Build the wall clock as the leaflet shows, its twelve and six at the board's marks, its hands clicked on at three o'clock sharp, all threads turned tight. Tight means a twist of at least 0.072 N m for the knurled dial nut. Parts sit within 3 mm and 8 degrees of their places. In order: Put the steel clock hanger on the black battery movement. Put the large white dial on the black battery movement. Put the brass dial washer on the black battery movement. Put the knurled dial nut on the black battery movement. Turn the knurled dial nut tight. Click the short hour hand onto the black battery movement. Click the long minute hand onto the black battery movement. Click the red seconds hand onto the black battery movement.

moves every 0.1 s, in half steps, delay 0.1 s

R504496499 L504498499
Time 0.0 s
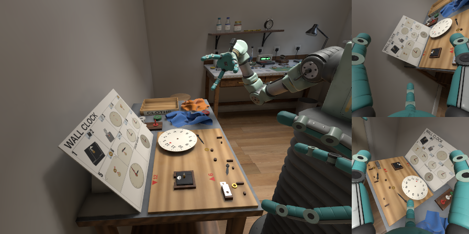C528 R542545430442527423427523564142t500418647i571541647m429541647e614587470 L544551304435515575576526560142t500582647i571459647m429459647e614601241

L506500484501500498500
L509504462505498494500
L513508431509496487500
L518512407508492479500e551490455
L520514394503486468500e548468438
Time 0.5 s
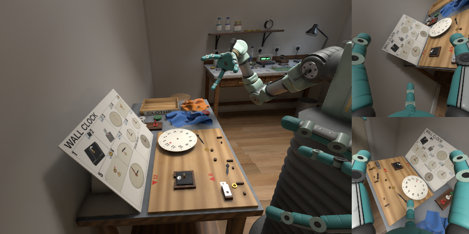C528 R542544430442527423427523564142t500418647i571541647m429541647e615587470 L545551300435515575576523561142t500582647i571459647m429459647e617601239

R501498498 L520512394494478458500e539442420
L520510400484472453500e527418408
L519508409477468451500e516400406
R502498499 L517508416472464454500
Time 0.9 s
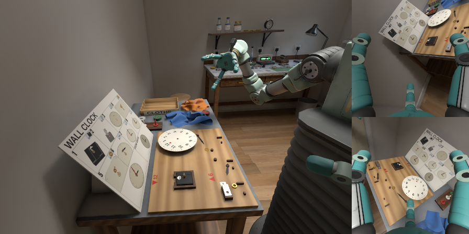C528 R542544430442527423427523564142t500418647i571541647m429541647e614587470 L547554285433528569573510568142t500582647i571459647m429459647e623595228

L515506425468460455500
L516506426465458460500
L501498498500500500500
hold
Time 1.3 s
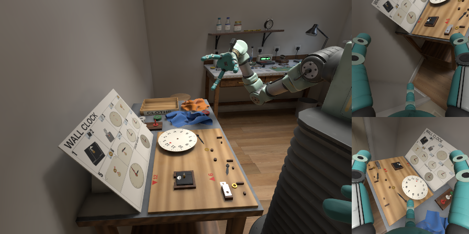C528 R542545431442527423427523564142t500418647i571541647m429541647e615587470 L549556276431547556565505576142t500582647i571459647m429459647e624584219

hold
hold
hold
L504498499
B501496497
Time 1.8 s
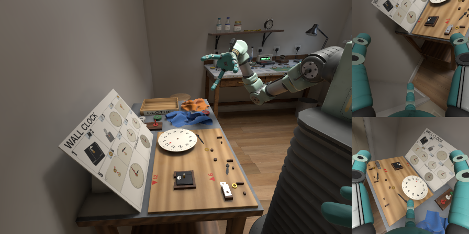C528 R542545430442527423427523564142t500418647i571541647m429541647e614587470 L549556276432547556565504576142t500582647i571459647m429459647e624584219

B503485490
B505471479
B507457469
B508446461
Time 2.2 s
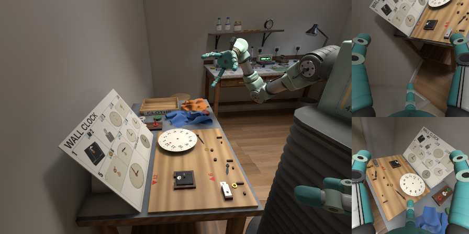C528 R543544438439527426429522567142t500418647i571541647m429541647e615587476 L544557284434546559568504573142t500582647i571459647m429459647e619584224

B509440457
B509439456
B509444459
B508452465
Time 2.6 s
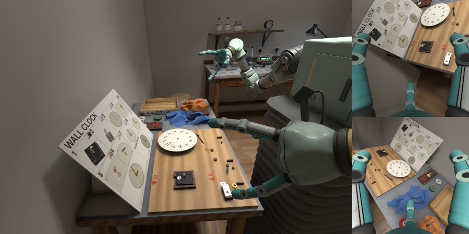C528 R545545475431527433437523574142t500418647i571541647m429541647e622587499 L528556322441547566576504565142t500582647i571459647m429459647e596584249

B506465474
B503479484
hold
hold
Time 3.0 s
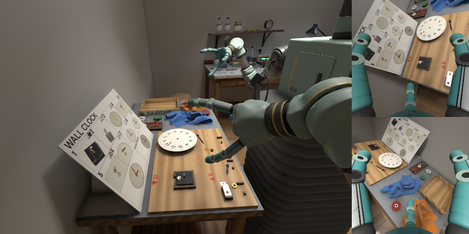C528 R549545494426527438442523578142t500418647i571541647m429541647e628587515 L521556342446547569580504560142t500582647i571459647m429459647e584584268

hold
hold
hold
hold
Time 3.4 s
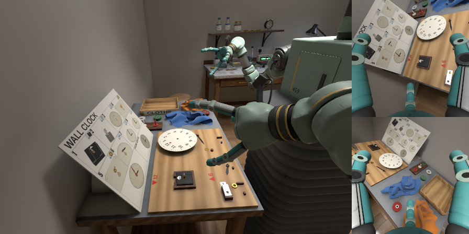C528 R549544491426527438442523579142t500418647i571541647m429541647e628587515 L522556339446547570580504560142t500582647i571459647m429459647e583584268

hold
hold
hold
hold
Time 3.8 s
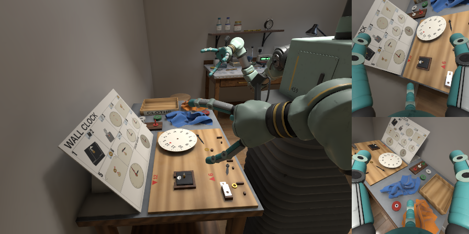C528 R549545493426527438442523578142t500418647i571541647m429541647e628587515 L522556341446547570580504560142t500582647i571459647m429459647e583584268

hold
hold
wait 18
Rt500503500i497498500m503498500 L509518500494500497500t500497500i497502500m503502500
Rt500512500i490494500m510494500 L516540500486500492500t500488500i490506500m510506500
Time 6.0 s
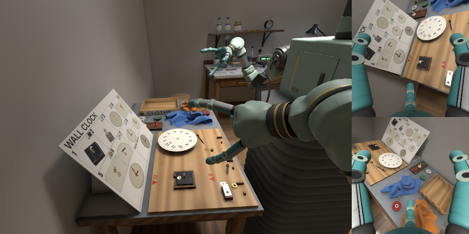C528 R549545492426527438442523578142t500418647i571541647m429541647e628587515 L522556340446547570580504560142t500582647i571459647m429459647e583584268

Ri490494500m510494500 L525568500474502482500t500488500i490506500m510506500
Rt500510499i491495499m509495499 L530582500463502475500t500490500i490505500m510505500
Rt500507499i491495499m509495499 L531590501454504466500t500493500i491505500m509505500e477446479
Rt500506500i490495500m510495500 L531590501446504461500t500495500i490506500m510506500e454434487
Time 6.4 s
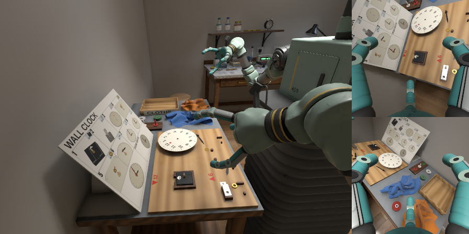C528 R549545492426527438442523578122t500430647i560534647m440534647e628587515 L524564340449557565581505559123t500569647i560465647m440465647e585582265

Rt500505500i489494500m511494500 L531590501442504457500t500495500i491506500m509506500e436430499
Rt500506500i489494500m511494500 L528588500439506456500t500494500i491506500m509506500e425430510
Rt500507500i490494500m510494500 L528588500439506456500t500493500i490506500m510506500
Rt500508500i490494499m510494499 L526588501441506455500t500492500i490505500m510505500
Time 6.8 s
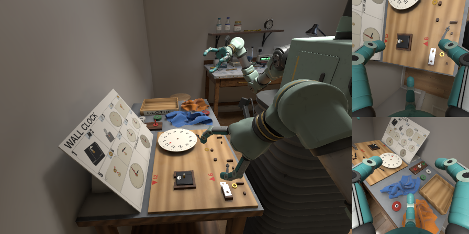C528 R549545492426527438442523578099t500438646i547528647m452528647e628587515 L529579341465582546583505555101t500562647i549472647m451472647e577572264

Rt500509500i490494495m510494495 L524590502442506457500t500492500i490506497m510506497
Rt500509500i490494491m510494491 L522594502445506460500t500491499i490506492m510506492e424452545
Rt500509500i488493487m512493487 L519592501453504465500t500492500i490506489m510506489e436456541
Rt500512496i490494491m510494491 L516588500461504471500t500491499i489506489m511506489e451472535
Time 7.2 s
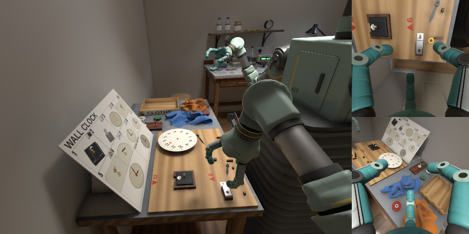C528 R549545492426527438442523578071t500449646i534520642m466520642e628587515 L533593340486597520586502552074t500552647i536479644m464479644e565564269

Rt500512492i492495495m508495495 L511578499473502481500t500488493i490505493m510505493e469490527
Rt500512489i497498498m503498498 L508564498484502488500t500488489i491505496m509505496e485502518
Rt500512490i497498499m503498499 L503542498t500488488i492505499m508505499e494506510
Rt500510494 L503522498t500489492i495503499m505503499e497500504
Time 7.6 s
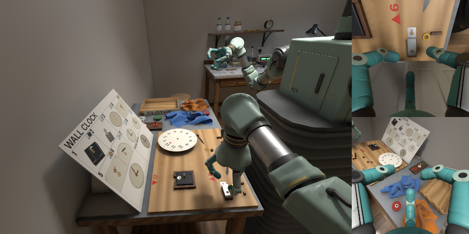C528 R549545492426527438442523578045t500463639i524514633m476514633e628587515 L535606340499600503587500550046t500538640i524486633m476486633e559561274

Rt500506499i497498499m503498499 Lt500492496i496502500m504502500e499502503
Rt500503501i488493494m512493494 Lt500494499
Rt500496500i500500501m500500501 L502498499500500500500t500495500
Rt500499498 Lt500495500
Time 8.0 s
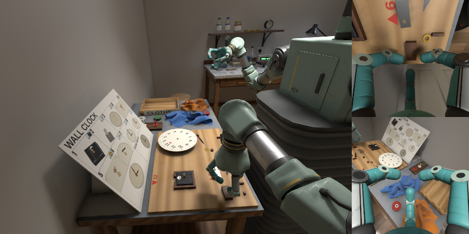C528 R549545492426527438442523578032t500473634i520511631m480511631e628587515 L535609340500600501587500550030t500527633i518489633m482489633e559561274

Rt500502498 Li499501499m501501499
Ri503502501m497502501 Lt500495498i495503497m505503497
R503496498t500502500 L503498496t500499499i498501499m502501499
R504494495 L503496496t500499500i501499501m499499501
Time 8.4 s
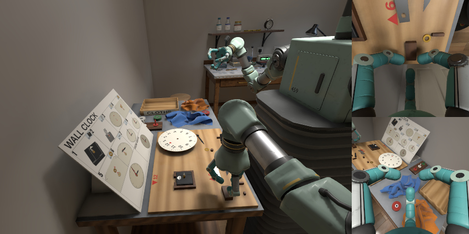C528 R549545492426527438442523578035t500473632i522513633m478513633e628587515 L535609340500600501587499550024t500521632i517490632m483490632e559561274

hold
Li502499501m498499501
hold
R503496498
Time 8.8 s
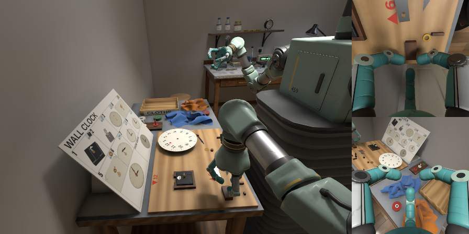C528 R549544492426527438442523578036t500474633i523513633m477513633e628587515 L535609340500600501587499550024t500520632i517490633m483490632e559561274

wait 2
L499498519505508502500t500505500i505497500m495497500
L495498540510518501500
L487498562521534504500
L483500576526546506500t500502500
L482502579530552508500
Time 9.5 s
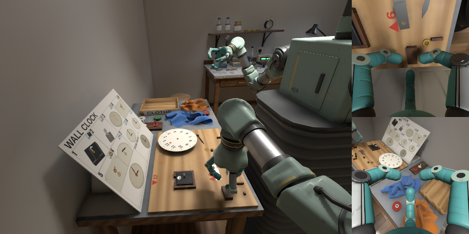C528 R549544492426527438442523578036t500474633i523513633m477513633e628587515 L534609344500600505590498544034t500525632i522487633m478487633e558562276

L484504578531552510500
L486508565525542509500
L490512552518530508500
L495512532
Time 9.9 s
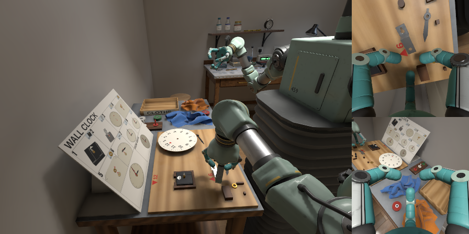C528 R549544492426527438442523578036t500474633i523513633m477513633e628587515 L531609356499598520598497519036t500526632i522487633m478487633e556566280

L498506517506508503500
hold
hold
hold
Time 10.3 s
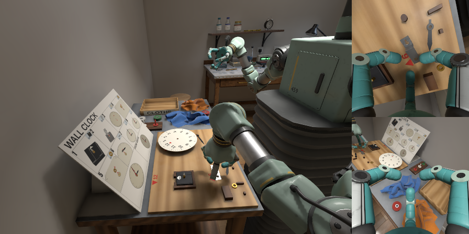C528 R549544492426527438442523578036t500474633i523513633m477513633e628587515 L530611361498597525599499512036t500526632i522487633m478487633e556568282

hold
L503510496499500503500e505514502
L503522496499502503500
L503534496
L501538497
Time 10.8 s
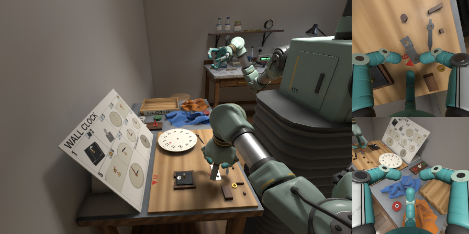C528 R549544492426527438442523578036t500474633i523513633m477513633e628587515 L530612360498597525599499511036t500526632i522487633m478487633e557570282

L501536497
L501532497
hold
L503510498
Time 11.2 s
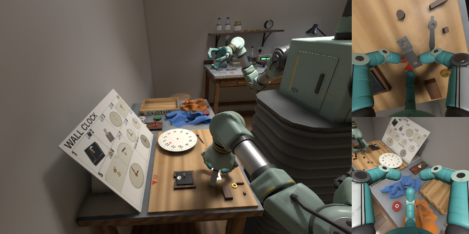C528 R549544492426527438442523578036t500474633i523513633m477513633e628587516 L530618360498597525599500511036t500526632i522487633m478487633e558573282

hold
hold
Lt500495500i496502500m503502501
Lt500494500i496503500
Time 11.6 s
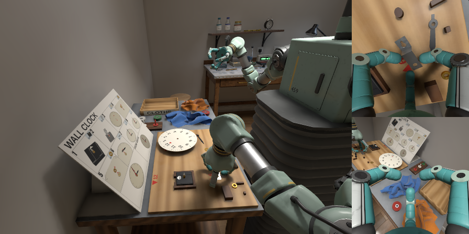C528 R549544492426527438442523578036t500474633i523513633m477513633e628587516 L530619360498597524599500511035t500526632i522487633m478487632e559573282

Li496503500m503502501
Lt500497500i496503500m504503500
Lt500502500i496503500m504503500
Li496502500m504503500
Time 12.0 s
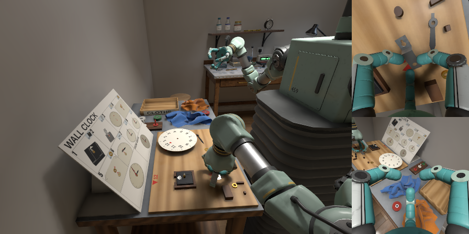C528 R549544492426527438442523578036t500474633i523513633m477513633e628587516 L530619360498597524599500511026t500521633i518490633m482489633e559573282

Lt500500499i498501499m501501499
Lt500497498i497502497m503502497
hold
Lt500496499i497503498m503502498
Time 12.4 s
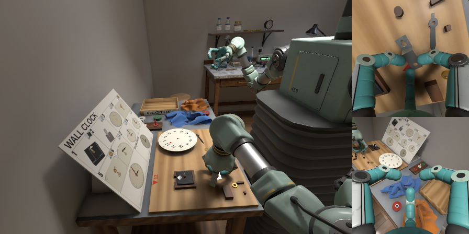C528 R549544492426527438442523578036t500474633i523513633m477513633e628587516 L531619360498597525599500511022t500521631i514491631m485490631e559573282

hold
hold
hold
L502484499500498500500
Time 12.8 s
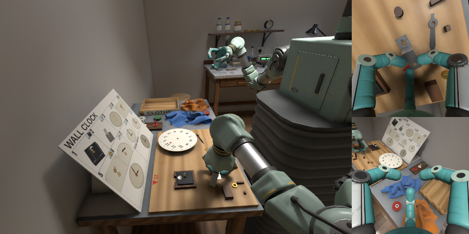C528 R549544492426527438442523578036t500474633i523513633m477513633e628587516 L531619360498597525599500511020t500521632i513491630m486490631e559573282

L499466498500492500500
L495446498497478495500
L486434496495460491500t500496499i498502500m502503499
L474432494490440487500e465468524
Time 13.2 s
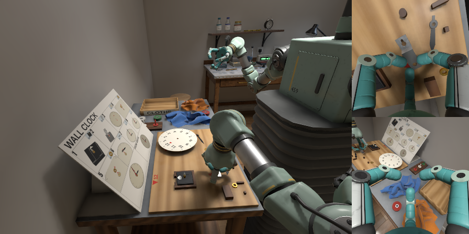C528 R549544492426527438442523578036t500474633i523513633m477513633e628587516 L530615360497597524599499516019t500521632i512492631m486490631e558572282

L461440492488426484500
L451452491488416484500
L446466489488412484500t500495497i498503498m503503498e465464531
L443476488488410486500e466458528
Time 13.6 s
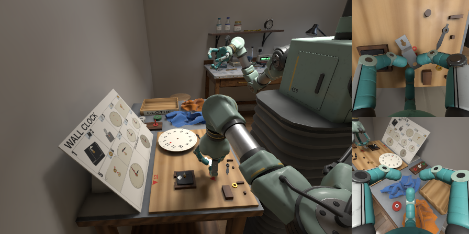C528 R549544492426527438442523578036t500474633i523513633m477513633e628587516 L524607359498598518586493550018t500520633i512492632m486491631e553567286

L442484487486410487500e467458528
L442492487487408489500e468458529
L440496488486408492500e469460531
L436498488487410493500e471458530
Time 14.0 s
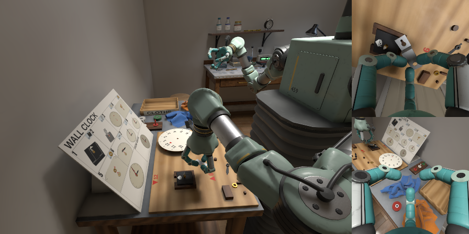C528 R549544492426527438442523578036t500474633i523513633m477513633e628587515 L515605357498600510554493584018t500520633i512491631m487491631e548561290

L433498487488414495500e471464534
L432502485489424497500e474468535
L437506485490436499500e477474533
L452516488494456501500e485490527
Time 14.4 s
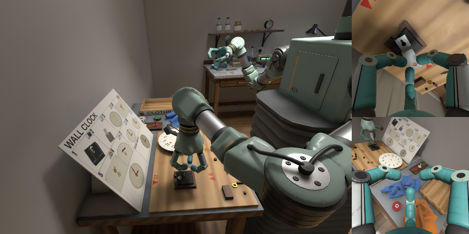C528 R549544492426527438442523578036t500474633i523513633m477513633e628587515 L505605355499600502513498599018t500520633i512491631m487491631e544555294

L470524492497474502500e492502518
L485522494
hold
L501506497
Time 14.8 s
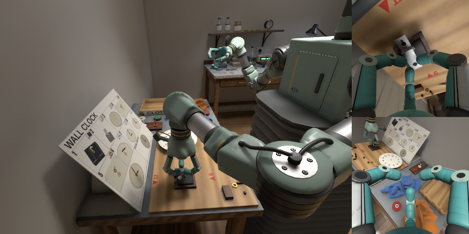C528 R549544492426527438442523578036t500474633i523513633m477513633e628587515 L500608354498600500498500600018t500520633i512491631m487491631e542554297

hold
L503500498500500500500
L502498499
hold
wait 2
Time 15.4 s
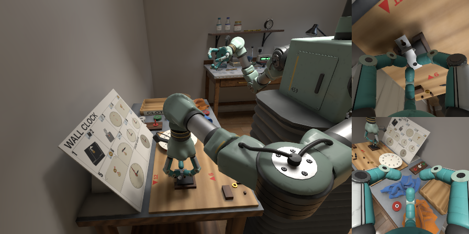C528 R549544492426527438442523578036t500474633i523513633m477513633e628587515 L500609354498600500498500600018t500520633i512491631m487491631e542555297

L505500497510498501500
L508502498517496502500
L509504495517496502500
L507506496
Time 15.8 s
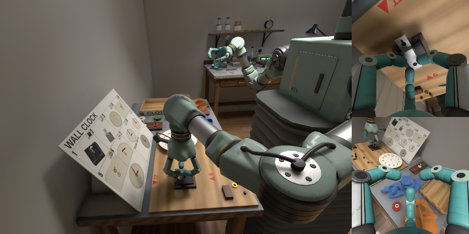C528 R549544492426527438442523578036t500474633i523513633m477513633e628587515 L500609354498600504497496600018t500520633i512491631m487491631e543556296

L503506498
L502508499
L502508499
L502508499
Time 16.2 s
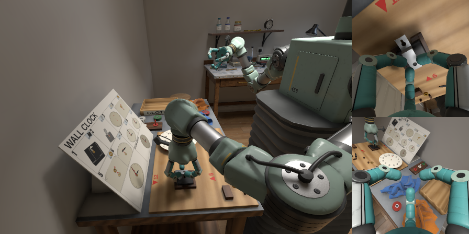C528 R549544492426527438442523578036t500474633i523513633m477513633e628587515 L501611354497600508496492600018t500520633i512491631m487491631e545558294

L503508498
L503506498
L503506498
L502506499
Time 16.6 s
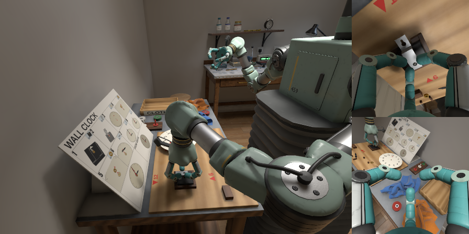C528 R549544492426527438442523578036t500474633i523513633m477513633e628587515 L501612354497600508496492600018t500520633i512491631m487491631e545559294

L502508499
L502508499
L502508499
L503506498
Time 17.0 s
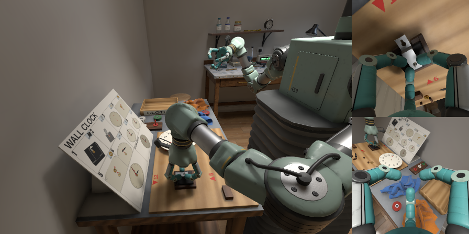C528 R549544492426527438442523578036t500474633i523513633m477513633e628587515 L501614355497600508496492600018t500520633i512491631m487491631e545560294

L502506499
L502506499
L501508497
L501508497
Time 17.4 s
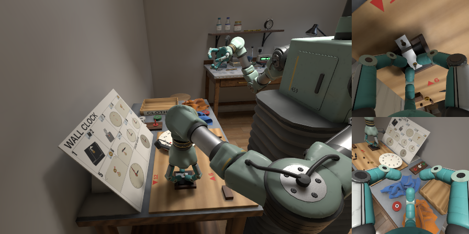C528 R549544492426527438442523578036t500474633i523513633m477513633e628587515 L501615355497600508496492600018t500520633i512491631m487491631e545561294

L503508498
L503506498
hold
hold
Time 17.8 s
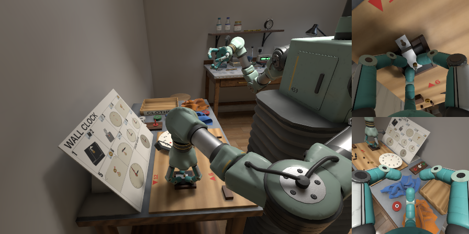C528 R549544492426527438442523578036t500474633i523513633m477513633e628587515 L501616354497600508496492600018t500520633i512492631m487491631e546562295

hold
Lt500496498i499502499m501502499
Lt500500499i504499500m497500500
Lt500504500i509497501m492497501
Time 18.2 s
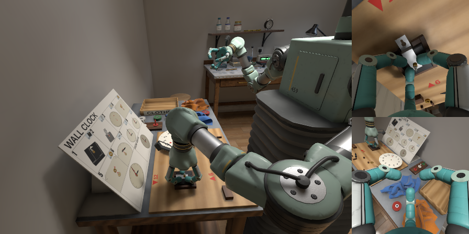C528 R549544492426527438442523578036t500474633i523513633m477513633e628587515 L501616354497600507496492600018t500520633i512492631m487491631e546562294

L502498499t500506500i511496502m491496502
Li510496501m491496502
Li508496502m492496503
Lm493497502
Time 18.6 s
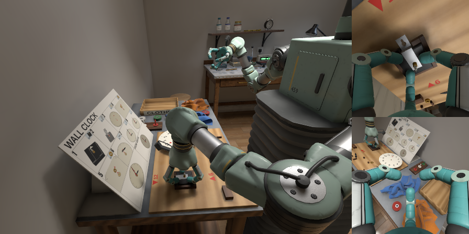C528 R549544492426527438442523578036t500474633i523513633m477513633e628587515 L501616355497600507496492600033t500526633i522488632m480488631e546562295

Li504497501m494497502
hold
Li502498501m496498502
Li501499501
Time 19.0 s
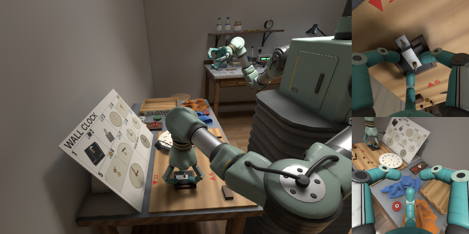C528 R549544492426527438442523578036t500474633i523513633m477513633e628587515 L501616355497600507496492600039t500526633i525486632m476487632e545562295

Li499500501m498498503
Li497502500
hold
Li497502499
Lm499498503
Li496502499
R494504490 L503490498i496502498
R482518476 L503468498i495502498
R462536457499500498500 L504442507505498502500m500498503
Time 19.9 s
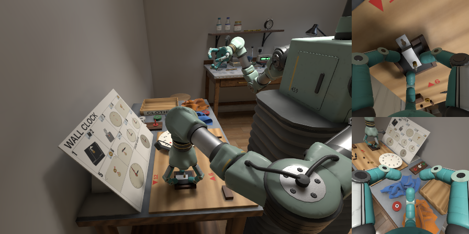C528 R549544492426527438442523578036t500474633i523513633m477513633e628587515 L501616354498600507496493600039t500526633i525486634m476487633e545561295

R444554437 L504418523512492505500i499500499m501500500
R429568423496502497500 L509416548523486508500i501499500m502502498e496494505
R422576413496502497500 L513430577534478511500e502526515
R416580407496502497500 L516454599544472512500
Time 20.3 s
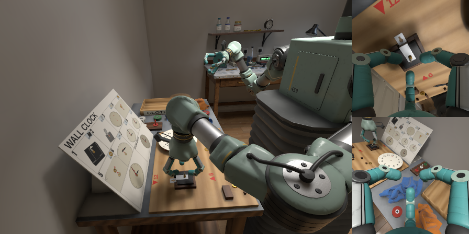C528 R542551485427527438443524578036t500474633i523513633m477513633e626591512 L501607357496599512493488599036t500526633i521488632m476486634e545558294

R415580405495502496500e452552451 L517474612552468512500i501500501
R415582405495502496500 L518490614554468511500
R415582406494502494500 L518502614555470508500
R416578407498500485500 L517514605549474505500
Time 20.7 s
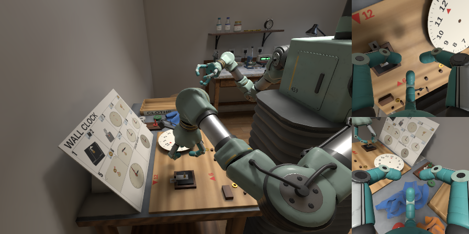C528 R529564472426527438444527578036t500474633i523513633m477513633e620599506 L503601373487593533480465592036t500526633i522487633m477487633e547568297

R419574412502496471500 L515524592541478504500
R425566418508490457500e396468515 L511534572530484504500e527566531
R429560427512486443500e377442530 L508540546520490503500
R435554433515484437500e362424532 L504538523
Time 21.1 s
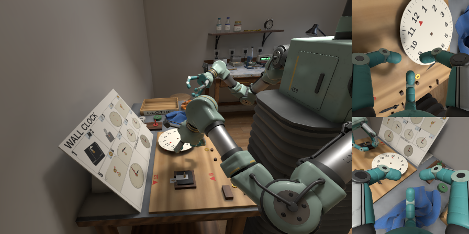C528 R516575458431535437446534577036t500474633i523513633m477513633e609601502 L505604389479584551471445578036t500526633i523487633m477487633e551581304

R438550438516484431500e354414522
R443548443518484430500e352412505
R445548446518482430500e353416486
R446548448518482430500e353420467 L503498498
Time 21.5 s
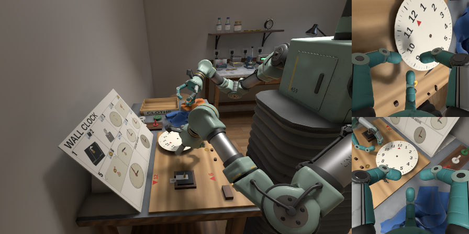C528 R507585449453559434452546575036t500474633i523513633m477513633e589590506 L505609392478581554469442575036t500526633i523487633m477487633e554585304

R445550446518482430500e354424449
R445552443516482431500e358428431
R445558443516482434500e364430416
R449562446515484441500e377438408
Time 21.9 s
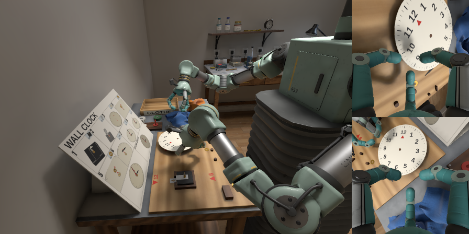C528 R499593441484576437464555575036t500474633i523513633m477513633e568579501 L505609392478581554470441575036t500526633i523487633m477487633e554585304

R455564452514486451500e397450406
R465562462511490462500
R477556476507494475500
R488544486504496486500
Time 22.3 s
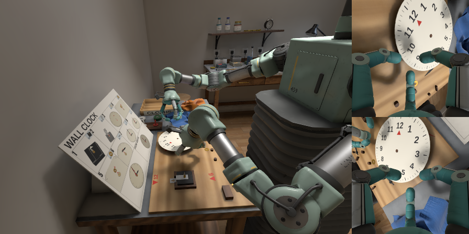C528 R492603434511581442474559577036t500474633i523513633m477513633e552571488 L505609392478581554470441575036t500526633i523487633m477487633e554585304

R496528493
hold
hold
L502498499
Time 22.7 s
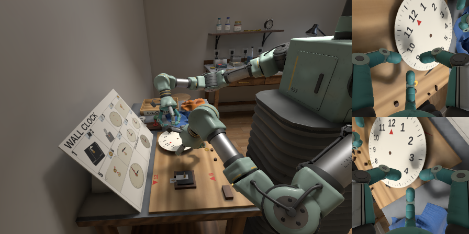C528 R490609432517581443476559577036t500474633i523513633m477513633e548570483 L505609392478581554470441575036t500526633i523487633m477487633e554585304

hold
hold
R503504498 L502506499
R504514500 L502514499
R504522500 L503522498
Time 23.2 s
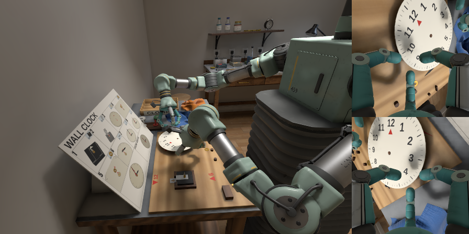C528 R490610432517581444476559577036t500474633i523513633m477513633e548570483 L505609392478581554470441575036t500526633i523487633m477487633e554585304

R503524501 L503526498
R502526499 L503528501
R503524498 L501526502
R507522492 L498522505
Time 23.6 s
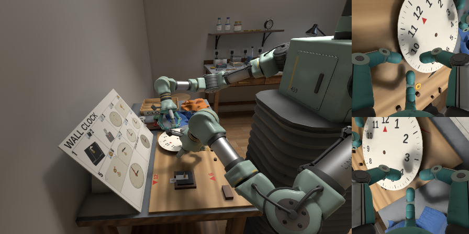C528 R490614432517581444476559577036t500474633i523513633m477513633e549572483 L505614392478581554470441575036t500526633i523487633m477487633e555587304

R507516484 L497518511
R507510480 L495510516
R507502480 L495504519
R507500484 L496500514
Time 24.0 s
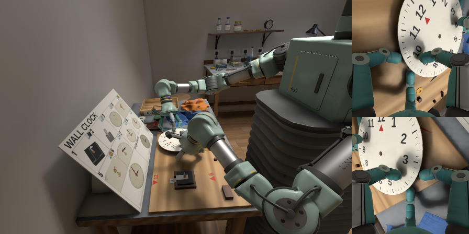C528 R491617430517581444476559577036t500474633i523513633m477513633e549574482 L505617394478581554470441575036t500526633i523487633m477487633e556589306

hold
hold
hold
hold
Rt500504500i496498500m504498500 Lt500496500i496502500m504502500
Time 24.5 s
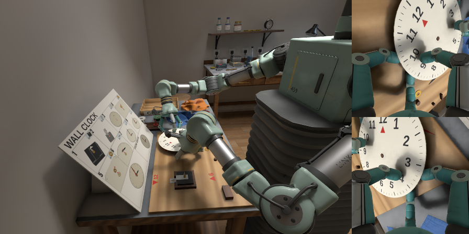C528 R492617429517581444476559577036t500474633i523513633m477513633e549575481 L504617395478581554470441575036t500526633i523487633m477487633e555589308

Rt500509500i493496500m507496500 Lt500489500i490505500m510506500
Rt500502499i497498498m503498498 Lt500498499i497502498m503502498
R503496498502500499500t500498500i497498500m503498500 Li498501499m503501499
Rt500497500i496497500m504497500 Lt500502499i498501499m502501499
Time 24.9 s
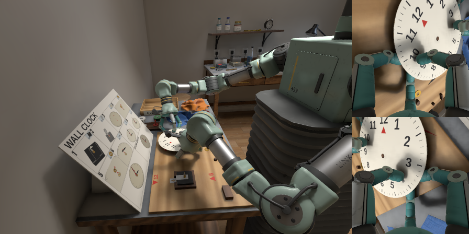C528 R492617429517581444476559577026t500478632i518511632m482511632e549574481 L504617395478581554470441575025t500521633i517490633m482490633e555589308

R502496499i496498500m504498500 Lt500498499i495503498m505503498
Rt500501500i498499500m502499500 Lt500495498i493504497m507504497
Rt500504499i497499498m503499498
Rt500506497i495497496m505497496 Lt500497499i497502498m503502498
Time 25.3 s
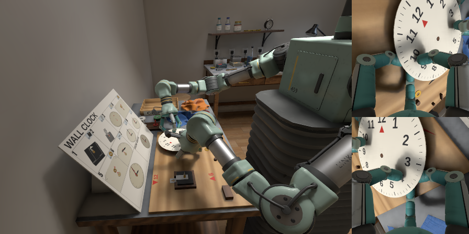C528 R492617429518581444476559577023t500476633i515509633m485509633e549574481 L504617395478581554470441575020t500521631i514491631m486492631e555589308

Rt500505498i495497497m505497497
Ri497497498m503497498
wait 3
R503480498500502500500 L503480496
R506464494500504500500 L501464490500502500500
R511446475500510500500 L500446470500508500500
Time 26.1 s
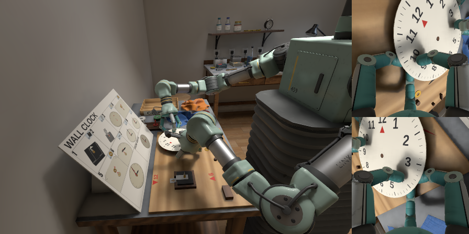C528 R492617429518581444476559577019t500480631i513508632m487508632e549574481 L504617395478581554470441575018t500520631i513491631m487492631e555589308

R519438453501516502500e503510496 L497440445500516500500
R526444428501522502500e508528486 L494446419500524500500
R532458413501528502500e511542475 L492456404500530500500
R535470407500534500500e515552469 L490470396500534500500
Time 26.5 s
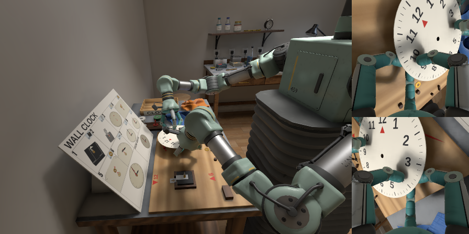C528 R493609424514581443481559579018t500480631i514508632m487508632e550575482 L503609390481581556474441577018t500520631i513491631m487492631e554584302

R537480406500536500500e516556463 L488480397500536500500
R538486408500538500500 L485486400500538500500
R539490410500538500500 L485490403500538500500
R538494408500540500500e511536466 L484492406499538498500
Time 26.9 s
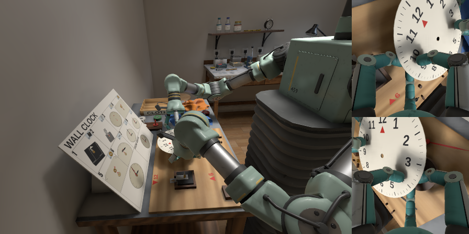C528 R498606410504581441495559581018t500480631i513508632m487508632e553583478 L502606375491581558488441580018t500520631i513491631m487491631e554578292

R540496407500540500500e505524472 L485494408499538498500
R539496405500540500500e498512476 L485496408498540501500
R539498402500538500500e493506472 L485498408498538501500
R537500399500536500500e485500465 L487500407498538501500
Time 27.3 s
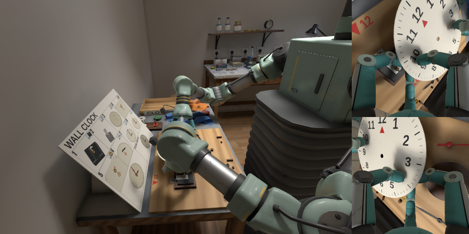C528 R502605396492581442511559580018t500480631i514508632m487508632e554588473 L499605361503581559503441581018t500520631i513491631m487491631e554571286

R536504397500534500500e480494461 L489504407500534500500
R532510402500530500500e478494457 L492510413500530500500
R527516414500524500500e479494459 L495516422500524500500
R520522434500518500500e484494468 L496522440498518501500
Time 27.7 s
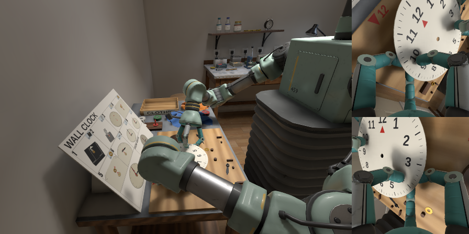C528 R507606381481581445525558577018t500480631i513508632m487508632e552588468 L497606347514581557518441579018t500520631i513491631m487491631e553564283

R516526454500512500500e489494481 L500524459498512501500
R510520476e493494492 L501520477
R506512490
hold
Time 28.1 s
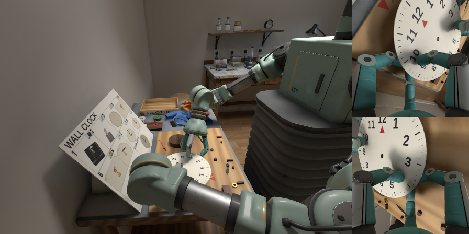C528 R509610372477581446531559575018t500480631i513508632m487508632e550587464 L497610339518581556525441577018t500520631i513491631m487491631e553563283

R503500501
hold
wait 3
R504502503500502500500 L502500503498502501500
R506506503500504500500e499498507 L500504504498504501500
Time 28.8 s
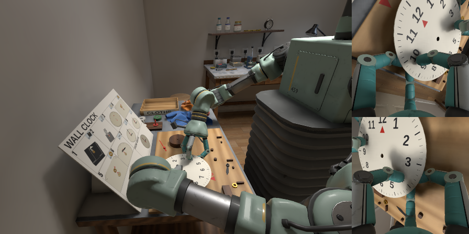C528 R509611372477581446532559574018t500480631i513508632m487508632e550587464 L497611338519581556525441577018t500520631i513491631m487491631e553563283

R506508503e499494510 L500508504
R505508504e494490510 L502508503
R502506503e497492506 L502506503
R502506503 L504506503
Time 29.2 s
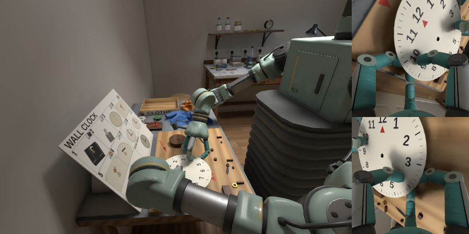C528 R510612372476581446533559574018t500480631i513508632m487508632e550587465 L497612339519581555526442577018t500520631i513491631m487491631e552563284

R502506503 L503506501
R503506501 L503506501
R503506501 L503506501
R503506501 L503506501
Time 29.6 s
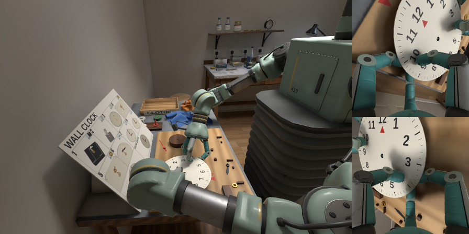C528 R510613372476581446533559574018t500480631i513508632m487508632e550586466 L497614339519581555526442577018t500520631i513491631m487491631e553564284

R503506501 L503506501
R504506503 L503506501
R502506503 L503506501
R502506503 L503506501
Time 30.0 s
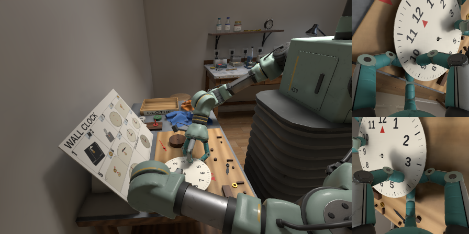C528 R510615372476581446533559574018t500480631i513508632m487508632e551587466 L497615339519581555526442577018t500520631i513491631m487491631e553564284

R501506502 L501506502
R503506501 L501506502
R503506501 L501506502
R503506501 L503504501
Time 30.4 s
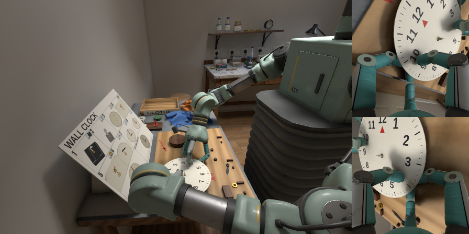C528 R510616372476581446533559574018t500480631i513508632m487508632e551588466 L497616339519581555526442577018t500520631i513491631m487491631e553565284

R503506501 L503504501
R504506503 L503504501
hold
hold
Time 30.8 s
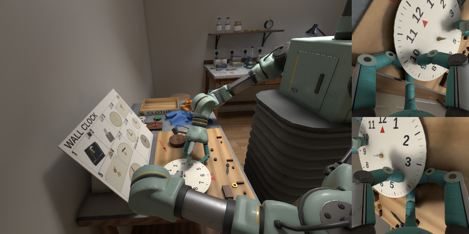C528 R510617372476581446533559574018t500480631i513508632m487508632e552589466 L497618339519581555526442577018t500520631i513491631m487491631e553565285

R501500502
R501498502 L503498501
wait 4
R503498505 L502496503
hold
hold
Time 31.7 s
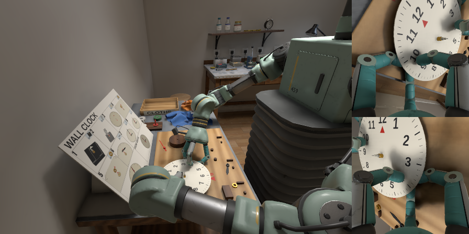C528 R510618372476581446533559574018t500480631i513508632m487508632e552589466 L497618339519581555526442577018t500520631i513491631m487491631e553566285

hold
R502498503
L503496501
hold
L503496501500500500500
Rt500501500i499499498m501499498 Lt500499500i500501499m500501499
R501496502t500499501i503501500m497502500 L503496501t500502501i504499500m496499500
Rt500496501i507504500m493504500 Lt500504502i507497501m493497501
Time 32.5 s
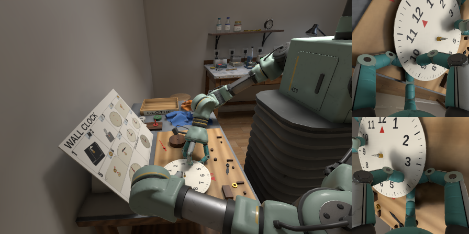C528 R510618373476581446533559574019t500479631i514508632m486508632e552589466 L497618339519581555526441577019t500520631i514491631m487491631e553566285

Ri508504501m492504501 Lt500504502i507497501m492497501
Rt500496502i507504501m493503501 Lt500504501i506497501m493497501
Ri505503501m495503501 Lt500501500i503499500m497498500
R503498501i504502500m496502500 Li501500500m499499500
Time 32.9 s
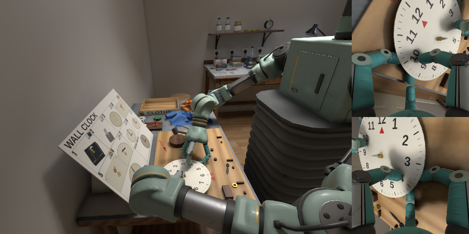C528 R510618373476581447533559574032t500475633i521512632m479512632e552588466 L497618339519581555526441577033t500525633i521488632m479488633e553566285

Rt500500499m497502500
hold
Rt500501500i501501501m499501501
hold
Ri500501501
Rm500501501
hold
Ri499501501m501501501
Ri499500501
L503496501t500499500i498501500m502501500
R508492514i499500501m501500501 L498490488t500498499i497501499m503502499
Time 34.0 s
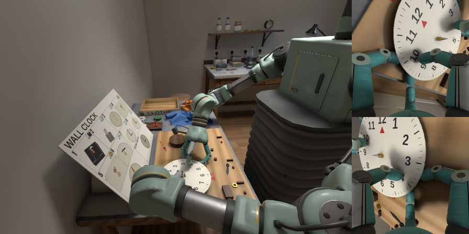C528 R510618373476581447533559574035t500476633i523512633m477513633e552588466 L497618339519581555526441577033t500524632i521488632m478487632e553566285

R514484529i499501501m502500501 L493480474t500499500i499501500m501501500
R515454542503500501500 L499452482501502502500t500498499i497502498m503502498
R513418548505502504500i499500500m501500500 L511422508503506505500t500500501i500500501m500500501
R507394562511504508500i499499499m500500499 L532410549502512508500e500480488
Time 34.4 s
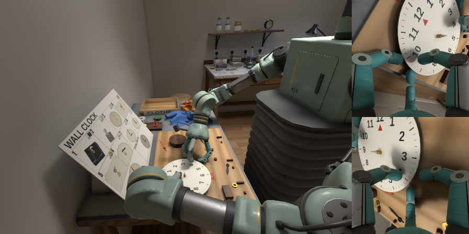C528 R511615377476581447533558574033t500476633i522513634m479513634e552588469 L496615336519581555527441576028t500522632i519489632m481489631e552564284

R507388578517504509500i500499499 L547416584504516511500e501496497
R506396597522506511500 L564438613503522514500e497514511
R506406613526508513500 L574460637502526515500
R507416622529508516500 L574472637492528523500
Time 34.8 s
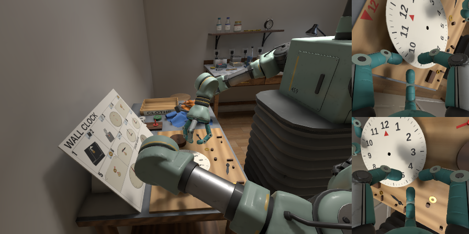C528 R512599388471584455532554578033t500476633i521512633m479513633e548576477 L502603347519581555536442573030t500523633i520488633m480489633e553562282

R506422625533510518500 L573482634482528526500
R507430627534510520500 L571488630470530528500
R505434628536510519500 L569492627459530530500
R506438630537510521500 L568496625452530529500
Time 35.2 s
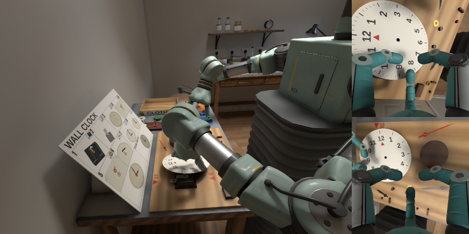C528 R512588407461587470532543584033t500476633i521512633m479513633e547561488 L512601367516588545553454571030t500523633i520488633m480489633e550563288

R505440632537512521500 L567500623449528528500e429450631
R507440631537512521500e540404572 L565508620450526526500e434452645
R507442631537512521500 L562514614454524524500e445454655
R507440631534510520500 L557526601460520518500e460470646
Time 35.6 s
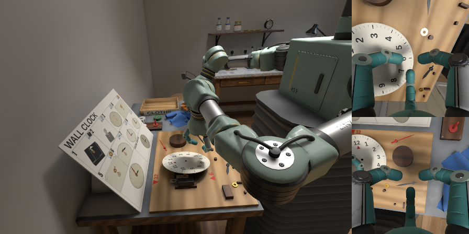C528 R512580427450586489533531589033t500476633i521512633m479513633e551547499 L522602385507598519568481570030t500523633i520488633m480489633e540556305

R507442631533510518500 L548536586467516514500
R506442630529508518500 L535544558478510510500
R507444622525508516500 L521546534487506505500
R506448609521506513500 L511536515
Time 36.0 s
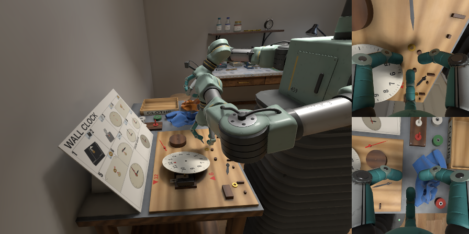C528 R513571447442581505535519592033t500476633i521512633m479513633e561536510 L528608397501600502575498566030t500523633i520488633m480489633e535553325

R505454596517506509500 L507522505498502501500
R504462580513504507500 L503508501
R504470564
R504478544 L502498499
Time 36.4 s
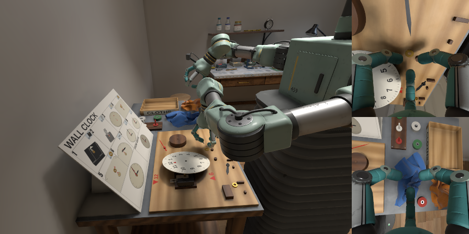C528 R513565462438578513536513592033t500476633i521512633m479513633e572531518 L529611398500600500576500565030t500523633i520488633m480489633e535555328

hold
hold
hold
hold
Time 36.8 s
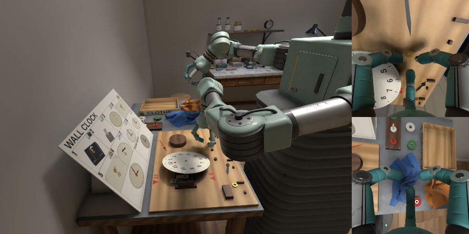C528 R513563466438577514536512592033t500476633i521512633m479513633e577531521 L529612398500600500576500565030t500523633i520488633m480489633e535555328

hold
R502498499
R502498499501500502500
L503498496
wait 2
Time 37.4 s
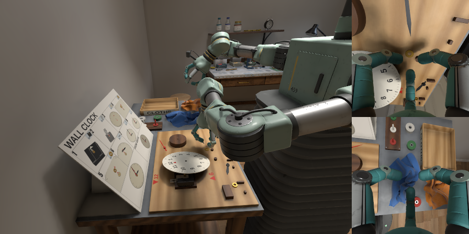C528 R513563467437577514536512592033t500476633i521512633m479513633e577531521 L529612398500600500576500565030t500523633i520488633m480489633e535555328

hold
hold
L500510496
L500524496
L500536496
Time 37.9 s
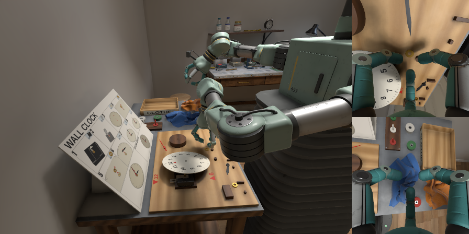C528 R513563467437577514536512592033t500476633i521512633m479513633e577531521 L529612398500600500576500565030t500523633i520488633m480489633e535555328

L500542496
L501540497
L503534496
L503522498
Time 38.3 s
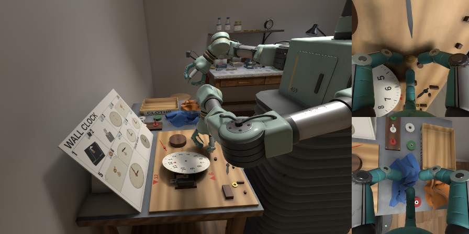C528 R513563467437577514536512592033t500476633i521512633m479513633e577531521 L529618397500600500576500565030t500523633i520488633m480489633e536558328

hold
hold
hold
Lt500495500i495503500m505503500
hold
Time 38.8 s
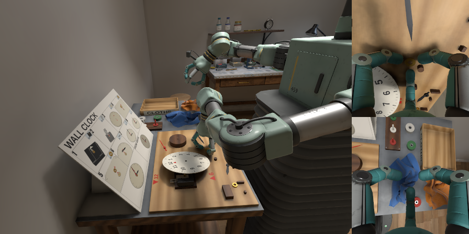C528 R513563467437577514536512592033t500476633i521512633m479513633e577531521 L529620397500600500576500565030t500523633i520489633m480489633e536560327

Lt500495500
Lt500496500i496503500m505503500
Li496503500
Lt500496500i496503500m504502500
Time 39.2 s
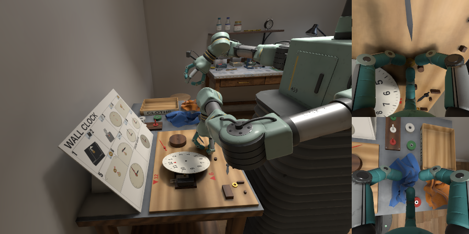C528 R513563467437577514536512592033t500476633i521512633m479513633e577531521 L529620397500600500576500565018t500517633i515491633m485492633e536560327

Lt500496500i495502500m504502500
Lt500500499i499500500m501500500
Lt500499498i496502497m504502497
Lt500497497i495503496m505503496
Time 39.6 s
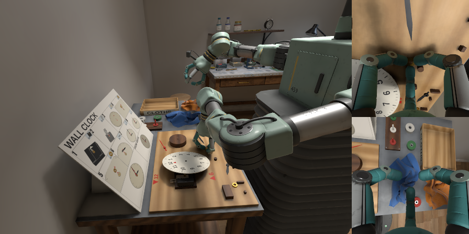C528 R513563467437577514536512592033t500476633i521512633m479513633e577531521 L529620397500600500576500565013t500515633i512493634m488493633e536560327

Lt500497498
hold
hold
L502484499
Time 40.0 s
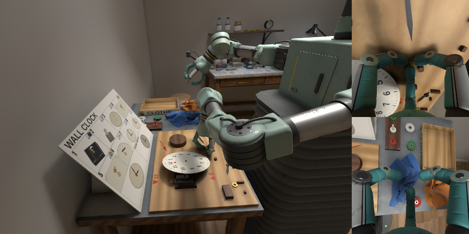C528 R513563467437577514536512592033t500476633i521512633m479513633e577531521 L529620397500600500576500565014t500516633i512493633m488493633e536560327

L500466496
L494440485e491466489
L483422470e490450474
L469424444e493450451
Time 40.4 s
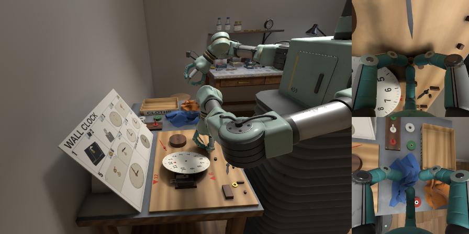C528 R513563467437577514536512592033t500476633i521512633m479513633e577531521 L528617397500600500576500565014t500516633i512493633m488493633e536558327

L453436421e498452435
L443456402e505464419
L436472394
L433484389
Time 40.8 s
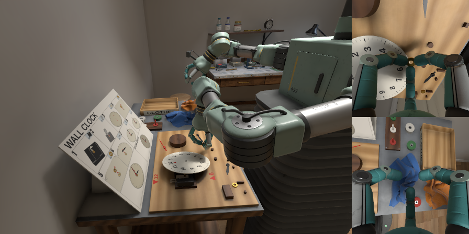C528 R513563467437577514536512592033t500476633i521512633m479513633e577531521 L522608388500600500576500565014t500516633i512493633m488493633e535551319

L433492389
L434496390
L438498397
L445500407
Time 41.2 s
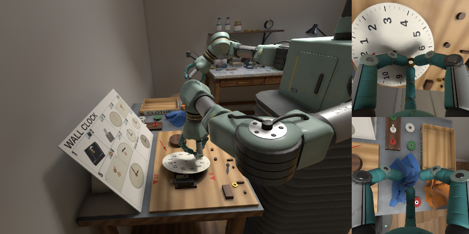C528 R513563467437577514536512592033t500476633i521512633m479513633e577531521 L512606372500600500576500565014t500516633i512493633m488493633e537547306

L454504418
L465510437
L475514455498500501500
L485512474
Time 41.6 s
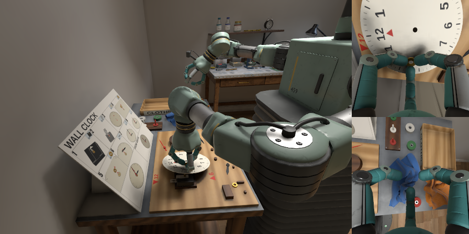C528 R513563467437577515536512592033t500476633i521512633m479513633e577531521 L504607359500600500576499565014t500516633i512493633m488493633e540546298

hold
hold
hold
hold
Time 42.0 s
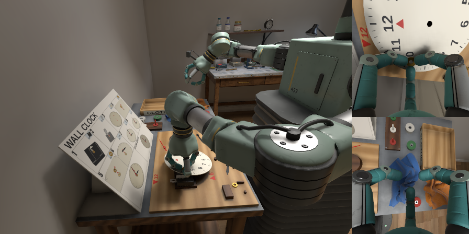C528 R513563467437577514536512592033t500476633i521512633m479513633e577531521 L502608356500600499576500565014t500516633i513493633m488493632e540546297

L503500496
hold
hold
hold
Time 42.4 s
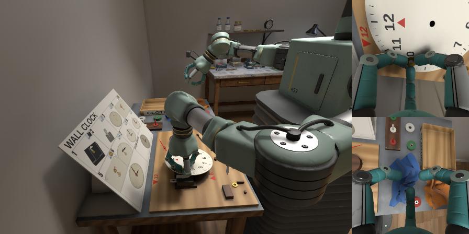C528 R513563467437577515536512592033t500476633i521512633m479513633e577531521 L502608356500600499576500565014t500516633i513493633m488493632e541546297

hold
L503504498
L503506498e503516501
L503510498m504502498
L503512498
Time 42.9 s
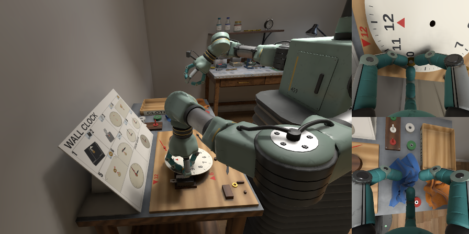C528 R513563467437577514536512592033t500476633i521512633m479513633e577531521 L502608356500600499576501565014t500516633i513493633m488493632e541546297

L502498499500500500500
hold
hold
L503498498
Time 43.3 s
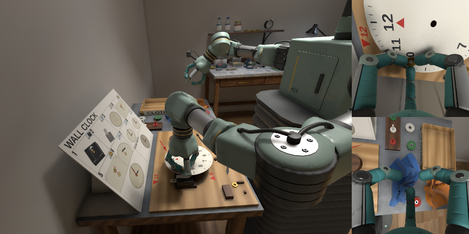C528 R513563467437577514536512592033t500476633i521512633m479513633e577531521 L502609356500600499576501565014t500516633i513493632m488493632e541547297

hold
hold
hold
hold
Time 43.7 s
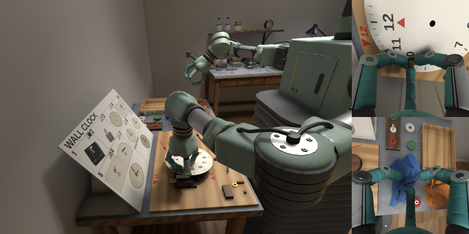C528 R513563467437577514536512592033t500476633i521512633m479513633e577531521 L502608356500600499576501565014t500516633i513493633m488493632e541547297

L503502498502500499500
L503504498
L503508498i495504497m503502499
L503510498
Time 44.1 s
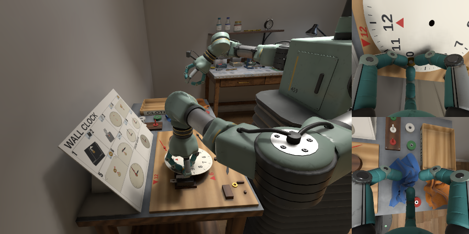C528 R513563467437577514536512592033t500476633i521512633m479513633e577531521 L502608356500600499576500565014t500516633i513493633m488493632e541547297

L503510498
L503498498500500500500
hold
hold
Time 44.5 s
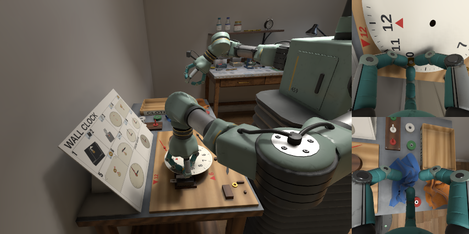C528 R514563467437577514536512592033t500476633i521512633m479513633e577531521 L502609356500600500576500565014t500516633i513493632m488493632e541547297

hold
hold
hold
hold
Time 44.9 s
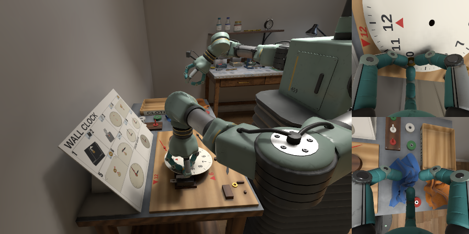C528 R513563467437577514536512592033t500476633i521512633m479513633e577531521 L502608356500600500576500565014t500517633i513494633m488494632e541547297

L503496498
L503494498
hold
hold
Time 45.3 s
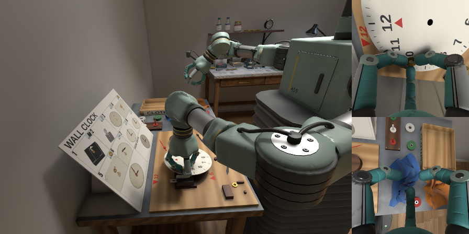C528 R513563467437577514536512592033t500476633i521512633m479513633e577531521 L502608356500600499576500565014t500517633i513494633m488494632e541547297

hold
hold
hold
hold
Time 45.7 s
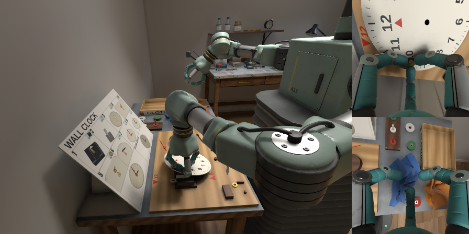C528 R513563467437577514536512592033t500476633i521512633m479513633e577531521 L503608356500600500576500565014t500517633i513494633m488494632e541547297

L503504496
L503508496
L503514496t500495497i496504496m502501500
L503514496
L503514496
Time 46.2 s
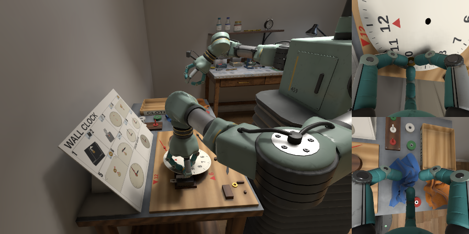C528 R513563467437577514536512592033t500476633i521512633m479513633e577531521 L503608356500600500576500565014t500517633i513494633m488494632e541547297

L502498499
hold
hold
hold
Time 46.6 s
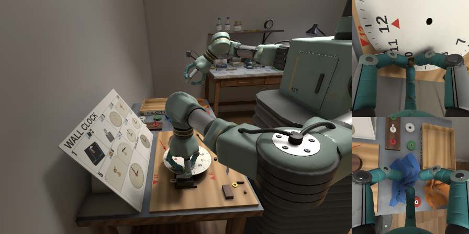C528 R513563467437577514536512592033t500476633i521512633m479513633e577531521 L503609356500600500576500565014t500516633i513494632m488493632e541547297

L503498498
hold
hold
hold
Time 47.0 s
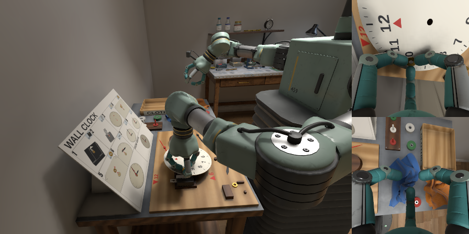C528 R513563467437577514536512592033t500476633i521512633m479513633e577531521 L503608356500600499576500565014t500516633i513494632m488493633e541547297

L501502497
hold
L503500498
L502498499
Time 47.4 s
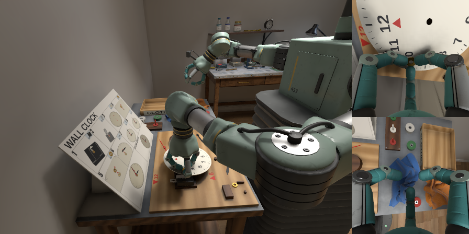C528 R513563467437577514536512592033t500476633i521512633m479513633e577531521 L503608356500600499576500565014t500516633i513494632m488493633e541547297

hold
L502496499
L504496500i495503498m502502499
hold
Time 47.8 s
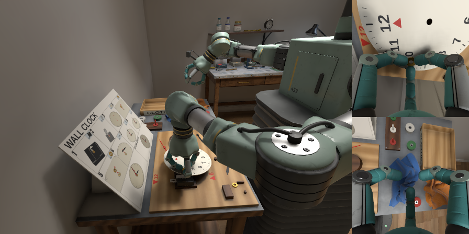C528 R513563467437577514536512592033t500476633i521512633m479513633e577531521 L503608356500600499576500565014t500516633i513494632m488493633e541547297

L505496497
L503496494
L502496495
L498496497
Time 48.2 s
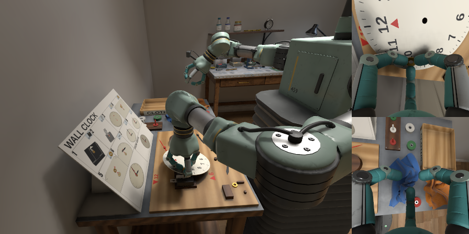C528 R513563467437577514536512592033t500476633i521512633m479513633e577531521 L503608356500600499576500565013t500516633i513494633m488494633e541546297

hold
hold
L499500498
L502502499
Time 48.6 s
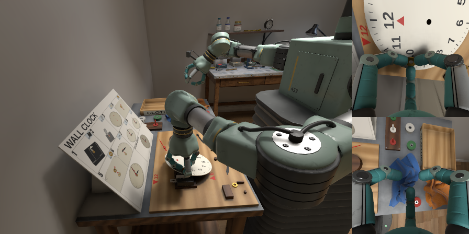C528 R513563467437577514536512592033t500476633i521512633m479513633e577531521 L502607355500600500576500565013t500516633i513494633m488494633e541546297

L503502498
L503502498
hold
hold
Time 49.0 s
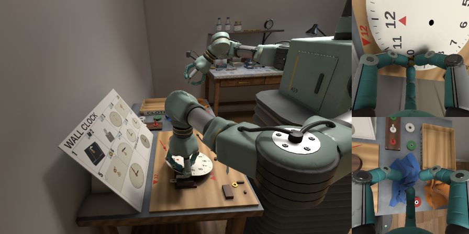C528 R513563467437577514536512592033t500476633i521512633m479513633e577531521 L502608356500600500576500565013t500516633i513494633m488494633e541546297

L502498499
L500496500
L501496502
L502496503
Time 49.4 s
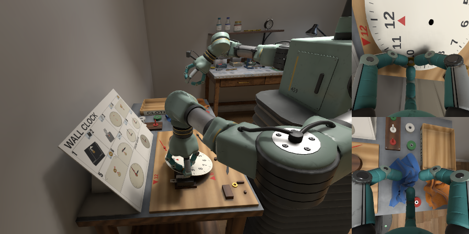C528 R513563467437577514536512592033t500476633i521512633m479513633e577531521 L502608356500600499576500565013t500516633i513494633m488494633e541546297

hold
hold
L502500499
hold
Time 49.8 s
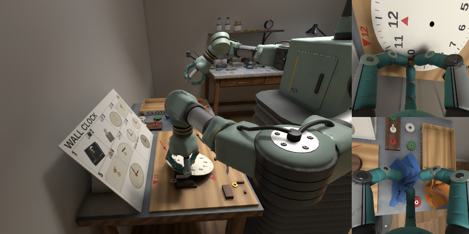C528 R513563467437577514536512592033t500476633i521512633m479513633e577531521 L502607356500600500576500565013t500516633i513494633m487494633e541546297

L503502498
hold
L502502499
hold
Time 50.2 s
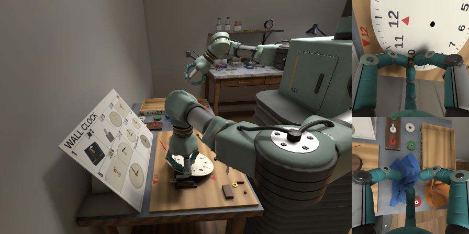C528 R513563467437577514536512592033t500476633i521512633m479513633e577531521 L502608356500600500576500565013t500516633i513494633m487494633e541546297

L503500496
L505498497
L506496499
hold
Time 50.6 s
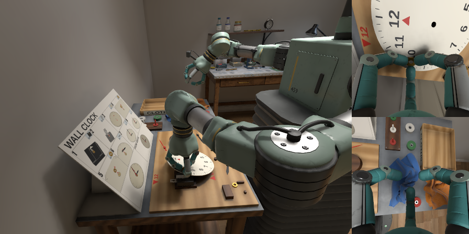C528 R513563467437577515536512592033t500476633i521512633m479513633e577531521 L502608356500600500576500565013t500516633i513494633m488494633e541546297

L505496497
L507496496
L504498495
L503500498
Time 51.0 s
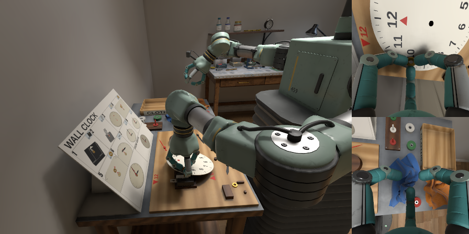C528 R513563467437577514536512592033t500476633i521512633m479513633e577531521 L503608356500600500576500565013t500516633i513494633m487493633e541546297

L502504499
hold
L502504499
hold
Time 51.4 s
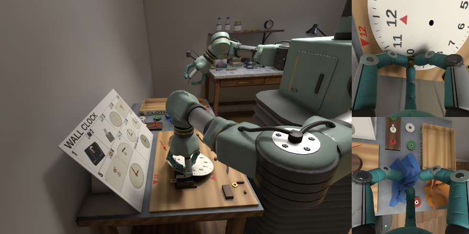C528 R513563467437577514536512592033t500476633i521512633m479513633e577531521 L503608356500600500576500565013t500516633i513494633m487493633e541546297

hold
L503500496
L503498496
L503500496
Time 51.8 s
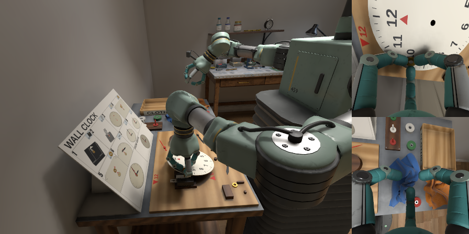C528 R513563467437577515536512592033t500476633i521512633m479513633e577531521 L503608356500600500576500566013t500516633i513494633m487493633e541546297

Lt500496497i495502496m503503498
L503504496
hold
hold
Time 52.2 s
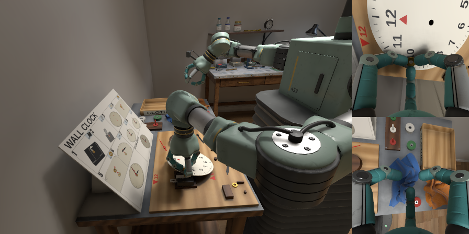C528 R513563467437577514536512592033t500476633i521512633m479513633e577531521 L503608356500600500576500565014t500516633i513494633m487494633e541546297

L502500495
hold
L502500495
L503502496
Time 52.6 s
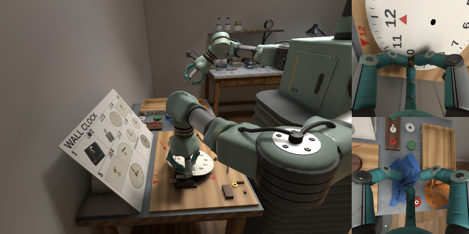C528 R513563467437577514536512592033t500476633i521512633m479513633e577531521 L503608356500600500576500565014t500516633i513494632m487494633e541546296

L503504496
hold
L502502495
L502500495
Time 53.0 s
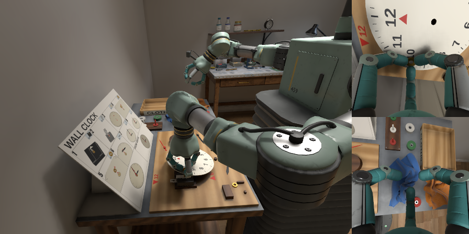C528 R513563467437577514536512592033t500476633i521512633m479513633e577531521 L503608356500600500576500565014t500516633i513494632m487494633e541546296

hold
L501500497
L501502497
L501504497
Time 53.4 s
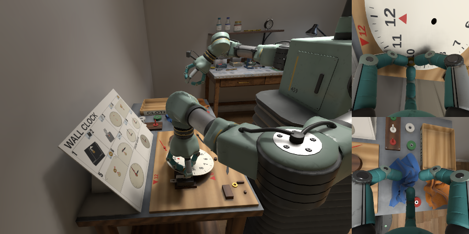C528 R513563467437577514536512592033t500476633i521512633m479513633e577531521 L503608355500600500576500565014t500516633i513494632m487494633e541546296

hold
L500502496
L500500496
L501500497
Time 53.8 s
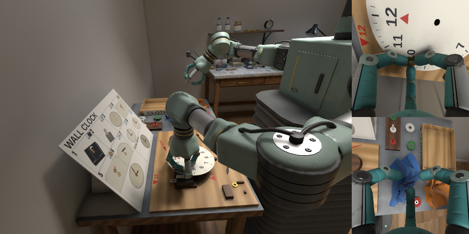C528 R513563467437577514536512592033t500476633i521512633m479513633e577531521 L503608355500600500576500565014t500516633i513494632m487494633e541547296

hold
L502502499
hold
L501502497i495502498m504501498
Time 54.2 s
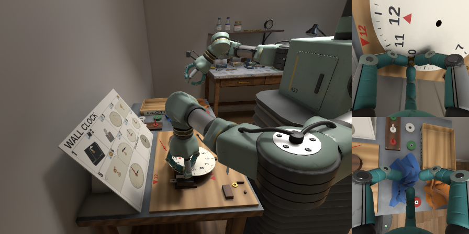C528 R513563467437577514536512592033t500476633i521512633m479513633e577531521 L503608355500600500576500565014t500516633i513494632m487494633e541546296

L498500497
L499500498
hold
L502502499
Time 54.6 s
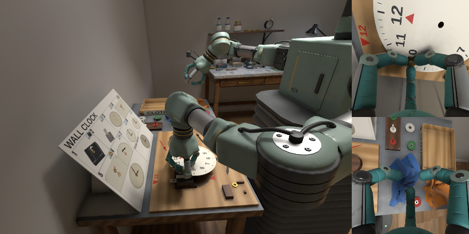C528 R513563467437577514536512592033t500476633i521512633m479513633e577531521 L502608355500600500576500565014t500516633i513494632m487494632e541546296

hold
L503504498
L502502499
L500500500
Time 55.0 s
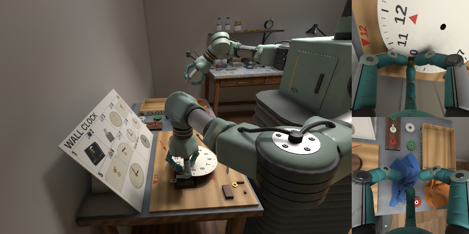C528 R513563467437577514536512592033t500476633i521512633m479513633e577531521 L502608355500600500576500565014t500516632i513494632m487494632e541546297

hold
hold
L501502497
hold
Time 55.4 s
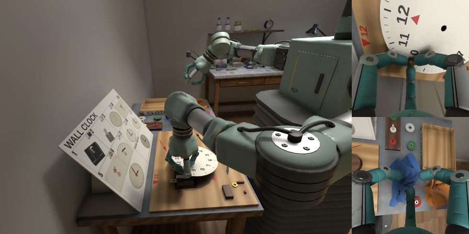C528 R513563467437577514536512592033t500476633i521512633m479513633e577531521 L502608356500600500576500565014t500516632i513494633m487494632e541546297

hold
L502500499
L500498500
hold
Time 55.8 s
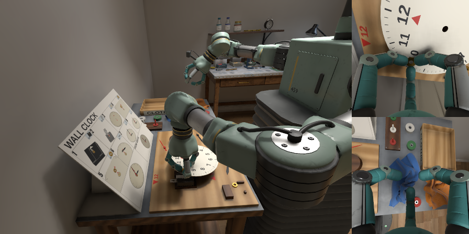C528 R513563467437577515536512592033t500476633i521512633m479513633e577531521 L502608356500600500576500565014t500516632i513494633m487494632e541546297

L502500499
L502502499
L503504498
L502504499
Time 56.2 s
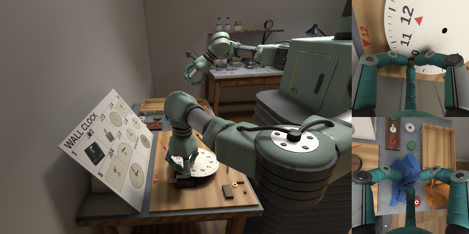C528 R513563467437577514536512592033t500476633i521512633m479513633e577531521 L502608356500600500576500565014t500516632i513494633m487493632e541546297

L503502501
L504500500
hold
hold
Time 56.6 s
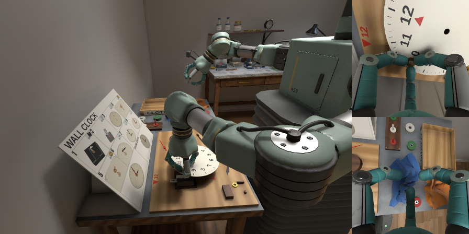C528 R513563467437577514536512592033t500476633i521512633m479513633e577531521 L502608356500600500576500565014t500516632i513494633m487493632e541546297

L503502498
hold
L503502501
L505498502
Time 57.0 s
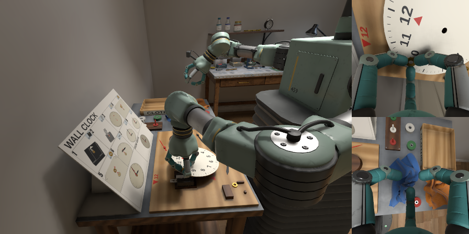C528 R513563467437577514536512592033t500476633i521512633m479513633e577531521 L502608356500600500576500565014t500516632i513494633m487493632e541546297

L504498500
L505500497
L503502498
hold
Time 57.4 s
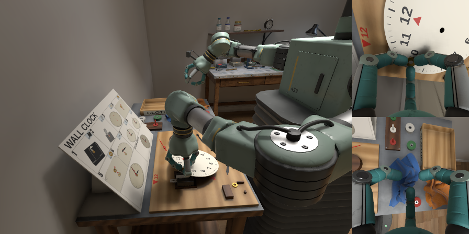C528 R513563467437577514536512592033t500476633i521512633m479513633e577531521 L502608356500600500576500565014t500516632i513494633m488493632e541546297

hold
L504500500
L507498501
hold
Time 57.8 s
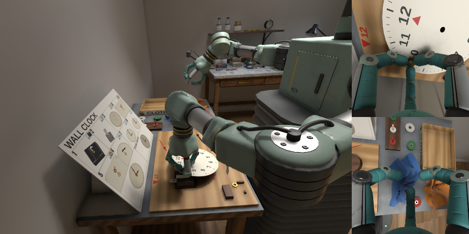C528 R513563467437577515536512592033t500476633i521512633m479513633e577531521 L502608356500600500576500565014t500516632i513494633m488493632e541546297

hold
L506496499i494502496
L505498497
L504494495
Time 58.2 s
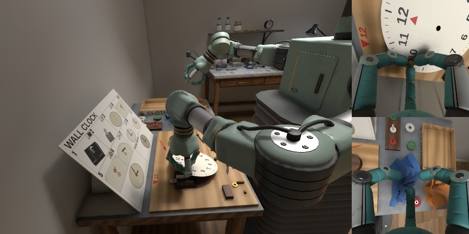C528 R513563467437577514536512592033t500476633i521512633m479513633e577531521 L503608357500600500576500565014t500516632i513493633m488493632e541546297

L503496494
L503498494
L503500496
L503504498
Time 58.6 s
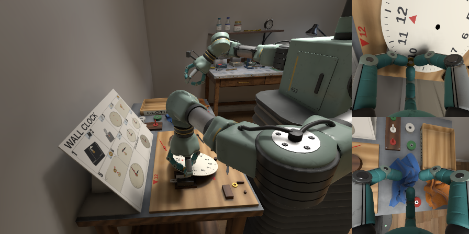C528 R513563467437577514536512592033t500476633i521512633m479513633e577531521 L503608356500600500576500565014t500516632i513493633m487493633e541546297

L503504498
L503506498
L502504499
L502502499
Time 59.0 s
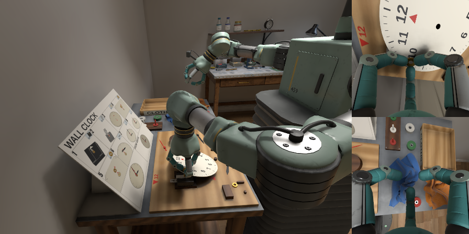C528 R513563467437577514536512592033t500476633i521512633m479513633e577531521 L503608356500600500576500565014t500516632i512493632m487493633e541546296

L503498496
L502498495
L503498494
L502496495
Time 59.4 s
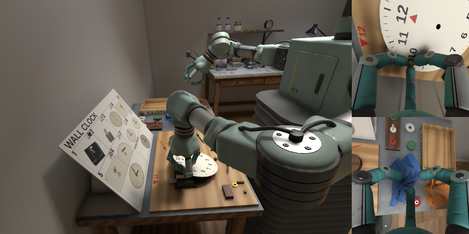C528 R513563467437577514536512592033t500476633i521512633m479513633e577531521 L503608356500600500576500565014t500516632i512493632m487493633e541546296

L502498495
L501496493t500497499
L501496493
L499498494
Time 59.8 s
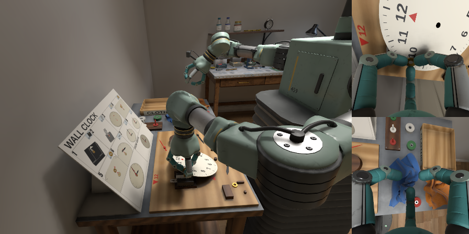C528 R513563467437577515536512592033t500476633i521512633m479513633e577531521 L503608355500600500576500565014t500516632i512493632m487493633e541546296

L501500497
L500502500
hold
L502502499
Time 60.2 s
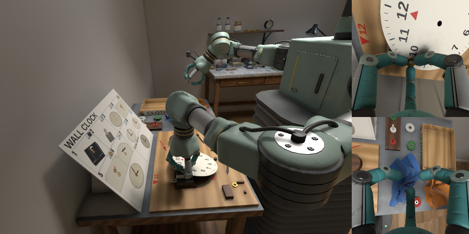C528 R513563467437577514536512592033t500476633i521512633m479513633e577531521 L503608355500600500576500565014t500516633i512493632m487493633e541546296

L503502501
hold
L501498497
hold
hold
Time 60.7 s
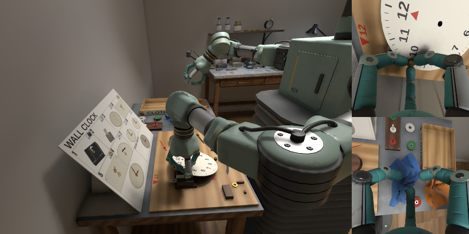C528 R513563467437577515536512592033t500476633i521512633m479513633e577531521 L503608355500600500576500565014t500516633i512493632m487493633e541546296

L499496498t500497498i495502498m505502497
L499496498
L499500498
hold
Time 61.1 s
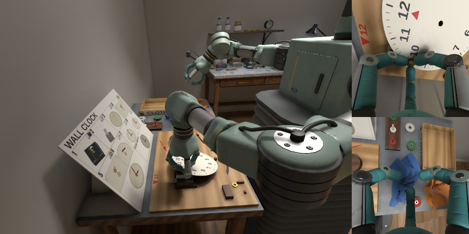C528 R513563467437577515536512592033t500476633i521512633m479513633e577531521 L503608355500600500576500565014t500516633i512493633m487493633e541546296

L501502497
hold
L503502498
hold
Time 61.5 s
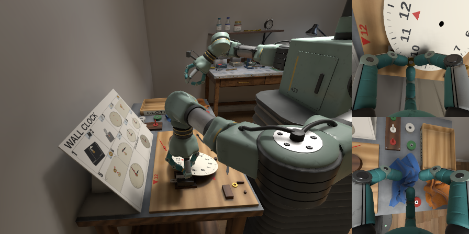C528 R513563467437577514536512592033t500476633i521512633m479513633e577531521 L502608355500600500576500565014t500516633i512493633m487493633e541546296

L499500498
L499498498
hold
L500496500
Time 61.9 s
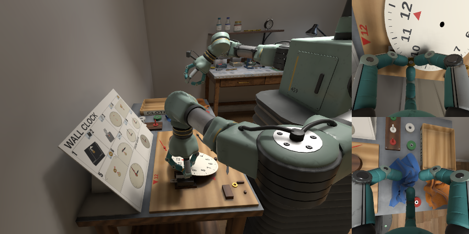C528 R513563467437577515536512592033t500476633i521512633m479513633e577531521 L502608355500600500576500565014t500516633i512493633m487493633e541546296

L499496503
L501498502
L502500499
L502502499
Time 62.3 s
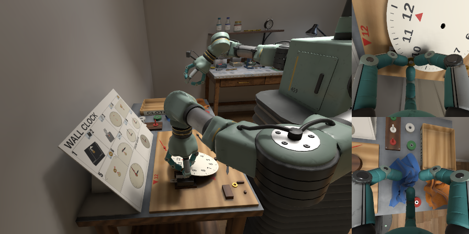C528 R513563467437577514536512592033t500476633i521512633m479513633e577531521 L502608355500600500576500565014t500516633i512493633m487493633e541545297

L503504496
hold
L503504498
hold
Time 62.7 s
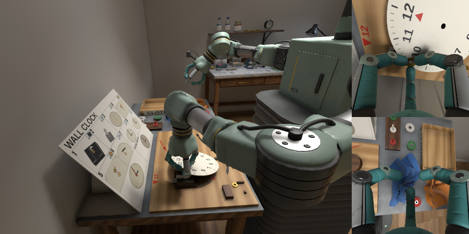C528 R513563467437577514536512592033t500476633i521512633m479513633e577531521 L502608355500600500576500565014t500516633i512493633m487493632e541546297

L502500499
hold
hold
L503502498
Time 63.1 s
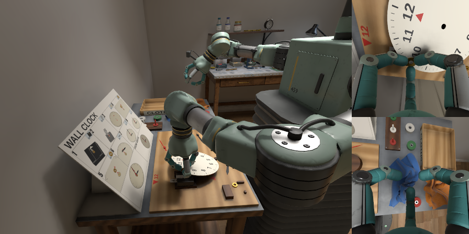C528 R513563467437577515536512592033t500476633i521512633m479513633e577531521 L502608356500600500576500565014t500516633i512493633m487493632e541545297

hold
hold
L503498498
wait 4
L504504500
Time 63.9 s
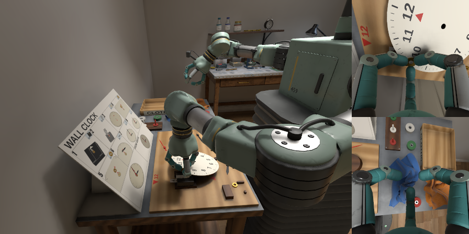C528 R513563467437577514536512592033t500476633i521512633m479513633e577531521 L502608356500600500576500565014t500516633i512493633m487493632e541545297

L505508502
L505512502
L502498499
L503496498i496503497m505502498
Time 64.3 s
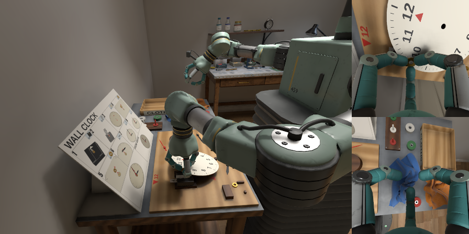C528 R513563467437577514536512592033t500476633i521512633m479513633e577531521 L502608356500600500575501566014t500516633i512493632m487493632e541546297

hold
hold
hold
hold
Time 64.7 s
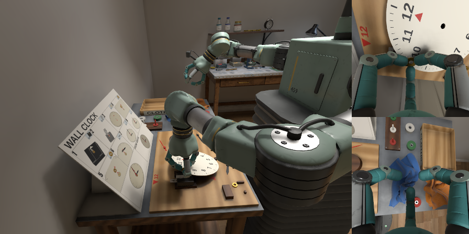C528 R513563467437577515536512592033t500476633i521512633m479513633e577531521 L502608356500600500576500565014t500516633i512493632m487493632e541545297

L503498501
L504502503503500501500
L505506504
L504508503
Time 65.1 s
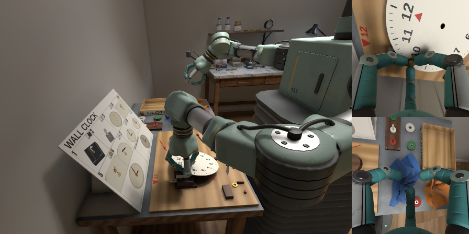C528 R513563467437577514536512592033t500476633i521512633m479513633e577531521 L502608356500600500576500565014t500516633i512493632m487493633e541545297

L504512500
L502498499
hold
Lt500495497i496503499m504502499
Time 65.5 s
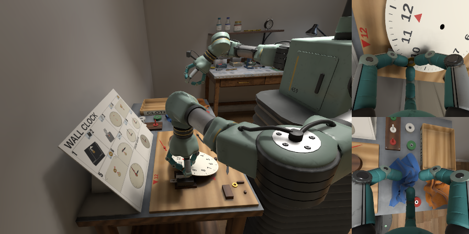C528 R513563467437577515536512592033t500476633i521512633m479513633e577531521 L503608356500600501576500566014t500516633i512494632m488493632e541546297

hold
hold
L503498498
hold
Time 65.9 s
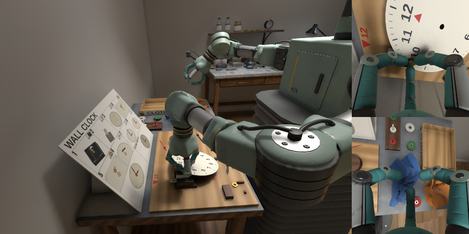C528 R513563467437577514536512592033t500476633i521512633m479513633e577531521 L502608356500600501576500566013t500516633i512494633m488493633e541546297

L504502500
L504504500
L504508500
L504510500
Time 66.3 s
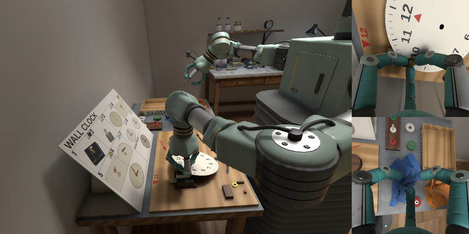C528 R513563467437577514536512592033t500476633i521512633m479513633e577531521 L503608356500600501576500566013t500516633i512493633m488493633e541546297

L504512500
L503498498
hold
Li496503497m503503498
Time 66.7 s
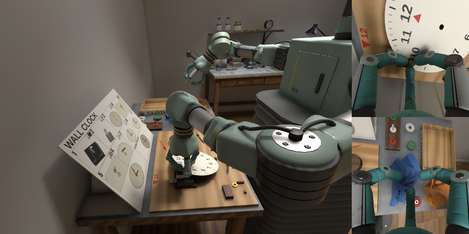C528 R513563467437577515536512592033t500476633i521512633m479513633e577531521 L503608357499600501576500565013t500516633i512493633m488492632e541546297

L502498499
hold
hold
hold
L503500498
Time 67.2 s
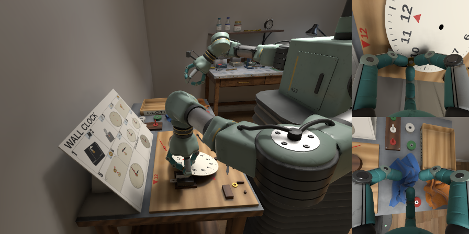C528 R513563467437577514536512592033t500476633i521512633m479513633e577531521 L503608357500600501576500565013t500516633i512493633m488493632e541546297

L503502498
hold
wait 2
Lm502504499
L503500498
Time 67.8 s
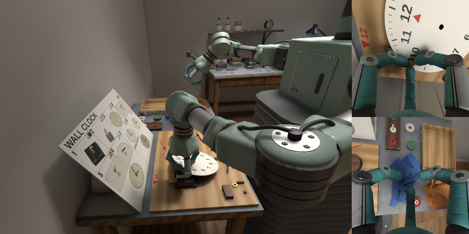C528 R513563467437577514536512592033t500476633i521512633m479513633e577531521 L503608357500600501576500565014t500516633i512493633m488493632e541546297

L502498499
hold
L504496500
L505496497
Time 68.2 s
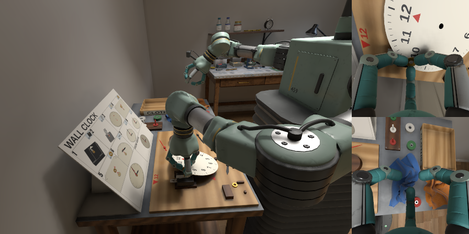C528 R513563467437577515536512592033t500476633i521512633m479513633e577531521 L503608357500600501576500565014t500516633i512494633m487493633e541546297

L503498498
L503500498
L502502499
hold
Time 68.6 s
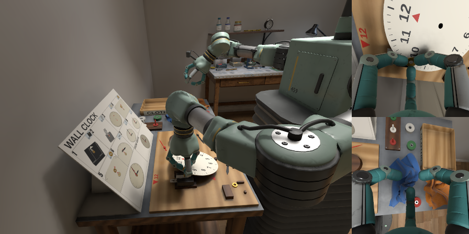C528 R513563467437577514536512592033t500476633i521512633m479513633e577531521 L503608357500600501576500565014t500516633i512493633m487494633e541546297

L502504499
hold
L503502496t500496496m504502498
L502498495
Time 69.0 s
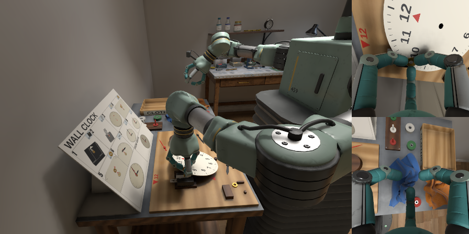C528 R513563467437577514536512592033t500476633i521512633m479513633e577531521 L503608357500600501576500565014t500516633i512494632m487494633e541546297

hold
L500498496
L498496497
L497498495
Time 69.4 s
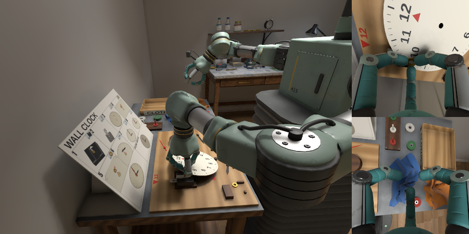C528 R513563467437577514536512592033t500476633i521512633m479513633e577531521 L503608357500600501576500565014t500516632i512494632m487494633e541546297

L500500496
L502500499
hold
L503502501
L503502498
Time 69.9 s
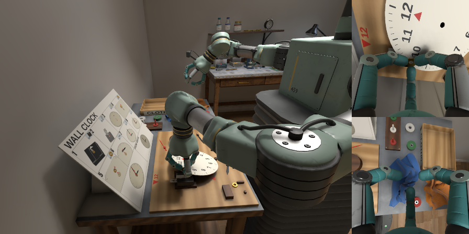C528 R513563467437577514536512592033t500476633i521512633m479513633e577531521 L502608356500600501576500566014t500516632i512494632m487494633e541545297

Lt500496498m505501498
L503500501
L502498503
hold
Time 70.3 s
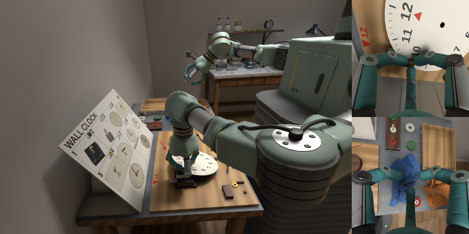C528 R513563467437577514536512592033t500476633i521512633m479513633e577531521 L502608356500600501576500565014t500516632i512494632m487494633e541545297

L501498502
L504496503
hold
L504500503
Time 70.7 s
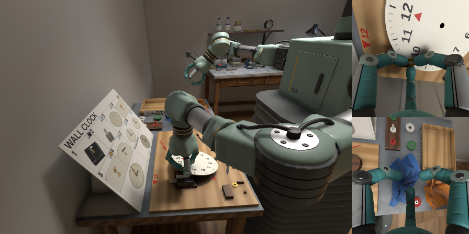C528 R513563467437577514536512592033t500476633i521512633m479513633e577531521 L502608357500600501576500565014t500516632i513493633m487493633e540545297

hold
L502502499
hold
L503502496m505502496
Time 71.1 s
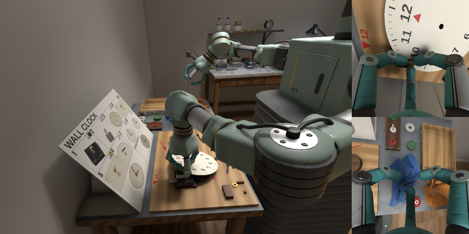C528 R513563467437577514536512592033t500476633i521512633m479513633e577531521 L502608357500600501576500565014t500516632i513493633m487493633e540545297

hold
L503500498
L503498498
hold
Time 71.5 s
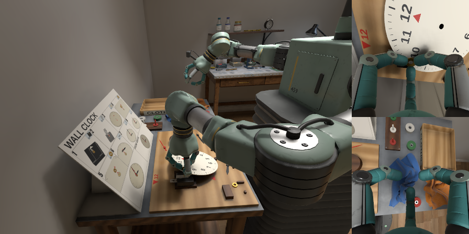C528 R513563467437577514536512592033t500476633i521512633m479513633e577531521 L502608357500600501576500565014t500516632i513493633m487493632e540545297

L503500498
L503502498
hold
L503504498
Lt500497498
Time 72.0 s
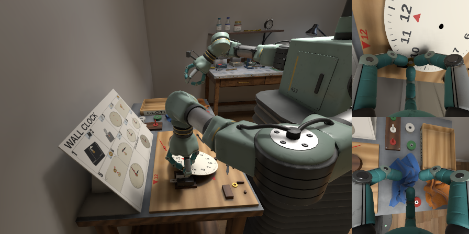C528 R513563467437577514536512592033t500476633i521512633m479513633e577531521 L503608357500600501576500565014t500516632i513493633m487493632e540545297

L505502497m506501498
L507498496
L505500497
hold
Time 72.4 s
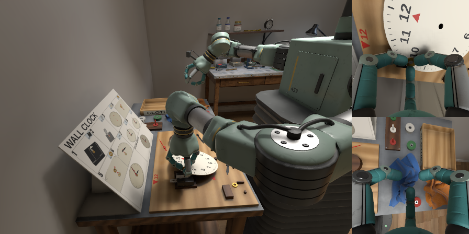C528 R513563467437577514536512592033t500476633i521512633m479513633e577531521 L503608357500600501576500565014t500516632i513494633m488493632e541546297

L501502497
hold
L503504496
L504502495
L504500495
hold
L503502496
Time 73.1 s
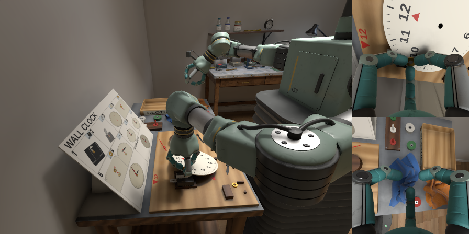C528 R513563467437577514536512592033t500476633i521512633m479513633e577531521 L503608357500600501576500565014t500516632i513494633m488493632e541545297

Li494502497m504503498
hold
hold
L503500494
hold
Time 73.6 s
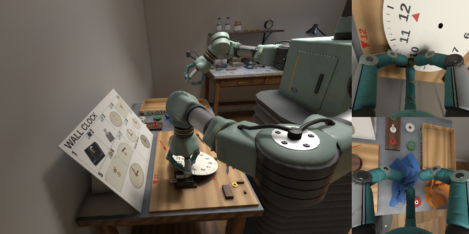C528 R513563467437577514536512592033t500476633i521512633m479513633e577531521 L503608357500600501576500565014t500516632i513494633m488493632e541545297

hold
L503502496
hold
L501504497
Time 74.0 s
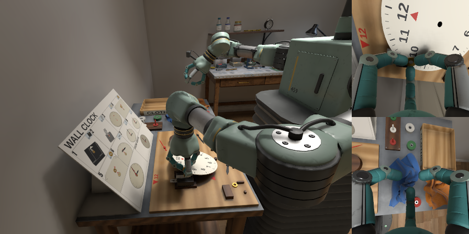C528 R513563467437577514536512592033t500476633i521512633m479513633e577531521 L503608357500600501576500565014t500516632i513494633m488493632e541545296

L502502495
L501500493
L502500495
hold
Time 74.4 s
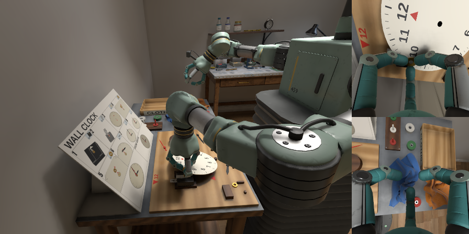C528 R513563467437577514536512592033t500476633i521512633m479513633e577531521 L503608356500600501576500565014t500516632i513494633m488493632e541545297

L501502497
hold
L501504497
L500502496
L500500496
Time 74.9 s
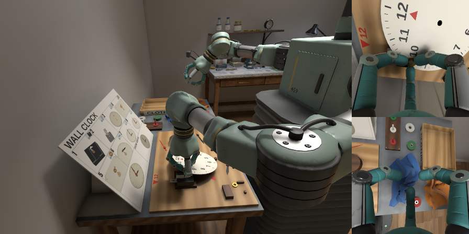C528 R513563467437577514536512592033t500476633i521512633m479513633e577531521 L503608356500600501576500565014t500516632i513494633m488493632e541545296

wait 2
L503502496
hold
L501502497
L498500497
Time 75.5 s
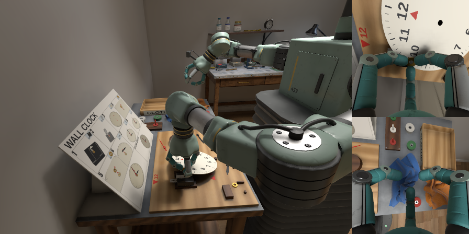C528 R513563467437577514536512592033t500476633i521512633m479513633e577531521 L503608356500600501576500565014t500516632i513494633m488493632e541545296

L495498496
hold
L497496499
hold
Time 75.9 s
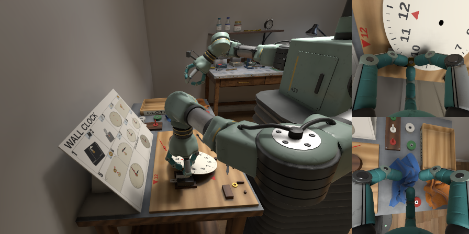C528 R513563467437577514536512592033t500476633i521512633m479513633e577531521 L502608356500600501576500565014t500516632i513494632m488493632e541545297

L498496501
L499494503
L501496502
L501498502
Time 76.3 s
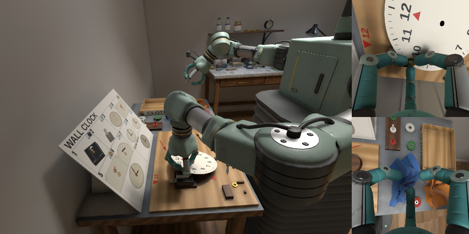C528 R513563467437577515536512592033t500476633i521512633m479513633e577531521 L502608357500600501576500565014t500516632i513494633m488493633e540545297

L503502501
L502504499
L503506498
L503506498
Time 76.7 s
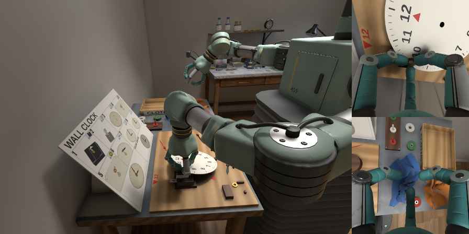C528 R513563467437577514536512592033t500476633i521512633m479513633e577531521 L502608357500600501576500565014t500516632i513494633m488493633e540545297

hold
L503502498
L506500499
hold
L507498501t500497499i494502496m504503498
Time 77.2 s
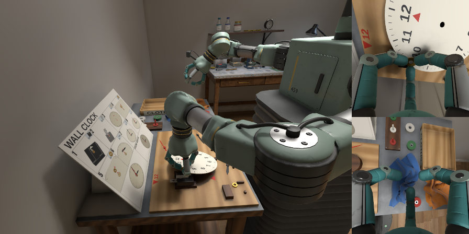C528 R513563467437577514536512592033t500476633i521512633m479513633e577531521 L502608357500600501576500565014t500516632i513494633m488493632e540545297

L507496501
hold
L507496501
L507494501
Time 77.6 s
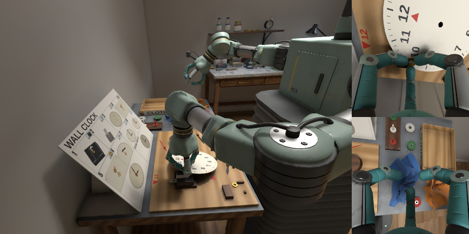C528 R513563467437577514536512592033t500476633i521512633m479513633e577531521 L502608357500600501576500565014t500516633i512494632m487493633e540545297

L506496499
L504500500
L503502498
L502504499
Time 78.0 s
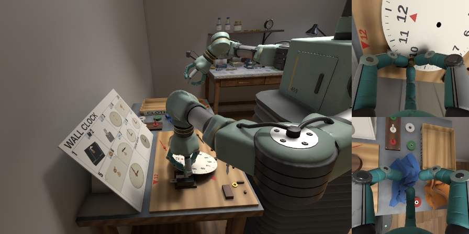C528 R513563467437577514536512592033t500476633i521512633m479513633e577531521 L503608357500600501576500565014t500516633i512493632m487493633e540545297

L502506499
hold
L501504497
L500500496
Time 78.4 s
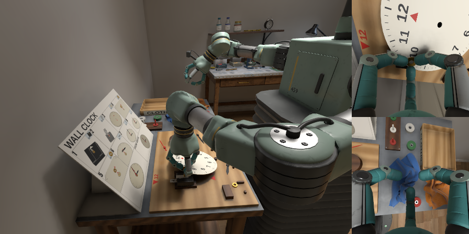C528 R513563467437577514536512592033t500476633i521512633m479513633e577531521 L503608358500600501576500566014t500517633i512493632m487494632e540545297

L503498496
L503498498
L504500500
L504502500
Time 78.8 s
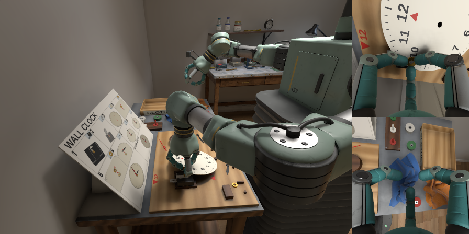C528 R513563467437577515536512592033t500476633i521512633m479513633e577531521 L503608357500600501576500565014t500517633i512494632m487494632e540545297

Lt500496497i496502498m504502498
L503504498
L503502498
L504500495
hold
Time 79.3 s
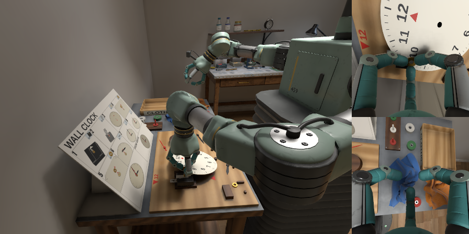C528 R513563467437577514536512592033t500476633i521512633m479513633e577531521 L503608358500600501576500566014t500516633i512493632m487494632e540545297

hold
L503502498
hold
L503504496
L503502494
L504500495
hold
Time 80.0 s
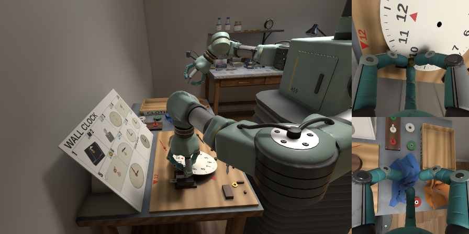C528 R513563467437577514536512592033t500476633i521512633m479513633e577531521 L503608357500600501576500565014t500517633i512494632m488494632e540545297

hold
L503502498
L503504498
L503504496
L502502492
L503500496
hold
L502502499
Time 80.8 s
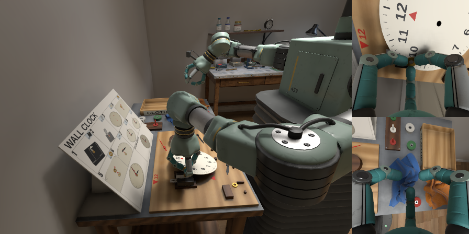C528 R513563467437577514536512592033t500476633i521512633m479513633e577531521 L503608357500600501576500565014t500517633i512494632m488494632e541545297

Lt500495497i497503498m503502499
hold
L503502496
L501500493
L502500495
hold
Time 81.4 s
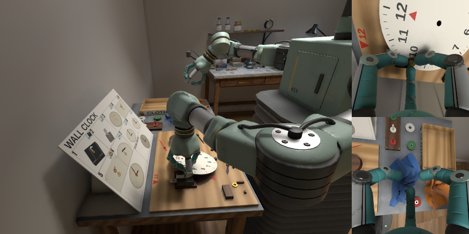C528 R513563467437577514536512592033t500476633i521512633m479513633e577531521 L503608357500600501576500565014t500517633i513494632m488494632e541545297

L501502497
hold
L501504497
L500502496
L498500492
L497500490
L496498489
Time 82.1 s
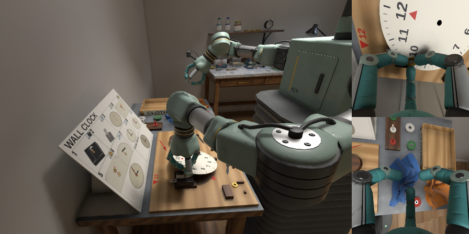C528 R513563467437577514536512592033t500476633i521512633m479513633e577531521 L503608357500600501576500565014t500517633i513494632m488494632e541545297

L495496491
L496498493
L496496497
hold
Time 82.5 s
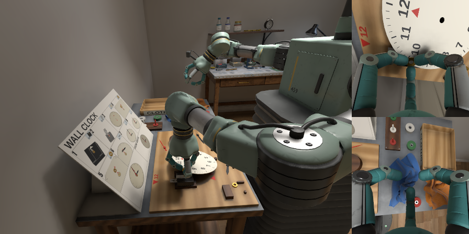C528 R513563467437577515536512592033t500476633i521512633m479513633e577531521 L502608356500600501576500565014t500516633i513495632m487494633e541545296

L501498502
L504500503t500495496i495501498m503503498
L504502503
L504504500
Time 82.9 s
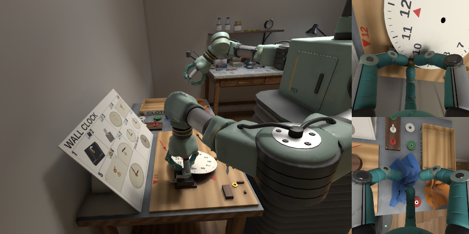C528 R513563467437577514536512592033t500476633i521512633m479513633e577531521 L502608356500600501576500565014t500516632i513494633m487493633e541545297

hold
Lt500497498i496503497m505502497
L503502496
L501498497
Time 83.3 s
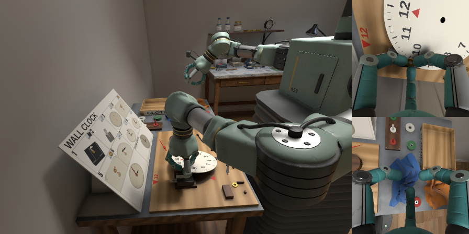C528 R513563467437577514536512592033t500476633i521512633m479513633e577531521 L502608356500600501576500565013t500514631i513493633m486494633e541545297

L499498498
hold
L501496502t500498500i495503497
hold
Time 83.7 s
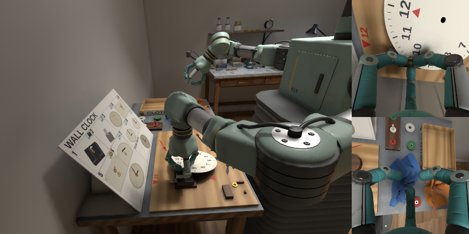C528 R513563467437577515536512592033t500476633i521512633m479513633e577531521 L502608356500600501576500565013t500515631i513493633m486494633e541545297

Lm506502497
L503496501
hold
hold
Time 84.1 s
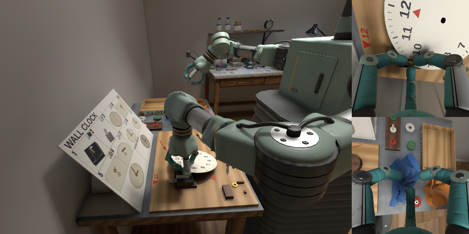C528 R513563467437577514536512592033t500476633i521512633m479513633e577531521 L502608357500600501576500565013t500515632i513493633m487494633e540545297

L502494499
L502492499
hold
L503492498i494502496m506501496
hold
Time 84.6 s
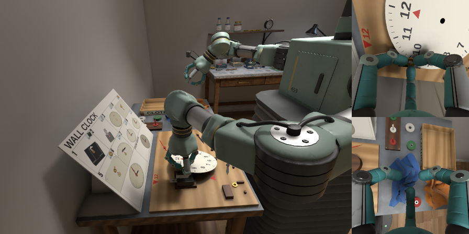C528 R513563467437577514536512592033t500476633i521512633m479513633e577531521 L502608357500600501576500565013t500515632i513493633m487494633e540544297

hold
hold
hold
L501480497
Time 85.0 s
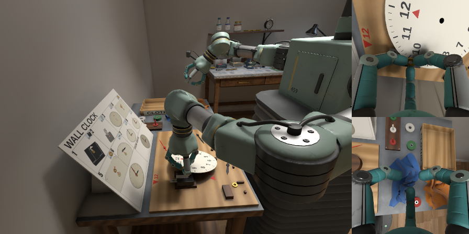C528 R513563467437577515536512592033t500476633i521512633m479513633e577531521 L502607357500600501576500565013t500515632i513493633m487493633e540544297

L506466494500498500500
L526464476500488500500
L553476456500476500500
L577492436500460500500
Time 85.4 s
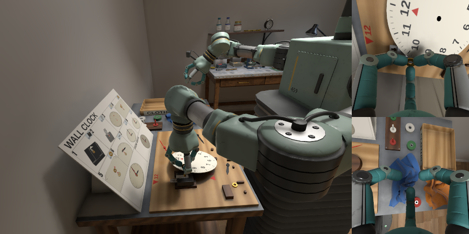C528 R513563467437577514536512592033t500476633i521512633m479513633e577531521 L503604356500600501574500567013t500515632i513493633m487493633e540542296

L589506425500448500500
L594518422499438498500
L590528424499434498500
L582544433501436497500t500499500m507502496
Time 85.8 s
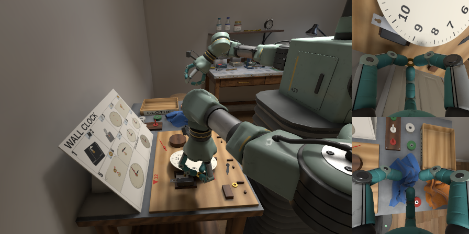C528 R513563466437577514536512592033t500476633i521512633m479513633e577531521 L516605345500600500554500584013t500515632i513493633m487493633e547544284

L567556444500444500500
L547566462500458500500e542558465
L528566477500472500500e530558483
L515558489e518546495
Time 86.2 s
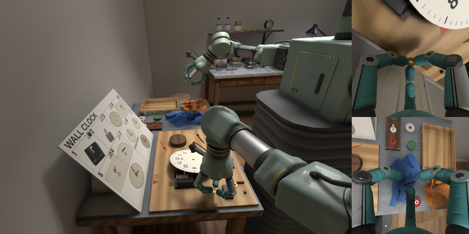C528 R513563466437577515536512592033t500476633i521512633m479513633e577531521 L525613337500600500529500596013t500516633i512493633m488492633e556550274

L507544496
L503526498
hold
L502504499
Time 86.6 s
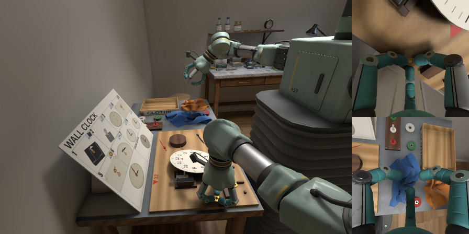C528 R513563466437577515536512592033t500476633i521512633m479513633e577531521 L526620336500600501525499597013t500516633i512493633m488492633e558556273

hold
Lm506504496
hold
hold
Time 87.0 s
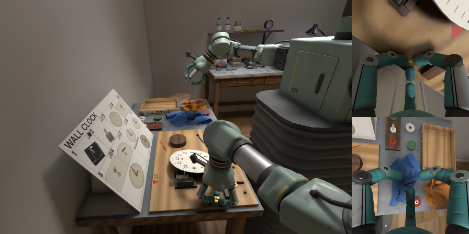C528 R513563466437577515536512592033t500476633i521512633m479513633e577531521 L526620336500600500525500597013t500516633i512493632m488492633e558557273

hold
Lt500499499i498501499m503502498
Lt500499500i500500501m501500500
Lt500502500i501499500m499499500
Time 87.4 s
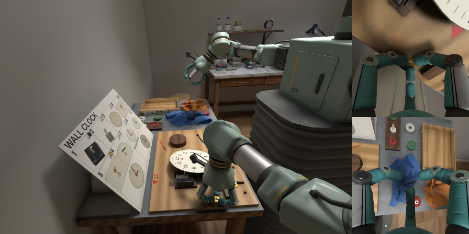C528 R513563466437577515536512592033t500476633i521512633m479513633e577531521 L526620336500600500525500597013t500516633i512493632m488493633e558557273

Lt500503500i503498500m497498500
Lt500505500i505497500m494497500
Lt500504500i506497500m494497500
hold
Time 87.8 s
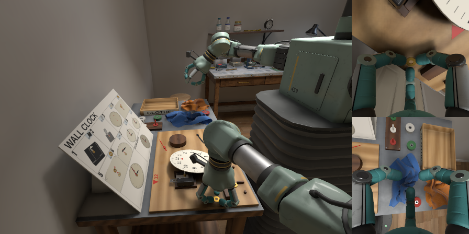C528 R513563466437577515536512592033t500476633i521512633m479513633e577531521 L526620336500600500525499597021t500520633i515491633m484490633e558557273

hold
Li501499500
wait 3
R504506479497500499500 L502476499500496500500
R504516459496498497500 L502456499503492501500
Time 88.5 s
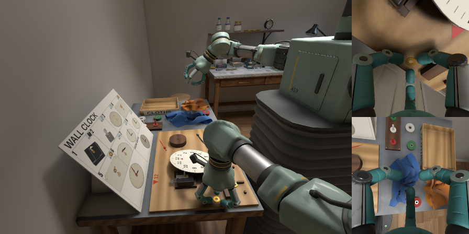C528 R513563466437577515536512592033t500476633i521512633m479513633e577531521 L526620336500600500525499597027t500522633i519489633m481489633e558557273

R506530428490496494500 L497432499507478501500
R507542407485494490500 L489422501513460499500
R507550390481494486500 L476420502519440496500
R510554382475492484500 L462428505524424494500
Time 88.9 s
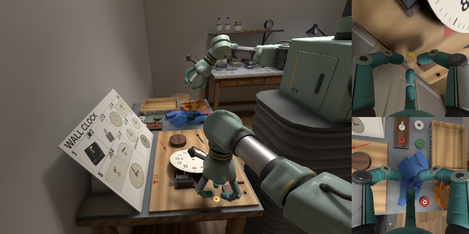C528 R514568457439579510535516592033t500476633i521512633m479513633e571532518 L525611337500600504513496599027t500522633i519489633m481489633e558554272

R508554379471490482500 L448444509527416492500
R508554379468488479500 L438462512530410488500
R508554379465488478500 L432480513531410485500
R509556381464488477500 L430494514530408481500
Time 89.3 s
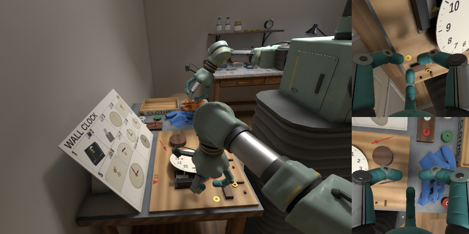C528 R515577439447585495533525591033t500476633i521512633m479513633e561538510 L518603338500598518471483594027t500522633i519489633m481489633e559554271

R509556381462488478500 L432512513528410477500e495556528
R509556381461486476500 L436530513527414475500e497564531
R509558381460486479500 L449546510526424476500e503570530
R508560383460488479500 L461556508522436478500
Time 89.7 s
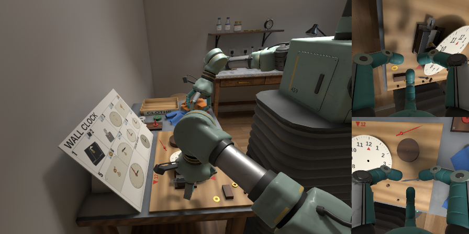C528 R516585420458588476531539587033t500476633i521512633m479513633e554549502 L507605341500595532430477568027t500522633i519489633m481489633e558561275

R508564383463488479500 L477556504518452483500
R507568386466490480500 L488550502512464489500
R507572393471490484500 L496534500508478493500
R508574404474492487500
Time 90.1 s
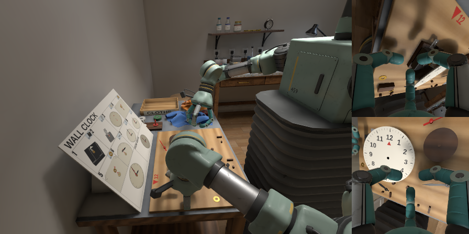C528 R517595402470585458531551581033t500476633i521512633m479513633e552563494 L503613342499592540413479545027t500522633i519489633m481489633e560570278

R507574423479494491500
R506572442484496493500
R505564463488496495500
R504554479
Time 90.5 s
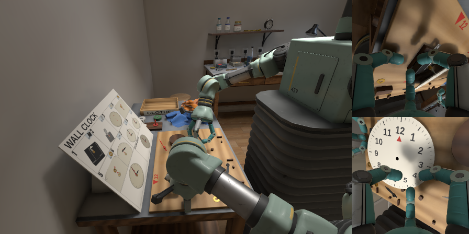C528 R517606390476582448531557576033t500476633i521512633m479513633e552575486 L503615342498591541412479542027t500522633i519489633m481489633e561572278

R502536492
hold
L503498501
hold
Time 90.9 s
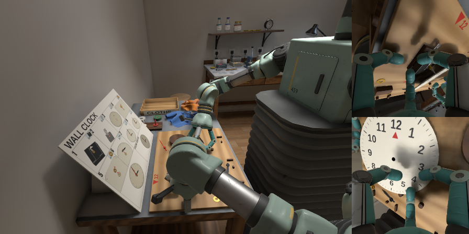C528 R518612388477581446531559575033t500476633i521512633m479513633e555580485 L503615342498591541412479542027t500522633i519489633m481489633e561572278

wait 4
L502496503
hold
hold
hold
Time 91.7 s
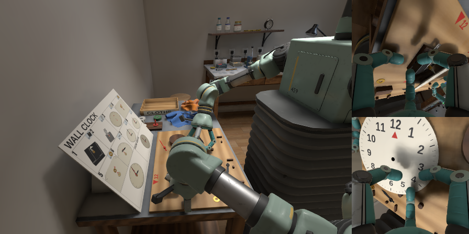C528 R518612388477581446531559575033t500476633i521512633m479513633e555581485 L503615342498591541412479542027t500522633i519489633m481489633e561572278

hold
R501508502 L503504505
R502516503 L504510507
R502524503 L506516510
R502524503 L506516510
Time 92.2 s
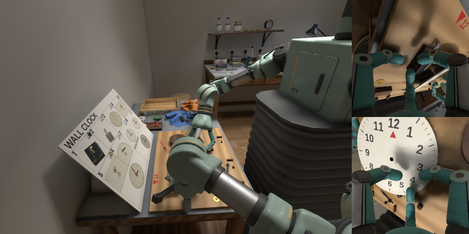C528 R518614389477581446531559575033t500476633i521512633m479513633e555581485 L503616343498591541412479542027t500522633i519489633m481489633e561572278

R502518503 L505512509
hold
Lt500500499
hold
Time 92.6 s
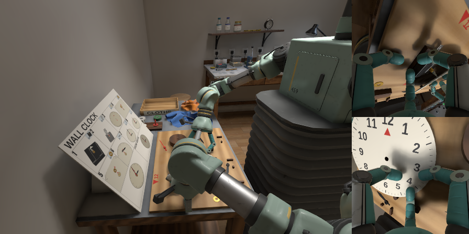C528 R518616389477581446531559575032t500476633i521512633m479512632e557583485 L503617343498591541412479542027t500522633i519490632m481489633e561573279

hold
hold
L504504507
Ri500502501 L503504510
L503504514
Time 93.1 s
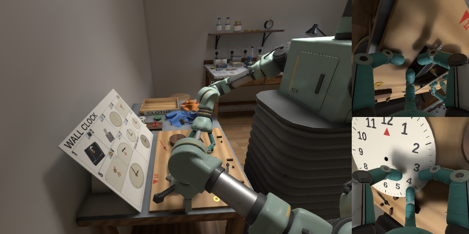C528 R518616389477581446531559575032t500476633i521511632m479512632e557583485 L503618343498591541412479542027t500521632i518490632m481489633e561573279

L503504514502502499500i500499502
L503504517i500499502
Ri500502501
L503506514502500499500
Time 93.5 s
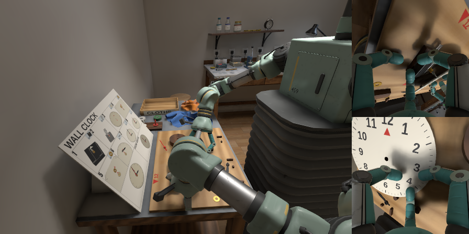C528 R518616389477581446531559575032t500476633i521512632m479512632e557583485 L503617345498592540412479543028t500521632i519489633m481489633e560573280

Rm499501501 L502506512t500500501
Ri500502501 L504506511i499500501
L504506507i499500500
L504504500i499501500
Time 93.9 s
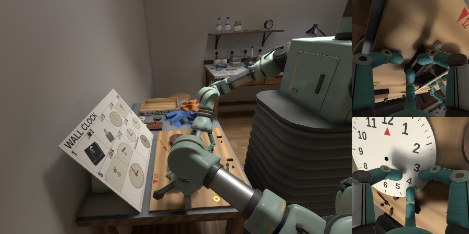C528 R518616389477581446531559575032t500476633i521512632m479512632e557583485 L503617346498592540412480543028t500521633i519488633m481489633e560573281

L505504493i499501500
Ri500503501 L505498484
L504490479
L503488480
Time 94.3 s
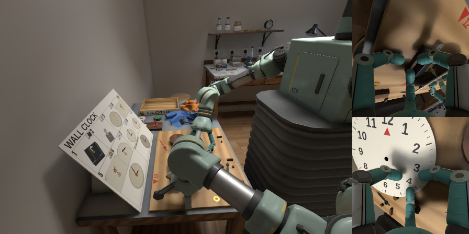C528 R517616389477581446531559575032t500476633i521512632m479512633e557583485 L503618345498592540412480543026t500521633i517490632m481489633e560573280

hold
Ri501503502m500501501 Li501499500
hold
Rm500501501
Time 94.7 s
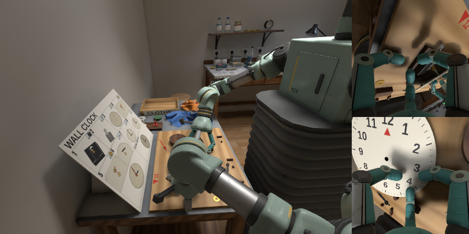C528 R517616389477581446531559575033t500476633i521512632m479512633e557582485 L503616343499591541412480543027t500521633i518490633m481489633e561572278

Lt500500499
L503496501499502498500
L506488506493514495500
L510478513485526490500
L513476523481536486500
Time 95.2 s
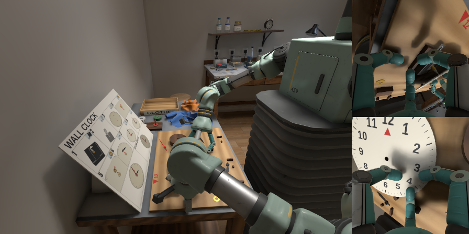C528 R517616389477581446531559575033t500476633i521512633m479512633e557582485 L503616343500591540412480544027t500521632i518489633m481489633e561572278

Ri501502501 L515478531478540485500
L514486533482538485500
L511492528486532487500
L508496518491520491500
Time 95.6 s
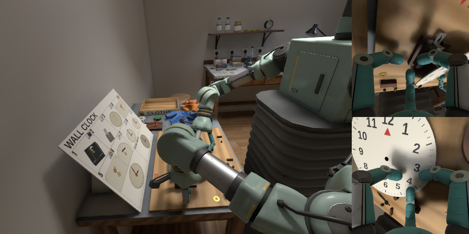C528 R517616389477581446531559575033t500476633i521512633m479512633e557582485 L506614346513595530421492561027t500521632i518489633m481489633e552564284

hold
Rm500501500
hold
hold
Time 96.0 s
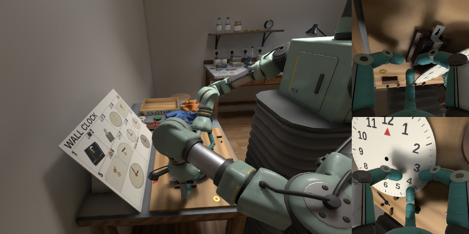C528 R517616389477581446531559575033t500476633i521512632m479512633e557582485 L507613348519595525426497568027t500521632i518489633m481489633e549562288

Ri502502502
L501500502
L501502502
L503506501
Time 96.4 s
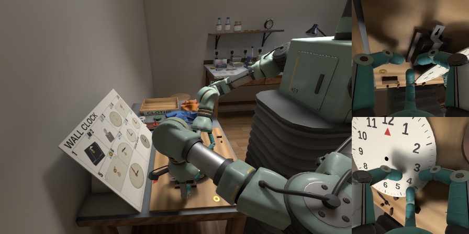C528 R518616389477581446531559575033t500476633i521512633m479512632e557582485 L506613348519595525427497568027t500521632i518489633m481489633e549562288

L502508499
L502510499
L503512498t500501502
R502498499 L502498499
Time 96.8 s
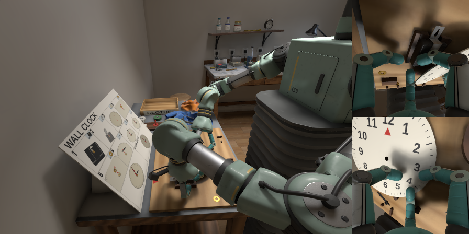C528 R518616389477581446531559575033t500476633i521512633m479512632e557583485 L506614348518595525427496568026t500520631i518489633m481489633e549562288

Ri501502501 L503496498
Lt500502504
Lt500502503
hold
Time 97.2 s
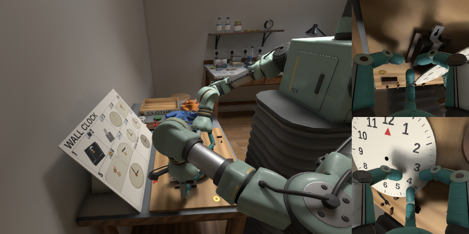C528 R518616389477581446531559575033t500476633i521513633m479513632e557582485 L506614348519595525427497568026t500520632i518489633m481489633e549562288

Ri501501500m499501501 Lt500503502
hold
hold
L500500500
hold
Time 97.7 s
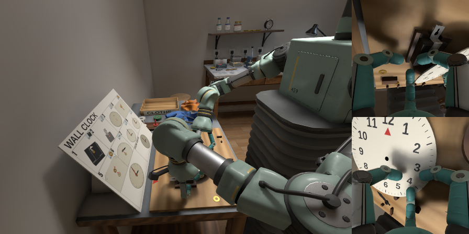C528 R518616389477581446531559575033t500476633i522513633m479513633e557582485 L506613348519595525426497568027t500521633i518489633m481489633e549562288

Ri501500501m499500501 L498502501
hold
L499502503
hold
Ri500500501 L501504502
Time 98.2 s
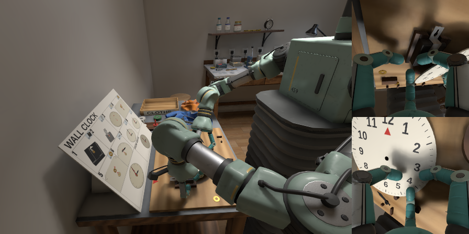C528 R518616389477581446531559575034t500476633i522513633m478513633e557582485 L506613348519595525427497568027t500521633i518489633m481489633e549562288

Ri499500500m500499500 L503506501
L503510501t500503502
L504512500
L506514499t500504502
Rm500500499 L502498499500500500500
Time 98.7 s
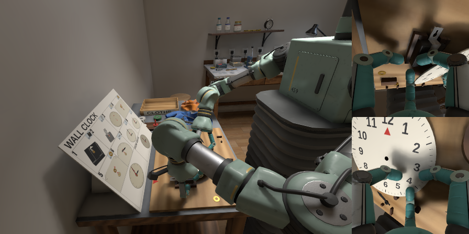C528 R518616389477581446531559575033t500476633i521512633m478512633e557582485 L506614349518595525427496568026t500520631i518489633m481489633e549562289

Lt500505504
L502496499499500498500
Rm500501500
hold
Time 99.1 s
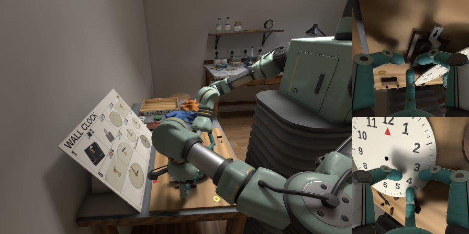C528 R518616389477581446531559575033t500476633i521512633m479512632e557583485 L506614348518595525427496568028t500522633i518489633m481489633e549562288

hold
R501494502t500499500i501500500 L503500498t500504503i501500500
R498480501500498500500t500498500i502501500m499501501 L505494488500502500500t500508502i504498499m496498499
R494462501500496500500 L506488474502506503500
R477456499503484501500 L510484465505514513500t500508502i503498500
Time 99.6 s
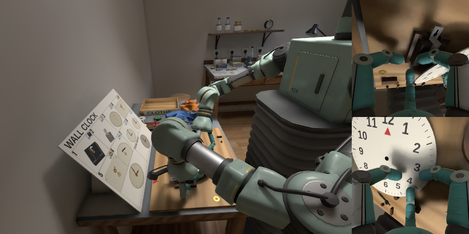C528 R518616389477581446531559575034t500475633i522513633m479513632e557582485 L506613348519595525427497568030t500524633i519489633m481489633e549561288

R460456497504472500500m499500500 L515482462509524525500t500502500m499499500
R448464497504458500500 L525484475511534535500t500497498
R444468495503450498500 L533486493512540542500t500496498
R443474497502446499500 L537488509511544544500
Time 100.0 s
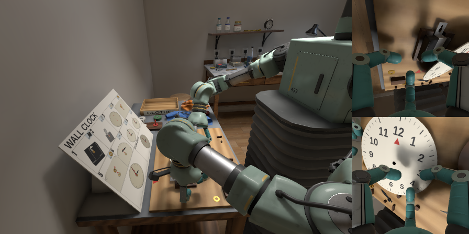C528 R513610389483582445522557579036t500474633i523513633m478513633e552576484 L507611343512596527434488574038t500530634i522487633m478487632e553561281

R444476499500446500500 L540490519509544545500t500498499
R444476499497446499500 L540490521508544546500
R444476499496450500500 L540492523506544547500
R446476498496458500500 L537492530505542545500
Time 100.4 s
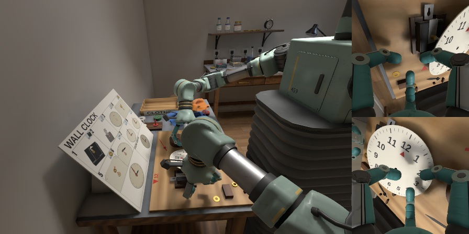C528 R505607389500582443501557582036t500474633i523513633m477513633e545569479 L512610345497595531457471586036t500526633i522487633m478487632e560563274

R452478497496468500500 L534494536503538542500
R467484498497478502500 L523498542501528531500
L512502542502518520500
L504502532
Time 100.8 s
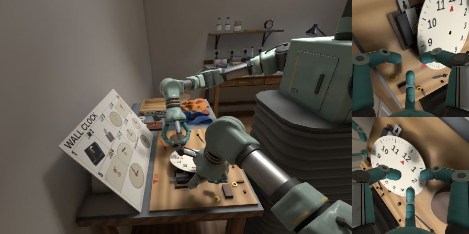C528 R497604388511581443485558580036t500474633i523513633m477513633e540563473 L516610349482592535483463591036t500526632i522487633m478487632e564565271

L500500521500504504500
hold
hold
hold
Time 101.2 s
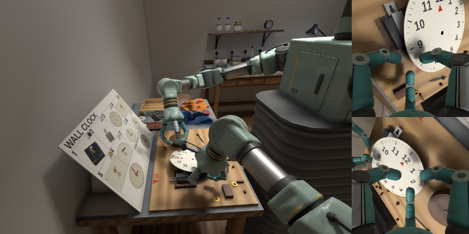C528 R496604388512581442483559579036t500474633i523513633m477513633e539562472 L517610353480591536488462592036t500526632i522487633m478487632e563566272

hold
L503502505501500502500
L500506509502500503500
L501510513503502505500
L499510514504502507500
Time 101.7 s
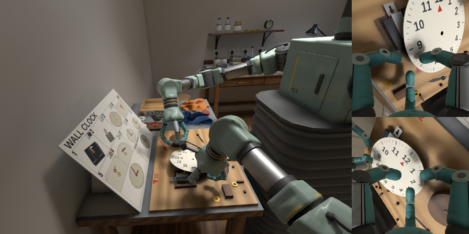C528 R496604388512581443483559579036t500474633i523513633m477513633e539562472 L516610354479591536488461591036t500526632i522487633m478487632e563567273

L498508517
L496504518
L496502518
L497502515
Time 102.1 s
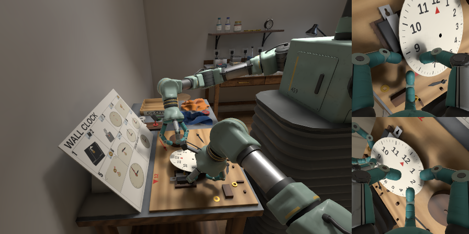C528 R496604388512581443483559579036t500474633i523513633m477513633e539562472 L516612356477590538490459591036t500526632i522487633m478487632e563569273

hold
L501498506
hold
hold
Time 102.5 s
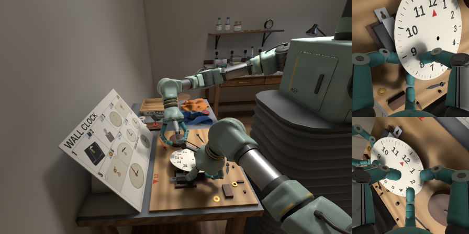C528 R496604388512581443483559579036t500474633i523513633m477513633e539562472 L515613358477590538490459591036t500526632i522487633m478487632e562569275

hold
Lt500496500i496502500m503502500
Lt500489500i491505500m509506500
Lt500499499i497502498m502502499
Lt500499500i498502500m501501500
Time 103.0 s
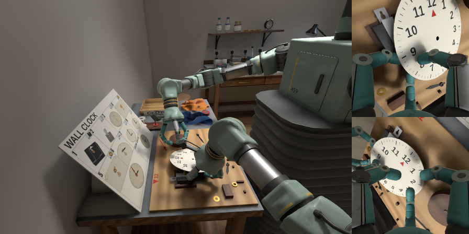C528 R496604388512581443483559579036t500474633i523513633m477513633e539562472 L515613358477590538490459591025t500520633i518489633m482489633e562569275

Lt500503500i496503500m504503500
Lt500502501m504502501
Lm504502500
Lt500497499i498501498
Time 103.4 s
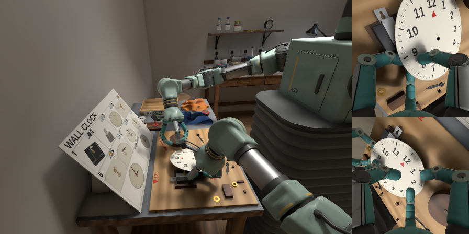C528 R496604388512581443483559579036t500474633i523513633m477513633e539562472 L515613358477590538490459591022t500523633i514492633m485491633e562569275

Lt500494498i496502496m504502497
hold
hold
Lt500496499i497503498
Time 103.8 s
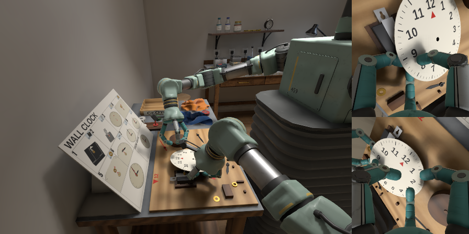C528 R496604388512581443483559579036t500474633i523513633m477513633e539562472 L515612358477590538490459591018t500520632i512491632m487492632e562569275

hold
L502498499498500501500
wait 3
L503492501495498491500
L501484502490496483500
L499478503485496474500
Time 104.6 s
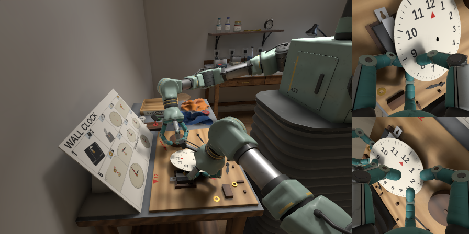C528 R496604388512581443483559579036t500474633i523513633m477513633e539562472 L516612358478590537489460591018t500520632i512491632m487491632e562569275

L497472504482496469500
L496474500484496472500
R503496501 L493476495486496478500
L489482488489494488500
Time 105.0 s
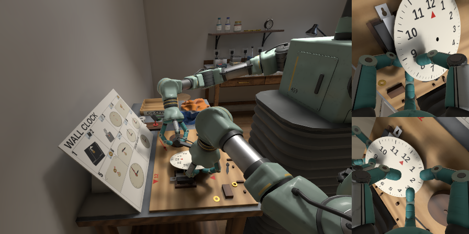C528 R496604388512581443483559579036t500474633i523513633m477513633e539562472 L515609358491595530482469593017t500520632i512491632m487491632e556564280

L481486483490494494500
L476488477492494498500
L471488473491492500500
L471488473492492502500
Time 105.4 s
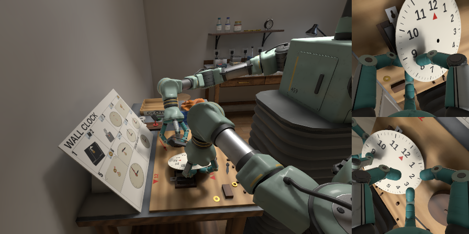C528 R497604388512581443483559579036t500474633i523513633m477513633e539562472 L512607355494597525478474594017t500519631i512491632m488491632e553560281

L471490473492492502500e493488504
L475492475e494494506
L479494479497494502500
L488496486
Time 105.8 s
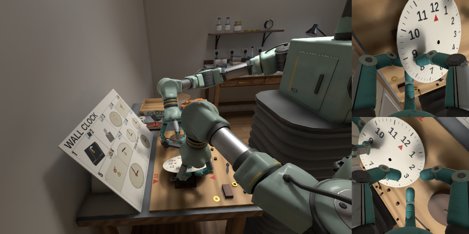C528 R496604388512581442483559579036t500474633i523513633m477513633e539562472 L508606351492597522475477594017t500518631i512491632m488491632e552558281

hold
hold
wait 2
L496498500497504499500
L490498499498508501500
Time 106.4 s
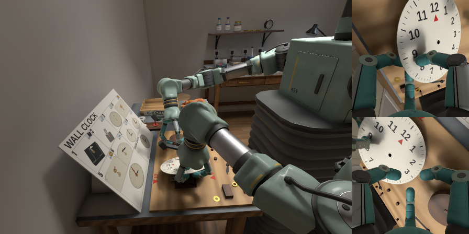C528 R496604388512581442483559579036t500474633i523513633m477513633e539562472 L506606350491597521474477594016t500518631i512491632m488491632e552558281

L487500498500512500500
L488504495503510501500
L493506495505508502500
L497508495507504501500
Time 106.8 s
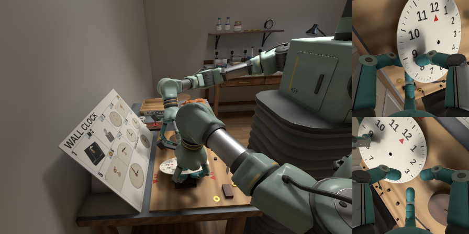C528 R496604388512581443483559579036t500474633i523513633m477513633e539562472 L505606350492597522478477595016t500518631i512491632m488490632e552557281

L501508497511502503500
L503508496515500503500
L501508497523500503500
L503512496528500505500
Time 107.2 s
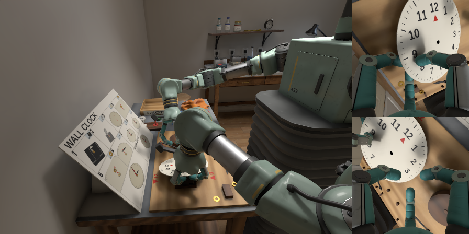C528 R496604388512581442483559579036t500474633i523513633m477513633e539562472 L504608349492596527480472594016t500518631i512492632m488491631e554559280

L502514495532500505500
L502516495533500506500
L503516496532500505500
L503514496532498505500
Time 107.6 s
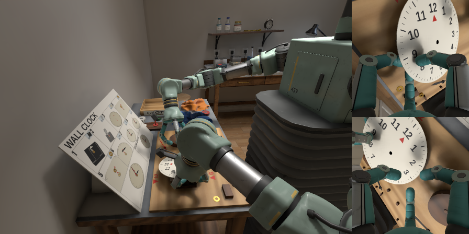C528 R497604388512581442483559579036t500474633i523513633m477513633e539562472 L504609349490590542481457588016t500518631i512492632m488491631e560565275

L503512498528498505500
L503512496524498502500
L502508499515500503500
hold
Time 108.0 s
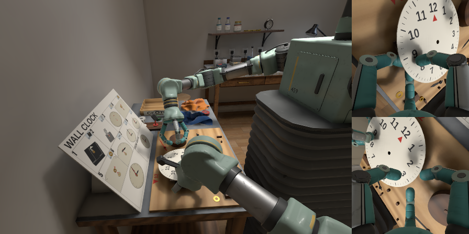C528 R497604388512581442483559579036t500474633i523513633m477513633e539562472 L504611349487583555482444581016t500519631i512492632m488491631e566571272

hold
hold
hold
R507506501499508498500
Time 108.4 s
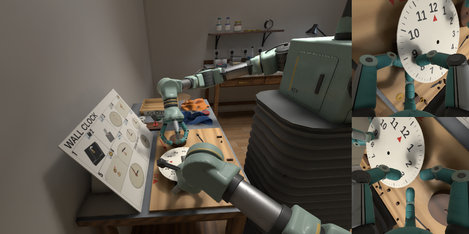C528 R497604388512581443483559579036t500474633i523513633m477513633e539562472 L504611349487580558483440578016t500519631i512492632m488491631e567572272

R513514502499514498500
R515522503497522499500
R518524504496524497500
R520524503495524498500
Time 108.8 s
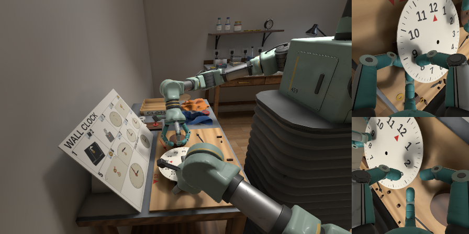C528 R498606388508581441488559580036t500474633i523513633m477513633e541564473 L504611349487580559483440578016t500519631i512492632m488491631e567572272

R522524502495520498500
R519522496
R516520488
R513512482
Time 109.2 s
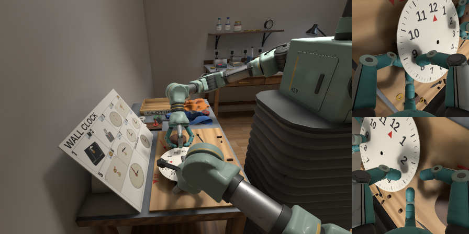C528 R500610388503579439497561579036t500474633i523513633m477513633e544569477 L504611349487580559483440578016t500519631i512492632m488491631e567572272

R508506477
R505502481
hold
hold
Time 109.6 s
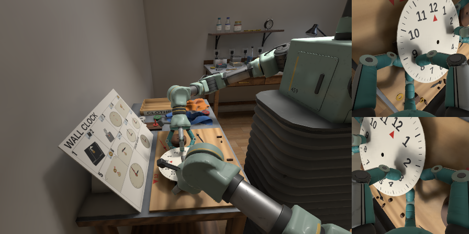C528 R501611385503579439497561579036t500474633i523513633m477513633e544571476 L504611349487580559483440578016t500519631i512492632m488491631e567572272

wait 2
Rt500509500i493496500m508496500
Rt500502499i498499499m502499499
Rt500503498i496497497m505498497
Rt500498500i496497500m505497500
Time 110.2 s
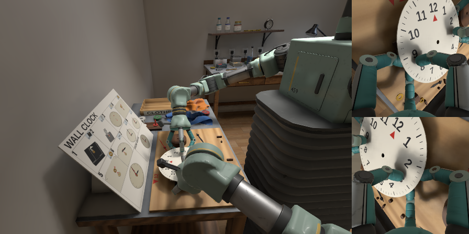C528 R501611385503579439497561579028t500479633i520511633m481511633e544571475 L504611349487580559483440578016t500519631i512492632m488491631e567572272

Rt500498501i497498501m504498501
Rt500498501i497499501m503498501
Ri496498500m503498500
Rt500503498i497499498m503498498
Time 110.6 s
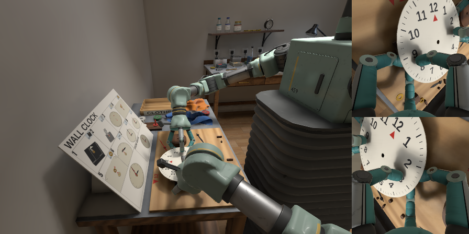C528 R501611385503579439497561579024t500476633i517510633m485509633e544571475 L504611349487580559483440578016t500519631i512492632m488491631e567572272

Rt500506498i495497497m505497497
Rt500508497i494496496m507496495
Rt500504499i497498498m503498498
hold
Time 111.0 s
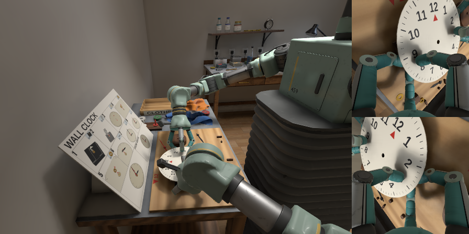C528 R501611385503579439497562579017t500480631i513508631m488508631e544571475 L504611349487580559483440578016t500519631i512492632m488491631e567572272

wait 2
R502482503 L502486503
R501466511 L503470510
R497454536503498501500 L501458534500498500500
R492452564 L498454563500496500500
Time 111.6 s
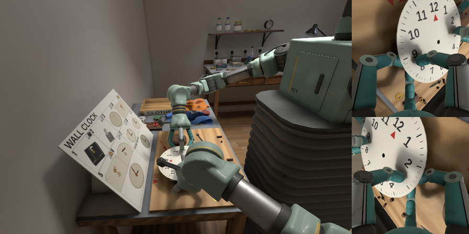C528 R501609385503579439497562579017t500480631i513508631m488508632e544571475 L504609350487580558483440578016t500519631i512492632m488491632e567572272

R490460593503494501500 L497464593500494500500
R486472611503494501500e519472558 L496474612500492500500
R484482619503492501500 L497484621500492500500
R483490622503490501500 L498492623501490502500e449524586
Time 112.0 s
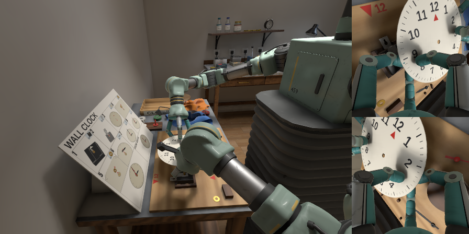C528 R499604398504580440495561579017t500480631i513508631m488508632e546565483 L503605362485580558480440577016t500519631i512491632m488491632e561571277

R483496622503490501500 L498498623503490501500
R482500620503490501500 L498504623503490501500
R485510616503490501500 L497514618503490501500
R485520609503492501500 L497524609501492502500
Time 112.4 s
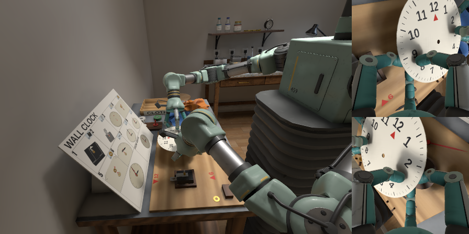C528 R497604416507580441491560580017t500480631i513508631m488508632e550562491 L502605381483579559477439575016t500519631i512491632m488491632e554575290

R490536588503494501500 L497538589501492502500
R493544566503496501500 L499548564
R496548539 L501548538
R499542519503498501500 L502544520
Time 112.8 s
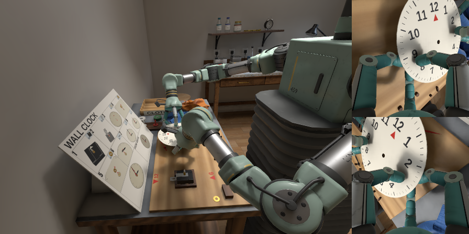C528 R495609429509581441488559580017t500480631i513508631m488508632e553561496 L502610394480579559474438574016t500518631i512491632m488491632e551579301

R501530506 L503530505
L503516501
hold
hold
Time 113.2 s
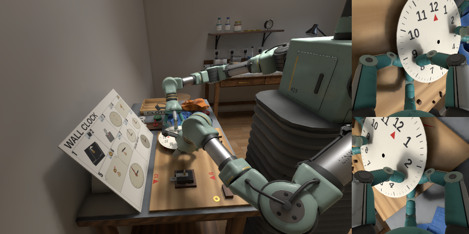C528 R495614431509581442487559580017t500480631i513508631m488508632e553563496 L502615396480578559474438574016t500518631i512491632m488491632e552583304

hold
R502496499
hold
hold
R501494497 L503496496
L502496495
R503494496
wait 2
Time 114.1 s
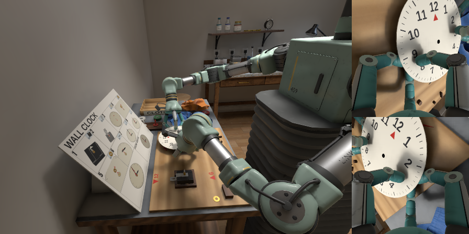C528 R494614431509581442487559580017t500480631i513508631m488508632e553563496 L502615396480578559474438574016t500518631i512491632m488491632e552583304

R502496499
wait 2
R502500499498500501500 L503496496497500499500
R503504498496500500500 L503496496493500499500
R503508498493500499500 L503498496490500499500
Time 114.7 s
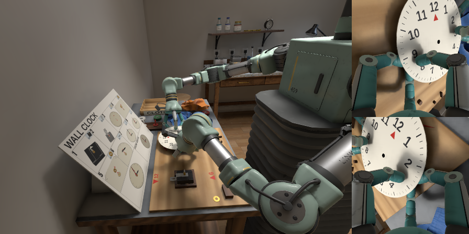C528 R494614431509581442487559580017t500480631i513508631m488508632e553563496 L502615395480579558474438574016t500519631i512491632m488491632e552583304

R503508498 L503500496
R503508498 L503504496
R503508498 L503506496
R503506498 L503506496
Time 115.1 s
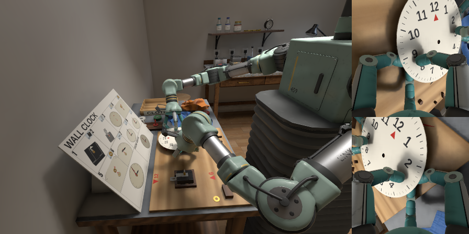C528 R495616430509579439488561578017t500480631i513508631m488508632e554564495 L502616395480581556474441576016t500519631i512491632m488491632e551581304

hold
hold
hold
hold
L502498499500500500500
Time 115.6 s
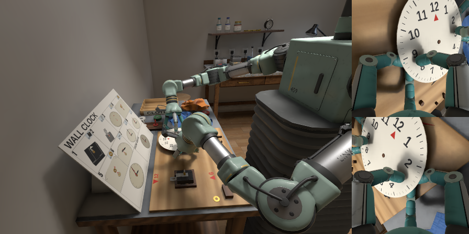C528 R495617430509579439488562578017t500480631i513508631m488508632e554565495 L502617395480581556474441576016t500519631i512491632m488491632e551581304

R502496499t500500501i500499499m500499499 L502496499t500500501i500502499m499502499
Rt500498501i505502500m495502500 Lt500503501i505499500m495499500
Rt500495502i508504501m491504501 Lt500505502i509497501m492497501
R501496497500500500500i508503501m491504501 Lt500506502i509496500m492497501
Ri506502501m493503501 Li507497500m494497500
Ri502501500m497501500 Li503499500m497499500
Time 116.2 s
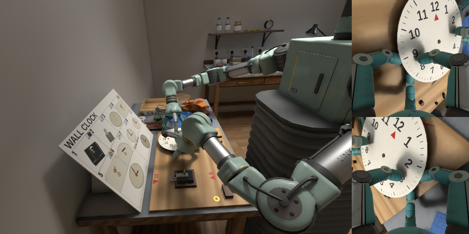C528 R494617430509579439488561578031t500476633i520512632m480512633e554565495 L501617395480581556474441576030t500524633i520488633m480488633e551581304

R503496498 Lm499500500
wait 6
R503498498 Li499500500
hold
hold
L505496488
L508496477
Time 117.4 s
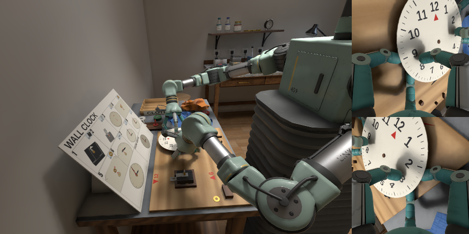C528 R495617430509579439488562578033t500475633i521512632m479512632e554565495 L501617395480581555474441576034t500525633i521488633m478488633e551581304

L510496465
L512490461
L511468466
L509444472496498497500
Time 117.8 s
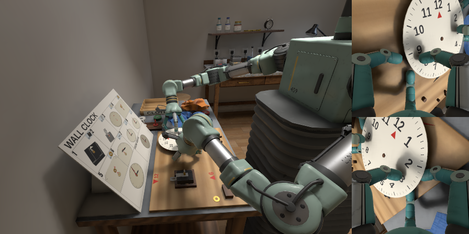C528 R495617430509579439488562578033t500475633i521512632m479512632e554565495 L502616392480581555474441576033t500525633i521488633m478488633e552581301

L506428469484496493500e470442492
L503428457472492486500
L501444444457488481500
L500460434446484477500
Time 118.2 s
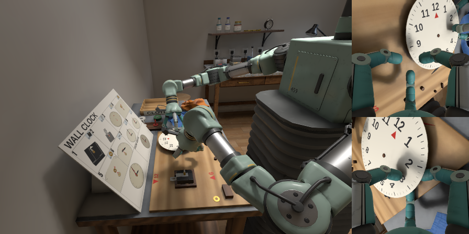C528 R495617430509579439488562578033t500475633i521512632m479512632e554565495 L503608387481584551471446579033t500525633i521488633m478488633e550575298

L499474429441482476500
L500484427436480476500
L501490424434480477500
L501494424435480479500
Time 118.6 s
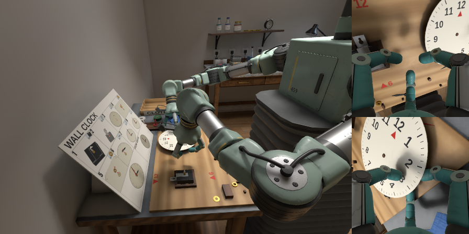C528 R495617430509579439488562578033t500475633i521512632m479512632e554565495 L503604376489596524459473587033t500525633i521488633m478488633e542559301

L500498422442482482500
L499504429451484486500
L499514441463488491500
L502522458476492495500
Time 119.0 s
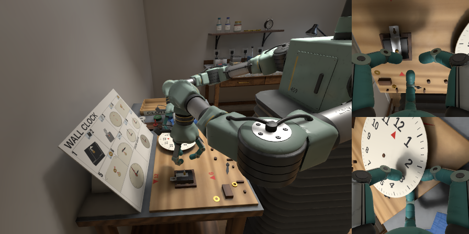C528 R495617430509579439488562578033t500475633i521512632m479512632e554565495 L503604364498600493450505586033t500525633i521488633m478488633e537546306

L501520474
L504514486493498499500
hold
hold
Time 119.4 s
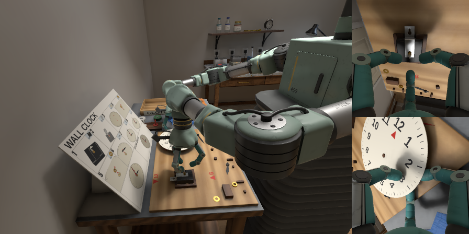C528 R495617430509579439488562578033t500475633i521512632m479512632e554565495 L503607359501598483447515584033t500525633i521488633m478488633e537545308

L502498499
hold
L501498497t500496500i496502500m504502500
L503508496t500495500i496503500
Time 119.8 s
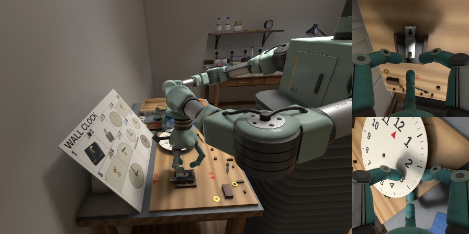C528 R495617430509579439488562578033t500475633i521512632m479512632e554565495 L503608359501598481447516583033t500525633i521488633m479488633e537545308

L502516495t500495500i496503500m504502500
L502526492t500496500i496502500m504502500
L501530493t500497500
L501528493t500499499i496502498m504502498
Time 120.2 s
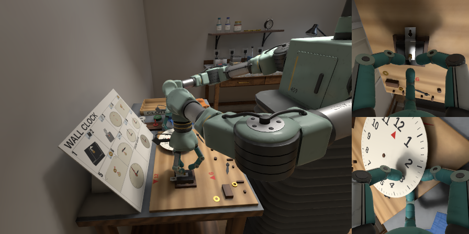C528 R495617430509579439488562578033t500475633i521512632m479512632e554565495 L503610358501598481447516583022t500519633i516491633m483490633e537546308

L501526493t500493495i489506493m511506493e504528503
Lt500498499i497502498m503502498
Lt500495498i494504497m506504497
Lt500503503i506497504m495497504
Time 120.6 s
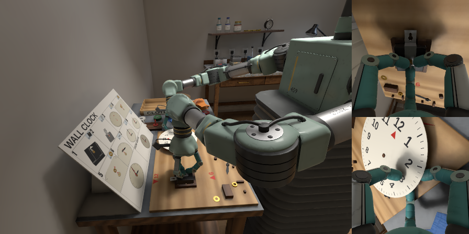C528 R495617430509579439488562578033t500475633i521512632m479512632e554565495 L503614358501598481447516583008t500515630i509495629m490494629e537549308

hold
Lm494497504
L503498498m497499501
Lt500495500i497502500m503502500
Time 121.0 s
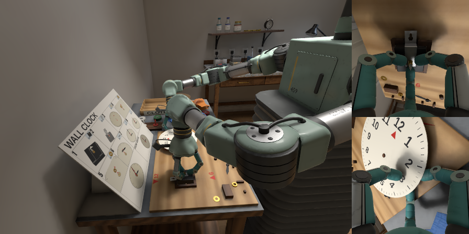C528 R495617430509579439488562578033t500475633i521512632m479512632e554565495 L503614357501598481447516583017t500517633i514492632m486492633e537550307

Lt500494500i496502500
Li496502500m504502500
Lt500495500i496502500m504502500
Lt500496500i496502500m504502500
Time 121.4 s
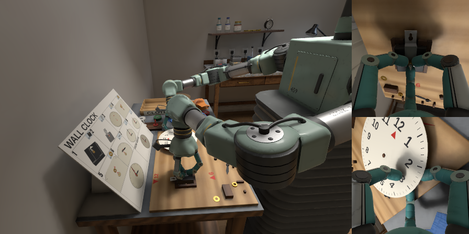C528 R495617430509579439488562578033t500475633i521512632m479512632e554565495 L503615357501598481447516583008t500511633i511494633m489494632e537550307

Lt500495500i496503500m504502500
Lt500499499i498501499m501501499
Lt500498497i496503496m504502496
hold
Lt500497497
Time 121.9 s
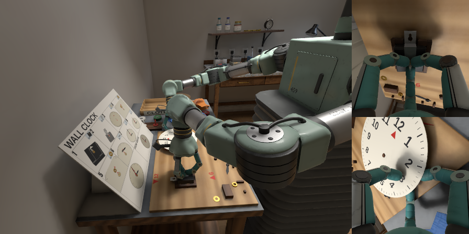C528 R495617430509579439488562578033t500475633i521512632m479512632e554565495 L503615357501598481447516583004t500509633i509495633m491495632e537550307

Lt500497498i496502497
hold
hold
L502494499504500500500
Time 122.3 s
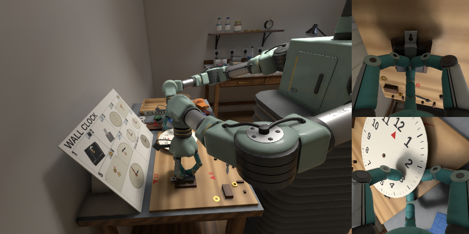C528 R495617430509579439488562578033t500475633i521512632m479512632e554565495 L503615357501598481447516583004t500509632i509495632m491495632e537550307

L503492496512500500500
L503492496516500500500
L502492495519500501500
L503492496517500502500
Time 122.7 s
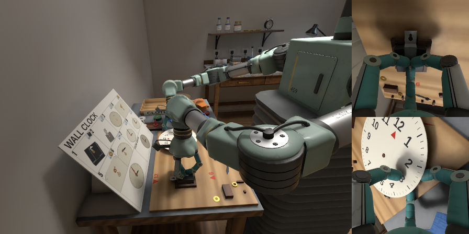C528 R495617430509579439488562578033t500475633i521512632m479512632e554565495 L503614357501599486447512584004t500509632i509495632m491495632e538551305

L503492496514500501500
hold
hold
hold
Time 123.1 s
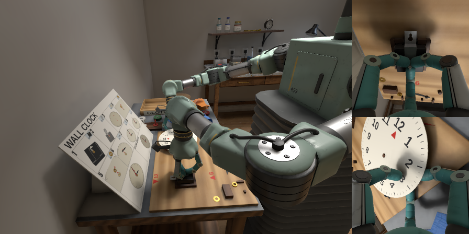C528 R495617430509579439488562578033t500475633i521512632m479512632e554565495 L503613357500600493447506585004t500509632i509495632m491495632e540552302

hold
L501498497
L501500497503500501500
L503504496
L503506496504500500500
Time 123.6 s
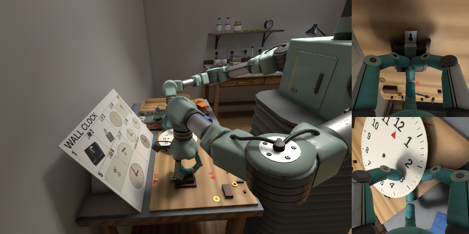C528 R495617430509579439488562578033t500475633i521512632m479512632e554565495 L503614357500600494447505585004t500509632i509495632m491495632e540553301

L503506496507500501500
L503506496507500501500
L503504496507500501500
L503504498507500501500
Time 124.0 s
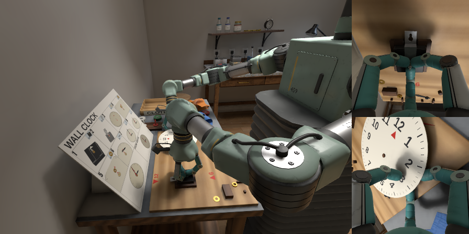C528 R495617430509579439488562578033t500475633i521512632m479512632e554565495 L503615357500600497447503585004t500509632i509495632m491495632e541554300

L503504498
hold
hold
L502496499
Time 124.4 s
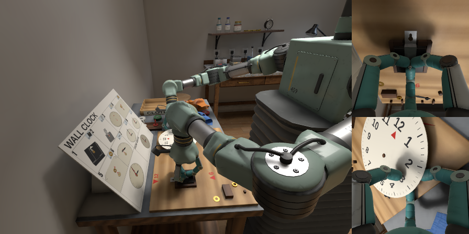C528 R495617430509579439488562578033t500475633i521512632m479512632e554565495 L503616357500600500447500585004t500509632i509495632m491495632e542556298

L502496499
hold
hold
Lt500499499i498501498m502501499
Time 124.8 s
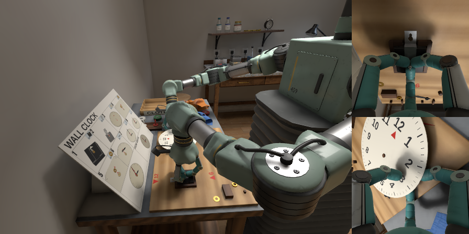C528 R495617430509579439488562578033t500475633i521512632m479512632e554565495 L503616357500600500447500585004t500509632i509495632m491495632e542556298

Lt500500501i499500500m501500500
Lt500502500i501499500m499499500
Lt500503500i502499500m497499500
Lt500504499i503498499m497498499
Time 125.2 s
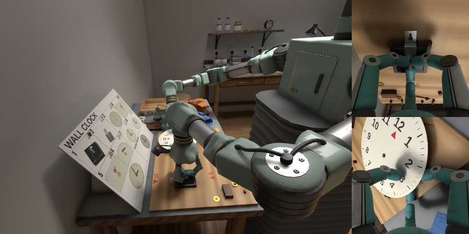C528 R495617430509579439488562578033t500475633i521512632m479512632e554565495 L503616357500600500447500585006t500511633i510494633m490494632e542556298

hold
Lt500502500i502499500m499499500
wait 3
L503476498t500509501i508496501m492496501
L503452501503502501500t500512501i510494501m490494501
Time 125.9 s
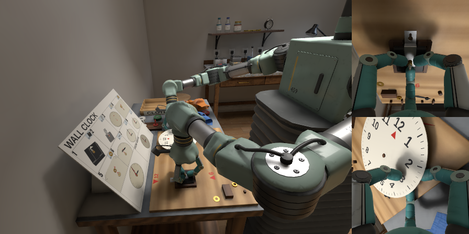C528 R495617430509579439488562578033t500475633i521512632m479512632e554565495 L503616357500600500447500585013t500515632i513493632m487493632e542556298

L501426513510506501500i509495500
L500416532521514504500
L498426558534522508500
L497444580545530511500t500500499
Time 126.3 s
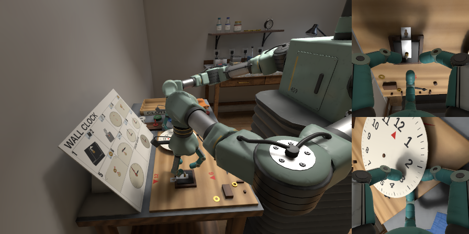C528 R495617430509579439488562578033t500475633i521512632m479512632e554565495 L502606360499600505450495587035t500526633i522487632m478487633e541552297

L497468593553534516500e509554509
L497484600556536519500e514574513
L496498603556536522500
L496508599554534523500
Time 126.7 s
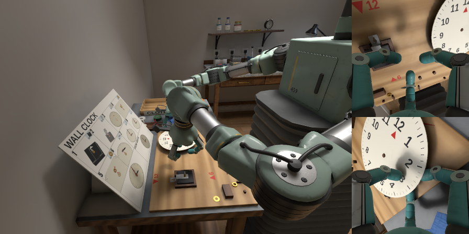C528 R495617430509579439488562578033t500475633i521512632m479512632e554565495 L502601374495595531467469589036t500526632i523487632m478487633e542556298

L495520590547528522500
L496530575539522520500
L498538554527514515500
L501542534517508509500
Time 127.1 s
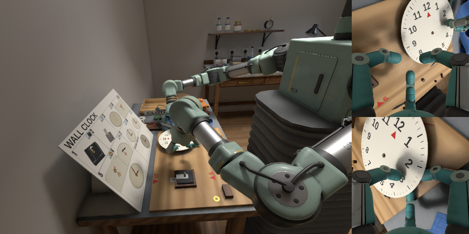C528 R495617430509579439488562578033t500475633i521512632m479512632e554565495 L501604388492584553484446583036t500526632i523487632m478487633e545568301

L502532515
hold
L502506499503500501500
L502500499
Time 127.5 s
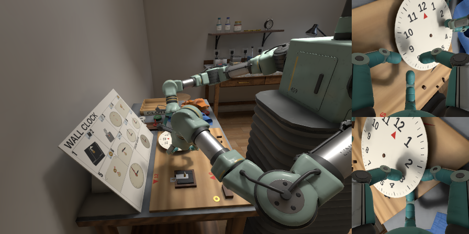C528 R495617430509579439488562578033t500475633i521512632m479512632e554565495 L500609391491581558487442580036t500526632i523487632m478487633e548574302

hold
hold
L503506498
R502496499502502499500 L503514498
R502496499503502501500 L503522498
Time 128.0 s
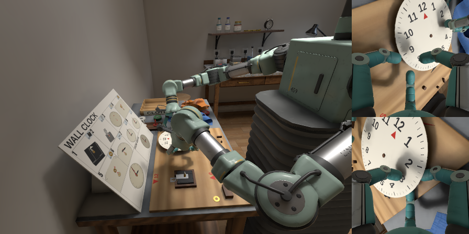C528 R495617430509579439488562578033t500475633i521512632m479512632e554565495 L500609391491581558487441580036t500526632i523487632m478487633e548575302

L502526499
R503496498503502501500 L502528499
R503496498503502501500 L503526501
L501522506
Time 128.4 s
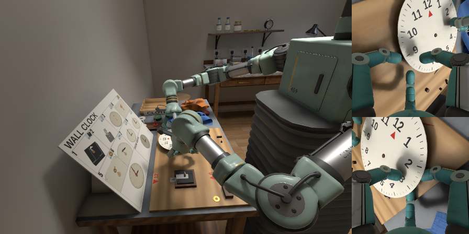C528 R495617430509579440488561579033t500475633i521512632m479512632e554565495 L500613391491581558487441580036t500526632i523487632m478487633e549577303

R502496499503502501500 L501518513
L499510519
R503496501503502501500 L499504519
R503496501503500501500 L501500513
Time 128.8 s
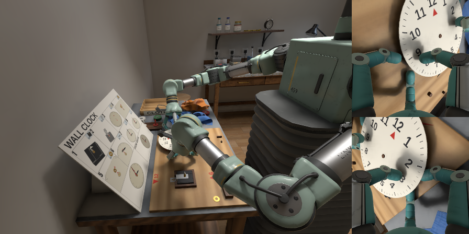C528 R495616430508580441489560579033t500475633i521512632m479512632e554565496 L500617393491581558487441580036t500526632i523487632m478487633e549578304

hold
R503496498
hold
L502496499
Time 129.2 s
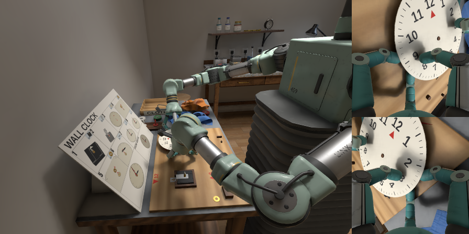C528 R495616431508581442489559580033t500475633i521512632m479512632e554564496 L500617395491581558487441580036t500526632i523487632m478487633e549579306

hold
Rt500505499i497498500m504498500 Lt500496500i496502500m504502499
Rt500506499i492495500 Lt500489500i490505500m509506499
Rt500505500i496498500m504498500 Lt500498500i497501499m503502499
Rt500503500i496498500m504498500 Lt500499500i498501500m502501500
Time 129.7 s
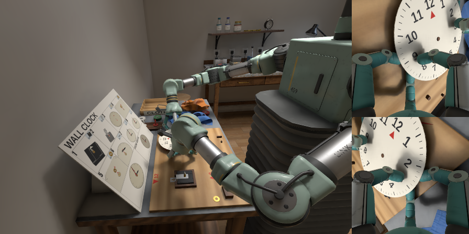C528 R495616431508581442489559580025t500480632i517510633m481511633e554564496 L500617395491581558487441580025t500520633i518489633m482490633e549578306

Rt500498501i496497500m505497500 Lt500502500i499501500
Rt500497500 Lt500499499i496503498m504502498
Rt500500499i498498498m502498498 Lt500497498i493504496m506504496
Rt500503498i497498496m503498496 Li495504497m506504497
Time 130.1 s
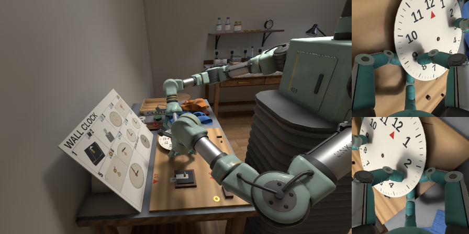C528 R495616431508581441489559580021t500479632i514508633m485509633e554564496 L500617395491581558487441580023t500521632i516490632m483490632e549579306

Li496503498m504503498
Rt500505499i496497498m503498498
Ri497497498 Lt500498500
hold
Rm503497498
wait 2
R503478496 L503478496
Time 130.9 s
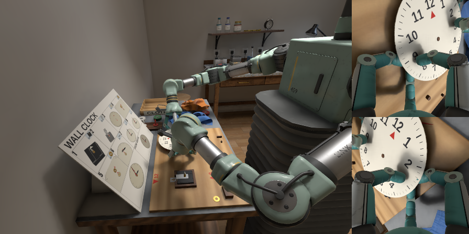C528 R495616430508581441489559580018t500482631i513509632m486509632e554564496 L500617395491581558487441580019t500520631i514492632m486491632e549579306

R503460489 L503460489
R506442465 L506442465e496474472
R509436435 L509436435e506472449
R512444404 L512444404
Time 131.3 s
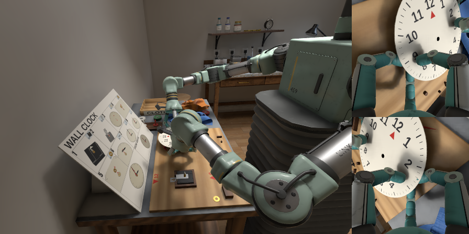C528 R495612429508581441489559580018t500482631i513509632m486509632e554563496 L500612393491581558487441580019t500520631i514492632m486491632e548577304

R514456382 L514456382
R515472372 L517472371
R517482367 L517484367
R517490367e459520418 L519492366
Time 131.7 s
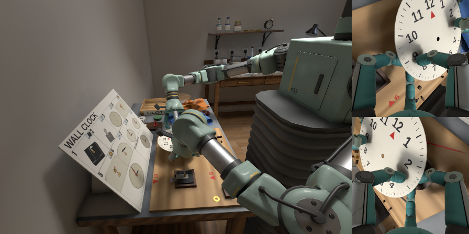C528 R496605412508581441489559580018t500482631i513509632m486509632e549562490 L502606376491581558487441580019t500520631i514491632m486491632e552573292

R517494367 L517496367
R517500367 L517498367
R517504371 L516502369
R516510381 L516510381
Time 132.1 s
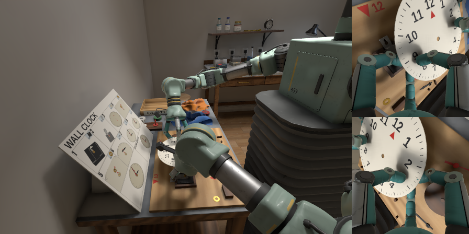C528 R498605392508581441489559580018t500482631i513509632m486509632e543564479 L504606357491581558487441580019t500520631i514491632m486491632e560570278

R514516398 L513516396
R510522423 L510522423
R507528448 L507526448
R505522472 L505522472
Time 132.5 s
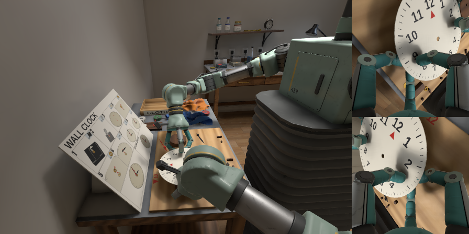C528 R500608377508581441489559580018t500482631i513509632m486509632e539567467 L505608341491581559487441579019t500520631i514491632m486491632e568568268

hold
hold
hold
hold
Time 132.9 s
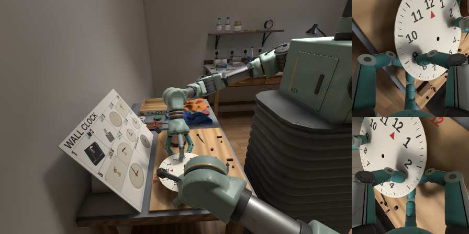C528 R500610374508581441489559580018t500482631i513509632m486509632e539569464 L506611339491581559487441580019t500520631i514491632m486491632e571569267

hold
R503498501503500501500
hold
L503498505498500501500
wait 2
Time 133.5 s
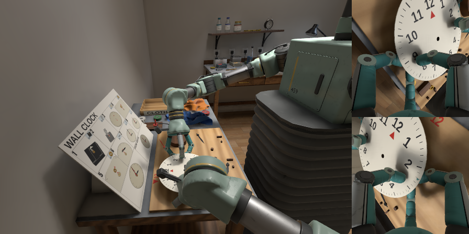C528 R500610374508581442489559580018t500482631i513509632m486509632e539568464 L506611339491581558487441580019t500520631i514491632m486491632e571569267

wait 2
R501498502 L502498503
R501502502500498500500 L502502503
R499504503 L503504505500498500500
R501508502 L504506503
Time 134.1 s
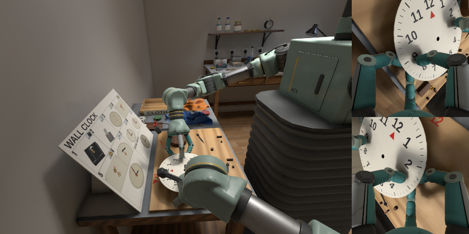C528 R500611374508581442489559580018t500482631i513509632m486510632e539568464 L506611339491581558487441580019t500519631i513491632m486491632e571569267

R501508502 L504506503
R503508501 L503506501
R503506501 L501506502
R504506503 L501506502497500499500
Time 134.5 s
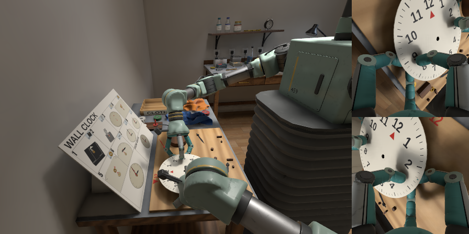C528 R500612374508581442488559580018t500482631i513509632m486510632e539569464 L506613339490581559487441579019t500519631i513491632m486491632e571570267

R502506503 L502506503
R502508503 L502506503
R501506502 L502506503
R503506501 L503506501
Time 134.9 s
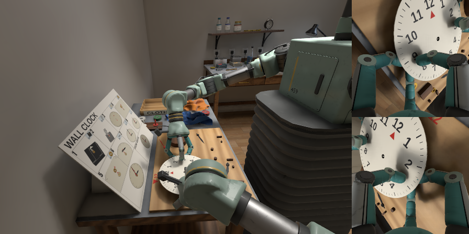C528 R500613374508581442488559580018t500482631i513509632m486510632e539570464 L506614339491581558487441580019t500519631i513491632m486491632e571570267

R503506501 L503506501
R503506501 L503506501
R503506501 L503506501
R503506501 L501506502
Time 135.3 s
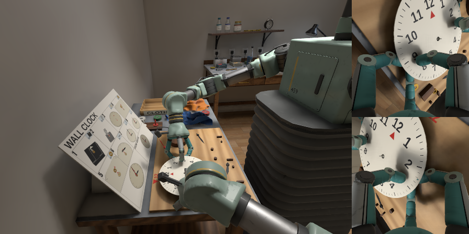C528 R500615374509581442488559580018t500482631i513509632m486510632e540570464 L506615339491581558486441580019t500519631i513491632m486491632e571571268

R503506501 L501506502
R503506501 L502506503
R501506502 L504506503
R503506501 L504506503
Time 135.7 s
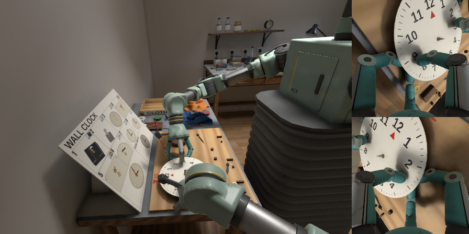C528 R500616374508581442488559580018t500482631i513509632m486510632e540571463 L506617339491581558486441580019t500519631i513491632m486491632e571572268

R503506501
L501502502
hold
hold
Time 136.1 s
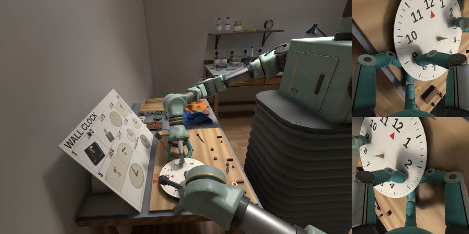C528 R500617374508581442488559580018t500482631i513509632m486510632e540572463 L506618339491581558486441580019t500519631i513491632m486491632e571572268

hold
hold
hold
R502498503
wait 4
R502496503t500499501i500498499m500498499 L503496501500500500500t500501501i500501499m500501499
Rt500496502i504501500m496501500 Lt500503501i505498500m496499500
Rt500494502i507503500m493503500 Lt500505502i507497501m493497501
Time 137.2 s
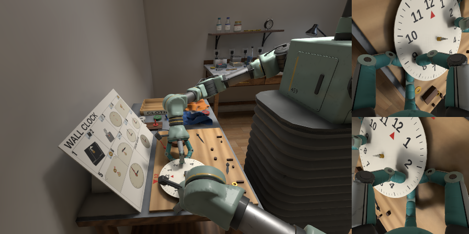C528 R500618375508581442488559580018t500482631i514509632m486509632e540572463 L506618339491581558486441580019t500520631i514491632m486491632e571572268

Rt500494502i508503500m493503500 Lt500505502i507497501m493497501
R503496501t500495501i507503500m494502500 Li505498501
Rt500498500i503501500m498501500 Lm498499500
Li501500500
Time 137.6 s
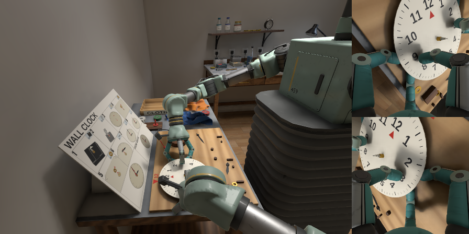C528 R500617375508581442488559580034t500475633i522513633m479512632e540572463 L506618339491581558486441580033t500525633i521488633m479488633e571572268

Ri499500500
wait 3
R501496513 L503496494t500498499i498501499m502501499
R499496523 L505496481t500495498i494503497m506503497
R497496536 L508494470t500492496i490505494m510506494
R496490539 L510490465t500492496i489506494m511506494
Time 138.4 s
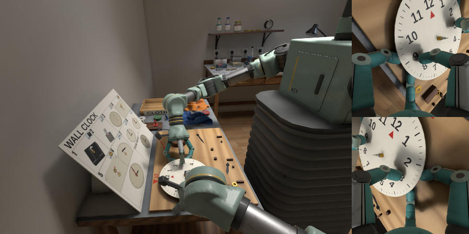C528 R500617376508581442488558580034t500475632i521513633m479513632e540571464 L506618338491581558486441580030t500523632i520489632m480488632e572572268

R496466534 L508468470t500503502i504498503m497498503e511488487
R500438528 L507444480498500501500i507496505m493496505
R504410537505500504500 L510424490489504501500
R509398552510502510500e494442547 L516414500477510504500t500502501
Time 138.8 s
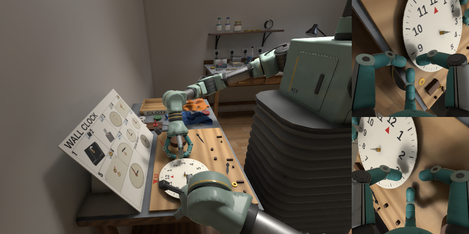C528 R499614381508581442488558580034t500475632i521513633m479513632e541569468 L507615333491581558486441580023t500521632i517490631m484490631e574570265

R516398574516504516500 L533420509463518504500
R521404594522506522500 L550432516450524505500
R523414606528508526500 L565454518444528502500
R525422614532508528500 L574474521439530502500
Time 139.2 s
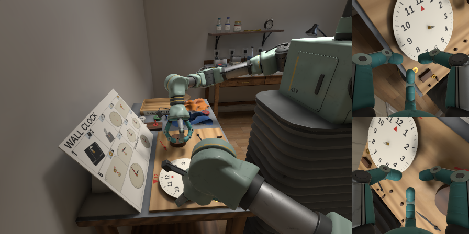C528 R500600389502585447486552584034t500475632i521513633m479513632e541560477 L510604333492588546493453588030t500523633i520489633m480488633e570562264

R525430614534508532500 L574498521440530499500
R526436616535508533500 L570516518443530497500
R526440616536510535500 L557534516452526497500
R526442616538510536500 L541546512461522496500
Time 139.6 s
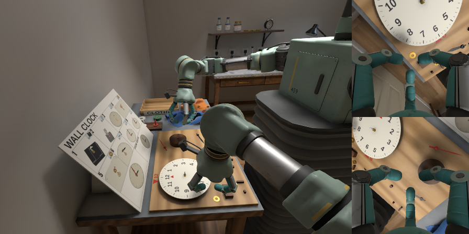C528 R503589407486592462483535592034t500475632i521513633m479513632e545548490 L521602336497598519508482598030t500523633i520489633m480488633e563553267

R526444616538510536500 L525550509473516497500
R525444614539510538500 L514546504
R526446616537510537500 L508532502492504498500
R526444616537510537500
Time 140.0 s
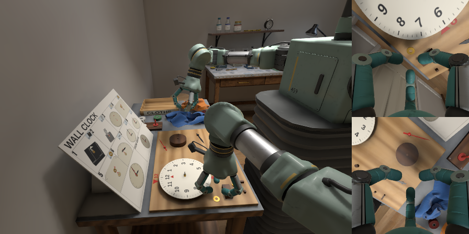C528 R506581424467593481483514598034t500475632i521513633m479513632e551537500 L526609337500600502518498598030t500523633i520489633m480488633e557552273

R527444618536510535500
R527444618533510534500
R526446616530508529500
R523450611526508527500
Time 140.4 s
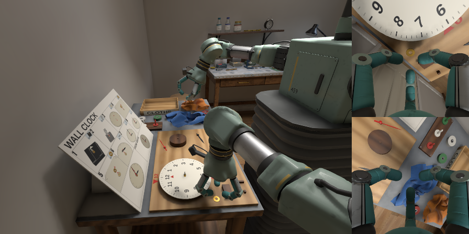C528 R509573442450587500487493599034t500475632i521513633m479513632e560529509 L526612337500600500518500598030t500523633i520489633m480488633e557553273

R522454600521506521500
R519460588516504516500
R515466572511502512500
R512472555508502507500
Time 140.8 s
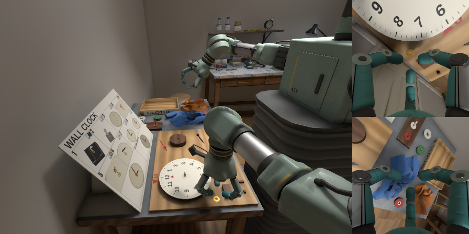C528 R512566459440579511492480598034t500475632i521513633m479513632e571525517 L526612337500600500518500598030t500523633i520489633m480488633e557553273

R509482536
hold
hold
hold
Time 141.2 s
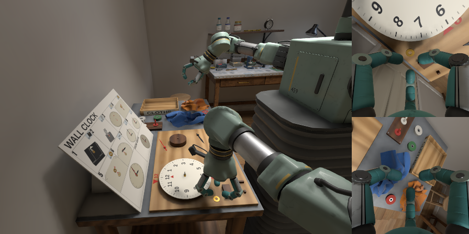C528 R513563466438577515494476597034t500475632i521513633m479513632e578525521 L526612337500600500518500598030t500523633i520489633m480488633e557553273

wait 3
R503496496 L501498497
hold
hold
L503498496
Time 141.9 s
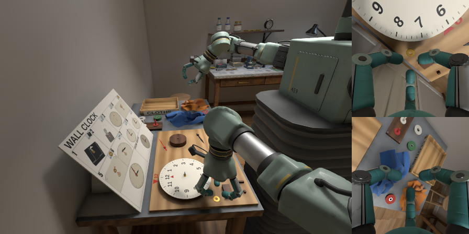C528 R513563466438577515494476597034t500475632i521513633m479513632e578525521 L526612337500600500518500598030t500523633i520489633m480488633e557553273

hold
hold
hold
L503510501
L501524502
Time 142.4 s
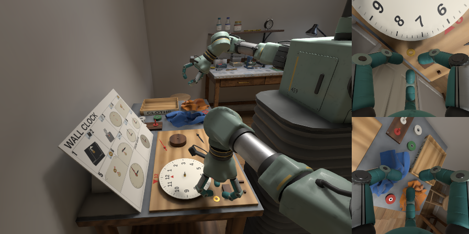C528 R513563466438577515494476597034t500475632i521513633m479513632e578525521 L526612336500600500518500598030t500523633i520489633m480488633e557553273

L501538502
L501542502
L503540501
L503534501
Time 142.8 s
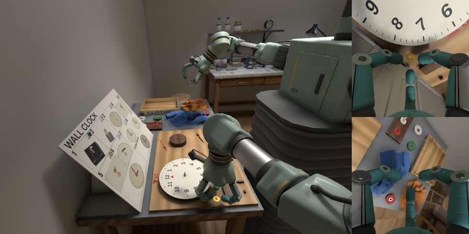C528 R513563466438577515494476597034t500475632i521513633m479513632e578525521 L526617337501600500518500598030t500523633i520489633m480488633e557555274

hold
hold
hold
L502500499
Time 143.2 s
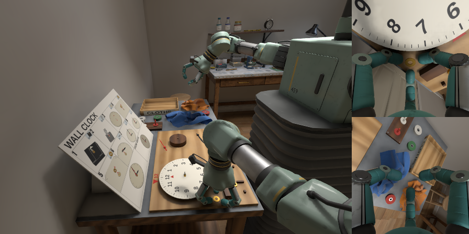C528 R513563466438577515494476597034t500475632i521513633m479513632e578525521 L526620337500600500518500598030t500523633i519489633m480488633e558558274

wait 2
Lt500495500i497502500m503502500
Lt500494500i496503500m504503500
Lt500494500
Lt500496500i496502500m504502500
Lt500497500i496502500m504502500
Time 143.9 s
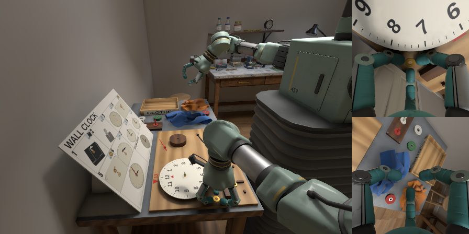C528 R513563466438577515494476597034t500475632i521513633m479513632e578525521 L526620337500600500518500598021t500518632i516491632m483491632e558558274

Lt500497500i496502500m504502500
Lt500496500i496502500m504502500
Lt500496500i496502500m504502500
Lt500500499i499501499m502501499
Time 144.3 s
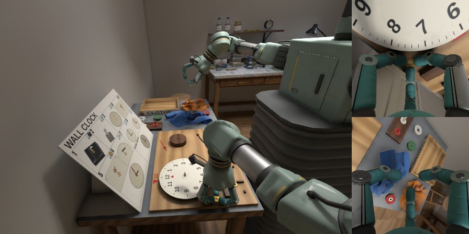C528 R513563466438577515494476597034t500475632i521513633m479513632e578525521 L526620337500600500518500598014t500515633i513492633m487492633e558558274

Lt500498497i496503496m504503496
Li495503496m505503496
hold
hold
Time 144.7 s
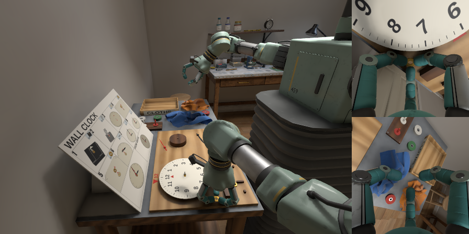C528 R513563466438577515494476597034t500475632i521513633m479513632e578525521 L526621337500600500518500598014t500515632i513493632m487493632e558558274

L502482499
L500462500
L491434508
L478418522
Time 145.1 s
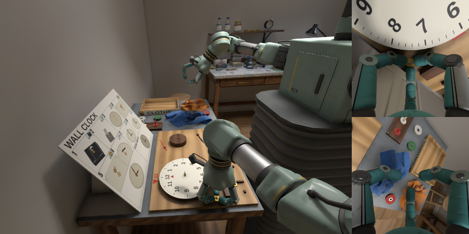C528 R513563466438577515494476597034t500475632i521513633m479513632e578525521 L526619337500600500518500598014t500515632i513493632m487493632e558557274

L454420542e451460548
L433436560
L417460574
L413480578
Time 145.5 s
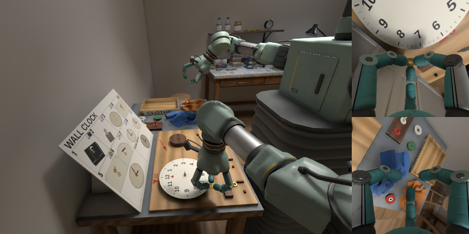C528 R514563466438577515494476597034t500475632i521513633m479513632e578525521 L521608341500600500518500598014t500515632i513493632m487493632e552551278

L419492573
L430500564
L447508548
L461514533
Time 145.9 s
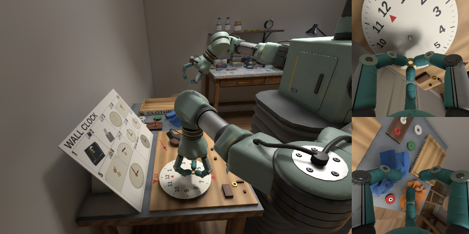C528 R513563466438577515494476597034t500475632i521513633m479513632e578525521 L508606352501600500518500598014t500515632i513493632m487493632e544549292

L478514519
hold
L497502502499500503500
hold
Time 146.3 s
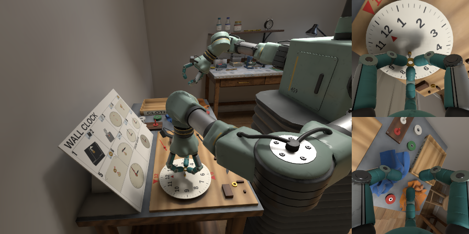C528 R513563466438577515494476597034t500475632i521513633m479513632e578525521 L503608357501600500518500598014t500515632i513493632m487493632e541550298

L502498499
hold
hold
L501500497
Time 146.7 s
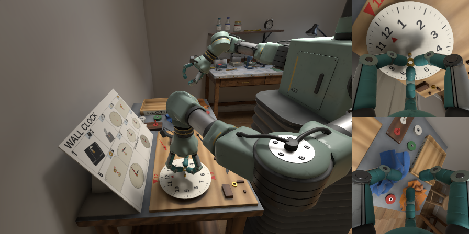C528 R513563466438577515494476597034t500475632i521513633m479513632e578525521 L503609357500600499518501598014t500515632i513493632m487493632e541550298

L501502497
L501506497
L501506497
L502508499
L502508499
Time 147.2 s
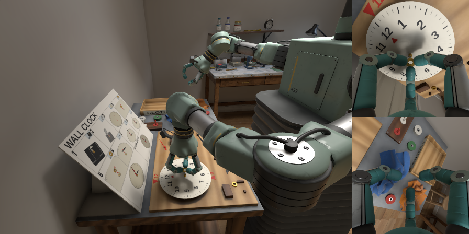C528 R513563466438577515494476597034t500475632i521513633m479513632e578525521 L503609357500600500518501598014t500515632i513493632m487493632e541550298

L502508499
L502508499
L502508499
L503508498
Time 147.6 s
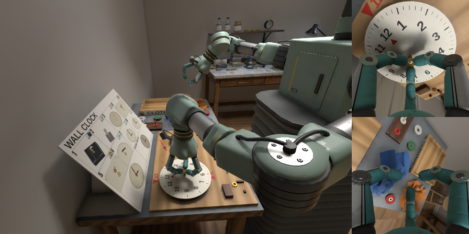C528 R513563466438577515494476597034t500475632i521513633m479513632e578525521 L503611357500600500518501598014t500515632i513493632m487493632e541551298

L503508498
L503508498
L501508497
L501508497
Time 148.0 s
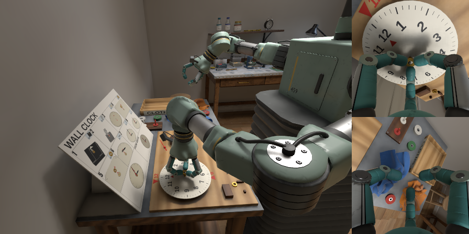C528 R513563466438577515494476597034t500475632i521513633m479513632e578525521 L503613357500600499518501598014t500515632i513493632m487493632e541552298

L501506497
L502506499
L502506499
L502508499
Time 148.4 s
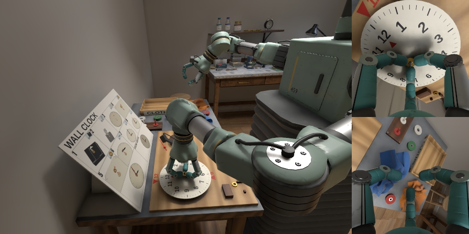C528 R513563466438577515494476597034t500475632i521513633m479513632e578525521 L503614357500600500518501598014t500515632i513493632m487493632e541553298

L502508499
L503508498
hold
L503502498
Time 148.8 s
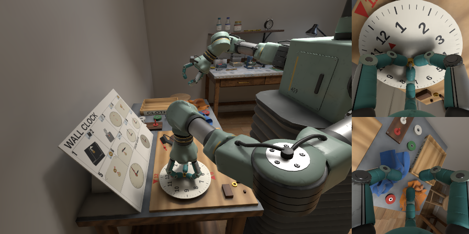C528 R513563466438577515494476597034t500475632i521513633m479513632e578525521 L503615357500600500518501598014t500515632i513493632m487493632e541554298

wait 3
Lt500498499i497502498m504501498
Lt500499500i499501499m501501499
L502498499t500501500i501500500m499500500
Lt500502500i502499500m498499500
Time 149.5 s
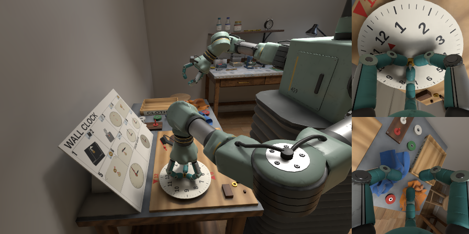C528 R513563466438577515494476597034t500475632i521513633m479513632e578525521 L503616357500600499518501598014t500515632i513493632m487493632e542554298

Lt500504500i503498500m497498500
Lt500505500i504497500m495497500
Lt500506500i504497500m495497500
Lt500505501m497498501
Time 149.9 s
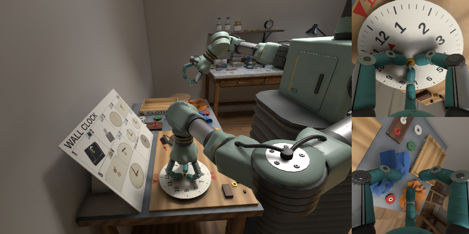C528 R513563466438577515494476597034t500475632i521513633m479513632e578525521 L503616357500600500518501598020t500518632i515492632m484492632e542554298

hold
Lt500501501
hold
Lm499499500
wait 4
L503500496
Lt500500501
hold
hold
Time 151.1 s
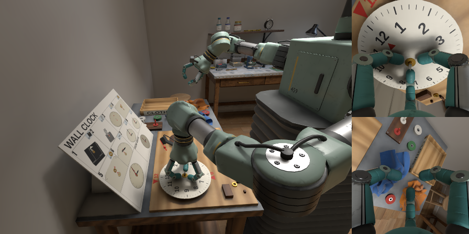C528 R513563466438577515494476597034t500475632i521513633m479513632e578525521 L503616357500600500518500598027t500522633i518490632m481489632e542554298

L503476496t500510501i508495500m493496500
L505452497502502499500t500517505i515491507m486492507e499480494
L523428496508510502500t500520507
L546420497517522506500t500508505
L575432495528536509500t500500502
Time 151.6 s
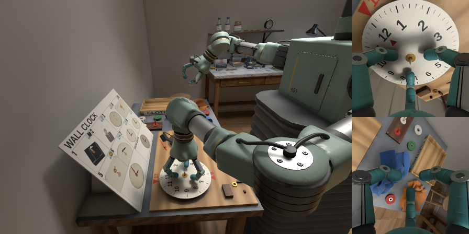C528 R513563466438577515494476597034t500475632i521513633m479513632e578525521 L503611357500600501519499598055t500537637i530483637m470483638e542552297

R503496498501500502500 L598450491537546516500i501500501
L611472490543554519500
L618486489544556526500t500499499
L619494491543556528500
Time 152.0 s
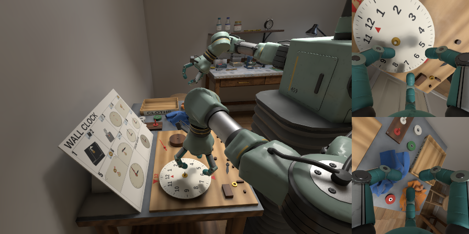C528 R513563466438577515494476597034t500475632i521513633m479513632e578525521 L515603357495598517539486591059t500537640i533481639m467481639e549553284

L617498492541552528500t500501500e607556405
L609502494535544526500
L598506495528534521500
L574514497518522515500
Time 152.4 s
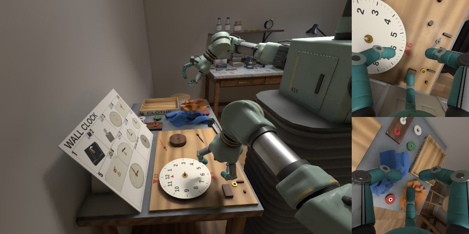C528 R513563466437577515494476597034t500475632i521513633m479513632e578525521 L532602356489591540564476573060t500538639i533481640m467481639e564560269

L552520498510514510500
L528520500
L513512499
R502498499
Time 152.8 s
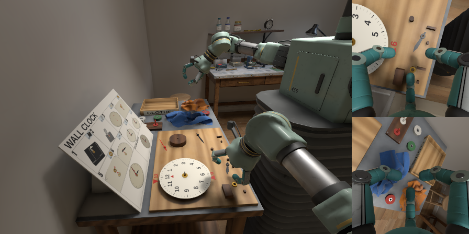C528 R513563466437577515494476597034t500475632i521513633m479513632e578525521 L541605356487587548573476564060t500538639i533481640m467481639e573564263

hold
hold
L504510503
L506522506
L505532509
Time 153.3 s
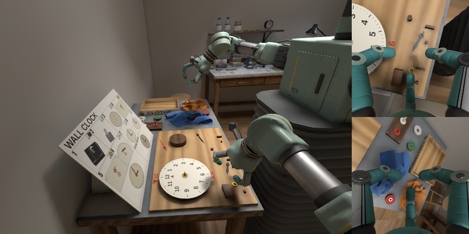C528 R513563466437577515494476597034t500475632i521513633m479513632e578525521 L542605356487587548573475564060t500538639i533481640m467481639e574565263

L504536507
L503534505
L503530501
hold
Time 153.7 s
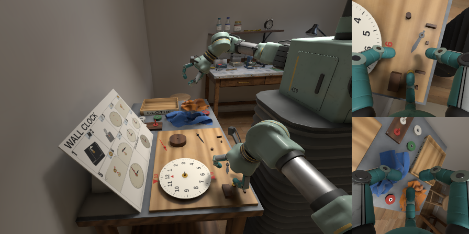C528 R513563466437577515494476597034t500475632i521513633m479513632e578525521 L542611357487587548573475564060t500538639i533481640m467481639e574568264

hold
hold
Lm499499501
hold
Lm498498501
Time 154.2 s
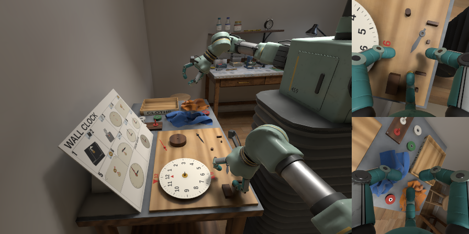C528 R513563466437577515494476597034t500475632i521513633m479513632e578525521 L542613357487587548573476564059t500538639i533481640m469482639e575569264

L501500502m497498502
L498500508
L495500516
L491502521m497498502
L490500524
L494498517m496497502
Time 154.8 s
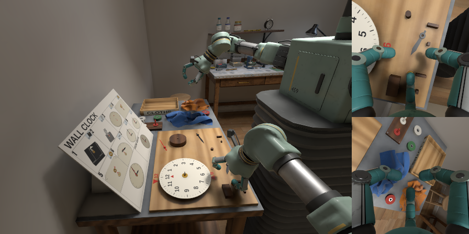C528 R513563466437576515494476597034t500475632i521513633m479513632e578525521 L542613359487587548573476564059t500538639i533481640m468482639e573569265

L497492511
L500484504m496496502
L501478502
L503478501
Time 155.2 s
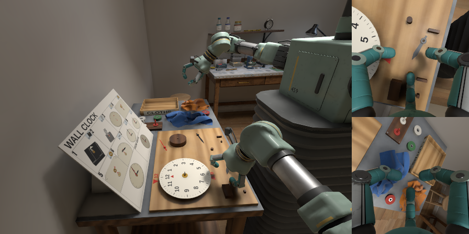C528 R513563466437577515494476597034t500475632i521513633m479513632e578525521 L540612361487587548573476564060t500538639i533481640m467481640e571570267

Lm501501499
Lm502502499
hold
hold
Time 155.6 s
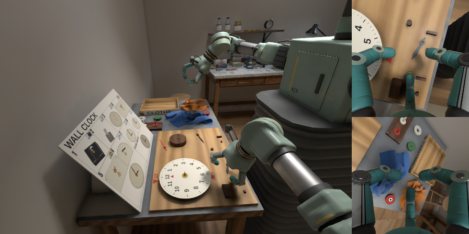C528 R513563466437577515494476597034t500475632i521513633m479513632e578525521 L541610361487587548573475564061t500538639i533481640m466480640e571569267

Lm501501499
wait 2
L502484499499484489500t500495496i493504493m507504493
L502470499495466480500t500488493i489506493m511506493
L502456499493442467500
L502452499491424459500i492505498m508505498
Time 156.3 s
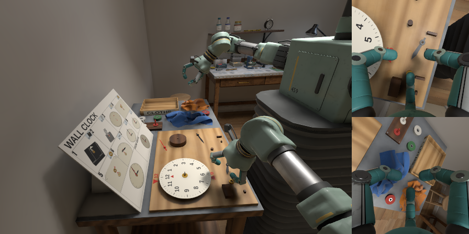C528 R513563466437577515494476597034t500475632i521513633m479513632e578525521 L541609361488587547569473568048t500533636i527484635m473484634e570568267

L503452496488412454500i495503499
L505456493485404453500t500498500i496502500m504502500
L507462487485400456500t500497500
L507468480484398459500t500496500
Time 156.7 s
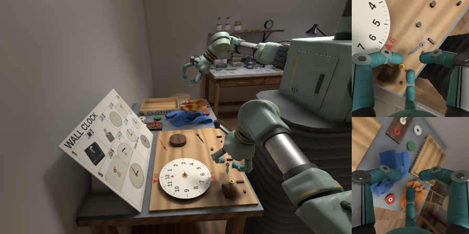C528 R513563466437577515494476597034t500475632i521513633m479513632e578525521 L541602360490592537530467590031t500526632i520489633m480489633e563565272

L508480477483396461500i499501499m501501499
L510492474482396464500t500495498i495503497m505503497e476500527
L509506475481394470500t500499500i497502499m502502499e480508530
L508516477480394472500t500496498i494503497m506503497e481510531
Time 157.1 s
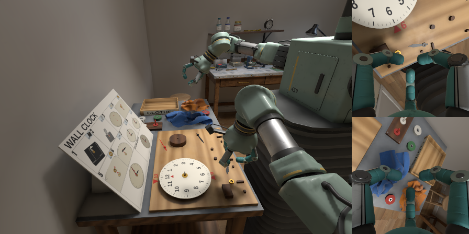C528 R513563466437577515494476597034t500475632i521513633m479513632e578525521 L541599357494597525474475593025t500521632i518490632m483490632e558563277

L507526484478392478500t500501501i502499502m498499502e477500529
L506534490478394480500m497498502e473486526
L503540494478398485500i504498502e472480525
L502542495480408488500e477486524
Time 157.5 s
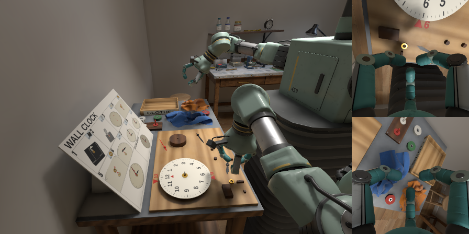C528 R513563466437577515494476597034t500475632i521513633m479513632e578525521 L542602354497599511427490567022t500520632i516491632m484491632e555564281

L503544496484428493500e485492518
L503542498488452495500e491502512
L503530498495474498500
L502518499497488499500
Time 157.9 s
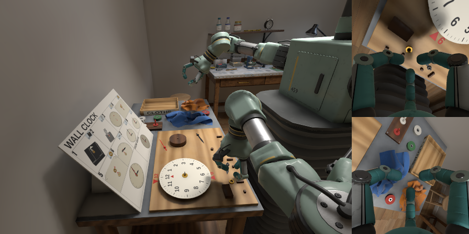C528 R513563466437577515494476597034t500475632i521513633m479513632e578525521 L543609353500600501405499532026t500521632i518490633m482490633e552562284

hold
hold
hold
hold
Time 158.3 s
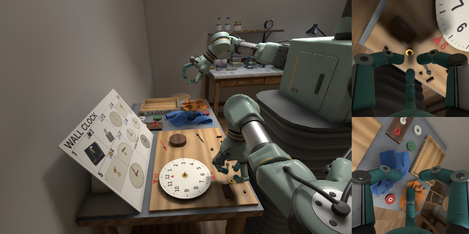C528 R513563466437577515494476597034t500475632i521513633m479513632e578525521 L543612353500600500404500527026t500521632i518490633m482490633e552563284

L503506496500488500500
L502516495500478500500e507510496
L501526493500470500500e509510492
L501534493500470500500e510514494
L502536495501478502500
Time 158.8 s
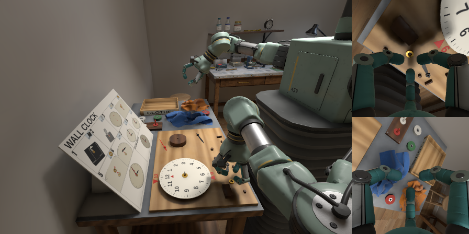C528 R513563466437577515494476597034t500475632i521513633m479513632e578525521 L543613353500600500402500519026t500521632i518490633m482490633e552564284

L503534496
hold
L502512499500498500500
hold
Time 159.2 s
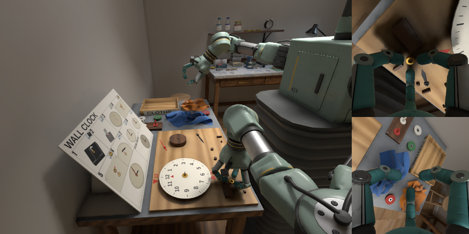C528 R513563466437577515494476597034t500475632i521513633m479513632e578525521 L542619352500600500401500510026t500521632i518490633m482490633e554566283

hold
hold
hold
Lt500494500i496502500m504503500
hold
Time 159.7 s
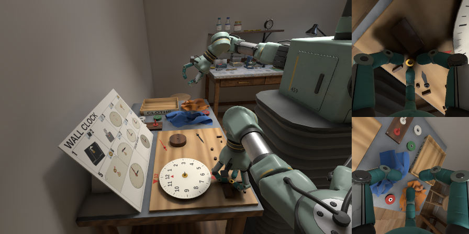C528 R513563466437577515494476597034t500475632i521513633m479513632e578525521 L542620352500600500400500510026t500521632i518490633m482490633e554567284

Li496502500m504503500
Lt500496500i496503500m505502500
Lt500497500i496503500m505502500
Lt500496500i496503500m505502500
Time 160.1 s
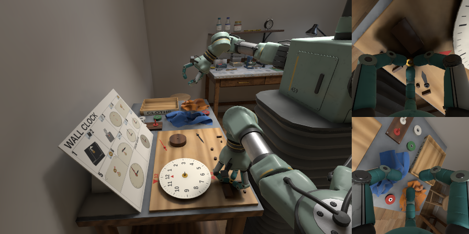C528 R513563466437577515494476597034t500475632i521513633m479513632e578525521 L542620352500600500400500510013t500514633i513493633m487493633e554567284

Lt500496500i495502500m505503500
Lt500499499i497501498m502502498
L503500498t500497497i494503495m505503495
Lt500495495i491504493m508505493
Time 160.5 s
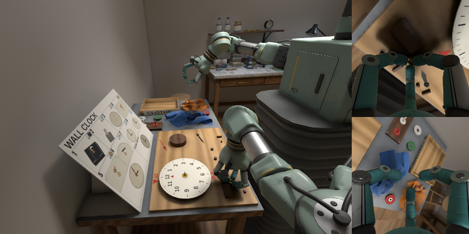C528 R513563466437577515494476597034t500475632i521513633m479513632e578525521 L542619352500600500400500510011t500513634i512494634m488493634e554566284

Li492504494
Lm508504494
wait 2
L502480499
L502462499500498500500
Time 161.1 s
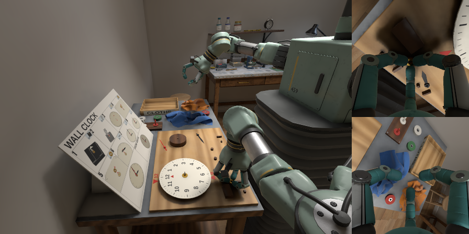C528 R513563466437577515494476597034t500475632i521513633m479513632e578525521 L543619352500600500400500510011t500514633i512494633m488494633e554567283

L494444501500482500500
L487438501500462500500e481462506
L474440503500440500500e481466506
L463448503500422500500e482474512
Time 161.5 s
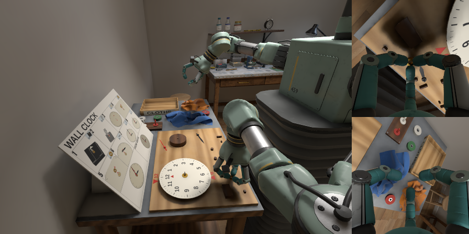C528 R513563466437577515494476597034t500475632i521513633m479513632e578525521 L542613352500600500400500504011t500513633i512494633m488493633e552563284

L455460505500412500500e482474512
L450470505500406500500e484482516
L450478505500404500500e485480513
L450486505501404502500e486490517
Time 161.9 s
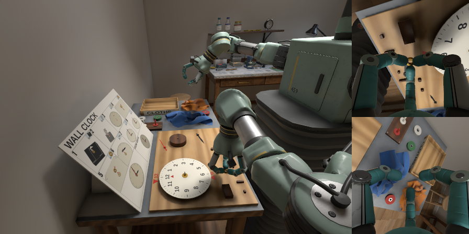C528 R513563466437577515494476597034t500475632i521513633m479513632e578525521 L536607353500600500407500463011t500513633i512494633m488493633e550559286

L452490504501402502500e488492516
L452492504501402502500e490498515
L455494505500402500500e487492518
L455496505500404500500e487494518
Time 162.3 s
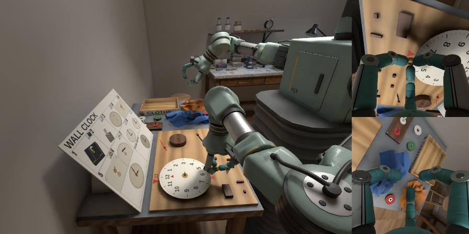C528 R513563466437577515494476597034t500475632i521513633m479513632e578525521 L528605354500600500436500423011t500513633i512494633m488493633e548558288

L455498505500404500500e486488519
L454498503501402502500e487494518
L452498504501402502500e488500523
L450498505501402502500e486496524
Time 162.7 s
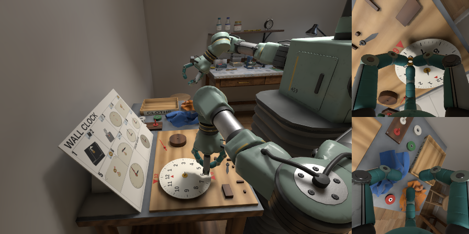C528 R513563466437577515494476597034t500475632i521513633m479513632e578525521 L521605355500600500480500402011t500513633i512494633m488493633e546556290

L447498504500404500500e484496529
L444498506500406500500e485502531
L441500505500412500500
L441504505501420502500
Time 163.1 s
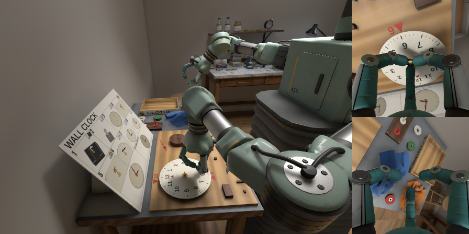C528 R513563466437577515494476597034t500475632i521513633m479513632e578525521 L513605356500600500530500404011t500513633i512494633m488493633e544556294

L450510505501436502500
L463514503501454502500
L478512501500472500500
hold
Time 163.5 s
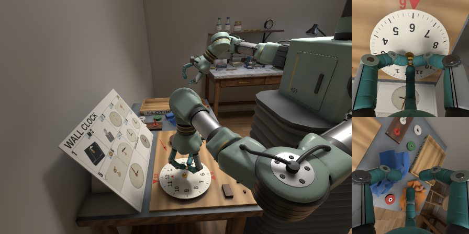C528 R513563466437577515494476597034t500475632i521513633m479513632e578525521 L505607357500600500562500422011t500513633i512494633m488493633e542558298

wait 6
L502496499
hold
hold
L502500499
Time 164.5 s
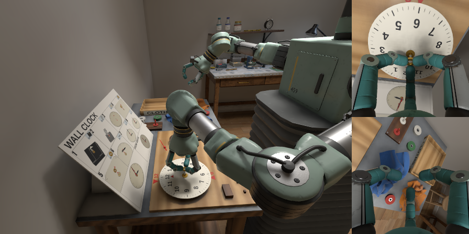C528 R513563466437577515494476597034t500475632i521513633m479513632e578525521 L503608357500600500567500426011t500513633i512494633m488493633e542559300

L501504497
L501508497
L501510497
L501510497
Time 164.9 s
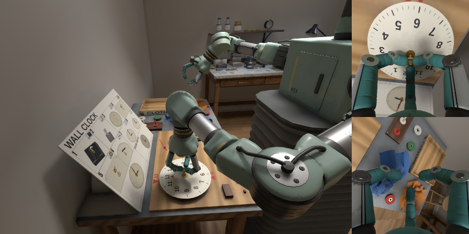C528 R513563466437577515494476597034t500475632i521513633m479513632e578525521 L503609357500600500567500426011t500513633i512494633m488493633e542559300

L502508499
L502508499
L502508499
L502508499
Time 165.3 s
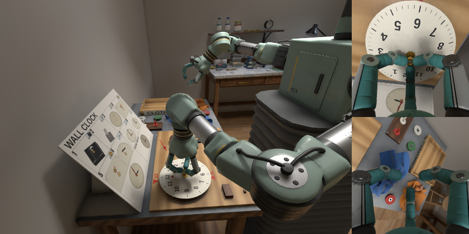C528 R513563466437577515494476597034t500475632i521513633m479513632e578525521 L503610357500600500567500426011t500513633i512494633m488493633e543560300

L503508498
L503508498
L503506498
L501506497
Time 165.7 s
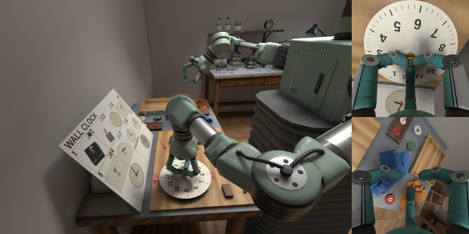C528 R513563466437577515494476597034t500475632i521513633m479513632e578525521 L503612357500600500567500426011t500513633i512494633m488493633e543561300

L501506497
L501508497
L502508499
L502506499
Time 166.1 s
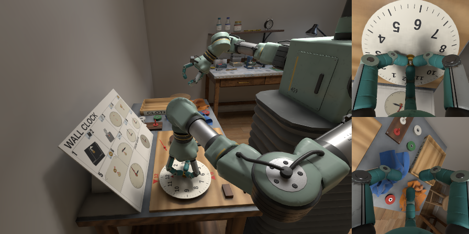C528 R513563466437577515494476597034t500475632i521513633m479513632e578525521 L503613357500600500567500426011t500513633i512494633m488493633e543562300

hold
L502498499
hold
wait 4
L503498498500528500500
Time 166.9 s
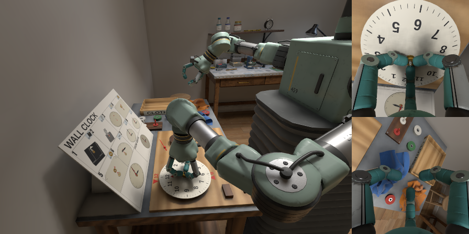C528 R513563466437577515494476597034t500475632i521513633m479513632e578525521 L503614357500600500567500426011t500514633i512494633m488494633e543562300

L502498499500558500500e494476497
L503498498500600500500
L502498499500632500500
L503498498500654500500
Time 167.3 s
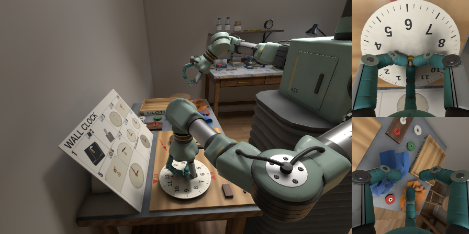C528 R513563466437577515494476597034t500475632i521513633m479513632e578525521 L503614357500600500542500409011t500514633i512494633m488494633e543560300

L502498499500664500500
L502498499500668500500
L502498499500668500500
L502498499500668500500
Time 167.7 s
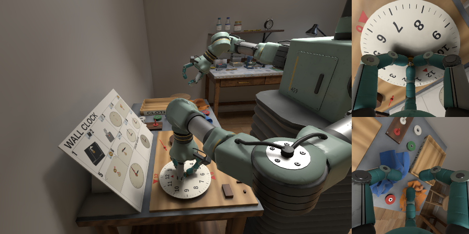C528 R513563466437577515494476597034t500475632i521513633m479513632e578525521 L503614357500600500462500407011t500514633i512494633m488494633e541553298

L502498499500668500500
L502498499500670500500
L502498499500670500500
L502498499500670500500
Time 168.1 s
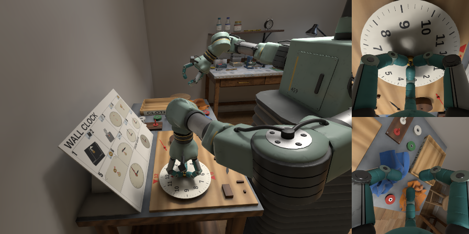C528 R513563466437577515494476597034t500475632i521513633m479513632e578525521 L503614357500600500405500468011t500514633i512494633m488494633e540546298

L502498499500670500500
L503498498500670500500
L503498498500670500500
L503498498500670500500
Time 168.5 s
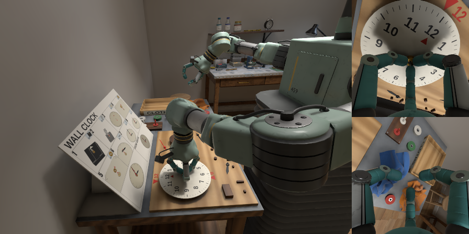C528 R513563466437577515494476597034t500475632i521513633m479513632e578525521 L503614357500600500414500552011t500514633i512494633m488494633e539540299

L502498499500670500500t500495497i492505494m509503494
L502498499500670500500
L502498499500670500500
L502498499500670500500
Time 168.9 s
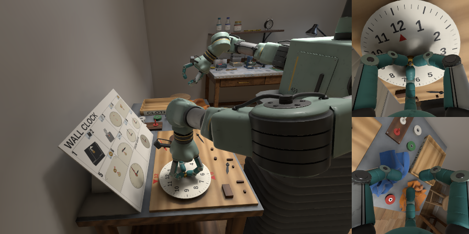C528 R513563466437577515494476597034t500475632i521513633m479513632e578525521 L503614357500600500484500599011t500513633i512494633m488493633e539535300

L502498499500670500500
L502498499500670500500
L502498499500670500500
L502498499500670500500
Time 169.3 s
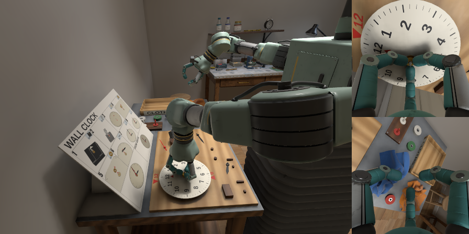C528 R513563466437577515494476597034t500475632i521513633m479513632e578525521 L503614357500600500565500576011t500513633i512494633m488493633e538531301

L502498499500670500500
L502498499500670500500
L502498499500662500500
L502498499500622500500
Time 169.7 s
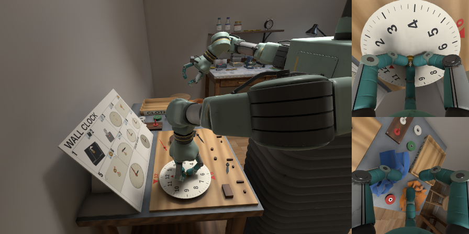C528 R513563466437577515494476597034t500475632i521513633m479513632e578525521 L503614357500600500600500500011t500513633i512494633m488493633e538527302

L502498499500574500500
hold
hold
L502498499500504500500
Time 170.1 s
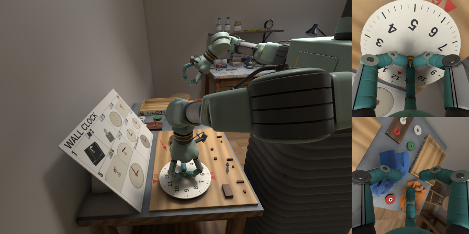C528 R513563466437577515494476597034t500475632i521513633m479513632e578525521 L503614357500600500591500459011t500513633i512494633m488493633e538526303

hold
hold
hold
L502498499500494500500t500497498i494504495m507502496
L502498499500482500500t500499500i498501499m502501499
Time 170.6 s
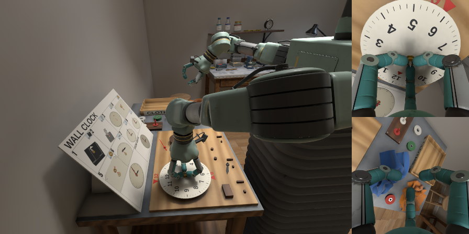C528 R513563466437577515494476597034t500475632i521513633m479513632e578525521 L503614357500600500591500459011t500513633i512494633m488493633e538526303

L502498499500442500500t500501500i501500500m499500500
L503500498500398500500t500502500i502499500m498499500
L503500498500362500500t500503500i503498500m497498500
L503500498500342500500m497498500e501528493
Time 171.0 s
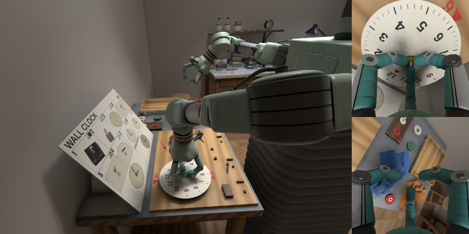C528 R513563466437577515494476597034t500475632i521513633m479513632e578525521 L503614357500600500599500487013t500515633i513494633m488493633e538526303

L502498499500336500500i501498500
L503498498500332500500
L503496496500332500500
L503496496500330500500
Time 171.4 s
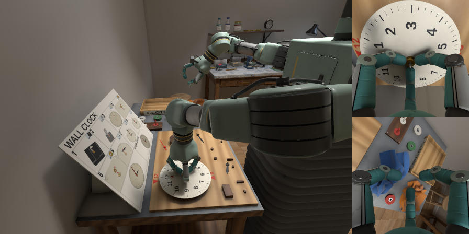C528 R513563466437577515494476597034t500475632i521513633m479513632e578525521 L503614357501600500577500564018t500517633i515492633m485491633e538530302

L503498496500330500500
L502498499501330502500
L502498499500330500500
L502498499500330500500
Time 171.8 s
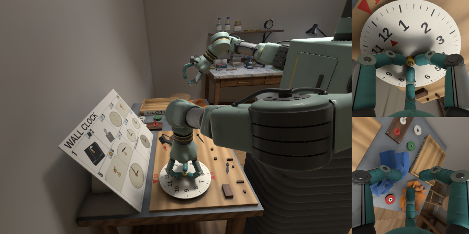C528 R513563466437577515494476597034t500475632i521513633m479513632e578525521 L503614357500600500501500600018t500517633i515491633m485491633e539533300

L502498499500330500500e503540496
L503498498500330500500
L503498498500332500500
L503498498500332500500
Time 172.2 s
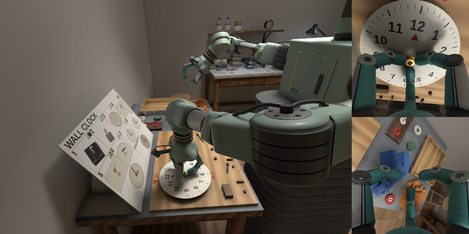C528 R513563466437577515494476597034t500475632i521513633m479513632e578525521 L503614357500600500425500566018t500517633i515491633m485491633e539538299

L502498499500332500500
L502498499500330500500
L501498497500330500500
L501498497500330500500
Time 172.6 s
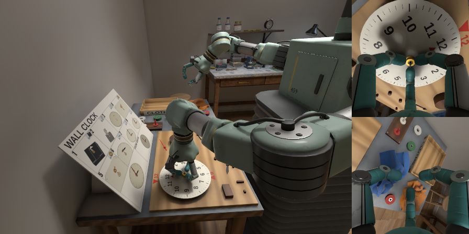C528 R513563466437577515494476597034t500475632i521513633m479513632e578525521 L503614357500600500401500486018t500517633i515491633m485491633e540544298

L501498497500330500500
L502498499500330500500
L503498498500330500500
L503498498500332500500
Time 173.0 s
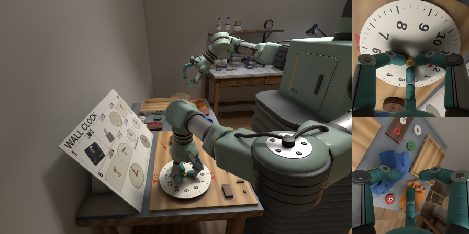C528 R513563466437577515494476597034t500475632i521513633m479513632e578525521 L503614357500600500447500415018t500517633i515491633m485491633e541549298

L503498498500332500500
L502498499500332500500
L502498499500330500500
L502498499500338500500e511552515
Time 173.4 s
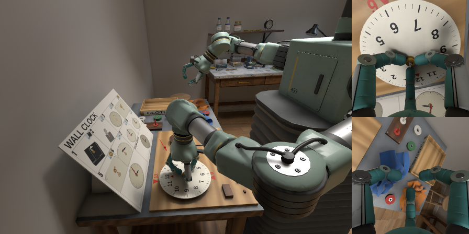C528 R513563466437577515494476597034t500475632i521513633m479513632e578525521 L503614357500600500529500404018t500517633i515491633m485491633e542555298

L502498499500378500500
L503498498500426500500
hold
hold
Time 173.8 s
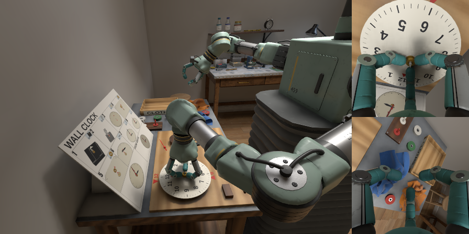C528 R513563466437577515494476597034t500475632i521513633m479513632e578525521 L503614357500600500579500439018t500517633i515491633m485491633e543561300

hold
hold
L502498499500508500500t500495500i496502500m504502500
L502498499500522500500t500494500i495503500m505503500
L501498497501550502500
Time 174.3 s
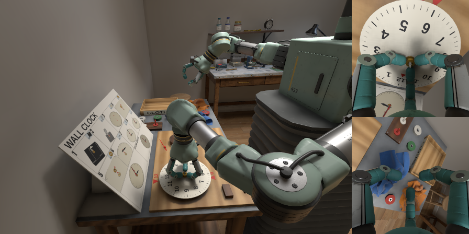C528 R513563466437577515494476597034t500475632i521513633m479513632e578525521 L503614357500600500580500441017t500516633i514492633m486492633e543562300

L501498497501580502500t500499499i499501499m501501499
L501500497500612500500t500498497i497502496m504502496
L502500499500636500500t500496497i495503496m506503496
L502498499500652500500
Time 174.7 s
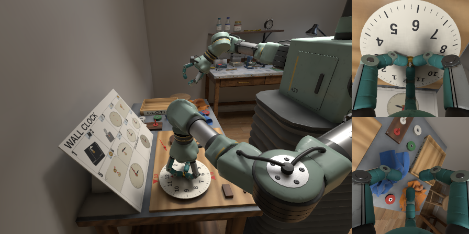C528 R513563466437576515494476597034t500475632i521513633m479513632e578525521 L503614357500600500557500418012t500513633i512493633m487493633e543559299

L502498499500660500500i496502498m505502497
L502498499500662500500
L502498499500664500500
L502498499500664500500
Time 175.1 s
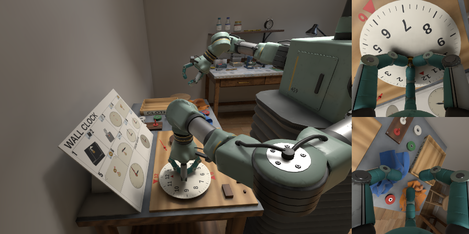C528 R513563466437577515494476597034t500475632i521513633m479513632e578525521 L503614357500600500483500401011t500513633i512493632m488493633e541553298

L502498499500664500500
L502498499500664500500
L503500498500664500500
L503500498500664500500
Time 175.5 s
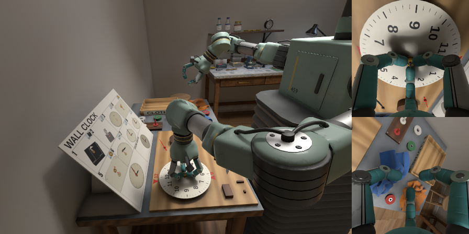C528 R513563466437577515494476597034t500475632i521513633m479513632e578525521 L503614357500600500415500447011t500513633i512493633m488493633e540547298

L503500498500664500500
L503500498500664500500
L503500498500664500500
L503500498500664500500
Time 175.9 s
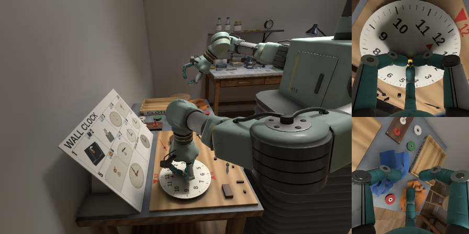C528 R513563466437577515494476597034t500475632i521513633m479513632e578525521 L503614357500600500404500527011t500513633i512493633m488493633e539541299

L503500498500664500500
L503500498500664500500
L503500498500664500500
L503500498500664500500
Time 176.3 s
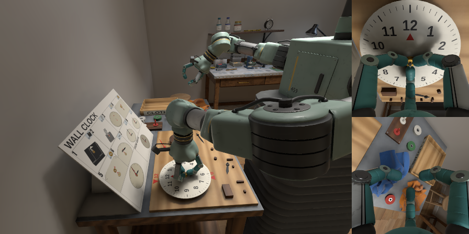C528 R513563466437577515494476597034t500475632i521513633m479513632e578525521 L503614357500600500455500589011t500513633i512493633m488493633e539536300

L503500498500664500500
L503500498500664500500
L503500498500662500500
L501500497500664500500
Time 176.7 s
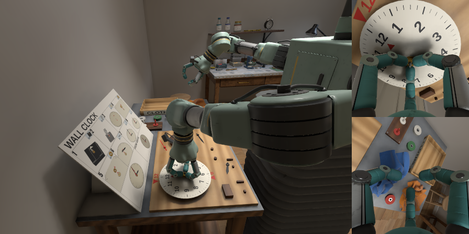C528 R513563466437577515494476597034t500475632i521513633m479513632e578525521 L503614357500600500536500593011t500513633i512493633m488493633e538532301

L501500497500664500500
L501500497500664500500
L501500497500664500500
L501500497500664500500
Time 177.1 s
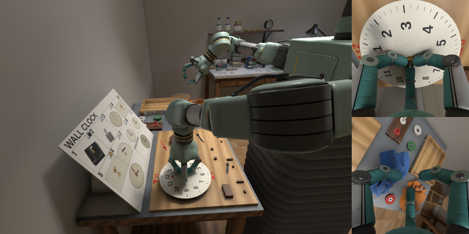C528 R513563466437576515494476597034t500475632i521513633m479513632e578525521 L503614357500600500593500536011t500513633i512493633m488493633e538528302

L501500497500656500500
L501500497500618500500
hold
hold
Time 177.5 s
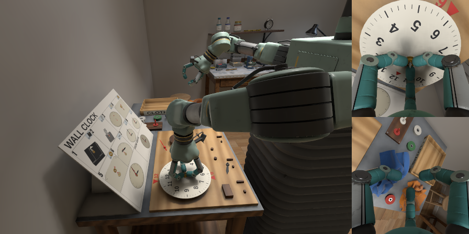C528 R513563466437577515494476597034t500475632i521513633m479513632e578525521 L503614357500600500591500459011t500513633i512493633m488493633e538526303

hold
hold
hold
L502498499
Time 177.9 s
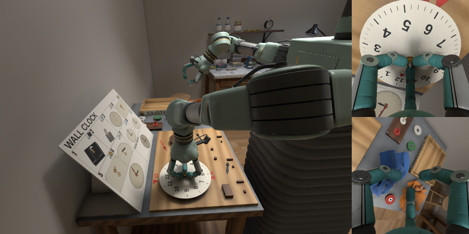C528 R513563466437577515494476597034t500475632i521513633m479513632e578525521 L503614357500600500584500446011t500513633i512493633m488493633e538525303

hold
hold
hold
L502498499500500500500
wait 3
Lt500497498i497503498
L502498499500494500500t500499499i498502499m502501499
L502500499501482502500t500501500i500499500m499500500
L502500499501442502500t500502500i501499500m498499500
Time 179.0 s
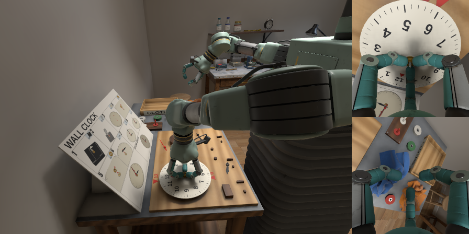C528 R513563466437577515494476597034t500475632i521513633m479513632e578525521 L503614357501600500585500447011t500513633i512493633m488493633e538525304

L502500499501398502500t500503500i503498500m497498500
L501500497500362500500
L502498499500342500500
L501498497500334500500t500501500
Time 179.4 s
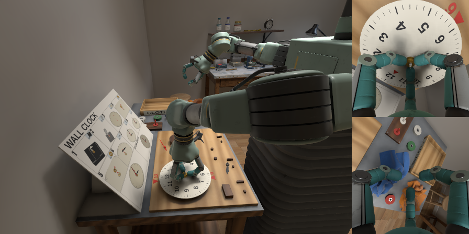C528 R513563466437577515494476597034t500475632i521513633m479513632e578525521 L503615357500600500600500492017t500516633i514492633m485492633e538526303

L503498498500332500500
L503498498500330500500
L503498498500330500500
L502496499500330500500
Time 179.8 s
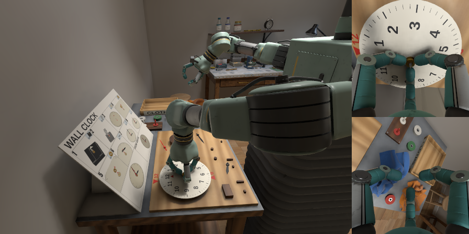C528 R513563466437577515494476597034t500475632i521513633m479513632e578525521 L503615357500600500572500570018t500517633i515491633m485491633e538529302

L501496497501330502500
L502498499501330502500
L503498498501332502500
L503498498500332500500
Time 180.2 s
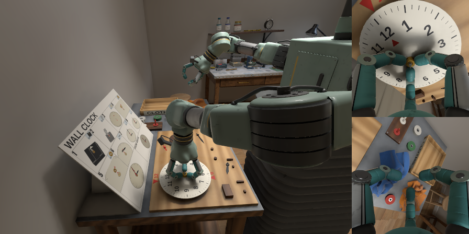C528 R513563466437577515494476597034t500475632i521513633m479513632e578525521 L503615357500600500493500600018t500517633i515491633m485491633e538533300

L503498498500332500500
L501498497500330500500
L501498497500330500500
L502498499500330500500
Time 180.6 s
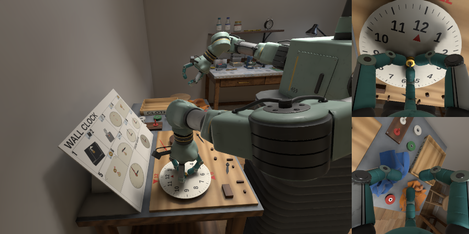C528 R513563466437577515494476597034t500475632i521513633m479513632e578525521 L503615357500600500420500560018t500517633i515491633m485491633e539537299

L502498499500330500500
L503498498500330500500
L503498498500330500500
L503498498500330500500
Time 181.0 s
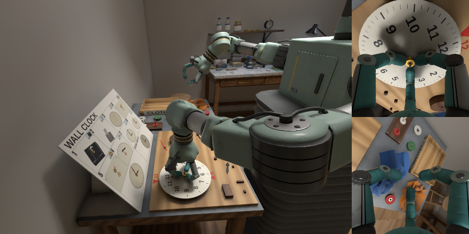C528 R513563466437577515494476597034t500475632i521513633m479513632e578525521 L503615357500600500402500478018t500517633i515491633m485491633e539541299

L502498499500332500500
L502496499501332502500
L502498499500332500500e508550502
L502496499500330500500
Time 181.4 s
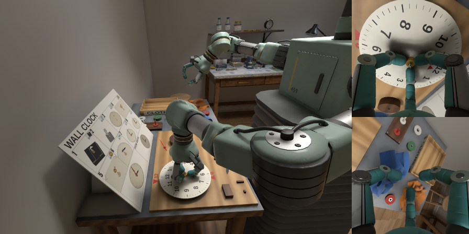C528 R513563466437577515494476597034t500475632i521513633m479513632e578525521 L503615357500600500453500412018t500517633i515491633m485491633e540547298

L503498498500330500500
L502498499500330500500
L503498498500338500500
L502498499500378500500
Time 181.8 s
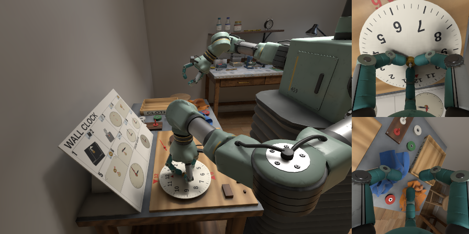C528 R513563466437577515494476597034t500475632i521513633m479513632e578525521 L503615357500600500536500407018t500517633i515491633m485491633e542554298

hold
hold
hold
hold
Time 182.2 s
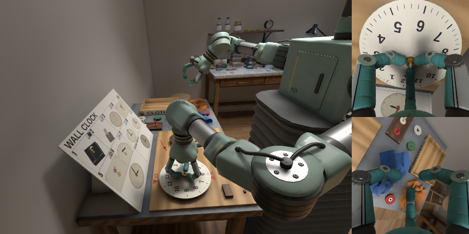C528 R513563466437577515494476597034t500475632i521513633m479513632e578525521 L503615357500600500571500430018t500517633i515491633m485491633e542558299

hold
L503498496501508502500t500496500i496502500m504502500
L503498496501522502500t500495500i496503500
L503498496501550502500t500495500i496503500m505503500
L502496499500580500500t500500499i499501499m501501499
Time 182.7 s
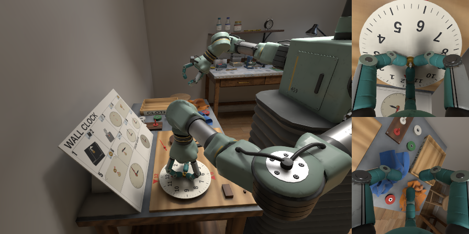C528 R513563466437577515494476597034t500475632i521513633m479513632e578525521 L503615357500600500570500428013t500514633i513493633m487492633e542558299

L502498499500614500500t500498498i496502497m503502497
L502500499500640500500t500497497i495503496m505503496
L502500499500658500500i496503497m504502497
L502500499500666500500m504502498
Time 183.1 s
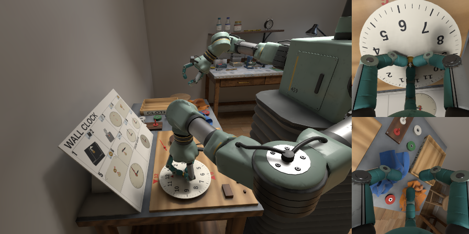C528 R513563466437577515494476597034t500475632i521513633m479513632e578525521 L503614357500600500529500404011t500514632i511493632m488494632e542554298

L502500499500670500500
L502500499500670500500
L502500499500672500500m504501498
L502500499500672500500
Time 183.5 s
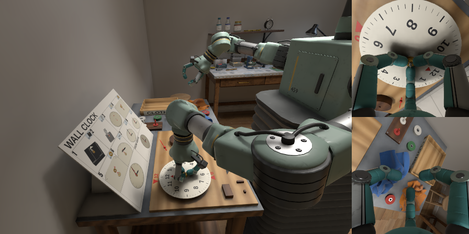C528 R513563466437577515494476597034t500475632i521513633m479513632e578525521 L503614357500600500447500415011t500514632i511493632m488494632e540548298

L502500499500672500500
L502500499500672500500
L502500499500672500500
L502500499501672502500
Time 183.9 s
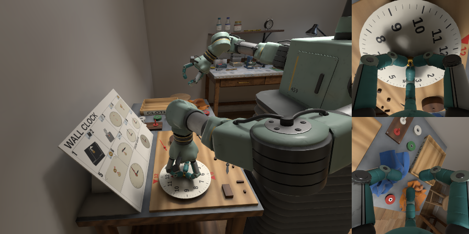C528 R513563466437577515494476597034t500475632i521513633m479513632e578525521 L503615357500600500401500486011t500513632i512493632m488493632e539542299

L503500498501670502500
L503500498501670502500
L503500498500670500500
L502500499500672500500
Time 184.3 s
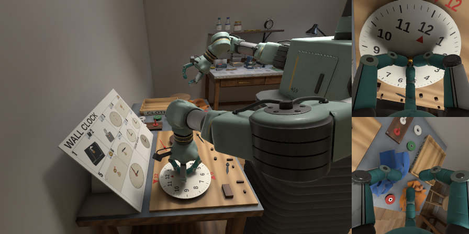C528 R513563466437577515494476597034t500475632i521513633m479513632e578525521 L503615357500600500426500567011t500513632i512493632m488493632e539537299

L502500499500672500500
L502500499500672500500
L502500499500672500500
L502500499500672500500
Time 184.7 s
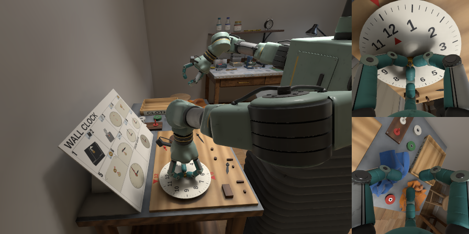C528 R513563466437577515494476597034t500475632i521513633m479513632e578525521 L503615357500600500504500600011t500513632i512493632m488493632e538532301

L502500499500672500500
L502500499500672500500
L502500499500672500500
L502500499500672500500t500497499i496504497
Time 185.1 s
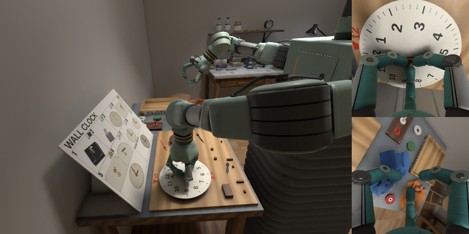C528 R513563466437577515494476597034t500475632i521513633m479513632e578525521 L503615357500600500579500561011t500513632i512493632m488493632e538528302

L502500499500672500500
L502500499500664500500
L502500499500622500500
L502500499500576500500
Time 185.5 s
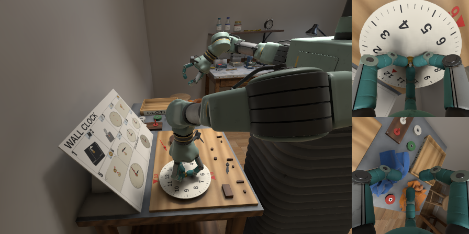C528 R513563466437577515494476597034t500475632i521513633m479513632e578525521 L503615357500600500598500479011t500513632i512493632m488493632e538525304

hold
hold
hold
hold
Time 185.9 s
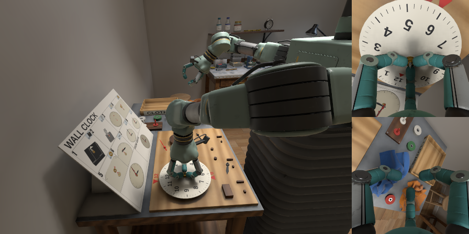C528 R513563466437577515494476597034t500475632i521513633m479513632e578525521 L503615357500600500586500449011t500513632i512493632m488493632e538524304

hold
L502498499500500500500
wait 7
Li496505497m504500498
L503500498500494500500t500499499i498502498m502500499
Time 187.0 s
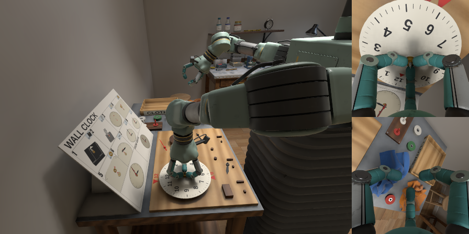C528 R513563466437577515494476597034t500475632i521513633m479513632e578525521 L503615357500600500586499448011t500513632i512493632m488493632e538524304

L503500498501480502500t500501500i500499500m499500500
L503500498501440502500t500502500i501499500m498499500
L503500498501396502500t500503500i502498500m497499500
L502500499500360500500
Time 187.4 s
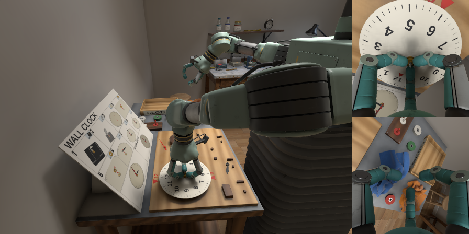C528 R513563466437577515494476597034t500475632i521513633m479513632e578525521 L503615357500600500590500455012t500514632i512493632m488493632e538525304

L501500497500342500500t500501500
L501498497500334500500i501500500
L502498499501332502500
L503498498501332502500
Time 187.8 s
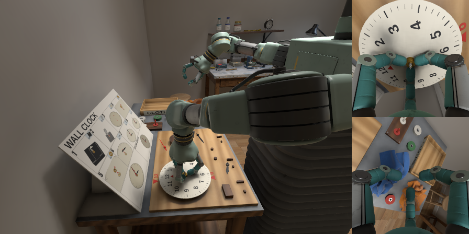C528 R513563466437577515494476597034t500475632i521513633m479513632e578525521 L503615357500600500596500527017t500516632i514491632m485492632e538527303

L503498498501332502500t500501500
L503498498500332500500m500499501
L502496499500330500500
L502496499500330500500
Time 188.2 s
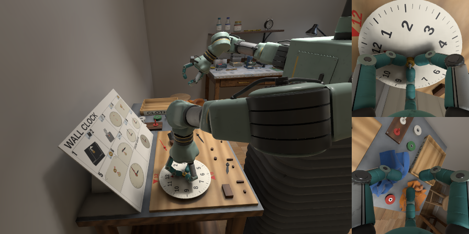C528 R513563466437577515494476597034t500475632i521513633m479513632e578525521 L503615357500600500543500590017t500517632i514492632m485492632e538530302

L502498499501330502500
L503498498501330502500
L503498496501330502500
L503498498500330500500
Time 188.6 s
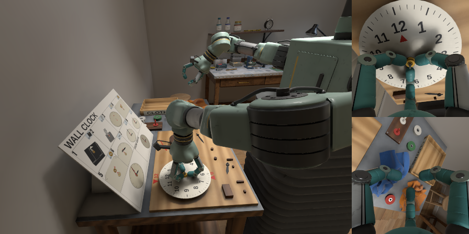C528 R513563466437577515494476597034t500475632i521513633m479513632e578525521 L503615357500600500459500591018t500517632i514492632m485491633e538534300

L502498499500330500500
L502498499500332500500
L502498499501332502500
L502498499501332502500
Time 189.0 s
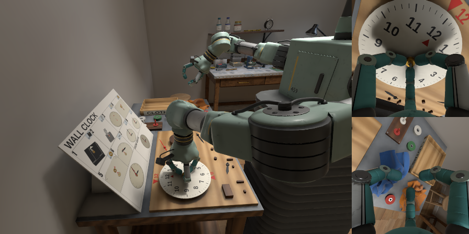C528 R513563466437577515494476597034t500475632i521513633m479513632e578525521 L503615357500600500404500528018t500517632i514492632m485491633e539538299

L503498496500330500500
L503498496500330500500
L501496497500330500500
L502498499500330500500
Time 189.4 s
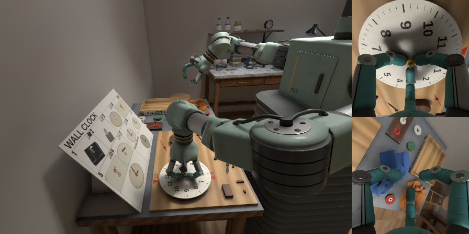C528 R513563466437577515494476597034t500475632i521513633m479513632e578525521 L503615357500600500416500446018t500517632i514492632m485491633e540543298

L502498499501330502500
L503498498501330502500
L503498498501332502500
L502496499502332499500
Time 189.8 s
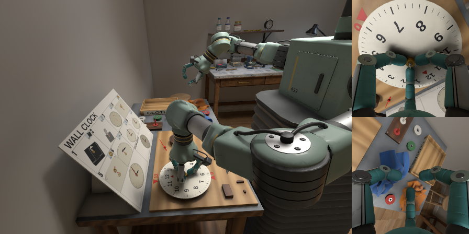C528 R513563466437577515494476597034t500475632i521513633m479513632e578525521 L503615357500600500487500401018t500517632i514492632m485491633e541549298

L502498499502340499500
L502498499502378499500
L502498499500426500500
hold
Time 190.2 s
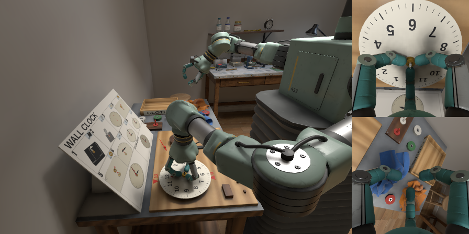C528 R513563466437577515494476597034t500475632i521513633m479513632e578525521 L503615357500600500563500422018t500517632i514492632m485491633e542555298

hold
hold
hold
L503498498500508500500t500496501i497502501m504503500
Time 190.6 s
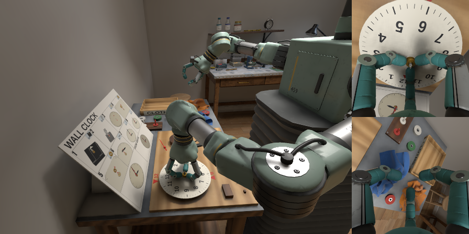C528 R513563466437577515494476597034t500475632i521513633m479513632e578525521 L503615357500600500574500433018t500517632i514492632m485491633e542556299

L503498498500522500500t500495501i496502501
L503498498500550500500t500495500i496502500m505503499
L501498497500580500500t500500499i499501499m502501499
L501498497500614500500t500498497i496503496m505502496
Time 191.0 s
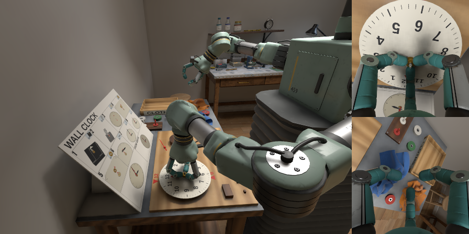C528 R513563466437577515494476597034t500475632i521513633m479513632e578525521 L503615357500600500564500424012t500514633i512493633m487493634e542555298

L501500497500640500500t500497497m506503496
L503498498500658500500t500497498m505502497
L503498498500666500500
L503498498500670500500t500498499
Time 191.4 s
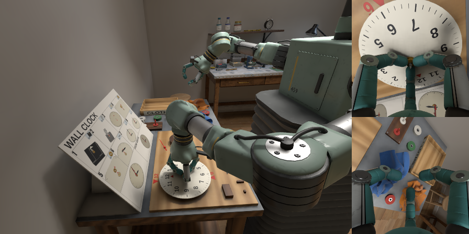C528 R513563466437577515494476597034t500475632i521513633m479513632e578525521 L503615357500600500501500400011t500514632i511493632m488494632e541550298

L502498499500670500500
L502498499500672500500
L502498499500672500500
L502500499500672500500
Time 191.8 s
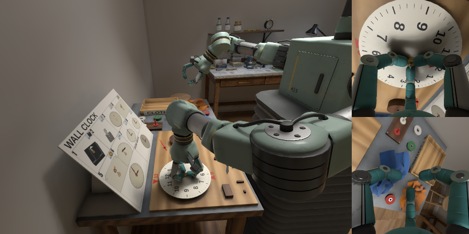C528 R513563466437577515494476597034t500475632i521513633m479513632e578525521 L503615357500600500424500435011t500514632i511493632m488494632e540544298

L502500499500670500500
L502500499500670500500
L502500499500672500500
L502500499500672500500
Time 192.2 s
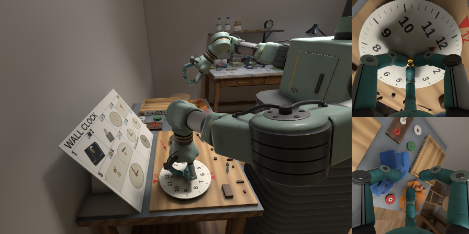C528 R513563466437576515494476597034t500475632i521513633m479513632e578525521 L503615357500600500401500515011t500514632i512493632m488494632e539539299

L502500499500672500500
L502500499500672500500
L502500499500672500500
L502500499500672500500
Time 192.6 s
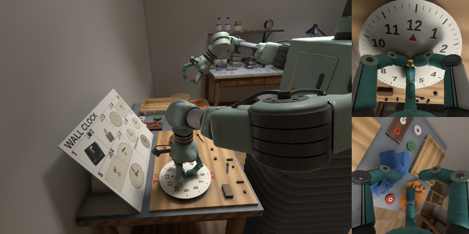C528 R513563466437577515494476597034t500475632i521513633m479513632e578525521 L503615357500600500449500586011t500514632i512493632m488493632e538534300

L502500499500670500500
L502500499500672500500
L502500499500672500500i497504497
L502500499500672500500
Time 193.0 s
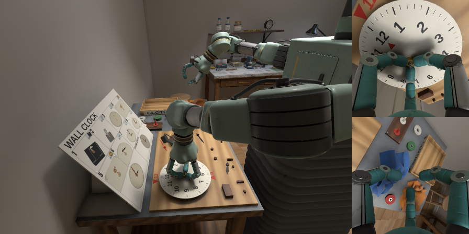C528 R513563466437577515494476597034t500475632i521513633m479513632e578525521 L503615357500600500533500595011t500514632i512493632m488493632e538530302

L502500499500672500500
L502500499500670500500
L502500499500672500500
L502500499500672500500
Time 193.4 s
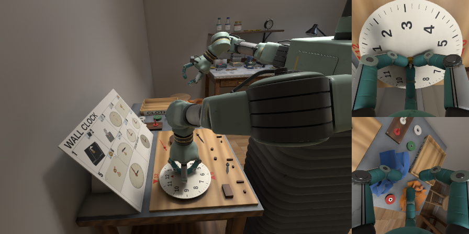C528 R513563466437577515494476597034t500475632i521513633m479513632e578525521 L503615357500600500593500536011t500514632i512493632m488494632e538527303

L504500500500664500500
L503500498500622500500
L503500498500574500500
L503500498500534500500
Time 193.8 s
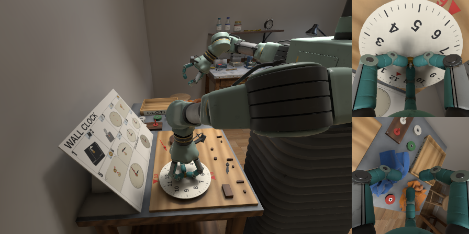C528 R513563466437577515494476597034t500475632i521513633m479513632e578525521 L503615357500600500592500460011t500514632i512493632m488494632e538524304

hold
hold
hold
hold
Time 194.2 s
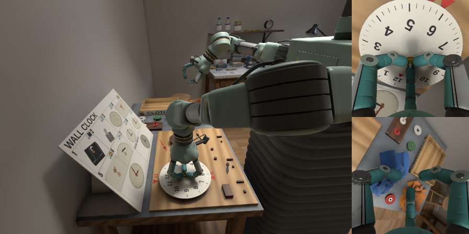C528 R513563466437577515494476597034t500475632i521513633m479513632e578525521 L503615357500600500587500451011t500514632i512493632m488494632e538524304

L503500498500494500500i497503498m503500498
L503500498500482500500t500499500i499501500m501500500
L503500498500442500500t500501500i501500500m499500500
L503500498500400500500t500502500i502499500m498499500
L502500499500364500500
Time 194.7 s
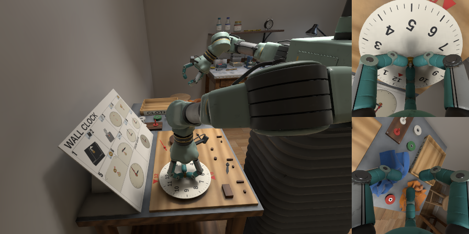C528 R513563466437577515494476597034t500475632i521513633m479513632e578525521 L503615357500600500591500458012t500514632i512493632m488493632e538524304

L502500499500346500500
L502498499500340500500
L503498498500338500500
L503496498500338500500
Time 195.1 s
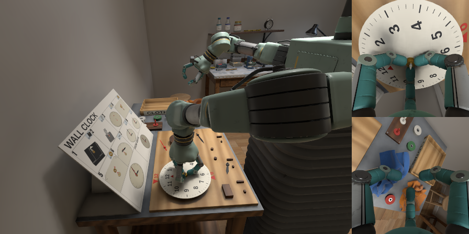C528 R513563466437577515494476597034t500475632i521513633m479513632e578525521 L503615357500600500596500527015t500516632i514492632m486492632e538526303

L502496499500338500500
L502496499500338500500
L502498499501338502500e503530489
L503498498501338502500m499500500
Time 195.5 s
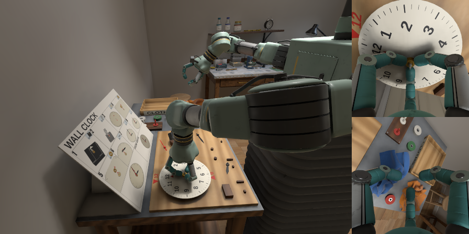C528 R513563466437577515494476597034t500475632i521513633m479513632e578525521 L503615357500600500545500589016t500516632i514492632m486492632e538529302

L503498498501338502500
L503498498500336500500
L502498499500336500500
L501498497500336500500
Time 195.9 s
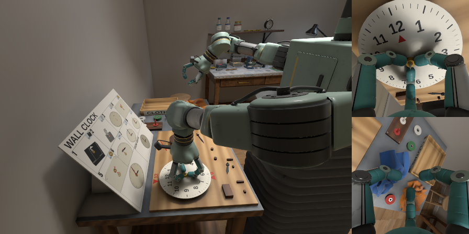C528 R513563466437577515494476597034t500475632i521513633m479513632e578525521 L503615357500600500465500594016t500516632i514492632m486492632e538533300

L502498499500338500500i501499500
L501498497500338500500
L503498498500338500500t500501500
L502498499500338500500t500501501m500499500
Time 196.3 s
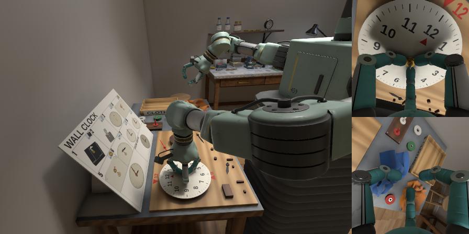C528 R513563466437577515494476597034t500475632i521513633m479513632e578525521 L503615357500600500407500538017t500516632i514492632m485492632e539537299

L503498498500336500500
L503498498500336500500i500500501
L503498496500344500500
L502498499501384502500
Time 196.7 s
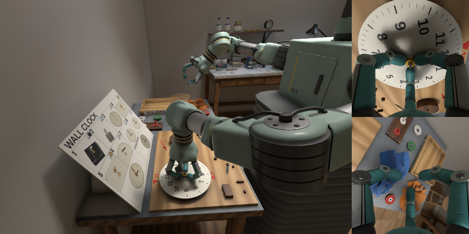C528 R513563466437577515494476597034t500475632i521513633m479513632e578525521 L503615357500600500410500457018t500517633i515491632m485491632e539542299

L502498499501430502500
hold
L502496499500488500500
hold
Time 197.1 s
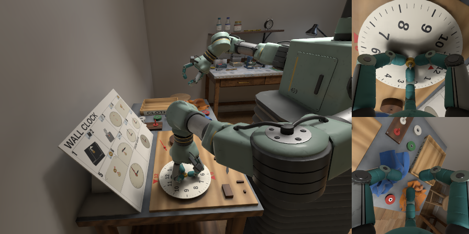C528 R513563466437577515494476597034t500475632i521513633m479513632e578525521 L503615357500600500441500419018t500517633i515491633m485491632e540545298

hold
L502498499500508500500t500496500i496502500m503502500
L503498498500522500500t500495500i495503500m504503500
L503498498500550500500t500495500
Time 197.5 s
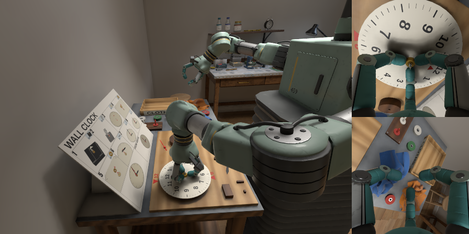C528 R513563466437577515494476597034t500475632i521513633m479513632e578525521 L503615357500600500442500418017t500516633i514492633m486492632e540545298

L503498498500580500500t500500499i499501499m501500500
L502498499500606500500t500497497i495504495m505502496
L502500499500624500500t500493495i491506492m509505493
L502498499500632500500t500494496i492505494m508504494
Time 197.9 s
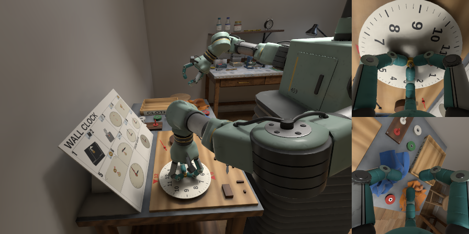C528 R513563466437577515494476597034t500475632i521513633m479513632e578525521 L503615357500600500420500441013t500515633i512493633m487493633e540543298

L502498499500638500500t500496498i495504497m505502497
L502498499500638500500m505503497
L502498499500640500500t500495497i494504496m506503496
L502498499500640500500
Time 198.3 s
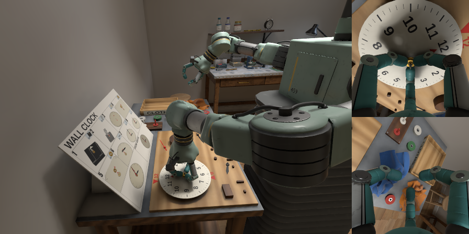C528 R513563466437577515494476597034t500475632i521513633m479513632e578525521 L503615357500600500400500505012t500514632i512493632m488493632e539539299

L502498499500640500500
L502498499500640500500
L502498499500640500500
L502498499500640500500
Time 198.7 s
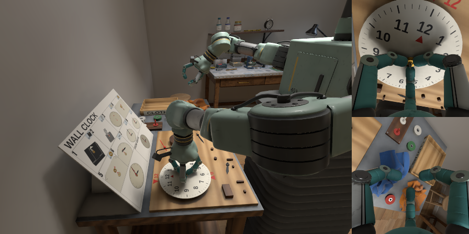C528 R513563466437577515494476597034t500475632i521513633m479513632e578525521 L503615357500600500427500569012t500514632i512493632m488493632e538535300

L502498499500640500500
L503498498500640500500
L503498498502640499500i494506495m507504495
L503498498500640500500i494507495m508503495
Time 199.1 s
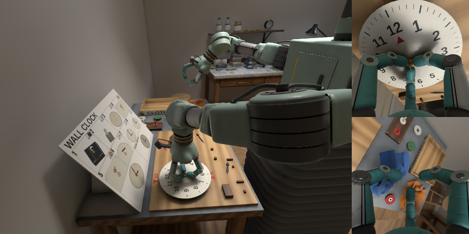C528 R513563466437577515494476597034t500475632i521513633m479513632e578525521 L503615357500600499490501599011t500513632i511492632m488494632e538531301

L503498498500640500500t500495497i494507495
L502498499500640500500
L502498499500640500500m509502495
L502500499500640500500
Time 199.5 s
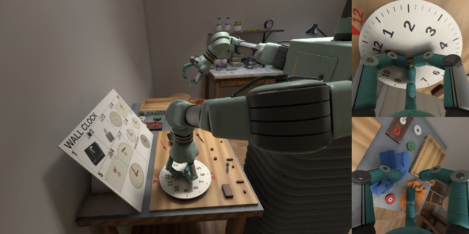C528 R513563466437577515494476597034t500475632i521513633m479513632e578525521 L503615357500600500557500582011t500513632i511492632m487494632e538529302

L502498499500640500500
L502500499500640500500
L502500499500636500500i494509494m511502493
L502500499500614500500t500493496i493510493m513502492
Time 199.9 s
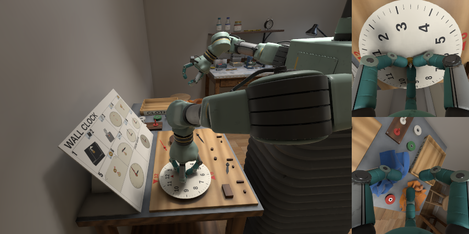C528 R513563466437576515494476597034t500475632i521513633m479513632e578525521 L503615357500600500597500525011t500513632i510491632m487495632e538526303

L502500499500588500500t500493495i492511492m515502491
L501500497500566500500m515501491
L501500497500554500500i492510493
L501500497500550500500
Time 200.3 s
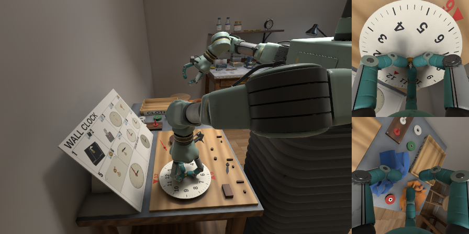C528 R513563466437576515494476597034t500475632i521513633m479513632e578525521 L503615357500600500596500473011t500513632i510492632m486496632e538525304

L501500497500546500500
L501500497500534500500
Li493511493m516500490
hold
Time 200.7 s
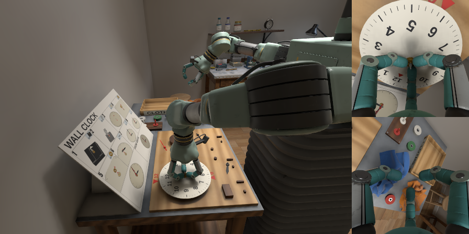C528 R513563466437577515494476597034t500475632i521513633m479513632e578525521 L503615357500600500587500451011t500513632i510492632m486496632e538524304

hold
hold
hold
Lt500496498i496505497m508501496
Lt500499500i499500500m501500500
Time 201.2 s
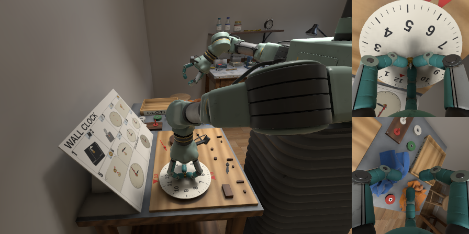C528 R513563466437577515494476597034t500475632i521513633m479513632e578525521 L503615357500600500585500448011t500513632i510492632m486496632e538524304

Lt500502500i501499500m499499500
Lt500503500i503499500m498498500
Li503499500
L503500498
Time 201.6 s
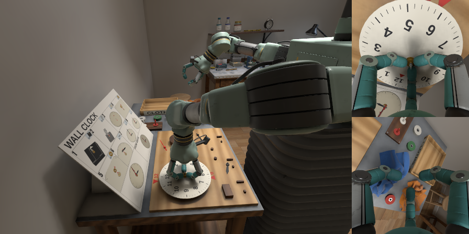C528 R513563466437577515494476597034t500475632i521513633m479513632e578525521 L503615357500600500585500447015t500516632i512491632m485495632e538524304

Lm499500500
hold
Li501500500m500499500
Li502500500m501498500
hold
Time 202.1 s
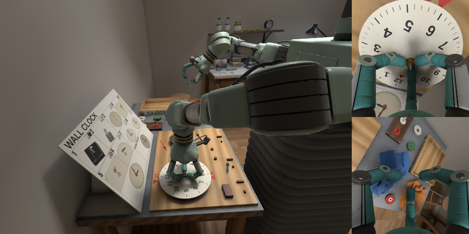C528 R513563466437577515494476597034t500475632i521513633m479513632e578525521 L503615357500600500585500448017t500517632i514491632m484493632e538524304

Lt500501500m500498500
Lt500501501i501500501
L502486499t500503501i503499501m498498501
L503464498m498498500
L515446503502492503500
L540440510504482511500
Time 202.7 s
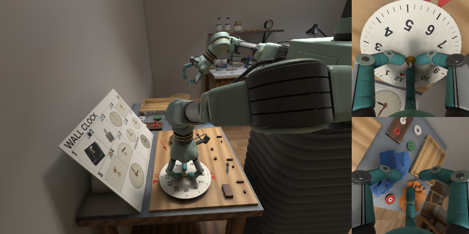C528 R513563466437577515494476597034t500475632i521513633m479513632e578525521 L503613357500600500585500448023t500519633i517490633m483490633e538524304

L565448518508466518500
L587462525511454528500
L600474531517440530500
L606484534520430528500e509508475
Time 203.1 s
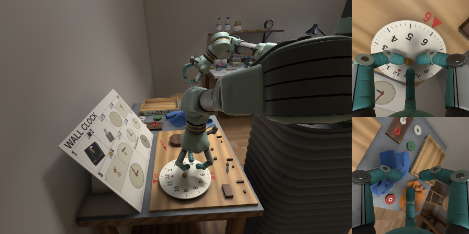C528 R513563466437577515494476597034t500475632i521513633m479513632e578525521 L511606360490599502592510462024t500520633i517490633m483490632e540517300

L610490537519422514500
L610496537517420497500
L606500537510422481500
L600506536502430471500
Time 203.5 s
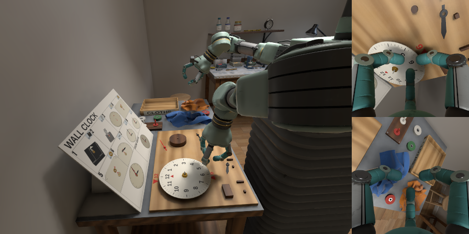C528 R513563466437577515494476597034t500475632i521513633m479513632e578525521 L527605365481598505598519500024t500520633i517490633m483490632e541518297

L591512532498440467500
L580520528495452471500
L563528522496464477500
L544536512
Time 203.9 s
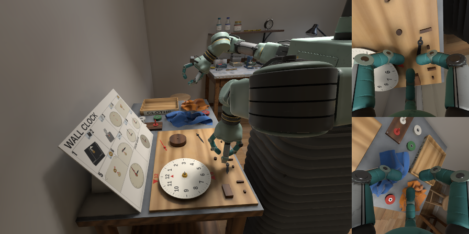C528 R513563466437577515494476597034t500475632i521513633m479513632e578525521 L540607370496600501595504530024t500520633i518490633m483490632e538523303

L524532505499488494500
L512524500
hold
hold
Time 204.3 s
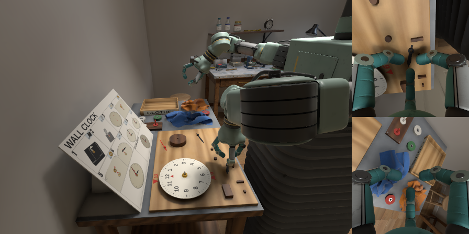C528 R513563466437577515494476597034t500475632i521513633m479513632e578525521 L544612371500600500593500537024t500520633i518490633m483490632e537529306

hold
hold
L503496501500518500500
L504496503500536500500
L503494505500554500500
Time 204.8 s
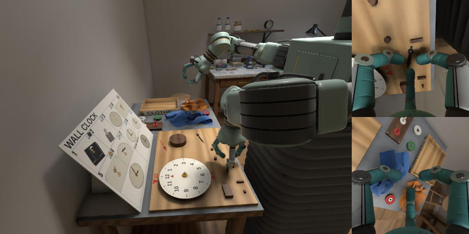C528 R513563466437577515494476597034t500475632i521513633m479513632e578525521 L544612372500600500593500536024t500520633i518490633m483490632e537529306

L503494505500558500500
L503496505500546500500
L504496503
hold
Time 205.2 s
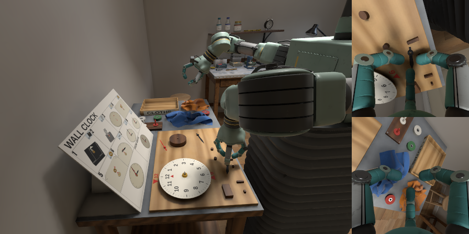C528 R513563466437577515494476597034t500475632i521513633m479513632e578525521 L544612372500600500599500511024t500520633i518490633m483490632e536526308

hold
hold
hold
L501516497
L501534497
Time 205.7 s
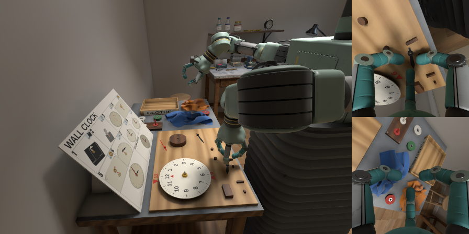C528 R513563466437577515494476597034t500475632i521513633m479513632e578525521 L545612373500600500600500505024t500520633i518490633m483490632e536526309

L503546496
L501546497
L502532499
L502518499
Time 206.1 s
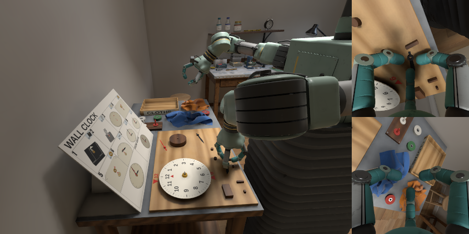C528 R513563466437577515494476597034t500475632i521513633m479513632e578525521 L545617373500600500600500505024t500520633i518490633m483490632e536530309

hold
hold
hold
hold
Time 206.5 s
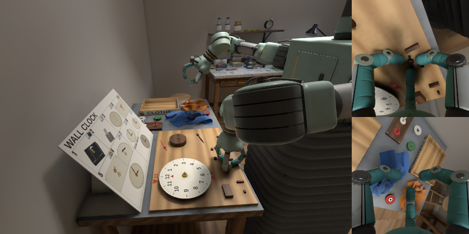C528 R513563466437577515494476597034t500475632i521513633m479513632e578525521 L545620373500600500600500505024t500520633i518490633m483490632e536531310

Lt500494500i495503500m504502500
hold
Lm504502500
Lt500496500i495503499m504503500
Lt500496500i495503500m504503500
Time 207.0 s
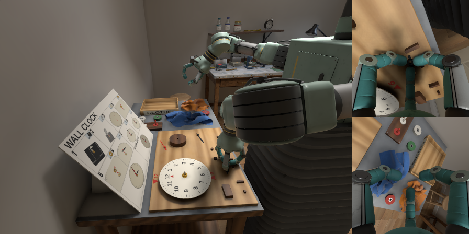C528 R513563466437577515494476597034t500475632i521513633m479513632e578525521 L545620373500600500600500505014t500514633i513492633m486492632e536532310

Lt500496500i495503500m504503500
Lt500495500i496503500m504502500
Lt500499499i499501499m501500499
Lt500497497i495503496m505502496
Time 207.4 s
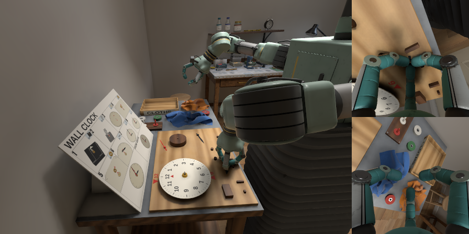C528 R513563466437577515494476597034t500475632i521513633m479513632e578525521 L545619373500600500600500505006t500510634i509494634m489494634e536531310

Lt500495495i492505493m508505493
Lt500493495i490505492m510506492
hold
hold
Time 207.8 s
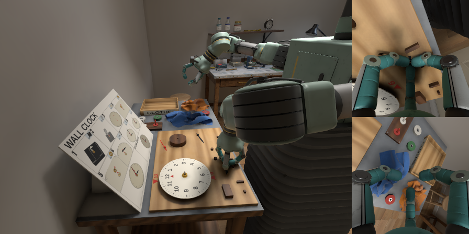C528 R513563466437577515494476597034t500475632i521513633m479513632e578525521 L545620373500600500600500505007t500511633i509495633m489494633e536531310

hold
L502480499
L501462497500494500500
L495444496500476500500
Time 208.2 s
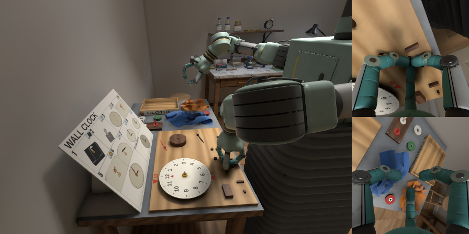C528 R513563466437577515494476597034t500475632i521513633m479513632e578525521 L545619373500600500600500505007t500511633i509495633m489494633e536531310

L489438492500454500500
L477442488500430500500
L468452484500414500500
L460464481500402500500
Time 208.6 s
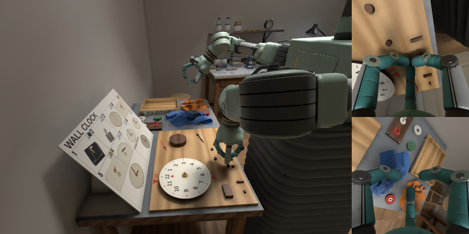C528 R513563466437577515494476597034t500475632i521513633m479513632e578525521 L543610372500600500596500528007t500511633i509495633m489494633e536527307

L457474481500398500500
L458480482500396500500
L460484481500396500500
L462488482500396500500
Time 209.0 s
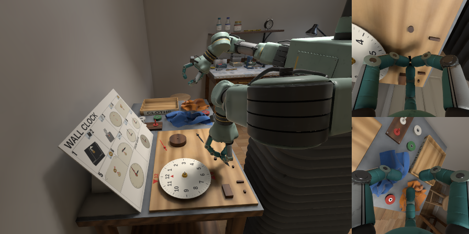C528 R513563466437577515494476597034t500475632i521513633m479513632e578525521 L536607369500600500570500572007t500511633i509495633m489494633e538527303

L463492484501396502500
L463494484501396502500
L463494484501396502500
L465496483500394500500
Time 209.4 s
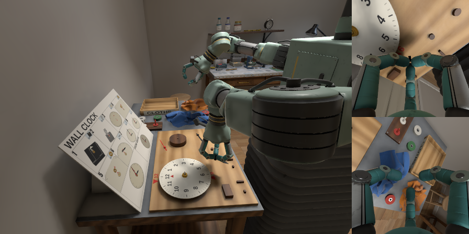C528 R513563466437577515494476597034t500475632i521513633m479513632e578525521 L530606367500600500524500597007t500511633i509495633m489494633e539530300

L465496483500394500500
L465498483500394500500
L466498485500396500500
L466498485501396502500
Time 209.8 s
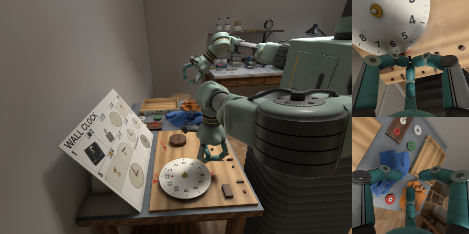C528 R513563466437577515494476597034t500475632i521513633m479513632e578525521 L525605365501600500470500595007t500511633i509495633m489494633e540533298

L463496484500396500500
L463498484498396501500
L462498482500396500500
L462498482500396500500
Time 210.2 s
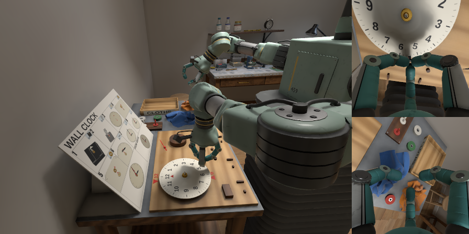C528 R513563466437577515494476597034t500475632i521513633m479513632e578525521 L519605363500600500426500567007t500511633i509495633m489494633e540537296

L460498481501396502500e501532502
L457498481499396503500
L454500480500396500500
L452500479500400500500
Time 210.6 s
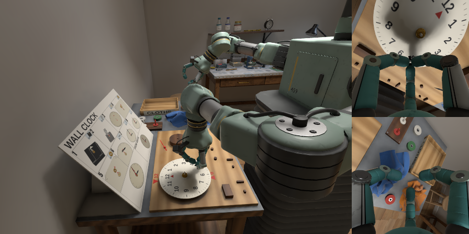C528 R513563466437577515494476597034t500475632i521513633m479513632e578525521 L513605360500600500402500520007t500511633i509495633m489494633e540541296

L449504478500406500500
L454510480500424500500
L462514482500444500500
L477512488500466500500
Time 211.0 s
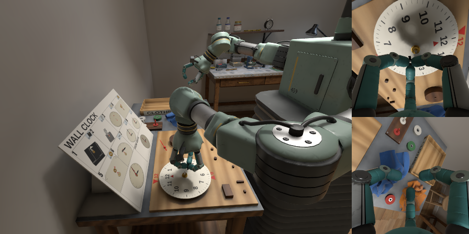C528 R513563466437577515494476597034t500475632i521513633m479513632e578525521 L505606358500600500404500473007t500511633i509495633m489494633e540544297

L489508492
hold
hold
hold
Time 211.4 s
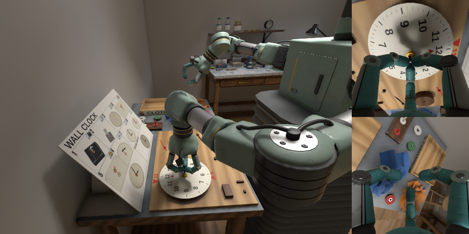C528 R513563466437577515494476597034t500475632i521513633m479513632e578525521 L503608357501600500407501463007t500511633i509495633m489494633e540546297

hold
L502502499501498502500
L502506499
L502508499
L502508499
L502506499
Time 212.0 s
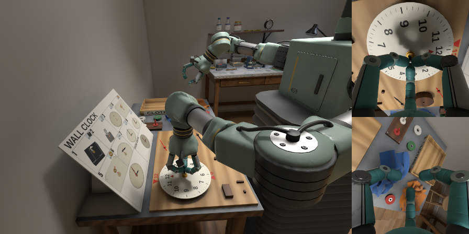C528 R513563466437577515494476597034t500475632i521513633m479513632e578525521 L503609357500600500407500462007t500511633i509495633m489494633e541546297

L502506499i491504493
L503506498
L503506498
L503506498
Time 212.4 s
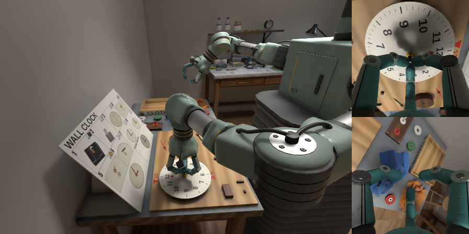C528 R513563466437577515494476597034t500475632i521513633m479513632e578525521 L503610357500600500407500462007t500511633i509495633m489494633e541547297

L501504497
L501504497
L501504497
L502504499
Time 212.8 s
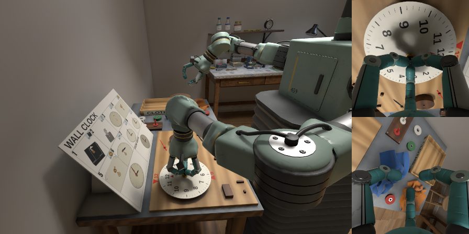C528 R513563466437577515494476597034t500475632i521513633m479513632e578525521 L503611357500600500407500462007t500511633i509495633m489494633e541548297

L502504499
L502504499
L503506498
hold
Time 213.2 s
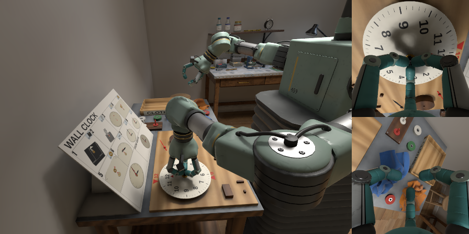C528 R513563466437577515494476597034t500475632i521513633m479513632e578525521 L503612357500600500407500462007t500510633i509494633m489494633e541548297

L502496499
hold
hold
hold
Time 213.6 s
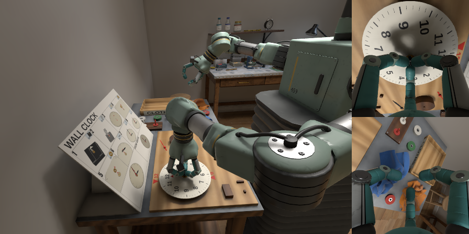C528 R513563466437577515494476597034t500475632i521513633m479513632e578525521 L503612357500600500407500462007t500510633i509494633m489494633e541549297

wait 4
L502500499
L502502499
hold
Li491504494m510507491
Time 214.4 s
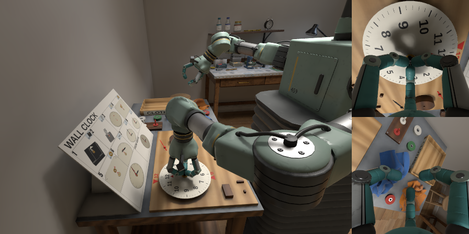C528 R513563466437577515494476597034t500475632i521513633m479513632e578525521 L503612357500600500407500462007t500510633i509494633m489494633e541549297

hold
hold
L503502496
L503504496
L503506496
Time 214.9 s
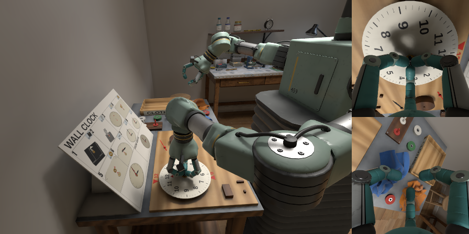C528 R513563466437577515494476597034t500475632i521513633m479513632e578525521 L503613357500600500407500462007t500510633i509494633m489494633e541549297

L503508498
L503510498
L503512498
hold
hold
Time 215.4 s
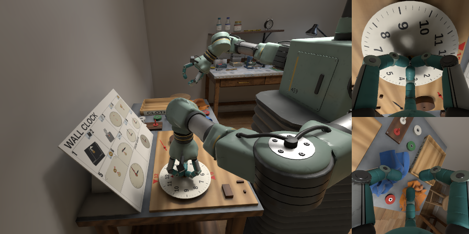C528 R514563466437576515494476597034t500475632i521513633m479513632e578525521 L503613357499600500407500462007t500510633i509494633m489494632e541549297

L502506499
L502502499
L502498499
L503496498
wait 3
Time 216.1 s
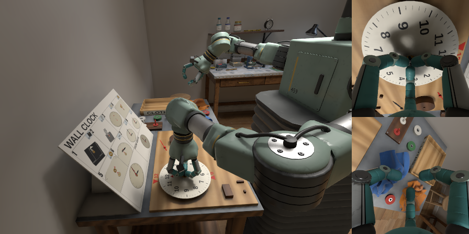C528 R513563466437577515494476597034t500475632i521513633m479513632e578525521 L503613357500600500407500462007t500510633i509494633m489494632e541549297

hold
L502496499
Lt500497498i495502498m506504496
Lt500500499i499500500m501500500
Lt500502500i501499500m499499500
Lt500503500i503498500m497498500
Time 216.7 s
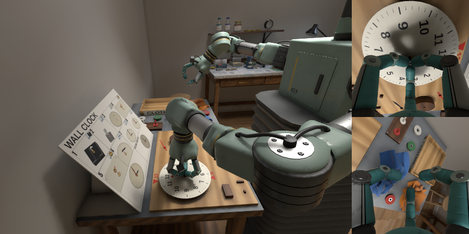C528 R513563466437577515494476597034t500475632i521513633m479513632e578525521 L503613357500600500407500462007t500511633i509494633m489494633e541549297

Lt500505501i504498500m496498500
Lt500504500i504498500m498499500
hold
hold
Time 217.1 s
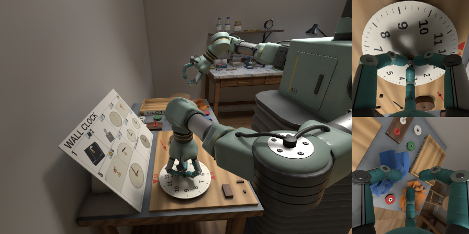C528 R513563466437577515494476597034t500475632i521513633m479513632e578525521 L502613357500600500407500462016t500516633i513492633m486492633e541549297

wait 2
Lt500504500i504498500m497498500
R502500499 L503494498
L504476500
L507454508502500503500
L511440528505502513500
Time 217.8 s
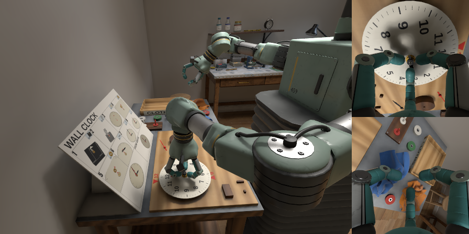C528 R513563466437577515494476597034t500475632i521513633m479513632e578525521 L503612357500600500407500462023t500520633i517490633m483490633e541549297

L520440553511502524500
L527452572518502536500
L532466585524502546500
L535478591529504555500
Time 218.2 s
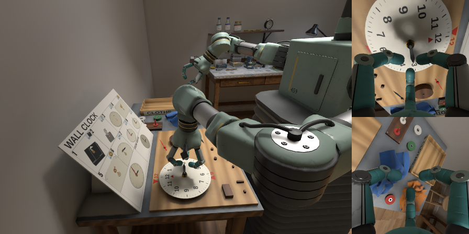C528 R513563466437577515494476597034t500475632i521513633m479513632e578525521 L504604363491599504407493463024t500520633i518490633m483490633e540546297

L535486595531504559500
L537490603531506559500e499544523
L540492613527506552500e484520550
L542494623516506532500e466480586
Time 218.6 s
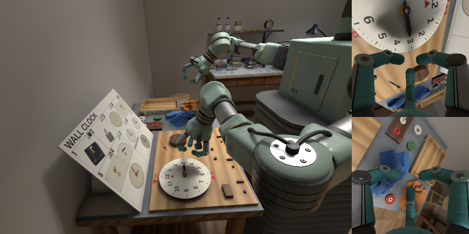C528 R513563466437577515494476597034t500475632i521513633m479513632e578525521 L508602377464591518412472462024t500520633i518490633m483490633e541552297

L541496631504506511500e454446622
L536496629489506485500e454436643
L531498620479506466500e463442651
L528500611473504451500
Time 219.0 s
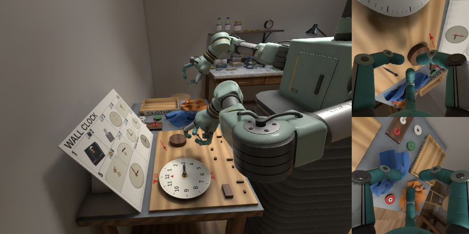C528 R513563466437577515494476597034t500475632i521513633m479513632e578525521 L513601396454585524414464463024t500520633i518490633m483490633e536547312

R503496496 L527504602470504443500
L528508599470504443500
L528512595474504446500
L526522587480504456500
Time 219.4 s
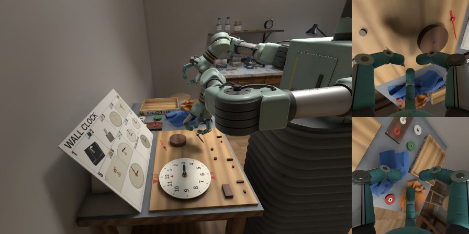C528 R513563466437577515494476597034t500475632i521513633m479513632e578525521 L517603412478597511407482469024t500520633i518490633m483490633e533541335

L522532572484502468500
L517542550491502480500
L511542528
L506532510
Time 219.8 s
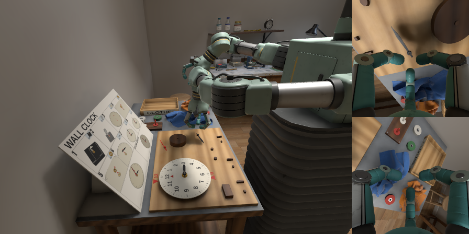C528 R513563466437577515494476597034t500475632i521513633m479513632e577525521 L521607424498600501404498472024t500520633i518490633m483490633e535542354

hold
L502506499500500500500
hold
hold
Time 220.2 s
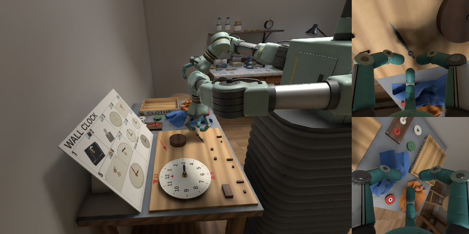C528 R513563466437577515494476597034t500475632i521513633m479513632e577525521 L522611425500600500404500472024t500520633i518490633m483490633e536545356

hold
L502510499500498500500
L501522502
L501534502
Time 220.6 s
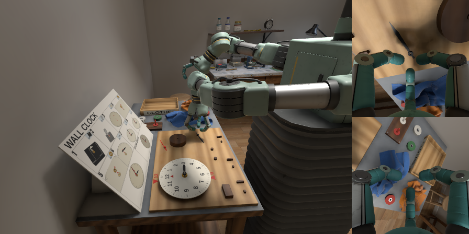C528 R513563466437577515494476597034t500475632i521513633m479513632e577525521 L522612425500600500404500472024t500520633i518490633m483490633e536545357

L503538501500498500500
L502536499
L503528498
L503518498
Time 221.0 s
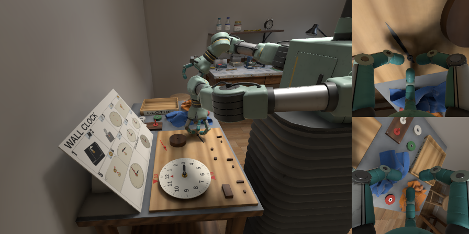C528 R513563466437577515494476597034t500475632i521513633m479513632e577525521 L522617426500600500404500471024t500520633i518490633m483490633e537548358

hold
hold
hold
hold
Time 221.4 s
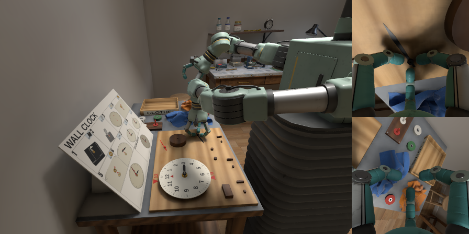C528 R513563466437577515494476597034t500475632i521513633m479513632e577525521 L522620426500600500404500471024t500520633i518490633m483490633e537550358

Lt500494500i495503500m505503500
hold
hold
Lt500496500i495503500m505503500
Lt500496500i495503500m505503500
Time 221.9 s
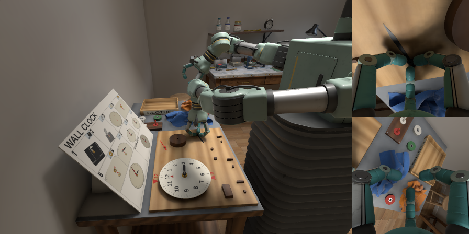C528 R513563466437577515494476597034t500475632i521513633m479513632e577525521 L522620426500600500404500471014t500514633i513492633m487492633e537550358

Lt500496500i495503500m505503500
Lt500495500i495503500m505503500
Lt500499499i498501498m502501498
Lt500497497i495503495m505503495
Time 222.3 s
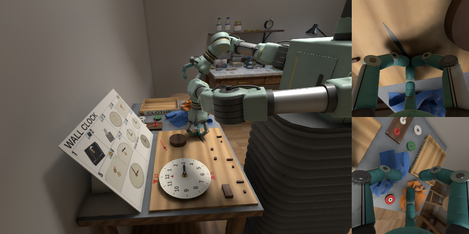C528 R513563466437577515494476597034t500475632i521513633m479513632e577525521 L522620426500600500404500471006t500511634i509494634m491495634e537550358

Lt500495494i492505492m508505492
Lt500493495i490506492m510506492
hold
hold
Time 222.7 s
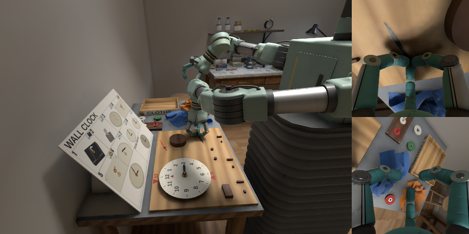C528 R513563466437577515494476597034t500475632i521513633m479513632e577525521 L522620426500600500404500471006t500511633i510495633m491495633e537550358

Li490505493
hold
hold
L502480499
L502460495501502502500
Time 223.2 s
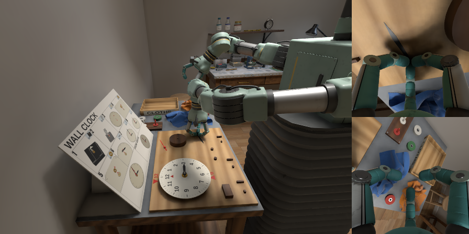C528 R513563466437577515494476597034t500475632i521513633m479513632e577525521 L522620426500600500404500471006t500511633i510495633m491495633e537550358

L496438477501514502500
L491428455500528500500
L484432426500548500500
L477446405500564500500
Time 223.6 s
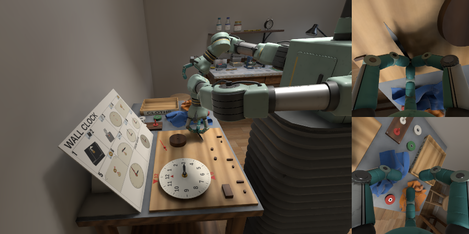C528 R513563466437577515494476597034t500475632i521513633m479513632e577525521 L521613424500600500403500475006t500511633i510495633m491495633e536545355

L474462393500576500500
L472474389500584500500
L474482393500588500500
L474488396499590498500
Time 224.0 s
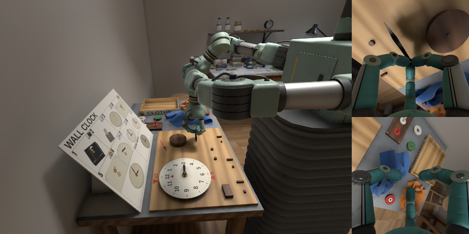C528 R513563466437577515494476597034t500475632i521513633m479513632e577525521 L517607410499600500400499510006t500511633i510495633m491495633e533538341

L475492397499592498500
L476494399499594498500
L476496399500594500500
L476496399500594500500
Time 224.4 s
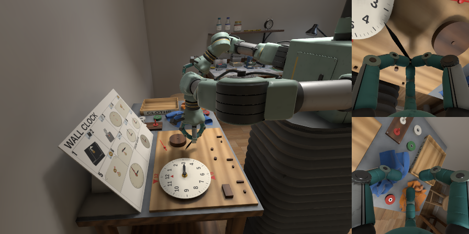C528 R513563466437577515494476597034t500475632i521513633m479513632e578525521 L513605395500600500415500553006t500511633i510495633m491495633e533533328

L474498396501594502500
L474498393500592500500
L473498391500586500500
L473498391500580500500
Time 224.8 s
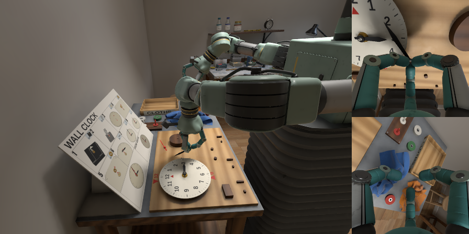C528 R513563466437577515494476597034t500475632i521513633m479513632e578525521 L509605380500600500450500586006t500511633i510495633m491495633e534529316

L475500397498568501500
L478502404500556500500
L483510425500540500500
L488514442500526500500
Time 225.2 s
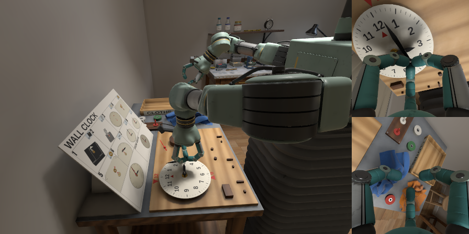C528 R513563466437577515494476597034t500475632i521513633m479513632e578525521 L505606364500600500485500599006t500511633i510495633m491495633e537527305

L492512465
hold
L501502493
hold
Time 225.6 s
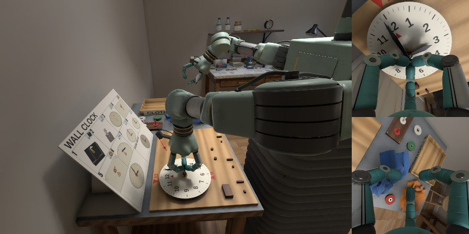C528 R513563466437577515494476597034t500475632i521513633m479513632e578525521 L503608357500600500496500600006t500511633i510495633m491495633e539528300

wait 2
L503500498
L503502498500496500500
L503506498500494500500
L502506499
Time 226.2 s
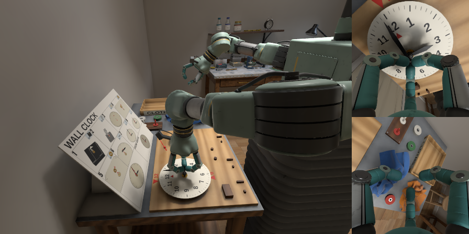C528 R513563466437577515494476597034t500475632i521513633m479513632e578525521 L503608357500600500496500600006t500511633i510495633m491495633e539528300

L502508499
L502506499
L501508497
L501506497
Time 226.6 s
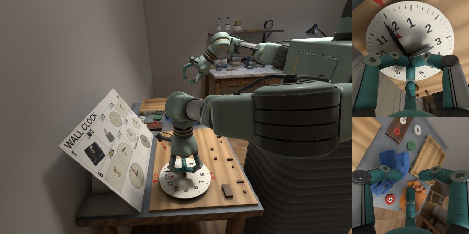C528 R513563466437577515494476597034t500475632i521513633m479513632e578525521 L503609357500600500494500600006t500511633i510495633m491495633e539529300

L501506497
L502506499
L503506498
L503506498
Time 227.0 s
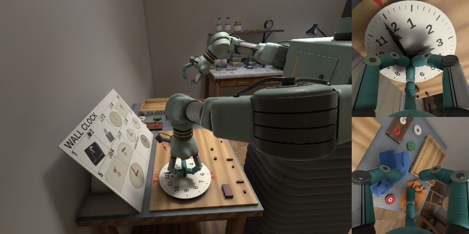C528 R513563466437577515494476597034t500475632i521513633m479513632e578525521 L503611357500600500494500600006t500511633i510495633m491495633e539530300

L503504498
hold
L502498499
hold
hold
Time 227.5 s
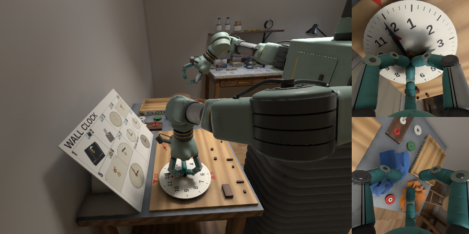C528 R513563466437577515494476597034t500475632i521513633m479513632e578525521 L503612357500600500494500600006t500511633i510495633m491495633e539530300

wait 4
L503500498
L503504498
L503506498501498502500t500492494i490504493
L503508498
L503510498500498500500
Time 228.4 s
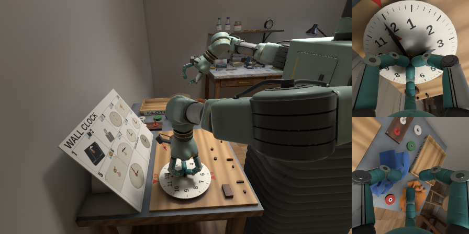C528 R513563466437576515494476597034t500475632i521513633m479513632e578525521 L503612357500600500493500600006t500511633i510494633m491495633e539530300

L503512498
hold
hold
L503506498
L503502498
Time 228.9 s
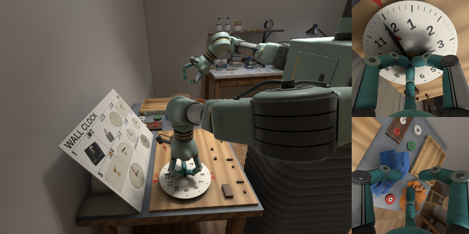C528 R513563466437576515494476597034t500475632i521513633m479513632e578525521 L503612357500600500493500600006t500511632i510494633m491494633e538531300

L503498498
L503496498
hold
hold
hold
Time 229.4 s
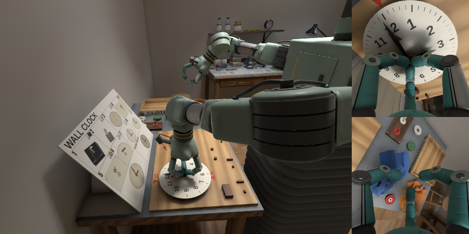C528 R513563466437577515494476597034t500475632i521513633m479513632e578525521 L503612357500600500493500600006t500511632i510494633m491494633e538530300

hold
Lt500495496i492504495m507505495
Lt500498499i497501499m503502499
Lt500501500i501500500m499500500
Lt500502500i502499500m498499500
Lt500504500i503498500m497498500
Lt500504500i504498500m496497500
Lt500503500
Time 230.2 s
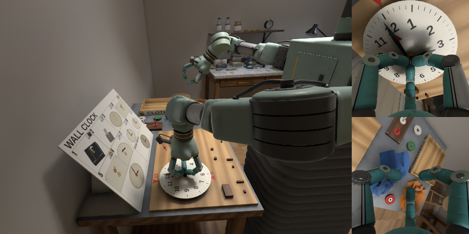C528 R513563466437577515494476597034t500475632i521513633m479513632e578525521 L503612357500600500493500600009t500513633i511494633m489494633e539530300

hold
Lm499500500
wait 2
R494508481498504501500t500505500i496497500m504497500 L503474494499500503500
R485518460494508501500 L507450487498500508500
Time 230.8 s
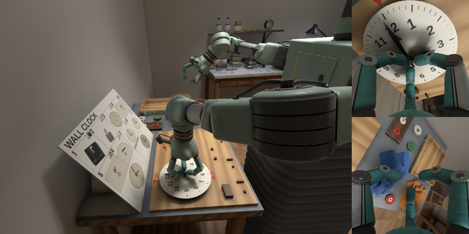C528 R513563466437577515494476597033t500475632i521513633m479513632e578525521 L503612357500600500493500600016t500516633i514492633m486492633e539530300

R470534434488516502500i496497500m504497500 L512422468495500519500
R461546414480524505500t500501499i497498498m503498498 L519406448492500527500
R453554400473534508500t500506496i490494493m510494493 L527402425488500539500
R451558392466542510500t500500499i497498499m503499499e392518409 L534404412485500547500
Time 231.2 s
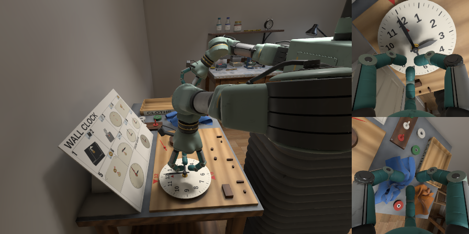C528 R509568457438577515502482598022t500480632i516509632m483509631e569526516 L504601353491600497493502600016t500516633i514492633m486492633e541524296

R450560390462548505500t500505498i492495496m508496496e396522405 L538410403483500555500
R450560390457552501500t500498503i505503504m495503504e405522404 L539416398482500558500
R450556395454554491500e416524403 L540420395482500558500
R450556399454556482500m494503504e425522402 L539422393483500555500
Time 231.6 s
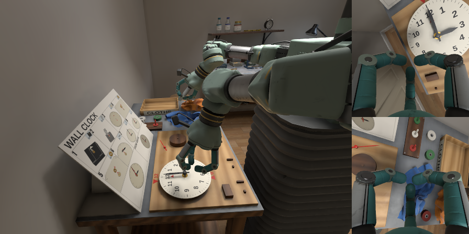C528 R501578442440578515526502596014t500483631i512507630m488507630e554529503 L508588338464593489491508599016t500516633i514492633m486492633e550512283

R451554404455558473500e434522406 L539424393486500549500
R453550407458558466500e438532406 L538424392488500541500
R454548409461558462500 L537422390491500528500
R456550413465556458500 L537424390494500517500
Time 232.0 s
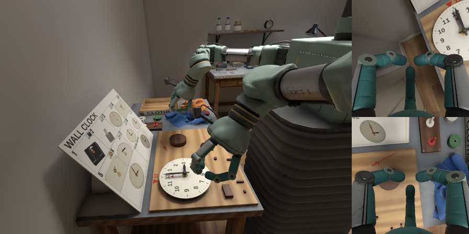C528 R493586427455588512554517582022t500481633i517509632m484509633e543532489 L512577322442580483489513599016t500516633i514492633m486492633e563506270

R455554415468554456500 L535430398
R456558417472552454500 L530436410
R459564418477550458500 L524448429
R461568423482544460500 L517458445
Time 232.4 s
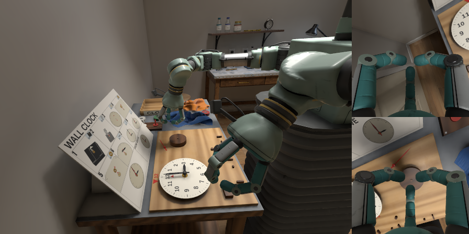C528 R487595414479598506578513561022t500481633i517509632m484509633e536539474 L517567307438576482488514598016t500516633i514492633m486492633e581505257

R468570438487536468500 L513472465
R475568452491528475500 L508484482
R483562470494520485500
R491552484497512490500
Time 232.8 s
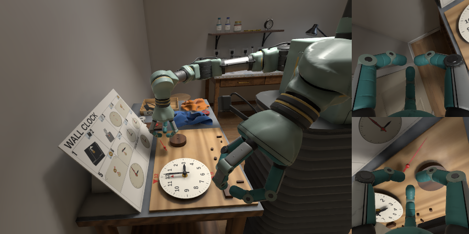C528 R482606404497600502590502544022t500481633i517509632m484509633e532546458 L518563301438576482488514598016t500516633i514492633m486492633e590507252

R497536495
hold
hold
hold
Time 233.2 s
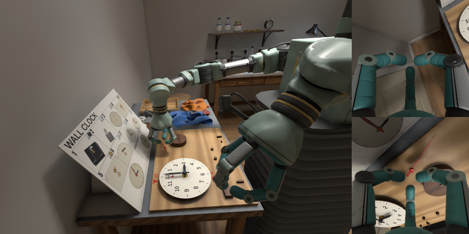C528 R482611403500600501591499541022t500481633i517509632m484509633e531550453 L519563301438576482488514598016t500516633i514492633m486492633e591507252

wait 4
R503498505 L503496505
hold
hold
hold
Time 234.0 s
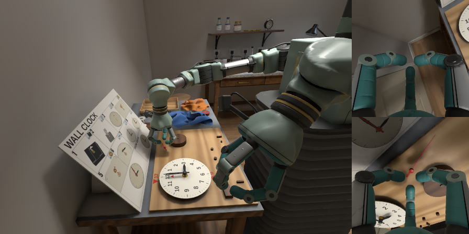C528 R481612403500600501591499541022t500481633i517509632m484509633e531550453 L519563301438576482488514598016t500516633i514492633m486492633e591507252

hold
R505514504498502501500
R505530504498504501500
R506542506
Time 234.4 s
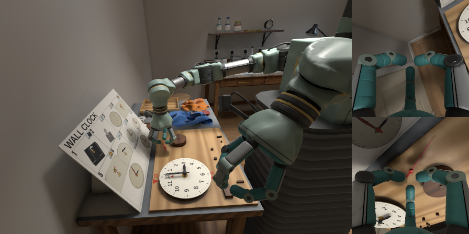C528 R482612403500600501591500541022t500481633i517509632m484509633e531550453 L519563301438576482488514598016t500516633i514492633m486492633e590507252

R505542504
R504530503
hold
hold
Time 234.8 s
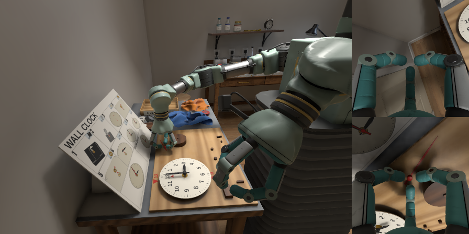C528 R482619404500600500592500539022t500481633i517509632m484509633e532554453 L519563301438576482488514598016t500516633i514492633m486492633e590507252

hold
hold
Rt500505500i496498500m504498500
Rt500506500
Ri496498500m505497500
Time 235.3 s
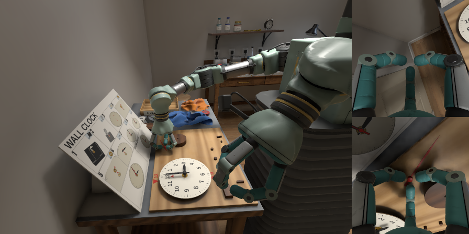C528 R482619404500600500592500539018t500483633i515509633m485509633e532555453 L519563301438576482488514598016t500516633i514492633m486492633e590507252

Rt500505500i496497500m505497500
Rt500504500i496498500m505497500
Rt500505500i496497500m505497500
Rt500505500i495498500m505497500
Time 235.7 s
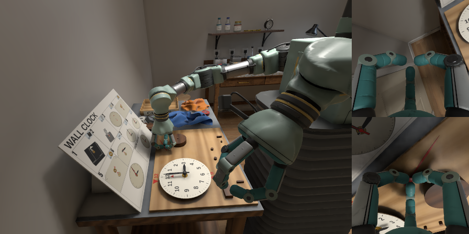C528 R482619404500600500592500539006t500489633i510506633m491505633e532555453 L519563301438576482488514598016t500516633i514492633m486492633e590507252

Rt500500499i496498500m500500499
Rt500502498i497498497m503498497
Rt500503497i495497495m506497495
Rt500504497
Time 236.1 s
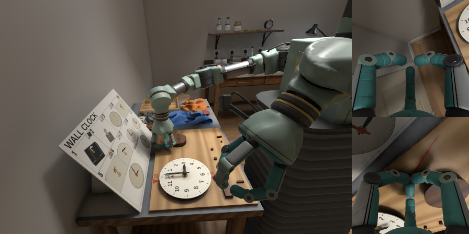C528 R482619404500600500592500539004t500490633i509505633m491505633e532555453 L519563301438576482488514598016t500516633i514492633m486492633e590507252

Rt500505497i494497495m507496495
Rm508496495
Ri493496494m508495494
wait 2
R501478502
R503458498500496500500
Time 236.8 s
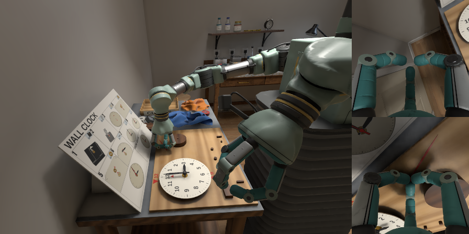C528 R482619403500600500592500539004t500490633i509505633m491505633e532555453 L519563301438576482488514598016t500516633i514492633m486492633e590507252

R510432481500484500500
R520420459500468500500i494497495m508496495
R535428432500448500500
R544444411500432500500
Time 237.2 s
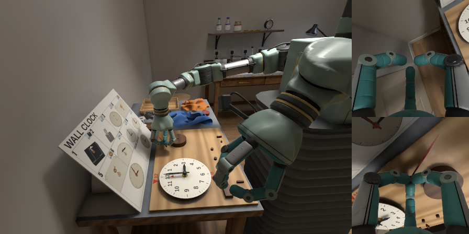C528 R483612402500600500590500544004t500490633i509505633m491505633e531550453 L519563301438576482488514598016t500516633i514492633m486492633e590507252

R549464399500420500500
R552478396500412500500
R551488394499408498500e499492420
R552494396499408498500e501492419
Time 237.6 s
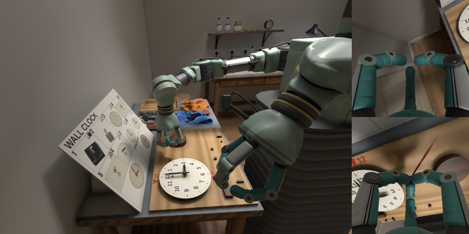C528 R489605387500600500567500574004t500490633i509505633m491505633e530544445 L519563301438576482488514598016t500516633i514492633m486492633e590507252

R552496393499410498500e504494413
R553498395500414500500e506494409
R549500399500426500500e510494412
R545502408500440500500
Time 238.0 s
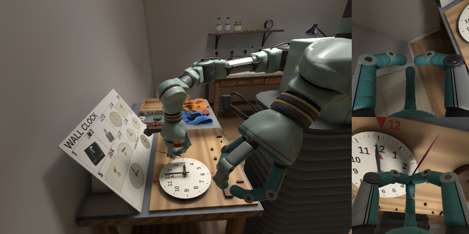C528 R496605371500600500527500596004t500490633i509505633m491505633e530543433 L519563301438577482488514598016t500516633i514492633m486492633e590507252

R537510427498458501500
R528514448498472501500
R517512470
hold
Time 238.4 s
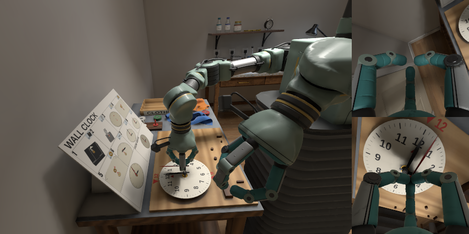C528 R502606359500600500500500600004t500490633i509505632m491505633e531543423 L519563301438576482488514598016t500516633i514492633m486492633e590507252

R506502494
hold
hold
hold
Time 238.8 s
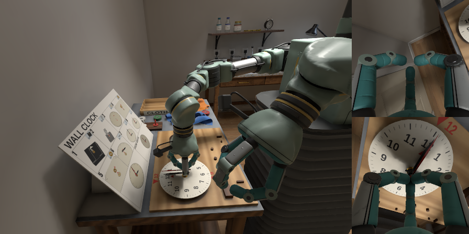C528 R503607357500600500497500600004t500491633i509505632m491505633e532543421 L519562301438576482488514598016t500516633i514492633m486492633e590507252

R502498503
R503502505500504500500
R503506505500508500500
R503508505500508500500
R502508503
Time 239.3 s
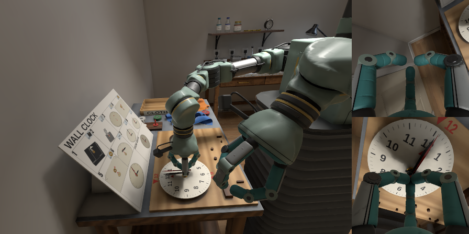C528 R503608357500600500499500600004t500491633i509505632m491505633e532544421 L519563301438576482488514598016t500516633i514492633m486492633e590507252

hold
R502504503
R504502503
R504504503
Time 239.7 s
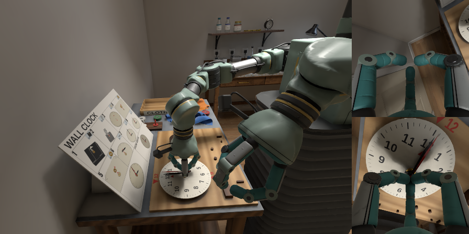C528 R503609357500600500501500600004t500490633i509505632m491505633e532545421 L519563301438576482488514598016t500516633i514492633m486492633e590507252

hold
hold
R502496503t500506496i492496494m509495493
hold
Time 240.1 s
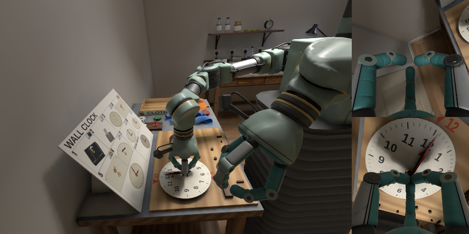C528 R503610357500600500501500600004t500491633i509505632m491505633e532545421 L519562301438576482488514598016t500516633i514492633m486492633e590507252

hold
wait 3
R504500503500502500500
R503502501
R503504501
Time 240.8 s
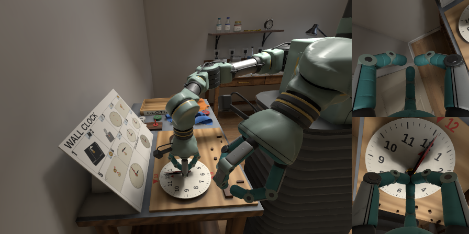C528 R503610357500600500501500600004t500491633i509505632m491505633e532545421 L519563301438576482488514598016t500516633i514492633m486492633e590507252

R502506503
R502508503500502500500i491496493m510494492
R502510503
R502512503
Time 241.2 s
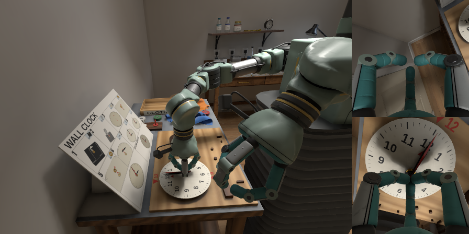C528 R503610357500600500502500600004t500491633i509505632m491505633e532545421 L519562301438576482488514598016t500516633i514492633m486492633e590507252

R502514503500502500500
hold
R502512503
R504506503
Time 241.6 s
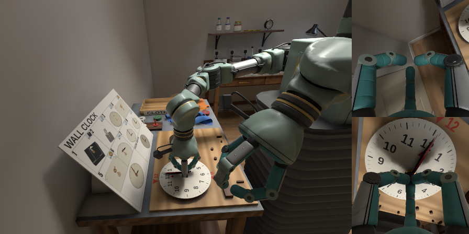C528 R503610357500600500503500600004t500491632i509505632m491505632e532546421 L519562301438576482488514598016t500516633i514492633m486492633e590507252

R504502503
R504498503
R504496503
hold
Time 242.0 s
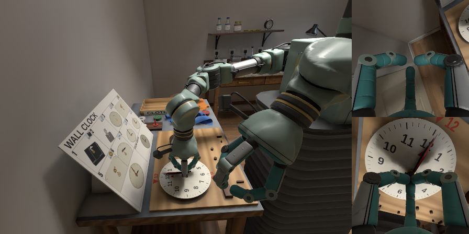C528 R503610357500600500503500600004t500491632i509505632m491505633e532546421 L519563301438577482488514598016t500516633i514492633m486492633e590507252

hold
Rt500505497i492496495m509495494
Rt500504498i493497496m507496495
hold
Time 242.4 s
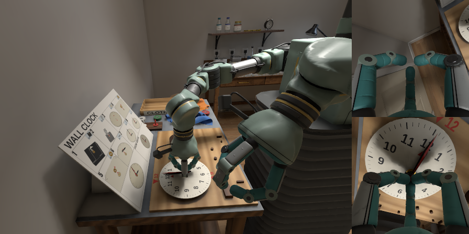C528 R503610357500600500503500600004t500491632i509505632m492505633e532545421 L519563301438576482488514598016t500516633i514492633m486492633e590507252

hold
Rt500502499i496499498m504498498
Rt500500499i500499500m501500500
Rt500498500i501501500m499501500
Rt500497500i503502500m497502500
Rt500495500i504503500m496503500
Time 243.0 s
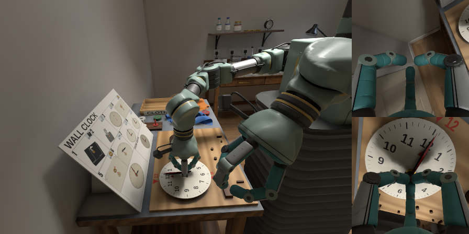C528 R503610357500600500503500600004t500490632i510505633m492505633e532545421 L519563301438576482488514598016t500516633i514492633m486492633e590507252

Rt500495500m495503500
hold
Rm498501500
Rm499500500
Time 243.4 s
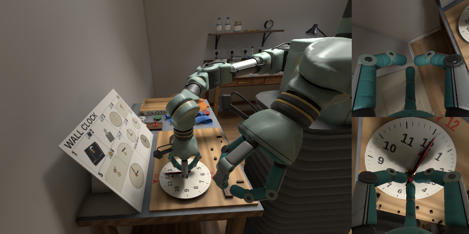C528 R503610357500600500503500600015t500484632i513508633m487508633e532545421 L519563301438576482488514598016t500516633i514492633m486492633e590507252

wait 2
R502474508500500504500t500492500i507504500m493504500
R504450519502500508500t500483502i515508501m486508501
R506428543504500519500t500482506i518510507m482510507
R510418568507500528500t500486507
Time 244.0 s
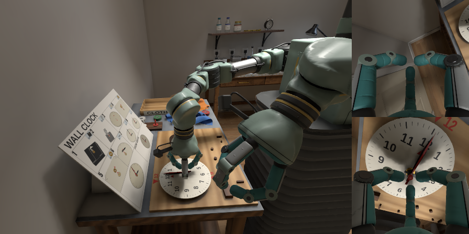C528 R503608358499600501503500600029t500476633i519511633m481511633e532544422 L519563301438577482488514598016t500516633i514492633m486492633e590507252

R516420594509500541500
R519426608511500549500
R520434617512500555500t500499500e497436600
R522440621513500557500
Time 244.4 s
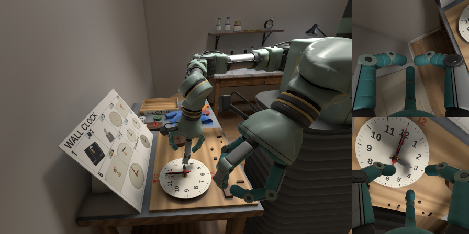C528 R504597369481598504503496600058t500463640i532518640m468519640e529534435 L519563301438576482488514598016t500516633i514492633m486492633e590507252

R521444623513500557500e510420588
R520446626514500554500e518402577
R518446627512500550500e526392570
R519448629512500542500e533390571
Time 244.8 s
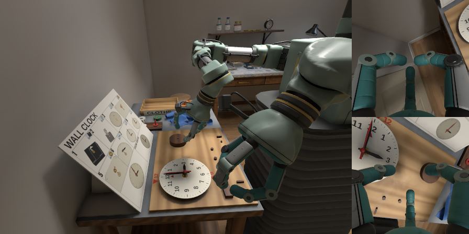C528 R505588387454588511505491599059t500462639i532518640m467519640e530523449 L519563301438576482488514598016t500516633i514492633m486492633e590507252

R518448630507500528500e541406585
R517448628504500516500e545428601
R515450617e545452610
R513456605
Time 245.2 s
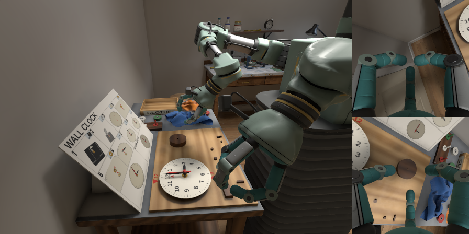C528 R507580406438577514507487599059t500462639i532518640m467519640e536508462 L519563301438576482488514598016t500516633i514492633m486492633e590507252

R511462585
R509472566
R506480543
hold
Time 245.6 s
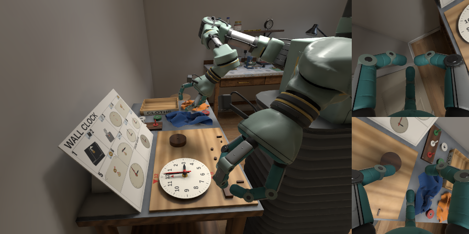C528 R509574420437577515507487599059t500462639i532518640m467519640e542503476 L519562301438576482488514598016t500516633i514492633m486492633e590507252

hold
hold
hold
hold
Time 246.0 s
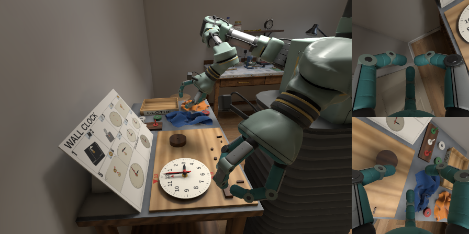C528 R509573422438577515507487599059t500462639i532518640m467519640e544503479 L519563301438576482488514598016t500516633i514492633m486492633e590507252

hold
hold
hold
hold
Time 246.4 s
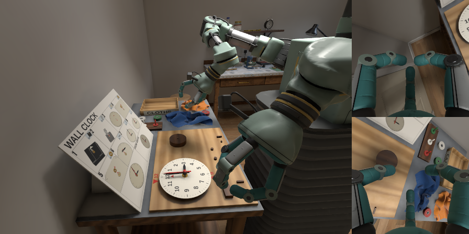C528 R509573422438577515507487599059t500462639i532518640m467519640e544503479 L519563301438576482488514598016t500516633i514492633m486492633e590507252

hold
hold
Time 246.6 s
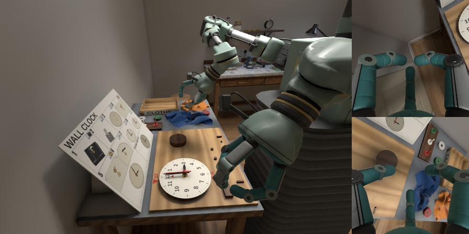C528 R509573422438577515507487599059t500462639i532518640m467519640e544503479 L519563301438576482488514598016t500516633i514492633m486492633e590507252

R504498503
done
